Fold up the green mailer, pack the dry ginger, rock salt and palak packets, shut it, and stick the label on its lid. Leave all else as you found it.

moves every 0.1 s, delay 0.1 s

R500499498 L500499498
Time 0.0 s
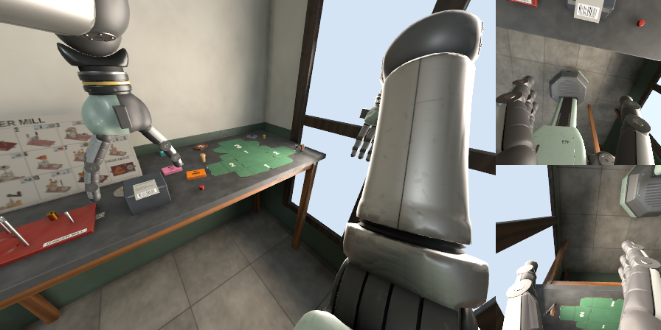C529 R607559384500600499425499434126t500425645i523574647m500574647r477574647e563495319 L444543319500600500575500567126t500576645i523426647m500426647r477426647e449486234 E458528

R500497498 L500498498
R500493498e502496501 L500493498e501495502
R500487498e500489502 L500487498e500488502
R500481498e500483502 L500482498e500483503
R500477498e503481500 L500478498e502481503
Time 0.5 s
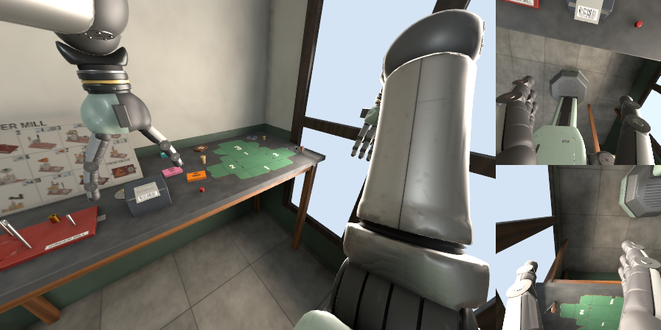C529 R607559384500600499425499434126t500425645i523574647m500574647r477574647e563496318 L444543319500600500574500567126t500576645i523426647m500426647r477426647e450487234 E458528

R500472499e506479498 L500473499e504480503
R500473499e505479499 L500473499e504480502
R500477499e502481501 L500477498e502480502
R499479498e501481502 L499479498e501481502
R499478498e501481502 L499479499e501481502
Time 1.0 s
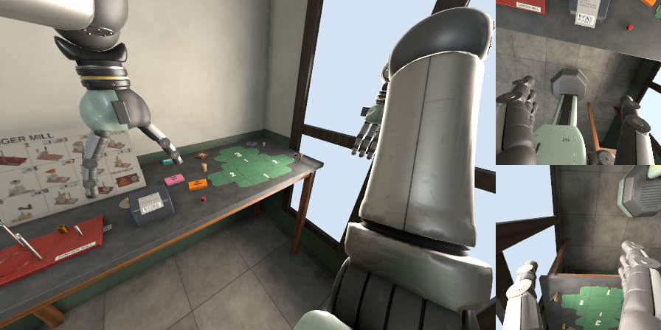C529 R607558384500600499425499434126t500425645i523574647m500574647r477574647e564495318 L444541319500600500575500567126t500576645i523426647m500426647r477426647e450487234 E458528

R500478498e502481501 L500479498e501481503
R500478498e502481501 L500478498e501481503
R500478498e502481501 L500478498e501480502
R500480499e500481502 L500480498e500481502
R500479499e501481502 L500479498e501481503
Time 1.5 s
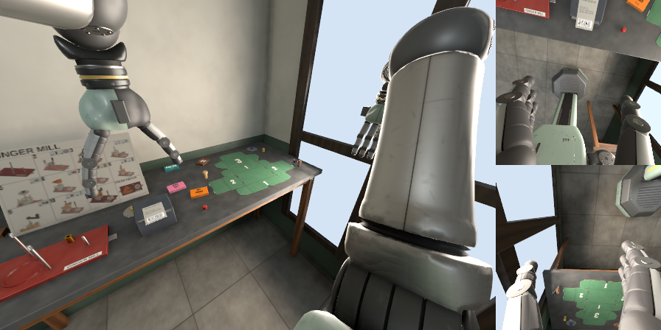C529 R607557384500600499425499434126t500425645i523574647m500574647r477574647e564495317 L444541319500600500575500567126t500576645i523426647m500426647r477426647e450487234 E458528

R499477498e502480501 L500478498e501480503
R500477498e501480501 L500478498e501480502
R500478498e501481502 L500479498e501480502
R500479498e501481502 L500479498e501481503
R500481498e500481503 L500481498e500481503
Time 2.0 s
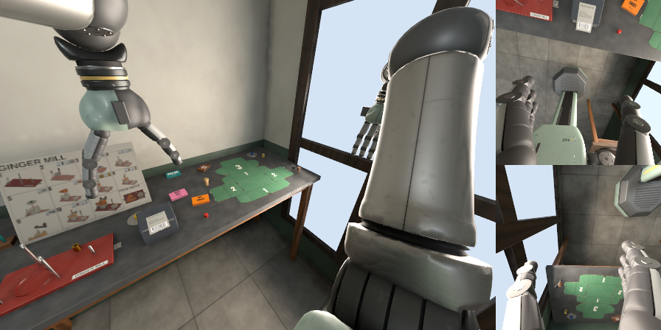C529 R607558384500600499425499434126t500425645i523574647m500574647r477574647e564495317 L444541319500600500575500567126t500576645i523426647m500426647r477426647e450487234 E458528

R499485498e497483505 L500486499e498482503
R499491498e498490505 L500492498e498489502
L500497498
hold
hold
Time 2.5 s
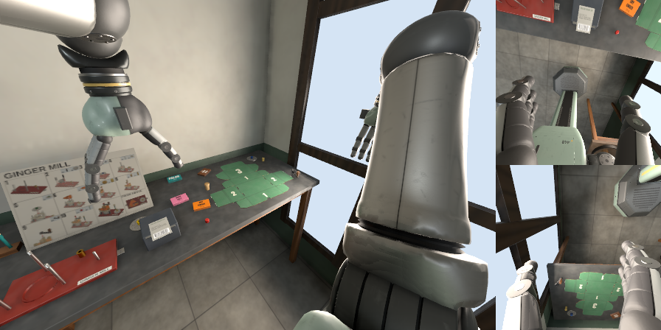C529 R607559384500600499425499434126t500425645i523574647m500574647r477574647e563495319 L444543319500600500575500567126t500576645i523426647m500426647r477426647e449486234 E458528

hold
hold
R480501496500499500500t500503500i500497500m500497500r500497500e477493500 L493508493500484500500t500497500i500503500m500503500r500503500
R460504494501497500500t500506500i500494500m500494500r500494500e455487499 L487518488501468500500t500493500i500507500m500507500r500507500
R450503492501496499500t500509500i500491500m500491500r500491500e449487496 L482523486501463500500t500490500i500509500m500509500r500509500
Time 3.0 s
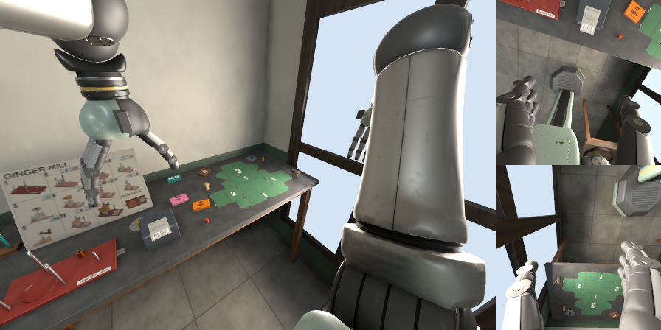C529 R598561383500600499426499432125t500428645i523570647m500570647r477570647e551492318 L441547317500600500557500582125t500572645i523430647m500430647r477430647e443486233 E458528

R450503491500496499500t500510500i500490500m500490500r500490500e455491494 L481523485500463500500t500490500i500510500m500510500r500510500
R453505492500497500500t500510500i500490500m500490500r500490500e459495495 L485522486500462500500t500491500i500510500m500510500r500510500
R455506493500497501500t500508499i500490499m500490499r500490499 L488522487500462500500t500492500i500511500m500511500r500511500
R454506493500497501500t500506499i500489499m500489499r500489499 L487522487500463500500t500494500i500511500m500511500r500511500e468507496
R453505492500496500500t500506500i500489500m500489500r500489500 L485522486500463500500t500494500i500511500m500511500r500511500e471506494
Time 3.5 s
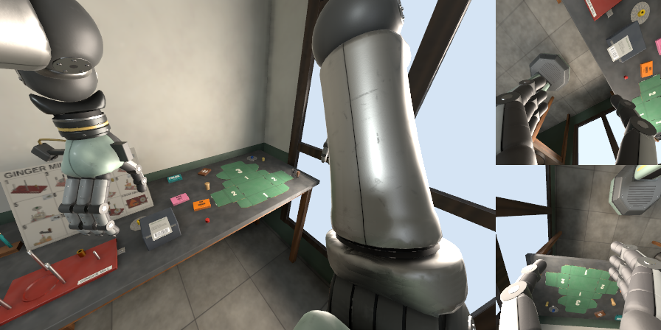C529 R576563381500600500430500428098t500440645i523556647m500556647r477556647e533488315 L434559311500600501497499600098t500560646i523444647m500444647r477444647e429488233 E458528

R452504491500496500500t500507500i500489500m500489500r500489500 L484522485500462500500t500493500i500511500m500511500r500511500e474507493
R452504492500497501500t500508500i500489500m500489500r500489500 L485523486500462500500t500492499i500511500m500511500r500511500e473510495
R453505493500497501500t500509500i500489500m500489500r500489500 L485523487500462500500t500491499i500511500m500511500r500511500e474511496
R454505493500496500500t500509499i500489500m500489500r500489500 L486522487500463500500t500491500i500512500m500512500r500512500e477509494
R454505493500496500500t500510499i500488500m500488500r500488500 L486523487500462499500t500490500i500512500m500512500r500512500e476511494
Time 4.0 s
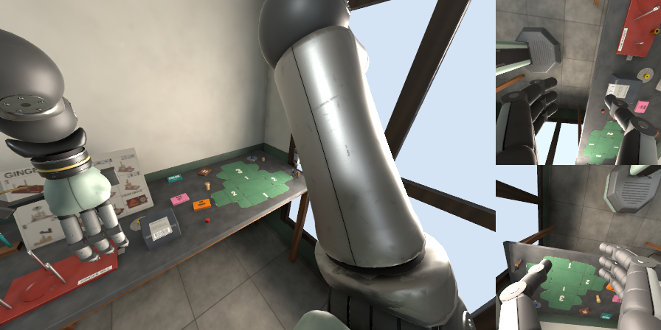C529 R550567378500600500435500424072t500449645i523539646m500539646r477539646e514489309 L426572305499600500433499574072t500550645i523461647m500461647r477461647e414493229 E458528

R453504493501497501500t500510500i500488500m500488500r500488500 L485522487501462499500t500490500i500511500m500511500r500511500
R453505492501497501500t500510500i500495500m500495500r500495500 L484522486500462500500t500490500i500505500m500505500r500505500
R453505492500497500500t500510500i500495500m500495500r500495500 L484523486500462500500t500490500i500505500m500505500r500505500e482511494
R454505493500496500500t500511500 L485523487500462500500t500489500e484509493
R455505493500496501500t500501500i500499500m500499500r500499500e490499485 L486522487500462499500t500492500i500501500m500501500r500501500e481513494
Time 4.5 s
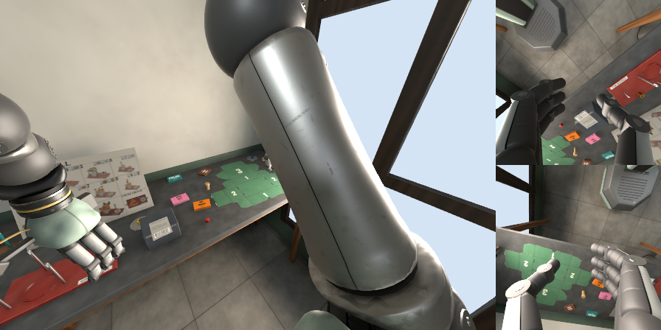C529 R525570375501600500440500420047t500463645i523527647m500527647r477527647e501490301 L418585299500600501401499513047t500537645i523473647m500473647r477473647e401499226 E458528

R459504493500497501500t500508499i500495499m500495499r500495499e495497486 L485522486500462499500t500492498i500505499m500505499r500505499
R467503494500498500500t500501500i500499500m500499500r500499500 L485522486500462500500t500498500i500500499m500500499r500500499
R482501496t500505500 L485522487500463500500t500497500
R494500498t500502500 L485523488500462499500i500498500m500498500r500498500
Rt500511498i500495499m500495499r500495499 L486523488501462499500t500498500
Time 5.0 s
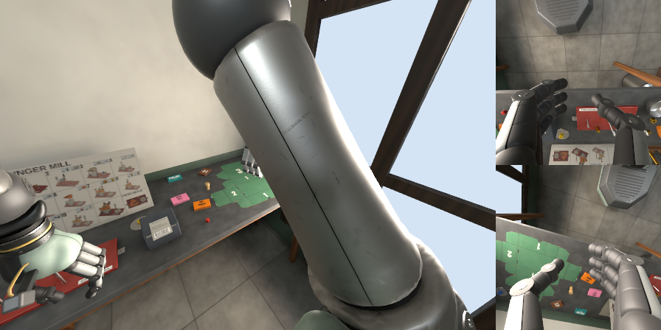C529 R508572373501600500444500417038t500469645i523525646m500525646r477525646e496491295 L409597292500600501416500445037t500530645i523474646m500474646r477474646e390508222 E458528

Rt500501500i500501500m500501500r500501500 L486523487500462500500e484517492
Rt500501500i500501500m500501500r500501500 L486522487500463500500t500499500e486516493
Ri500503501m500503501r500503501 L486522488500464500500e486517493
L487520489500467499500e486517493
L489516491500473499500e490513494
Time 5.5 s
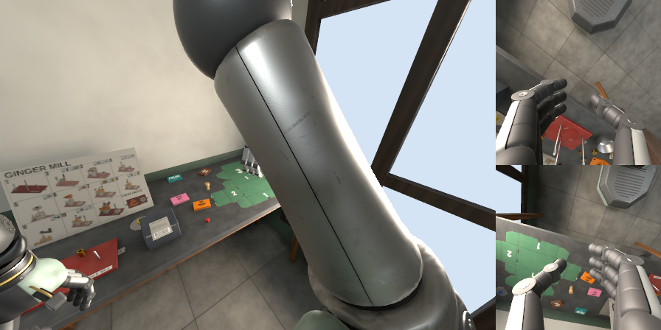C529 R508572373500600500444500417035t500473644i523525647m500525647r477525647e496491295 L401610286500600501471501404036t500528645i523474646m500474646r477474646e381517217 E458528

L494509494500484500500e494508497
hold
hold
hold
hold
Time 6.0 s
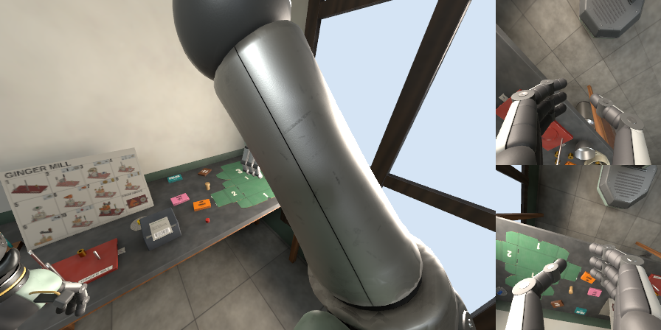C529 R508572373500600500444500417035t500473644i523526647m500526647r477526647e496491295 L399614284501600501490501401036t500528645i523474646m500474646r477474646e378521215 E458528

hold
L501498499
R501498498
hold
R501499499
hold
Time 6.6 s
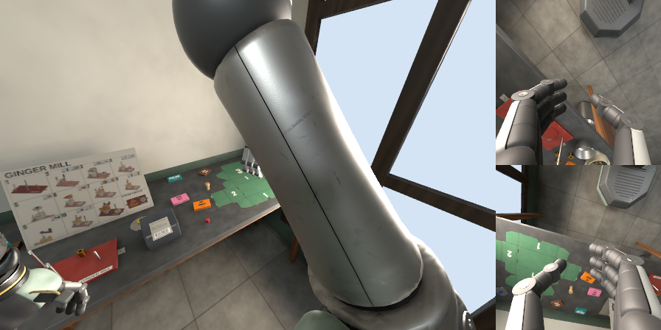C529 R508572373500600500444500417035t500473644i523526647m500526647r477526647e496491295 L399613284500600501490501401036t500528645i523474646m500474646r477474646e378521215 E458528

hold
R501492512503498496500
R501484528507496490500
R498476545511492483500
R493471559513490477500
R486468564515488473500
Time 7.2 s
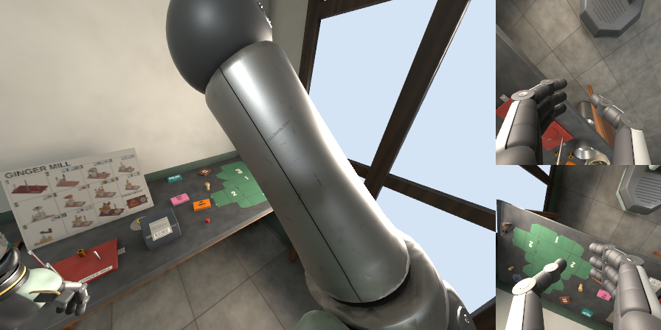C529 R508564388518598512453520414035t500473644i523526647m500526647r477526647e492494298 L399613284500600501490501401036t500528645i523474646m500474646r477474646e378521215 E458528

R482468563516488471500
R476470559516488467500
R474476554516488465500
R473484547516489464500
R475489540516491463500
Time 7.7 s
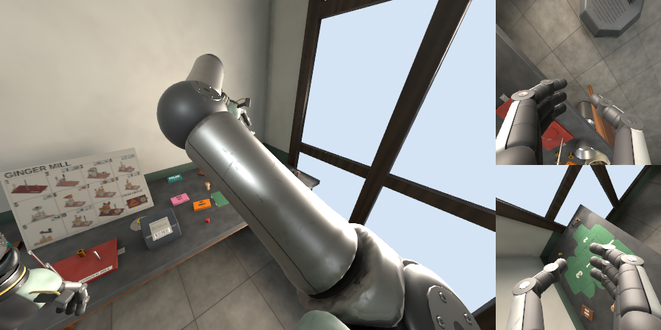C529 R498549421561565544496559419035t500473644i523526647m500526647r477526647e480515310 L399613284500600501490501401036t500528645i523474646m500474646r477474646e378521215 E458528

R477494532515493462500
R478496526515494463500
R476496520515494463500
R473495514516494463500
R468493508517493464500
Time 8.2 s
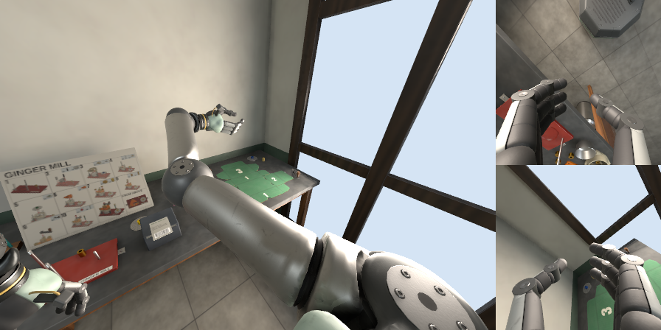C529 R485545437578501562549562438035t500473644i523526647m500526647r477526647e470549317 L399613284500600501490501401036t500528645i523474646m500474646r477474646e378521215 E458528

R465490504518493465500
R459487499519492464500
R455486494519492465500
R452485488519491466500
R452484484520491467500
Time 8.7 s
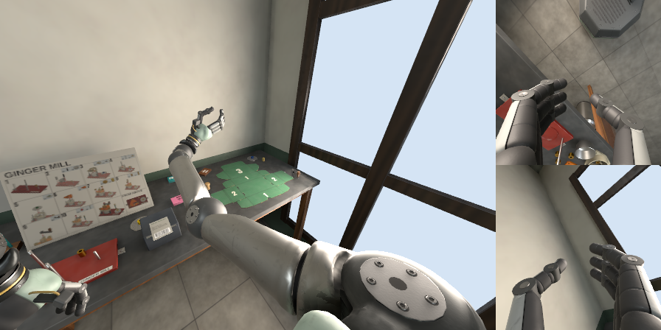C529 R462538438549438561587533464035t500473644i523526647m500526647r477526647e474578322 L399613284500600501490501401036t500528645i523474646m500474646r477474646e378521215 E458528

R451484480522491467500
R453484479522491467500
R459486479522492467500
R465487479523493467500
R471491480523494467500
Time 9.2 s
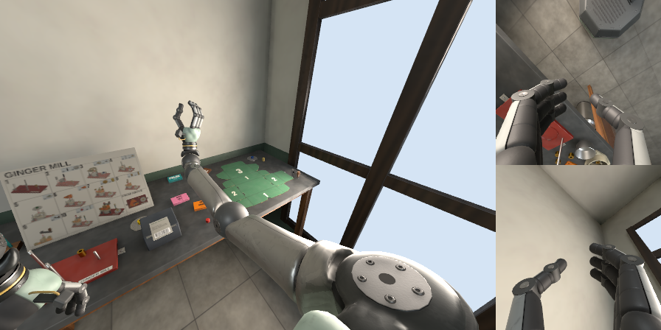C529 R433530427485406530596479483035t500473644i523526647m500526647r477526647e492589334 L399613284501600501490501401036t500528645i523474646m500474646r477474646e378521215 E458528

R477496482522494467500
R484501484522495466500
R490507486522497465500
R496515488520497464500
R500522489519497464500
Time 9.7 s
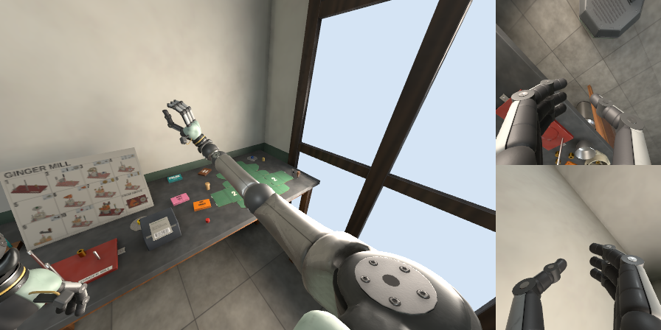C529 R423533420435424497574438475035t500473644i523526647m500526647r477526647e509583345 L399613284500600501490501401036t500528645i523474646m500474646r477474646e378521215 E458528

R500531486518497463500
R498538481516496463500
R490545472514493464500
R482548463512491465500
R475548455512490468500
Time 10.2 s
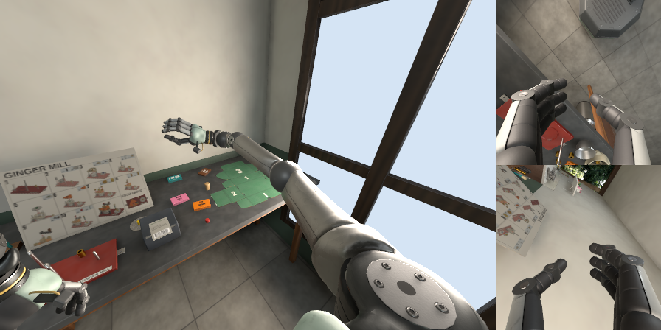C529 R419555410405484475526413458035t500473644i523526647m500526647r477526647e528568353 L399613284500600501490501401036t500528645i523474646m500474646r477474646e378521215 E458528

R473546452511489472500
R473544448511488474500
R475542446512487474500e470469492
R478542445514487474500e466468488
R480542444515486474500e458468483
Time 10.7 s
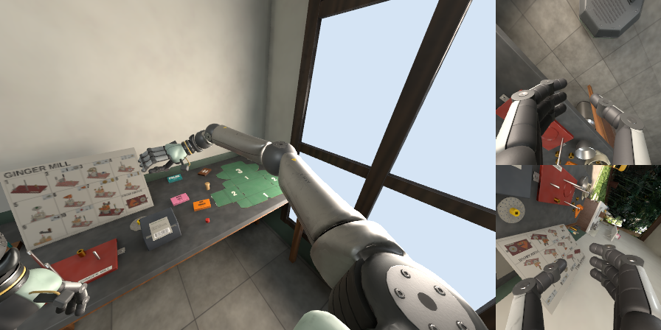C529 R404583381421543457491421439035t500473644i523526647m500526647r477526647e518549351 L399613284500600501490501401036t500528645i523474646m500474646r477474646e378521215 E458528

R485543444518485473500
R491542446521484472500
R499537455523485473500
R505530464524485474500
R511521474526486474500
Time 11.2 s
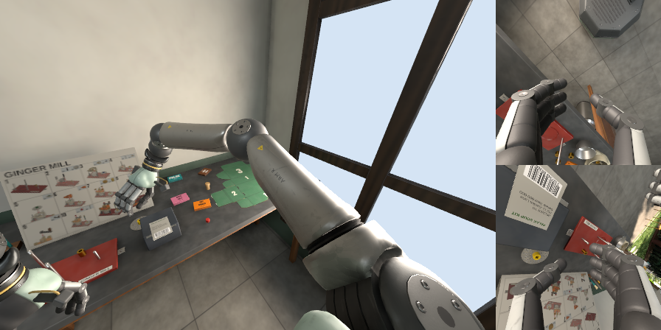C529 R400603358460584463481453414035t500473644i523526647m500526647r477526647e500534340 L399613284500600501490501401036t500528645i523474646m500474646r477474646e379521215 E458528

R513513482526488476500e449484449
R513505491523490480500e457496455
R511501496519492485500e467502464
R507500500511496492500
hold
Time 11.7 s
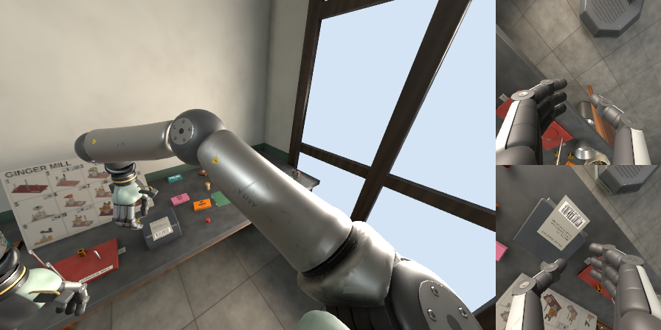C529 R406608352498600498490498401035t500473644i523526647m500526647r477526647e479525318 L399613284501600501490501401036t500528645i523474646m500474646r477474646e379521215 E458528

R503500500
hold
hold
hold
hold
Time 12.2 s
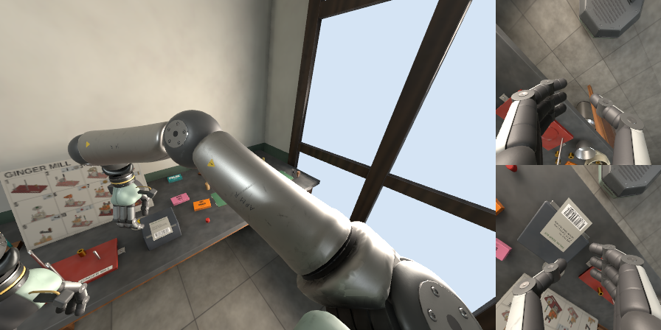C529 R406609352500600499490499401035t500473644i523526647m500526647r477526647e477525316 L399613284501600501490501401036t500528645i523474646m500474646r477474646e378521215 E458528

R503500499
R503500499
hold
R502499499
hold
B502500498
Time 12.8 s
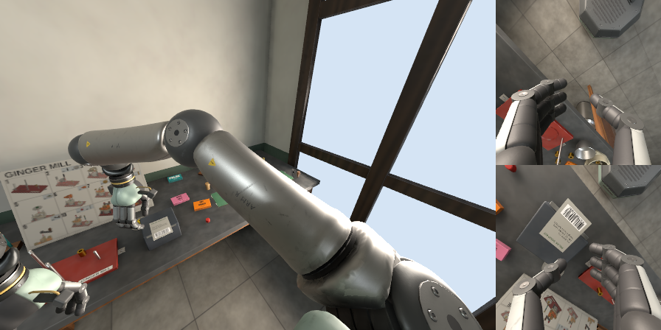C529 R406609352500600498490498401035t500473644i523526647m500526647r477526647e477525316 L399613284501600501490501401036t500528645i523474646m500474646r477474646e378521215 E458528

B506500491
B512499481
B520498471
B527498462
B533497454
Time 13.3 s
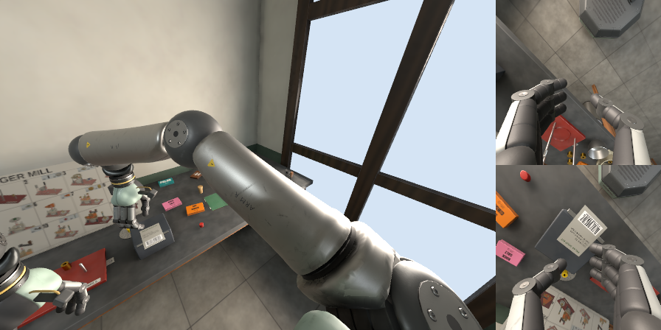C529 R406608353500600499490499401035t500473644i523526647m500526647r477526647e476526316 L399613285500600501490501401036t500528645i523474646m500474646r477474646e379521213 E458528

B537496446
B542495438
B545495433
B549494428
B552493424
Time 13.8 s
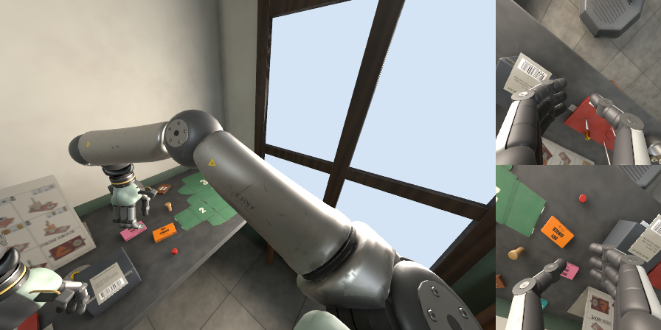C529 R406609352500600499490499401035t500473644i523526647m500526647r477526647e476525314 L399613284501600501490501401036t500528645i523474646m500474646r477474646e380521210 E458528

B553493423
B554493420
B553493421
B552494423
B551494426
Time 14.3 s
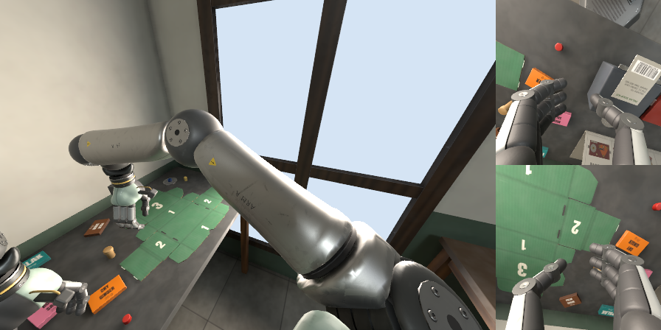C529 R407609352500600498490498401035t500473644i523526647m500526647r477526647e478525316 L400613284501600501490501401036t500528645i523474646m500474646r477474646e379521215 E458528

B548494430
B544495435
B540496441
B536496447
B531497455
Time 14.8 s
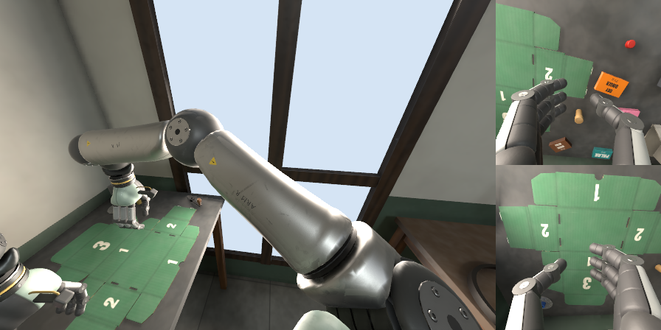C529 R407609352500600498490498401035t500473644i523526647m500526647r477526647e477525314 L400613284501600501490501401036t500528645i523474646m500474646r477474646e380521210 E458528

B524498465
B517499474
B510499484
hold
hold
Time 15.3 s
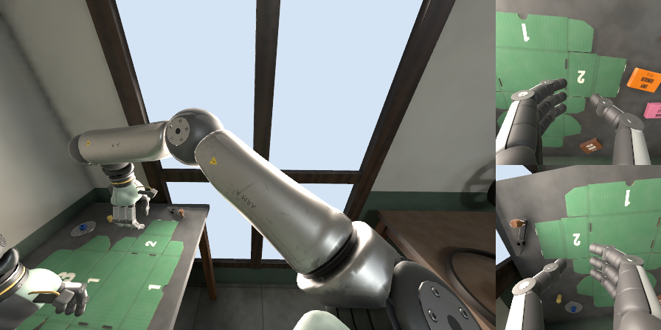C529 R407609351500600498490498401035t500473644i523526647m500526647r477526647e478525315 L400613283501600501490501401036t500528645i523474646m500474646r477474646e379521214 E458528

hold
hold
hold
hold
hold
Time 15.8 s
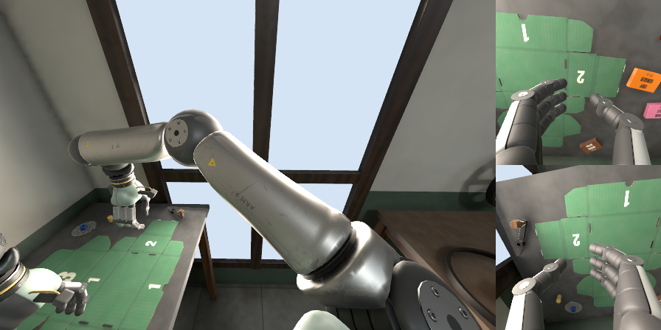C529 R406609352500600498490498401035t500473644i523526647m500526647r477526647e477525316 L399613284501600501490501401036t500528645i523474646m500474646r477474646e379521215 E458528

hold
E502501
E518508
E546520
E581535
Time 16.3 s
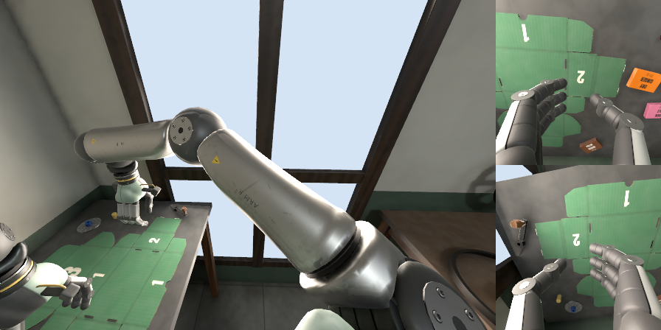C530 R411608355500600499486498401035t500473644i523526647m500526647r477526647e480525317 L402613288501600501486501401036t500528645i523474646m500474646r477474646e378521220 E460529

E610548
E627556
E629556
E613550
E583536
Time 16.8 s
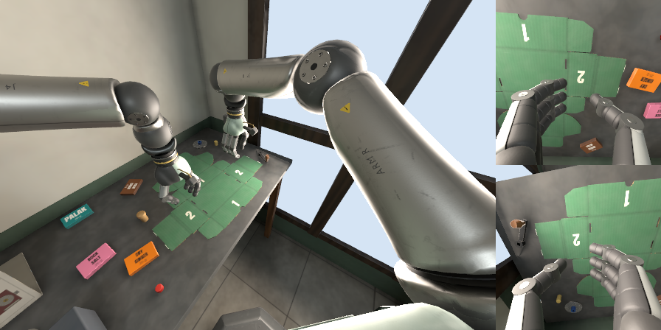C545 R499602384499600499433498426035t500473644i523526647m500526647r477526647e535519313 L453607333501600501433501426036t500528645i523474646m500474646r477474646e395515290 E495544

hold
hold
hold
hold
hold
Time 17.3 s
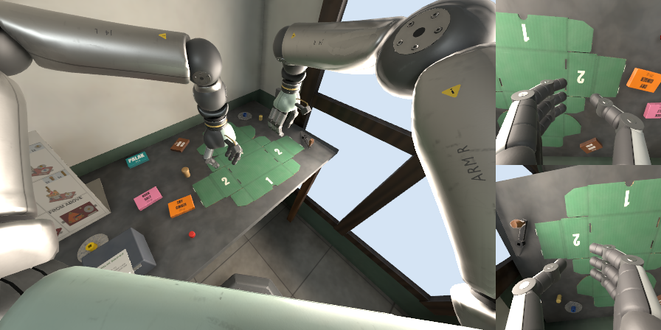C550 R533600381499600499418498442035t500473644i523526647m500526647r477526647e553516304 L477605341501600500418501442036t500528645i523474646m500474646r477474646e412512312 E507550

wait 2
R501520499e500519508 L499515498
R501539500e503533513 L498532498
R501549501e503537513 L497540499
R500545501500499500500e500537511 L497537499501499500500
R500540499 L497532497
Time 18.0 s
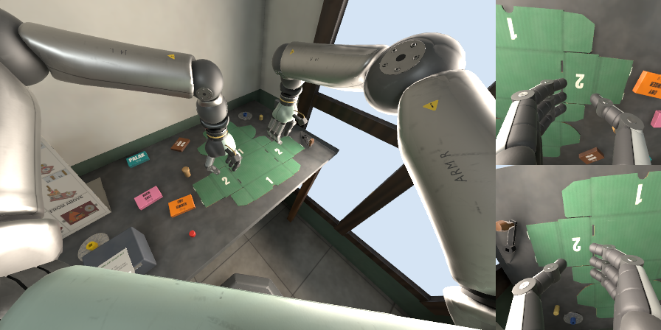C550 R534614381499600499418498443035t500473644i523526647m500526647r477526647e554526308 L476616341501600500418501443036t500528645i523474646m500474646r477474646e412518315 E507550

R501533498 L498526497
R501522498 L499519498
R500514498 L500513498
R500511499 L501511499
R501511497 L501510498
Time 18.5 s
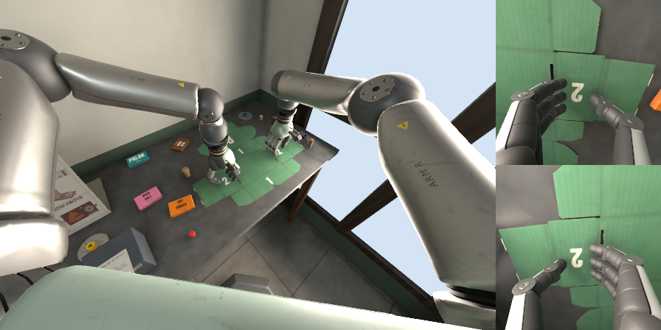C550 R533630382499600499419498442035t500473644i523526647m500526647r477526647e555538310 L475629341501600501419501442036t500528645i523474646m500474646r477474646e412526318 E507550

R505509490500503500500e511507501 L501508496500503499500
R509509482499505500500i500501500m500501500r500501500e526503500 L502507494500506499500
R512509478499507500500 L502507494500507499500
R513508476499507500500t500500501r500502500 L502507493500507500500t500503502
R513508476499508499500i500503501m500503501 L502507494500508500500
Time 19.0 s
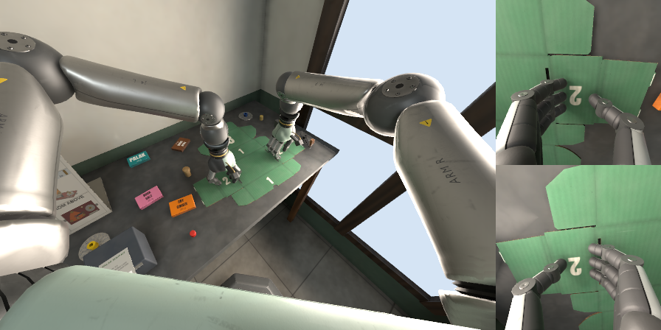C550 R536631378498600500415498447034t500473644i523524646m500524646r477525646e564537311 L476631340501600501415502447034t500525644i523474646m500474646r477474646e413527319 E507550

R512508478499508499500t500499502i500504501r500502501 L501507495500508499500i500500501m500500501e500500500
R508508484t500498502m500503501 Lt500504503e500501500
Lt500505503
Rt500497501i500504501m500503501 Lt500506503
R502508495t500496501
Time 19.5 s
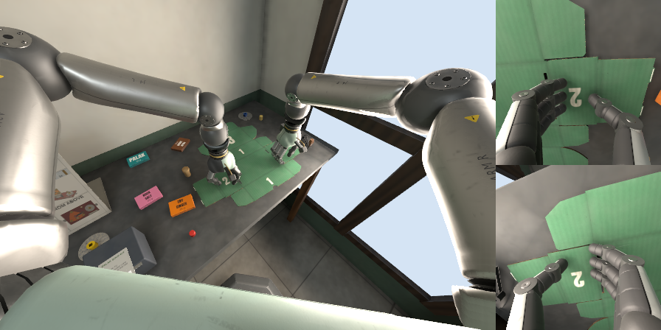C550 R539631371499600501410499456033t500474645i523525646m500525646r477526646e575535309 L476630340501600501410501456033t500525644i523474647m500474647r477474646e413525319 E507550

R502506495i500505502 L500505497t500507502
R502497495 L500496497
R502487498499500501500t500495502 L500486495501500500500t500508502
R499484515504498502500t500498501 L498483486505498503500t500504501
R496488531508497503500t500500499i500499500m500499500r500499500 L496487474509495507500t500498499
R494494540510496503500t500502499i500497499 L496493468511494509500
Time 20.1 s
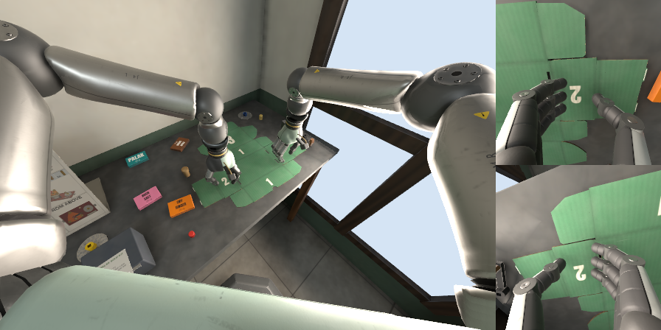C550 R539627373497600502411499455039t500470646i523529648m500528647r477527647e574533307 L475626336499600504411501455040t500531646i523474647m500474647r477474646e412522316 E507550

R495496542510496504500 L496495469511493510500t500497499e531484503
R494496542511496504500 L497495470510493510500e542475500
R495495542511496504500 L496497470510494510500e548476499
R495495541511496504500 L497504477507496507500t500499500e538492502
R494497539511496504500 L498511487504497503500e523506505
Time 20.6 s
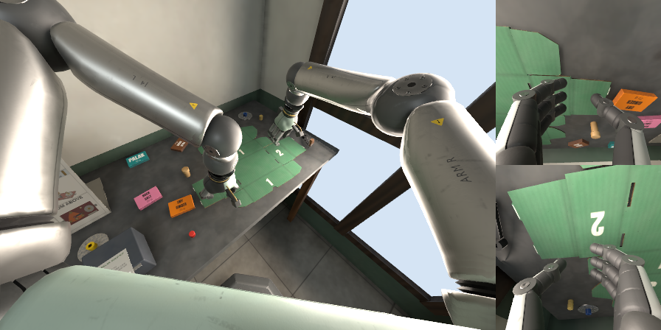C550 R536625396490598520414502449037t500472645i523526647m500527647r477526647e564538310 L472623321480595523417496444037t500529645i523474647m500474647r477474646e429512316 E507550

R494505529508497502500 L498510495
R496512517505498501500 L499505498
R498513506503499501500 L500504499
R501510499 L501507499
R501506495 L502506502
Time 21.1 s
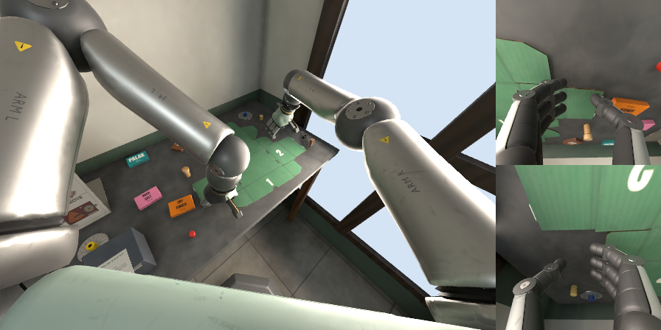C550 R534628410485594530417505445037t500472645i523526647m500527647r477526647e554548311 L471627318477594525419496442036t500528645i523474647m500474647r477474646e436514318 E507550

R499503492 L502503505
R499503488 L502502508500500501500
R500503486 L501501510i500496501
R506502483500503500500i500503501 L500501505500502501500
R512502480500505500500i500505502 L497501499500505500500i500493502
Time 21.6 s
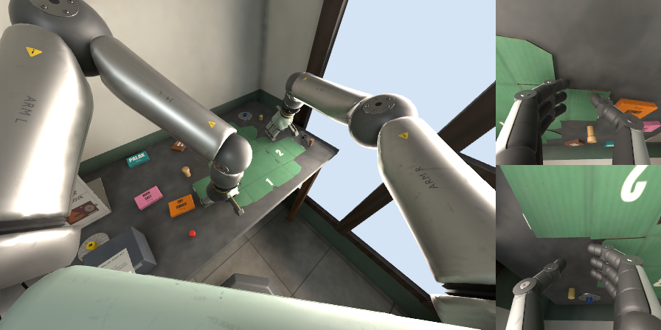C550 R534629408485594531417505445037t500472645i523523646m500527647r477526647e561546312 L472629321477594525418495442036t500528645i523478645m500474647r477474646e436515319 E507550

R515502478500506500500 L496501496501507500500i500493502
R516502478500507499500i500505502 L495501496500507501500i500494502
R517502479500507499500i500505502 L495501497500507501500
R515502481499507500500 L495502499500507501500
R510502486i500506501 L496502500500505501500
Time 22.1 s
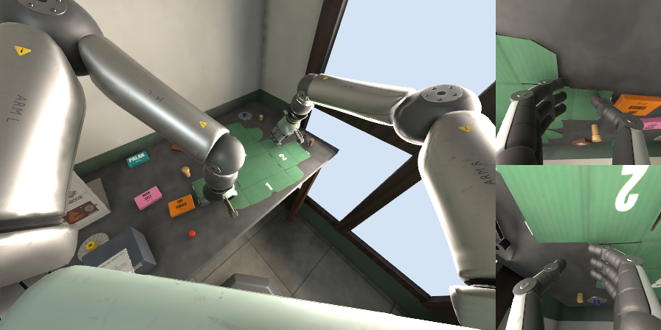C550 R540629398489594534411505455037t500472645i523524646m500527647r477526647e579541308 L470629321480594528412496452036t500528645i523472646m500474647r477474646e432515319 E507550

hold
Ri500507501 Li500500502
hold
R500502496500501500500 L498502500i500501501
R505502490500504500500 L495502502500503501500i500501501
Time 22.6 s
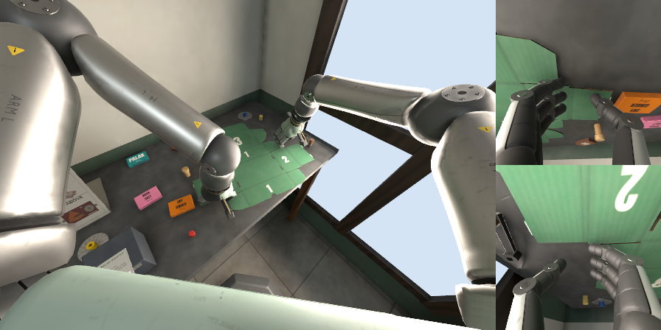C550 R543629395490594533409505459037t500472645i523525646m500527647r477526647e583540307 L470629321482594529410496456036t500528645i523472647m500474647r477474646e431515319 E507550

R511502484500506499500i500507502 L493502504500507501500i500502501
R515502481500508499500i500507502 L493502506500508501500e491500499
R516503480500509500500 L493501507501508501500
R516503481499509500500i500505501 L493501509501509501500
R515503482499509499500 L493501511500510501500i500499500
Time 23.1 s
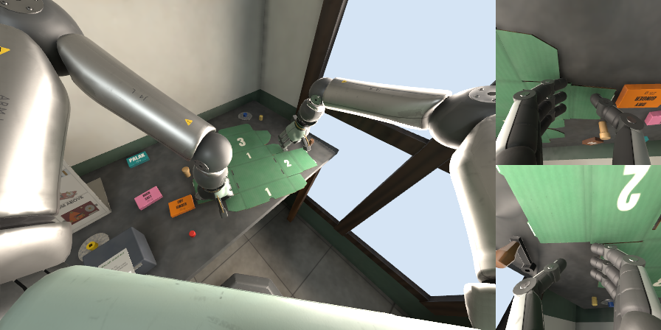C550 R549629389493593535405505470037t500472645i523528647m500527647r477526647e591540304 L468629324485594531406496466036t500528645i523475647m500474647r477474646e426515318 E507550

R514503482500509499500i500502501 L493501513500509501500
R514503482500509499500 L493501514501509501500
R515503482499510499500i500500501 L494501515501510501500
R514504482499510499500i500499500 L495501517501510501500i500497501
R513504483500510499500i500498500 L495500518501510501500i500496501e479511497
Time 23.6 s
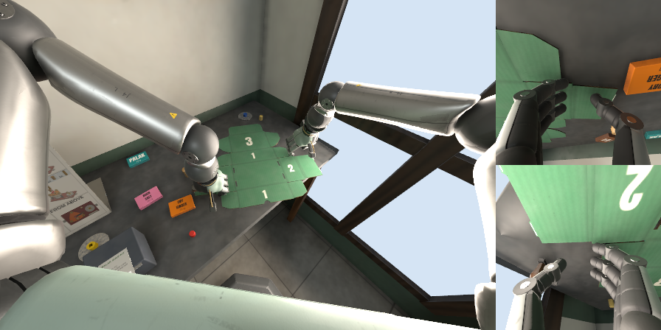C550 R556629381499594535401504487037t500472645i523530647m500527647r477526647e599539300 L465629330490594533401496484036t500528645i523476646m500474647r477474646e416516316 E507550

R512503483500510499500i500497500e507499495 L495500519501510500500e476516497
R511503483499510499500i500497500e505498496 L495501520501510500500i500496501e478514497
R510503484499510499500i500497500 L495501520500510500500e482511496
R509503484500510499500i500497500 L496500521500510501500e482515497
R508501485500509499500 L496499521501509501500i500497501e482517497
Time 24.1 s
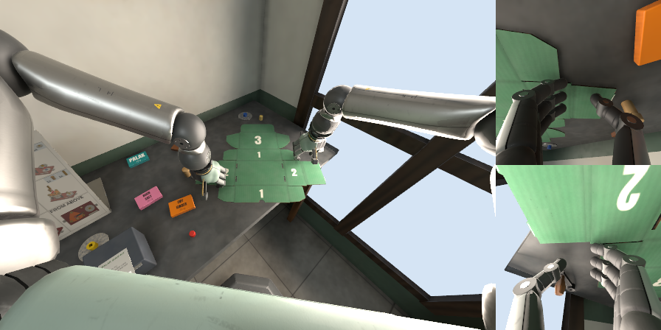C550 R562629372506594534400504508037t500472645i523527647m500527647r477526647e605538297 L462629341497594534400496504036t500528645i523473647m500474647r477474646e402523313 E507550

R507495491500506499500 L496493512501506500500
R505486496499502500500 L496485502500502500500
R499476490494500504500 L500476496493501497500i500501500
R495473478489499508500i500501500e502481494 L503473494486501493500i500502500
R490481465489498513500e514484485 L506479490485502486500
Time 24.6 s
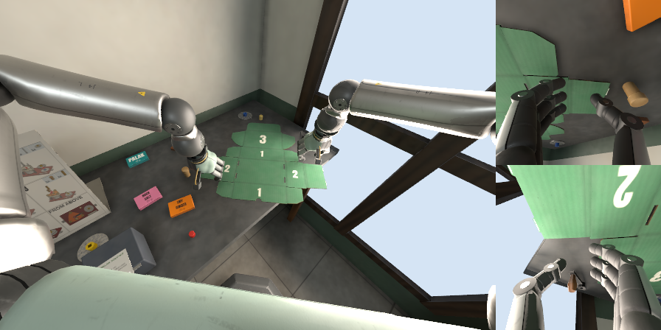C550 R564624368507595530401502514037t500472645i523525647m500527647r477526647e607535294 L461623344501595530401497512036t500528645i523472647m500474647r477474646e396523309 E507550

R486491455492497516500e527497477 L509488487486503481500
R485496450493497517500 L509493485486503479500
R485496449493498518500 L510494485487503479500
R484496450493498519500 L509495487489503482500
R484496451494498518500 L507495489491502485500
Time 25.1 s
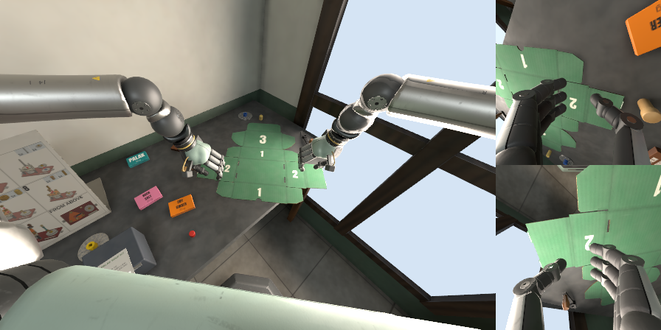C550 R556618345478596515403476511037t500472645i523526647m500527647r477526647e621534281 L466616338534594503407533513036t500528645i523473647m500474647r477474646e380530299 E507550

R486497456495498516500 L504497493494501491500
R489497464495498514500
R494498479
R498499492
hold
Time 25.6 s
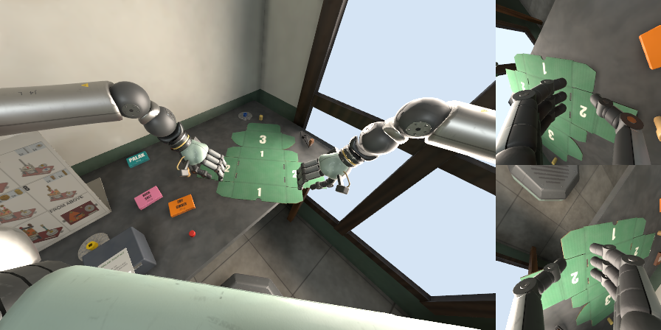C550 R549616325454589507412454511037t500472645i523526647m500527647r477526647e632542267 L469615335547588494412547511036t500528645i523473647m500474647r477474646e375535296 E507550

hold
R500500499500500501500
hold
hold
L500499498
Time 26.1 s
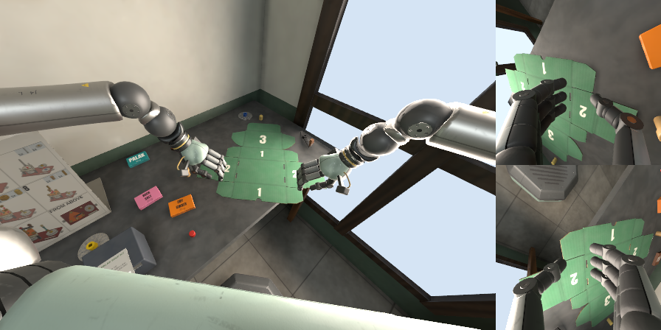C550 R549616325453588506413453511037t500472645i523526647m500527647r477526647e633542267 L469615335547588494412547511036t500528645i523473647m500474647r477474646e375535296 E507550

hold
L500500499
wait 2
R496517502500498500500 L502511499
R493533504500497500500 L504522498500499500500e506506508
R494530504 L505525498e507507509
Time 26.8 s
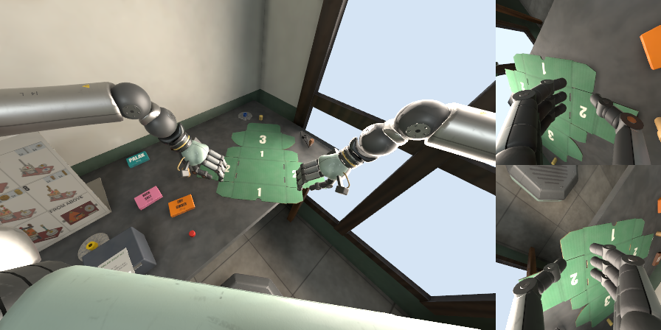C550 R548621326453588505412453510037t500472645i523526647m500527647r477526647e631545270 L469619335547588494412547511036t500528645i523473647m500474647r477474646e376536298 E507550

R498516501 L504520498500498500500e503507506
R499508499 L503515497e503506505
R499507498 L501510497
R499504498 L501509498
L501508499
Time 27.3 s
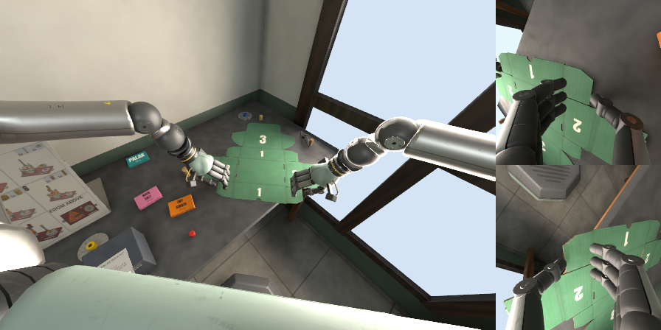C550 R546629327453588505412453509037t500472645i523526647m500527647r477526647e631547271 L471627334546588495412547509036t500528645i523473647m500474647r477474646e377538299 E507550

L501505499i500501499
R500500500 L501504499
Lt500504501
hold
Lt500505501
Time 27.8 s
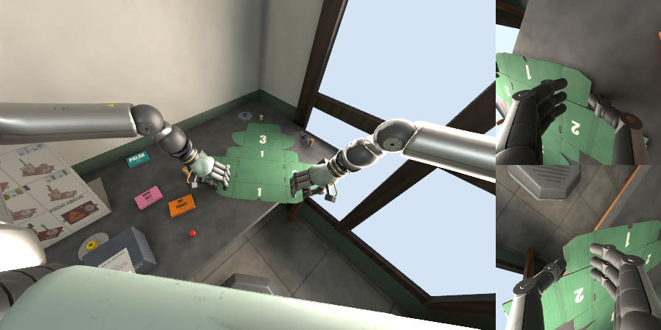C550 R546630327453588505412453509037t500472645i523526647m500527647r477526647e631548272 L471629334546589495412546509033t500524644i523474646m500474647r477474646e378539300 E507550

Lt500506502
R501499500 Lt500507502
hold
Lt500508502
R500499500 Lt500508503
Lt500509503
hold
R499499500 L502503499t500509503
R496499500 L504501499t500510503
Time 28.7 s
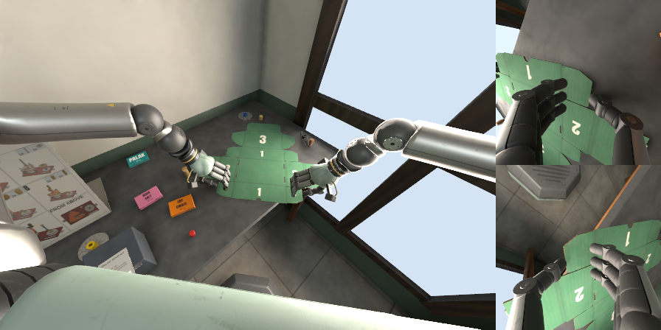C550 R546629327453588505412453509037t500472645i523526647m500527647r477526647e631548272 L471629334546589495412546509034t500526644i523474646m500474647r477474646e378539300 E507550

R495499500 L506500498
R495500500 L506502498
R495500500 L506503498
R495499500 L507504498
R495497500 L506502498t500503501
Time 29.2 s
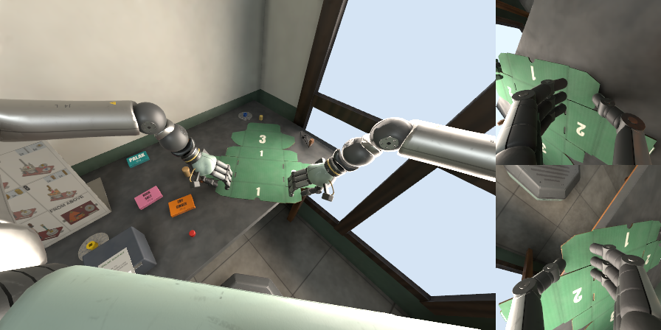C550 R544629327454588505412453509038t500471645i523526647m500527647r477526647e630548273 L473627334545589496411546509040t500532646i523474646m500474647r477474646e379538301 E507550

R496494500 L505500498t500501501
R497491499t500504499 L504498498t500499500
R498491499t500505499 L503495498t500496500
R498490499500500499500 L503491498t500495499
R496488499t500505499 L504488498500500500500t500494499
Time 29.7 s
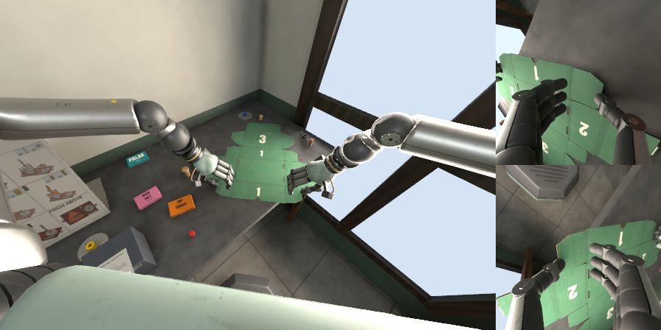C550 R543626327454589505412453509039t500470645i523526647m500527647r477526647e629546273 L474626334546589495412546509043t500535647i523474646m500474647r477474646e380538301 E507550

R493487499500500498500 L507486498501501502500t500492499
R492487499500500497500t500506499 L510485498501501503500t500491498
R489487500500499495500t500507499 L513486498501500504500t500489498
R486488500499499493500t500508499 L515487498501500506500t500488497
R483490501499500492500e476482524 L518490497500500508500t500487497e529481518
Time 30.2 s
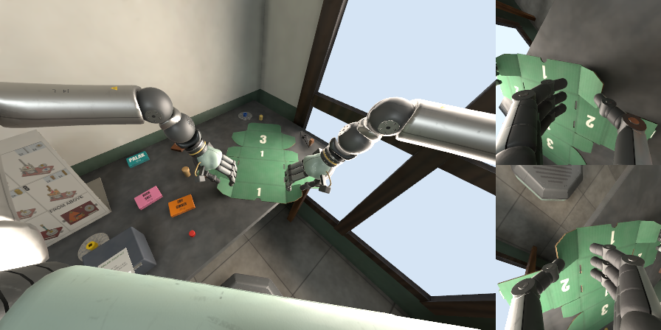C550 R540619328461592504409461509040t500469645i523526647m500527647r477526647e626542278 L478619333539592496409539510042t500534646i523474646m500474647r477474646e384533304 E507550

R482493501499500491500t500509499 L519492497500500508500t500487497e532481518
R483498501500500494500t500506500i500498500m500497500r500498500 L519497497501500505500t500494499i500502500m500502499r500502500e526489514
R484503501500500499500t500503499m500497499r500497499 L517502497t500498500i500499500r500499500
R485507500500499504500t500509498i500494499m500494499r500493499 L516507497499501496500t500495500i500504500m500506499r500504500
R486513500500499508500t500516495i500490497m500490497r500490497 L513512498498501491500t500486496i500510498m500511497r500509498
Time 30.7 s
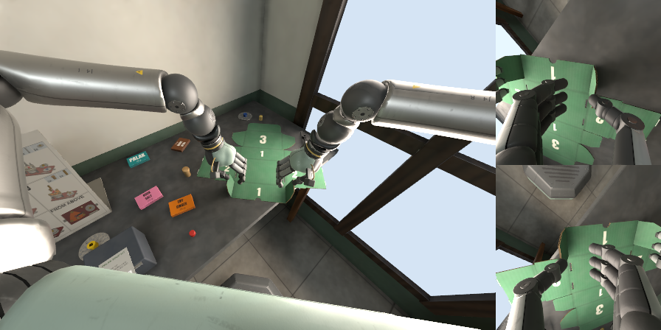C550 R531615329470595504405470509028t500478643i523524647m500524646r477523646e614535289 L487615333530595497405530510027t500521642i523475646m500476646r477475646e397525312 E507550

R487516500500500512500t500517495i500488497m500488497r500488497 L510516499498500488500t500486496i500512497m500512497r500512497
R488515499500500515500t500513495i500487496m500487496r500487496 L509514499498499485500t500485495i500515496m500515496r500515496
R490513498501500517500t500503501i500492499m500493499r500492499 L509512498499500484500t500494500i500510498m500510498r500510498
R491513498502500516500t500484509i500505503m500505503r500506503 L509512497499500484500t500500503i500505500m500504500r500506500
R492513499502500513500t500478511 L508512497499500487500t500519510i500492504m500492504r500492504
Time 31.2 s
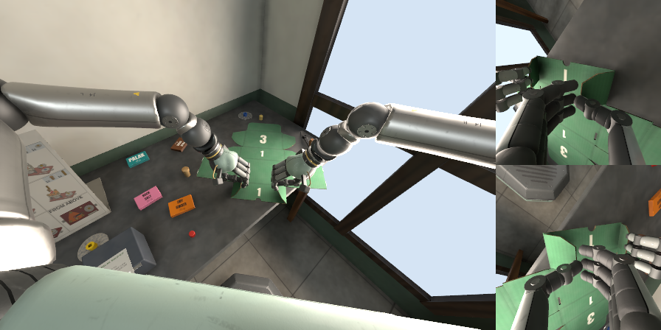C550 R525621329449586505414449509000t500497637i523510643m500511644r477509643e621544284 L492621332551586494415551509000t500503636i523491643m500490643r477491643e390535309 E507550

R492514500501500510500t500477509 L507513498499500490500t500521510m500492503
R492512500500500507500t500483505r500503501 L507512499500499494500t500522508
R495509500 L505509499500499497500t500516505
R499497499500500499500 L501496499500500501500t500511502r500499500e503495502
R502482498500500496500e497484503 L498480499500501504500i500499500e504482501
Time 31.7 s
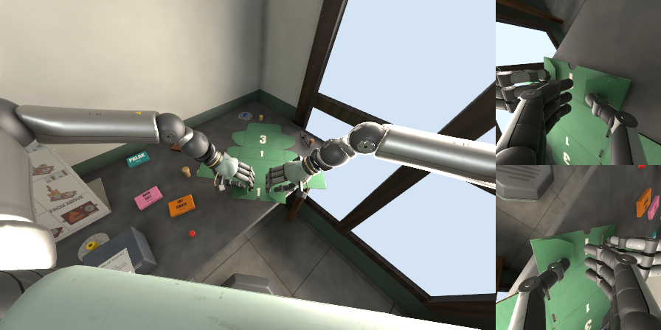C550 R522626330439579506421439508022t500477646i523518647m500517646r477518647e624553281 L496626332561579494422562508021t500521646i523483647m500482647r477482647e386544308 E507550

R506466499500500492500t500493500i500502500m500503500r500502500 L495465500501500508500t500508501i500497500m500498500r500498500e507472500
R510457498499500487500t500497499 L491457499502500513500t500504500e511462500
R517462505499500488500t500503498i500504500m500504500r500504500 L484463508501500512500t500498499i500496500m500496500r500496500
R527474521t500502498i500506500m500506500r500506500 L477475526t500498498i500494500m500494500r500494500
R533487534499500498500i500506500m500506500r500506500 L475487541500500502500i500494500m500494500r500494500
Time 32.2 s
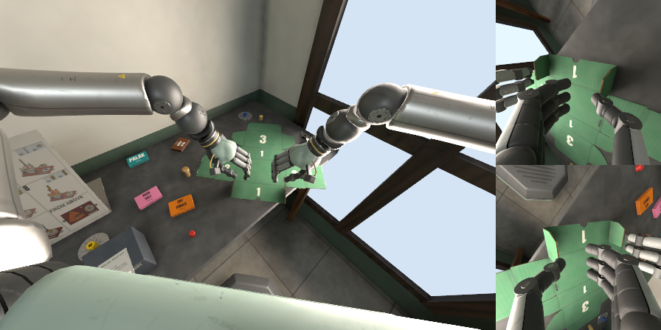C550 R530608334453588505412452509032t500472646i523521647m500522646r477522647e621538283 L488608337547588495413548509033t500529646i523478647m500478647r477478647e389529307 E507550

R532497540 L477497546
R528503542 L481503547
R524509543e485499515 L484509546e517500512
R522512545e479499520 L486513548
R522512546e476501522 L488513549
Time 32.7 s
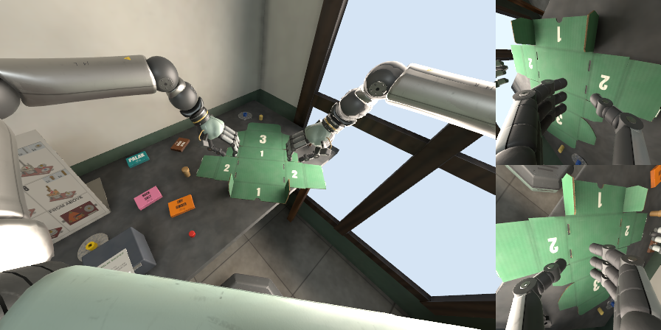C550 R544610354453588504412453509036t500472645i523525647m500526646r477526647e617537285 L479610360547588495412547509036t500528645i523474647m500474647r477474647e392529309 E507550

R520513542e473503523 L489513545
R518511536 L490511539
R512506525 L493507527
R505502510 L497503510
hold
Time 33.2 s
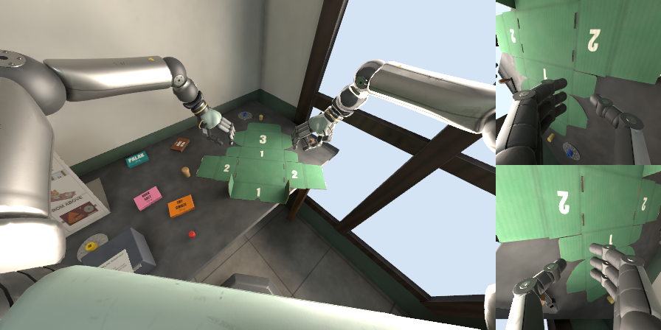C550 R553616372453588504412453509036t500472645i523526647m500526646r477526647e605538295 L474616380547588495412547509036t500528645i523474647m500474647r477474647e404531316 E507550

L500498498
hold
hold
hold
hold
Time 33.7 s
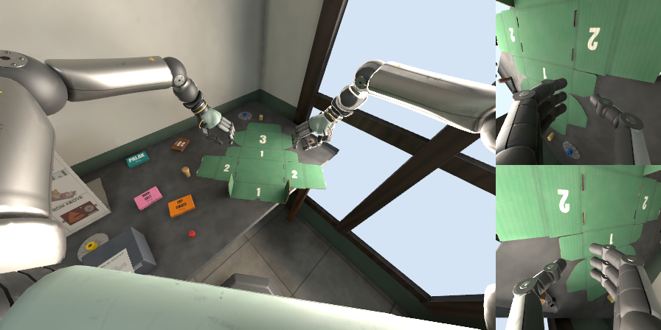C550 R553616373453588505412453509036t500472645i523526647m500526646r477526647e605538296 L474616380547588495412547509036t500528645i523474647m500474647r477474647e404532317 E507550

R500500498 L500500498
hold
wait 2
R498510498500501500500 L502510500
R497520498 L503521501500501500500
R497522498500501500500 L503523502
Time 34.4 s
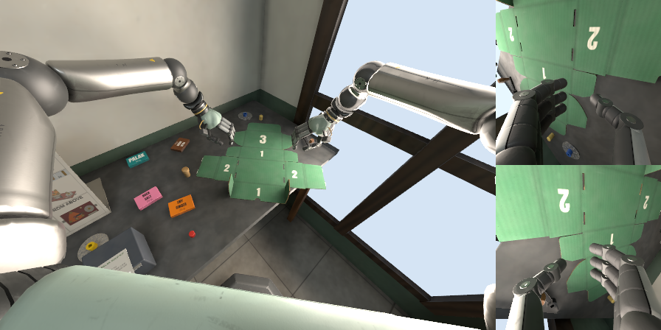C550 R553618373454588505412453509036t500472645i523526647m500526646r477526647e605539296 L474618381547588495412547509036t500528645i523474647m500474647r477474647e405533317 E507550

R498519499 L503519502500501500500
R498513498 L502513499
R498510498 L501509498
R498508499 L501507498
R499508499 L501506499
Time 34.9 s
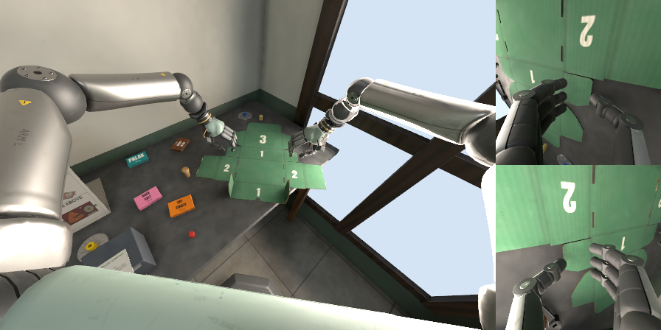C550 R552627372454588505412453510036t500472645i523526647m500526646r477526647e605544296 L475627381547588494412547511036t500528645i523474647m500474647r477474647e407538319 E507550

R500505499 L501505499
hold
hold
hold
R496501499 L503503498t500503501
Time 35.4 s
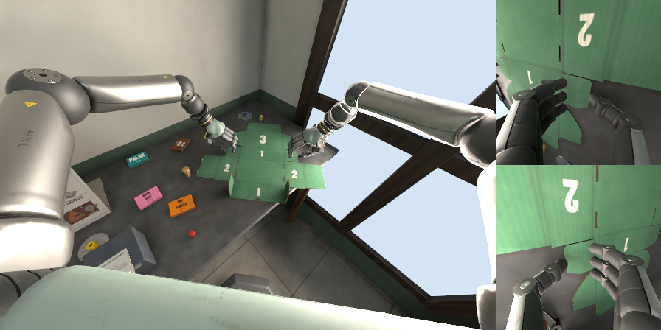C550 R552629373454589506412454510034t500474644i523526647m500526646r477526647e605545298 L476628382546588495412547511034t500525644i523474647m500474647r477474647e408539320 E507550

R494500499t500497501 L506502498t500504501
R494500500 L507502498
R495500500t500497501 L506502497t500505502
R494500499 L505502497
R493500499t500498501 L506503497
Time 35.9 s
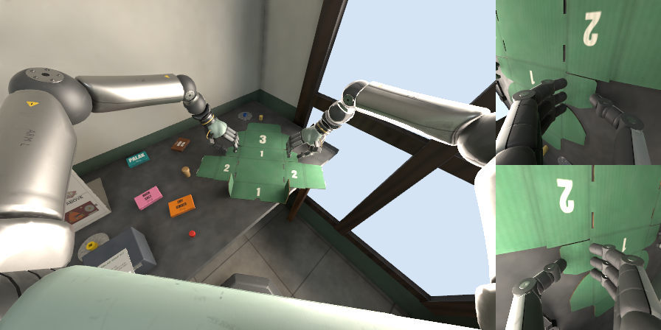C550 R550629373454589505412454510036t500472645i523526647m500526646r477526647e604545298 L478628382546589495412546511036t500527645i523474647m500474647r477474647e409539321 E507550

R494498499500500501500 L505501497t500503501
R496496499 L505498497
R497494499 L504496497
R497491499t500503500 L504493497t500499500
R496488499500500500500t500504500 L504489497500500500500t500498500
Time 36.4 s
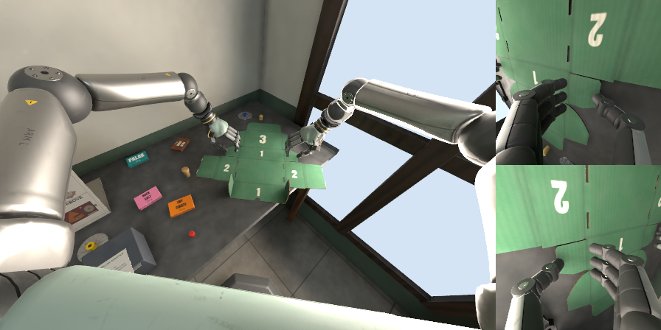C550 R548627373454589505412454511040t500468646i523526647m500526646r477526647e604545298 L479627381546589494412546510040t500532646i523474647m500474647r477474647e409538320 E507550

R494486498500500499500t500506499 L505486498500500501500t500496500
R492485499500500497500t500507499 L508485498501500502500t500495499
R490485500500499496500t500508499 L511486497501500504500t500493499
R486486500500499494500t500509498 L514486497501501506500t500491498
R483488500499500492500t500510498e474484511 L516488497501501508500t500490498
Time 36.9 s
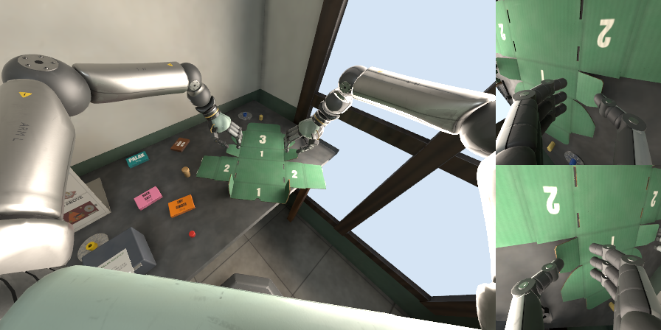C550 R546620373459591505409459511041t500468646i523526647m500526646r477526647e601540299 L482620381541591496409541510042t500534646i523474647m500474647r477474647e412534320 E507550

R482491500499500492500t500510498 L519490496501500508500t500489498
R481494501499499492500t500506499i500498500m500499500r500498500 L520493496501500507500t500495499i500502500m500502500r500502500e531489505
R482500500t500502499i500499500r500499500 L519499496t500492498i500504499m500504499r500503499
R484505500500500501500t500506498i500497499m500497499r500496499 L518505496499501498500t500491498i500504499m500504499r500504499
R486510500500500507500t500514496i500493498m500493498r500492498 L516511496498501494500t500490498i500504499m500503499
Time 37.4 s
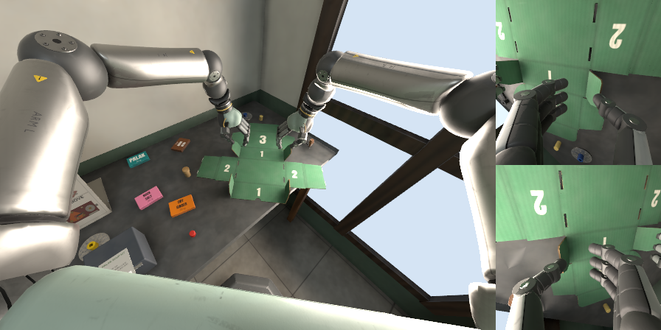C550 R538616375471596504405471511035t500473644i523525647m500525646r477525647e589533304 L489615381529596498405529511037t500532645i523476646m500477646r477476646e424527323 E507550

R487515500500500510500t500516496i500491498m500491498r500491498 L516516496498501490500t500491498m500503499r500503499
R490516500500500513500t500518493i500487496m500487496r500487496 L514520497497500486500t500497501i500504500m500504500r500504500
R490514500501500516500t500512497i500488497m500488497r500488497 L510519497497499484500t500503503i500505499m500506499r500506499
R490513500502500516500t500503501i500492499m500493499r500493499 L506517497498499484500t500505505i500506499m500506499r500506499
R490512500502500515500t500482510i500507504m500506504r500507504 L505517498498500485500t500505505i500506499m500506499r500506499
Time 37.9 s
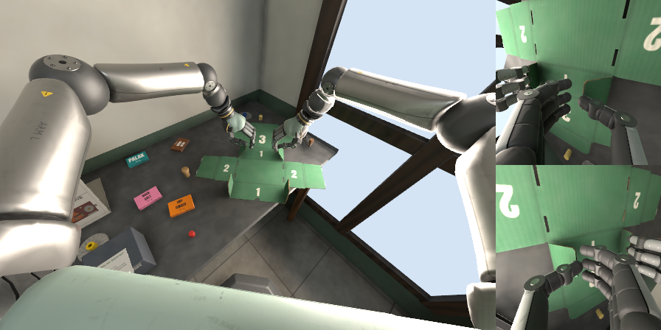C550 R531621375452588505413452510000t500499635i523510643m500512643r477510643e594541303 L496621379547588494413548510011t500511638i523482645m500482645r477482645e419535323 E507550

R491512499502500512500t500476512i500509504r500509504 L507512498499500487500t500499501i500505499m500505499r500505499
R492512499501500509500t500475510 L508512497500499491500t500496499i500505499m500504499r500505499
R494509499t500481506 L506509497t500495499m500503500
Rt500487502 L504503498500500499500t500508504i500495502m500494502r500495502
R500489498500500497500t500490502 L500487500500501502500t500512506
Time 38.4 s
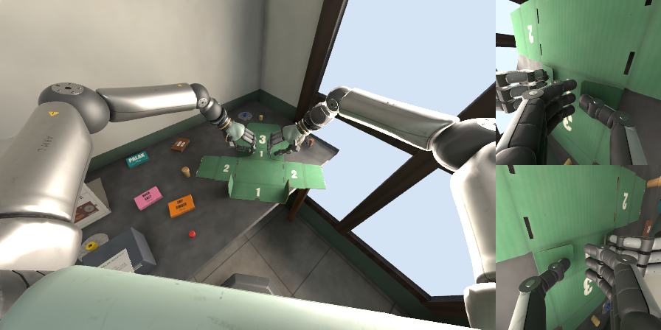C550 R527626375439579507422439509022t500478646i523517647m500518647r477517647e600552301 L500627378561579493422561509004t500511640i523489644m500488644r477489644e412546322 E507550

R504474498499500494500t500490501i500501500m500501500r500502500 L496471500500500506500t500514506i500493502r500493502
R508460498499500489500i500502500m500502500 L492459500501500511500t500512504i500495501m500496501r500495501e512462498
R513457494499500486500t500500499i500503500m500502500r500502500 L490459496502500515500i500497501r500498501
R522468479499500490500t500504498i500506500m500505500r500505500e509470490 L495474480502500518500t500503499i500496500m500496500r500496500
R531483464t500505498r500505500e534486477 L501494462502500519500t500499498m500497500r500497500
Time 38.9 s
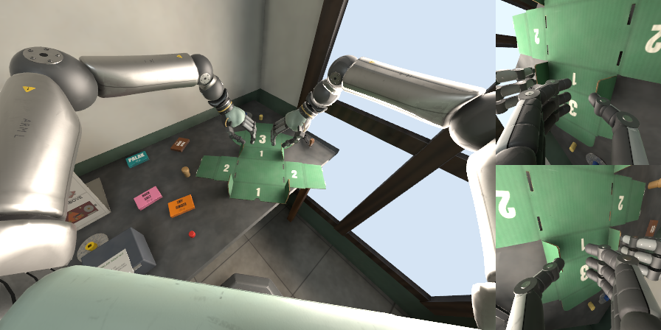C550 R531610373452588506413452510033t500469647i523520647m500520647r477520647e597539301 L497611377546588495412547510028t500526647i523480647m500481646r477481647e416532321 E507550

R539494460t500504498e543498471 L505504454502500520500t500497498
R540499464t500503499e540502470 L506504455502501520500
R541506470m500501500 L504504460502501518500
R543514475 L502504468502500514500
R544519479 L501502482501500508500
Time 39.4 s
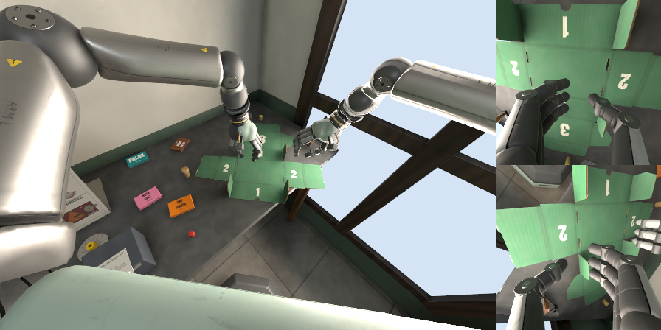C550 R552610355453588506412453511032t500474645i523524647m500524647r477524647e617537285 L497613356513599499402513512028t500524645i523478647m500478646r477478647e425520320 E507550

R544520482 L500500493
R540519484
R533516486500500500500
R518508492
R505502497
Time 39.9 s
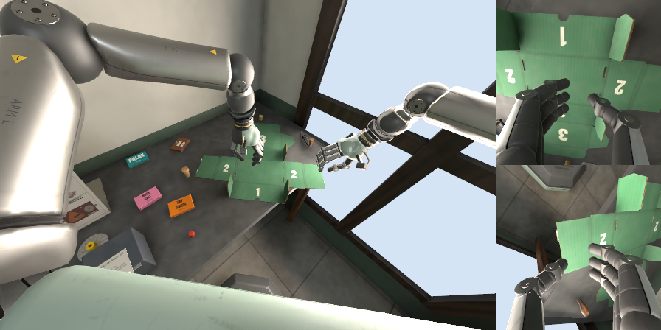C550 R574620346453588506412453511032t500474645i523524647m500524647r477524647e629542272 L498613353508600499401508512028t500524645i523478647m500478646r477478647e429518320 E507550

L498500500
hold
hold
hold
R499498499 L499499498
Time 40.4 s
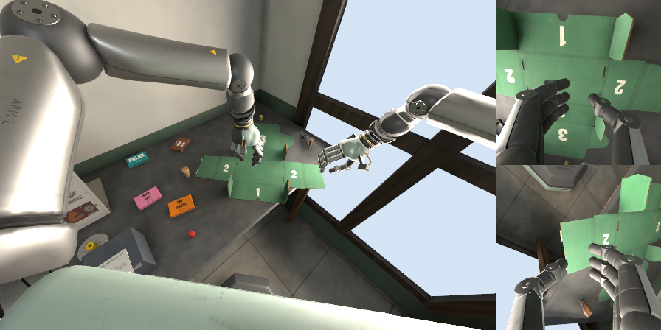C550 R574620346453588506412453511032t500474645i523524647m500524647r477524647e630543271 L498613353509600499401509512028t500524645i523478647m500478646r477478647e429518320 E507550

R499497500e499496502 L499499498
hold
hold
hold
hold
R495512498 L498512499
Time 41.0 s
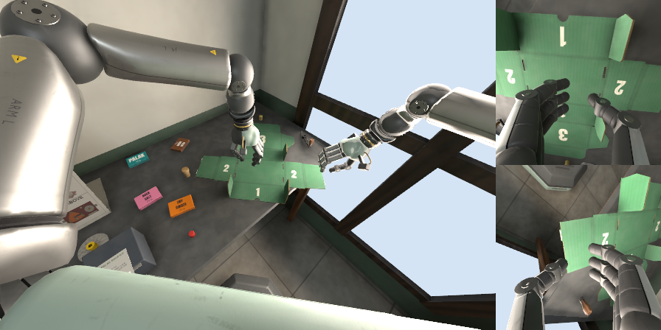C550 R574620347453588506412453511032t500474645i523524647m500524647r477524647e629542271 L498614353509600499401509512028t500524645i523478647m500478646r477478647e429518320 E507550

R492523498500499500500 L497525499
R493521499 L497532499
R496511500 L497530499500499500500
R498506499 L498524499
R498505498 L498516499e504508503
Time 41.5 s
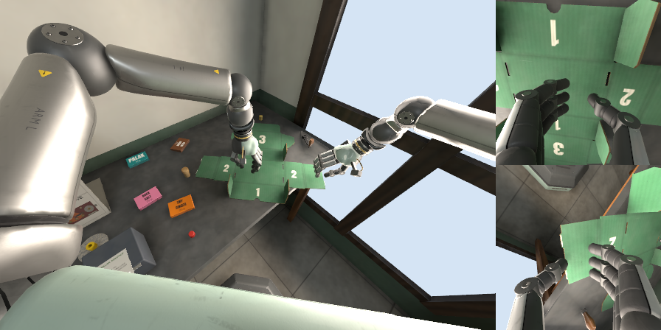C550 R572628346453588505412453510032t500474645i523524647m500524647r477524647e629545273 L497626352508600499401508512028t500524645i523478647m500478646r477478647e429526322 E507550

R496503499 L499513498
R495500500 L499511499
R494499501 L500512499
R493500501
R492501501
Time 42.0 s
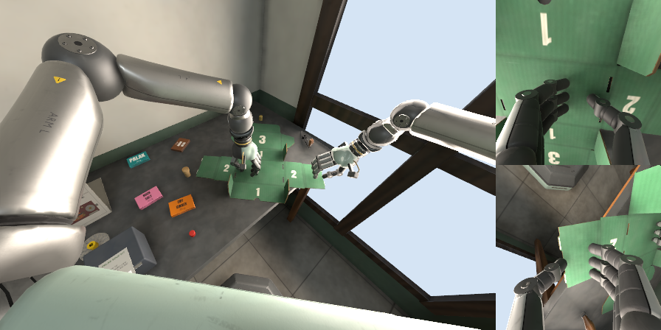C550 R570630347454588506412453510034t500472645i523524647m500524647r477524647e628546275 L496631354507600500401507511026t500522643i523478647m500478646r477478647e430528324 E507550

R491500501t500504499 Lt500502502
R492497501
R493494500t500507499 Lt500502503
R494491500t500508499
R495489500t500508499
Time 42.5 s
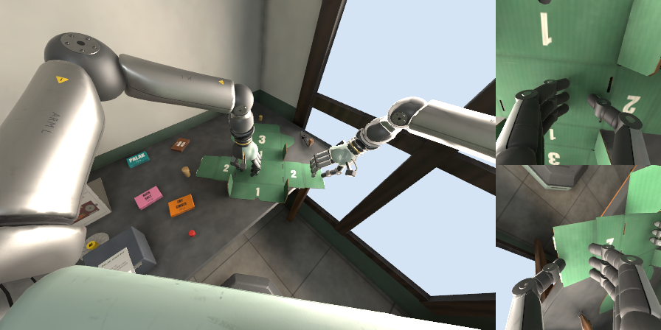C550 R569628347454589505412454510036t500470645i523524647m500524647r477524647e628546276 L496631354506600500401506511027t500523643i523478647m500478646r477478647e431528324 E507550

R493485500500500500500t500510498 Lt500502503
R490483501500500499500t500511498 Lt500502503
R487483501500499497500 Lt500502503
R485484501499499497500t500512498e491487509
R483486501499499497500t500513497 Lt500502503
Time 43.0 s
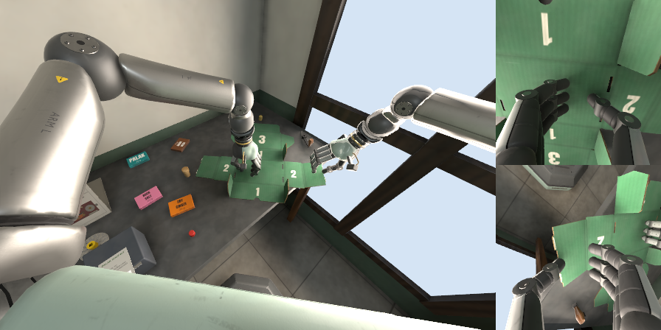C550 R567621348457590506411457511036t500470646i523524647m500524647r477524647e626542277 L496630354506600500401506511027t500523645i523478647m500478646r477478647e431528324 E507550

R481488501499499496500t500514497
R479490502499500494500t500514497 Lt500503503
R477493502499500493500t500513497
R477496502499499493500 Lt500503502
R481498501499499495500
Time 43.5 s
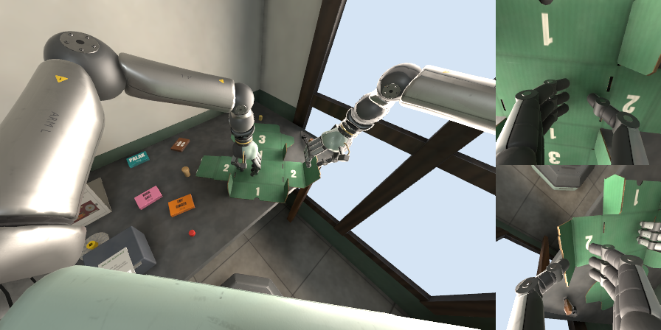C550 R559613349468594504406467511027t500479644i523524647m500524647r477524647e620535284 L496630354506600500401506511027t500523646i523478647m500478646r477478647e431527325 E507550

R492493500t500501500
R509491499500500503500t500497502
R535506497501500513500t500492502 Lt500505502
R552526495502500521500t500491502
R544533495502500521500e532530465 Lt500506502
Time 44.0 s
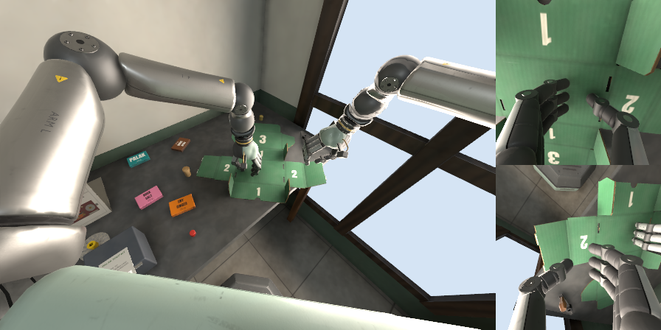C550 R562612348465593504407465510025t500481644i523524647m500524647r477524647e623536281 L497630354507600500401507511026t500522645i523478647m500478646r477478647e432527324 E507550

R522530497501500515500 Lt500506502
R501523500501500507500
R491518502t500500501i500498500m500498500r500498500
R487510502t500502500
R486505501t500501500i500499500
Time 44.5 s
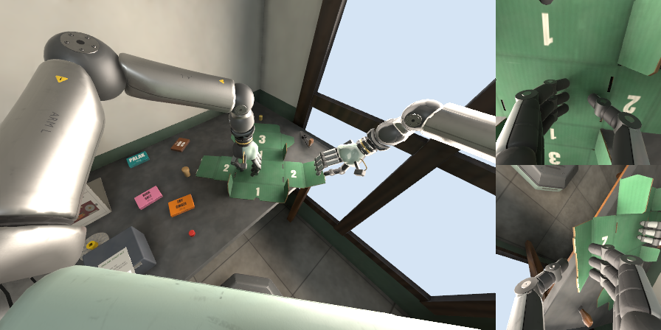C550 R571626347445583506417444509031t500475645i523524647m500524647r477524647e630547272 L497630354506600500401506511028t500524645i523478647m500478646r477478647e431527324 E507550

R489498501t500504500i500496500m500496500r500496500
R492493501t500502500i500499500m500499500r500499500
R495494501t500507498i500496499m500497499r500497499
Rt500502500i500498500m500497500r500497500
Rt500504500i500495500m500495500r500495500
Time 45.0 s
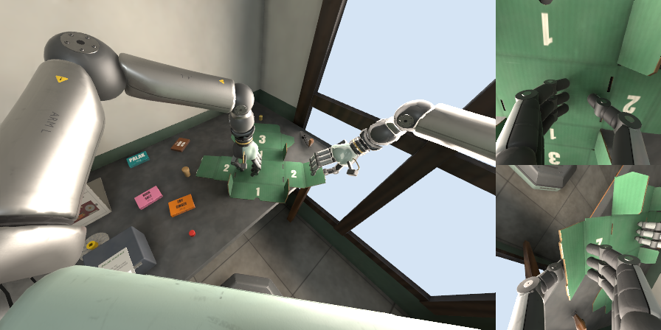C550 R567626348445583506417445509024t500478645i523521646m500520646r477520646e629547273 L497630354506600500401506511028t500524644i523478647m500478646r477478647e431527324 E507550

Rt500503501
Rt500504500i500495500m500495500r500495500 Lt500504503
Rt500504500i500495500m500495500r500495500
Rt500505500i500495500m500495500r500495500
Rt500505500i500495500m500495500r500495500 Lt500505503
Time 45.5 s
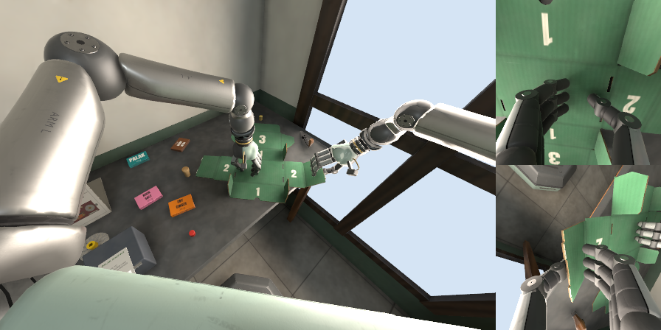C550 R566626348445583506417444509013t500483645i523515646m500514647r477514647e629547274 L497630354506600500401506511028t500524645i523478647m500478646r477478647e431527324 E507550

Rt500505500i500495500m500495500r500495500
Rt500499500i500495500m500495500r500495500
Ri500495500m500495500r500495500
Rt500501500i500498500m500498500r500498500
Rt500508497i500498498m500498498r500498498
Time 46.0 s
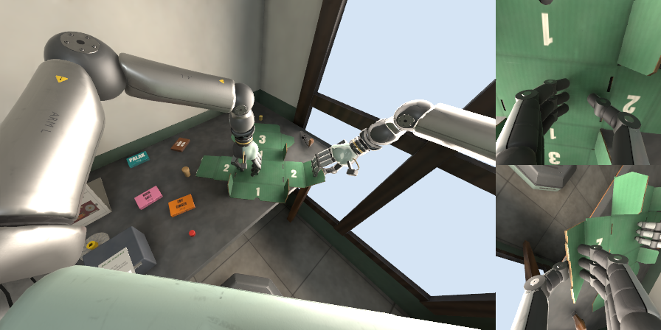C550 R566626348445583506417444509004t500486645i523508647m500507647r477507647e629547274 L497630354506600500401506511028t500524645i523478647m500478646r477478647e431527324 E507550

Rt500514494i500496497m500495497r500496497
Rt500517493i500493497m500493497r500494497
Rt500514494i500493497m500492497r500493497
hold
Ri500492497m500492496
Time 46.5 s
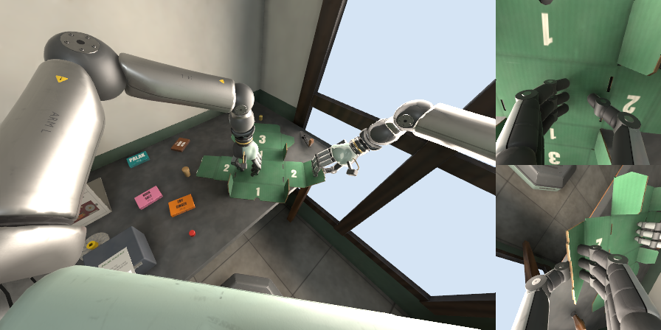C550 R566626348445583506417444509000t500489644i523507646m500507646r477506646e629547274 L497630354506600500401506511028t500523645i523478647m500478646r477478647e431527324 E507550

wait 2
R498490500500500498500 Lt500504503
R495479501499500497500
R487468501499500493500
R477462502499500488500 Lt500504502
R465460504498500481500e466461532
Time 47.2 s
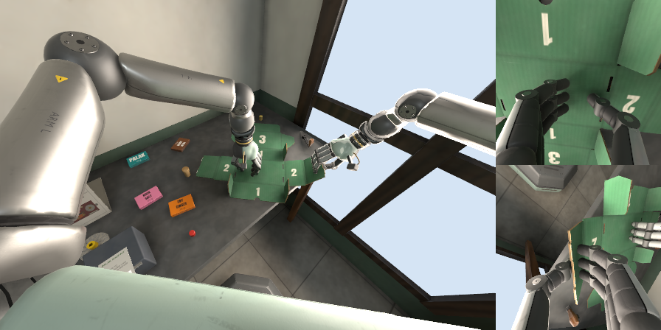C550 R563618348449586506415449510000t500490644i523507646m500506646r477506646e628543275 L497630354506600500401506511027t500523645i523478647m500478646r477478647e431527324 E507550

R454463505497500476500e445449543
R446472506498500474500e427447546
R444482507498500474500i500491496m500491497r500492497e415458543
R445493506498500476500e406467536
R447503505498500480500e403472524
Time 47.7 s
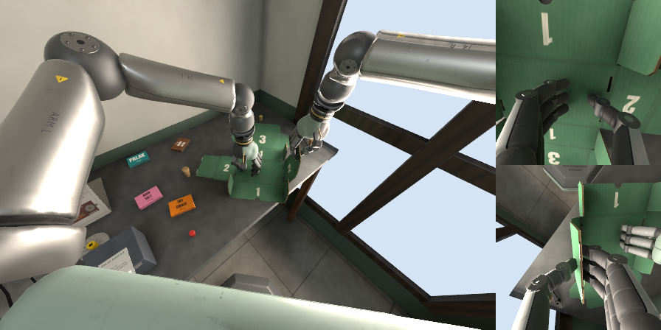C550 R540603351488599501401488511000t500491644i523507646m500506646r477506646e597520296 L497630354506600500401506511027t500523645i523478647m500478646r477478647e432527324 E507550

R461505504499500486500e426482511
R482502501e465492503
Re492499501
Rt500511495m500491495 Lt500506503
R500500499t500505498i500496498m500496498r500496498
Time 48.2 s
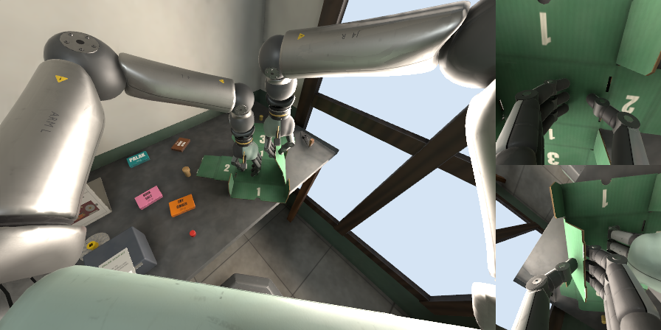C550 R525604352510600499401510512000t500491644i523507646m500506647r477506647e568512302 L497630353507600500401507511026t500522644i523478647m500478646r477478647e432527324 E507550

Rt500499500i500501500m500501500r500501500 Lt500506502
hold
Ri500501500m500501500r500501500
R500500500t500500499i500501500m500501500r500501500 Lt500506503
Ri500501500m500501500r500502500
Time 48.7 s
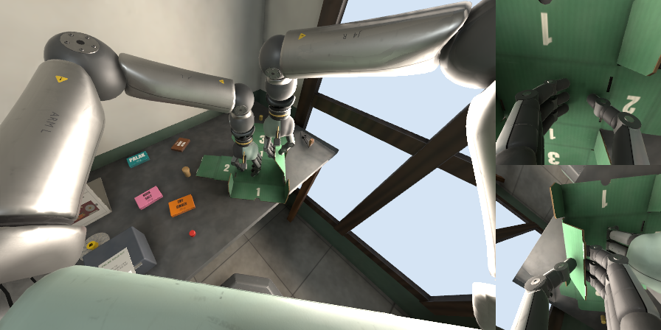C550 R525604352509600499401509511002t500488644i523508647m500508647r477508647e568512302 L497630353507600500401507511027t500523644i523478647m500478646r477478647e432527324 E507550

Rt500496500i500505500m500505500r500505500
Rt500494501i500506500m500507500r500506500
Rt500493501
Ri500501500m500502500r500501500 L500511499
R503494500500500502500t500493501i500503500m500503500r500503500 L500501499
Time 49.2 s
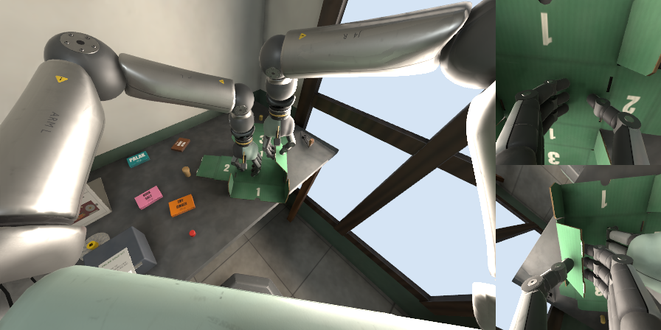C550 R525604352508600499401508511013t500483645i523514647m500514647r477514647e569512302 L497630354507600500401507511027t500523644i523478647m500478646r477478647e432528324 E507550

R507485499500500505500t500493500e514487490 L500484499
R511475498501500507500t500492500i500505500m500504500r500505500e520481485 L498464503501500497500t500499501i500503500m500503500r500503500
R512467496501500508500t500498500i500503500e524484485 L497447508504500495500t500492498i500502500m500502500
R499478496501500506500t500499500i500504500m500504500r500505500e512494494 L493451516505501495500t500485495i500505499m500505499r500505499
R479502498500500503500r500503500e490505506 L489466527505501495500t500496499i500501500m500500501r500501500
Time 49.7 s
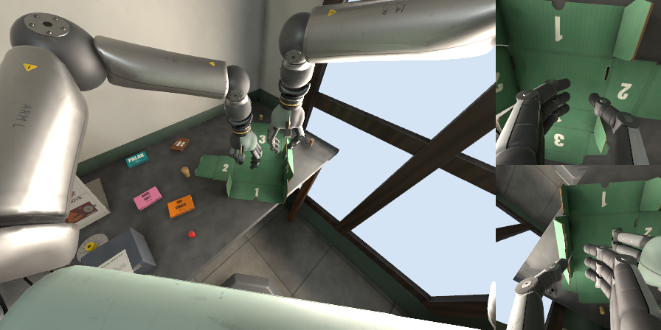C550 R528594351499600500401499511026t500474645i523518647m500518647r477518647e577505295 L496617355511599502401510511026t500524646i523479646m500480646r477480647e426520320 E507550

R469522501t500497500i500505500m500505500r500505500 L484486539504500496500t500501500i500501500m500500501
R473532502500500499500t500494500i500508500m500508500r500507500 L478502548504500497500m500499500
R483533501500500498500t500491500i500510500m500510500r500510500 L479510546504500498500
R492531499t500489500i500511500m500511500r500511500 L483509539504500498500e504510505
R497521497t500488500i500512500m500512500r500512500 L489506525
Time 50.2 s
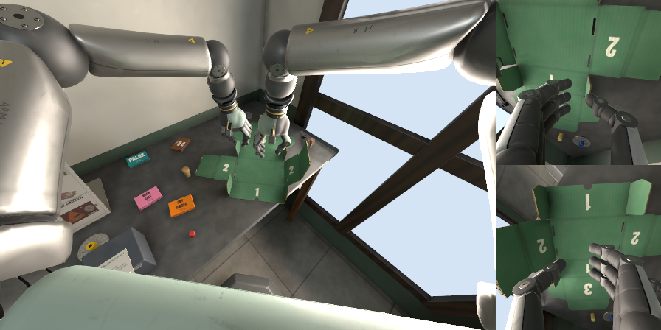C550 R517604351498600500401498511039t500470645i523527647m500527647r477526647e570511300 L488610376518598509402516513022t500520645i523481646m500481646r477481646e423520319 E507550

R499509497t500488500i500512500m500512500r500512500 L495501510
Rt500487500i500512500m500512500r500512500
Rt500487499i500512499m500512499r500512499
Rt500487499i500512499m500512499r500512499
R501500499t500492500i500508500
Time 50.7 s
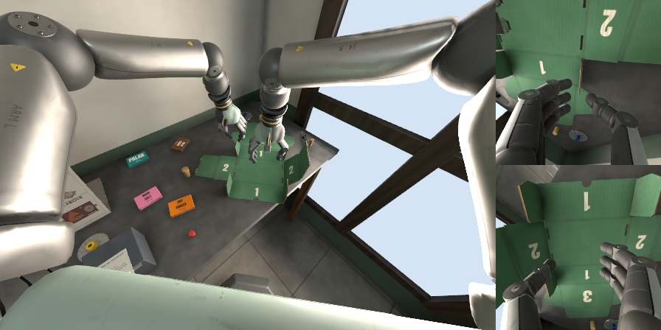C550 R516610351498600500401498511073t500453645i523544647m500544647r477544647e569514302 L484611383519598511402517514022t500520645i523481646m500481646r477481646e423521320 E507550

Rt500497500 L501500499
R503501499 L502500499
hold
hold
hold
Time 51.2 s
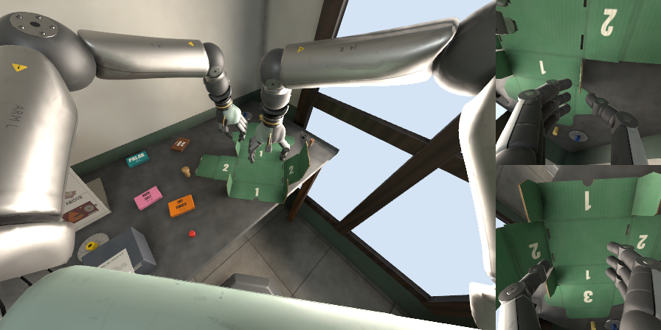C550 R516610352498600500401498511088t500446645i523552647m500552646r477552646e570515302 L485612383519598511402517514022t500520645i523481646m500481646r477481646e423522320 E507550

R498516498500501500500 L500512501500501500500
R497533499 L501525503
R496541500500501499500 L503531504500501500500
R496539501e491521509 L504527504
R498529499 L503516500
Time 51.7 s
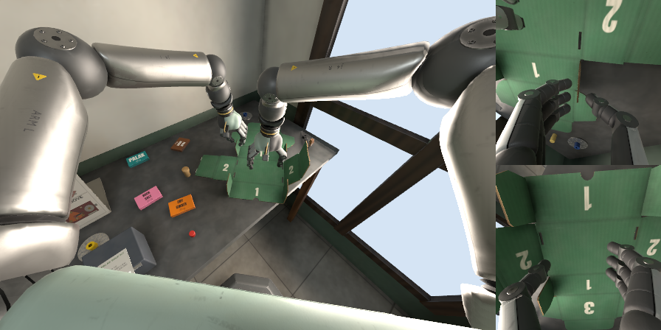C550 R515622352499600500401499513088t500446645i523552647m500552646r477552646e568522306 L485620385519598511403517515022t500520645i523481646m500481646r477481646e425527322 E507550

R500519498 L502504498
R500514498 L501498498
R500514498
R501514498 Lt500497500i500503500m500503500r500503500
Lt500495500i500504500m500504500r500505500
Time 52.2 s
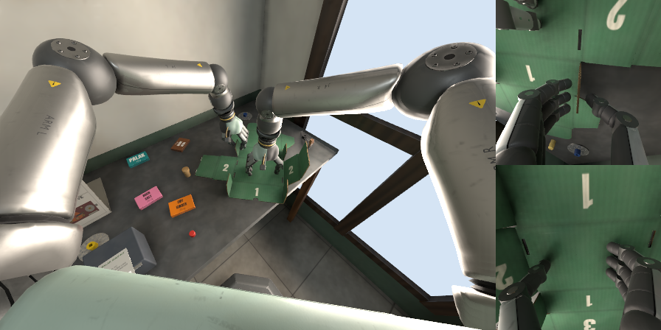C550 R514631353498600501401498513088t500446645i523551646m500552646r477552646e567527308 L486625386519598511403517515022t500520645i523481646m500481646r477481646e426530324 E507550

Li500504500m500504500
Ri500502501m500501501r500500501 Lt500495500i500504500m500504500r500505500
Lt500495500i500504500m500504500r500505500
Lt500495500i500504500m500504500r500505500
Rt500501501m500502501 Lt500495500i500504500m500504500r500505500
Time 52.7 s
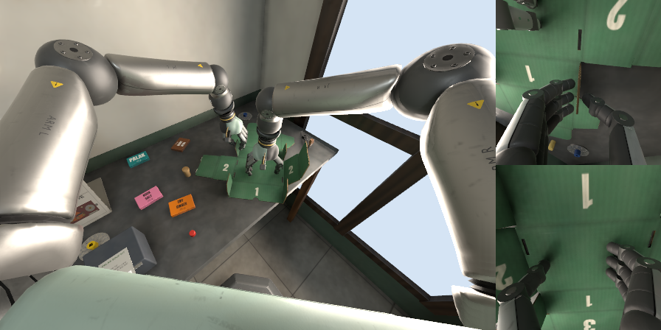C550 R514631353498600500401498513088t500446644i523551646m500551646r477552646e567528309 L486625386519598511403517515011t500515645i523487646m500486646r477487647e426530324 E507550

Ri500503501 Lt500495500i500504500m500504500r500505500
Lt500495500i500505500m500504500r500505500
Lt500495500i500505500m500505500r500504500
L502499498502500500500t500501500i500499500m500505500r500501500
Rt500502501 L504496495504500499500t500498499i500501499m500501500r500502499
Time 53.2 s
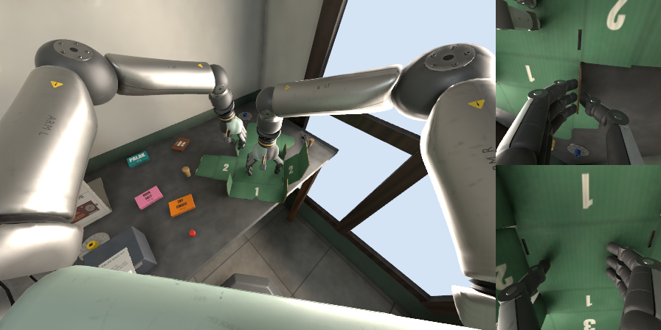C550 R514631353498600500401498513088t500446645i523551646m500551647r477552647e567527309 L486625386519598511403517515000t500509645i523491647m500491647r477493647e426530324 E507550

Ri500504501 L504493491506500499500t500494497i500503498m500501499r500504498
L501491488508500499500t500489495i500505498m500502498r500505498
Rm500503501 L499490485509500499500t500487494i500506498m500504497r500506497
L498490482509500499500m500504498e478489490
Ri500504501 L498491479509500499500
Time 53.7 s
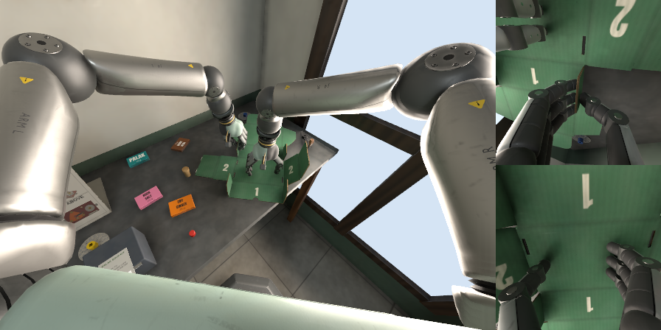C550 R514631353498600500401498513088t500446645i523551647m500552647r477552647e567527308 L487621382520595523403516517000t500509645i523493646m500492646r477494647e418527321 E507550

Rt500502501m500503500 L498494477509500498500
Ri500505500 L498498478509500498500
L497501478509500499500
L497504478509500499500
L497506478509500499500
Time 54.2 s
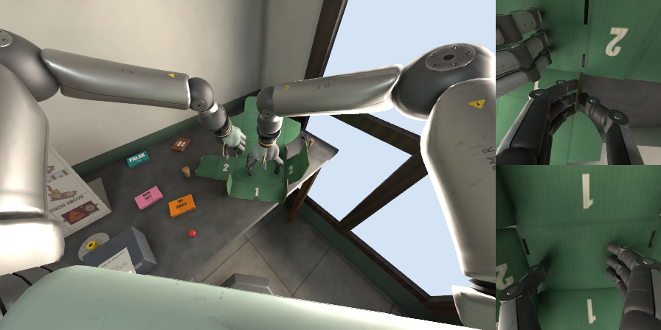C550 R514631353498600500401498513088t500446645i523551647m500552647r477552647e567527308 L486619372523589541403516520000t500509645i523493646m500492646r477493647e407524317 E507550

Rr500499499 L498508480508500499500
L498510482507500499500
L498509486505500499500e497504500
L499506492
Rr500501501 L500500503497501501500
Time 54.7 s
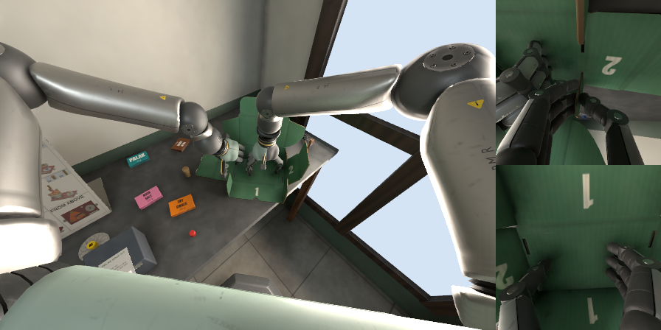C550 R514631353498600500401498513088t500446645i523552647m500552647r477551646e567527309 L485622363524581554404514522000t500509645i523492647m500492646r477493647e403527316 E507550

L501493515490501502500
Ri500505501 L502490520488500502500t500495498i500503499m500502499r500504499
L502493517490500501500t500501500i500500501m500501500r500501500
L501494512493500501500i500499500m500499500r500500499
Ri500506500 L499493510494500501500t500501500i500499500r500500499
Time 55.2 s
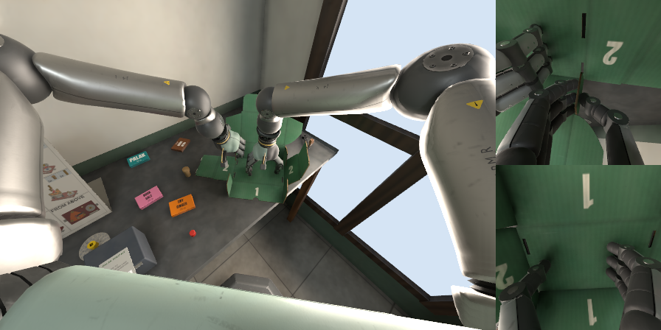C550 R514631353498600500401498513088t500446645i523552647m500552647r477552647e567528309 L485619369523588542403515521000t500509645i523492647m500492646r477492647e406525316 E507550

L499487507495500500500t500501500m500499500r500499500
L497478503495500500500i500498500m500498500r500499500
L493471495495500501500t500505500i500495500m500495500r500495500e497483491
Rt500501500 L491469485496500500500t500508500i500492500m500491500r500492500e491481487
Rr500499500 L489476472496500499500t500509500i500491500m500491500r500491500e482486484
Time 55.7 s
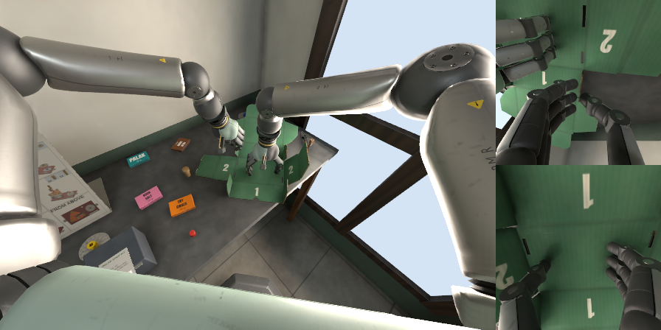C550 R514631353498600500401498513088t500446645i523552647m500552647r477552647e567527309 L484610371522592533403516519005t500512645i523490647m500489646r477490647e406520314 E507550

Rm500502500 L487490460496501499500m500494500e476495484
L489502452496501499500e477501486
L492509450497500500500e482502489
R501514498t500501501r500499500 L495513450498500501500e489501493
L498516451498500502500e494500497
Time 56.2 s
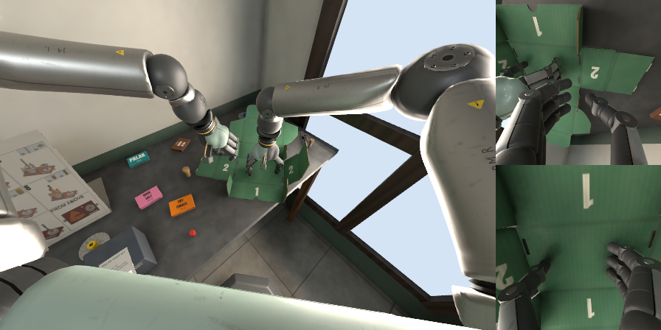C550 R515631353498600500401498513088t500446645i523552646m500552647r477552647e567528309 L478606349524593528404519519022t500520645i523481647m500481646r477481647e395517306 E507550

L499517454497499502500e501501501
L499516460e503501502
L500511473498500501500
L500505488
hold
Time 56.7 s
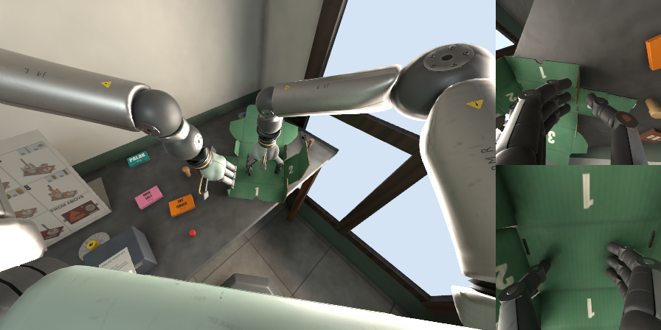C550 R514631353498600500401498513088t500446645i523552646m500552646r477552646e567528309 L477613327521594525403517518022t500521645i523481647m500481646r477481647e394517306 E507550

L501500500
L501500500
Ri500507500 L502506501
L504516503
L505524505
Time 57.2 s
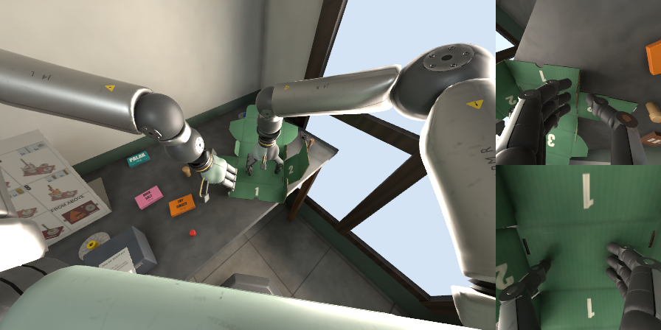C550 R515631353498600500401498513088t500446645i523552646m500552646r477552646e567528309 L477615327521595524403517518022t500521645i523481647m500481646r477481647e395517307 E507550

Rm500501500 L505526507
L505520506t500496500i500504500m500503501r500505500
Lt500494500i500506500m500504501r500506500
Rt500500501 Lm500505500r500506500
Ri500507501 Lt500494500i500506500m500506500r500506500
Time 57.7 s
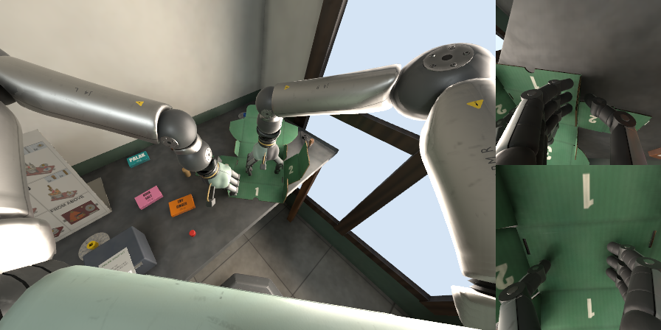C550 R514631353498600500401498513088t500446645i523552646m500552646r477552646e567527309 L479625329521595524403517518016t500517645i523485647m500483647r477485647e399524312 E507550

L500500500t500494500i500506500m500506500r500506500
Rr500498501 Lt500494500i500506500m500506500r500506500
Rm500501501 Lt500494499i500506499m500506499r500506499
Lt500494499i500506499m500506499r500505499
Rm500499500 L502499502498500501500t500497499i500501499m500502499r500503499
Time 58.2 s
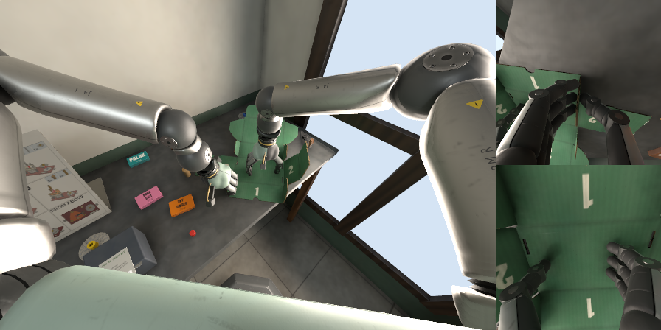C550 R514631353498600500401498513089t500446645i523552647m500553647r477552647e567527309 L479625329521595524403517518001t500510645i523493647m500492647r477493647e399524312 E507550

L504497505496500501500t500493497i500502499m500503499r500504498
Rt500501500i500508500r500499500 L505494509494500501500t500490495i500503498m500505498r500506497
Rm500499500 L504491513492500501500t500490495
L504490517491500501500t500490495i500504499m500506498r500508497
R501514498500500499500 L504490521490500501500e508493502
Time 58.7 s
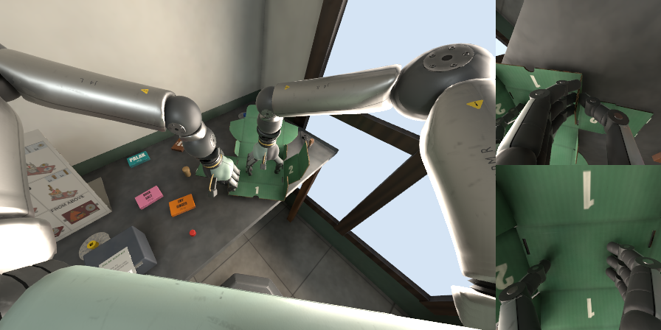C550 R514631354498600500401498513088t500446645i523552647m500553647r477552647e567528309 L481622332519597514403517516000t500509645i523495645m500492647r477493647e400522313 E507550

R501514497500500499500 L504492523490500501500
Rr500499500 L504494524491499501500
R501514496 L505496525491499501500
Ri500504500 L505500525490500501500
Ri500503500 L505504523490500501500
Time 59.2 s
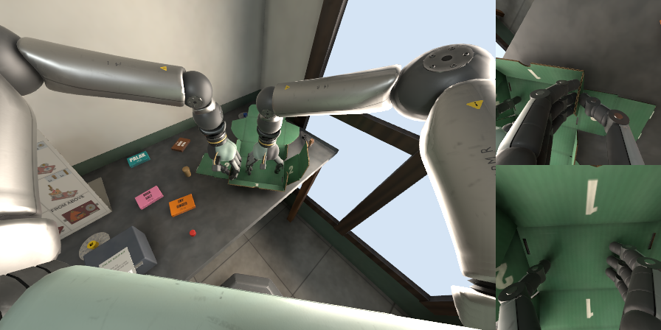C550 R515631354498600501401498514088t500446645i523555647m500552647r477552647e567528309 L482618342517598494402517512000t500509644i523494646m500493647r477492648e407521315 E507550

Ri500502500 L504507521491500501500
L503510520491500501500t500491497i500505498r500511495
Ri500501500 L503512518492500501500
L503511513494499501500
Ri500500501
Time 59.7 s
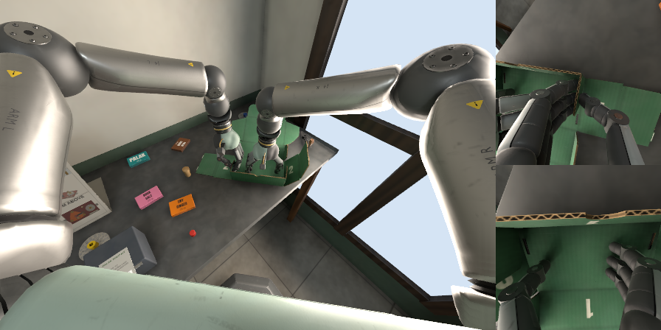C550 R514631354498600501401498514088t500446645i523555646m500552646r477552646e567528309 L483621351515596476402517510000t500508644i523494646m500492647r477491648e419524321 E507550

Rr500500501 L500501495503500500500
Ri500499501r500501500 L498494484511500499500
Rt500501501 L497492479513500498500t500496499i500503499m500503499r500506498e468490486
Ri500498500 L497494482510500498500t500499500i500501500m500500501r500499501
L498495487507500499500t500500499i500500499m500499500r500498501
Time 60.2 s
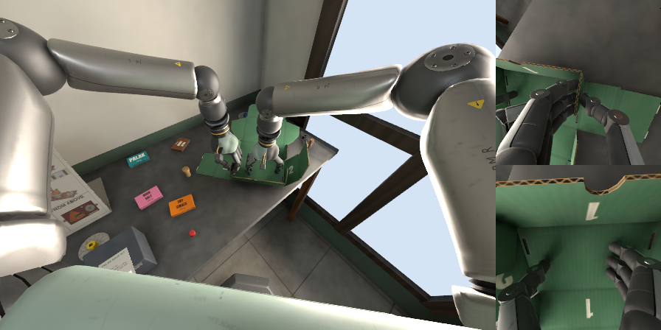C550 R514631353498600501401498514088t500446645i523555646m500552646r477551646e567527309 L482619346516598488402518512000t500509645i523493647m500492647r477492648e413522318 E507550

Rt500502501i500497501 L498493489506500500500t500500499i500500499r500498500
L497486489506500500500t500500499i500500499m500499499r500498500
Rm500500501 L495476489505500499500t500501499i500499499m500498499
Ri500496501 L493470490505503498500t500502500i500498500m500497500r500497500
L492469493506508498500t500506500i500494500m500494500r500493499
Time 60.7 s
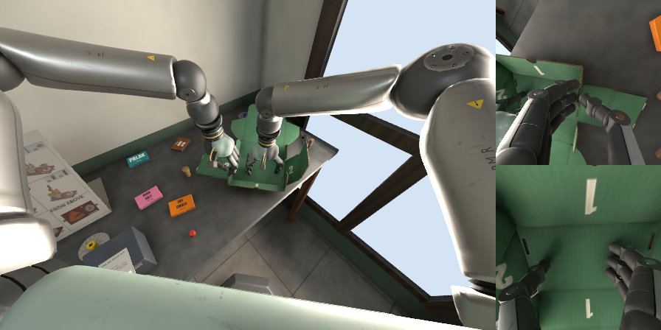C550 R514631353498600501401498514088t500446645i523554646m500552646r477551646e567527308 L480611340518598499403518514003t500511644i523492646m500490647r477489648e404518312 E507550

Ri500495501 L492477498507518497500t500509501i500491501m500492500r500491499e482490484
Rt500503501 L493492504509528495500t500512501i500488501m500490500r500490499e481499487
Ri500495501r500502500 L494503507510534494500t500513500i500488500m500489500r500490499e481508491
Ri500494501 L494505509512536494500t500513500i500488500m500488500r500489499e481510491
L494505509514536494500t500513500i500488500m500488500r500489500e482511491
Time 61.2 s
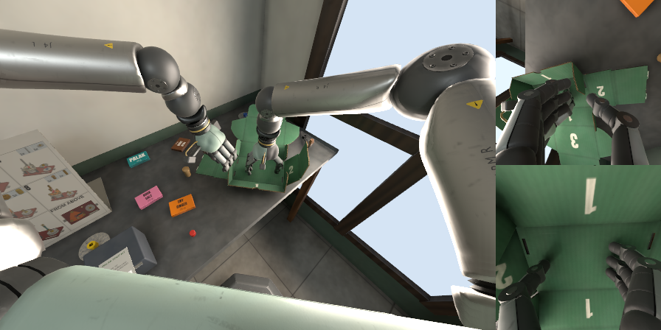C550 R514631353498600501401498514088t500445645i523554646m500552646r477552646e567528309 L476604341528596505421520558028t500524645i523478647m500478647r477477647e393516305 E507550

Rt500504501i500493501m500501501 L495505508515536494500t500513500i500488500m500488500r500489500e482509490
L495505508516536495500t500513500i500488500m500488500r500489500e483511491
Rr500499500 L495505509517535495500t500513500i500488500m500488500r500488500e484512491
Ri500492501 L495505509518534495500t500513500i500488500m500488500r500488500e482519492
Rt500505501 L494505509519534495500t500513500i500488500m500488500r500488500e482521492
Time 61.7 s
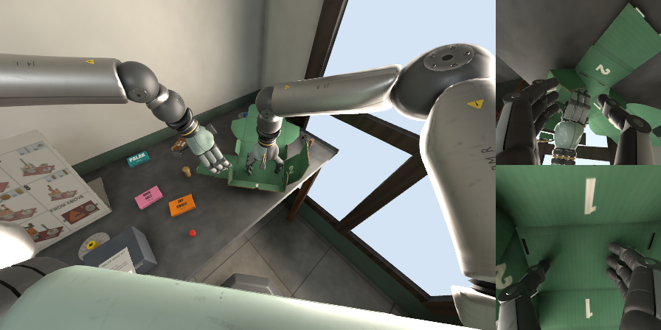C550 R514631353498600501401498514088t500445645i523554646m500551646r477553646e567527309 L473607345543590508476502597064t500542645i523460647m500460647r477460647e384521299 E507550

Rm500502501 L495504507515526497500t500513500i500488500m500488500r500488500e487515494
L499502503508512499500t500513500i500488500m500489500r500488500e495506497
Ri500491501 L502500500t500513500i500488500m500489500r500488500
Rt500506501 Lt500513499i500488499m500489499r500489499
Lt500511499i500489499m500488499r500489499
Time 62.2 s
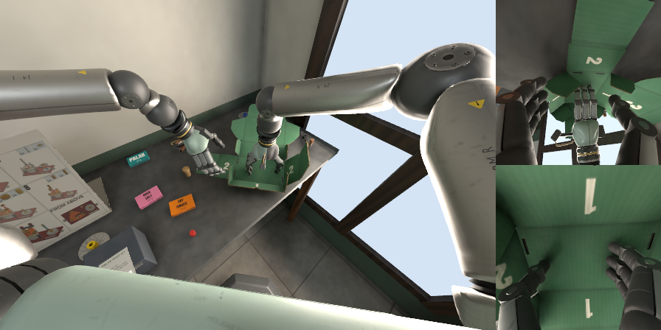C550 R514631353498600501401498514088t500445645i523553646m500552647r477552646e567527309 L472608348549586510506485599100t500560646i523442647m500442647r477442647e378527297 E507550

Lt500511500i500490500m500490500r500490500
Ri500490501 Lt500511498i500489498m500489498r500489498
Rt500506501m500503501 Lt500518494i500482494m500482494r500482494
Lt500525486i500474487m500474487r500474487
Lt500527482i500473484m500473484r500473485
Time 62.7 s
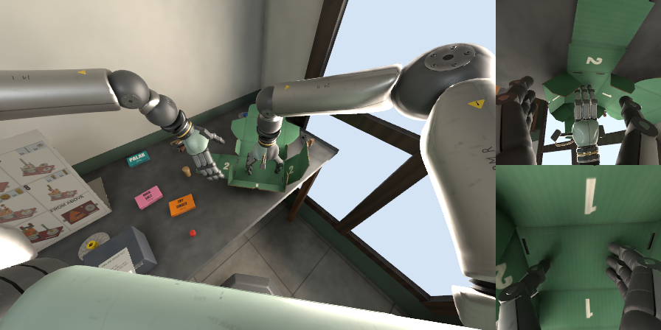C550 R514631353498600501401498514088t500445645i523553646m500552647r477552646e567527309 L472608348549586510506485599126t500579642i523421643m500421643r477422643e378527297 E507550

Rt500507501 Lt500521484i500481487m500481487r500481487
Ri500490501 Lt500512490
hold
hold
L512513504508500506500
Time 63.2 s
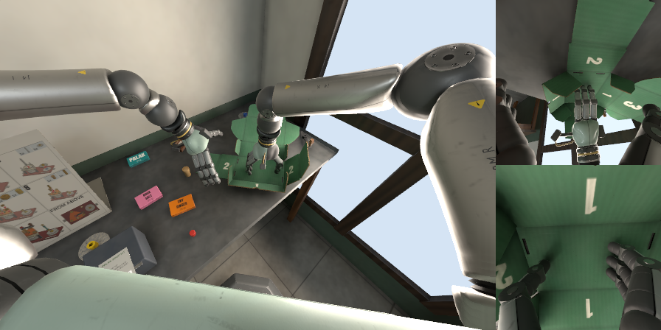C550 R514631353498600501401498514088t500446645i523553647m500552647r477552646e567527309 L472608348549586510506485599126t500602626i523399629m500399630r477400630e378527297 E507550

Ri500489501 L521526508515498512500
L520532506514497512500
Rm500504500 L513530504510497508500
Rt500507501 L506515507
L503499512501500499500e505499504
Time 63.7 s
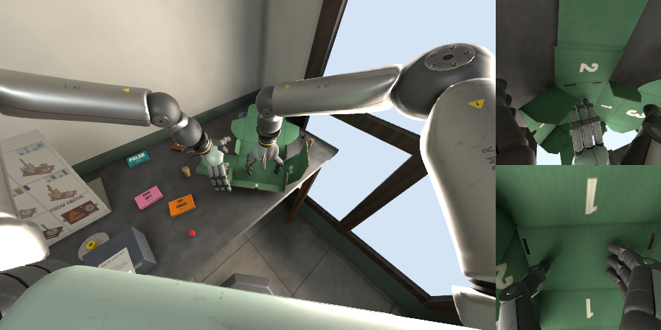C550 R514631353498600501401498514088t500446645i523552647m500552647r477552646e567527309 L479621351534589529506467594126t500602625i523399629m500399630r477400630e389527307 E507550

L503495514497502494500e498502499
L503498514492503490500r500498498
L503507513486503486500r500498498
Ri500491501 L504516514481503483500
L505524515477503480500r500497498
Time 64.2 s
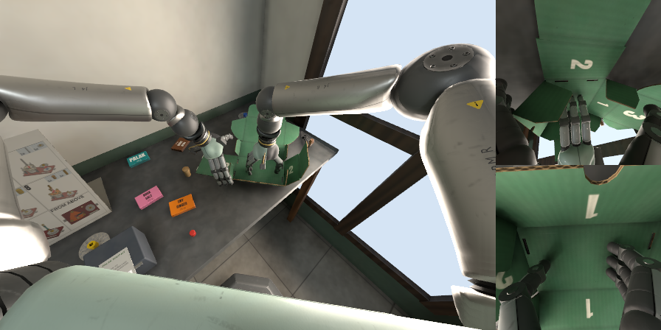C550 R514631354498600501401498514088t500446645i523552647m500552647r477552646e567528309 L481622357550586513506482598126t500602625i523399629m500399630r477398629e388531307 E507550

L507528516477503479500
L509524512483505481500
L509518508490507484500r500505504
L512507503496508489500r500506505
L510501501499506494500t500497502i500502501m500502501
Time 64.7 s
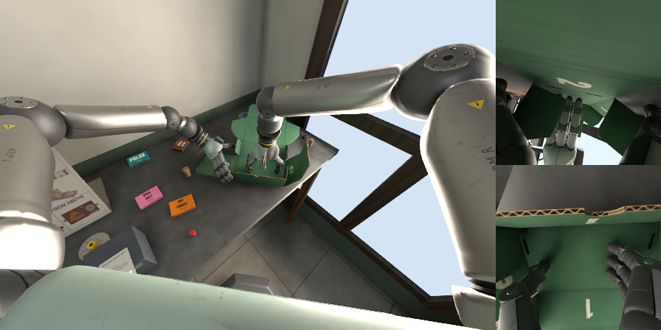C550 R515631353498600500401498514088t500446645i523551646m500552647r477552646e568528308 L485632362574564480516512598126t500602625i523399629m500399630r477395627e393548314 E507550

L507499500501503498500t500494505i500506504m500506504r500502502
Lr500501501
Li500505502m500504502
L503500500500499500500t500499500i500499500m500499500r500503502
Lt500497502i500500501m500501500r500505504
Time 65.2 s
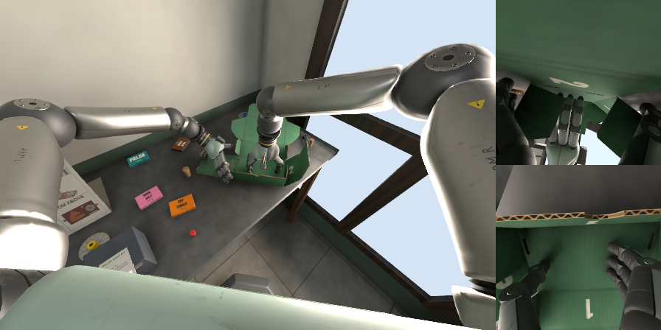C550 R515631353498600500401498514088t500446645i523552646m500552647r477552646e568528308 L487631362576561477521511597126t500598628i523405633m500405633r477396627e396550316 E507550

Ri500492501 L503499500
Ri500492502 L502494497502500499500i500502501
Rm500504500 L501489494504500498500
L501486493505498496500t500497502i500501500
L502485494505497494500t500497503m500500501r500503503
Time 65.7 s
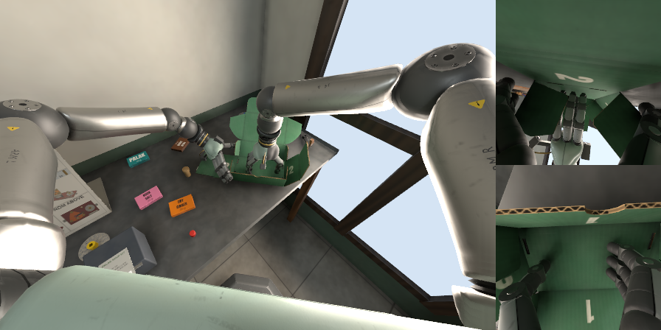C550 R515631353498600500401498514089t500446645i523552647m500553647r477552646e567527308 L486629360577560479521507597126t500597629i523406634m500407634r477398629e393550314 E507550

L503486496504497493500t500497503i500502501m500501501r500503503
Rt500507501i500493501m500501500 L504488498503497494500t500497503r500504503
Rm500498500 L504491499502498496500t500495503i500503502m500503502r500506504
Rm500497500 L503495499t500495504i500503502m500504502r500507505
Lt500494504i500504502m500505503r500505503
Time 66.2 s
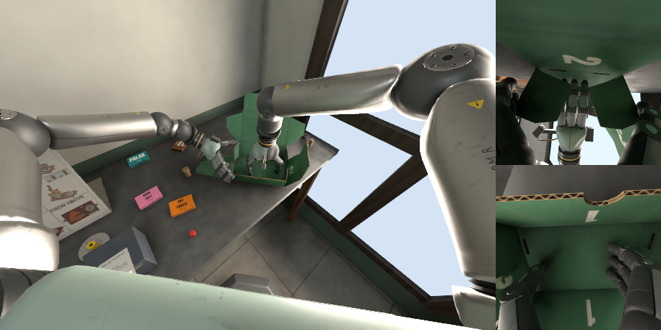C550 R515631353498600500401498514092t500446645i523551646m500555647r477552646e567528308 L487624359583553486516501599126t500594632i523408635m500407635r477401631e386551309 E507550

Rm500496500 Lt500493504i500504502m500506503r500505503
Ri500494502m500496500 Lt500492505i500505502m500506503r500506503
Rm500496500 Lt500495504i500503502m500505503r500504503
Lt500499501i500499500m500501501r500500501
Lt500502499i500497499m500498499r500498499
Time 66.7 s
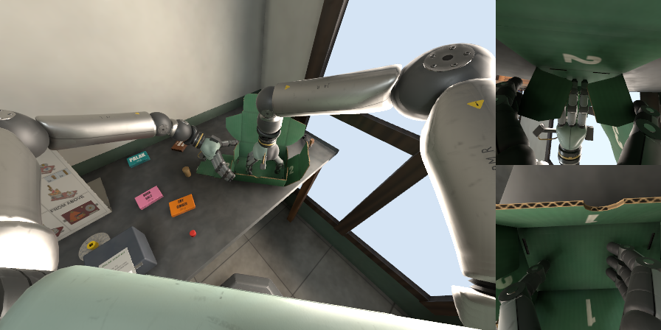C550 R515631353498600500401498514088t500445645i523551646m500552646r477552646e567528308 L487624359584553486516500599126t500591634i523414638m500411637r477404633e386551308 E507550

Lt500502498i500497498m500498499r500498499
Lt500502498i500497498m500498499r500498499
Ri500495502m500499501 Lt500502499i500497498m500498499r500498499
Lt500502499i500501501
Li500506504m500499499r500499499
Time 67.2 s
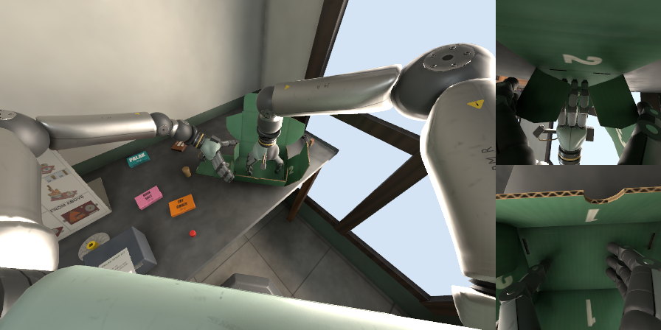C550 R515631353498600500401498514088t500446645i523552647m500551646r477552646e567527308 L487624359584553486516500599126t500596631i523409636m500406634r477399630e386551308 E507550

Li500509506
Li500511507
Li500511507
Li500511505
Rm500499500 Lt500490506i500503501m500505503r500504503
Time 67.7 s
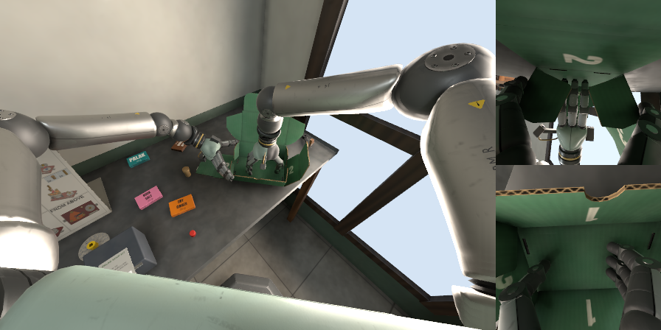C550 R515631353498600500401498514088t500446645i523552647m500551647r477552646e568527308 L487624359584553486516500599126t500597630i523419643m500405633r477399629e386551308 E507550

Rm500500501 Lt500479512i500508503m500510506r500509507
Ri500496501m500500501 Lt500468515i500515505m500516509r500514510
Rm500501500 Li500517506m500515508r500512508
Lt500476510i500520507m500515507r500512507
Lt500476508i500526508m500516507r500515506
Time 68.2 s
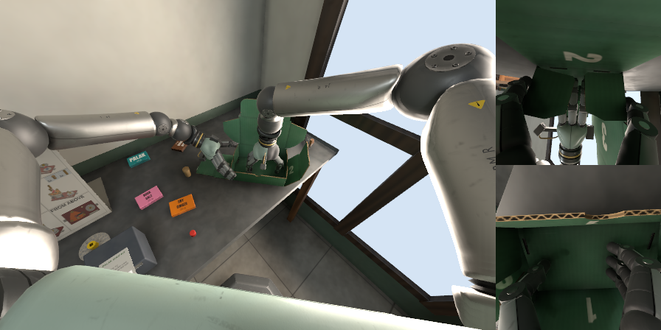C550 R515631353498600500401498514088t500446645i523552647m500551647r477552646e568528309 L487623359584553486517500599126t500575642i523424645m500417640r477411638e386551309 E507550

Lt500478507i500528508m500515507r500513505
Lt500474507i500532505m500516507r500517506
Lt500469506i500539501m500518506r500521508
R501511497t500506501i500496501m500498500r500497500 Lt500467504i500539500m500517505
R502498498500501499500t500508500i500494500m500494500r500494500 Lt500467504i500539501r500513505
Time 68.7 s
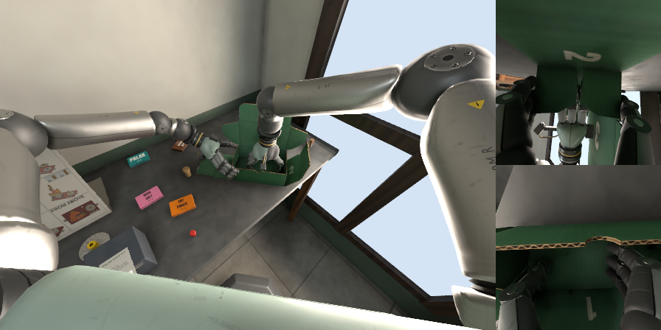C550 R515631354498600500401498514088t500446645i523552647m500551647r477552646e568528309 L486623359584553486516500599123t500570646i523431646m500430647r477430646e386551309 E507550

R501481499502502499500t500511500i500491500m500491500r500491500 Lt500467504m500515504
R499459502511502499500t500510500i500489500m500489500r500489500 Lm500514504r500514504
R496445503518500498500t500507500i500489500m500489500r500489500e508462484
R493444509522499498500t500505500i500489500m500488500r500488500e502462483 Lt500468505i500539502m500513504r500515505
R491450519522499498500t500505500i500495500m500495500r500495500e497470486
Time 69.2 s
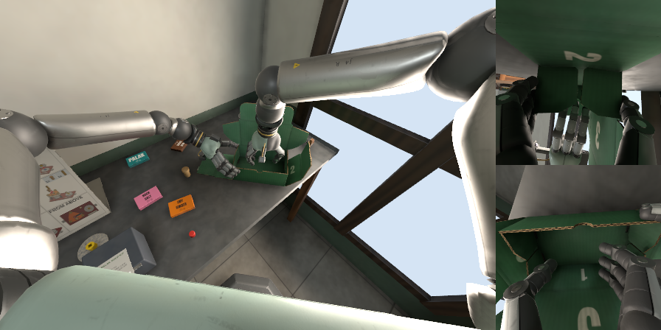C550 R513613355500598518401498515063t500457645i523538647m500538647r477539646e570517304 L487622358584553485517500599123t500571645i523432646m500431647r477431647e385551308 E507550

R492459530522500499500t500507500i500495500m500495500r500495500e492480491 Lt500469505m500511503r500516504
R494467540520500499500t500504500i500496500m500497500r500496500e488488495 L501504499
R500478548514499499500t500505500m500497500 Lt500469505m500510502r500517504
R504486547507500499500t500502500i500499500m500499500r500501500
R506493526t500505499i500498500m500498500r500499500
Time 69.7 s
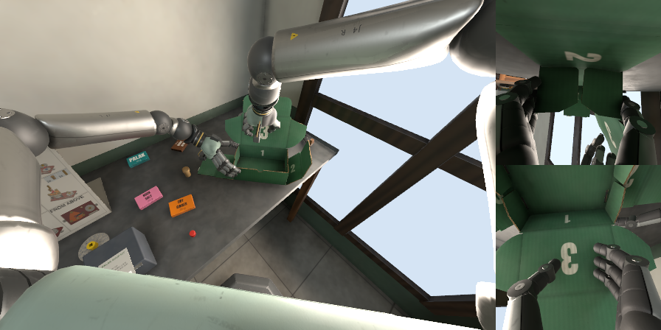C550 R511595376503587549401495513051t500463645i523532647m500532647r477531646e566508299 L487623359583553485517501599123t500572645i523436646m500432648r477432648e386551308 E507550

R507496498501500500500t500509498i500495499m500495499r500496499 Lt500470505m500508502r500517504
R516494470500498503500t500512498i500493499m500493499r500494500
R526492452499497505500t500500501i500501500m500501500r500500501e551487481 Li500536502m500507502r500519504
R534491450499497507500t500497501e559489475
R538492457500496508500e564494470 Lm500506501r500519504
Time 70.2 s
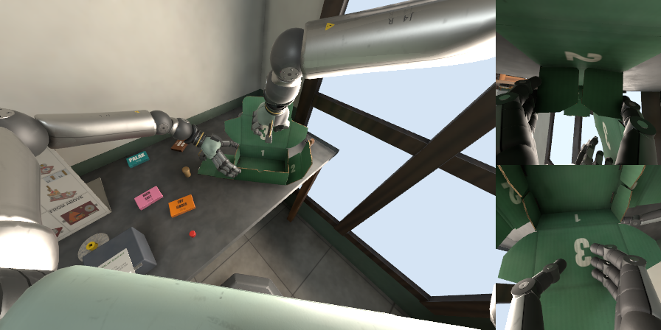C550 R519591366497587550401491511040t500471644i523528646m500528646r477529647e577505295 L487623358583553485517501599123t500572645i523436646m500432648r477433648e386550308 E507550

R544494469504493510500e574505463
R549496477507491513500e584520453 Li500536502m500504501
R552499483508490514500t500499500 Lr500520505
R552502487508491514500
R550509491507497517500 Lm500503501
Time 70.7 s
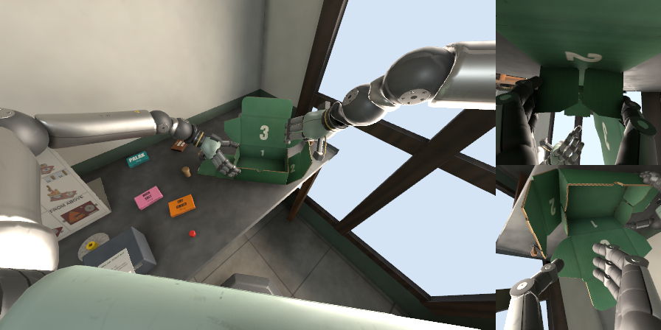C550 R543589353472577557405470494045t500468645i523531647m500531646r477531647e617511273 L487623359583553485517501599123t500573644i523437646m500432647r477433649e385551308 E507550

R546516494505505522500
R541524496502510526500
R538530498501514527500
R532531500501515525500
R526527500501513522500
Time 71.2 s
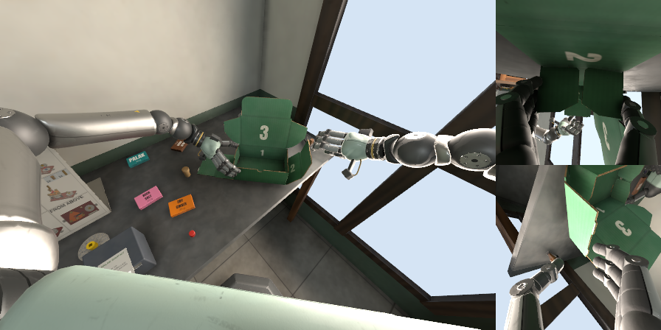C550 R565600351453556568426433504045t500468645i523531647m500531646r477531647e641542243 L487623359583554485517501599123t500573644i523437647m500432647r477433649e385551308 E507550

R517517500500508515500
R507506500
hold
Lr500521504
hold
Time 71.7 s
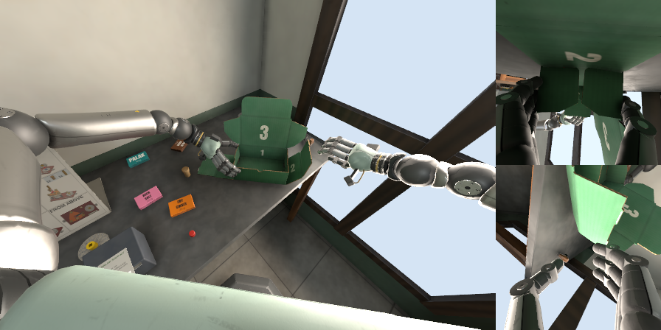C550 R572606351450547573439421510045t500468645i523531647m500531646r477531647e643550235 L487623359583554485517501599123t500573644i523438647m500432647r477433649e386551309 E507550

R500499499
hold
R499499499
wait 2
R494516506501499503500
R487532513501497506500e495510529 Le500503501
R477533511501498506500e493514532
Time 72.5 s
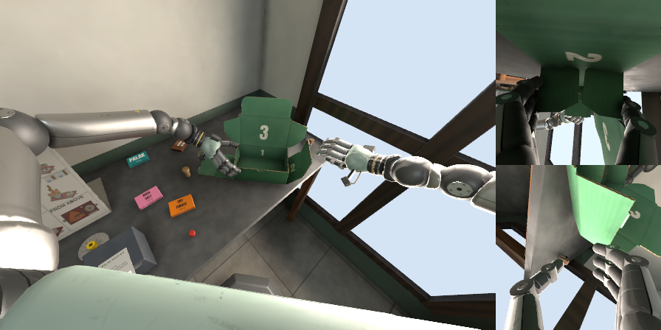C550 R570611353448546572441420509046t500468645i523531647m500531646r477531647e643550238 L487623359583554485517501599124t500573644i523438647m500432647r477434649e386551309 E507550

R471523506501499505500
R469511502501500505500
R471503502501500505500
R473498502
R475495502
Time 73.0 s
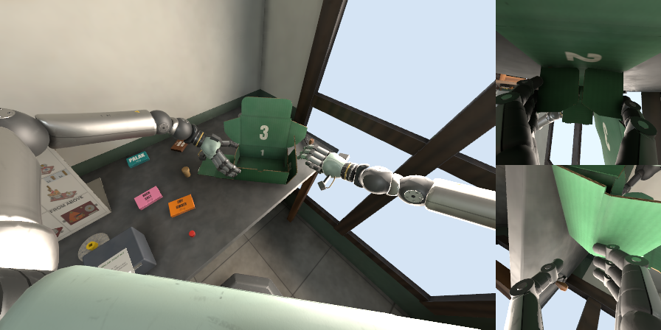C550 R554619357443539572449414506046t500468645i523531646m500531646r477531647e639556253 L487623359583554485517501599124t500573644i523438647m500432647r477434649e385551308 E507550

R475494502500500499500
R476493502500500497500t500502500m500499500r500498499
R475494501499500493500t500503500i500501501e491490523
R472497500498499488500t500507499i500504502m500497500r500496499
R474501499497499484500t500507498m500496499r500496499
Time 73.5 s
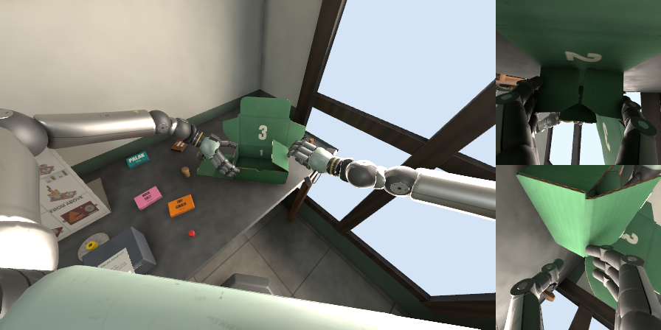C550 R544615359447543573444418508043t500469645i523517642m500530646r477529646e636554260 L485623359583554485517501599124t500573644i523438647m500432647r477434649e384551308 E507550

R478507498497499483500t500507498i500512505 Lt500460506i500522501m500518504r500510502
R479511497497499482500t500499501i500515508m500498500r500500501
R479515496497499482500t500499501i500516510m500500501r500500501
R481518495496499482500t500498502i500516511m500502501r500501501
R483522494496499482500t500503500i500516511m500499500r500499500e472484535
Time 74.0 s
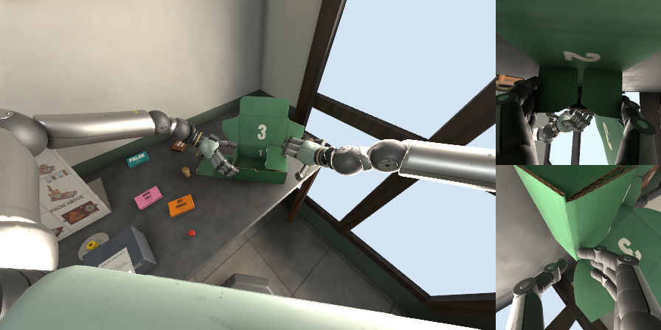C550 R539613361461558572423437510036t500473644i523507635m500527646r477527646e630545272 L485623360583554486516501599123t500571645i523436646m500431647r477431648e384551309 E507550

R484525493496499483500t500506498i500516511m500497499r500497499
R485528493496499483500t500501500i500519513m500498500r500498500
R488530492496500483500m500500501r500501500
R491531492496500483500t500501500i500519516m500500501r500499500
R493533492496500483500t500506498i500519516m500498499r500498499
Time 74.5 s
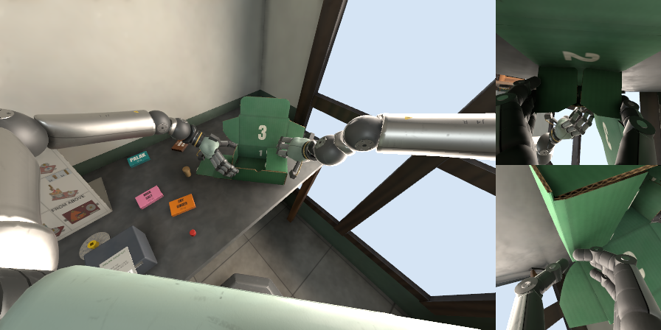C550 R536612362479569569409461511033t500475644i523502630m500526647r477526646e618534286 L485623360583554486516500599123t500571645i523435645m500430647r477431648e385551309 E507550

R502501501500500503500t500505499r500497500 L500501501500500500500
Rt500501500i500522518m500498500r500499500
Rt500496502i500523515m500500501 L503501500t500464505i500524503
Rt500494502i500515508r500501501
Rt500495501i500513505
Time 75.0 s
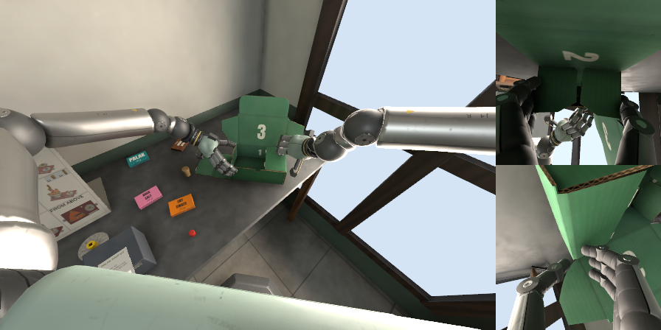C550 R536611361478570568409460511029t500478644i523516643m500525647r477524646e617532285 L484622360583555486517500599122t500570645i523435645m500430647r477430647e384550308 E507550

Ri500512504 Lt500482504i500512502m500510503r500507502
Ri500510503 Lt500500499i500500501m500500501r500500501
Ri500507503 Lt500501500i500499500m500499500r500499500
hold
Ri500501501 Lt500500501i500499500m500500501r500501500
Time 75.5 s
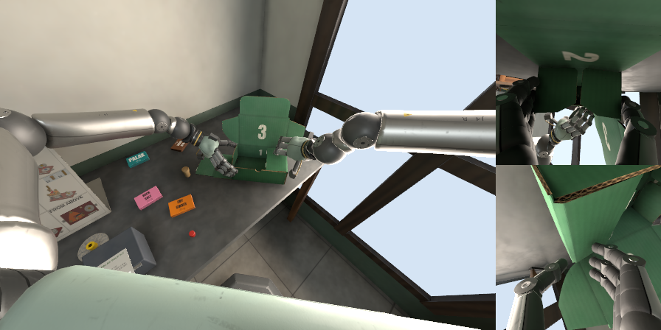C550 R536612361478570568409460511033t500474645i523530648m500525647r477525647e617533285 L485623359583554486517501599126t500573644i523434645m500428647r477427647e385550308 E507550

Ri500498500 Lt500499501r500500501
Ri500497499 Lt500500502i500497500m500499500r500499500
Ri500496499 Lt500499502
Ri500496499 Lm500499499
Ri500496499 Lt500495502
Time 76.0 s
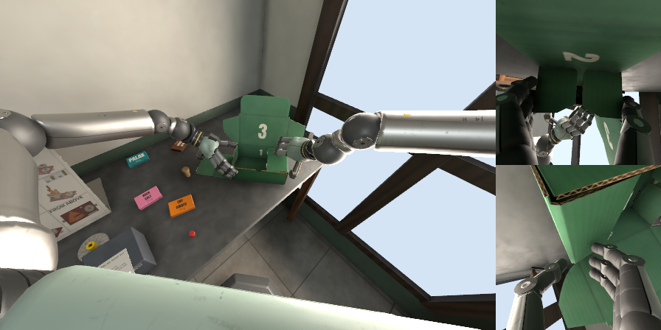C550 R536612361479570568409461512033t500474645i523528648m500525647r477525647e617533285 L485623359583554486516500599126t500578644i523431645m500426647r477424646e385550307 E507550

Ri500496499 Li500501500
Ri500496499 Lt500494502r500503500
Ri500496499 Lm500501500r500503501
Lt500495502r500503501
Lt500495502
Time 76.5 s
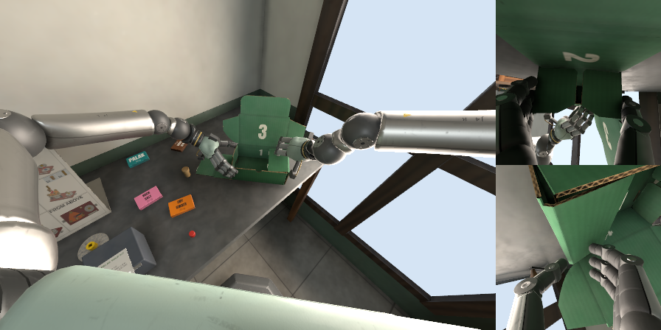C550 R536612361479570568409461512033t500474645i523525647m500525647r477525647e617533285 L485623359583554486516500599126t500575645i523431645m500426646r477425646e385550307 E507550

Lr500503501
R500501499500500501500t500499500i500499500m500501500r500501500 Lt500495502
R498508497501500506500t500498500i500501500m500502500r500502500e507510496 Lt500495502
R496514495501500511500t500499500i500500499m500500499r500500499
R496514495t500501500m500499500 Lt500495502r500503501
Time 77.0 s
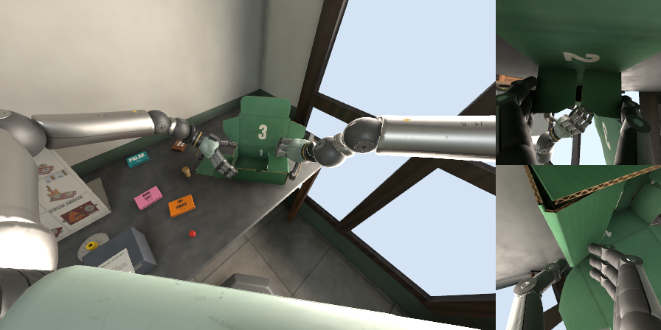C550 R536615360475568569411455511035t500473645i523525647m500526647r477526647e619535284 L485623359583554486516500599126t500575645i523431645m500426646r477426646e385551307 E507550

R497509497500500500500t500501500m500499500r500499500 Lr500503501
R496507498499500495500i500499500 Lr500503502
R495506499499500493500i500501501m500499500 Lt500495502
R496505499499499491500t500503500i500500501r500499500
R497505499499499488500t500509498i500497500m500496499r500496499 Lr500504502
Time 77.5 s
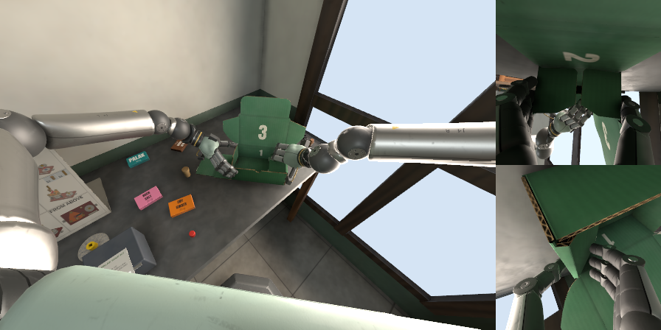C550 R534619359478570568409460512034t500472645i523526646m500524647r477525647e615537288 L485623359583554486516500599126t500574645i523431645m500426646r477425646e385551308 E507550

R498504499498500486500t500514496i500493498m500494498r500494498
R498503499498500486500e467485521 Lr500505502
R497501499499500491500t500509498i500494499 Lt500495502
Rt500505499i500497500m500499501r500500501 Li500501501m500500501r500506502
Rt500503500i500499500m500501501r500501501
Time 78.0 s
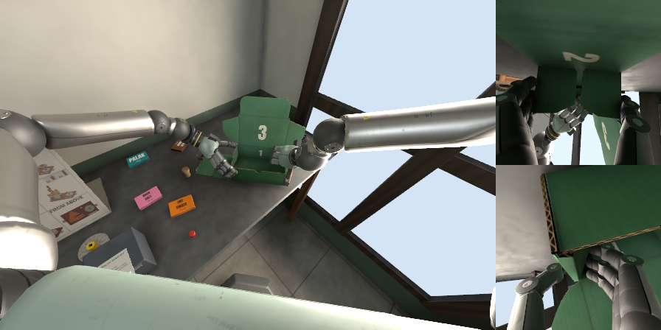C550 R534621359491574566403478512024t500478644i523523646m500519645r477519645e605531295 L485623359583554486516500599126t500574646i523431645m500426646r477425646e385550307 E507550

Rt500502500m500502501r500502501 Lt500495502
Rt500501500i500500501m500502501r500502501 Li500502501m500501500r500505502
Rt500501500m500502501
Rt500500499m500502500r500502500
Rt500500499 Li500502500
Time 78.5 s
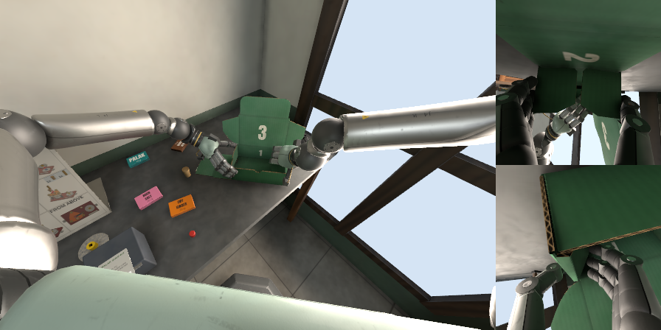C550 R534621359491574566403478512027t500476645i523524647m500521646r477522646e604531295 L485623359583554486516500599126t500574646i523431646m500426646r477426646e385550307 E507550

R499501499500500498500t500501500i500498499
R498503496499501490500t500505499i500497499m500498500r500498500 Lt500496502r500505502
R498505495498502482500t500512497i500494498m500495499r500495499
R497503496498502481500t500521492i500489496m500490497r500490497
R498501497498501485500t500530486i500484494m500486495r500486495
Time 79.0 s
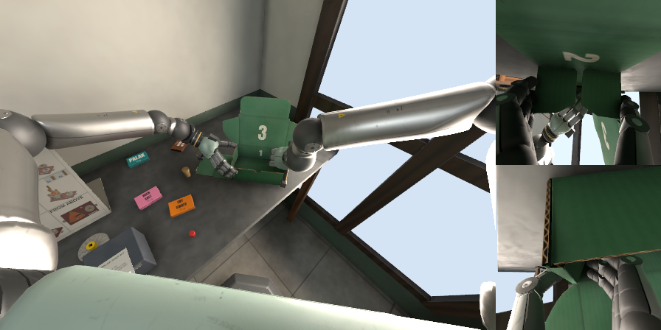C550 R533623358505576565401495514024t500477644i523522646m500519646r477519646e594529300 L485623359583554486517500599126t500574646i523431645m500426646r477426646e385551307 E507550

R500500498499500492500i500486495 Li500503501
R500499498t500526487i500486496m500490497r500491497
R501499498t500525488i500485496m500489497r500494499
Ri500485496 Lt500496501m500501501r500506503
R501499499500500501500t500524488m500489496r500494498 Li500504501
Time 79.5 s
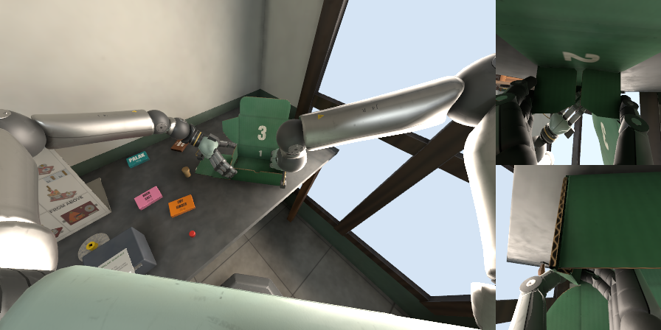C550 R535623357513576563401505515008t500485642i523515644m500511643r477508642e585527304 L485623359583554485517501599126t500574646i523430645m500425646r477425646e385550307 E507550

R501499498500500502500t500524488i500488496m500489496r500493498 Lr500507503
R500499498501500504500t500523488i500492497r500491497 Lm500502501
R500499498501500504500m500490496 Lt500497501i500504502r500508503
Rt500523488m500489496r500489496 Li500505502r500508503
R500499499i500492497 Lt500497501
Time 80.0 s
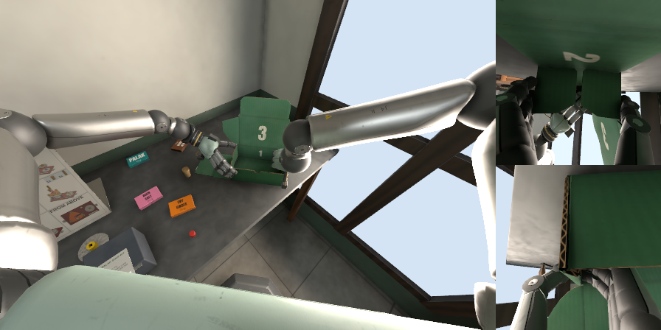C550 R535623357510576564401501515004t500488642i523510643m500509643r477509643e589528302 L485623359583554485517501598126t500573646i523431645m500425647r477425646e385550308 E507550

R500499499500500501500
Lt500497501m500502500
Rr500488495 Lr500508502
hold
R499500499t500520490i500494498m500490496r500489495
R499503496500501501500t500516493i500496499m500492497r500491496e495500502
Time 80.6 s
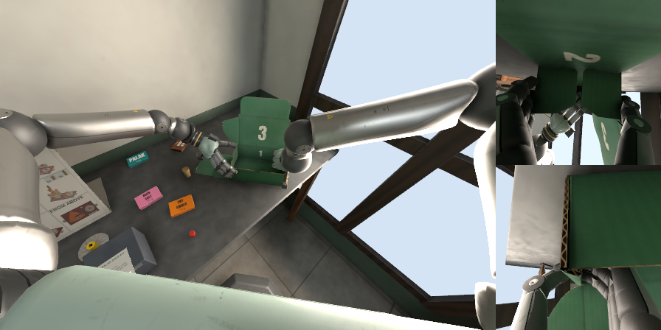C550 R535623357510576564401501515003t500488643i523510644m500509644r477508643e589528302 L485623359583554485517501598126t500574645i523431645m500426646r477427646e385550308 E507550

R498506494500502501500t500513495i500498500m500494498r500493497 Lm500501501
R499510494t500511496i500500501m500495499r500494498 Lr500505503
R499512495t500509497i500501501m500496499
R500511496t500511495i500499500m500499500r500500501 Lt500497502i500505502
R501508497499499503500t500510496 Li500506501
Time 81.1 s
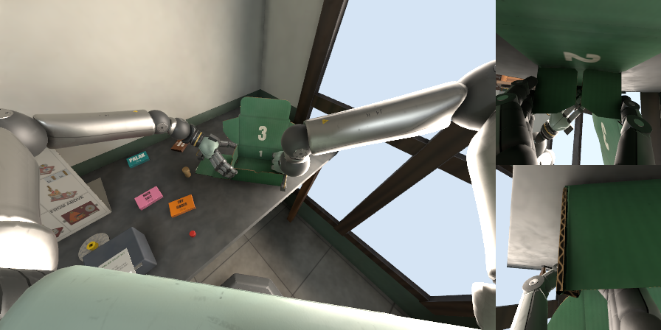C550 R535626357511576565401500516005t500487643i523511645m500509644r477509643e588529303 L485623359583554485517501598126t500574645i523431645m500426647r477426646e385551308 E507550

R503506498498493510500t500509496i500500499
R504503498497487517500t500508497
R503500499497486520500t500507497 Lm500501500
R501498500498486520500t500507498i500498500m500496499r500496499 Lt500498501i500503501m500499499r500505501
R499498500498487519500e544521465 Lt500502499i500496503m500494497r500499499
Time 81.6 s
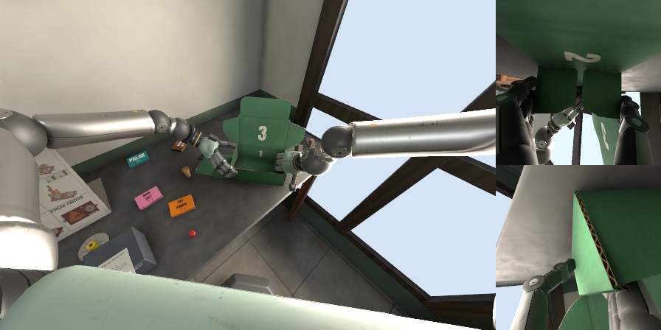C550 R536627356483577561402478500005t500488643i523512645m500511645r477511645e609535293 L485623359583554485517501599126t500575645i523432645m500426647r477426647e385551308 E507550

R498500501499488517500m500495498r500495498 Lt500504498i500492501m500492495r500496497
R498505501 Lt500504498i500493500m500494497r500495497
R498510499500497504500m500496498 Lt500503498i500496499m500498499r500497498
R498514499i500497499 Li500498499m500501501r500498499
R499517499i500496499m500497499r500497499 Li500499499m500502501r500499499
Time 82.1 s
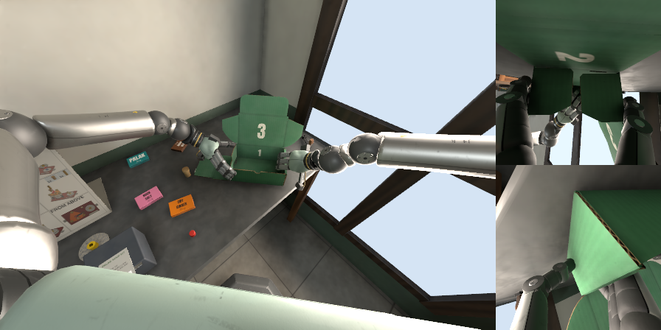C550 R536627358463573558408461490006t500488643i523514645m500511645r477512645e623542282 L485623359583554486516501599126t500580643i523422645m500419643r477418642e385551308 E507550

R499520498 Li500500499m500502501
R499521498 Lm500502501
R499521498 Lt500499500m500502501
Lr500501501
R498520498 Lm500503501
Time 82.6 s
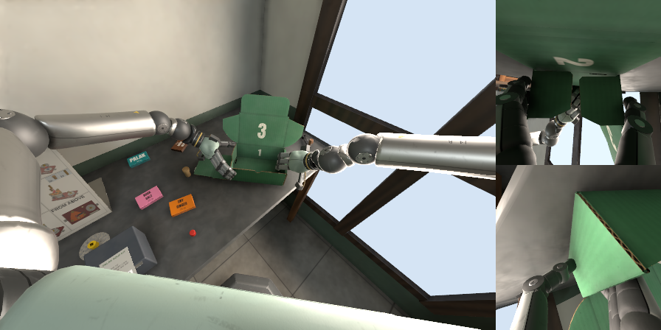C550 R536628358463573557409460491005t500489642i523517646m500512645r477512646e623543283 L485623360583554486516500599126t500580642i523422644m500420643r477417641e385551309 E507550

R498518498t500505499i500495499m500498499r500497499 Lr500502501
R498511498t500501500i500499500m500499500r500499500e500505501 Lm500503502r500502502
R498505498t500499500i500501500m500501500r500501500e502501498 Lt500504498i500496498m500498499r500498499
R498500498502497501500 Lt500506497i500494497m500496498r500496497
R500496498m500501500r500501500 Lt500505497i500495497m500497497r500497497
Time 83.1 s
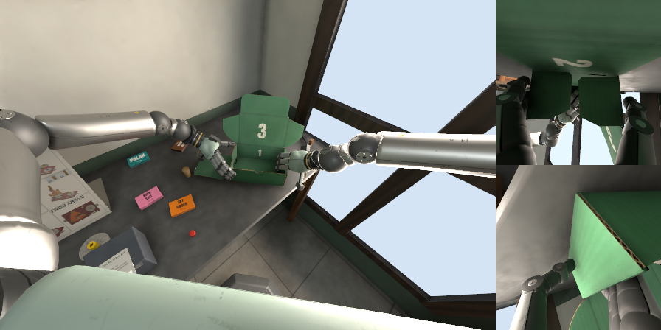C550 R536627357462574556409460490008t500487642i523519646m500512646r477513646e622542282 L485624359583554486517501599126t500581641i523420643m500419643r477414640e385551308 E507550

R501493499t500499500i500500499m500502500r500502500 Lm500498498
R501491499t500498500i500503500m500503500r500504500
Rt500494500i500506500m500507500r500506500 Lr500500501
Rt500492502i500505501r500506501 Lr500502501
Ri500502501m500505501 Lr500503502
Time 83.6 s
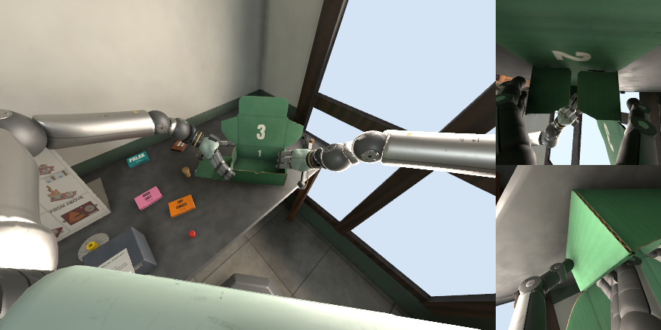C550 R536625357461573556409460488017t500483643i523522646m500517646r477518646e624541280 L485623359583554486517500599126t500585639i523416641m500416640r477412638e385551307 E507550

Ri500499501m500503501r500503501 Lr500503502
Rt500497501r500502500 Lr500502502
hold
Rm500501500
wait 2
R499500500 L499499499r500501500
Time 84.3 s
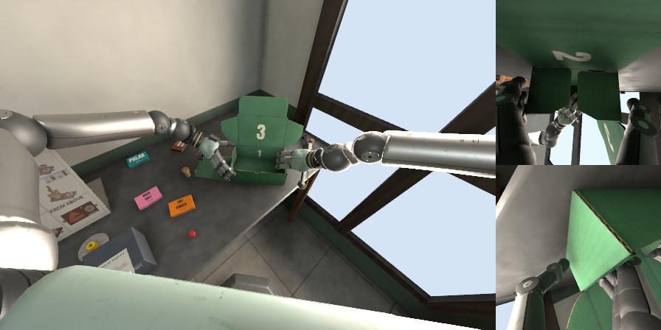C550 R536625357460572557409460488027t500477645i523522647m500522647r477522647e624541280 L485623359583554486517501599126t500585639i523416641m500416640r477415640e385551307 E507550

Lr500502501
R500499499
Lr500501500
Lr500500499
L502501497500498499500r500499500
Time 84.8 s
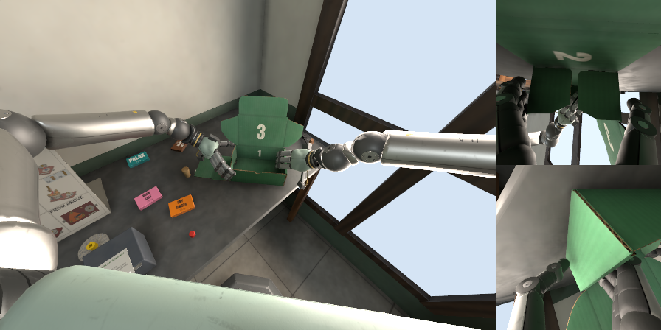C550 R536625357460572557409460488027t500477645i523522647m500522647r477522647e624541280 L485623359583554486517501599126t500585639i523416641m500416640r477417641e385551307 E507550

L505503495500495498500r500499500
L505503495500495498500
hold
hold
Lt500501500i500501501m500499500r500501501
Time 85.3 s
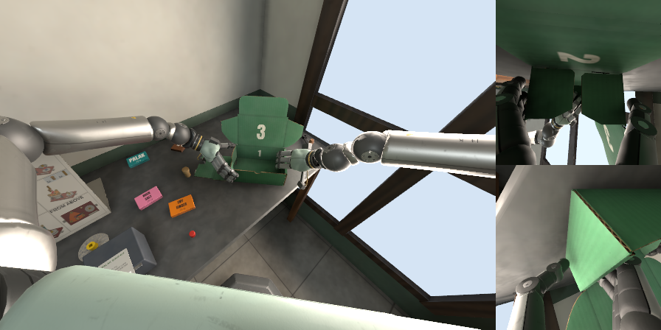C550 R536625357460572557409460488027t500477645i523522647m500522647r477522647e624541280 L487624358585552490511500599126t500585639i523416641m500416640r477415640e383553306 E507550

L500500498t500497502i500505503m500503502r500505503
Lt500493504i500508505m500507504r500502501
Lt500490506i500511505m500510506r500501500
Lt500489505i500512503m500511505
Lt500493502i500512501m500501500
Lt500495502i500501501m500502501r500504502
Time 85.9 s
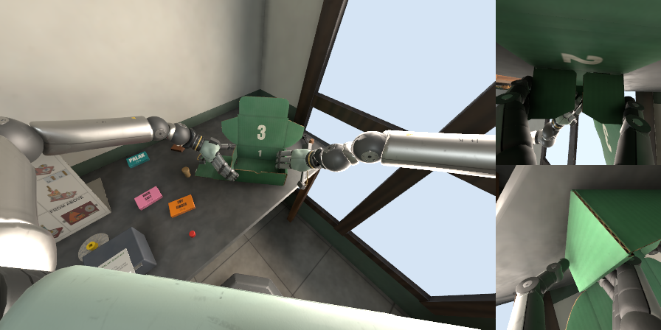C550 R536625357460572557409460488027t500477645i523522647m500522647r477522647e624541280 L486624358585552490511500599126t500577644i523428646m500425645r477417641e382553305 E507550

Lt500484506i500507504m500508503r500511505
Lt500470508i500515506m500516506r500517507
Lt500468507i500519506m500517505r500516506
Lt500465506i500525504m500521506r500518506
Lt500467506m500521506r500517506
Li500525505
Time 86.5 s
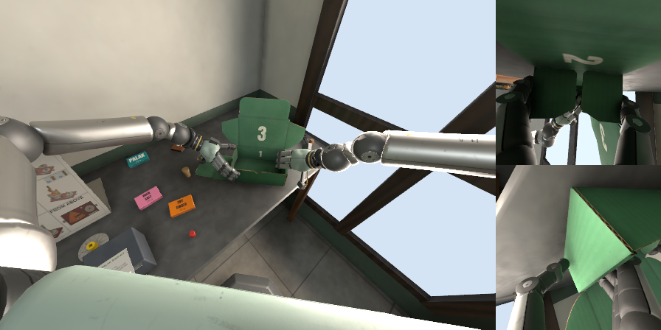C550 R536625357460572557409460488027t500477645i523522647m500522647r477522647e624541280 L486624358585552490511501599126t500571646i523428647m500427646r477425645e382553305 E507550

Rm500499500 Lr500515505
R500500501500498500500t500503500i500496500m500496500r500496500 Lt500474506i500518504m500516505r500511504
R499500505500495500500t500504500i500495500m500495500r500495500 Lt500479506i500515504m500513505r500509504
R499500505500495500500t500504500i500495500m500495500 Lt500483505i500513503m500511504r500507503
Rt500502500i500495500m500495500r500495500 Lt500486505m500510504r500505503
R499501499t500499500i500495500m500495500r500495500 Lt500493503i500506502m500505502r500503502
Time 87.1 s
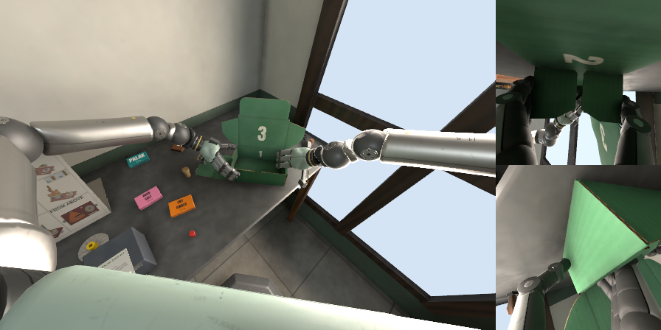C550 R536625358458573554410460484020t500479645i523518647m500518647r477518647e623541280 L486624358585552490511501599126t500573646i523429647m500427646r477424645e382553306 E507550

R497503499i500495500m500495500r500495500 Lt500499500i500500501m500501500r500501500
R497507499i500495500m500495500r500495500 Li500499500m500500501
R498510499i500499500m500495500r500495500 Lt500498501m500500501r500501500
R500512499i500501500m500494500r500495500 Lt500499501i500499500m500501500r500500501
R501516498500499500500t500501500m500494500r500495500 Lt500500501m500501500r500499501
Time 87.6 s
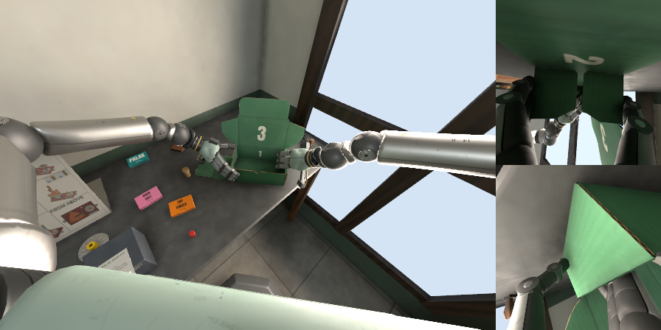C550 R535627359458572555410460483016t500477645i523514647m500510647r477511647e623543281 L486625358585552490511501599126t500575644i523427646m500423646r477423644e382553306 E507550

R501517498t500501500r500495500 Lt500503499i500495498m500497498r500496499
R501519498t500503499i500495498m500499499r500499499e498507503 Lt500503498m500496497r500498499
R502518498t500508498i500492498m500498498r500498498e499507502 Lt500503498m500496497r500501500
Rt500513496i500489497m500496497r500497497 Lt500503498m500499499r500503501
Rt500513496 Lt500501499m500501500r500504501
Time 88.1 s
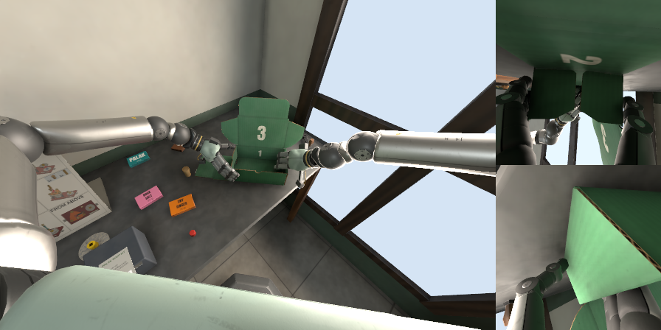C550 R535628360458573553410459485011t500476645i523518647m500505646r477506646e622542284 L487624358585552490511500599126t500579643i523422645m500421643r477418643e383553307 E507550

Rt500512497i500491498 Lm500501501r500504502
R502511497t500505499i500497500m500499500r500500501 Lm500501501r500504502
R502504497t500499500i500501500m500501500r500501500 Lt500502499i500498499m500499500r500503501
R502498498i500502500m500501500r500501500 Lt500506497i500495496m500496497r500499498
R502494498t500499500m500501500r500502500 Li500494496m500495497r500497498
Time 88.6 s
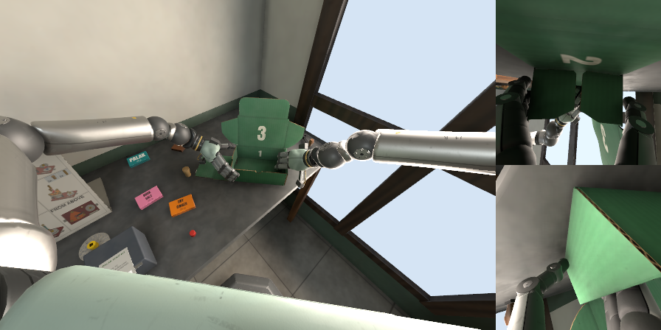C550 R535628359459574553409460486010t500476645i523517647m500504645r477504645e622542283 L487624358585552490511501599126t500580642i523422644m500421644r477420643e383553306 E507550

R503491498i500501500m500502500 Lr500496498
R502490498t500499499i500502500m500502500r500503500
R501492499t500497499i500504500m500504500r500504500
Rt500497500i500503500
Rt500499500m500504500r500505501
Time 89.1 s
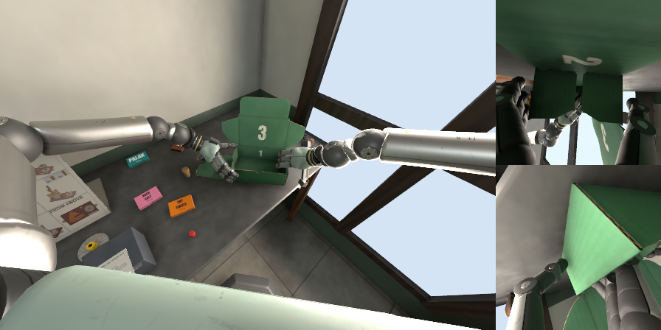C550 R535625358457573554410460483015t500474644i523520646m500507645r477508644e623541280 L486624358585552490511500599126t500585639i523416641m500416641r477416641e382553305 E507550

Rm500508501r500508501
Rt500501500m500511501r500511501
Rt500502500m500511501r500509501
Rt500500501m500505501r500504501
R502500498501505493500t500502501i500498500r500501501 L495495500
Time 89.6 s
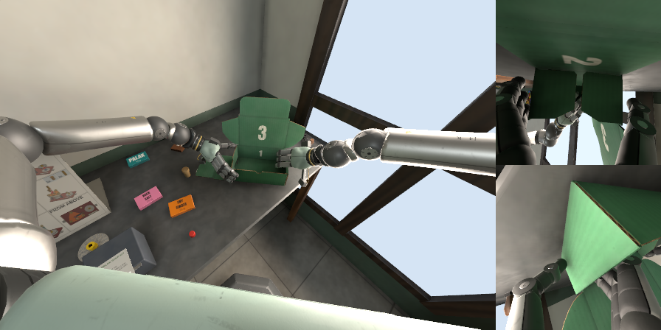C550 R535625359457572554410460483027t500473644i523522646m500518646r477519646e623541280 L486624358585552490511500599126t500585639i523416641m500416641r477416641e382553305 E507550

R504501498503513483500t500504500 L487488501
R500500498504518477500t500505500i500496500m500498500r500498500e450474541 L481483501
R495500498504519477500t500505500 L480483501
R493499498504517479500t500505500i500495500m500496500r500496500 L480485502497498502500t500495503i500502502m500503502r500503502
R496498499503510484500t500505500i500495500m500495500r500495500 L478487502491492507500t500491505i500506504m500506504r500506504
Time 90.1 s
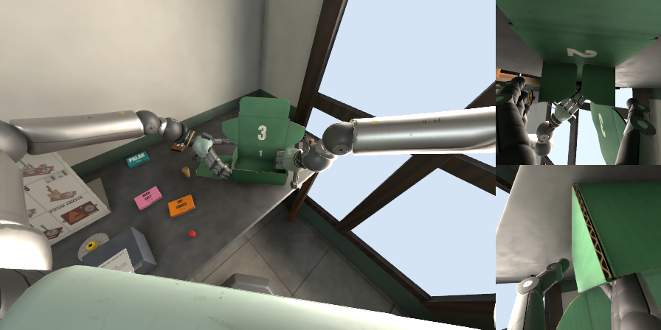C550 R536626358491578563401487503023t500477645i523519646m500519647r477519647e605532295 L480618358585552490511500599126t500585639i523416640m500416641r477416641e379550302 E507550

R500498500501504490500t500505500i500495500m500495500r500495500 L477488502487487510500t500488505i500509505m500510505r500509505
R503499499500501495500t500505500i500495500m500494500r500495500 L478488501485485512500t500488503i500511504m500511504r500511504
Rt500505500i500495500m500494500r500495500 L478489501484486512500t500492502i500512503m500512503r500512503
Rt500505500i500495500m500494500r500495500 L476490502483485512500t500497501i500509502m500509501r500510501
R500500499t500505500i500499500m500494500r500495500 L476491502483485512500t500501500i500509500m500509500r500509500
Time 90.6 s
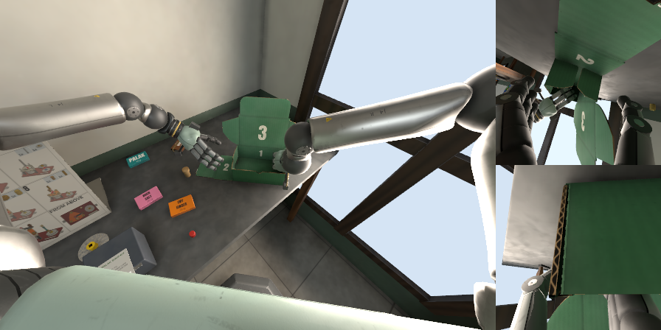C550 R536626358510576564401503511010t500484645i523512647m500511647r477512647e589529303 L467613360577564495487523596125t500571645i523428646m500429646r477429646e375544297 E507550

Rt500500499i500501500m500499500r500495500 L478491502484486512500t500499500i500510500m500510500r500509500
Rt500500499m500500499r500495500 L481493502485486511500t500495500i500511500m500510500r500510500e509485506
Rt500507497i500496499m500495498r500498499 L484496502485484510500t500492500i500510500m500511500r500511500
Rt500514495i500493498m500492497r500496498 L486499501485482509500t500490500i500511500m500511500r500511500
R501502499t500519492i500490496m500490496r500493496 L488500500486481508500t500489500i500511500m500511500r500511500
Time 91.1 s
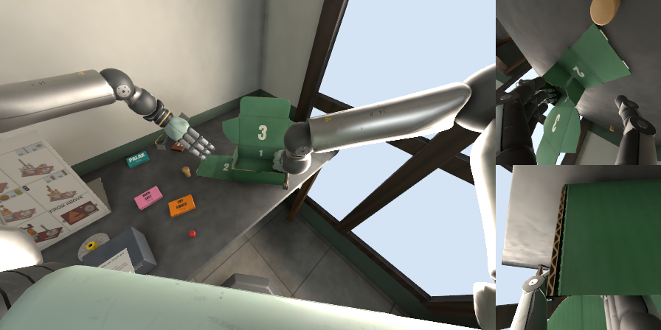C550 R536625358510576564401503511007t500484645i523511647m500509647r477508647e589529303 L455609362564577494455544578105t500567645i523444647m500444647r477444647e376537297 E507550

R500503499i500492497 L489501500487481508500t500490500i500511500m500511500r500511500
Rt500516493 L490502500487481508500t500490499i500511500m500512500r500512500
L490503501487480507500t500490499i500512500m500512500r500512500
L490504501488480507500t500489500i500512500m500512500r500512500
L491504500489480507500t500489500i500512500m500512500r500512500
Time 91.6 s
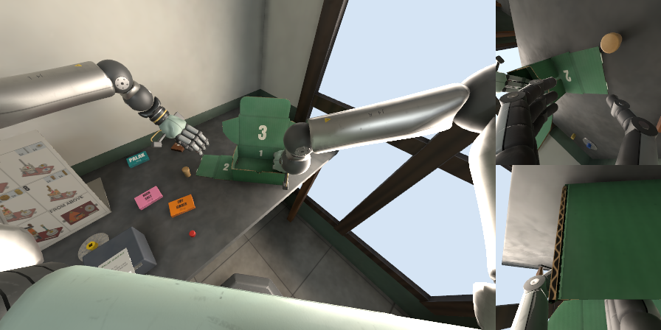C550 R536626358510576564401503512004t500486645i523509646m500508647r477508646e589530303 L448611363554584495425551542074t500553645i523460647m500462647r477462647e377537298 E507550

L494506500490481507500t500489500i500512500m500511500r500511500
L499512500492485505500t500489500i500505500m500505500r500505500
L506520499495492503500t500489500i500505500m500504500r500504500e506504508
L510520498t500489500e505503507
L507511498t500488500
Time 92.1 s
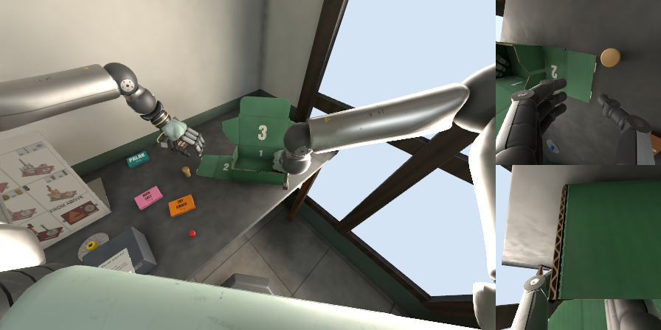C550 R536626358510576564401503512004t500486645i523509646m500508647r477507646e589530303 L446617363547588495412547510046t500538645i523473647m500474647r477474647e379538300 E507550

Lt500498500m500502500r500502500
Lt500494498i500504499m500504499r500504499
Lt500497500i500501500m500499500r500500499
Lt500498500m500499500r500500499
Lt500494499i500502500m500502500r500502500
Lt500499500i500499500m500499500r500499501
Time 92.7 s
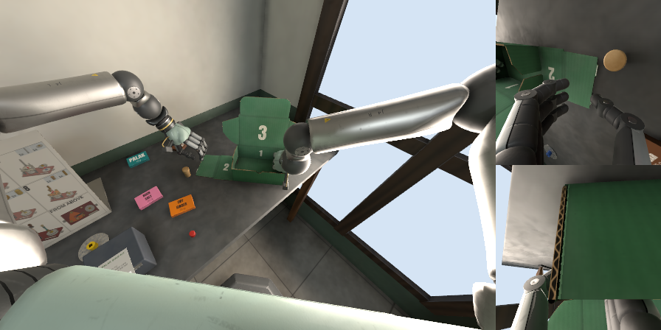C550 R536626358510576564401503512004t500486645i523509646m500508647r477507646e589530303 L447620363547588495412547510031t500526644i523478646m500478646r477478646e379539301 E507550

L501499499t500497500i500501500m500501500r500500501
Lt500500501i500498500m500498500r500498500
hold
Lr500499500
L501500499
L502509498
L503519497
L503519498
L502512499
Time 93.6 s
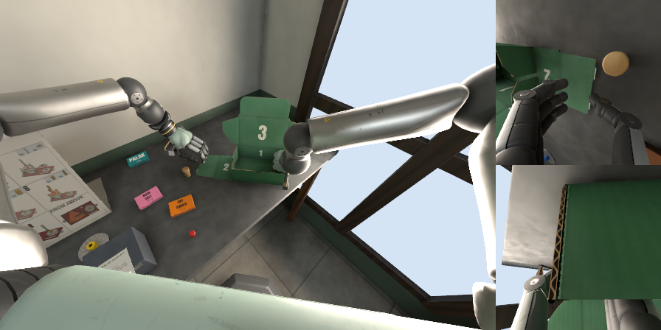C550 R536626358510576564401503512004t500486645i523509646m500508647r477507646e589530303 L448626362547588495412547510032t500526645i523476646m500476646r477476647e379541301 E507550

L502507499
L502506499
L503503499
L505502498t500501500
L507502498
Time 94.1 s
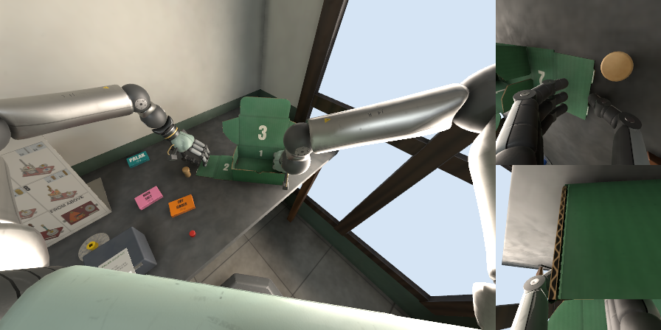C550 R536626358510576564401503512004t500486645i523509646m500508647r477507646e589530303 L449629362547588495412547510031t500524645i523476646m500476646r477476647e380543302 E507550

L508502498t500502500
L507501498t500503501
L508501498t500503501
L507498498
L506495498
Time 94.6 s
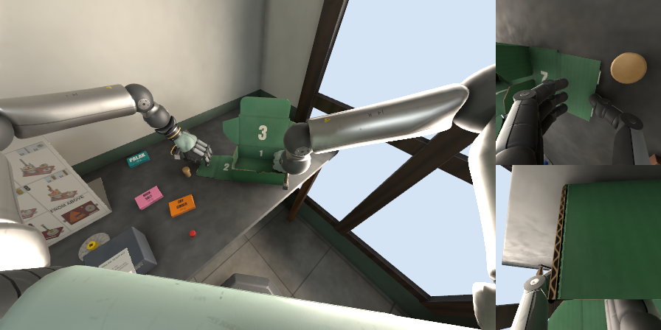C550 R536626358510576564401504512004t500486645i523509646m500508647r477507646e589530303 L451629362546589496412546510033t500527644i523476646m500476646r477476647e381543303 E507550

L505492498t500500501
L504489498
L505485498500501500500t500497500
L507483498500501501500t500495499
L510482498500500503500t500494499
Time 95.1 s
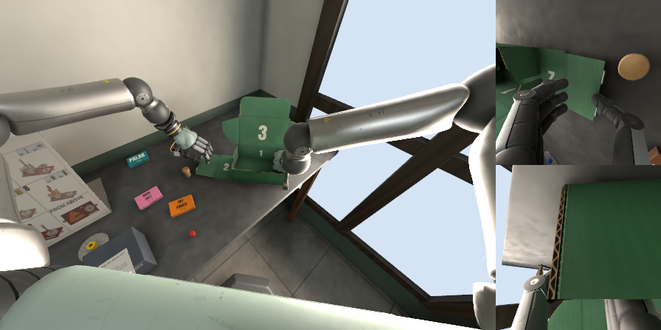C550 R536626358510576564401504512004t500486645i523509646m500508647r477507646e589530303 L453624361546589495412546510037t500531646i523476646m500476646r477476647e381541303 E507550

L513482498501500504500t500493499
L516484498501500504500t500492498
L518486498501501504500t500490498e512488508
L519488497501501505500e516487510
L521490497501500507500t500489498
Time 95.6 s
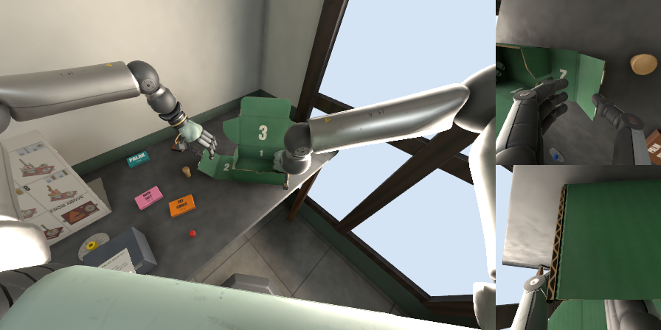C550 R536626358510576564401504512004t500486645i523509646m500508647r477507646e589530303 L458616361538593496408538511037t500530646i523476646m500476646r477476647e385535305 E507550

L523493497501500507500t500489497
L522495497500501506500t500489498
L512494498
L497491500500500498500
L470502503499500489500t500503501
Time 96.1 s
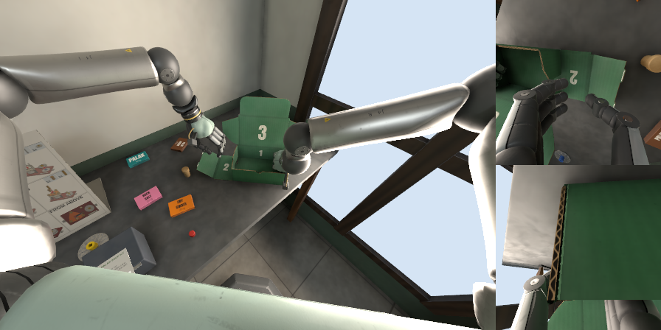C550 R535626358510576564401503512004t500486645i523509646m500508647r477507646e588530303 L465611360528596497405528511026t500519643i523476646m500476646r477476647e393529310 E507550

L448521505498500479500t500506501
L451532504498500478500t500507501e461532473
L472530502499500484500
L495524500499500492500
L508519498t500500501i500501500r500501500
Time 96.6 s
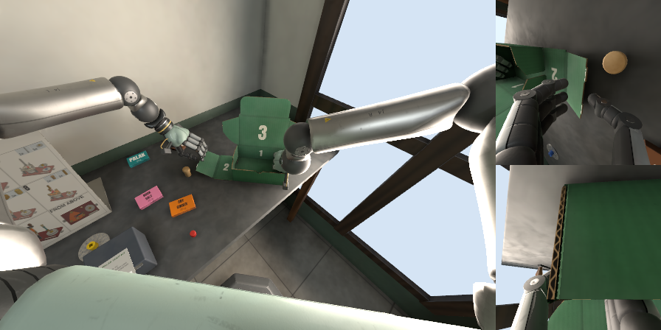C550 R536626358510576564401504512004t500486645i523509646m500508647r477508646e590530303 L448623362555583494417555510031t500525644i523476646m500476646r477476647e378541299 E507550

L513512498t500499500
L513505498t500495499i500503500m500503500r500503500
Ri500492496m500491497r500492496 L512498497t500498500i500502500m500502500r500502500
L510492498t500496500i500505500m500504500r500505500
L506493499t500496500m500504500r500505500
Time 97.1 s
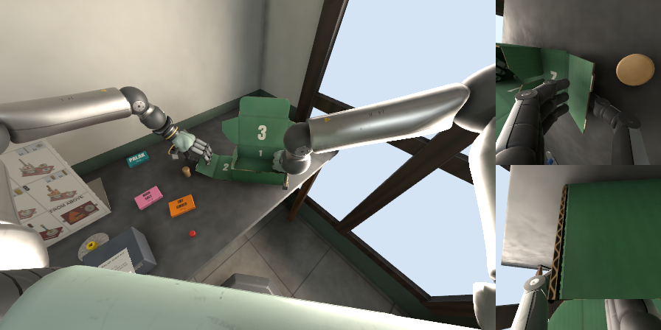C550 R536626358510576564401503512004t500486645i523509646m500508647r477508646e589530303 L453627361555583493417556509027t500523644i523478646m500478646r477478646e379544301 E507550

Lt500496500i500505500m500504500r500505500
L501499499t500496500i500505500m500504500r500505500
Lt500496500i500505500m500504500r500505500
Lt500496500i500505500m500504500r500505500
Lt500496500i500505500m500504500r500505500
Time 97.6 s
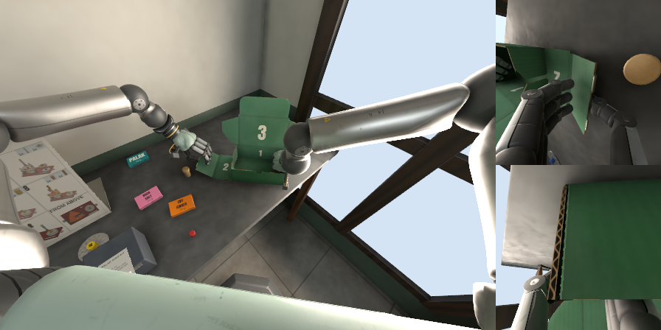C550 R536626358510576564401503512004t500486645i523509646m500508647r477508646e589530303 L454625361555583494417556510017t500518645i523485646m500483646r477486647e379544301 E507550

Lt500496500i500505500m500504500r500505500
Lt500496500i500505500m500504500r500505500
Lt500496500i500505500m500505500r500505500
Lt500501500i500505500m500505500r500505500
Li500504500m500505500
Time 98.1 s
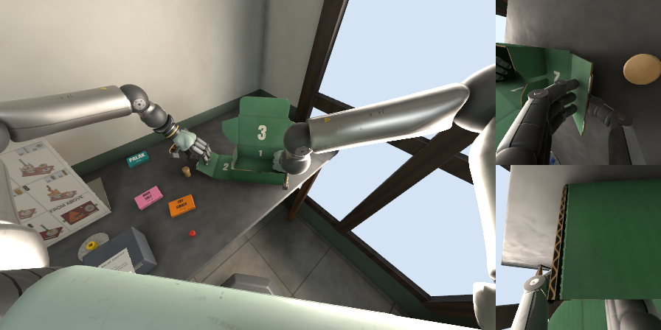C550 R536626358510576564401503511004t500486645i523509646m500508647r477508646e589530303 L454625361555583494417556510006t500513645i523492647m500489646r477492647e379544301 E507550

Lm500505500r500500499
L501499499t500498499i500501499m500501500r500502499
Lt500491497i500503498m500502499r500505498
Lt500485494i500506497m500504497r500508497
Lt500484493i500508497m500506497r500509497
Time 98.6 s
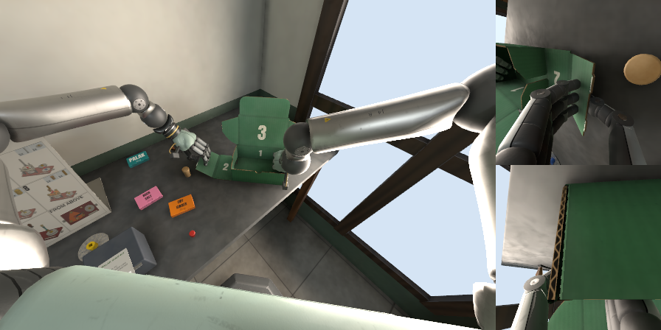C550 R535626358510576564401503511004t500486645i523509646m500508647r477508646e589530303 L454625361555583494417556510002t500514645i523494646m500494646r477495646e379544301 E507550

Lr500509496
hold
hold
L502489498504498501500
L505478497508495502500
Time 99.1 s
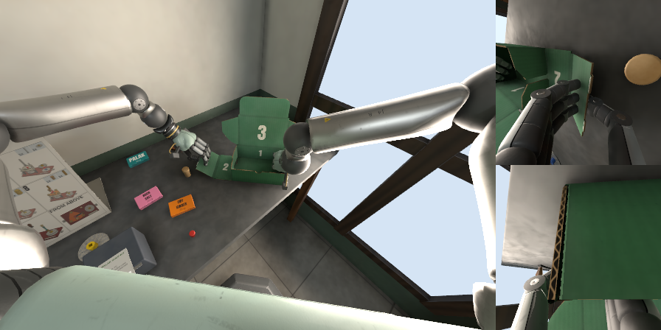C550 R535626358510576564401503511004t500486645i523509646m500508647r477508646e589530303 L454624361555583496417555510000t500512644i523495646m500495646r477495646e378544300 E507550

L513467496512493506500
L523462495514493510500
L538460493516493517500e518470513
L549464491518494522500e541460530
L554475491517496523500r500511495e560461540
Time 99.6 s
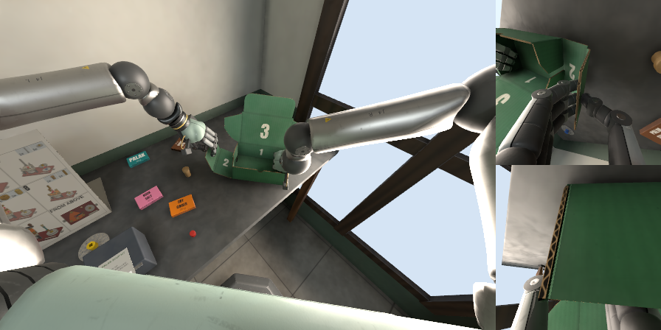C550 R536626358510576564401503512004t500486645i523510646m500508647r477507646e590530303 L466608360537590521407536511000t500511643i523497646m500495645r477494647e378536299 E507550

L555485491515497522500
L551494491511499521500t500489496m500506497r500515493e589464535
L545502492507500520500e592463522
L531505494504500515500e573472509
L514503497502500508500e537487502
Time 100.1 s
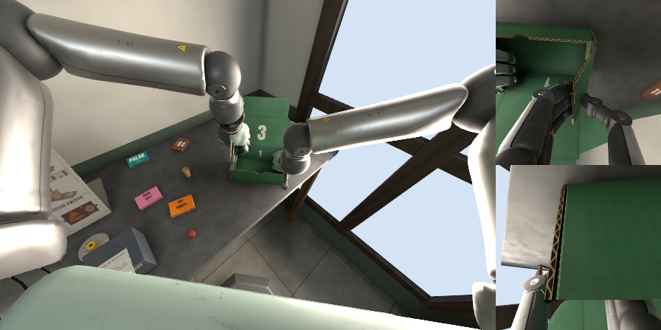C550 R535626358510576564401503511004t500486645i523509646m500508647r477508646e589530303 L490603356500591541401495512000t500511643i523498645m500494646r477492648e418516316 E507550

L503500499i500503499r500517491
hold
Lt500494498i500501500m500503499r500509496
Lt500501500i500501500m500500501r500499500
Li500500499m500499500
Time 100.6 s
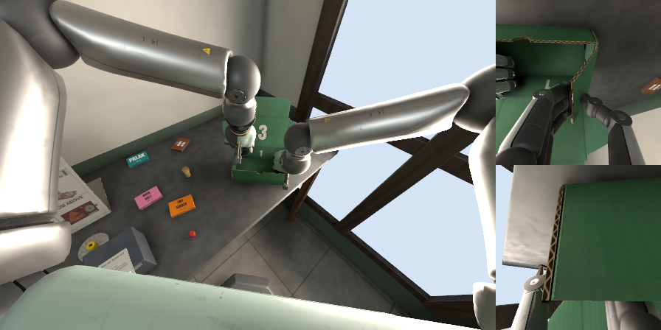C550 R536626358510576564401504512004t500486645i523509646m500508647r477508646e589530303 L491603356496591542401490512000t500511643i523497646m500494646r477492649e428512316 E507550

Lt500501500i500499500
Lm500499499r500500499
Lt500501500i500498500r500499500
Lt500505500i500495500m500495500r500495499
Lt500507500i500491500m500494500r500494498
Lt500508501i500491501m500494501
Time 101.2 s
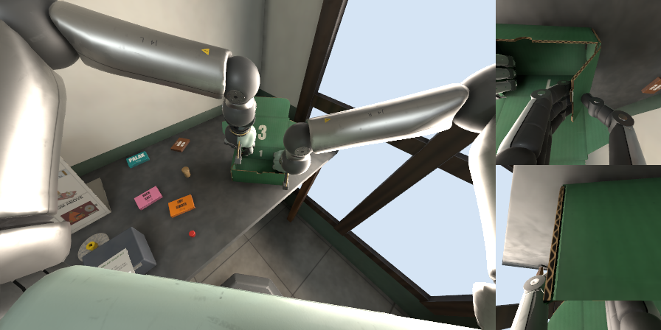C550 R536626358510576564401503512004t500486645i523509646m500508647r477508646e589530303 L491603356497591542401491512005t500514644i523495646m500491646r477489649e427512316 E507550

Lt500507501i500493501r500497499
L497495500499500498500t500508501i500493501m500495501r500497500e494497497
L494486500499500495500t500511500i500491500m500492500r500494500e483489490
L490477500499500492500t500509500i500494500m500494500r500495500e473486485
L488469500499500492500t500509500i500493500m500493500r500493500
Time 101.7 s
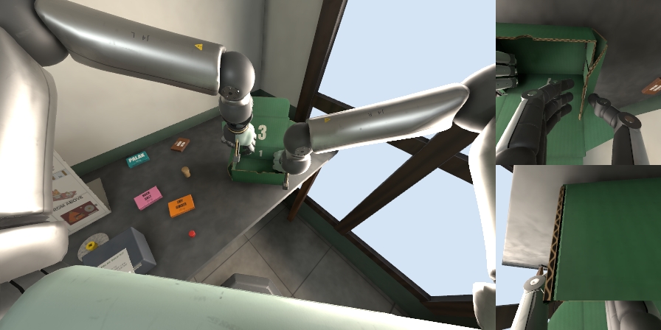C550 R536626358510576564401503512004t500486645i523509646m500508647r477508646e588530303 L490601356500591541401494512025t500526645i523483647m500483647r477482647e423509314 E507550

L479473503499502489500i500491500m500492500r500492500e453498481
L465486506500506485500t500505500i500490500m500490500r500490500e428515475
L453495508500509481500t500502500e413534467
L450501508500510479500e415548460
L452505509500509478500t500499500i500498500e428554456
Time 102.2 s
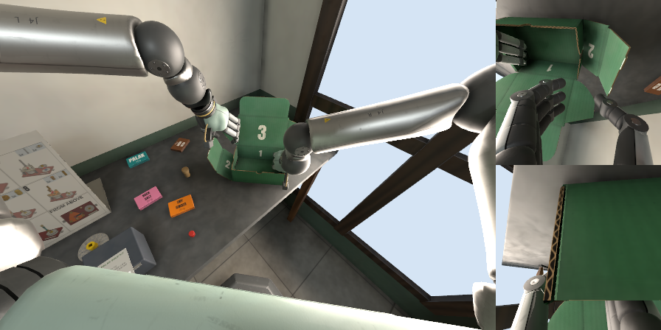C550 R536626358510576564401503512004t500486645i523509646m500508647r477508646e588530303 L476591359525589539404519520046t500535645i523471647m500471647r477470647e391513301 E507550

L459511510502501476500t500498500e442556455
L465516511503491475500e456552456
L471522510502486474500
L475524510502485474500
L478524510502485476500
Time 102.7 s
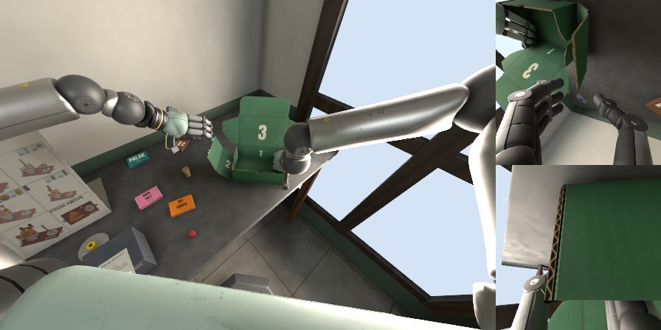C550 R536626358510576564401503512004t500486645i523509646m500508647r477508646e589530303 L457598364560567544421559518046t500533645i523469647m500469647r477469647e363541278 E507550

L481521508503487480500
L489512504502492488500
L497503501
hold
Ri500493498m500490496r500493497
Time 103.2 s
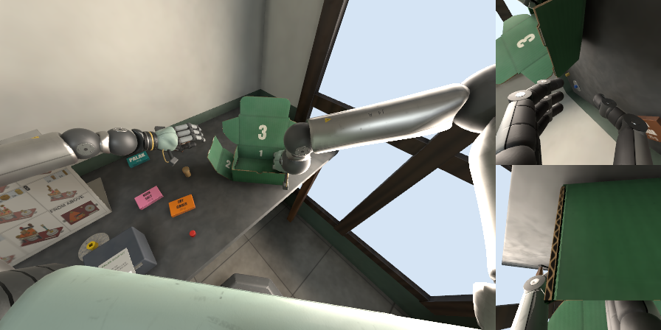C550 R536626358510576564401503512004t500486645i523509646m500508647r477508646e589530303 L449606369567547557439579507046t500533645i523469647m500469647r477469647e358552267 E507550

hold
hold
hold
L502499499
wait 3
L506516496500499497500
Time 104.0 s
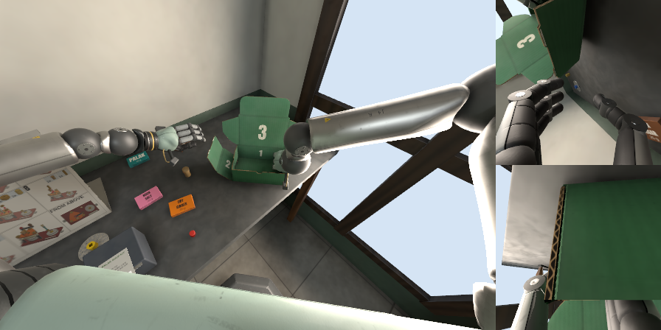C550 R536626358510576564401503512004t500486645i523509646m500508647r477508646e589530303 L449606369567547557439579507046t500533645i523469647m500469647r477469647e358551268 E507550

L513531494500498494500
L528531493500499494500
L542521494499500495500
L542511495499500495500
L533503495500500496500
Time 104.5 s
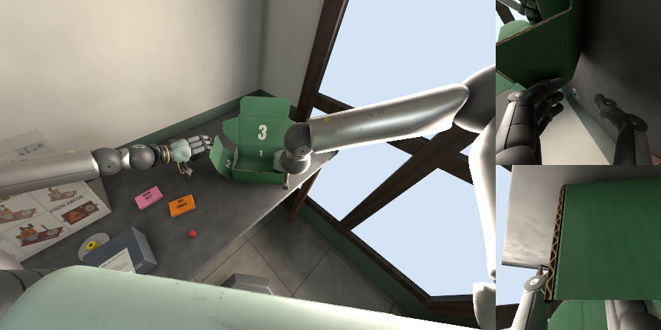C550 R536626358510576564401504512004t500486645i523509646m500508647r477508646e589530303 L460618366570542558445583505046t500533645i523469647m500469647r477469647e361553277 E507550

L526497496500500497500
L524494497
L525493497501500501500
L526493496501500503500t500498500i500501500m500502500r500502500
L525494496500500507500
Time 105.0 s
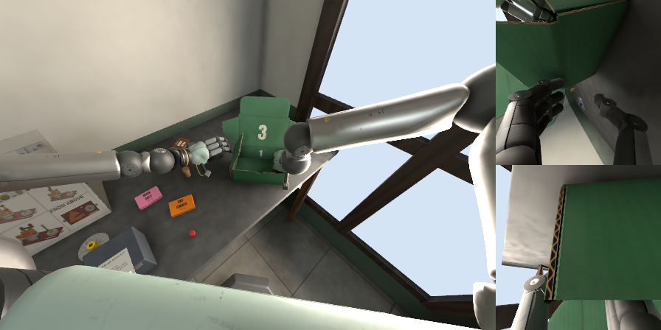C550 R536626358510576564401503512004t500486645i523509646m500508647r477508646e589530303 L475617365572539558448586505046t500533645i523470646m500469647r477469647e366554286 E507550

L525497496500500512500t500492499i500501501m500504499r500505499
L520500497501500515500i500503500
L514502498502500517500t500496499i500503500r500502499
L510503498502500517500
L509504498502500517500t500500501i500499501m500500501r500501501
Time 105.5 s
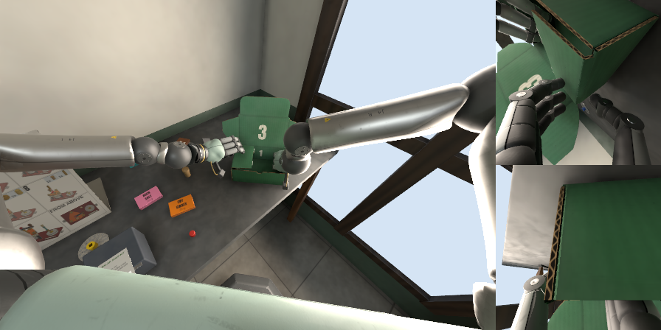C550 R536626358510576564401503512004t500486645i523509646m500508647r477508646e589530303 L485616364562552558432573507036t500527644i523471646m500473646r477473646e374549297 E507550

L508504498502500516500t500500501i500500501r500500501
L507504499501500516500t500496500i500503500m500501500r500502500
L506505498501500516500e532479524
L506505498501500515500t500495499i500504499m500503499r500503499
L506505497501500515500m500502500
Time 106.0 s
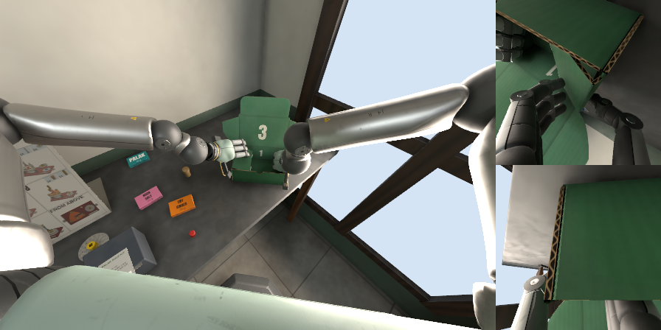C550 R536626358510576564401504512004t500486645i523509646m500508647r477508646e589530303 L488618363544566560414549509035t500526645i523472647m500474646r477474646e387540308 E507550

L506505497501500514500t500495499
L505505497501500514500i500502500m500501500
L504505497501500514500t500494499i500502500m500502500r500501500
L504505497500500513500t500493498i500503500
L503505497500500512500t500491498i500504500m500503500r500503500
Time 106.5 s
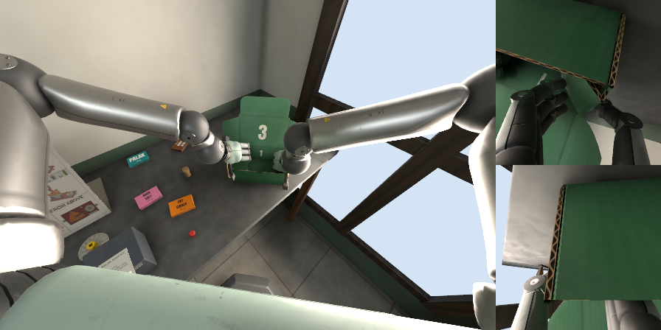C550 R536626358510576564401504512004t500486645i523509646m500508647r477508646e589530303 L488620363523574563403522510031t500525644i523474646m500476646r477476646e407530318 E507550

L503505497500500511500t500490497m500503499e534490510
Ri500493497r500494498 L503505497501500511500t500489497i500504499m500503499r500504499
L503505497501500513500t500489497i500504499m500504499r500504499
L503505497500500512500t500488497i500504499
L502503497500500508500t500488497i500504500m500503500r500503500
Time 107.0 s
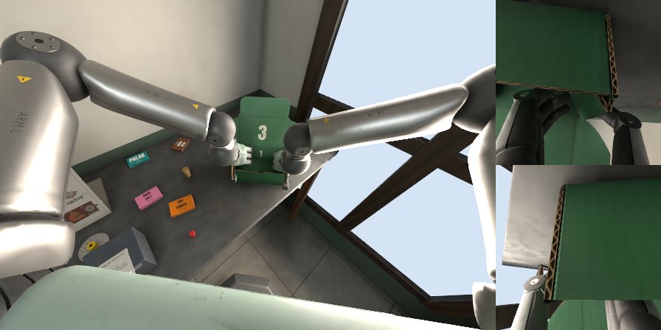C550 R536626358510576564401504512004t500486645i523509646m500508647r477508646e589530303 L488622363508576565401502510024t500522644i523477646m500480645r477480645e421526321 E507550

L500502498t500487496i500505499m500503499r500503499
L499502498t500487496i500506499m500503499r500504499
L499502498t500486495i500508498m500504499
L499502498499500498500i500509498r500503500
L499502498t500486495i500511498m500504500r500503500
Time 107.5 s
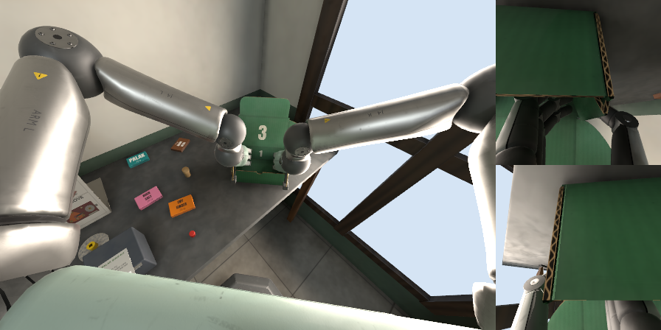C550 R536626358510576564401503512004t500486645i523509646m500508647r477508646e589530303 L487622363502576565401494510016t500518643i523477646m500484644r477485644e426526322 E507550

L499503498499500497500m500505499r500503499
L499503499499500496500t500485494i500513496m500506498r500503499
L499502499t500485494i500513496m500507498r500503499
Lt500484494i500514496m500508498r500503500
L500502498499500499500i500515496m500509497r500503500
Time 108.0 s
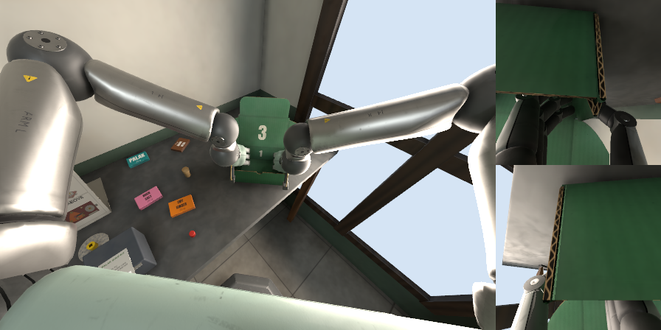C550 R536626358510576564401503512004t500486645i523509646m500508647r477508646e589530303 L486622363506576565401499510013t500515643i523478646m500484645r477489643e421527322 E507550

Lt500483493m500510496r500504499
Lt500482492i500516495m500511496r500505498
Lt500482492m500512496
Lt500481491i500517494r500506498
hold
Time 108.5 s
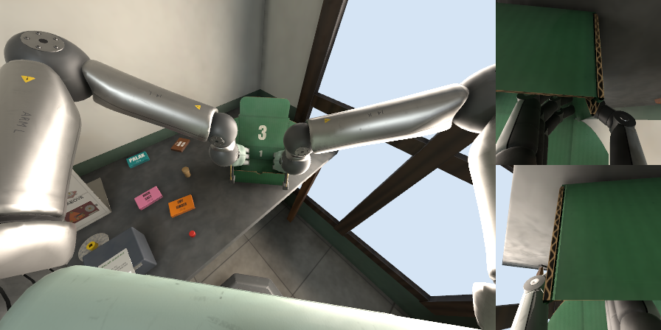C550 R536626358510576564401503512004t500486645i523509646m500508647r477508646e589530303 L486622363507576565401500510012t500514643i523479647m500485645r477489644e420527321 E507550

Lt500483492i500515495m500511496r500505498
L503504497493500501500t500493497i500506498m500505498r500502499
L507507494485500502500t500501500i500499500m500499500r500499500
L508511492478500502500e505501501
L507515492473500502500i500498500m500498500r500498500e507506503
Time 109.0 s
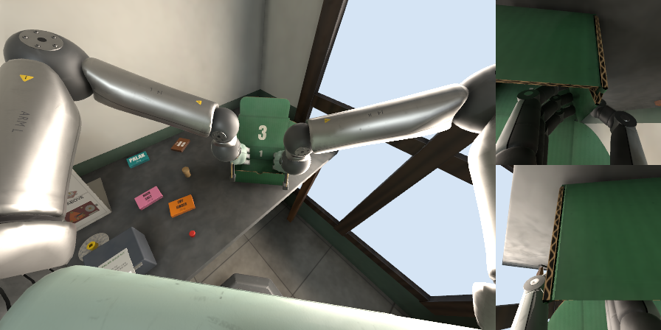C550 R536626358510576564401504512004t500486645i523508646m500508647r477508646e589530303 L487623363505582558401499510015t500518644i523480646m500485645r477490644e421526321 E507550

L506513493474500501500t500496499i500498500m500498500r500498500e508508504
L505512493478500501500t500501500i500501500m500497501r500494503
L503509494486500500500i500505500
L501505496494500499500m500498501r500496502
L498502498t500498500i500500499r500499501
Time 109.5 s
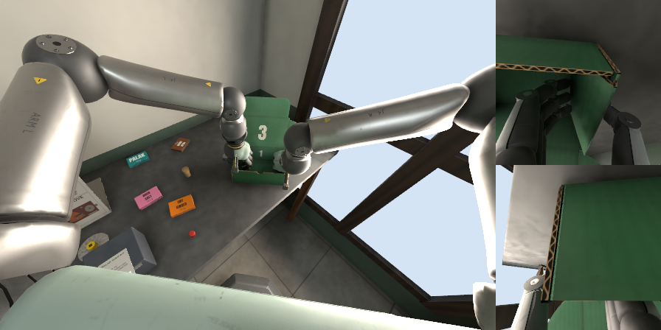C550 R536626358510576564401503512004t500486645i523508646m500508647r477508646e589530303 L488628359501597523400499510027t500526645i523479647m500481646r477483646e424528323 E507550

L497501498t500488496i500504498m500504499r500505498
L497501498499500499500t500477491i500511496m500511497r500512496
L497501499499500498500t500468484i500518494m500517494r500518493
L497500500499500497500t500471486i500517494
L498499500500500497500i500516494m500515494r500516493
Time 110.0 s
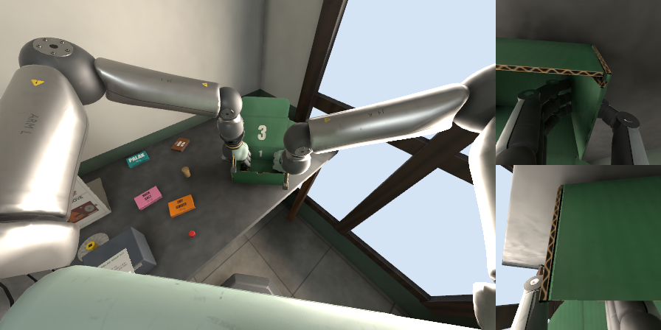C550 R536626358510576564401503512004t500486645i523508646m500508647r477508646e589530303 L487629359503598521400501510017t500519643i523483645m500484646r477486646e421529322 E507550

L499499499500501497500t500476488r500516493
L499499499t500477489m500514495
L499499500500500498500t500478489
hold
hold
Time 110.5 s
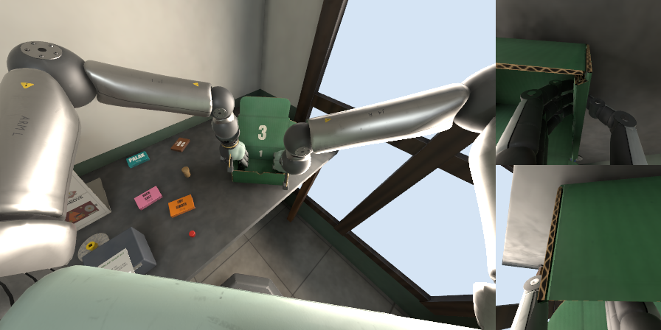C550 R536626358510576564401503512004t500486645i523508646m500508647r477508646e589530303 L485629359507598520401505510008t500513642i523487644m500487645r477488645e417530321 E507550

L501497499513498500500t500479490i500514496m500514494r500517493
Rt500515494 L502495499524497500500t500484493i500509498m500512495r500513495
Rt500514495i500494498m500491496 L502494501528497498500t500488496i500505500m500508497r500509497e502497500
Rt500513495r500495498 L501495504527498496500t500489496i500501501m500504498r500507497e504500501
Ri500494498 L500497504522499496500t500490496i500498502m500502499r500506497
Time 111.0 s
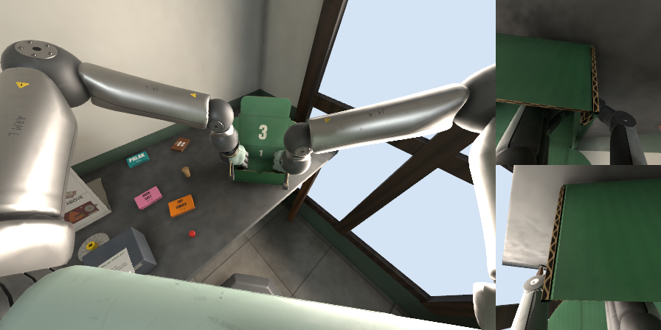C550 R536626358510576564401503512004t500486645i523509646m500508647r477507646e589530303 L486628360508589545400504508007t500515643i523491643m500490645r477490645e416529321 E507550

R500503498499499501500m500492497r500497499 L499499502514500496500t500490496i500496503m500501499
R502504498498492509500e537506484 L497498502505505494500t500491497r500507498
R504505498497485518500t500513495e569515466 L496496502499511492500t500490496i500498502m500503499r500508497
R505503498496483521500 L497495502497514489500t500491497i500500501
R503502499496484520500 L498495502496515485500i500502499m500505498
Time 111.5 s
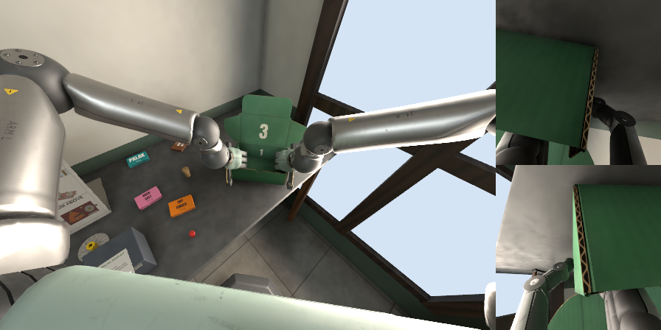C550 R536626358493577563400490502004t500486645i523510647m500508647r477507646e604532296 L486627361520578559402513516009t500515644i523488645m500488645r477488646e406532318 E507550

R500502500496486518500t500510496i500491495m500490495 L498496502495514482500i500503499r500509496
R498502500497487517500 L498498502496512483500t500493498i500502500m500504499r500509497
R498506500498491512500 L500503502497508489500i500501500
R500511499 L501507501t500489496r500507497
R500516499i500490497m500492496 L501510500m500503499
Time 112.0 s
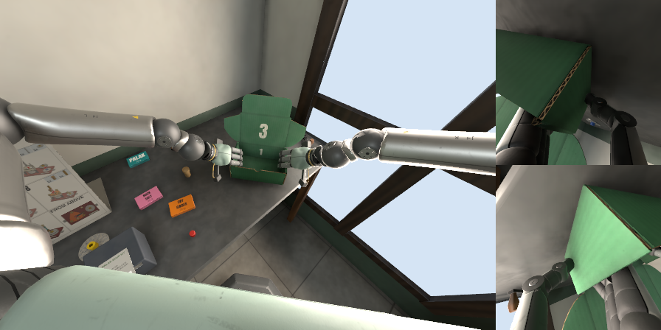C550 R537626359459573555409462483005t500485644i523512646m500508647r477508646e623541281 L485627362549574546413538532012t500519645i523488646m500489645r477490646e385542307 E507550

R500520498t500513496i500491499m500493497r500495498 L501512500
R500523498 L502514500500502498500
R500525498 L502516500t500488496i500505498r500505498
R500526498e501511500 L502516500500503498500
Re502512500 Le499508499
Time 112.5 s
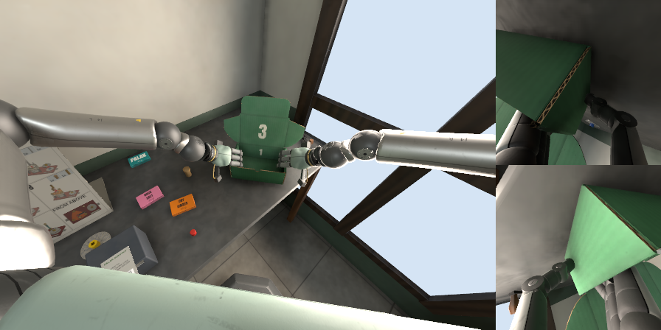C550 R537627362460573556409461485005t500486643i523516647m500509647r477508647e623543284 L485628365550573546414539532010t500518644i523486646m500490645r477490646e385544309 E507550

hold
Rt500510497i500489497m500493497r500495498 Lt500490497m500501500r500504499
R499519497t500504499i500495499m500497499r500498499 L501510499t500496499i500502500r500501500
R499512497t500499500i500499500m500501500r500501500 L501503499t500501500i500499500m500499500r500499500
R499507497i500500501 L501498500
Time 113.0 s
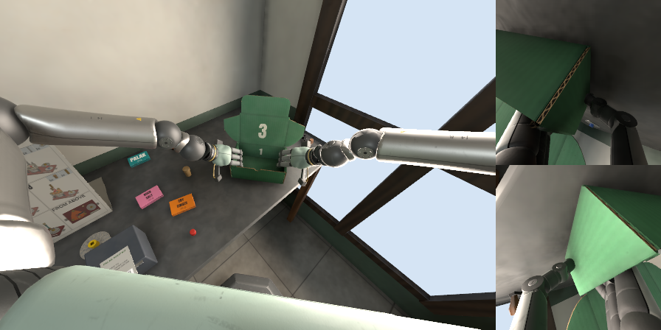C550 R537626361459573555409461485005t500486643i523518647m500509647r477509647e622542284 L485628364550574546413539531009t500518644i523487645m500491645r477490646e385542309 E507550

R500502497t500499500i500499500m500501500r500501500 L500493500t500501500i500499500m500499500
R501498497i500498499m500501500r500501500 L499491500i500499500r500500499
R502495498t500498500i500499499m500502500r500503500 L498491499t500501500i500498500m500499499r500499499
R501495498t500494501i500503499m500507500r500507500 L498493499t500504500i500495500m500494499r500494499
Rt500489501i500505499m500512499r500512500 Lt500506501i500494501m500491500r500490500
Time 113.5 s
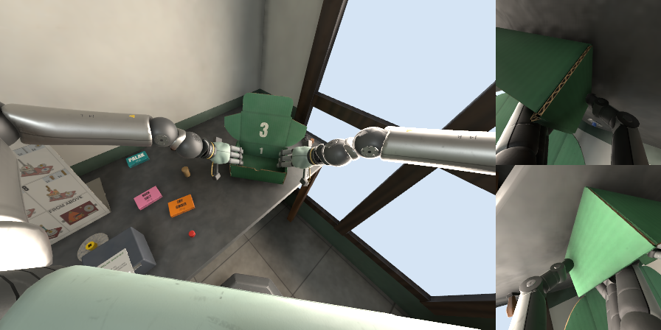C550 R537625359457573553410460482010t500484643i523521647m500512648r477510647e623541280 L485624362552573545415540534016t500521644i523483646m500487646r477487646e383541305 E507550

Rt500492501m500511499r500510500 Lt500506500i500494501m500490500r500490500
Rt500496501i500502500m500506499 Lm500492501r500494501
Rt500500501 Lt500502500m500498501r500499501
Ri500499500 Lt500499500i500501500
Rm500499500 Lt500494499i500504499m500503499r500502499
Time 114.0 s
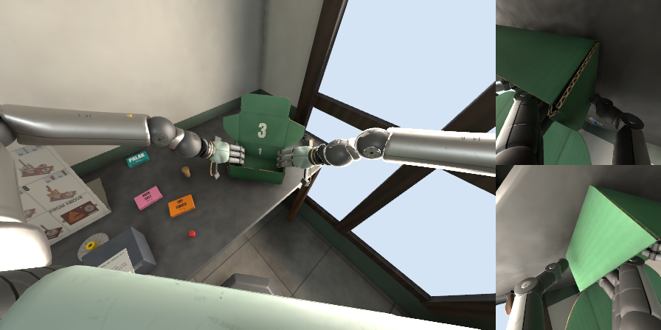C550 R537625359456572553410460481029t500475645i523526647m500523646r477522647e624541279 L485624363552572545415540534034t500527645i523475647m500475646r477476647e382541305 E507550

Ri500498500 Lr500502499
L499500499
L499501499t500496499i500504499m500501500r500501500
Lt500496499i500505499m500501500
Ri500499500 Lm500502500r500502500
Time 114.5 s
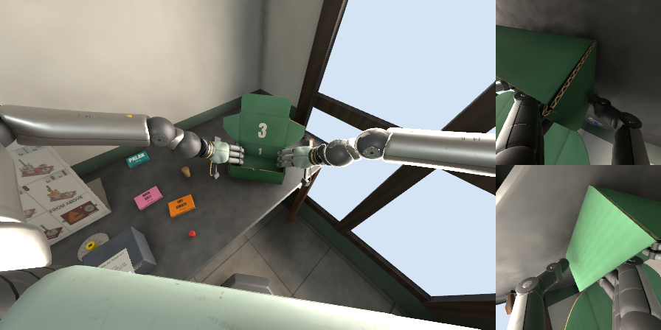C550 R537625359456572553410460481028t500476645i523524647m500522646r477522647e624541279 L485624363552572545415540534028t500524644i523477646m500478646r477479646e382542304 E507550

hold
hold
hold
R497501498501512490500t500501500r500499500e478487522 Lt500498500
R494502498503524479500t500502500 Lm500500501
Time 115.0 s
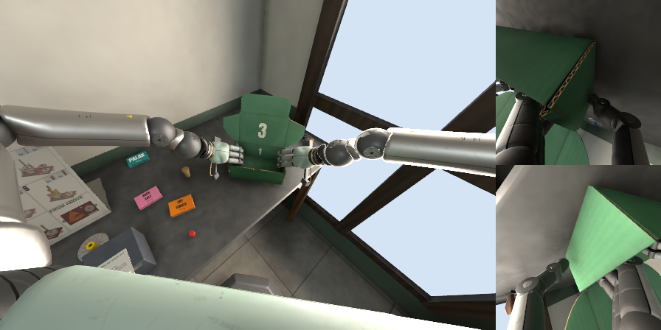C550 R537625359456572553410460481028t500476645i523524646m500522646r477522647e624541279 L485624363552572545415540534025t500523644i523478646m500480645r477481646e382542304 E507550

R490500498504526475500t500507498i500496499m500497499r500496499 Lt500499500i500502500
R489498500504523476500t500511497i500494499m500494499r500494499
R493497500503515481500t500501500i500499500m500499500r500498500e423485537 L499499499
R497497499502507486500t500501502i500497501m500497501r500497501e448491520 Lt500499500
R501498498500502492500t500496502i500497501m500497501r500496501 L503497499502498504500i500501500
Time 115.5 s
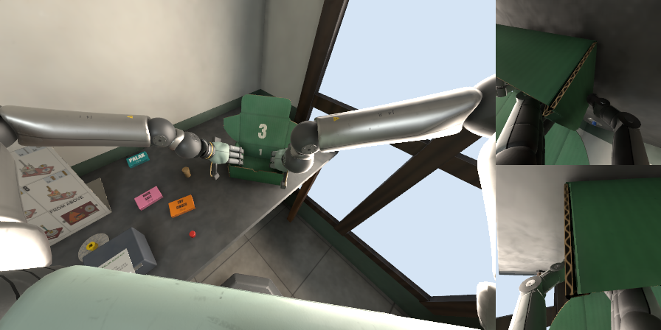C550 R535626358508577563401496516017t500483643i523520646m500518646r477518646e591530302 L485625362553572545415541534025t500523644i523479647m500480646r477481646e383542304 E507550

R502500498i500496500m500496500r500495500 L505497500504495510500t500500499i500499500
Rt500498500i500495500m500495500r500494500 L506496502505494513500t500501500m500499500r500499500e532481521
Ri500495500m500495500r500494500 L506497503505493514500
Ri500495500m500495500r500495500 L505497503505493514500
R500499499i500495500m500495500r500494500 L504497503505493513500m500499500
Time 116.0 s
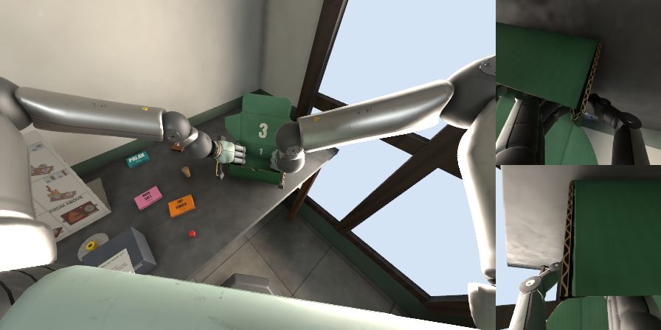C550 R534626358514576563402503518016t500480645i523515647m500513647r477512647e584529304 L486624364536576554407523529027t500524644i523477647m500479646r477480646e393535312 E507550

Ri500495500m500495500r500494500 L505497503505493513500
Ri500495500m500495500 L505497502505493514500
R501501499i500494500m500495500 L504497501504495510500
R501503499t500501499i500499499m500499499r500498499 L502498500
Rt500507497i500497498m500498498r500496498 L499499500501499501500t500499499
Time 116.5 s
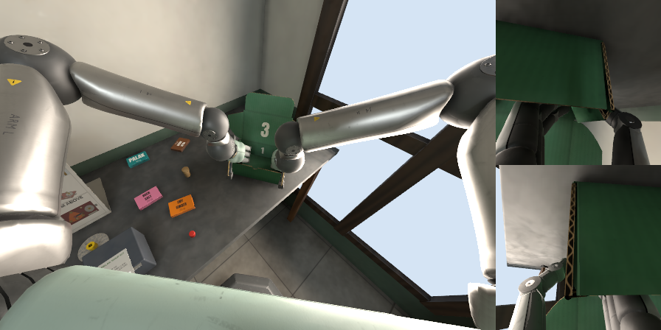C550 R534626358514576563402503518009t500479645i523509647m500506647r477504647e583529304 L487622366512577563402500519028t500524645i523477647m500479647r477480646e415527320 E507550

Rt500513495i500494497m500495497r500494497 Li500502499
Rt500516494i500492496m500493497r500493496 Lt500499500
Rt500514495r500493497
Ri500492497
hold
L501500501500502501500t500501500i500501500m500502500r500501500
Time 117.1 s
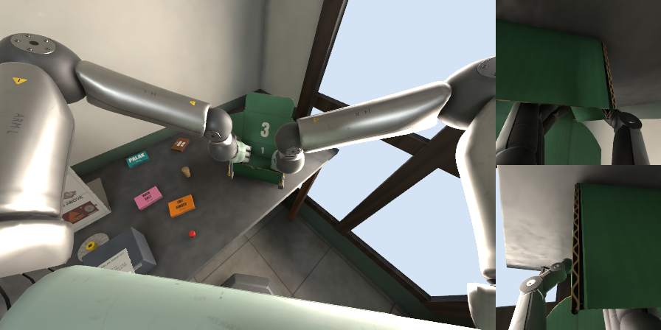C550 R534627358514576563402503518005t500483644i523508646m500505646r477502646e584529304 L487622366510576564402499518028t500524645i523477646m500479647r477480646e417527320 E507550

L503500509501508503500i500499500m500505500r500504500
L503500514501511503500
L501500510501507502500m500505500
L498499503m500505500r500504500
L498499499500501499500m500499500
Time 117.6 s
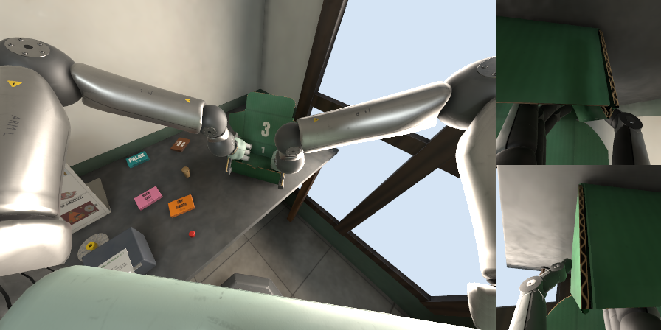C550 R534627358514576563402503518005t500483644i523509646m500505646r477502646e584529304 L488622371515576563404495528025t500525645i523475646m500483647r477483646e414528320 E507550

L498499499499500498500m500499499r500504500
L497500500499500497500m500500499r500504500
L498500500499500496500e491502497
Lm500501500r500501500
Lt500492498i500504499m500505499r500503499
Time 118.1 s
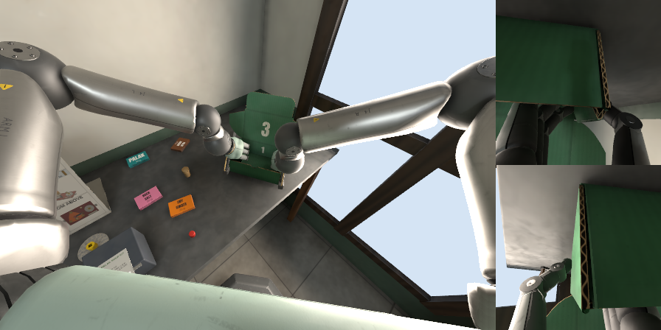C550 R534626358514576563402503518005t500483644i523509647m500505646r477502646e584529304 L487623371518576562404499529026t500525645i523475647m500481647r477487646e410529318 E507550

Lt500480493i500511497m500511496r500510496
Lt500470486i500516495m500517494r500515493
Ri500491496r500493496 Lt500476488r500514493
Lt500480491i500510498m500513496r500517493
Lt500480490i500508498m500514495r500519492
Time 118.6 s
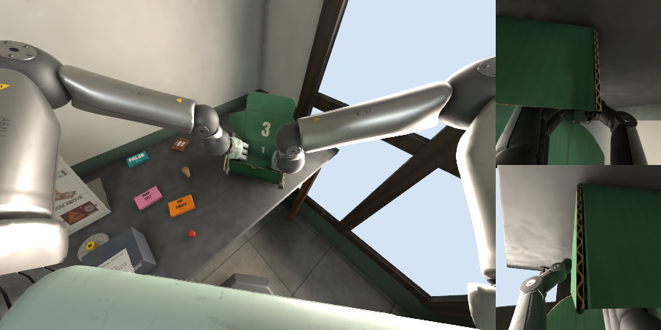C550 R535626358514576563402503518005t500483644i523508646m500505646r477502646e584529304 L487623371519576562404500529007t500513641i523486644m500488645r477490645e409529318 E507550

Lt500479490
Li500508497m500514494r500520491
Lt500478489
R499500498 L500498498t500482492i500506498m500511496r500517493
R499500497500499500500 L499499495500497500500t500485494i500504499m500510497r500516494
R499499496 L497499490500495500500t500487495i500503499m500508497r500515494
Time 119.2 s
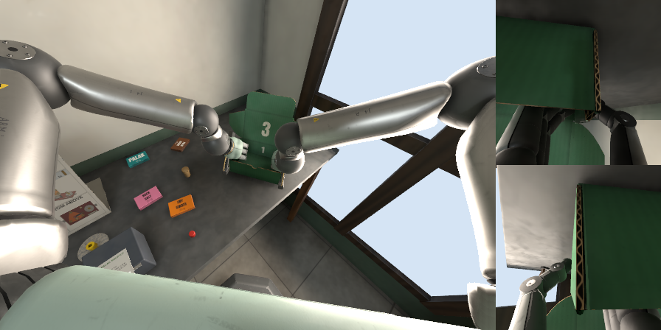C550 R534626358514576563402503518005t500483644i523508646m500505646r477502646e584529304 L487622371519576562404500529007t500514642i523488644m500489646r477490646e409529318 E507550

R499499495500498500500 L497499486500493499500t500488495i500502499r500514494
R498500495 L496499484500492499500t500489495i500501499m500507497r500513494
R498500495500498500500 L495499482500491500500t500489496
R498500495500497500500 L495499483500491500500t500490496m500506497
R499499496i500493497r500491495 L496499484500492500500i500501500r500512495
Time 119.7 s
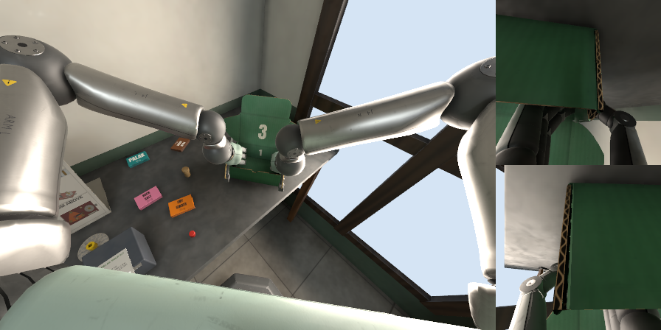C550 R533626357512576563401503514005t500483644i523507646m500505646r477503646e584529304 L484623363511576564401500517008t500514643i523487644m500489646r477490647e413528319 E507550

R499500496500499499500 L497499487500494500500t500491497m500506498
R499500497500499499500 L497499490500495500500e511495502
R500499498500499500500 L497499494
Lt500490496i500503499m500508497r500515494
hold
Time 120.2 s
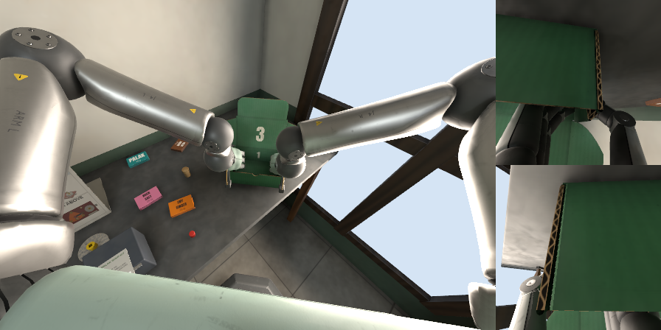C550 R532627355510576564401504511005t500483644i523507646m500505646r477504646e585529304 L483623358506576565400500509008t500514643i523487645m500488646r477490647e419526320 E507550

hold
L500503500500503500500
L501506500500505500500t500492497i500501500m500507498r500514494
L500508500500504500500t500493498m500506498
Rt500512495i500495498m500494498r500489495 L500511500m500505498r500512495
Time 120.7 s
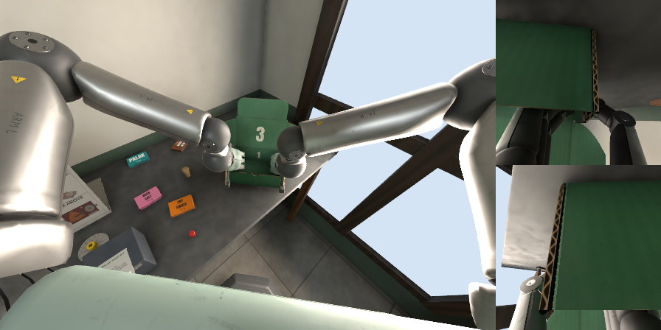C550 R532627356510576564401504511005t500483644i523507646m500505646r477504646e585529304 L483623359509576565401500513007t500514643i523487645m500489646r477491647e417527320 E507550

L499512499t500494498
L499511499m500503499r500510496
L499509499
Lm500502500r500509497
hold
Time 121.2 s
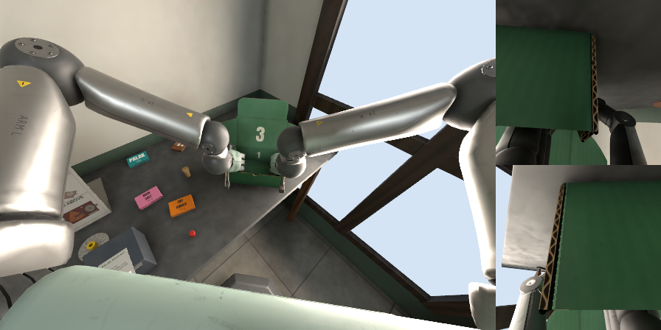C550 R532627356510576564401504512005t500483644i523507646m500505646r477504646e585530305 L483625359509575565401500515007t500515643i523488645m500490646r477492646e416529321 E507550

hold
L499507498t500489495i500503499m500505498r500512495
L499508498t500487495m500506498r500513495
L499509498t500486495i500504499m500507498r500514495
L500510497t500487495m500506498
L500511497t500486494m500507497r500511496
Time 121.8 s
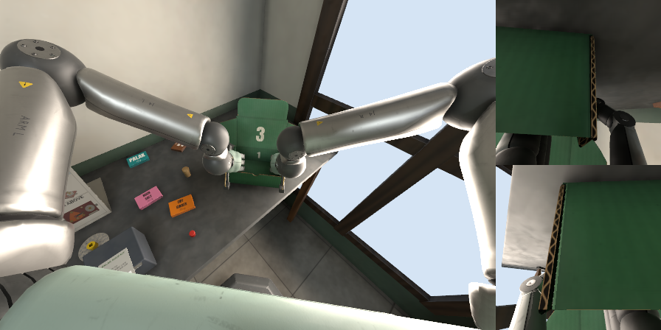C550 R532627356510576564401504512005t500483644i523507646m500505646r477504646e585530305 L483626359509575565401500515004t500514643i523490644m500492646r477493646e416529321 E507550

hold
L500510497
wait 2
L497506499494505494500t500488496i500501500m500505498r500510497
L495503501492510487500t500490496i500499500r500509497
L494501502492512484500t500491497m500504499
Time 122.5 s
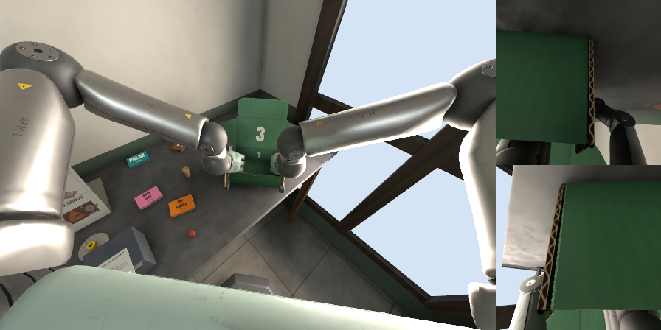C550 R532627356510576564401503512005t500483644i523507646m500505646r477504646e585530305 L483627359513577563402503517004t500513643i523491644m500492645r477492646e410530320 E507550

L496500503493513484500t500493497
L498500503494513484500t500494498m500506498e455520472
R501500499 L499501502495511485500t500495498
L500503501496508489500
L500506500497505493500r500510496
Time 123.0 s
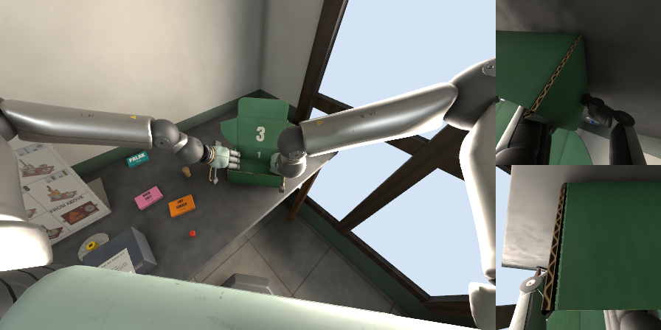C550 R533627356510576564401504512005t500483644i523507646m500505646r477503646e585529304 L483626360547575547412532535005t500513642i523488644m500490646r477491647e384540305 E507550

L500510500498504496500
Ri500496498r500488494 L500514500499503497500t500494499i500502500m500504498
L500517499t500493499r500508497
L500519499499503498500
Lt500494499
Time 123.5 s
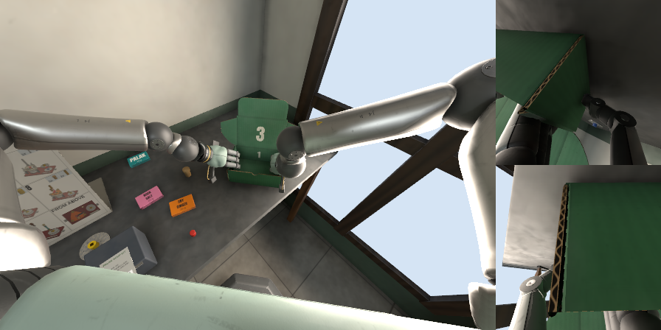C550 R533626356510576564401504512005t500483644i523507646m500505646r477503646e585530306 L483627361553573544416539537005t500513642i523483645m500491646r477491647e381543305 E507550

hold
hold
hold
L500520498
L500523498
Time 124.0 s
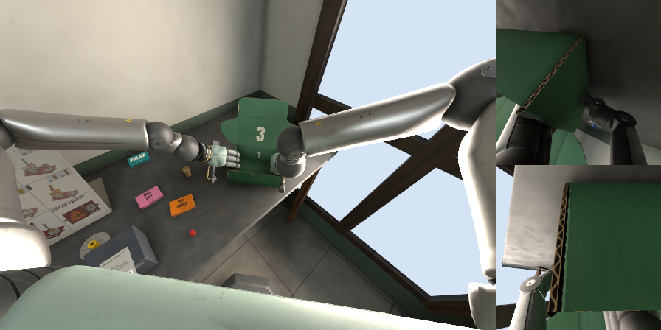C550 R532627357510576564401504512005t500483644i523507646m500505646r477503646e585530306 L483627362553573544415539537004t500513641i523482646m500491646r477491647e381543305 E507550

L500525498
L500526498
L500527498
L500527498
hold
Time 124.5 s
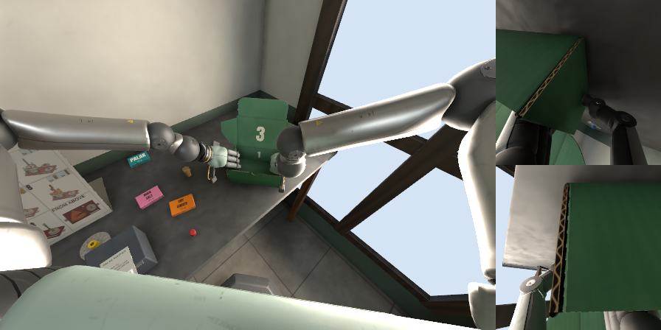C550 R532626357510576564401504512005t500483644i523507646m500505646r477503646e585530306 L483628362552573543415539536005t500513641i523480646m500491646r477491647e382543306 E507550

Ri500496499
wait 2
Rt500506498i500498499m500497499r500494497 L500519498t500497499i500504499m500502499r500505498
Rt500501500i500500499m500499500r500499500 L500511498t500499500i500501500m500501500r500501500
Rt500499500i500501500m500501500r500501500 L500505498t500501500i500499500m500499500r500499500
L499500498
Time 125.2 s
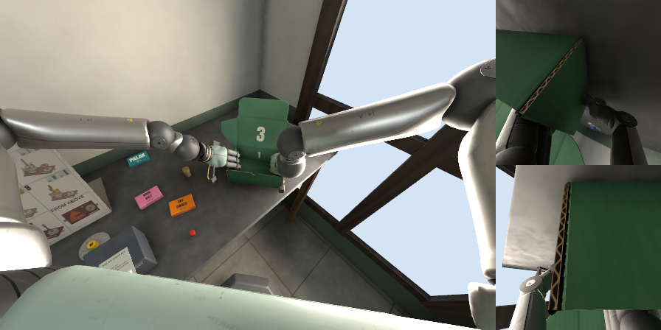C550 R532627356510576564401504512006t500482644i523508646m500506646r477504646e585530305 L483628361552574542415539536006t500514641i523478646m500490646r477490648e382543305 E507550

Rt500499500i500501500m500501500r500501500 L499496499t500501500i500501500m500499500r500499500
Rt500499500i500501500m500501500r500501500 L499493499i500501500m500499500r500499500
Rt500495500i500506500m500505500r500505500 L499490499t500504500i500496500m500494500r500495499
R501498497t500498500i500504500 L499489499501501499500t500510502i500493501m500487500r500489499
R502493495501501502500t500496500i500506500m500507500r500507500 L501490501501497504500t500511503m500487500r500487499
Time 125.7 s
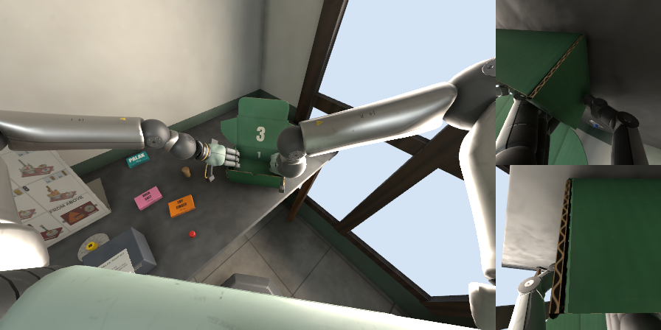C550 R533627356510576564401504512013t500479644i523512646m500509646r477507646e585529304 L482625360554573542417540539014t500517642i523476646m500486646r477486647e380543302 E507550

R503486494499502504500m500507500r500507500 L503489502502494509500t500506502i500499500m500494500r500493499
R504477495492502504500t500494500i500507500m500509500r500511500 L505483501502492513500t500506502i500498500m500496500r500494500
R504468496485501503500t500491500i500509500m500510500r500512500e514478486 L504476497501490517500t500505501i500497500m500497500r500496500
R505461490479500504500t500489500i500511500m500511500r500513500e518475482 L500464488498489520500t500508501i500493500m500493500r500493500
R509458482476499506500t500492500e523477478 L492456481491489521500t500510500i500491500m500491500r500491500
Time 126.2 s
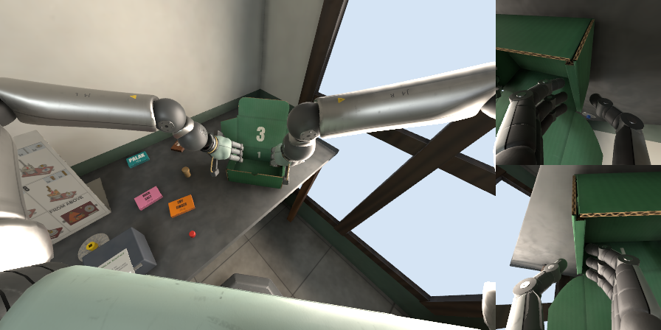C550 R534615353507585552401500514032t500472644i523521646m500521646r477521646e591523299 L482616360532581549406520527035t500528645i523470647m500475646r477475647e390532308 E507550

R520465475477499506500t500497500e525477474 L479463476479492518500t500511500i500489500m500489500r500489500
R530477472479499505500e526484475 L470477472469498512500t500512500i500489500m500489500r500489500
R531486474482500504500t500502500m500501500e525493479 L466487469472510509500t500513500i500488500m500488500r500488500
R527491478485500503500e519495483 L465493467481522509500t500511500i500490500m500490500r500490500
R517496486491500501500t500503500e509496490 L466499464490532508500t500506500i500495500
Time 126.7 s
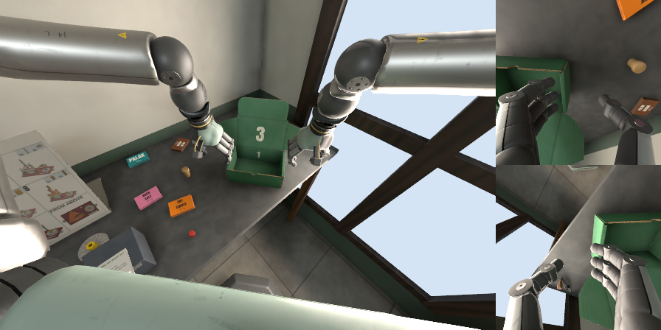C550 R546601340497599516401495513042t500467645i523528646m500527646r477528646e604513287 L468602346507599514404503526067t500543645i523454647m500459647r477459647e399514307 E507550

Re501498498 L467501463495538506500i500499500
R501500498 L467502463497539505500i500501500
L466505463497539505500i500502500
L468512464497533504500i500503500e476508482
L470520466497525503500e476513483
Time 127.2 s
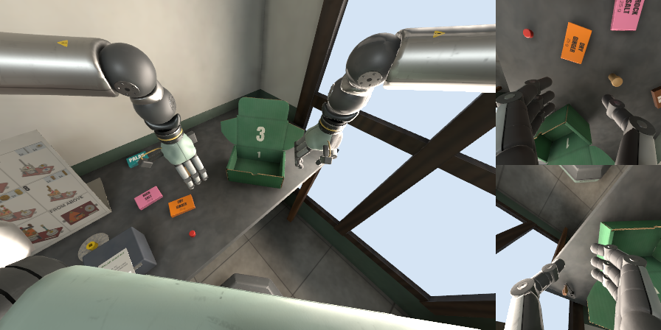C550 R549601337496599511401495513040t500470645i523528646m500528646r477528646e607511284 L449605324501600502446499584075t500547645i523453647m500455647r477455647e382516294 E507550

L474528470498514501500e478520486
L479531475
L489519486
hold
L501500499
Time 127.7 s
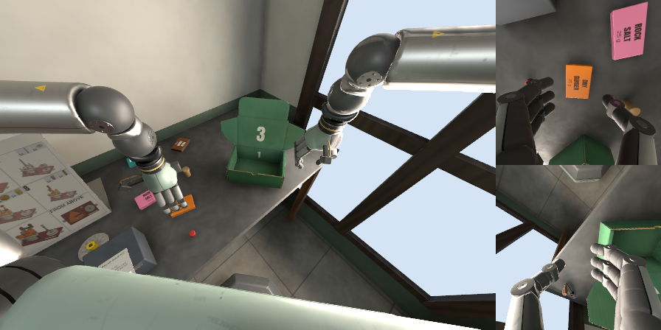C550 R549600338497599511401495513040t500470645i523528646m500528646r477528646e607511284 L440616314501600500457500590075t500547645i523454647m500455647r477455647e374524289 E507550

L501499499
hold
hold
hold
hold
hold
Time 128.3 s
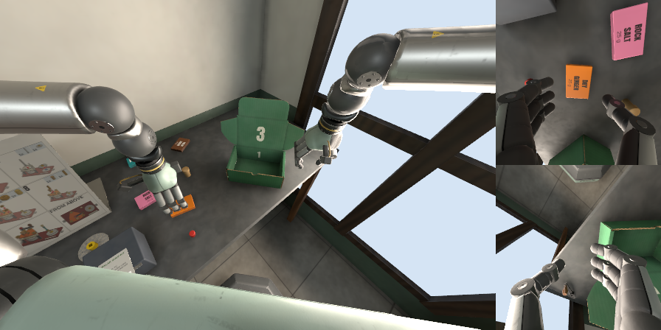C550 R549601338497599511401495513040t500470645i523528646m500528646r477528646e607511284 L440616314501600500457500590075t500547645i523454647m500455647r477455647e374524289 E507550

L501516500500499501500
L501532501
L500533500500499500500
L500525499t500499500i500501500m500502500r500502500
L500517499t500496500i500505500m500505500r500505500
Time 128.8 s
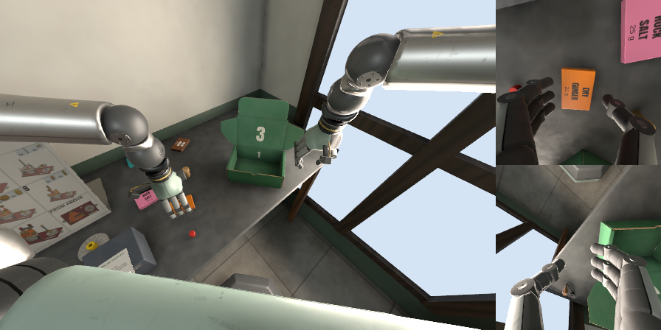C550 R549601338497599511401495514040t500470645i523528646m500528646r477528646e607511284 L440628315500600500456500590075t500547645i523454647m500455647r477455647e375528293 E507550

L500510499e503502504
L500504499t500495500i500505500m500505500r500505500
L501501499t500495500i500505500m500505500r500505500
Lt500495500i500505500m500505500r500505500
Lt500495500i500505500m500505500r500505500
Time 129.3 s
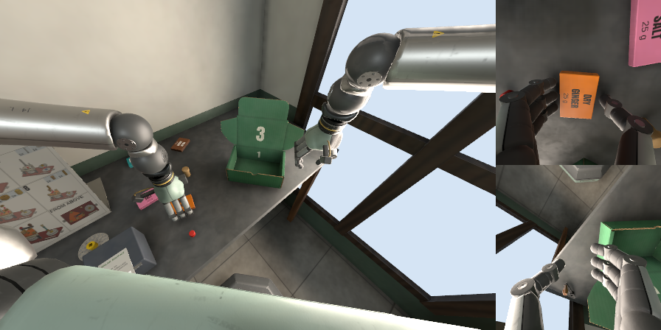C550 R549600338496599511401495514040t500470645i523528646m500528646r477528646e607511284 L440631315500600499456501590064t500542645i523459646m500460647r477460647e376530295 E507550

Lt500495500i500505500m500505500r500505500
Lt500495500i500505500m500505500r500505500
Lt500495500i500505500m500505500r500505500
L500500499t500495500i500505500m500505500r500505500
Lt500495500i500505500m500505500r500505500
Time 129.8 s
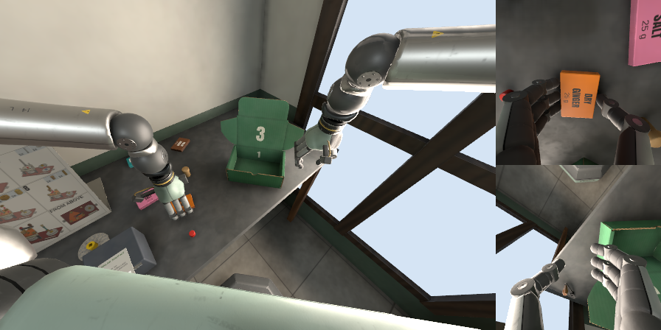C550 R549600338496599511401495514040t500470645i523528646m500528646r477528646e606511284 L440631315500600500456501590054t500537645i523463646m500465647r477466647e376530295 E507550

Lt500500499i500505500m500501500r500501500
Li500505500
Lt500498500i500500501r500501500
Lt500494500i500501500m500502500r500502500
Lt500490499i500502500m500504500r500504500
L500500499t500490498i500504499m500505499r500505499
L500495499r500506499
L501473500i500505499m500506499
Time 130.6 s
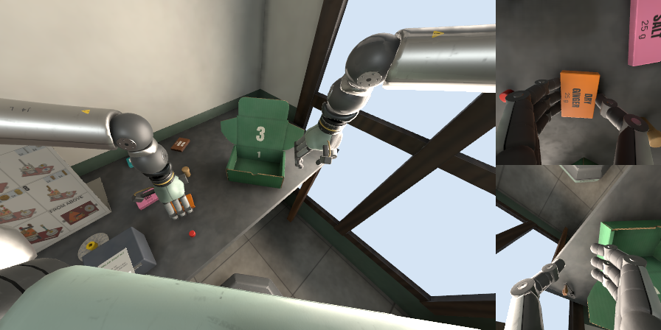C550 R549600338497599511401495513040t500470645i523528646m500528646r477528646e607511284 L440631315500600499456501590051t500535645i523466647m500466647r477467647e376530295 E507550

L504451501501499500500r500506499
L516451507500494500500e512472500
L531465515500487500500e529471517
L546480524500482500500e545474531
L555492529499479500500
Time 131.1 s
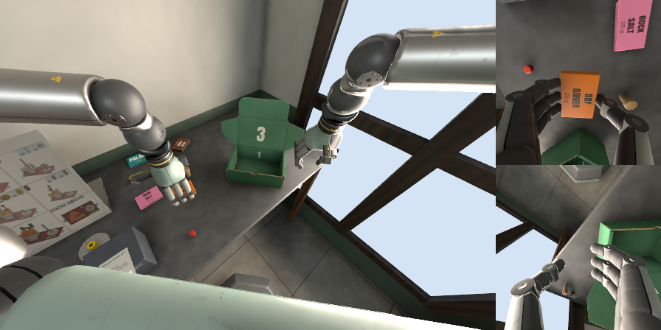C550 R549600338497599511401495513040t500470645i523528646m500528646r477528646e607511284 L447613319501600501447500585050t500535645i523466646m500467646r477467647e381519295 E507550

L558496531499477500500
L559496530500476500500
L557495530501477499500
L557495530501477499500e558500523
L557496530500477499500e561502519
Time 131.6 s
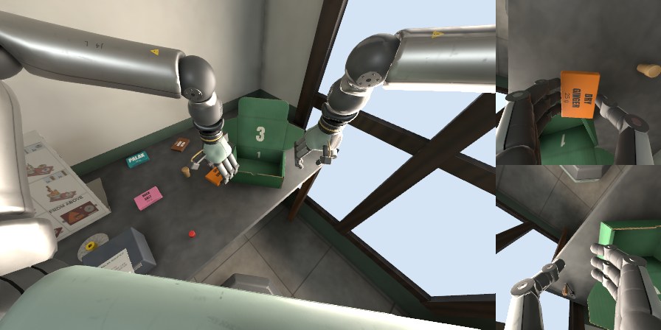C550 R549601337497599511401495514040t500470645i523528646m500528646r477528646e606511284 L477609335500600500417500556050t500535645i523466646m500467646r477467647e411514313 E507550

L557496530500477500500e560505515
L549496527501480500500e553507510
L539496521501483499500e545503504
L522497512501490499500e527500500
hold
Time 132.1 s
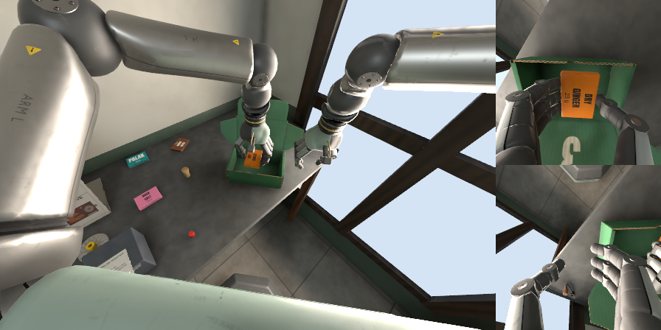C550 R548601337496599511401495514040t500470645i523528646m500528646r477528646e606511283 L504608351500600500402500519050t500535645i523466646m500467646r477467647e440515319 E507550

hold
hold
hold
hold
L499519499
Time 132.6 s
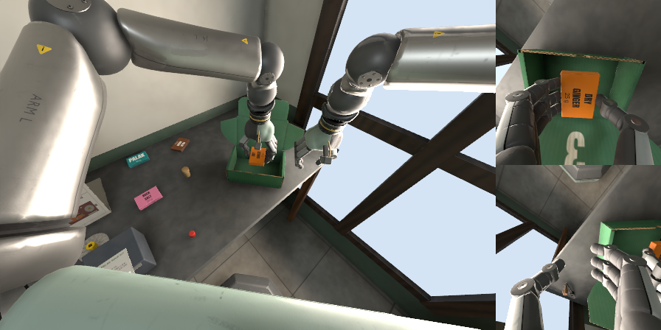C550 R549601337496599511401495514040t500470645i523528646m500528646r477528646e606511284 L506607352500600501401500517050t500535645i523466646m500467646r477467647e443515319 E507550

L498538499
L497546500499501500500
L497542501
L498530500
L499517498
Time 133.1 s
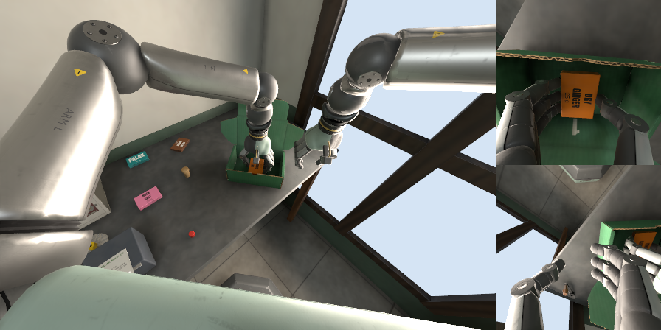C550 R549601337496599511401495514040t500470645i523528646m500528646r477528646e606511283 L506625352500600499402500518050t500535645i523466646m500467646r477467647e443525323 E507550

L499508498e503504501
L499505498t500493499i500503499m500504499r500504499
Lt500498500i500501500m500501500r500501500
Lt500501500i500499500m500499500r500499500
hold
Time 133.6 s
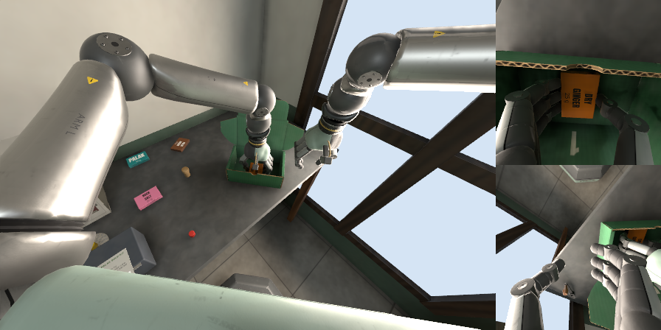C550 R549600337496599511401495513040t500470645i523528646m500528646r477528646e606511284 L505630353500600500402500518051t500535645i523466646m500467646r477467646e444528324 E507550

Lt500501500i500499500m500499500r500499500
Lt500501500i500499500m500498500r500498500
Lt500503500i500496500m500496500r500496500
Lt500507500i500492500m500492500r500491500
Lt500509500m500491500r500491500
L499501499t500509500i500494500m500492500r500491500
Lt500507500i500496500
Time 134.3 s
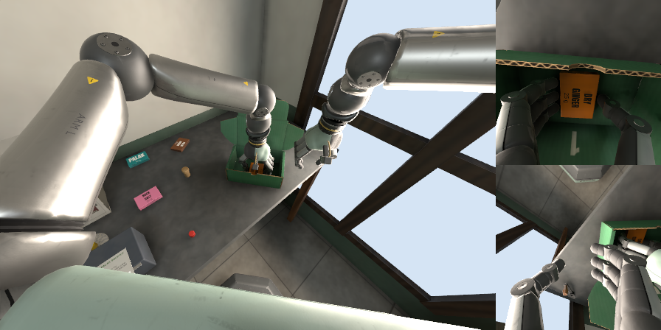C550 R549601337496599511401495513040t500470645i523528646m500528646r477528646e606511284 L505630353500600500402500518062t500540645i523460646m500460646r477461646e444528324 E507550

hold
Lt500501501i500500501m500499501r500499501
Lt500496500i500502500m500502500r500502500
Lt500492500i500504500m500504500r500504500
Lt500489499i500506500m500506500r500506500
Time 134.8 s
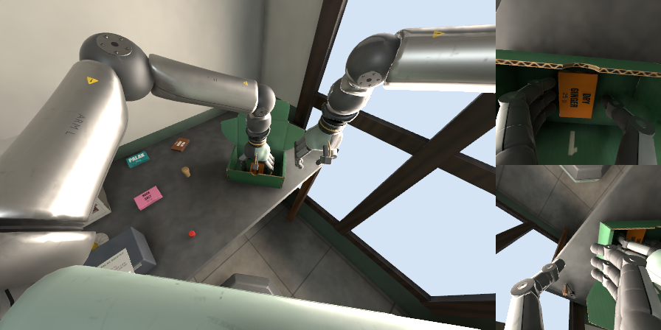C550 R549601337496599511401495513040t500470645i523528646m500528646r477528646e606511284 L505630353500600500402500518071t500545645i523457646m500457646r477457646e444528324 E507550

Lt500490499
L499497499t500494500r500504500
L498475499t500499500i500501500m500501500r500502500
L498451499t500505501i500499500m500499500r500499500
L491445496500501500500t500508501i500495500m500496500r500495500
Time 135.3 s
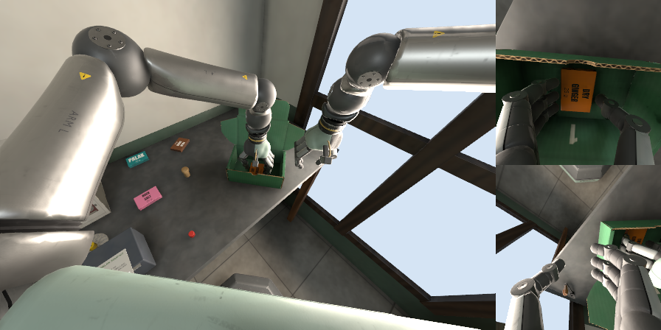C550 R549601337496599511401495514040t500470645i523528646m500528646r477528646e606511283 L505623352500600500402500518057t500536644i523462647m500462646r477462646e443526323 E507550

L481455493500503501500t500511500i500492500m500492500r500492500e484473489
L466471490499507501500t500508500e473478489
L454484487498511501500m500496500e462485489
L445493484497512501500e455491488
L440496482498513502500
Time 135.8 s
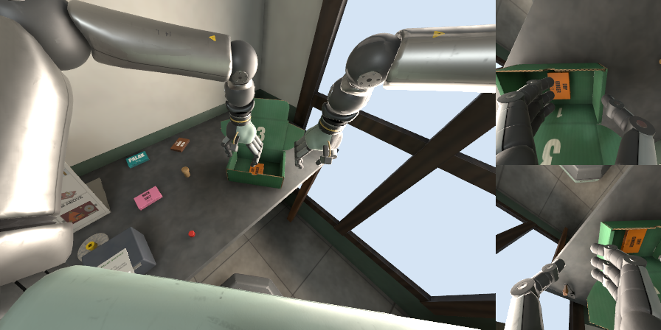C550 R549601337496599511401495514040t500470645i523528646m500528646r477528646e606511284 L486606347499600498405500532075t500547645i523454647m500454647r477454646e424511315 E507550

L439498481498513502500
L440498482498513502500
L441498483497513502500e456499479
L441498482497513502500e458498475
L440498482498513502500
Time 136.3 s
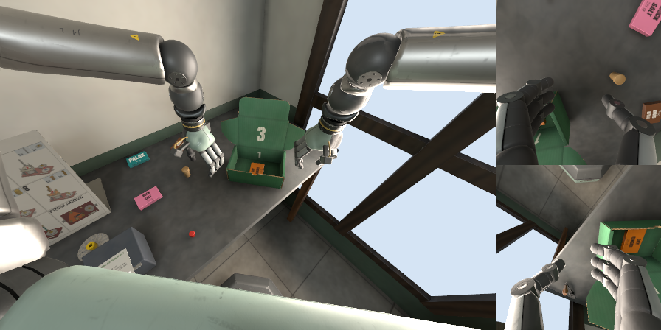C550 R549601337496599511401495513040t500470645i523528646m500528646r477528646e607511284 L454605337496600494416499554075t500547645i523454647m500454647r477454646e398510304 E507550

L441498482498513502500
L441497482498513502500
L441499482498513502500e466505467
L444508483498510502500e471506469
L450518485499507502500e474515475
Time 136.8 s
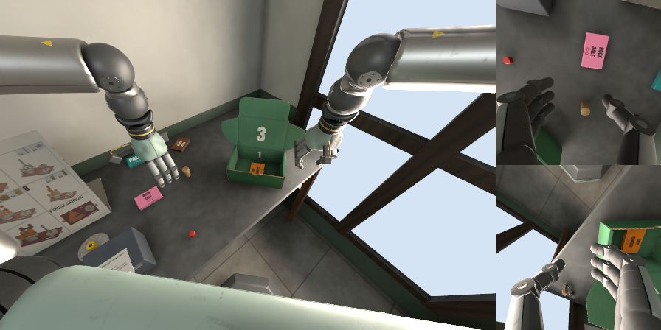C550 R549601337496599511401495513040t500470645i523528646m500528646r477528646e607511284 L425606329493599493430500571075t500547645i523454646m500454647r477454646e379514289 E507550

L460525488e477523483
L470527491e482526489
L483517494e491517496
L495505497500500501500e498505500
Le502499503
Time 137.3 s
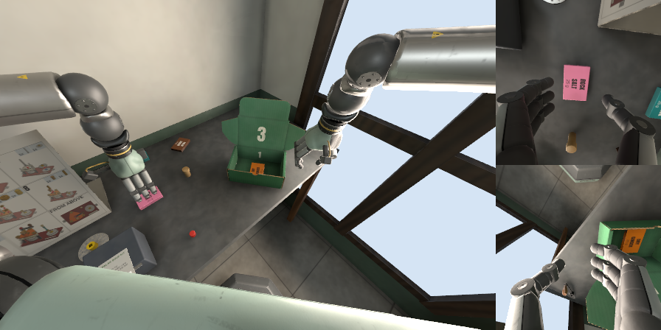C550 R549601338497599511401495514040t500470645i523528646m500528646r477528646e607512284 L409617324492599492433500574075t500547645i523454646m500454647r477454646e368525279 E507550

hold
L501501499501500499500
L498514496505500495500
L496528492508500492500
L496530493506500493500e482538479
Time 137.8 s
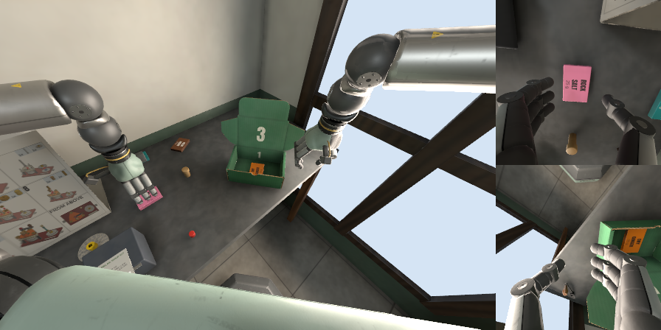C550 R549601338496599511401495514040t500470645i523528646m500528646r477528646e606511284 L408621323496600496433500575075t500547645i523454646m500454647r477454646e364529276 E507550

L499524497t500498500i500502500m500502500r500502500e494522495
L502517500t500495500i500505500m500505500r500505500e500510504
L502510500i500505500r500505500e501504504
L501504499t500495500i500505500m500505500r500505500e500502502
Lt500495500i500505500m500505500r500505500e501501502
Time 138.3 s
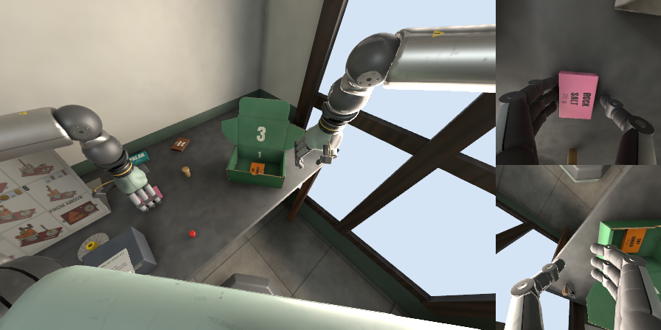C550 R549601338496599511401495514040t500470645i523528646m500528646r477528646e607511284 L408631322500600499434501575068t500543645i523458646m500458646r477458646e360540272 E507550

Lt500495500i500505500m500505500r500505500
Lt500495500i500505500m500505500r500505500
Lt500495500i500505500m500505500r500505500
Lt500495500i500505500m500505500r500505500
Lt500495500i500505500m500505500r500505500
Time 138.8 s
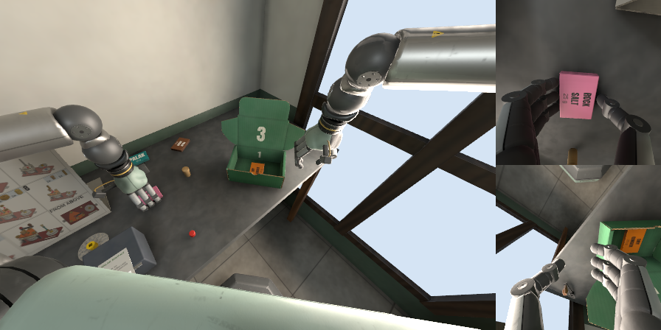C550 R549600338497599511401495514040t500470645i523528646m500528646r477528646e607511284 L408631322501600499434501575058t500538645i523462646m500462646r477464646e360541272 E507550

Lt500495500i500505500m500505500r500505500
Lt500495500i500505500m500505500r500505500
Lt500500499m500505500r500499500
Lt500498499i500500501m500501500r500501500
Lt500495499i500501500m500501500r500502500
Lt500491499i500503500m500503500r500504500
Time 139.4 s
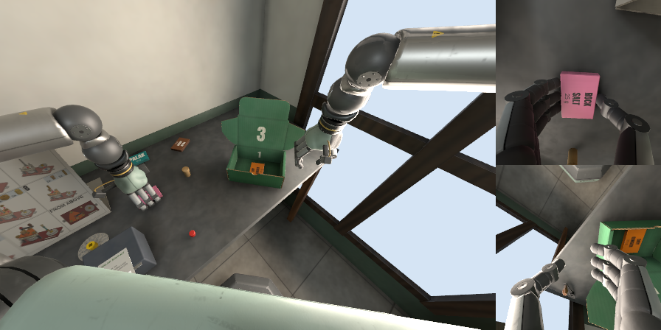C550 R549600338497599511401495513040t500470645i523528646m500528646r477528646e607511284 L408631323501600500434501575053t500536645i523465646m500466646r477466646e360541272 E507550

Lt500490499i500504500m500504500r500505500
hold
L501497499500500501500i500505499m500505499r500506499
L508477501498500504500
L518454505496500506500
L531447509495500506500e530451535
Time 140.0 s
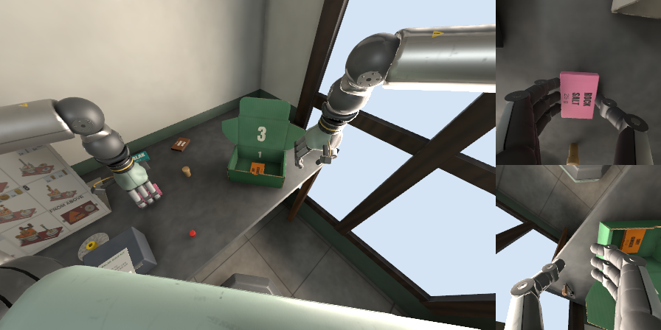C550 R549600338497599511401495513040t500470645i523528646m500528646r477528646e607511284 L410625323497600497434500575050t500534645i523466646m500466646r477467646e362538274 E507550

L541453511496499504500e538449536
L547466512498497502500e543452532
L551476514500493501500e544462531
L555487515501490500500e544476532
L558496517501487498500e543488533
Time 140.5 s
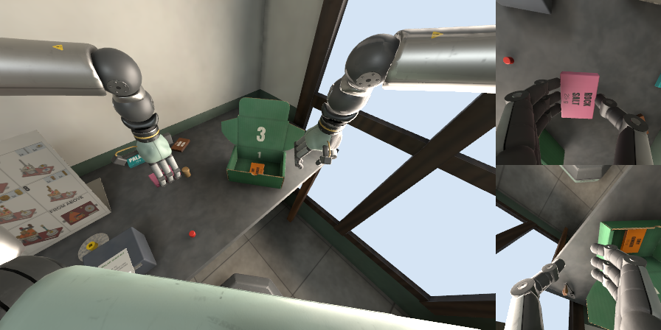C550 R549601338497599511401495513040t500470645i523528646m500528646r477528646e607511284 L433606330491599493428499569050t500534645i523466646m500466646r477467646e381514291 E507550

L559499517502486498500e542494531
L559499517503486498500e543496529
L560500516503486498500e545499527
L560499517502486498500e547501525
L559499517502486498500e547503522
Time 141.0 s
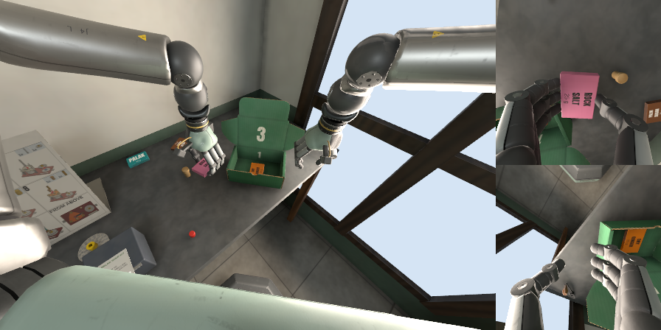C550 R549601337497599511401495514040t500470645i523528646m500528646r477528646e606511284 L465606340495600495413498549050t500534645i523466646m500466646r477467646e405509307 E507550

L559499517503486498500e548505519
L558500516503486498500e549507516
L557500516503486498500e550508513
L551499515503488498500e546508509
L541499511502491498500e538507505
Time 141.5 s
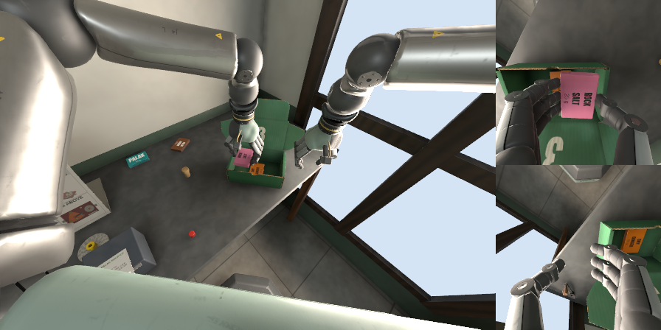C550 R549601337497599511401495514040t500470645i523528646m500528646r477528646e606511284 L497606350499600499403499524050t500534645i523466646m500466646r477467646e432511317 E507550

L523499506501495499500
L506499501501498499500
hold
L498499499
L499502499
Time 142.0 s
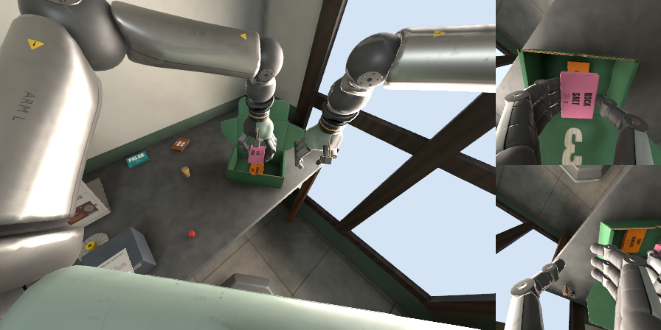C550 R549600337496599511401495513040t500470645i523528646m500528646r477528646e606511284 L505605352500600500402500517050t500534645i523466646m500466646r477467646e442513318 E507550

L500517499
L500534499
L500542499
L500540499
L499528499
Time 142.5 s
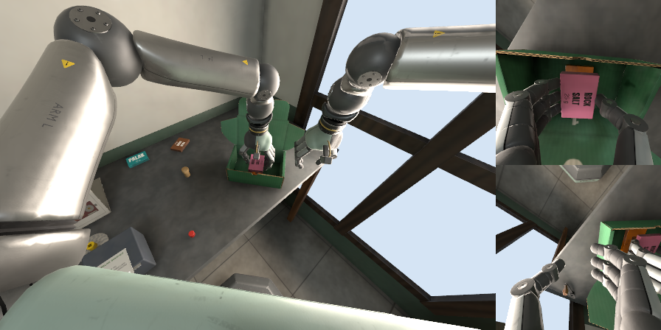C550 R549600337496599511401495514040t500470645i523528646m500528646r477528646e606511283 L506620352500600500402500518050t500534645i523466646m500466646r477467646e443520321 E507550

L499517498
L499508498
L499504499t500493499i500503500m500503500r500504500
Lt500498500i500501500m500501500r500501500
L499501499t500501500i500499500m500499500r500499500
hold
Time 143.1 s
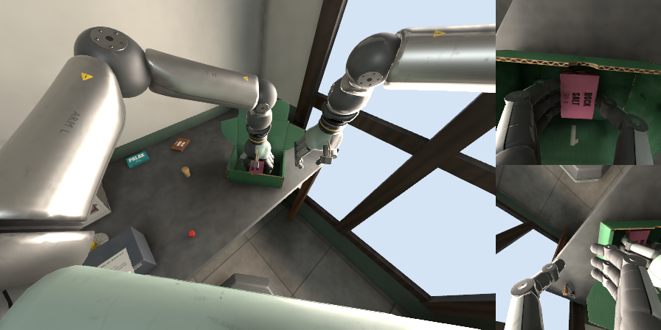C550 R549600337496599511401495513040t500470645i523528646m500528646r477528646e606511284 L506627352500600500402500518051t500535645i523466646m500466646r477467647e444526323 E507550

L499501499t500501500i500499500m500499500r500499500
Lt500501500i500499500m500499500r500499500
Lt500503500i500497500m500497500r500497500
Lt500508500i500494500m500494500r500494500
Lt500506500
Li500497500
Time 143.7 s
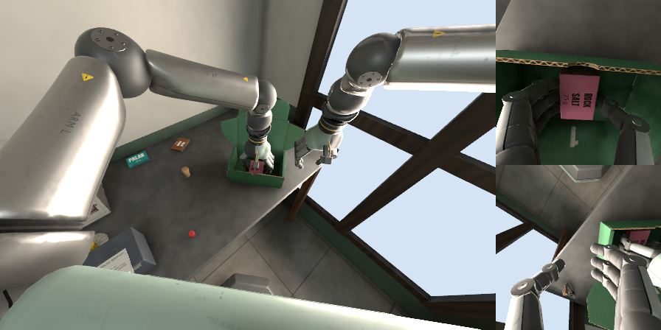C550 R549600337496599511401495513040t500470645i523528646m500528646r477528646e606511284 L506628352500600500402500518061t500540645i523461646m500461646r477462647e444526323 E507550

hold
hold
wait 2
L499472499e500482494
L496447500t500502500i500498500m500499500r500498500e496468489
L484445500t500505500i500495500m500495500r500494500e485469488
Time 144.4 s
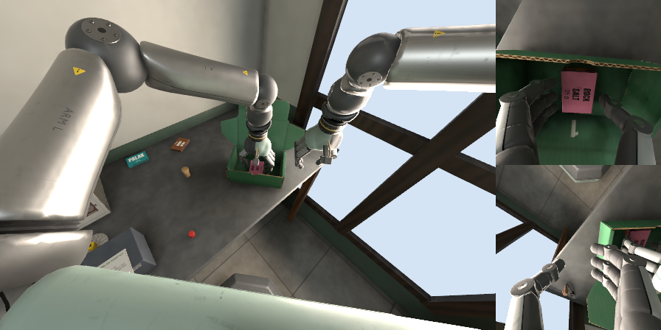C550 R549601337496599511401495514040t500470645i523528646m500528646r477528646e606511283 L506620352500600500402500518066t500542645i523459646m500459646r477460647e443523322 E507550

L469462500t500508500i500492500m500492500r500491500e474479490
L452478503t500511500i500490500m500489500r500489500e462487491
L439490505t500512500i500489500m500489500r500489500e453494491
L433496504t500511500i500490500m500490500r500491500e450498489
L432496504e451499486
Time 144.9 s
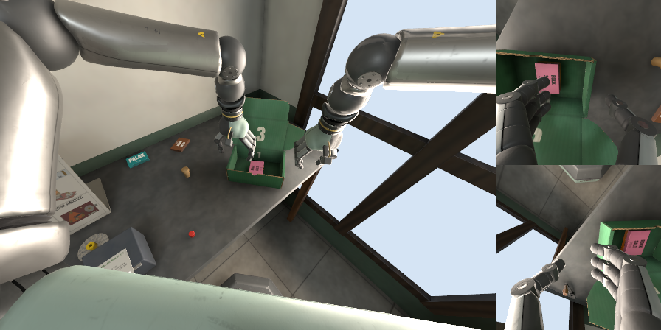C550 R549601337496599511401495513040t500470645i523528646m500528646r477528646e606511283 L479606354500600500402501518093t500556645i523445647m500445647r477445647e420512315 E507550

L433496504e454501483
L434497503500500501500e458502482
L434497504501498501500e460504481
L434497506502493501500e463505480
L434498507503485501500e466508479
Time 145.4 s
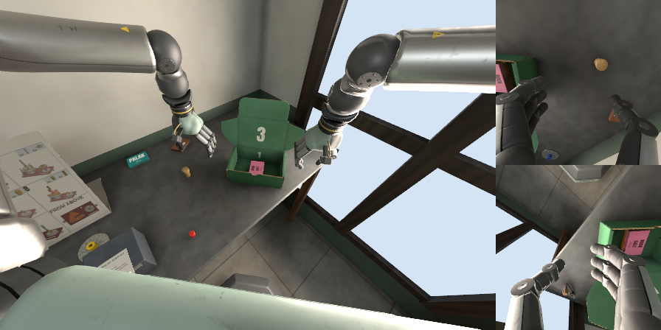C550 R549601337496599511401495513040t500470645i523528646m500528646r477528646e607511284 L447604357501600501401501515100t500559645i523442646m500442647r477443647e399513306 E507550

L434498508504477502500e468510480
L435499508504473502500e472511481
L436499509505473502500e476510482
L435499509505472502500
L436500509505473502500
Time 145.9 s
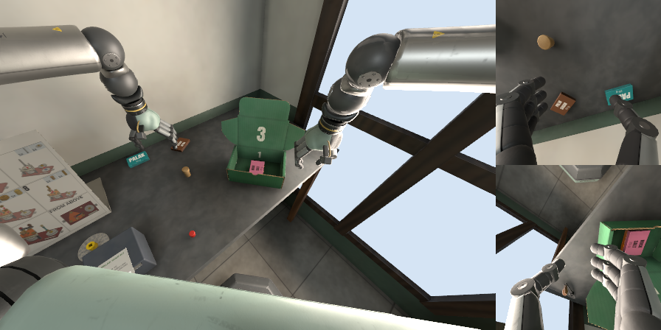C550 R549601337497599511401495513040t500470645i523528646m500528646r477528646e607511284 L412604362497600507404499471100t500560645i523442646m500442647r477443647e381518294 E507550

L439507509504478502500
L443516508503483502500e489513493
L454525506502490501500
L467527505e494519501
L483517502e496516502
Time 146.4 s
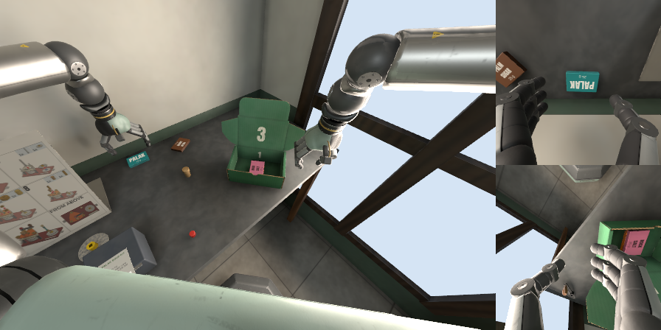C550 R549601338497599511401495514040t500470645i523528646m500528646r477528646e607511284 L382613366493599511418500443100t500560645i523442646m500442647r477443647e373526288 E507550

L495505500
hold
hold
hold
hold
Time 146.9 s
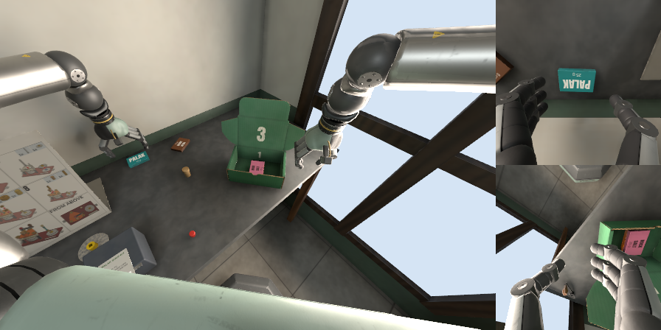C550 R549601337497599511401495514040t500470645i523528646m500528646r477528646e607511284 L379616367492599511418500443100t500560645i523442646m500442647r477443647e371530288 E507550

L502498499
hold
hold
hold
L501515500498497499500t500499500i500501500m500501500r500501500
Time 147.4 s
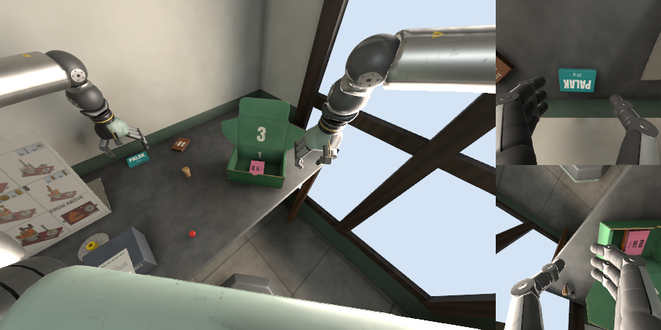C550 R549601337497599511401495514040t500470645i523528646m500528646r477528646e607511284 L379616367492599511418500443100t500560645i523442646m500442647r477443647e371530288 E507550

L501531501497495497500
L500535501496496497500e506519515
L499527501497498498500t500498500i500502500m500502500r500501500e506515513
L500517500t500496500i500505500m500505500r500505500
L501509499t500496500i500506500m500505500
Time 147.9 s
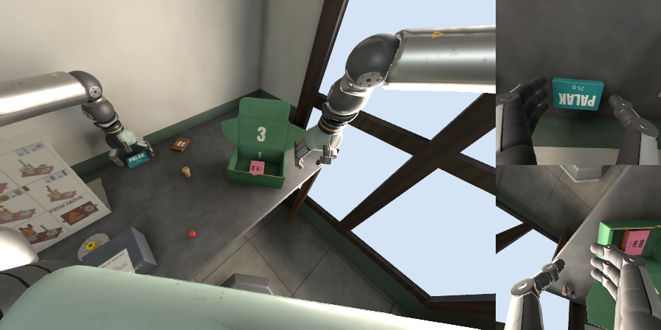C550 R549601337497599511401495513040t500470645i523528646m500528646r477528646e607511283 L379630368495600505421499438097t500558645i523444646m500444646r477444647e374536293 E507550

L501503498t500496500i500506500m500505500r500505500
Li500506501m500505500r500505500
Lt500498500i500507501m500505500r500505500
L500501498t500497500m500505500r500505500
Lt500496500m500505500r500505500
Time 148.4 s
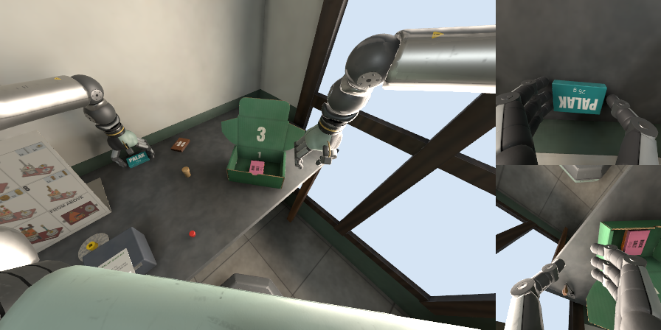C550 R549601338497599511401495514040t500470645i523528646m500528646r477528646e607511284 L379631368496600506421501438085t500554645i523447646m500451646r477451647e374537294 E507550

Lt500496500m500505500r500505500
Lt500496500m500505500r500505500
Lt500496500m500505500r500505500
Lt500500499i500501500m500501500r500501500
L499500497t500496500i500503500m500501500r500501500
Lt500493500i500505501m500503500r500503500
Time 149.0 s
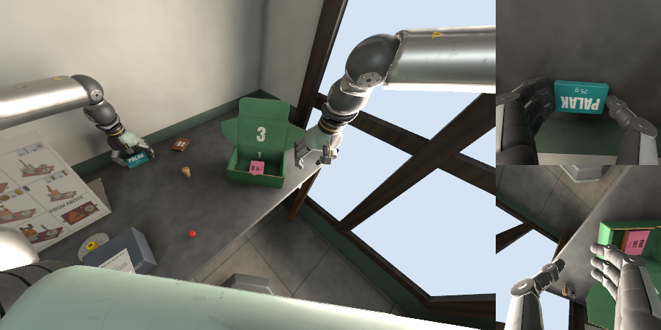C550 R549601338497599511401495513040t500470645i523528646m500528646r477528646e607511284 L379631368496600506421501439078t500552645i523447646m500456646r477456647e374537294 E507550

L500499498t500490500i500507501m500504500r500504500
hold
Lt500491500i500508500m500507500r500506500
Lr500507500
Lt500491500i500505500m500508499
Li500503501m500508500r500507500
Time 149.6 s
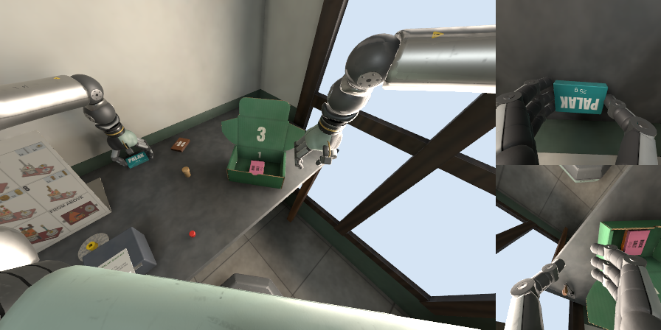C550 R549601337497599511401495513040t500470645i523528646m500528646r477528646e607511284 L379631368496600506421500438075t500549645i523452646m500456647r477457647e374537294 E507550

L503489496
L509466493502501502500
L520450493503504502500
L534450492500508501500
L545460494498512500500e513479508
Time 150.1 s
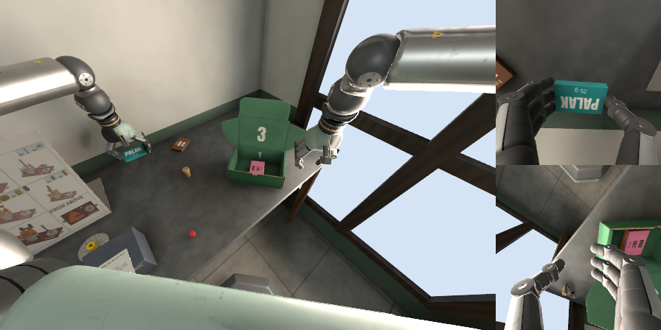C550 R549601337497599511401495514040t500470645i523528646m500528646r477528646e607511284 L385617366495600508419501442075t500549645i523455647m500457647r477457647e372533290 E507550

L553470495497514499500e517479512
L555480494498514499500e519477512
L558488492499515499500e519480512
L560494489500517499500e520486514
L561498488500517500500
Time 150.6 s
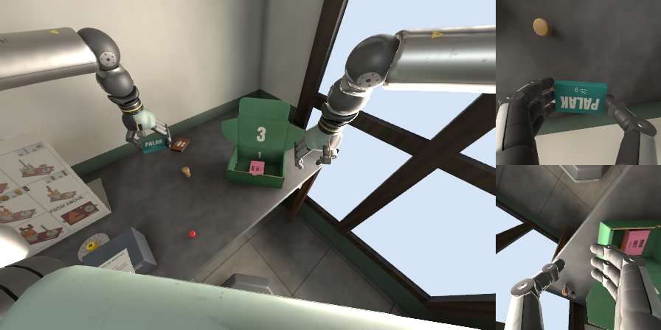C550 R549601337497599511401495514040t500470645i523528646m500528646r477528646e607511284 L414605363497600506406500466075t500549645i523455647m500457647r477457647e379522294 E507550

L562498490500517500500
L562498490499517499500
L562499490499517499500e530491520
L561500490500516499500e534490520
L561499490500514499500e537492520
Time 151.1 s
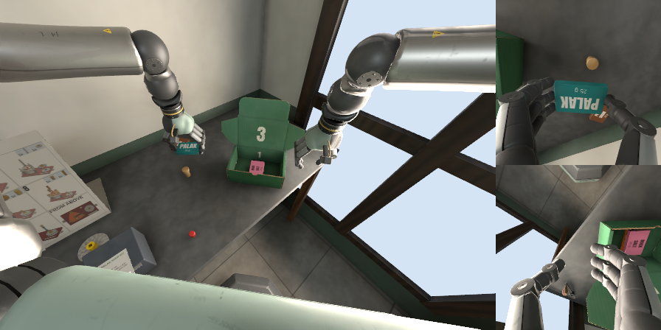C550 R549601337497599511401495514040t500470645i523528646m500528646r477528646e607511284 L447605357499600506400499497075t500549645i523455647m500457647r477457647e393517304 E507550

L562500491500509499500e541495521
L562501493500505499500e545498521
L561501494500504500500e548499519
L562502494500505500500e550501517
L562502495501505499500e551501513
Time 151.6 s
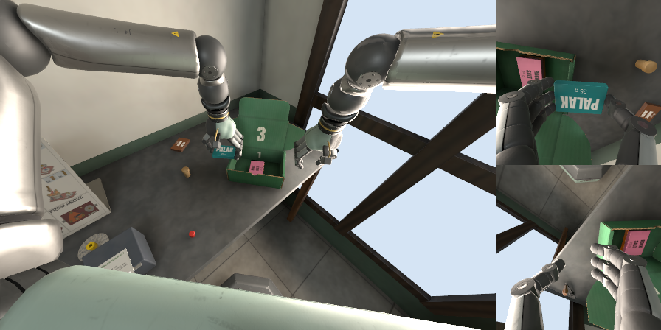C550 R549601337497599511401495514040t500470645i523528646m500528646r477528646e606511284 L480605354500600506401499512075t500549645i523455647m500457647r477457647e415513314 E507550

L558502494501504499500
L549501495500503499500
L536500496500502499500
L517500498
hold
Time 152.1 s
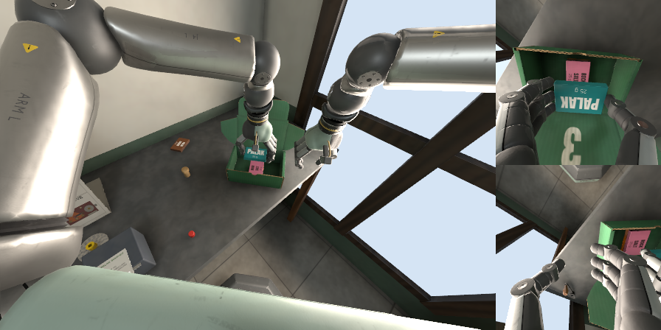C550 R548601337496599511401495514040t500470645i523528646m500528646r477528646e606511284 L506606352501600507402500518075t500549645i523455647m500457647r477457647e439514319 E507550

hold
hold
L499499499500501500500
L499505499
L499517499
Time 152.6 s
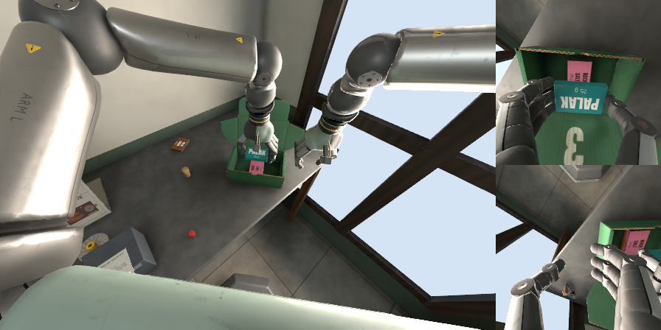C550 R549601337496599511401495513040t500470645i523528646m500528646r477528646e606511284 L506607352501600507402500518075t500549645i523455647m500457647r477457647e440514319 E507550

L499528499
L499532499
L499528499e504514506
L499519498
L500511498
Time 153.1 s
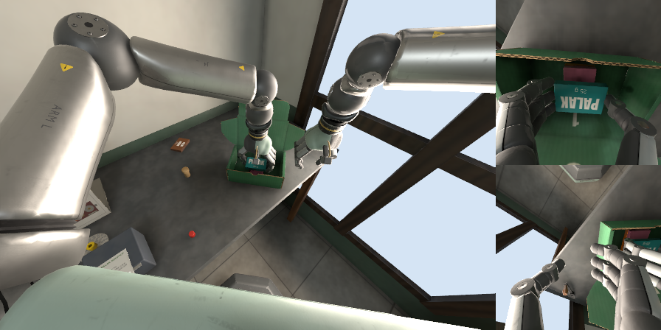C550 R549601337496599511401495514040t500470645i523528646m500528646r477528646e606511283 L506621352501600506402500518075t500549645i523455647m500457647r477457647e441522322 E507550

L500507499
L499504499t500495500i500501500m500504500r500503500
L499501499t500499500i500501500m500501500r500501500
Lt500501500i500499500m500499500r500499500
hold
Lt500501500i500498500m500499500r500499500
Lt500501500i500497500m500499500r500499500
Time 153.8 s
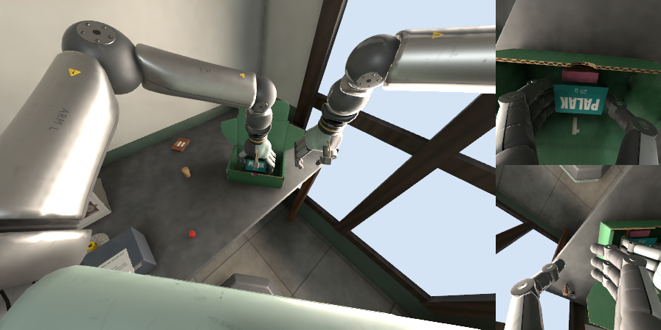C550 R549601337496599511401495514040t500470645i523528646m500528646r477528646e606511284 L506624352501600507402500518078t500551645i523454647m500455647r477456647e441524323 E507550

Lt500505500i500495500m500495500r500495500
Lt500508500i500492500m500491500r500491500
Lt500505500i500494500
Lt500501500
Li500499499
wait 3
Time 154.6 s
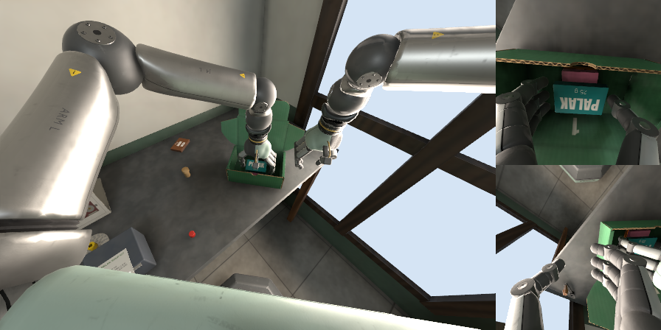C550 R549601337496599511401495513040t500470645i523528646m500528646r477528646e606511284 L506624352501600507402500518092t500556645i523446646m500446647r477447647e441524323 E507550

hold
hold
L498499499
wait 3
R504495505503491504500t500502500i500498500m500497500r500498500 L499482499
R509491510505481509500t500504500i500496500m500496500r500496500 L499464499t500497500i500502500m500501500r500501500
R512489511506478511500t500504500m500496500 L500450497500502500500t500494500i500506500m500505500r500504500
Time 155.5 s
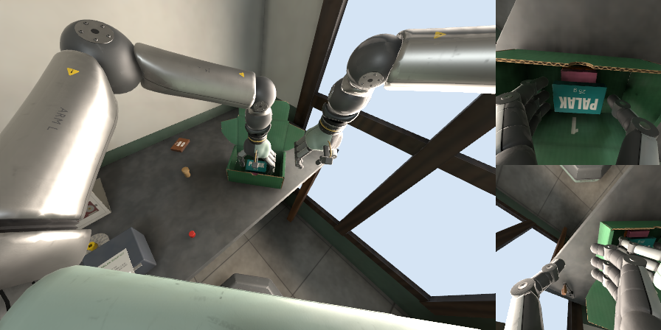C550 R549600338494599513401493508040t500470645i523527646m500527646r477528646e609512282 L506622352501600507402500518092t500556645i523446646m500446647r477447647e441523322 E507550

R512489511506478511500t500504500r500497500 L500446496501506501500t500491500i500509500m500508500r500508500e498470486
R511489512506477510500t500503499r500499500 L498451498503518502500t500489500i500511500m500511500r500510500e500468484
R510490514506477510500t500500501 L498460499504530502500i500511500m500511500r500511500e500472484
R508491515506478510500t500501500 L498465499505536503500t500494500i500512500m500512500r500512500e499475484
R506491515506478510500t500507499i500497500m500497500r500497500 L499466499505537504500t500495500i500512500m500512500r500512500e500476484
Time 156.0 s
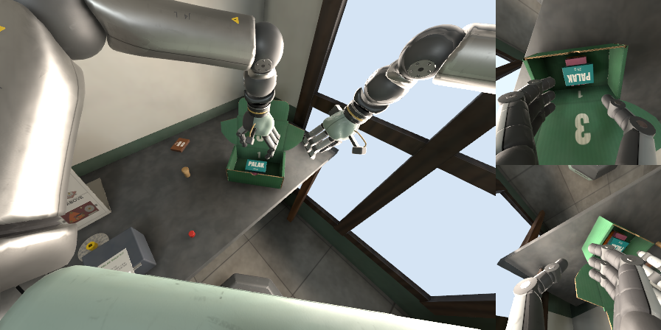C550 R555594346468593516410475466031t500474644i523524646m500523646r477524646e621518273 L505596352502599510410497543071t500545645i523458646m500457647r477457647e438507315 E507550

R505492515509479510500t500501500i500501500m500500501r500501500 L499466499505536504500t500494500i500512500m500512500r500512500e501476483
R503493516511480510500t500505499i500498500m500497500r500498500 L499466499505536505500t500492500i500511500m500512500r500512500
R500494517513481510500t500498501i500500501m500501500r500500501 L498466499506537506500t500490500i500505500m500505500r500505500
R498494519514482510500 L499466500506537506500t500489500i500504500m500505500r500505500
R497495519514482511500 L499467502506536506500t500495500i500500501m500501500r500501500
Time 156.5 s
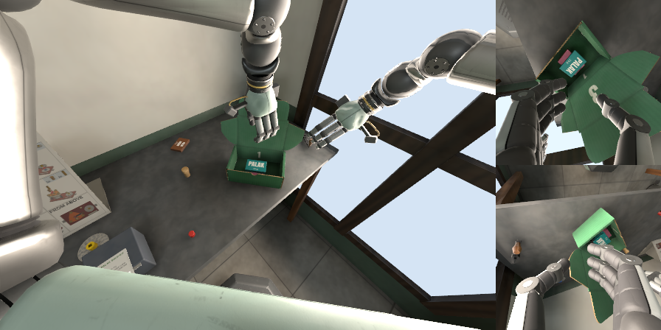C550 R558591355446583515435470430026t500478644i523523646m500522647r477523646e624523272 L505578352503598518458485590046t500537645i523474646m500473647r477473647e437494305 E507550

R496496519514482510500e496508510 L499468505506535507500t500497499i500503499m500504499r500504499
R496497517512485508500 L501474515505528506500t500499500i500501500m500501500r500502500
R497497513509489507500 L504480526503520505500t500495500r500501500
R498499507505494504500 L507488541502511503500e531504502
L509493550t500498500e538512509
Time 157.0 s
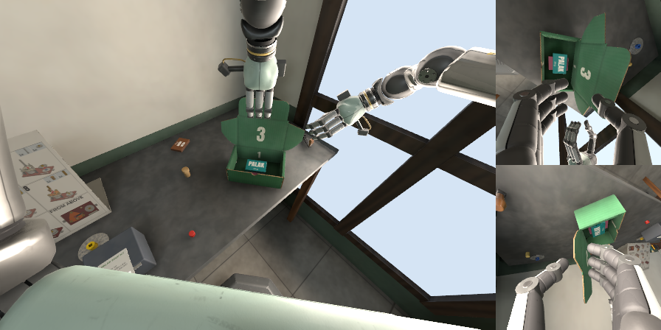C550 R557589365429569514464480409029t500476645i523523647m500523647r477523647e623527276 L507563359504597525514475596037t500530645i523475646m500476647r477476647e441486298 E507550

R499499499500500500500 L507496547t500497499i500503499m500502499r500502499e538517512
L505498536t500499500i500501500m500501500r500500499
L502498520t500498500m500501500r500501500
Lt500495499i500501500m500502500r500502500
Lt500499500i500499500m500499500r500499500
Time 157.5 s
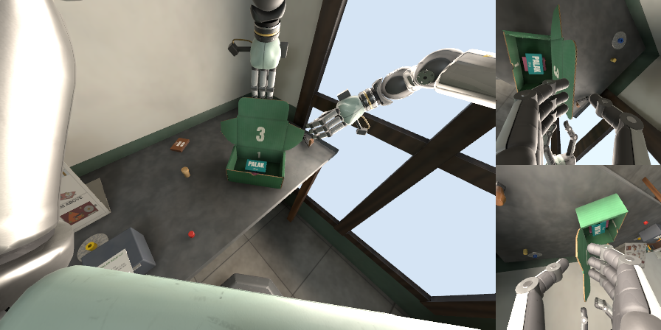C550 R556589365428568513465481408030t500476645i523523647m500523647r477523647e622528276 L510561380504597525517475595032t500526645i523476646m500477646r477477646e458492301 E507550

Lm500499500r500499500
L499500499i500499500
hold
hold
R498499499
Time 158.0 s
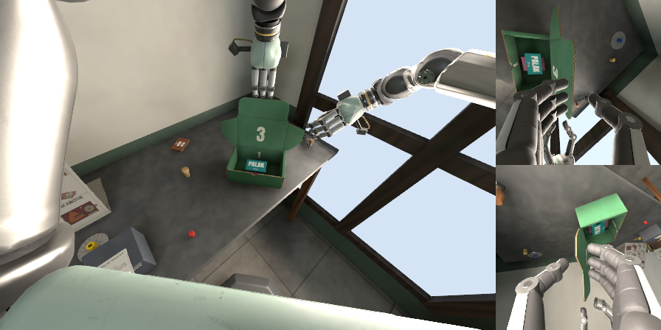C550 R556589365428568513465481408030t500476645i523523647m500523647r477523647e622528276 L510561380504597526517474595031t500525644i523476646m500476646r477477646e458493301 E507550

hold
R498499499
hold
hold
L499514498t500498500i500503500m500503500r500502500
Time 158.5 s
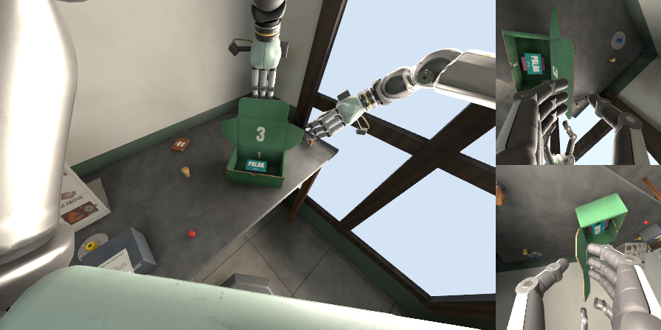C550 R556589365428568513465481408030t500476645i523523647m500523647r477523647e622528276 L510561380504597526517474595031t500525644i523476646m500476646r477477646e458493301 E507550

L500528497i500501500m500502500r500501500
L500529496t500488496i500506498m500507498r500506498
L499521495t500499500i500502500m500502500r500501500
L498512495t500497501i500504501m500504501r500503501
L498506496
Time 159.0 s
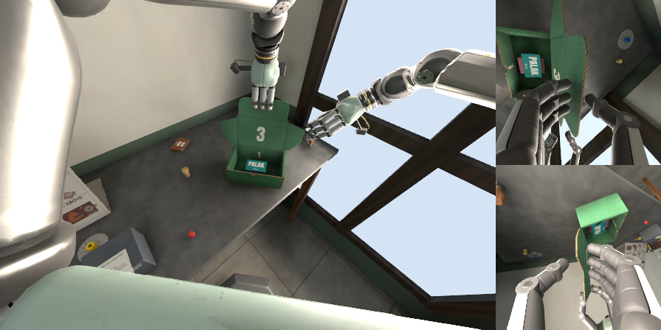C550 R556589365428568513465481408030t500476645i523523647m500523647r477523647e622528276 L511572379504597525517474595021t500519643i523480646m500481646r477480645e454496305 E507550

Lt500498501i500504500m500504500r500503500
Lt500496501i500505500m500506500r500505500
Lt500496500i500506500m500506500r500505500
Lt500495500i500505500m500505500r500504500
Lt500495500i500505500m500506500r500505500
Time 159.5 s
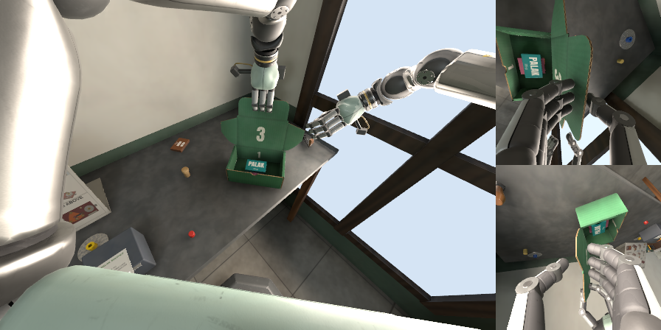C550 R556589365428568513465481408030t500476645i523523647m500523647r477523647e622528276 L511573379504597526517474595012t500516645i523486647m500487647r477485646e453496305 E507550

Lt500495500i500505500m500506500r500505500
Lt500495500i500505500m500506500r500505500
Lt500500499i500506500m500501499r500505500
Li500501500r500505500
Lt500500499r500505500
Lt500488496i500506497m500507498r500504498
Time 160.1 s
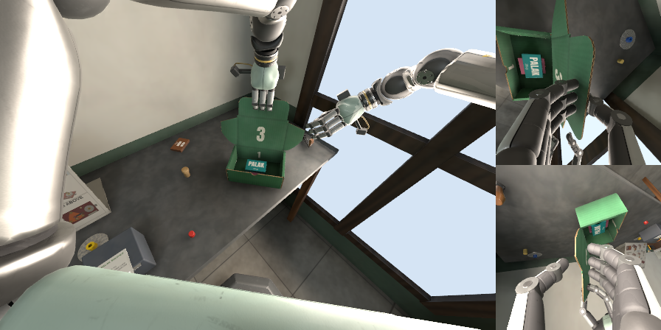C550 R556589365428568513465481408030t500476645i523523647m500523647r477523647e622528276 L511573379504597525517474595005t500514645i523492648m500491647r477492647e454496305 E507550

Lt500477489i500513494m500513495r500509495
Lt500468481i500518491m500518492r500515492
L498500498502500499500t500471482r500515492
L497500492512500498500e474498502
L496499485523500496500
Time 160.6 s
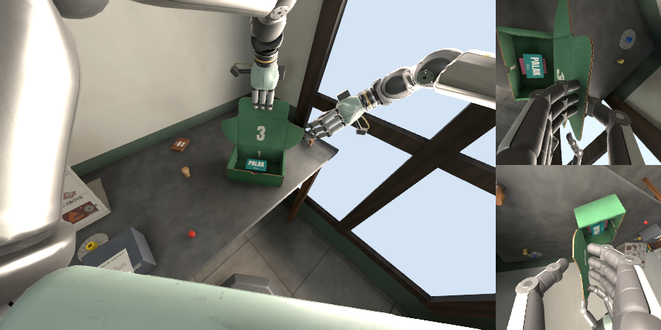C550 R556589365428568513465481408030t500476645i523523647m500523647r477523647e622528276 L510573378504596526517473595000t500510644i523494646m500494646r477493646e453496305 E507550

L495500483530500494500
L496502484532500494500
L497506483531501494500
R500500500 L498509481528501494500
L497514481523500495500
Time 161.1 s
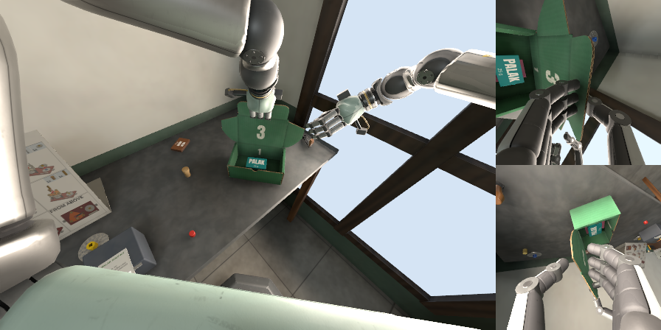C550 R556588365428568513465481408030t500476645i523523647m500523647r477523647e623528277 L509574372512571569513430570000t500510644i523494646m500494646r477494646e437491303 E507550

L497518483517500497500e526503503
L498523488513500498500e530508506
L499525493510500498500e532513509
L500526498507500499500t500475485m500517491e529517511
L500524503505500499500t500480489i500513494m500514493r500512494e523518512
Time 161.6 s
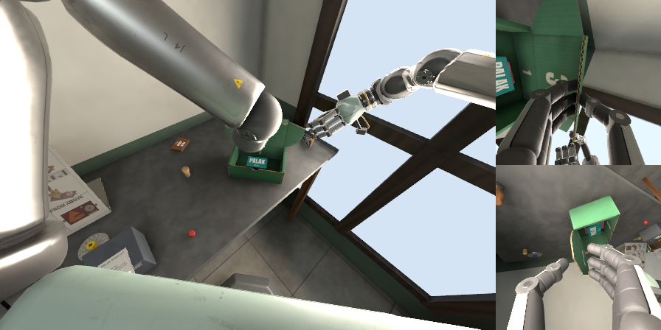C550 R556589366428568513465481408030t500476645i523523647m500523647r477523647e622528277 L508583365516544588508410543000t500507642i523494646m500494646r477493646e451495305 E507550

L499515502t500493497i500505498m500506498r500505498
L498504499498500500500t500501501i500501500m500501500r500501500
L498495496494500502500t500502501i500500499m500500499r500501499
L497487496492500502500t500502501r500500499
L497482494491500502500t500502501i500500499m500500499
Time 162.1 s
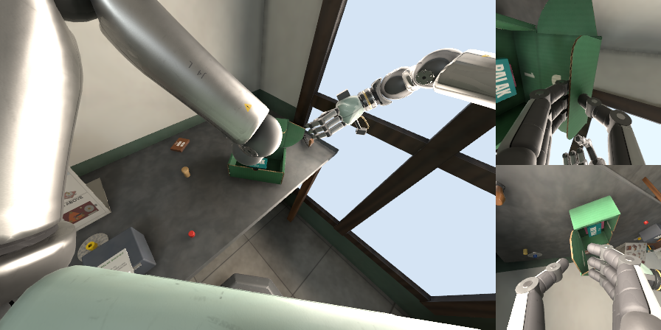C550 R556589365428568513465481408030t500476645i523523647m500523647r477523647e622528277 L508587365517544588508410543000t500509642i523492647m500492647r477491647e452496306 E507550

L497478490490500502500t500503500i500498499m500498499r500498499
L496472482492500502500t500508501i500492500m500492500r500493500
L492467477494500501500t500514501i500488500m500488500r500489500e478479478
L478477483490501496500t500515501i500487500m500488500r500488500e453486481
L462492493484502491500t500509501r500491500e421505491
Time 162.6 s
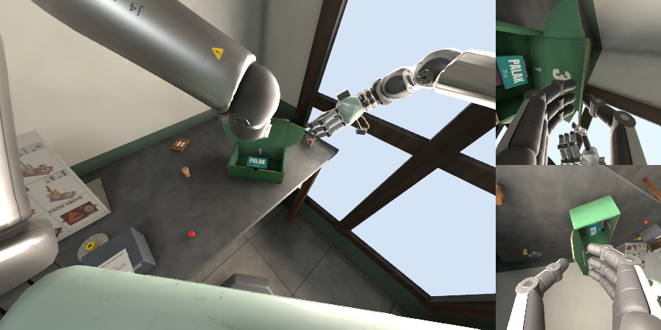C550 R556589365428568513465481408030t500476645i523523647m500523647r477523647e622528276 L506575358515557581510418556014t500517644i523486646m500486646r477486646e439487298 E507550

L451501501480503488500t500504501m500495500e403525494
L447503503478503487500t500500501r500498501e404538490
L449503504478503486500e415544484
L453503506478504486500e431547484
L458504512477504486500e450546491
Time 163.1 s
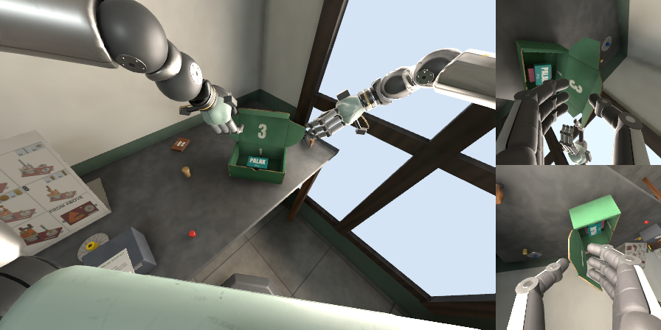C550 R556588365428568513465481408030t500476645i523523647m500523647r477523647e623528276 L482574357536578552498445584030t500525645i523477646m500477646r477477647e386504289 E507550

L462507521475504485500e471541502
L469511530473504485500e493531516
L475513538472504485500e513521530
L482513540473504486500
L487512537476503487500
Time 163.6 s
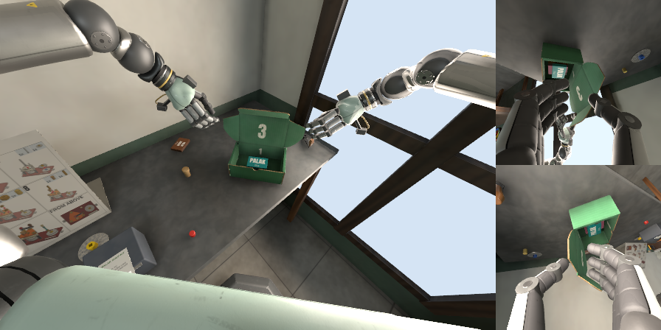C550 R556589366428568513465481408030t500476645i523523647m500523647r477523647e623528277 L466579369559580513495487599030t500525645i523477646m500477646r477477647e381518294 E507550

L490511532478502488500
L499512521485502492500
L510514509494501496500
L510511500
L504504498
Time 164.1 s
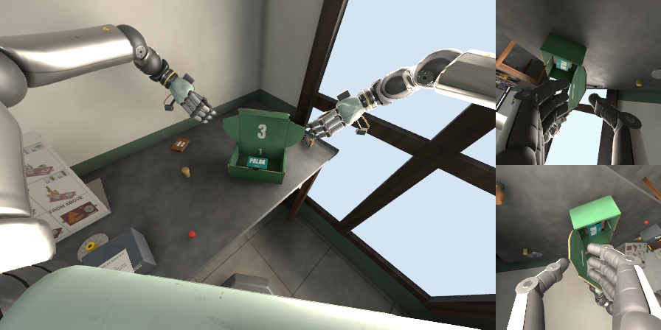C550 R556589365428568513465481408030t500476645i523523647m500523647r477523647e623528276 L463587383572568485501521598030t500525645i523477646m500477646r477477647e398525311 E507550

hold
L500499499
Rt500501500i500498500m500499500r500499500 Lt500499500r500501500
R495507505501500500500 L511506502502500500500t500497500i500503501m500503501r500503500
R488516513503501499500t500506498i500496499m500497499r500497499 L526516506505500499500t500496499i500501500m500502500r500503499
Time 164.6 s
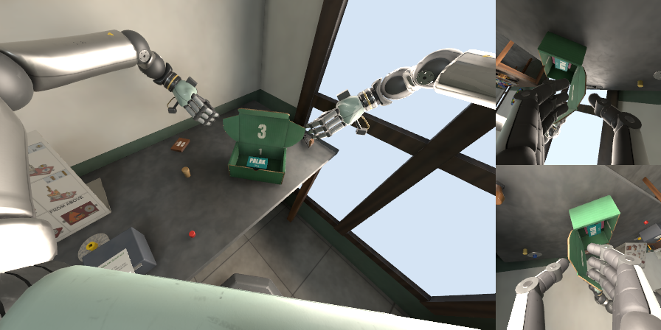C550 R556589365428568513465481408029t500476645i523522647m500523647r477523647e623528276 L465588383572568486501520598030t500525645i523477646m500477646r477477647e398526312 E507550

R482521513503501499500t500502500i500497500m500498500r500497500 L530521504504501499500t500499500i500499500m500501500r500501500
R481520507t500505500i500495500m500495500r500495500 L524520498t500497500i500502500m500503500r500503500
R485513500501500500500r500495500 L516512494501500500500t500496500i500505500m500505500r500504500
R491505497t500504500i500497500m500496500 L508505494t500495500i500505500m500505500r500505500
Rt500504500i500495500m500495500r500495500 L502501496t500495500i500505500m500505500r500505500
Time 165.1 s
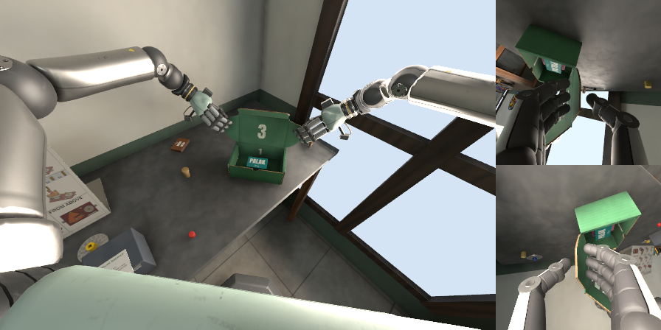C550 R548598370429568516464484408020t500481645i523517647m500518646r477518647e619532281 L477597383572568488502516599022t500521645i523479647m500481647r477481647e400532314 E507550

R499500499t500504500i500494500r500495500 Lt500496500i500505500m500505500r500505500
Rt500504500i500494500m500495500r500495500 Lt500496500i500505500m500505500r500505500
Rt500504500i500494500m500495500r500495500 Lt500496500i500505500m500505500r500505500
Rt500504500i500494500m500495500r500495500 Lt500496500i500505500m500505500r500505500
Rt500504500i500494500m500495500r500495500 Lt500496500i500505500m500505500r500505500
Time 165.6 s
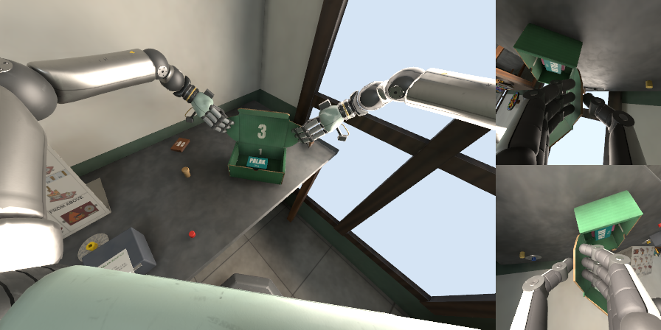C550 R547599370429568516464484408009t500486645i523510647m500512646r477511647e619533282 L477598383572568488502515599009t500515645i523487647m500488647r477488647e400533315 E507550

Rt500504500m500495500r500495500 Lt500496500i500505500m500506500r500505500
Rt500499500m500495500r500499499 Lt500498500i500505500m500505500r500502500
Rt500508496i500495497m500497498r500495497 Lm500502499r500502499
Rt500520490i500489495m500492496r500489495 Lt500487493i500506497m500507496r500508496
Rt500530482i500484492m500487493r500484493 Lt500476486i500510494m500512493r500514493
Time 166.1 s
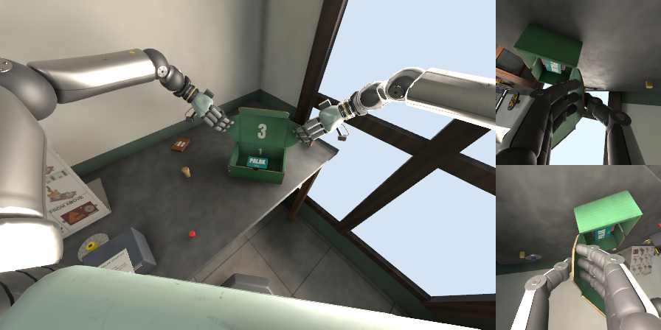C550 R547599370429568516465485408001t500488645i523505647m500506647r477507646e619533282 L477598383572568488502515599001t500512645i523494647m500493647r477492647e400533315 E507550

Rt500529482i500484491m500487493r500485493 L500499499500499500500t500470481i500514492m500516491r500517491
R499498494500507499500i500482491m500486493r500484492 L499498495501493501500i500513493m500515492
R497497489501515497500 L499497489501485503500t500473483r500516492
R493497483501524494500 L500496481502476505500
R488497479500532493500e512494482 L503496477502468506500e463502472
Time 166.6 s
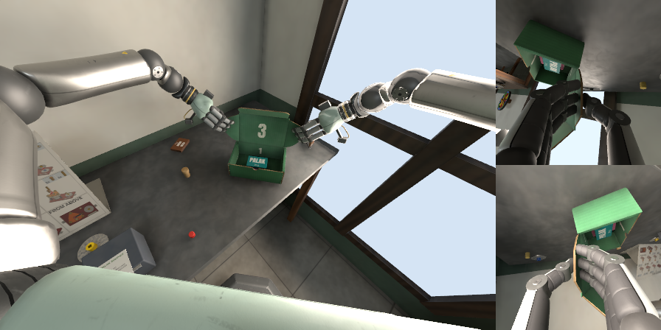C550 R547598368432569524455485412000t500490644i523504646m500505645r477506646e623533278 L477598381571570496491515599000t500509644i523495645m500494646r477494646e393534311 E507550

R482497479500538493500e501488493 L508496475502462506500
R478497483500540493500e484481512 L515496477502460506500
R476498489500539494500e465475531 L520497481502461506500
R475499495500538494500i500481490r500486494e444468544 L524498485501462506500i500515493r500513494
R475499499500535495500e431468546 L524499489501465505500t500474484i500517491r500511495
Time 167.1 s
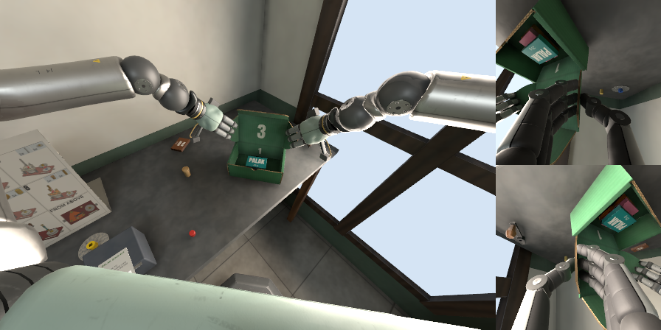C550 R539597361470576557408493461000t500490644i523505647m500505645r477504645e620525279 L482597372549577542429507570000t500509643i523493646m500495646r477496645e383532304 E507550

R478499502500531496500i500479489r500489495e428476541 L523499492501470503500i500520490
R486499501500518498500e454487524 L515498495501484502500i500521489r500508496
R495499499501502499500t500525485i500479489m500488494r500492496 L506499497501499501500t500476486i500520490m500514493r500507496
R499499497501495499500t500512494i500489495m500495497r500497498 L502499497501505501500t500489494i500509496m500506497r500503498
Rt500499500i500499500m500500499r500501500 L502499497t500501500i500501500m500500499r500499500
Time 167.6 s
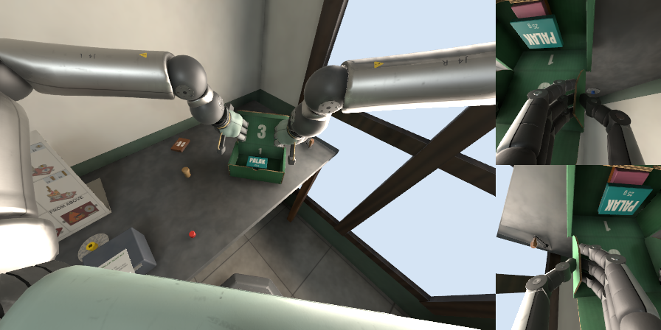C550 R532597361500577563400498502000t500490644i523508648m500505646r477502645e597515293 L488597369524577559407502535000t500509643i523490647m500494646r477498645e401523312 E507550

R498500499i500500499m500501500r500501500 Li500499500m500499500
Rr500502500 Lr500499500
R499501500499499500500t500501499i500500499m500501500r500502500 Lt500499499m500499500r500498500
Rt500500499i500501500m500502500r500503500 Lt500500499i500498499m500498500r500497500
R500500499t500495500i500506500m500507501r500507501 L501500499500501500500t500505500i500494499m500493500r500493501
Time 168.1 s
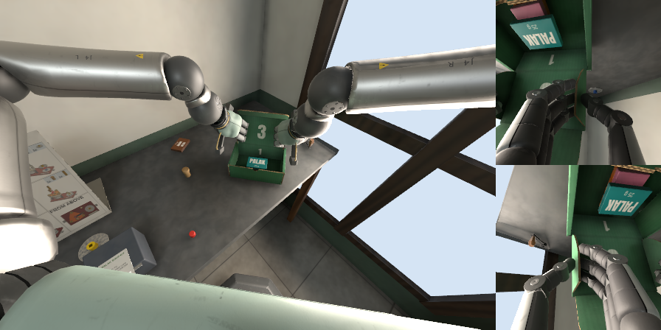C550 R532597361498577563400498499002t500487644i523510648m500506645r477504645e598516293 L488597369525577558408501538002t500512644i523488647m500493646r477497645e400523312 E507550

Rt500492500i500511499m500509501r500511501 Lt500508500i500493499m500491500r500489501
Rt500491500i500508499m500508501r500510501 Lt500509501i500496500r500489502
Rt500492500i500503499r500507501 Lt500508501m500495501
Rm500503500 Lt500506501
Rt500494500i500502500m500504500r500505500 Lt500506500i500498500m500496500r500496500
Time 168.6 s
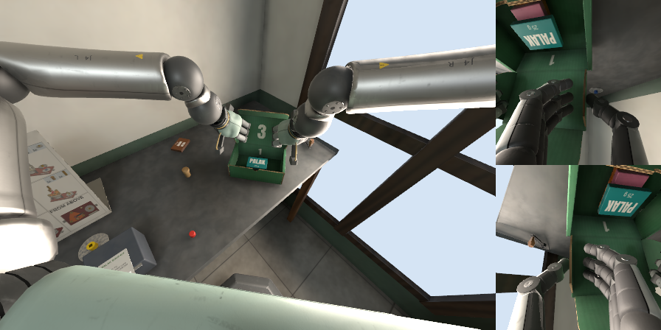C550 R532597361498578563400498499020t500477644i523518647m500515647r477515646e598516293 L488597369526577558408501539020t500522644i523483647m500484646r477485646e400523312 E507550

R505499498500492501500t500492500i500505500m500507500r500508500 L496499501499508499500t500508500i500494500m500494500r500493500
R511499498499482502500t500489500i500509500m500510500r500510500 L489499503498518498500t500511500i500491500m500491500r500490500
R516496496499476503500t500488499i500510500m500510500r500511500 L483495503499523498500t500513499i500490500m500490500r500489500
R518490493500475504500t500493500 L481489501499525497500t500507500
R520482489500478504500t500500501m500504500r500504500 L478481497499523497500t500499500
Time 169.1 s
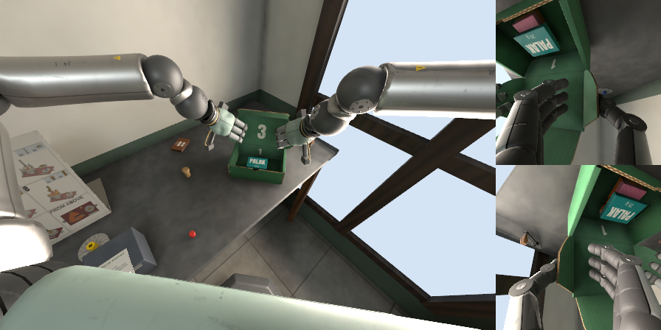C550 R535597360483578560403496477042t500465645i523525647m500525647r477525646e612521285 L485596369539578550418504558041t500534645i523475647m500475647r477475647e389528306 E507550

R521475486499481503500t500500501i500501500e532505463 L475474495499519497500t500500501r500499500
R516478492500481496500t500504500e514496478 L482478499502519503500t500496500
R508486502502478487500t500505500e495488499 L494487505507522511500t500499500i500501500
R502493510503476482500t500505500 L503494510509524516500t500494499i500503500m500503500r500503500
R501495513503475482500t500502500i500499500m500499500r500499500 L504495512510524516500t500498500i500501500m500500501r500500499
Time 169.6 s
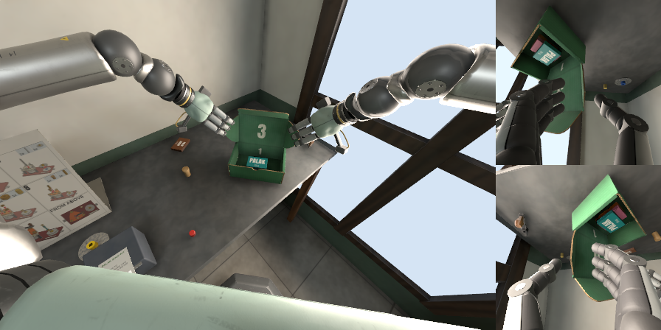C550 R544587357464579550419501441046t500465645i523529647m500529647r477529646e624522272 L476586370552579533448499585046t500535645i523471647m500471646r477471647e380529300 E507550

R502494511503474482500i500500499m500499500r500500501 L504494511510526515500m500501500r500501500e525479513
R502492509503474483500t500501500m500501500 L503493508509526515500t500498500i500498500m500499500r500499500
R501492509503473484500t500502500m500501500 L503492508509527515500
R501494510502473484500i500500501m500501500 L503493509509527514500i500499500
R502494511502472485500i500500501m500499500e472482513 L504494511508528513500
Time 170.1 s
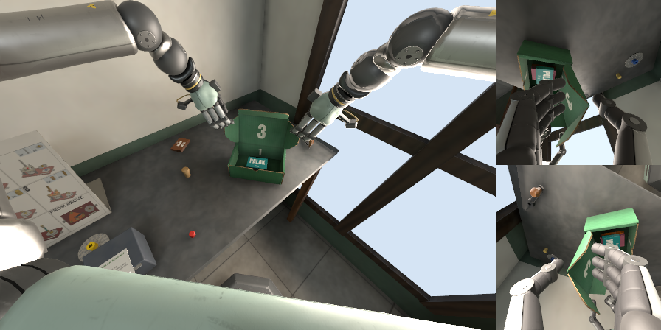C550 R544584363470588537466526410043t500468645i523529646m500529647r477529647e612512280 L478583376541588523503474596042t500531645i523471647m500472647r477472646e396516306 E507550

R501494511501472486500r500500499 L503494511507528513500
R501493510501472487500 L503494509506528512500
R501493509501471487500 L504494509505529511500e538482507
R502493510500471488500 L504494509505529511500
R501494510499471489500 L504493510504530510500
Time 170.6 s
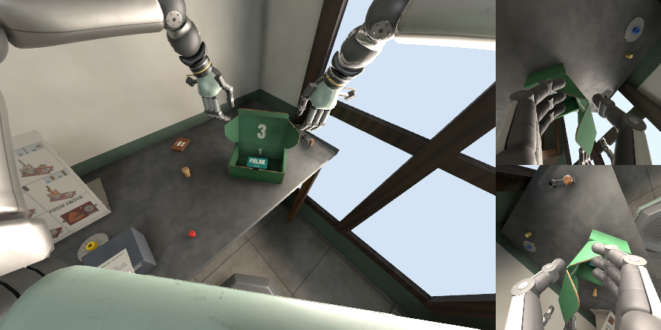C550 R545581368476594525518530406042t500469645i523529647m500529647r477529646e600504284 L479581381532594514552470580042t500531645i523471647m500471647r477472646e410508309 E507550

R501494510499471490500 L503494510503530510500e542494509
R501494510499470491500e466499516 L503495510503529509500e542501511
R500499508496476497500e473511520 L502502506498524505500e541509513
R499509504493484503500e480518521 L502510502492516500500
R500510501494492505500 L502509501492508498500
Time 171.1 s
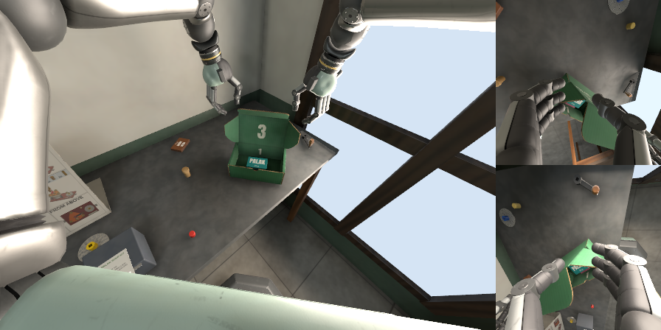C550 R546579374481598511567521428042t500469645i523529647m500529647r477529646e583502291 L480579387522597503589479541042t500531645i523471647m500471647r477472646e431506313 E507550

R500504499497497503500
R500499497 L500499497
L499498496
L499499497500500500500
hold
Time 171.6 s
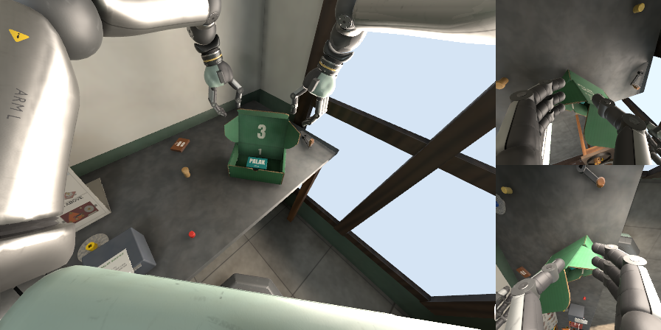C550 R545582374476597504571520432042t500469645i523529647m500529647r477529646e581505294 L481581387524597495591480536042t500531645i523471647m500471647r477472646e437508315 E507550

hold
R501501499 L500500499
hold
hold
hold
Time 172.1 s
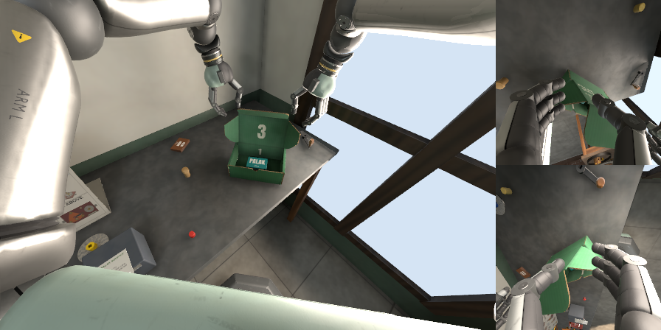C550 R546582374476597504571520432042t500469645i523529647m500529647r477529646e581506294 L481581387524597494591480536042t500531645i523471647m500471647r477472646e438509315 E507550

hold
R496511495498498503500 L500513493497501497500
R491522491496497506500 L501525487494503495500
R488521490497498506500 L504523486495503496500
R487513490498498504500 L507513486497501497500
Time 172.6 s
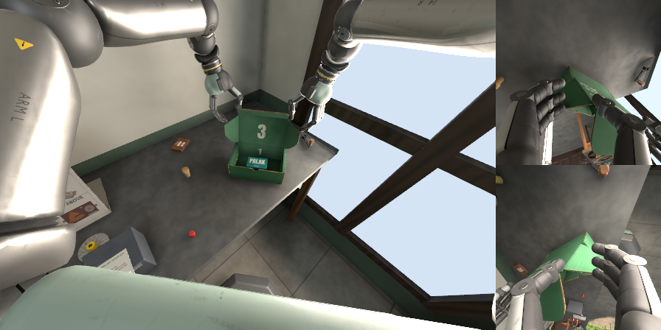C550 R543588372471596499571521433042t500469645i523529647m500529647r477529646e583509295 L481588384528595488591478535042t500531645i523471647m500471647r477472646e435511317 E507550

R487507487499499503500 L509506483498501498500r500499500
R485504487500499502500 L509504482499501498500
R486504489501499502500 L510504484500501498500
R487505491r500499501 L509505486501500498500
R487506491503499501500r500498501 L509506487503501498500
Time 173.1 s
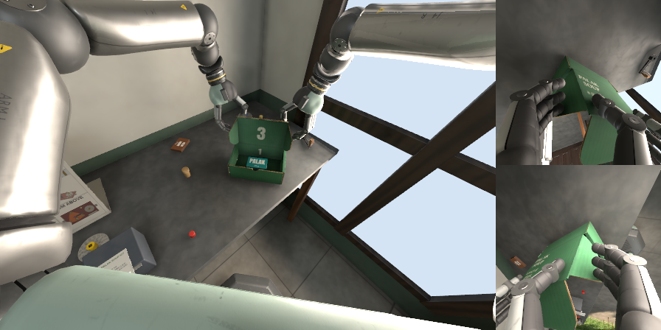C550 R536592367467594498572524435042t500469645i523529647m500529647r477531646e588512295 L486592376531594486591475533042t500531645i523471647m500471647r477470646e428514317 E507550

R487507490507499501500r500497500 L508506486506501497500r500502500
R491508485514499500500 L504507483512501495500
R495509481519498499500r500496500 L499508481518501494500
R496511480521497499500r500496500 L496510480520502493500r500503500
R497513482520496500500 L496512482519504492500
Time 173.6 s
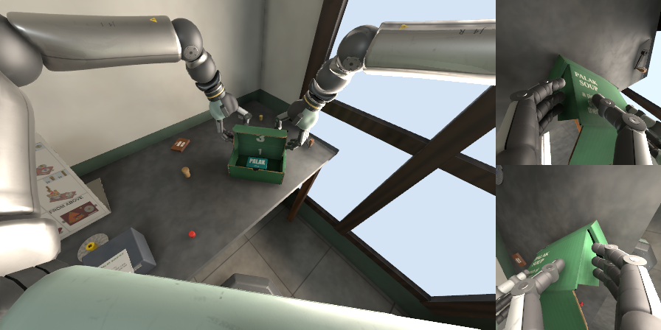C550 R531597361467593519574538444042t500469645i523529647m500529647r477530647e600514290 L488597368538592505589462525042t500531645i523471647m500471647r477469647e409517313 E507550

R498517486519496500500r500497499 L497516487518504493500r500503500
R499520492518497500500 L498519492517503494500r500503500
R500521497515497499500 L499521499514503495500r500503500
R502518500511497499500 L500519504510503496500
R502511501506498500500 L500512504506502498500
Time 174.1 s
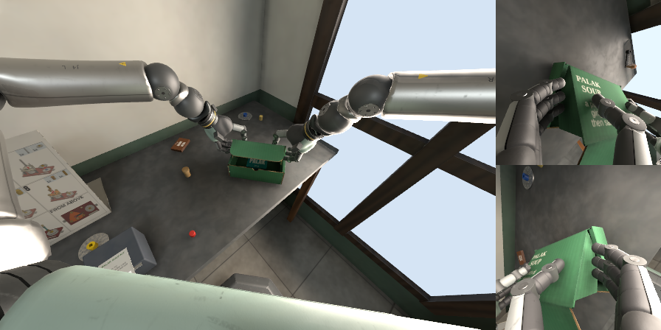C550 R530605357466582545577552463042t500469645i523529647m500528647r477528646e612520284 L487606365549582529585448505042t500531645i523471647m500471647r477471647e390527307 E507550

R501505501t500502499 Lt500500501
hold
Rr500499500
R502500500497499498500t500500499i500502500m500502500r500501500 L500501500
R507489503486497493500t500496500i500505500m500505500r500505500e478481509 L499505504
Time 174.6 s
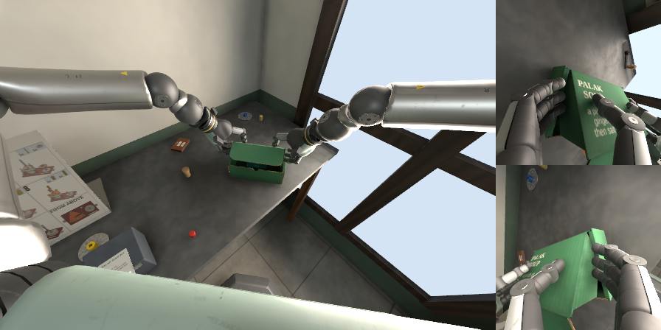C550 R530607357465581547577553466042t500469645i523529647m500529647r477528646e614522284 L487608366550581531585447502042t500531645i523471647m500471647r477473646e389529307 E507550

R511477507475496488500t500499500i500502500m500502500r500503500e458467516 L498509507r500500501
R511469507471497486500t500496500i500504499m500504500r500505500 L498508505t500499499r500498501
R509465503473499487500t500496500i500504499m500504500r500504500 Lt500498499r500494502
R504461494486509490500i500503500 L500505501r500491503
R497461486501519494500m500502500 Lr500489503
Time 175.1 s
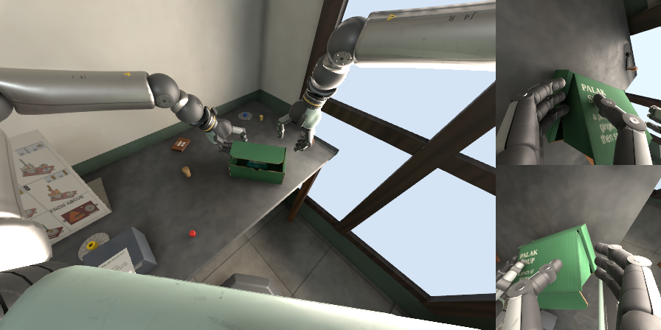C550 R536594358482598508586520453051t500465644i523534646m500534647r477534646e594508291 L487609368550581530585447502044t500533645i523471647m500471647r477479644e390530308 E507550

R491470485503526497500t500496500i500503500m500504500r500504500 L501504499501500500500t500496499r500487504
R484483489499530501500i500503500 Lr500485504
R477494495495533504500 Lr500485504
R475498497494534505500 Lr500484504
R476499496493534505500 Lr500482504
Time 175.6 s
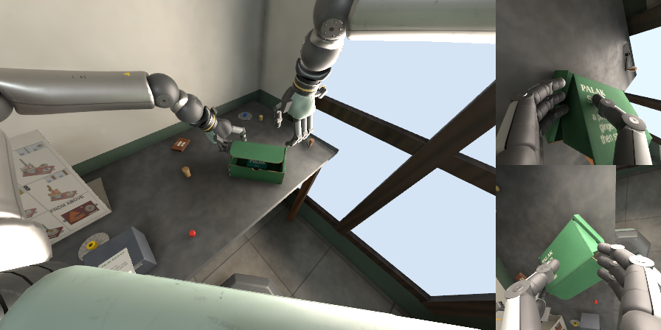C550 R526583353488598513545517412059t500461644i523538646m500538647r477538646e587503291 L487609368551581530584446502042t500531645i523471647m500471647r477478645e389530308 E507550

R476499496493534504500e479500508 Lr500481504
R476500496493535504500e477496506 Lt500497500r500479504
R476502496493533504500t500501500i500498500m500498500r500498500e480503509 Lr500478504
R477515496491525505500t500502500i500499500m500499500r500499500e486516515 Lr500478503
R480528497490515506500t500509500i500496500m500495500r500496500e492524517 Lr500477503
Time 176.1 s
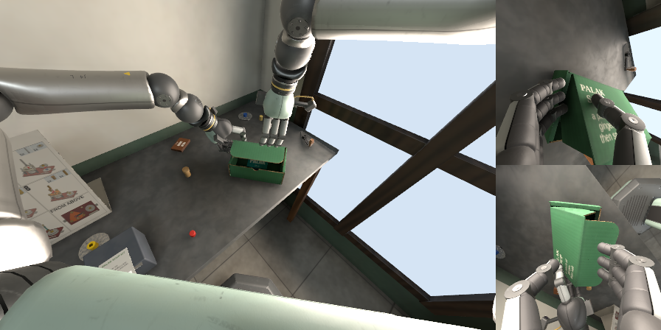C550 R514584351487599507491506401059t500461644i523537647m500537647r477537646e579504295 L487609368551581531584446502041t500530645i523471647m500471647r477476646e390530308 E507550

R488531497493507505500t500502500i500497500m500497500r500498500 Lr500476503
R496526497499502502500t500504500i500495500m500495500r500495500 Lt500499500r500475503
R500518497505500499500t500503500i500498500m500498500r500498500 Lr500474503
R501511499510500498500t500511498i500495499m500495499r500495499 Lt500501500r500473502
R501508501513500498500t500508499i500497500m500497500r500497500 Lr500473502
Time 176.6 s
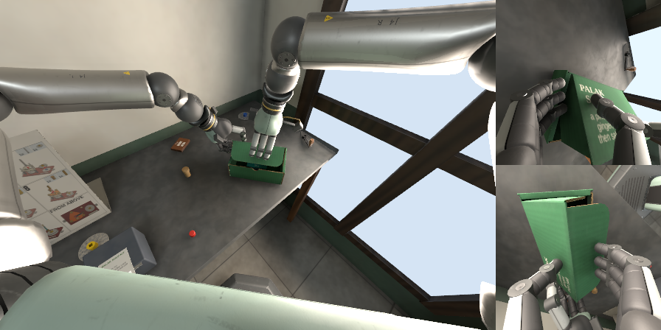C550 R509597350484599505481502402048t500467644i523533646m500533647r477533646e577513300 L487608368551581530584446502040t500529645i523471647m500471647r477475646e389530308 E507550

R501506502514500498500t500505500 Lt500502500r500472502
R501505503513499498500i500494500m500498500r500498500 Lr500471502
R502505503511499499500i500493499r500498500 Lr500471502
R502504504509500499500t500502500i500493499m500497500r500497500 Lr500471502
R501504504509500499500 Lr500470502
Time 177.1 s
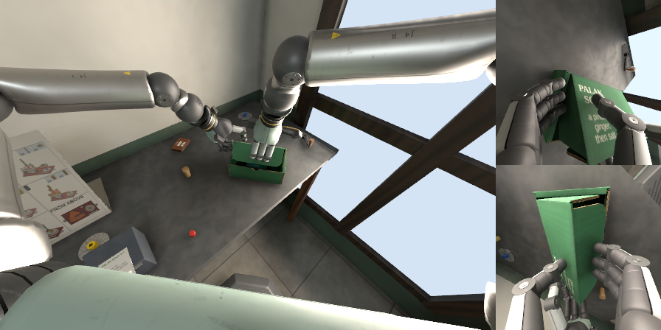C550 R510600352487595527482524405039t500473644i523531646m500529646r477530646e582512299 L487608369551580531584446502041t500530645i523471647m500471647r477474646e390530308 E507550

R501507500511499498500t500502500 Lr500469502
R500509497514500497500m500498500
R500511495516500497500m500499500 Lr500468501
R500513495517499497500t500503500i500496501m500498500r500498500e491499502 Lr500468501
R500513495516499497500 Lr500468501
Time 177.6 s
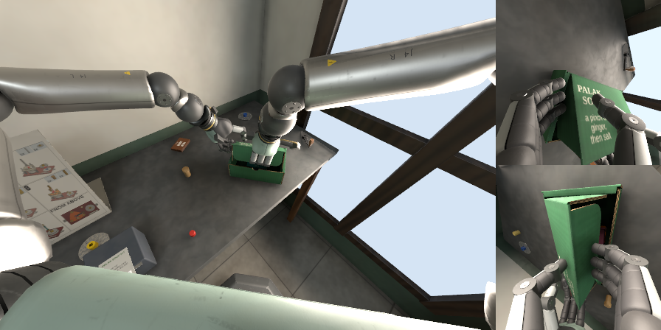C550 R509604351491587548483546413035t500474644i523528645m500527646r477528646e581512299 L487608369551580531584446502042t500531645i523471647m500471647r477473646e390530308 E507550

R500511496513500497500m500498500r500498500 Lr500467501
R500507498508500498500t500503500i500497500
Rt500504500m500498500r500498500 Lr500467501
Rt500504499i500497500 Lr500466501
hold
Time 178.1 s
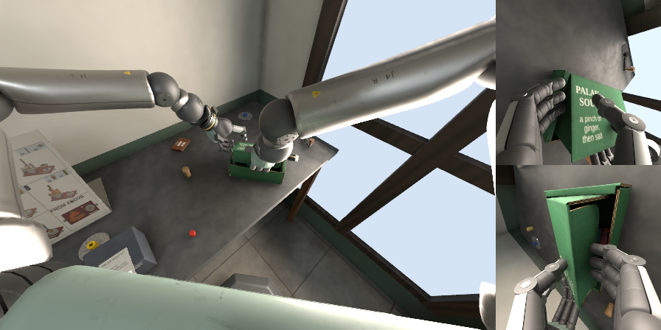C550 R509607350494579561485560422032t500475645i523526646m500525646r477525646e576512301 L488608369551580531584446502042t500531645i523471647m500471647r477473646e390530308 E507550

Rt500504499 L497509499
R500501498496501501500 L495506495501501501500r500465500
R499501494492502501500 L492502491502502501500
R498502493490501501500 L489500489501502501500r500466500
R498503492488500502500t500504499 L486496488499501501500
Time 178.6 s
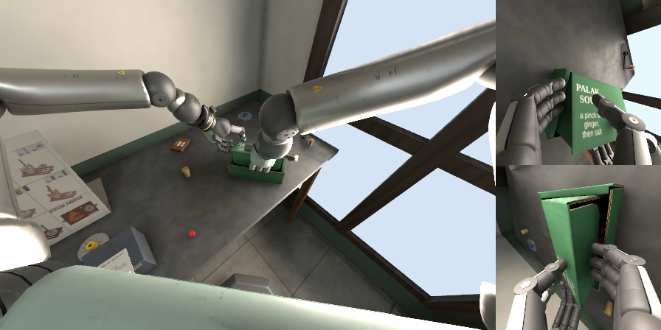C550 R509607348494583556482554418034t500473645i523527647m500525647r477524646e576512300 L486607366551580531584446500042t500531645i523471647m500471647r477463648e388530306 E507550

R499504493485500503500t500502500i500499500m500499500 L486480485496500500500r500504500
R500505493482500504500t500501500i500501500m500500499r500501500 L485466479492500501500r500525500e491483485
R501504494477500506500t500501500m500501500 L481459484490501503500r500527499e495478486
R501502495473500508500t500500499i500502500r500502500 L478458491488499503500t500499500i500501500m500501500r500492498e499479489
R501504497477499508500t500499499i500502500m500502500r500502500 L481471497485489501500r500487499
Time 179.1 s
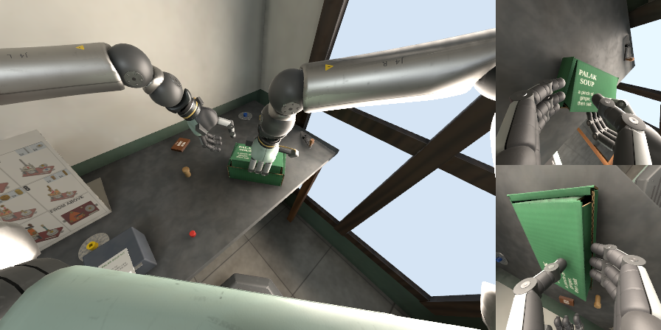C550 R508609344486596525479522405035t500472645i523528647m500525646r477525646e582516300 L476594359549585520586449506041t500531645i523471647m500471647r477464647e382524299 E507550

R501507498484499507500t500498500i500504500m500504500r500504500 L487485499484478499500r500490499
R501509498490500506500t500498500i500502500 L492496499484473499500r500503499
R500508498495500504500t500498500 L493500499485471499500r500509500
R500505498498500502500 L494501500486471499500r500511500
R500503499499500501500 L494502500486471499500r500511500
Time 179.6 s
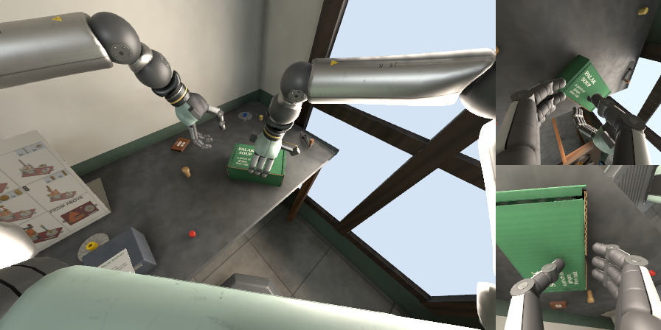C550 R508612343476597503479498402042t500469645i523531647m500529647r477529646e586523301 L470589358543589516571456555040t500530645i523472647m500472647r477457647e382521297 E507550

L494502500486471499500r500511500e505498504
R501501499 L494502500487470499500t500498500i500501500r500499500e505497503
L494502500487470499500t500495499i500503500m500503500r500499500
L494502499487470499500t500501500i500500499m500499500r500503500
Rt500501500 L494502499488469499500t500501500i500499500m500499500
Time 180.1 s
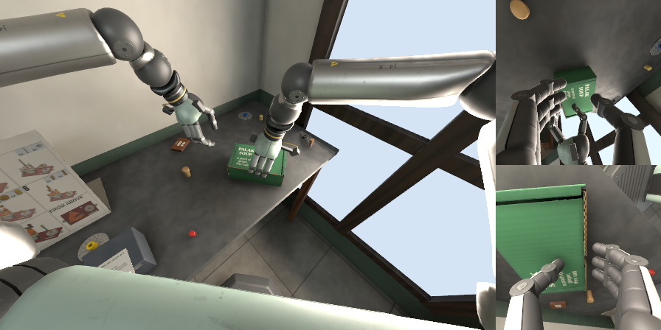C550 R508613343475597502479497402043t500469644i523531647m500529647r477529646e587523302 L466590359537592515527474593037t500528645i523473647m500473647r477464647e383521298 E507550

L494502500489469499500r500505500
L494501500489470499500r500501500
L495501499490471500500r500504500e505498504
L497501499494481500500e505497503
Lr500503500
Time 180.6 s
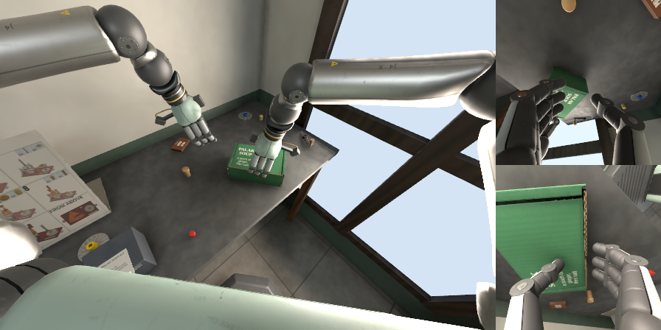C550 R508613343475597502479497402043t500469644i523531647m500529647r477529646e587523302 L462591359530594515473493596039t500529645i523472647m500472647r477470647e385522300 E507550

hold
Rt500501500
hold
hold
L502499498
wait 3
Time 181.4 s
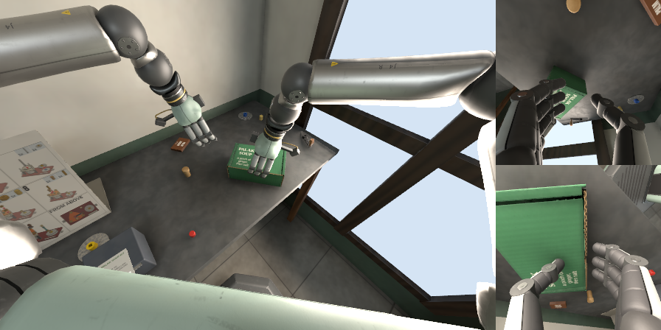C550 R508613343475597503479497402043t500469644i523531647m500529647r477529646e586523302 L462591359529594515471494596039t500529645i523472647m500472647r477472647e385521300 E507550

R498492495t500502501 L483495496
R494483492502498500500i500498500m500498500r500499501 L464491494
R485470489510492503500t500504501i500495500m500495500r500496501e505483491 L455488492
R477465486519485506500t500505500i500494500e511481487 L455489492e481498476
R468474483523482507500t500506500i500494500m500495500r500494500 L457488493e484496477
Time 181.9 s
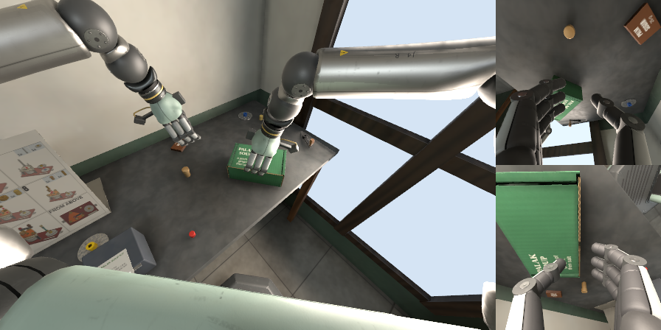C550 R503604340472595510487507401037t500472645i523528647m500527647r477527647e588519299 L448588357530594515471494596039t500529645i523472647m500472647r477472647e378523293 E507550

R461488481525482507500i500494500m500495500r500495500 L458488493e485500479
R457496481525483505500t500504499i500498499m500498500r500497499 L457490494e487500480
R455498481526484504500t500510497i500495499m500495499r500494499 L456491494e489501481
R454497480527484503500t500502500i500499500m500499500r500499500 L461491494
R455498479527485502500t500499500 L470492494
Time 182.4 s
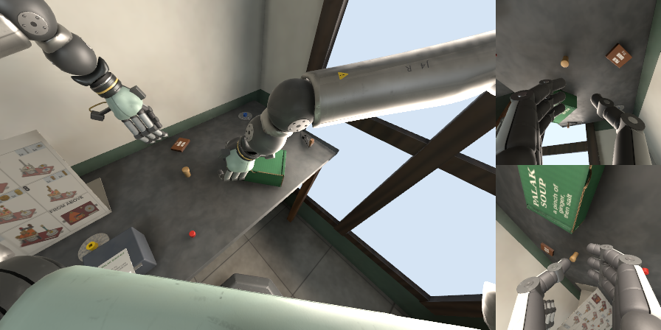C550 R480598331456580541515552416023t500480644i523521646m500521646r477520646e583515299 L424583354530594515471494596039t500529645i523472647m500472647r477472647e368524280 E507550

R456498480528487500500 L484494496
R457498481528488499500
R461498482526490499500e440496501
R468498486521492499500e446498497
R482498491513496500500
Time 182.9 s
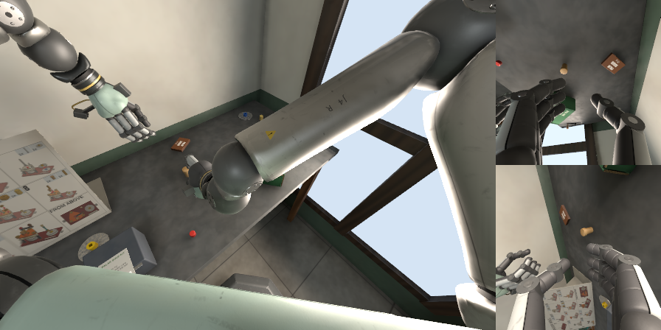C550 R455597322444553564533585458026t500478644i523521647m500521646r477521647e550513302 L418581353530594515471494596039t500529645i523472647m500472647r477472647e367525277 E507550

hold
R502499499
hold
hold
hold
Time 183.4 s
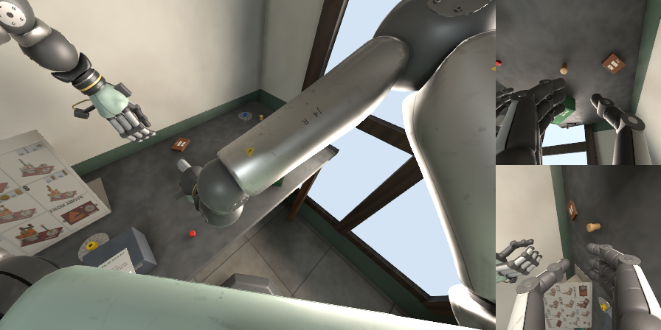C550 R454597321444550566533587462026t500478644i523521647m500521646r477521647e547513302 L418581353530594515471494596039t500529645i523472647m500472647r477472647e366525277 E507550

R500499497 L499499498
R500498497
hold
hold
hold
B498500500
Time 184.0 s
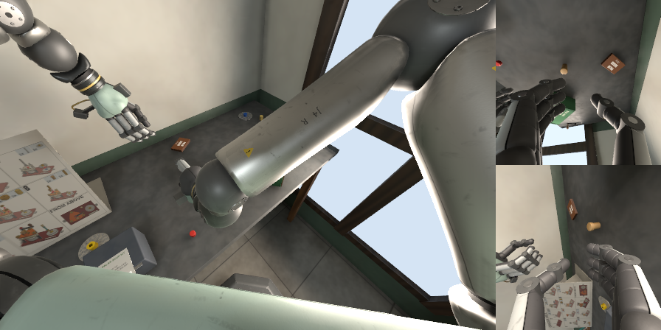C550 R454596321444550566533587462026t500478644i523521647m500521646r477521647e547513302 L418581353530594515471494596039t500529645i523472647m500472647r477472647e367525277 E507550

B491501500
B479503500
B467504500
B456505501
B448505501
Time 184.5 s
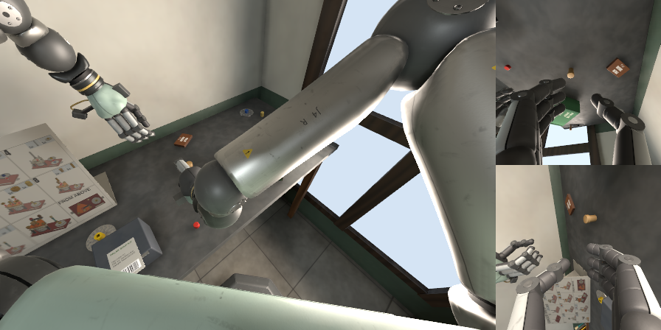C551 R453597320444550566533586462026t500478644i523521647m500521646r477521647e547512302 L417581352530594514471494596039t500529645i523472647m500472647r477472647e366525277 E507550

B441506500
R502499499500500500500 B438507500
B435507500
B435507500
B438507500
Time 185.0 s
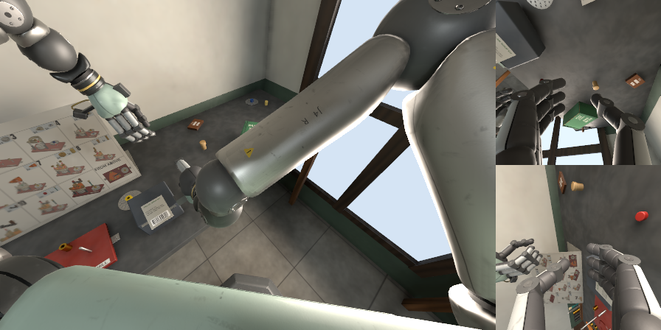C550 R454596321444550566533586462026t500478644i523521647m500521646r477521647e548513305 L418581353530594515471494596039t500529645i523472647m500472647r477472647e367525280 E507550

B443507500
B449505500
B458504500
B468503501
B479503500
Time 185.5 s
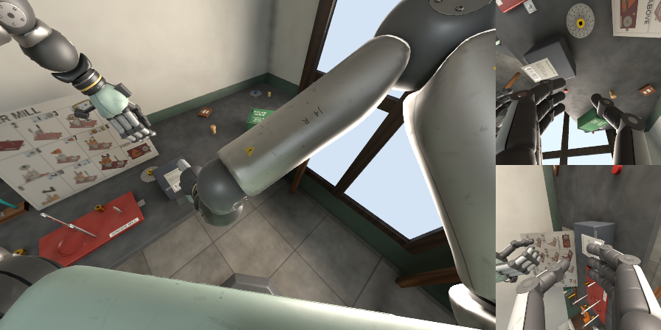C550 R454596321444550566533587462026t500478644i523521647m500521646r477521647e548513305 L418581354530594515471494596039t500529645i523472647m500472647r477472647e367525280 E507550

B490501500
hold
hold
hold
hold
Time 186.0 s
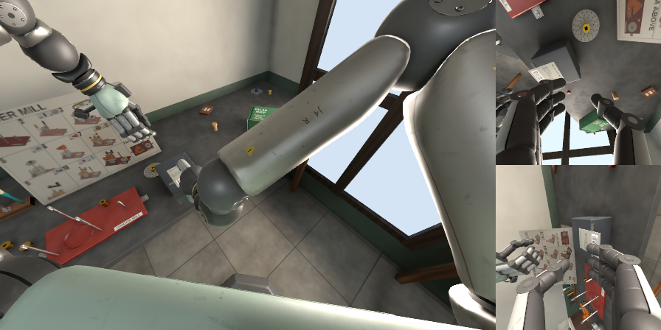C550 R454597321444550566533586462026t500478644i523521647m500521646r477521647e547513302 L418582353530594514471494596039t500529645i523472647m500472647r477472647e367525277 E507550

hold
hold
hold
hold
hold
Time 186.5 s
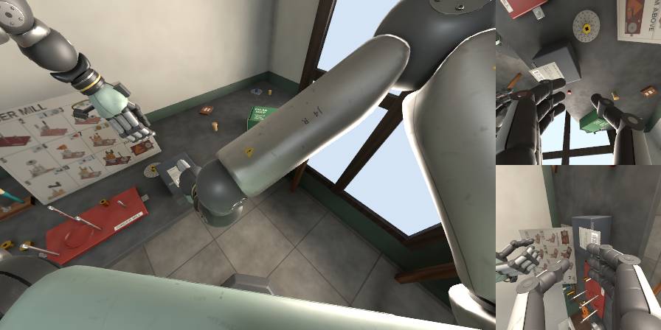C550 R454596321444550566533586462026t500478644i523521647m500521646r477521647e547513302 L418581353530594515471494596039t500529645i523472647m500472647r477472647e367525277 E507550

R501515499
R501531500
R497534505
R492529511
R488522514e495521507
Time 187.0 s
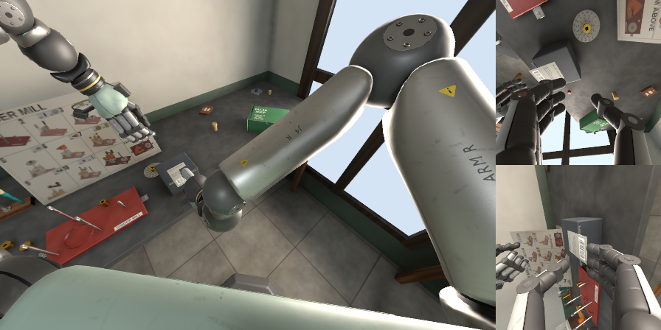C550 R453608323444550566533586462026t500477644i523521647m500521646r477521647e545520305 L418581353530594515471494596039t500529645i523472647m500472647r477472647e367525277 E507550

R487514514e500521507
R490509511e501516505
R494505507
R498501503
R500500500
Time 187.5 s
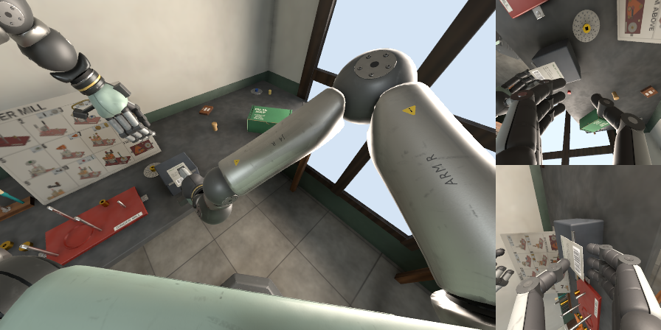C550 R447615329444550566533587462026t500477644i523521647m500521646r477521647e544529308 L418581353530594515471494596039t500529645i523472647m500472647r477472647e367525277 E507550

hold
Rt500501500i500498500m500499500r500498500
Rt500504500i500495500m500496500r500495500
Rr500495500
Rt500504500i500495500m500495500r500495500
Rt500504500i500495500m500495500r500495500
Rt500504501i500495500m500495500r500495500
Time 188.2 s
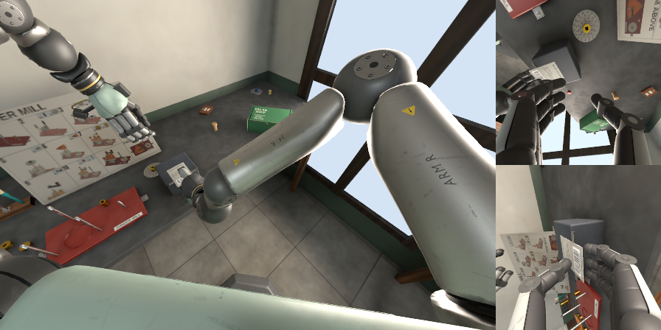C550 R447615329444550566533586462018t500481644i523517647m500517646r477516647e544529308 L418581353530594515471494596039t500529645i523472647m500472647r477472647e367525277 E507550

Rt500504501i500495500m500495500r500495500
Rt500504500i500495500m500495500r500495500
Rt500505500i500495500m500495500r500494500
Rt500505500i500495500m500495500r500494500
Rt500505500i500495500m500495500r500495500
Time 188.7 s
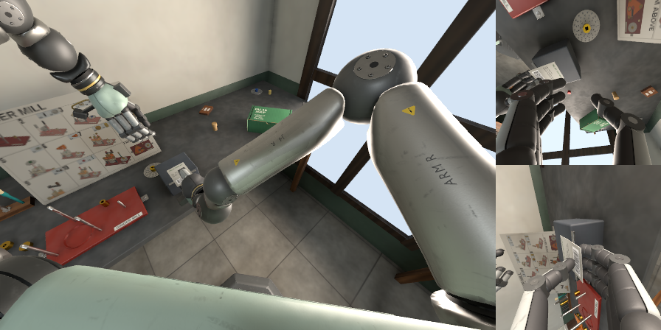C550 R447615329444550566533586462006t500486645i523509647m500510647r477509647e544529308 L418581353530594515471494596039t500529645i523472647m500472647r477472647e367525277 E507550

Rt500505500i500496500m500495500
Ri500499500m500499500
R501496499t500503498i500499499m500499499r500498499
R501493498t500506497i500498498m500497498r500497498
R503491496t500507496i500497498m500495497r500496498
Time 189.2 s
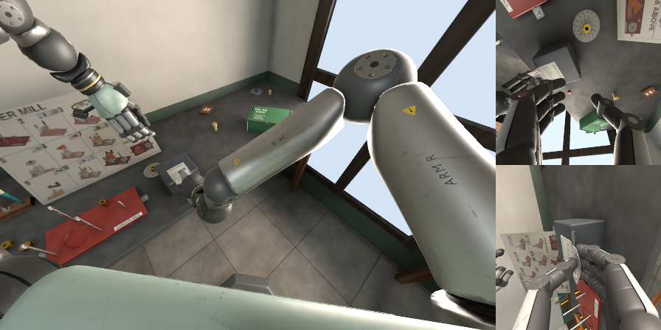C550 R447615329444550566533587462000t500491645i523505647m500507647r477504647e544529308 L418581353530594515471494596039t500529645i523472647m500472647r477472647e367525277 E507550

R506489493m500494497
R509485489i500498499m500494497r500497499
R513481485i500498500m500493498
R517474480
R518471478t500505498
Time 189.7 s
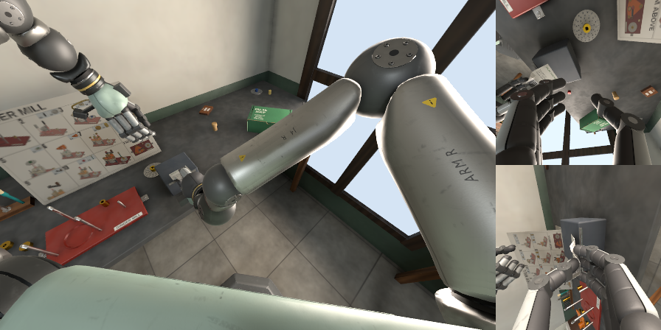C550 R451608325444550566533586462000t500493644i523502645m500507646r477500645e547525307 L418581353530594515471494596039t500529645i523472647m500472647r477472647e367525277 E507550

R513480485
hold
Rm500493497
hold
hold
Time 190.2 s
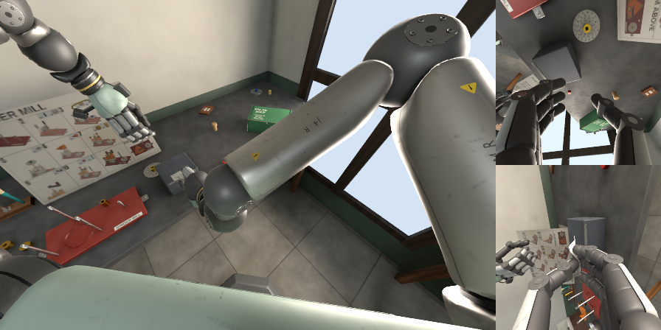C550 R456600320444550566533586462000t500493644i523501645m500507647r477500645e549520306 L418581353530594515471494596039t500529645i523472647m500472647r477472647e366525277 E507550

hold
hold
R502499498
R502499498
hold
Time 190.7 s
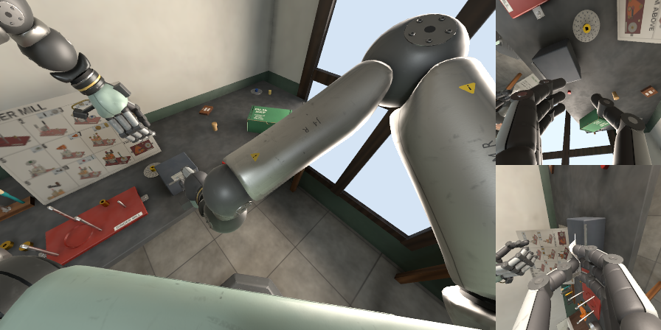C550 R456600320444550566533586462000t500493644i523501645m500507647r477500645e549520306 L418581353530594515471494596039t500529645i523472647m500472647r477472647e367525277 E507550

hold
R521496512495507499500
R541493525489513498500e536489497
R550492531488515498500e543487495
R550492531488516497500
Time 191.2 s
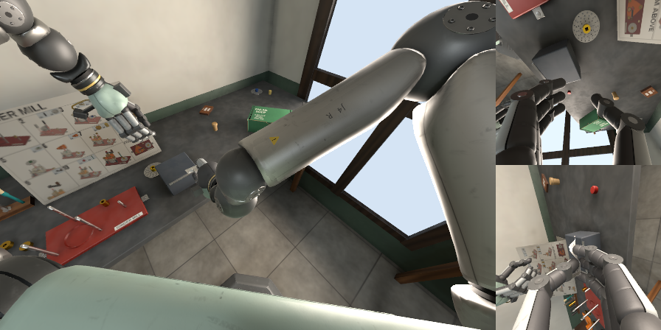C550 R467599327453558566529581450000t500493644i523501645m500507647r477500645e557518305 L418581353530594515471494596039t500529645i523472647m500472647r477472647e367525277 E507550

R549493531489517497500
R548493531491517497500m500492497
R548493531492518497500
R548493531492519496500
R549492532493519496500e515493492
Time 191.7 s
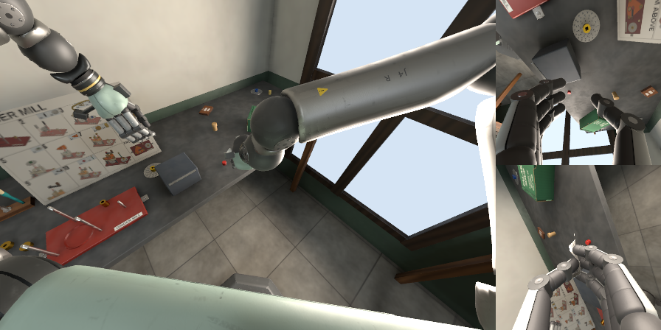C550 R494596344477572565513569429000t500493644i523501645m500507647r477500645e576514301 L417581353530594515471494596039t500529645i523472647m500472647r477472647e366525277 E507550

R548492531495519497500e512494493
R548493531496519496500e506492494
R547494530497519496500t500504499e499486493
R542493527498517497500m500492496e497490495
R535494521499514497500t500505498e498496498
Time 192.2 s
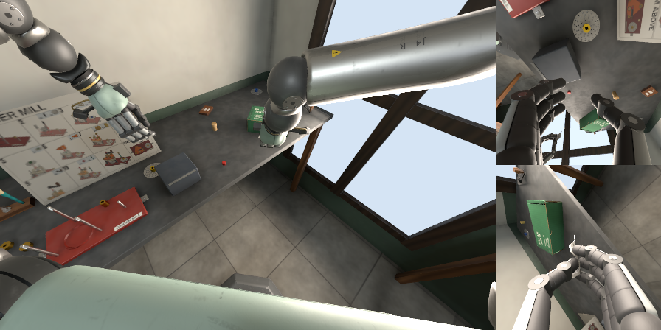C550 R520593361504579562491562422000t500492644i523501645m500506647r477500645e581509297 L417581353530594515471494596039t500529645i523472647m500472647r477472647e366525277 E507550

R521497511500508498500
R507498503
hold
hold
hold
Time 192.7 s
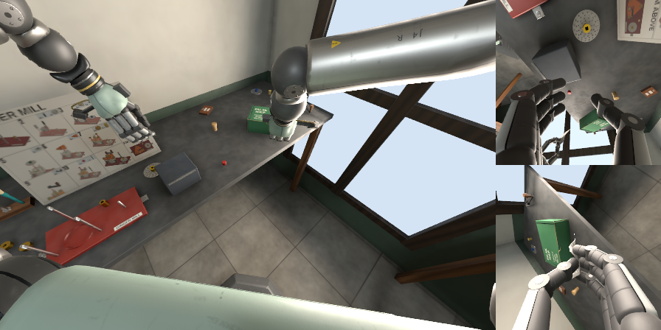C550 R527592365512579560484561423000t500493644i523501645m500507647r477499645e581508296 L417581353530594515471494596039t500529645i523472647m500472647r477472647e366525277 E507550

R501500499
R501500500
hold
hold
hold
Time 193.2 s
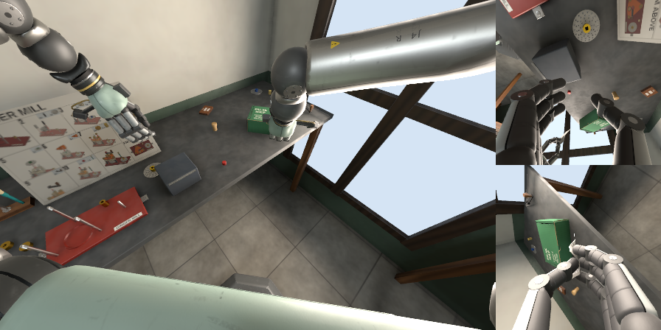C550 R527592366512579560485562423000t500493644i523501645m500507647r477499645e581508296 L417581353530594515471494596039t500529645i523472647m500472647r477472647e366525277 E507550

B502500500
B509500500
B520500500
R501501502 B531500499
B539500498
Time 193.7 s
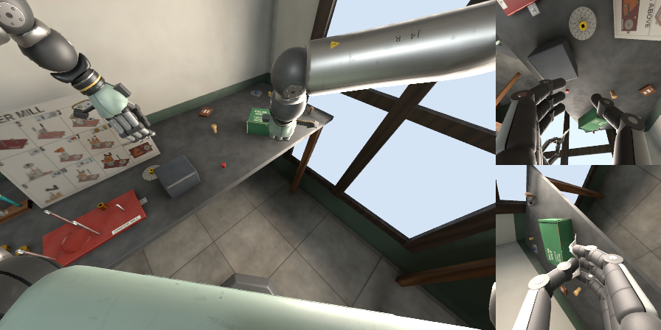C550 R527592367512578561485562423000t500493644i523501645m500507647r477499645e581508296 L418581354530594515471494596039t500529645i523472647m500472647r477472647e366525277 E507550

B546500498
B550500499
B552500499
B552500499
B550500498
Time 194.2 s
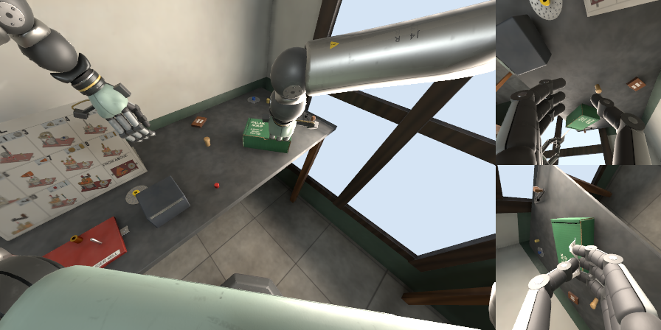C550 R527592366512579560485562423000t500493644i523501645m500507647r477499645e580508293 L417581353530594515471494596039t500529645i523472647m500472647r477472647e366525274 E507550

B546500498
Rt500504499i500499500m500491496r500499500 B541500499
B532500499
B523500499
B512500500
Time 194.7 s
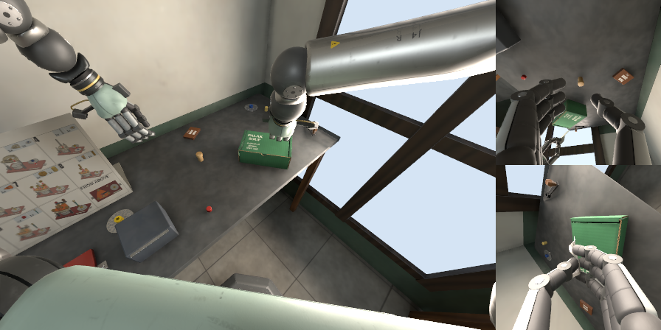C551 R527592365512579560484561423000t500493645i523500645m500506647r477499645e580507294 L417581352530594514471494596039t500529645i523472647m500472647r477472647e366525274 E507550

hold
hold
hold
hold
hold
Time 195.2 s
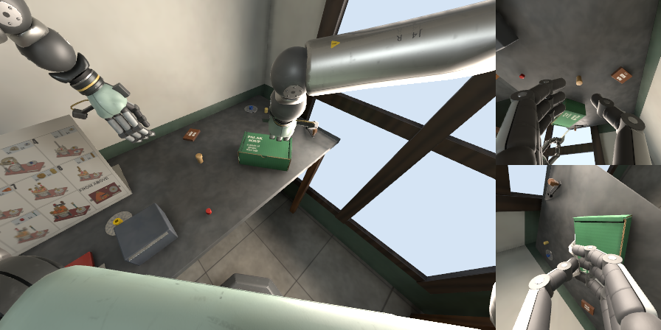C550 R527592366512579561485562423000t500493645i523500645m500506647r477499645e581508297 L417581353530594515471494596039t500529645i523472647m500472647r477472647e366525277 E507550

hold
hold
hold
R501513495499500500500
R502527494498500501500t500512494i500496498m500486493r500495498
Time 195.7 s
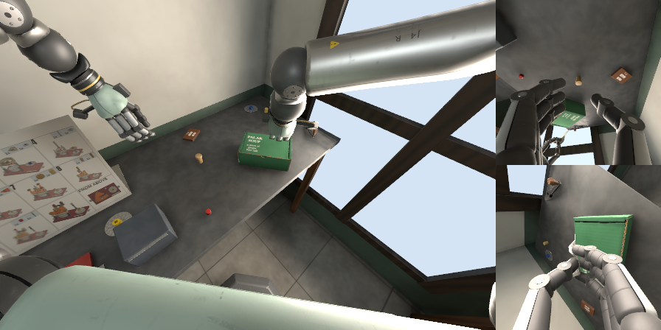C550 R527592366512579560484562423000t500493645i523500645m500506647r477499645e580508296 L417581353530594515471494596039t500529645i523472647m500472647r477472647e366525277 E507550

R502527496493500502500t500522488i500490495m500481490r500490495
R501519499488500502500t500520489m500483492
R501512501484500503500t500506497i500501500m500494497r500501500
R501509500481500504500t500497501i500508504m500499500r500508504
R501508501479500504500t500496501m500499500
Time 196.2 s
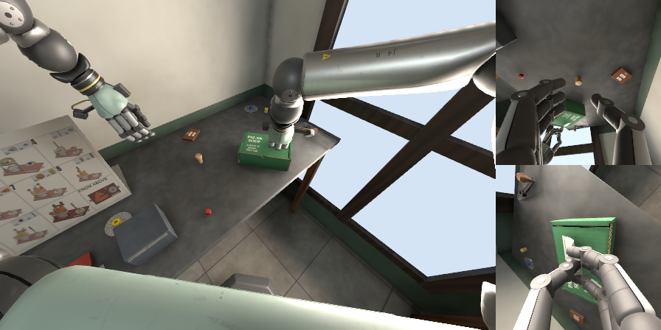C550 R527605365509590543482544412000t500495644i523494642m500508647r477492642e581515300 L417581353530594515471494596039t500529645i523472647m500472647r477472647e366525277 E507550

R501509501478500504500i500506502m500500499r500506502e484509509
R501509501478501504500t500497500r500504500e476503507
R501507501479501504500t500496500i500504500m500503499r500505500e471505508
R502504501483500504500t500493500i500510501m500507500r500510501e471508509
R502503502485500503500t500490500i500514501m500512500r500515502
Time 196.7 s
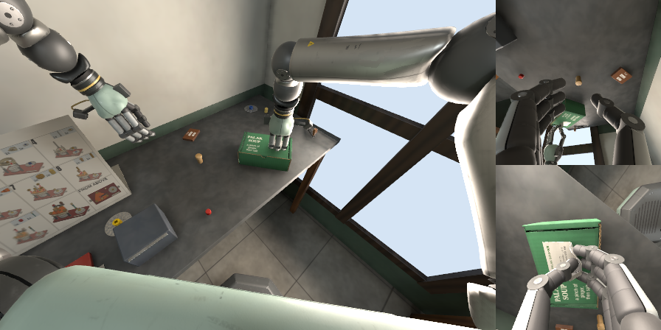C550 R527609365501600505480505402001t500490644i523503645m500509646r477502644e572518304 L417581353530594515471494596039t500529645i523472647m500472647r477472647e366525276 E507550

R502503503486500503500t500488501i500515502m500515500r500516502
R501502503488500503500t500488500i500514501m500517499r500515501e459511507 L501499499
R501504502492500502500t500492500m500514499
R501504500496500501500
R501504497m500505500
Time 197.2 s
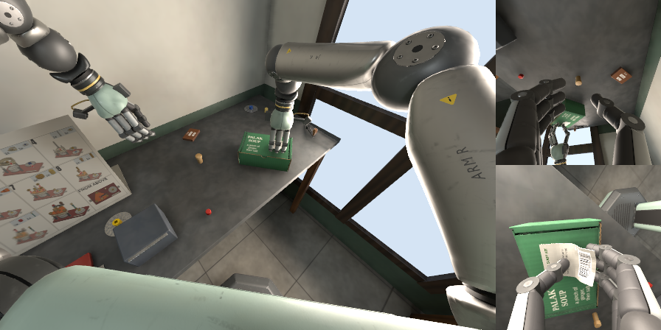C550 R528612367497599484481483403035t500476645i523521646m500530645r477522646e556523307 L418581353530594515471494596039t500529645i523472647m500472647r477472647e366525276 E507550

Rt500496500i500504500m500504501r500503500
R501501496t500491501i500507500m500506501r500506500
R501501495t500486500i500509500m500509500r500509500
R501500495t500485500i500509500m500511500r500509500
R501500494t500485500
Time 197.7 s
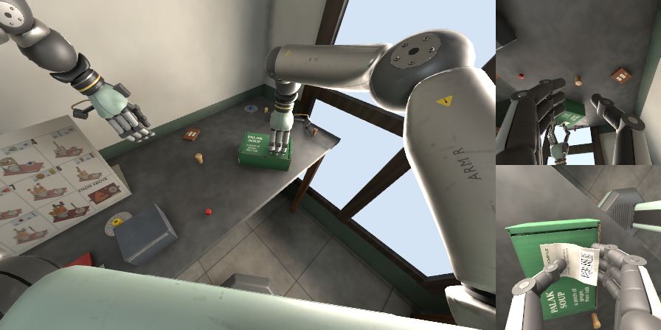C550 R528612366496599483481483403046t500470644i523530647m500534646r477529646e556524307 L417581353530594515471494596039t500529645i523472647m500472647r477472647e366525277 E507550

R501501494t500488501m500500501
R501501495m500494501
R501501496t500501501i500499500m500499501r500499500
R501501496t500509500i500496500m500498500r500496500
Rt500515498i500493499m500497499r500494499
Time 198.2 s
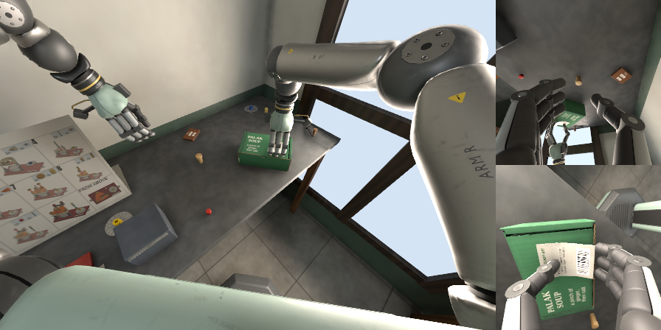C550 R527611364496599484481483403058t500462645i523534646m500538647r477533646e558523307 L418581353530594515471494596039t500529645i523472647m500472647r477472647e366525277 E507550

Rt500515497m500495499r500494499
R501500497t500507499i500498500m500495500r500498500
Rt500493502i500504501r500503501
Rt500489502i500506501m500500501r500506501
Rm500501500
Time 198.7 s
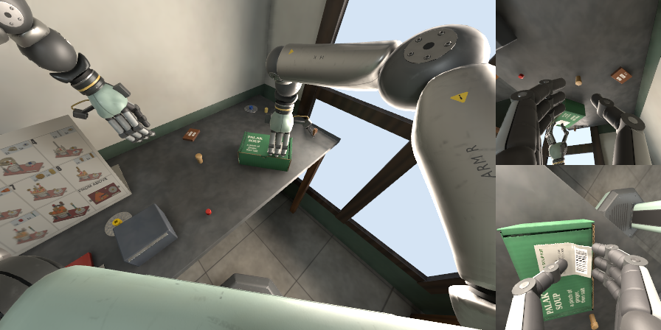C550 R527612364496598483481483403043t500472644i523530646m500533646r477530646e559523307 L417581353530594515471494596039t500529645i523472647m500472647r477472647e366525276 E507550

Rt500493501
Rt500494501
R501499498501500499500t500494501i500502500m500501500r500502500
R502494498504500499500t500492500i500503500m500502500r500503500
R503492500508500499500t500493500i500502500
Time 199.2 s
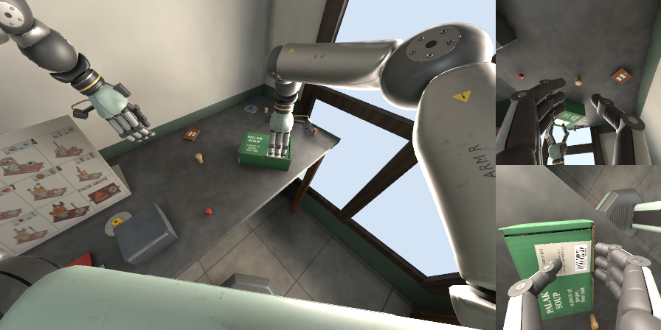C550 R527611364497599484481484403052t500464645i523534647m500534646r477534647e559522307 L417581353530594515471494596039t500529645i523472647m500472647r477472647e366525277 E507550

R503495504514500498500t500498500
R503499506518500496500t500501500
R502500505519500496500t500502500
R501501503516500498500t500502500
R500506501509500499500
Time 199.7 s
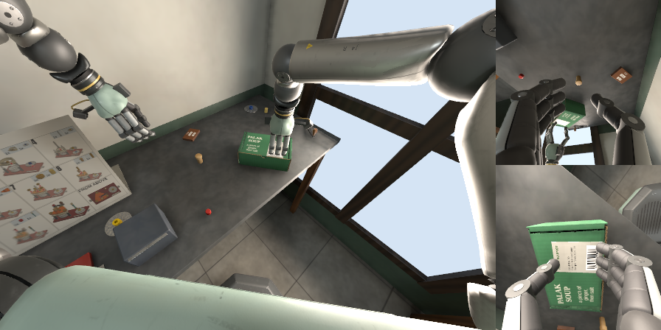C550 R528610367503599512480513403057t500461645i523536647m500535646r477536647e571517303 L417581353530594515471494596039t500529645i523472647m500472647r477472647e366525277 E507550

R501509500
hold
R501503499
hold
Ri500501500
hold
R501503499501500500500m500501501
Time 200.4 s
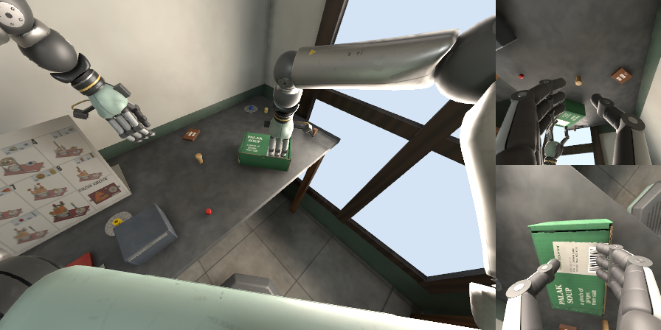C550 R528612368503599517480517403056t500462645i523536647m500535646r477536646e574518303 L417581353530594515471494596039t500529645i523472647m500472647r477472647e366525277 E507550

Rr500500501
hold
R501500500m500502500
R501495502
R502491506
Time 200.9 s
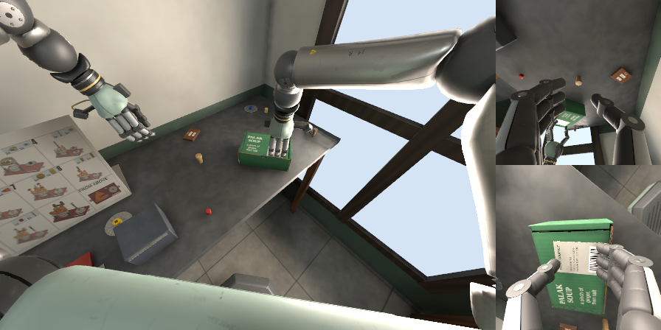C550 R528612368503598517481517403057t500462645i523536647m500536647r477536647e574518303 L417581353530594515471494596039t500529645i523472647m500472647r477472647e366525277 E507550

R504493513m500499500
R504499515m500499500
R503507508
R501509501
R501505499
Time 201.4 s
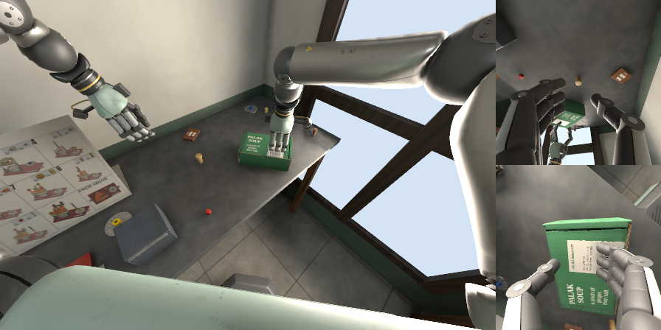C550 R529612373503598517481517403057t500462645i523536647m500536647r477536647e571519304 L417581353530594515471494596039t500529645i523472647m500472647r477472647e366525276 E507550

R501501499
R502495501r500501500
R502491505
R503493513
R504500515
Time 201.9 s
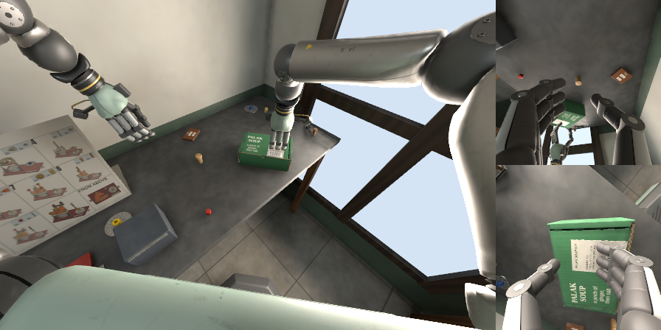C550 R530610375503598517480518404056t500462645i523536647m500536647r477536647e570519304 L417581353530594515471494596039t500529645i523472647m500472647r477472647e366525276 E507550

R503507508
R501508501
R501505499
R501501499
R501495501
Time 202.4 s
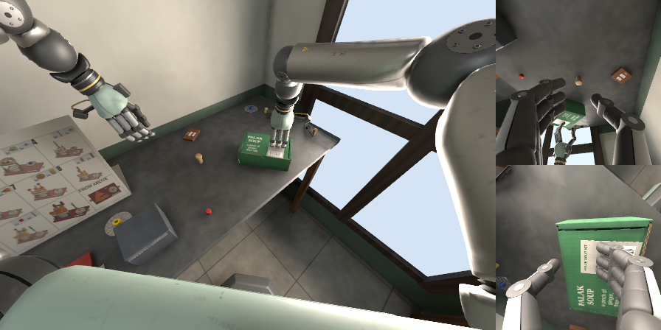C550 R530612379503598517480518404056t500462645i523536646m500536646r477536646e568521306 L417581353530594515471494596039t500529645i523472647m500472647r477472647e366525277 E507550

R502491505
R503493512
R504499514
R503507508
R501509502
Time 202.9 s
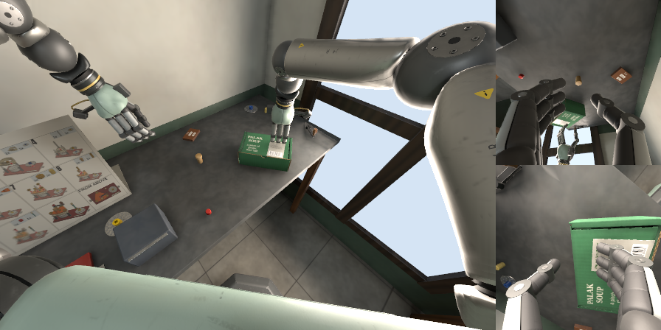C550 R532610384503598517480518404056t500462645i523536647m500536647r477536646e564522306 L417581353530594515471494596039t500529645i523472647m500472647r477472647e366525277 E507550

R502505499
R502501499
R502495501
R502491502
R501492500
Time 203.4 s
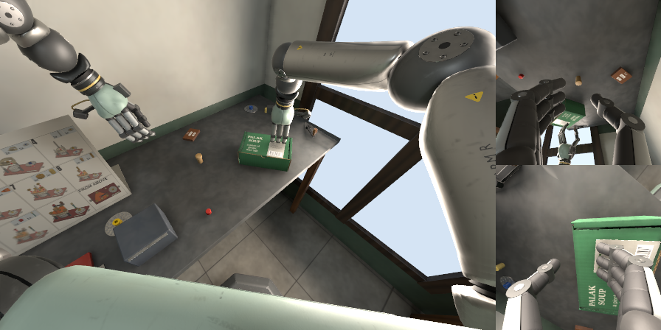C550 R532610385503598517481517403056t500462645i523536647m500536647r477536646e563523307 L417581353530594515471494596039t500529645i523472647m500472647r477472647e366525276 E507550

hold
hold
hold
R501480492e499486495
R503462484500501500500t500498500i500502500m500502500r500502500
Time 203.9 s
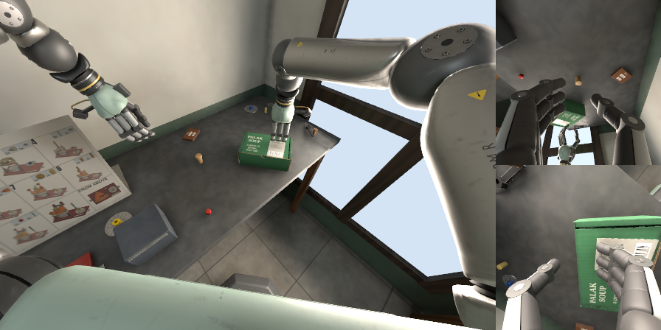C550 R532608385503598517481518404056t500462645i523536647m500536647r477536646e562522306 L417581353530594515471494596039t500529645i523472647m500472647r477472647e366525276 E507550

R511461473501509502500
R519475463502518505500
R525483458503523507500t500499500
R527486456503524507500e553486475
R527488455503524507500e546485471
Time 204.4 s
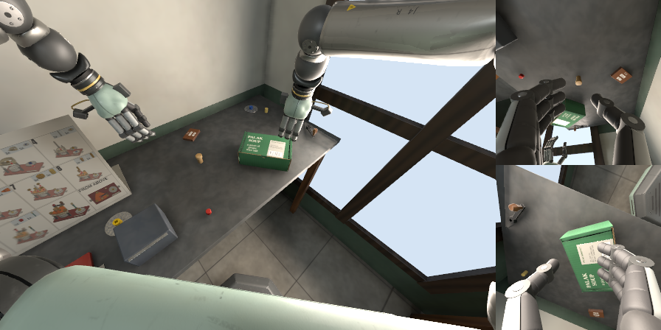C550 R540593368501598521454519413059t500460645i523538647m500538647r477538646e581510297 L418581353530594515471494596039t500529645i523472647m500472647r477472647e366525277 E507550

R525488455503524507500e543491471
R522489459502522506500e536494473
R519491467501518505500e524490475
R512495481500510503500e511492485
hold
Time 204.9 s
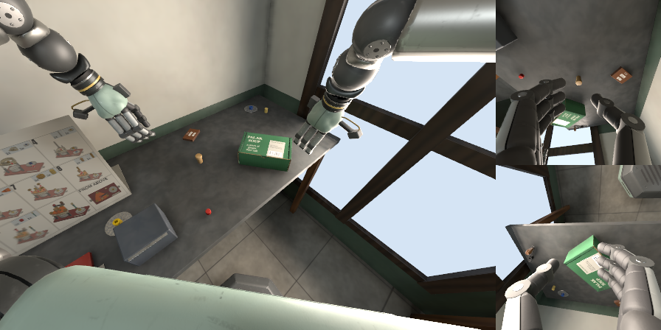C550 R551587348500597525423516438059t500460645i523538647m500538647r477538646e603504281 L417581353530594515471494596039t500529645i523472647m500472647r477472647e366525277 E507550

hold
R500500500500500500500
hold
hold
hold
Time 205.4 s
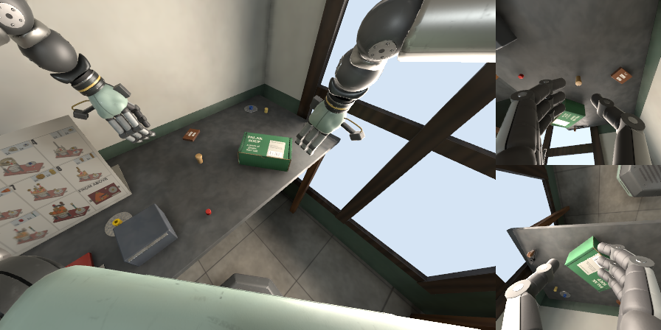C550 R551587348500597525422515439059t500460645i523538647m500538647r477538646e604503280 L417581353530594515471494596039t500529645i523472647m500472647r477472647e366525277 E507550

R501500498
hold
hold
hold
hold
R501499499
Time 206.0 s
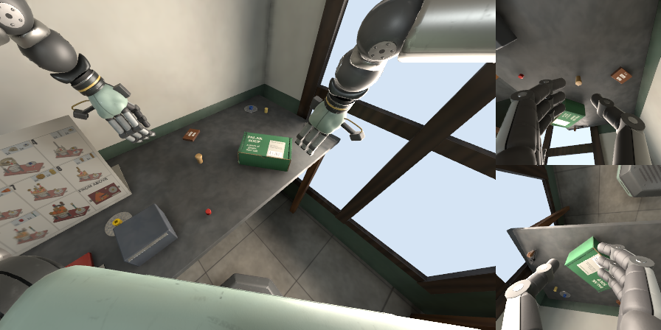C550 R551588348500597525422515439059t500460645i523538647m500538647r477538646e604503280 L417581353530594515471494596039t500529645i523472647m500472647r477472647e366525277 E507550

hold
hold
hold
hold
hold
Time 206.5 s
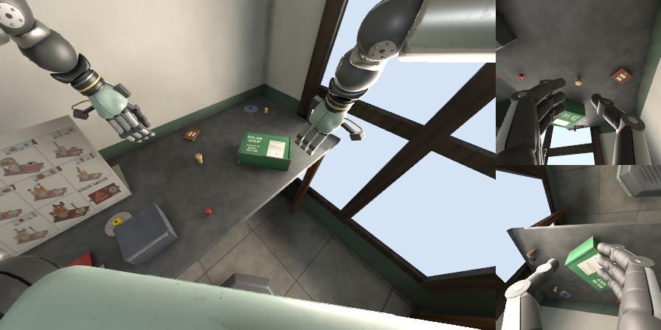C550 R551587348500597525422515439059t500460645i523538647m500538647r477538646e604503280 L417581353530594515471494596039t500529645i523472647m500472647r477472647e366525277 E507550

done
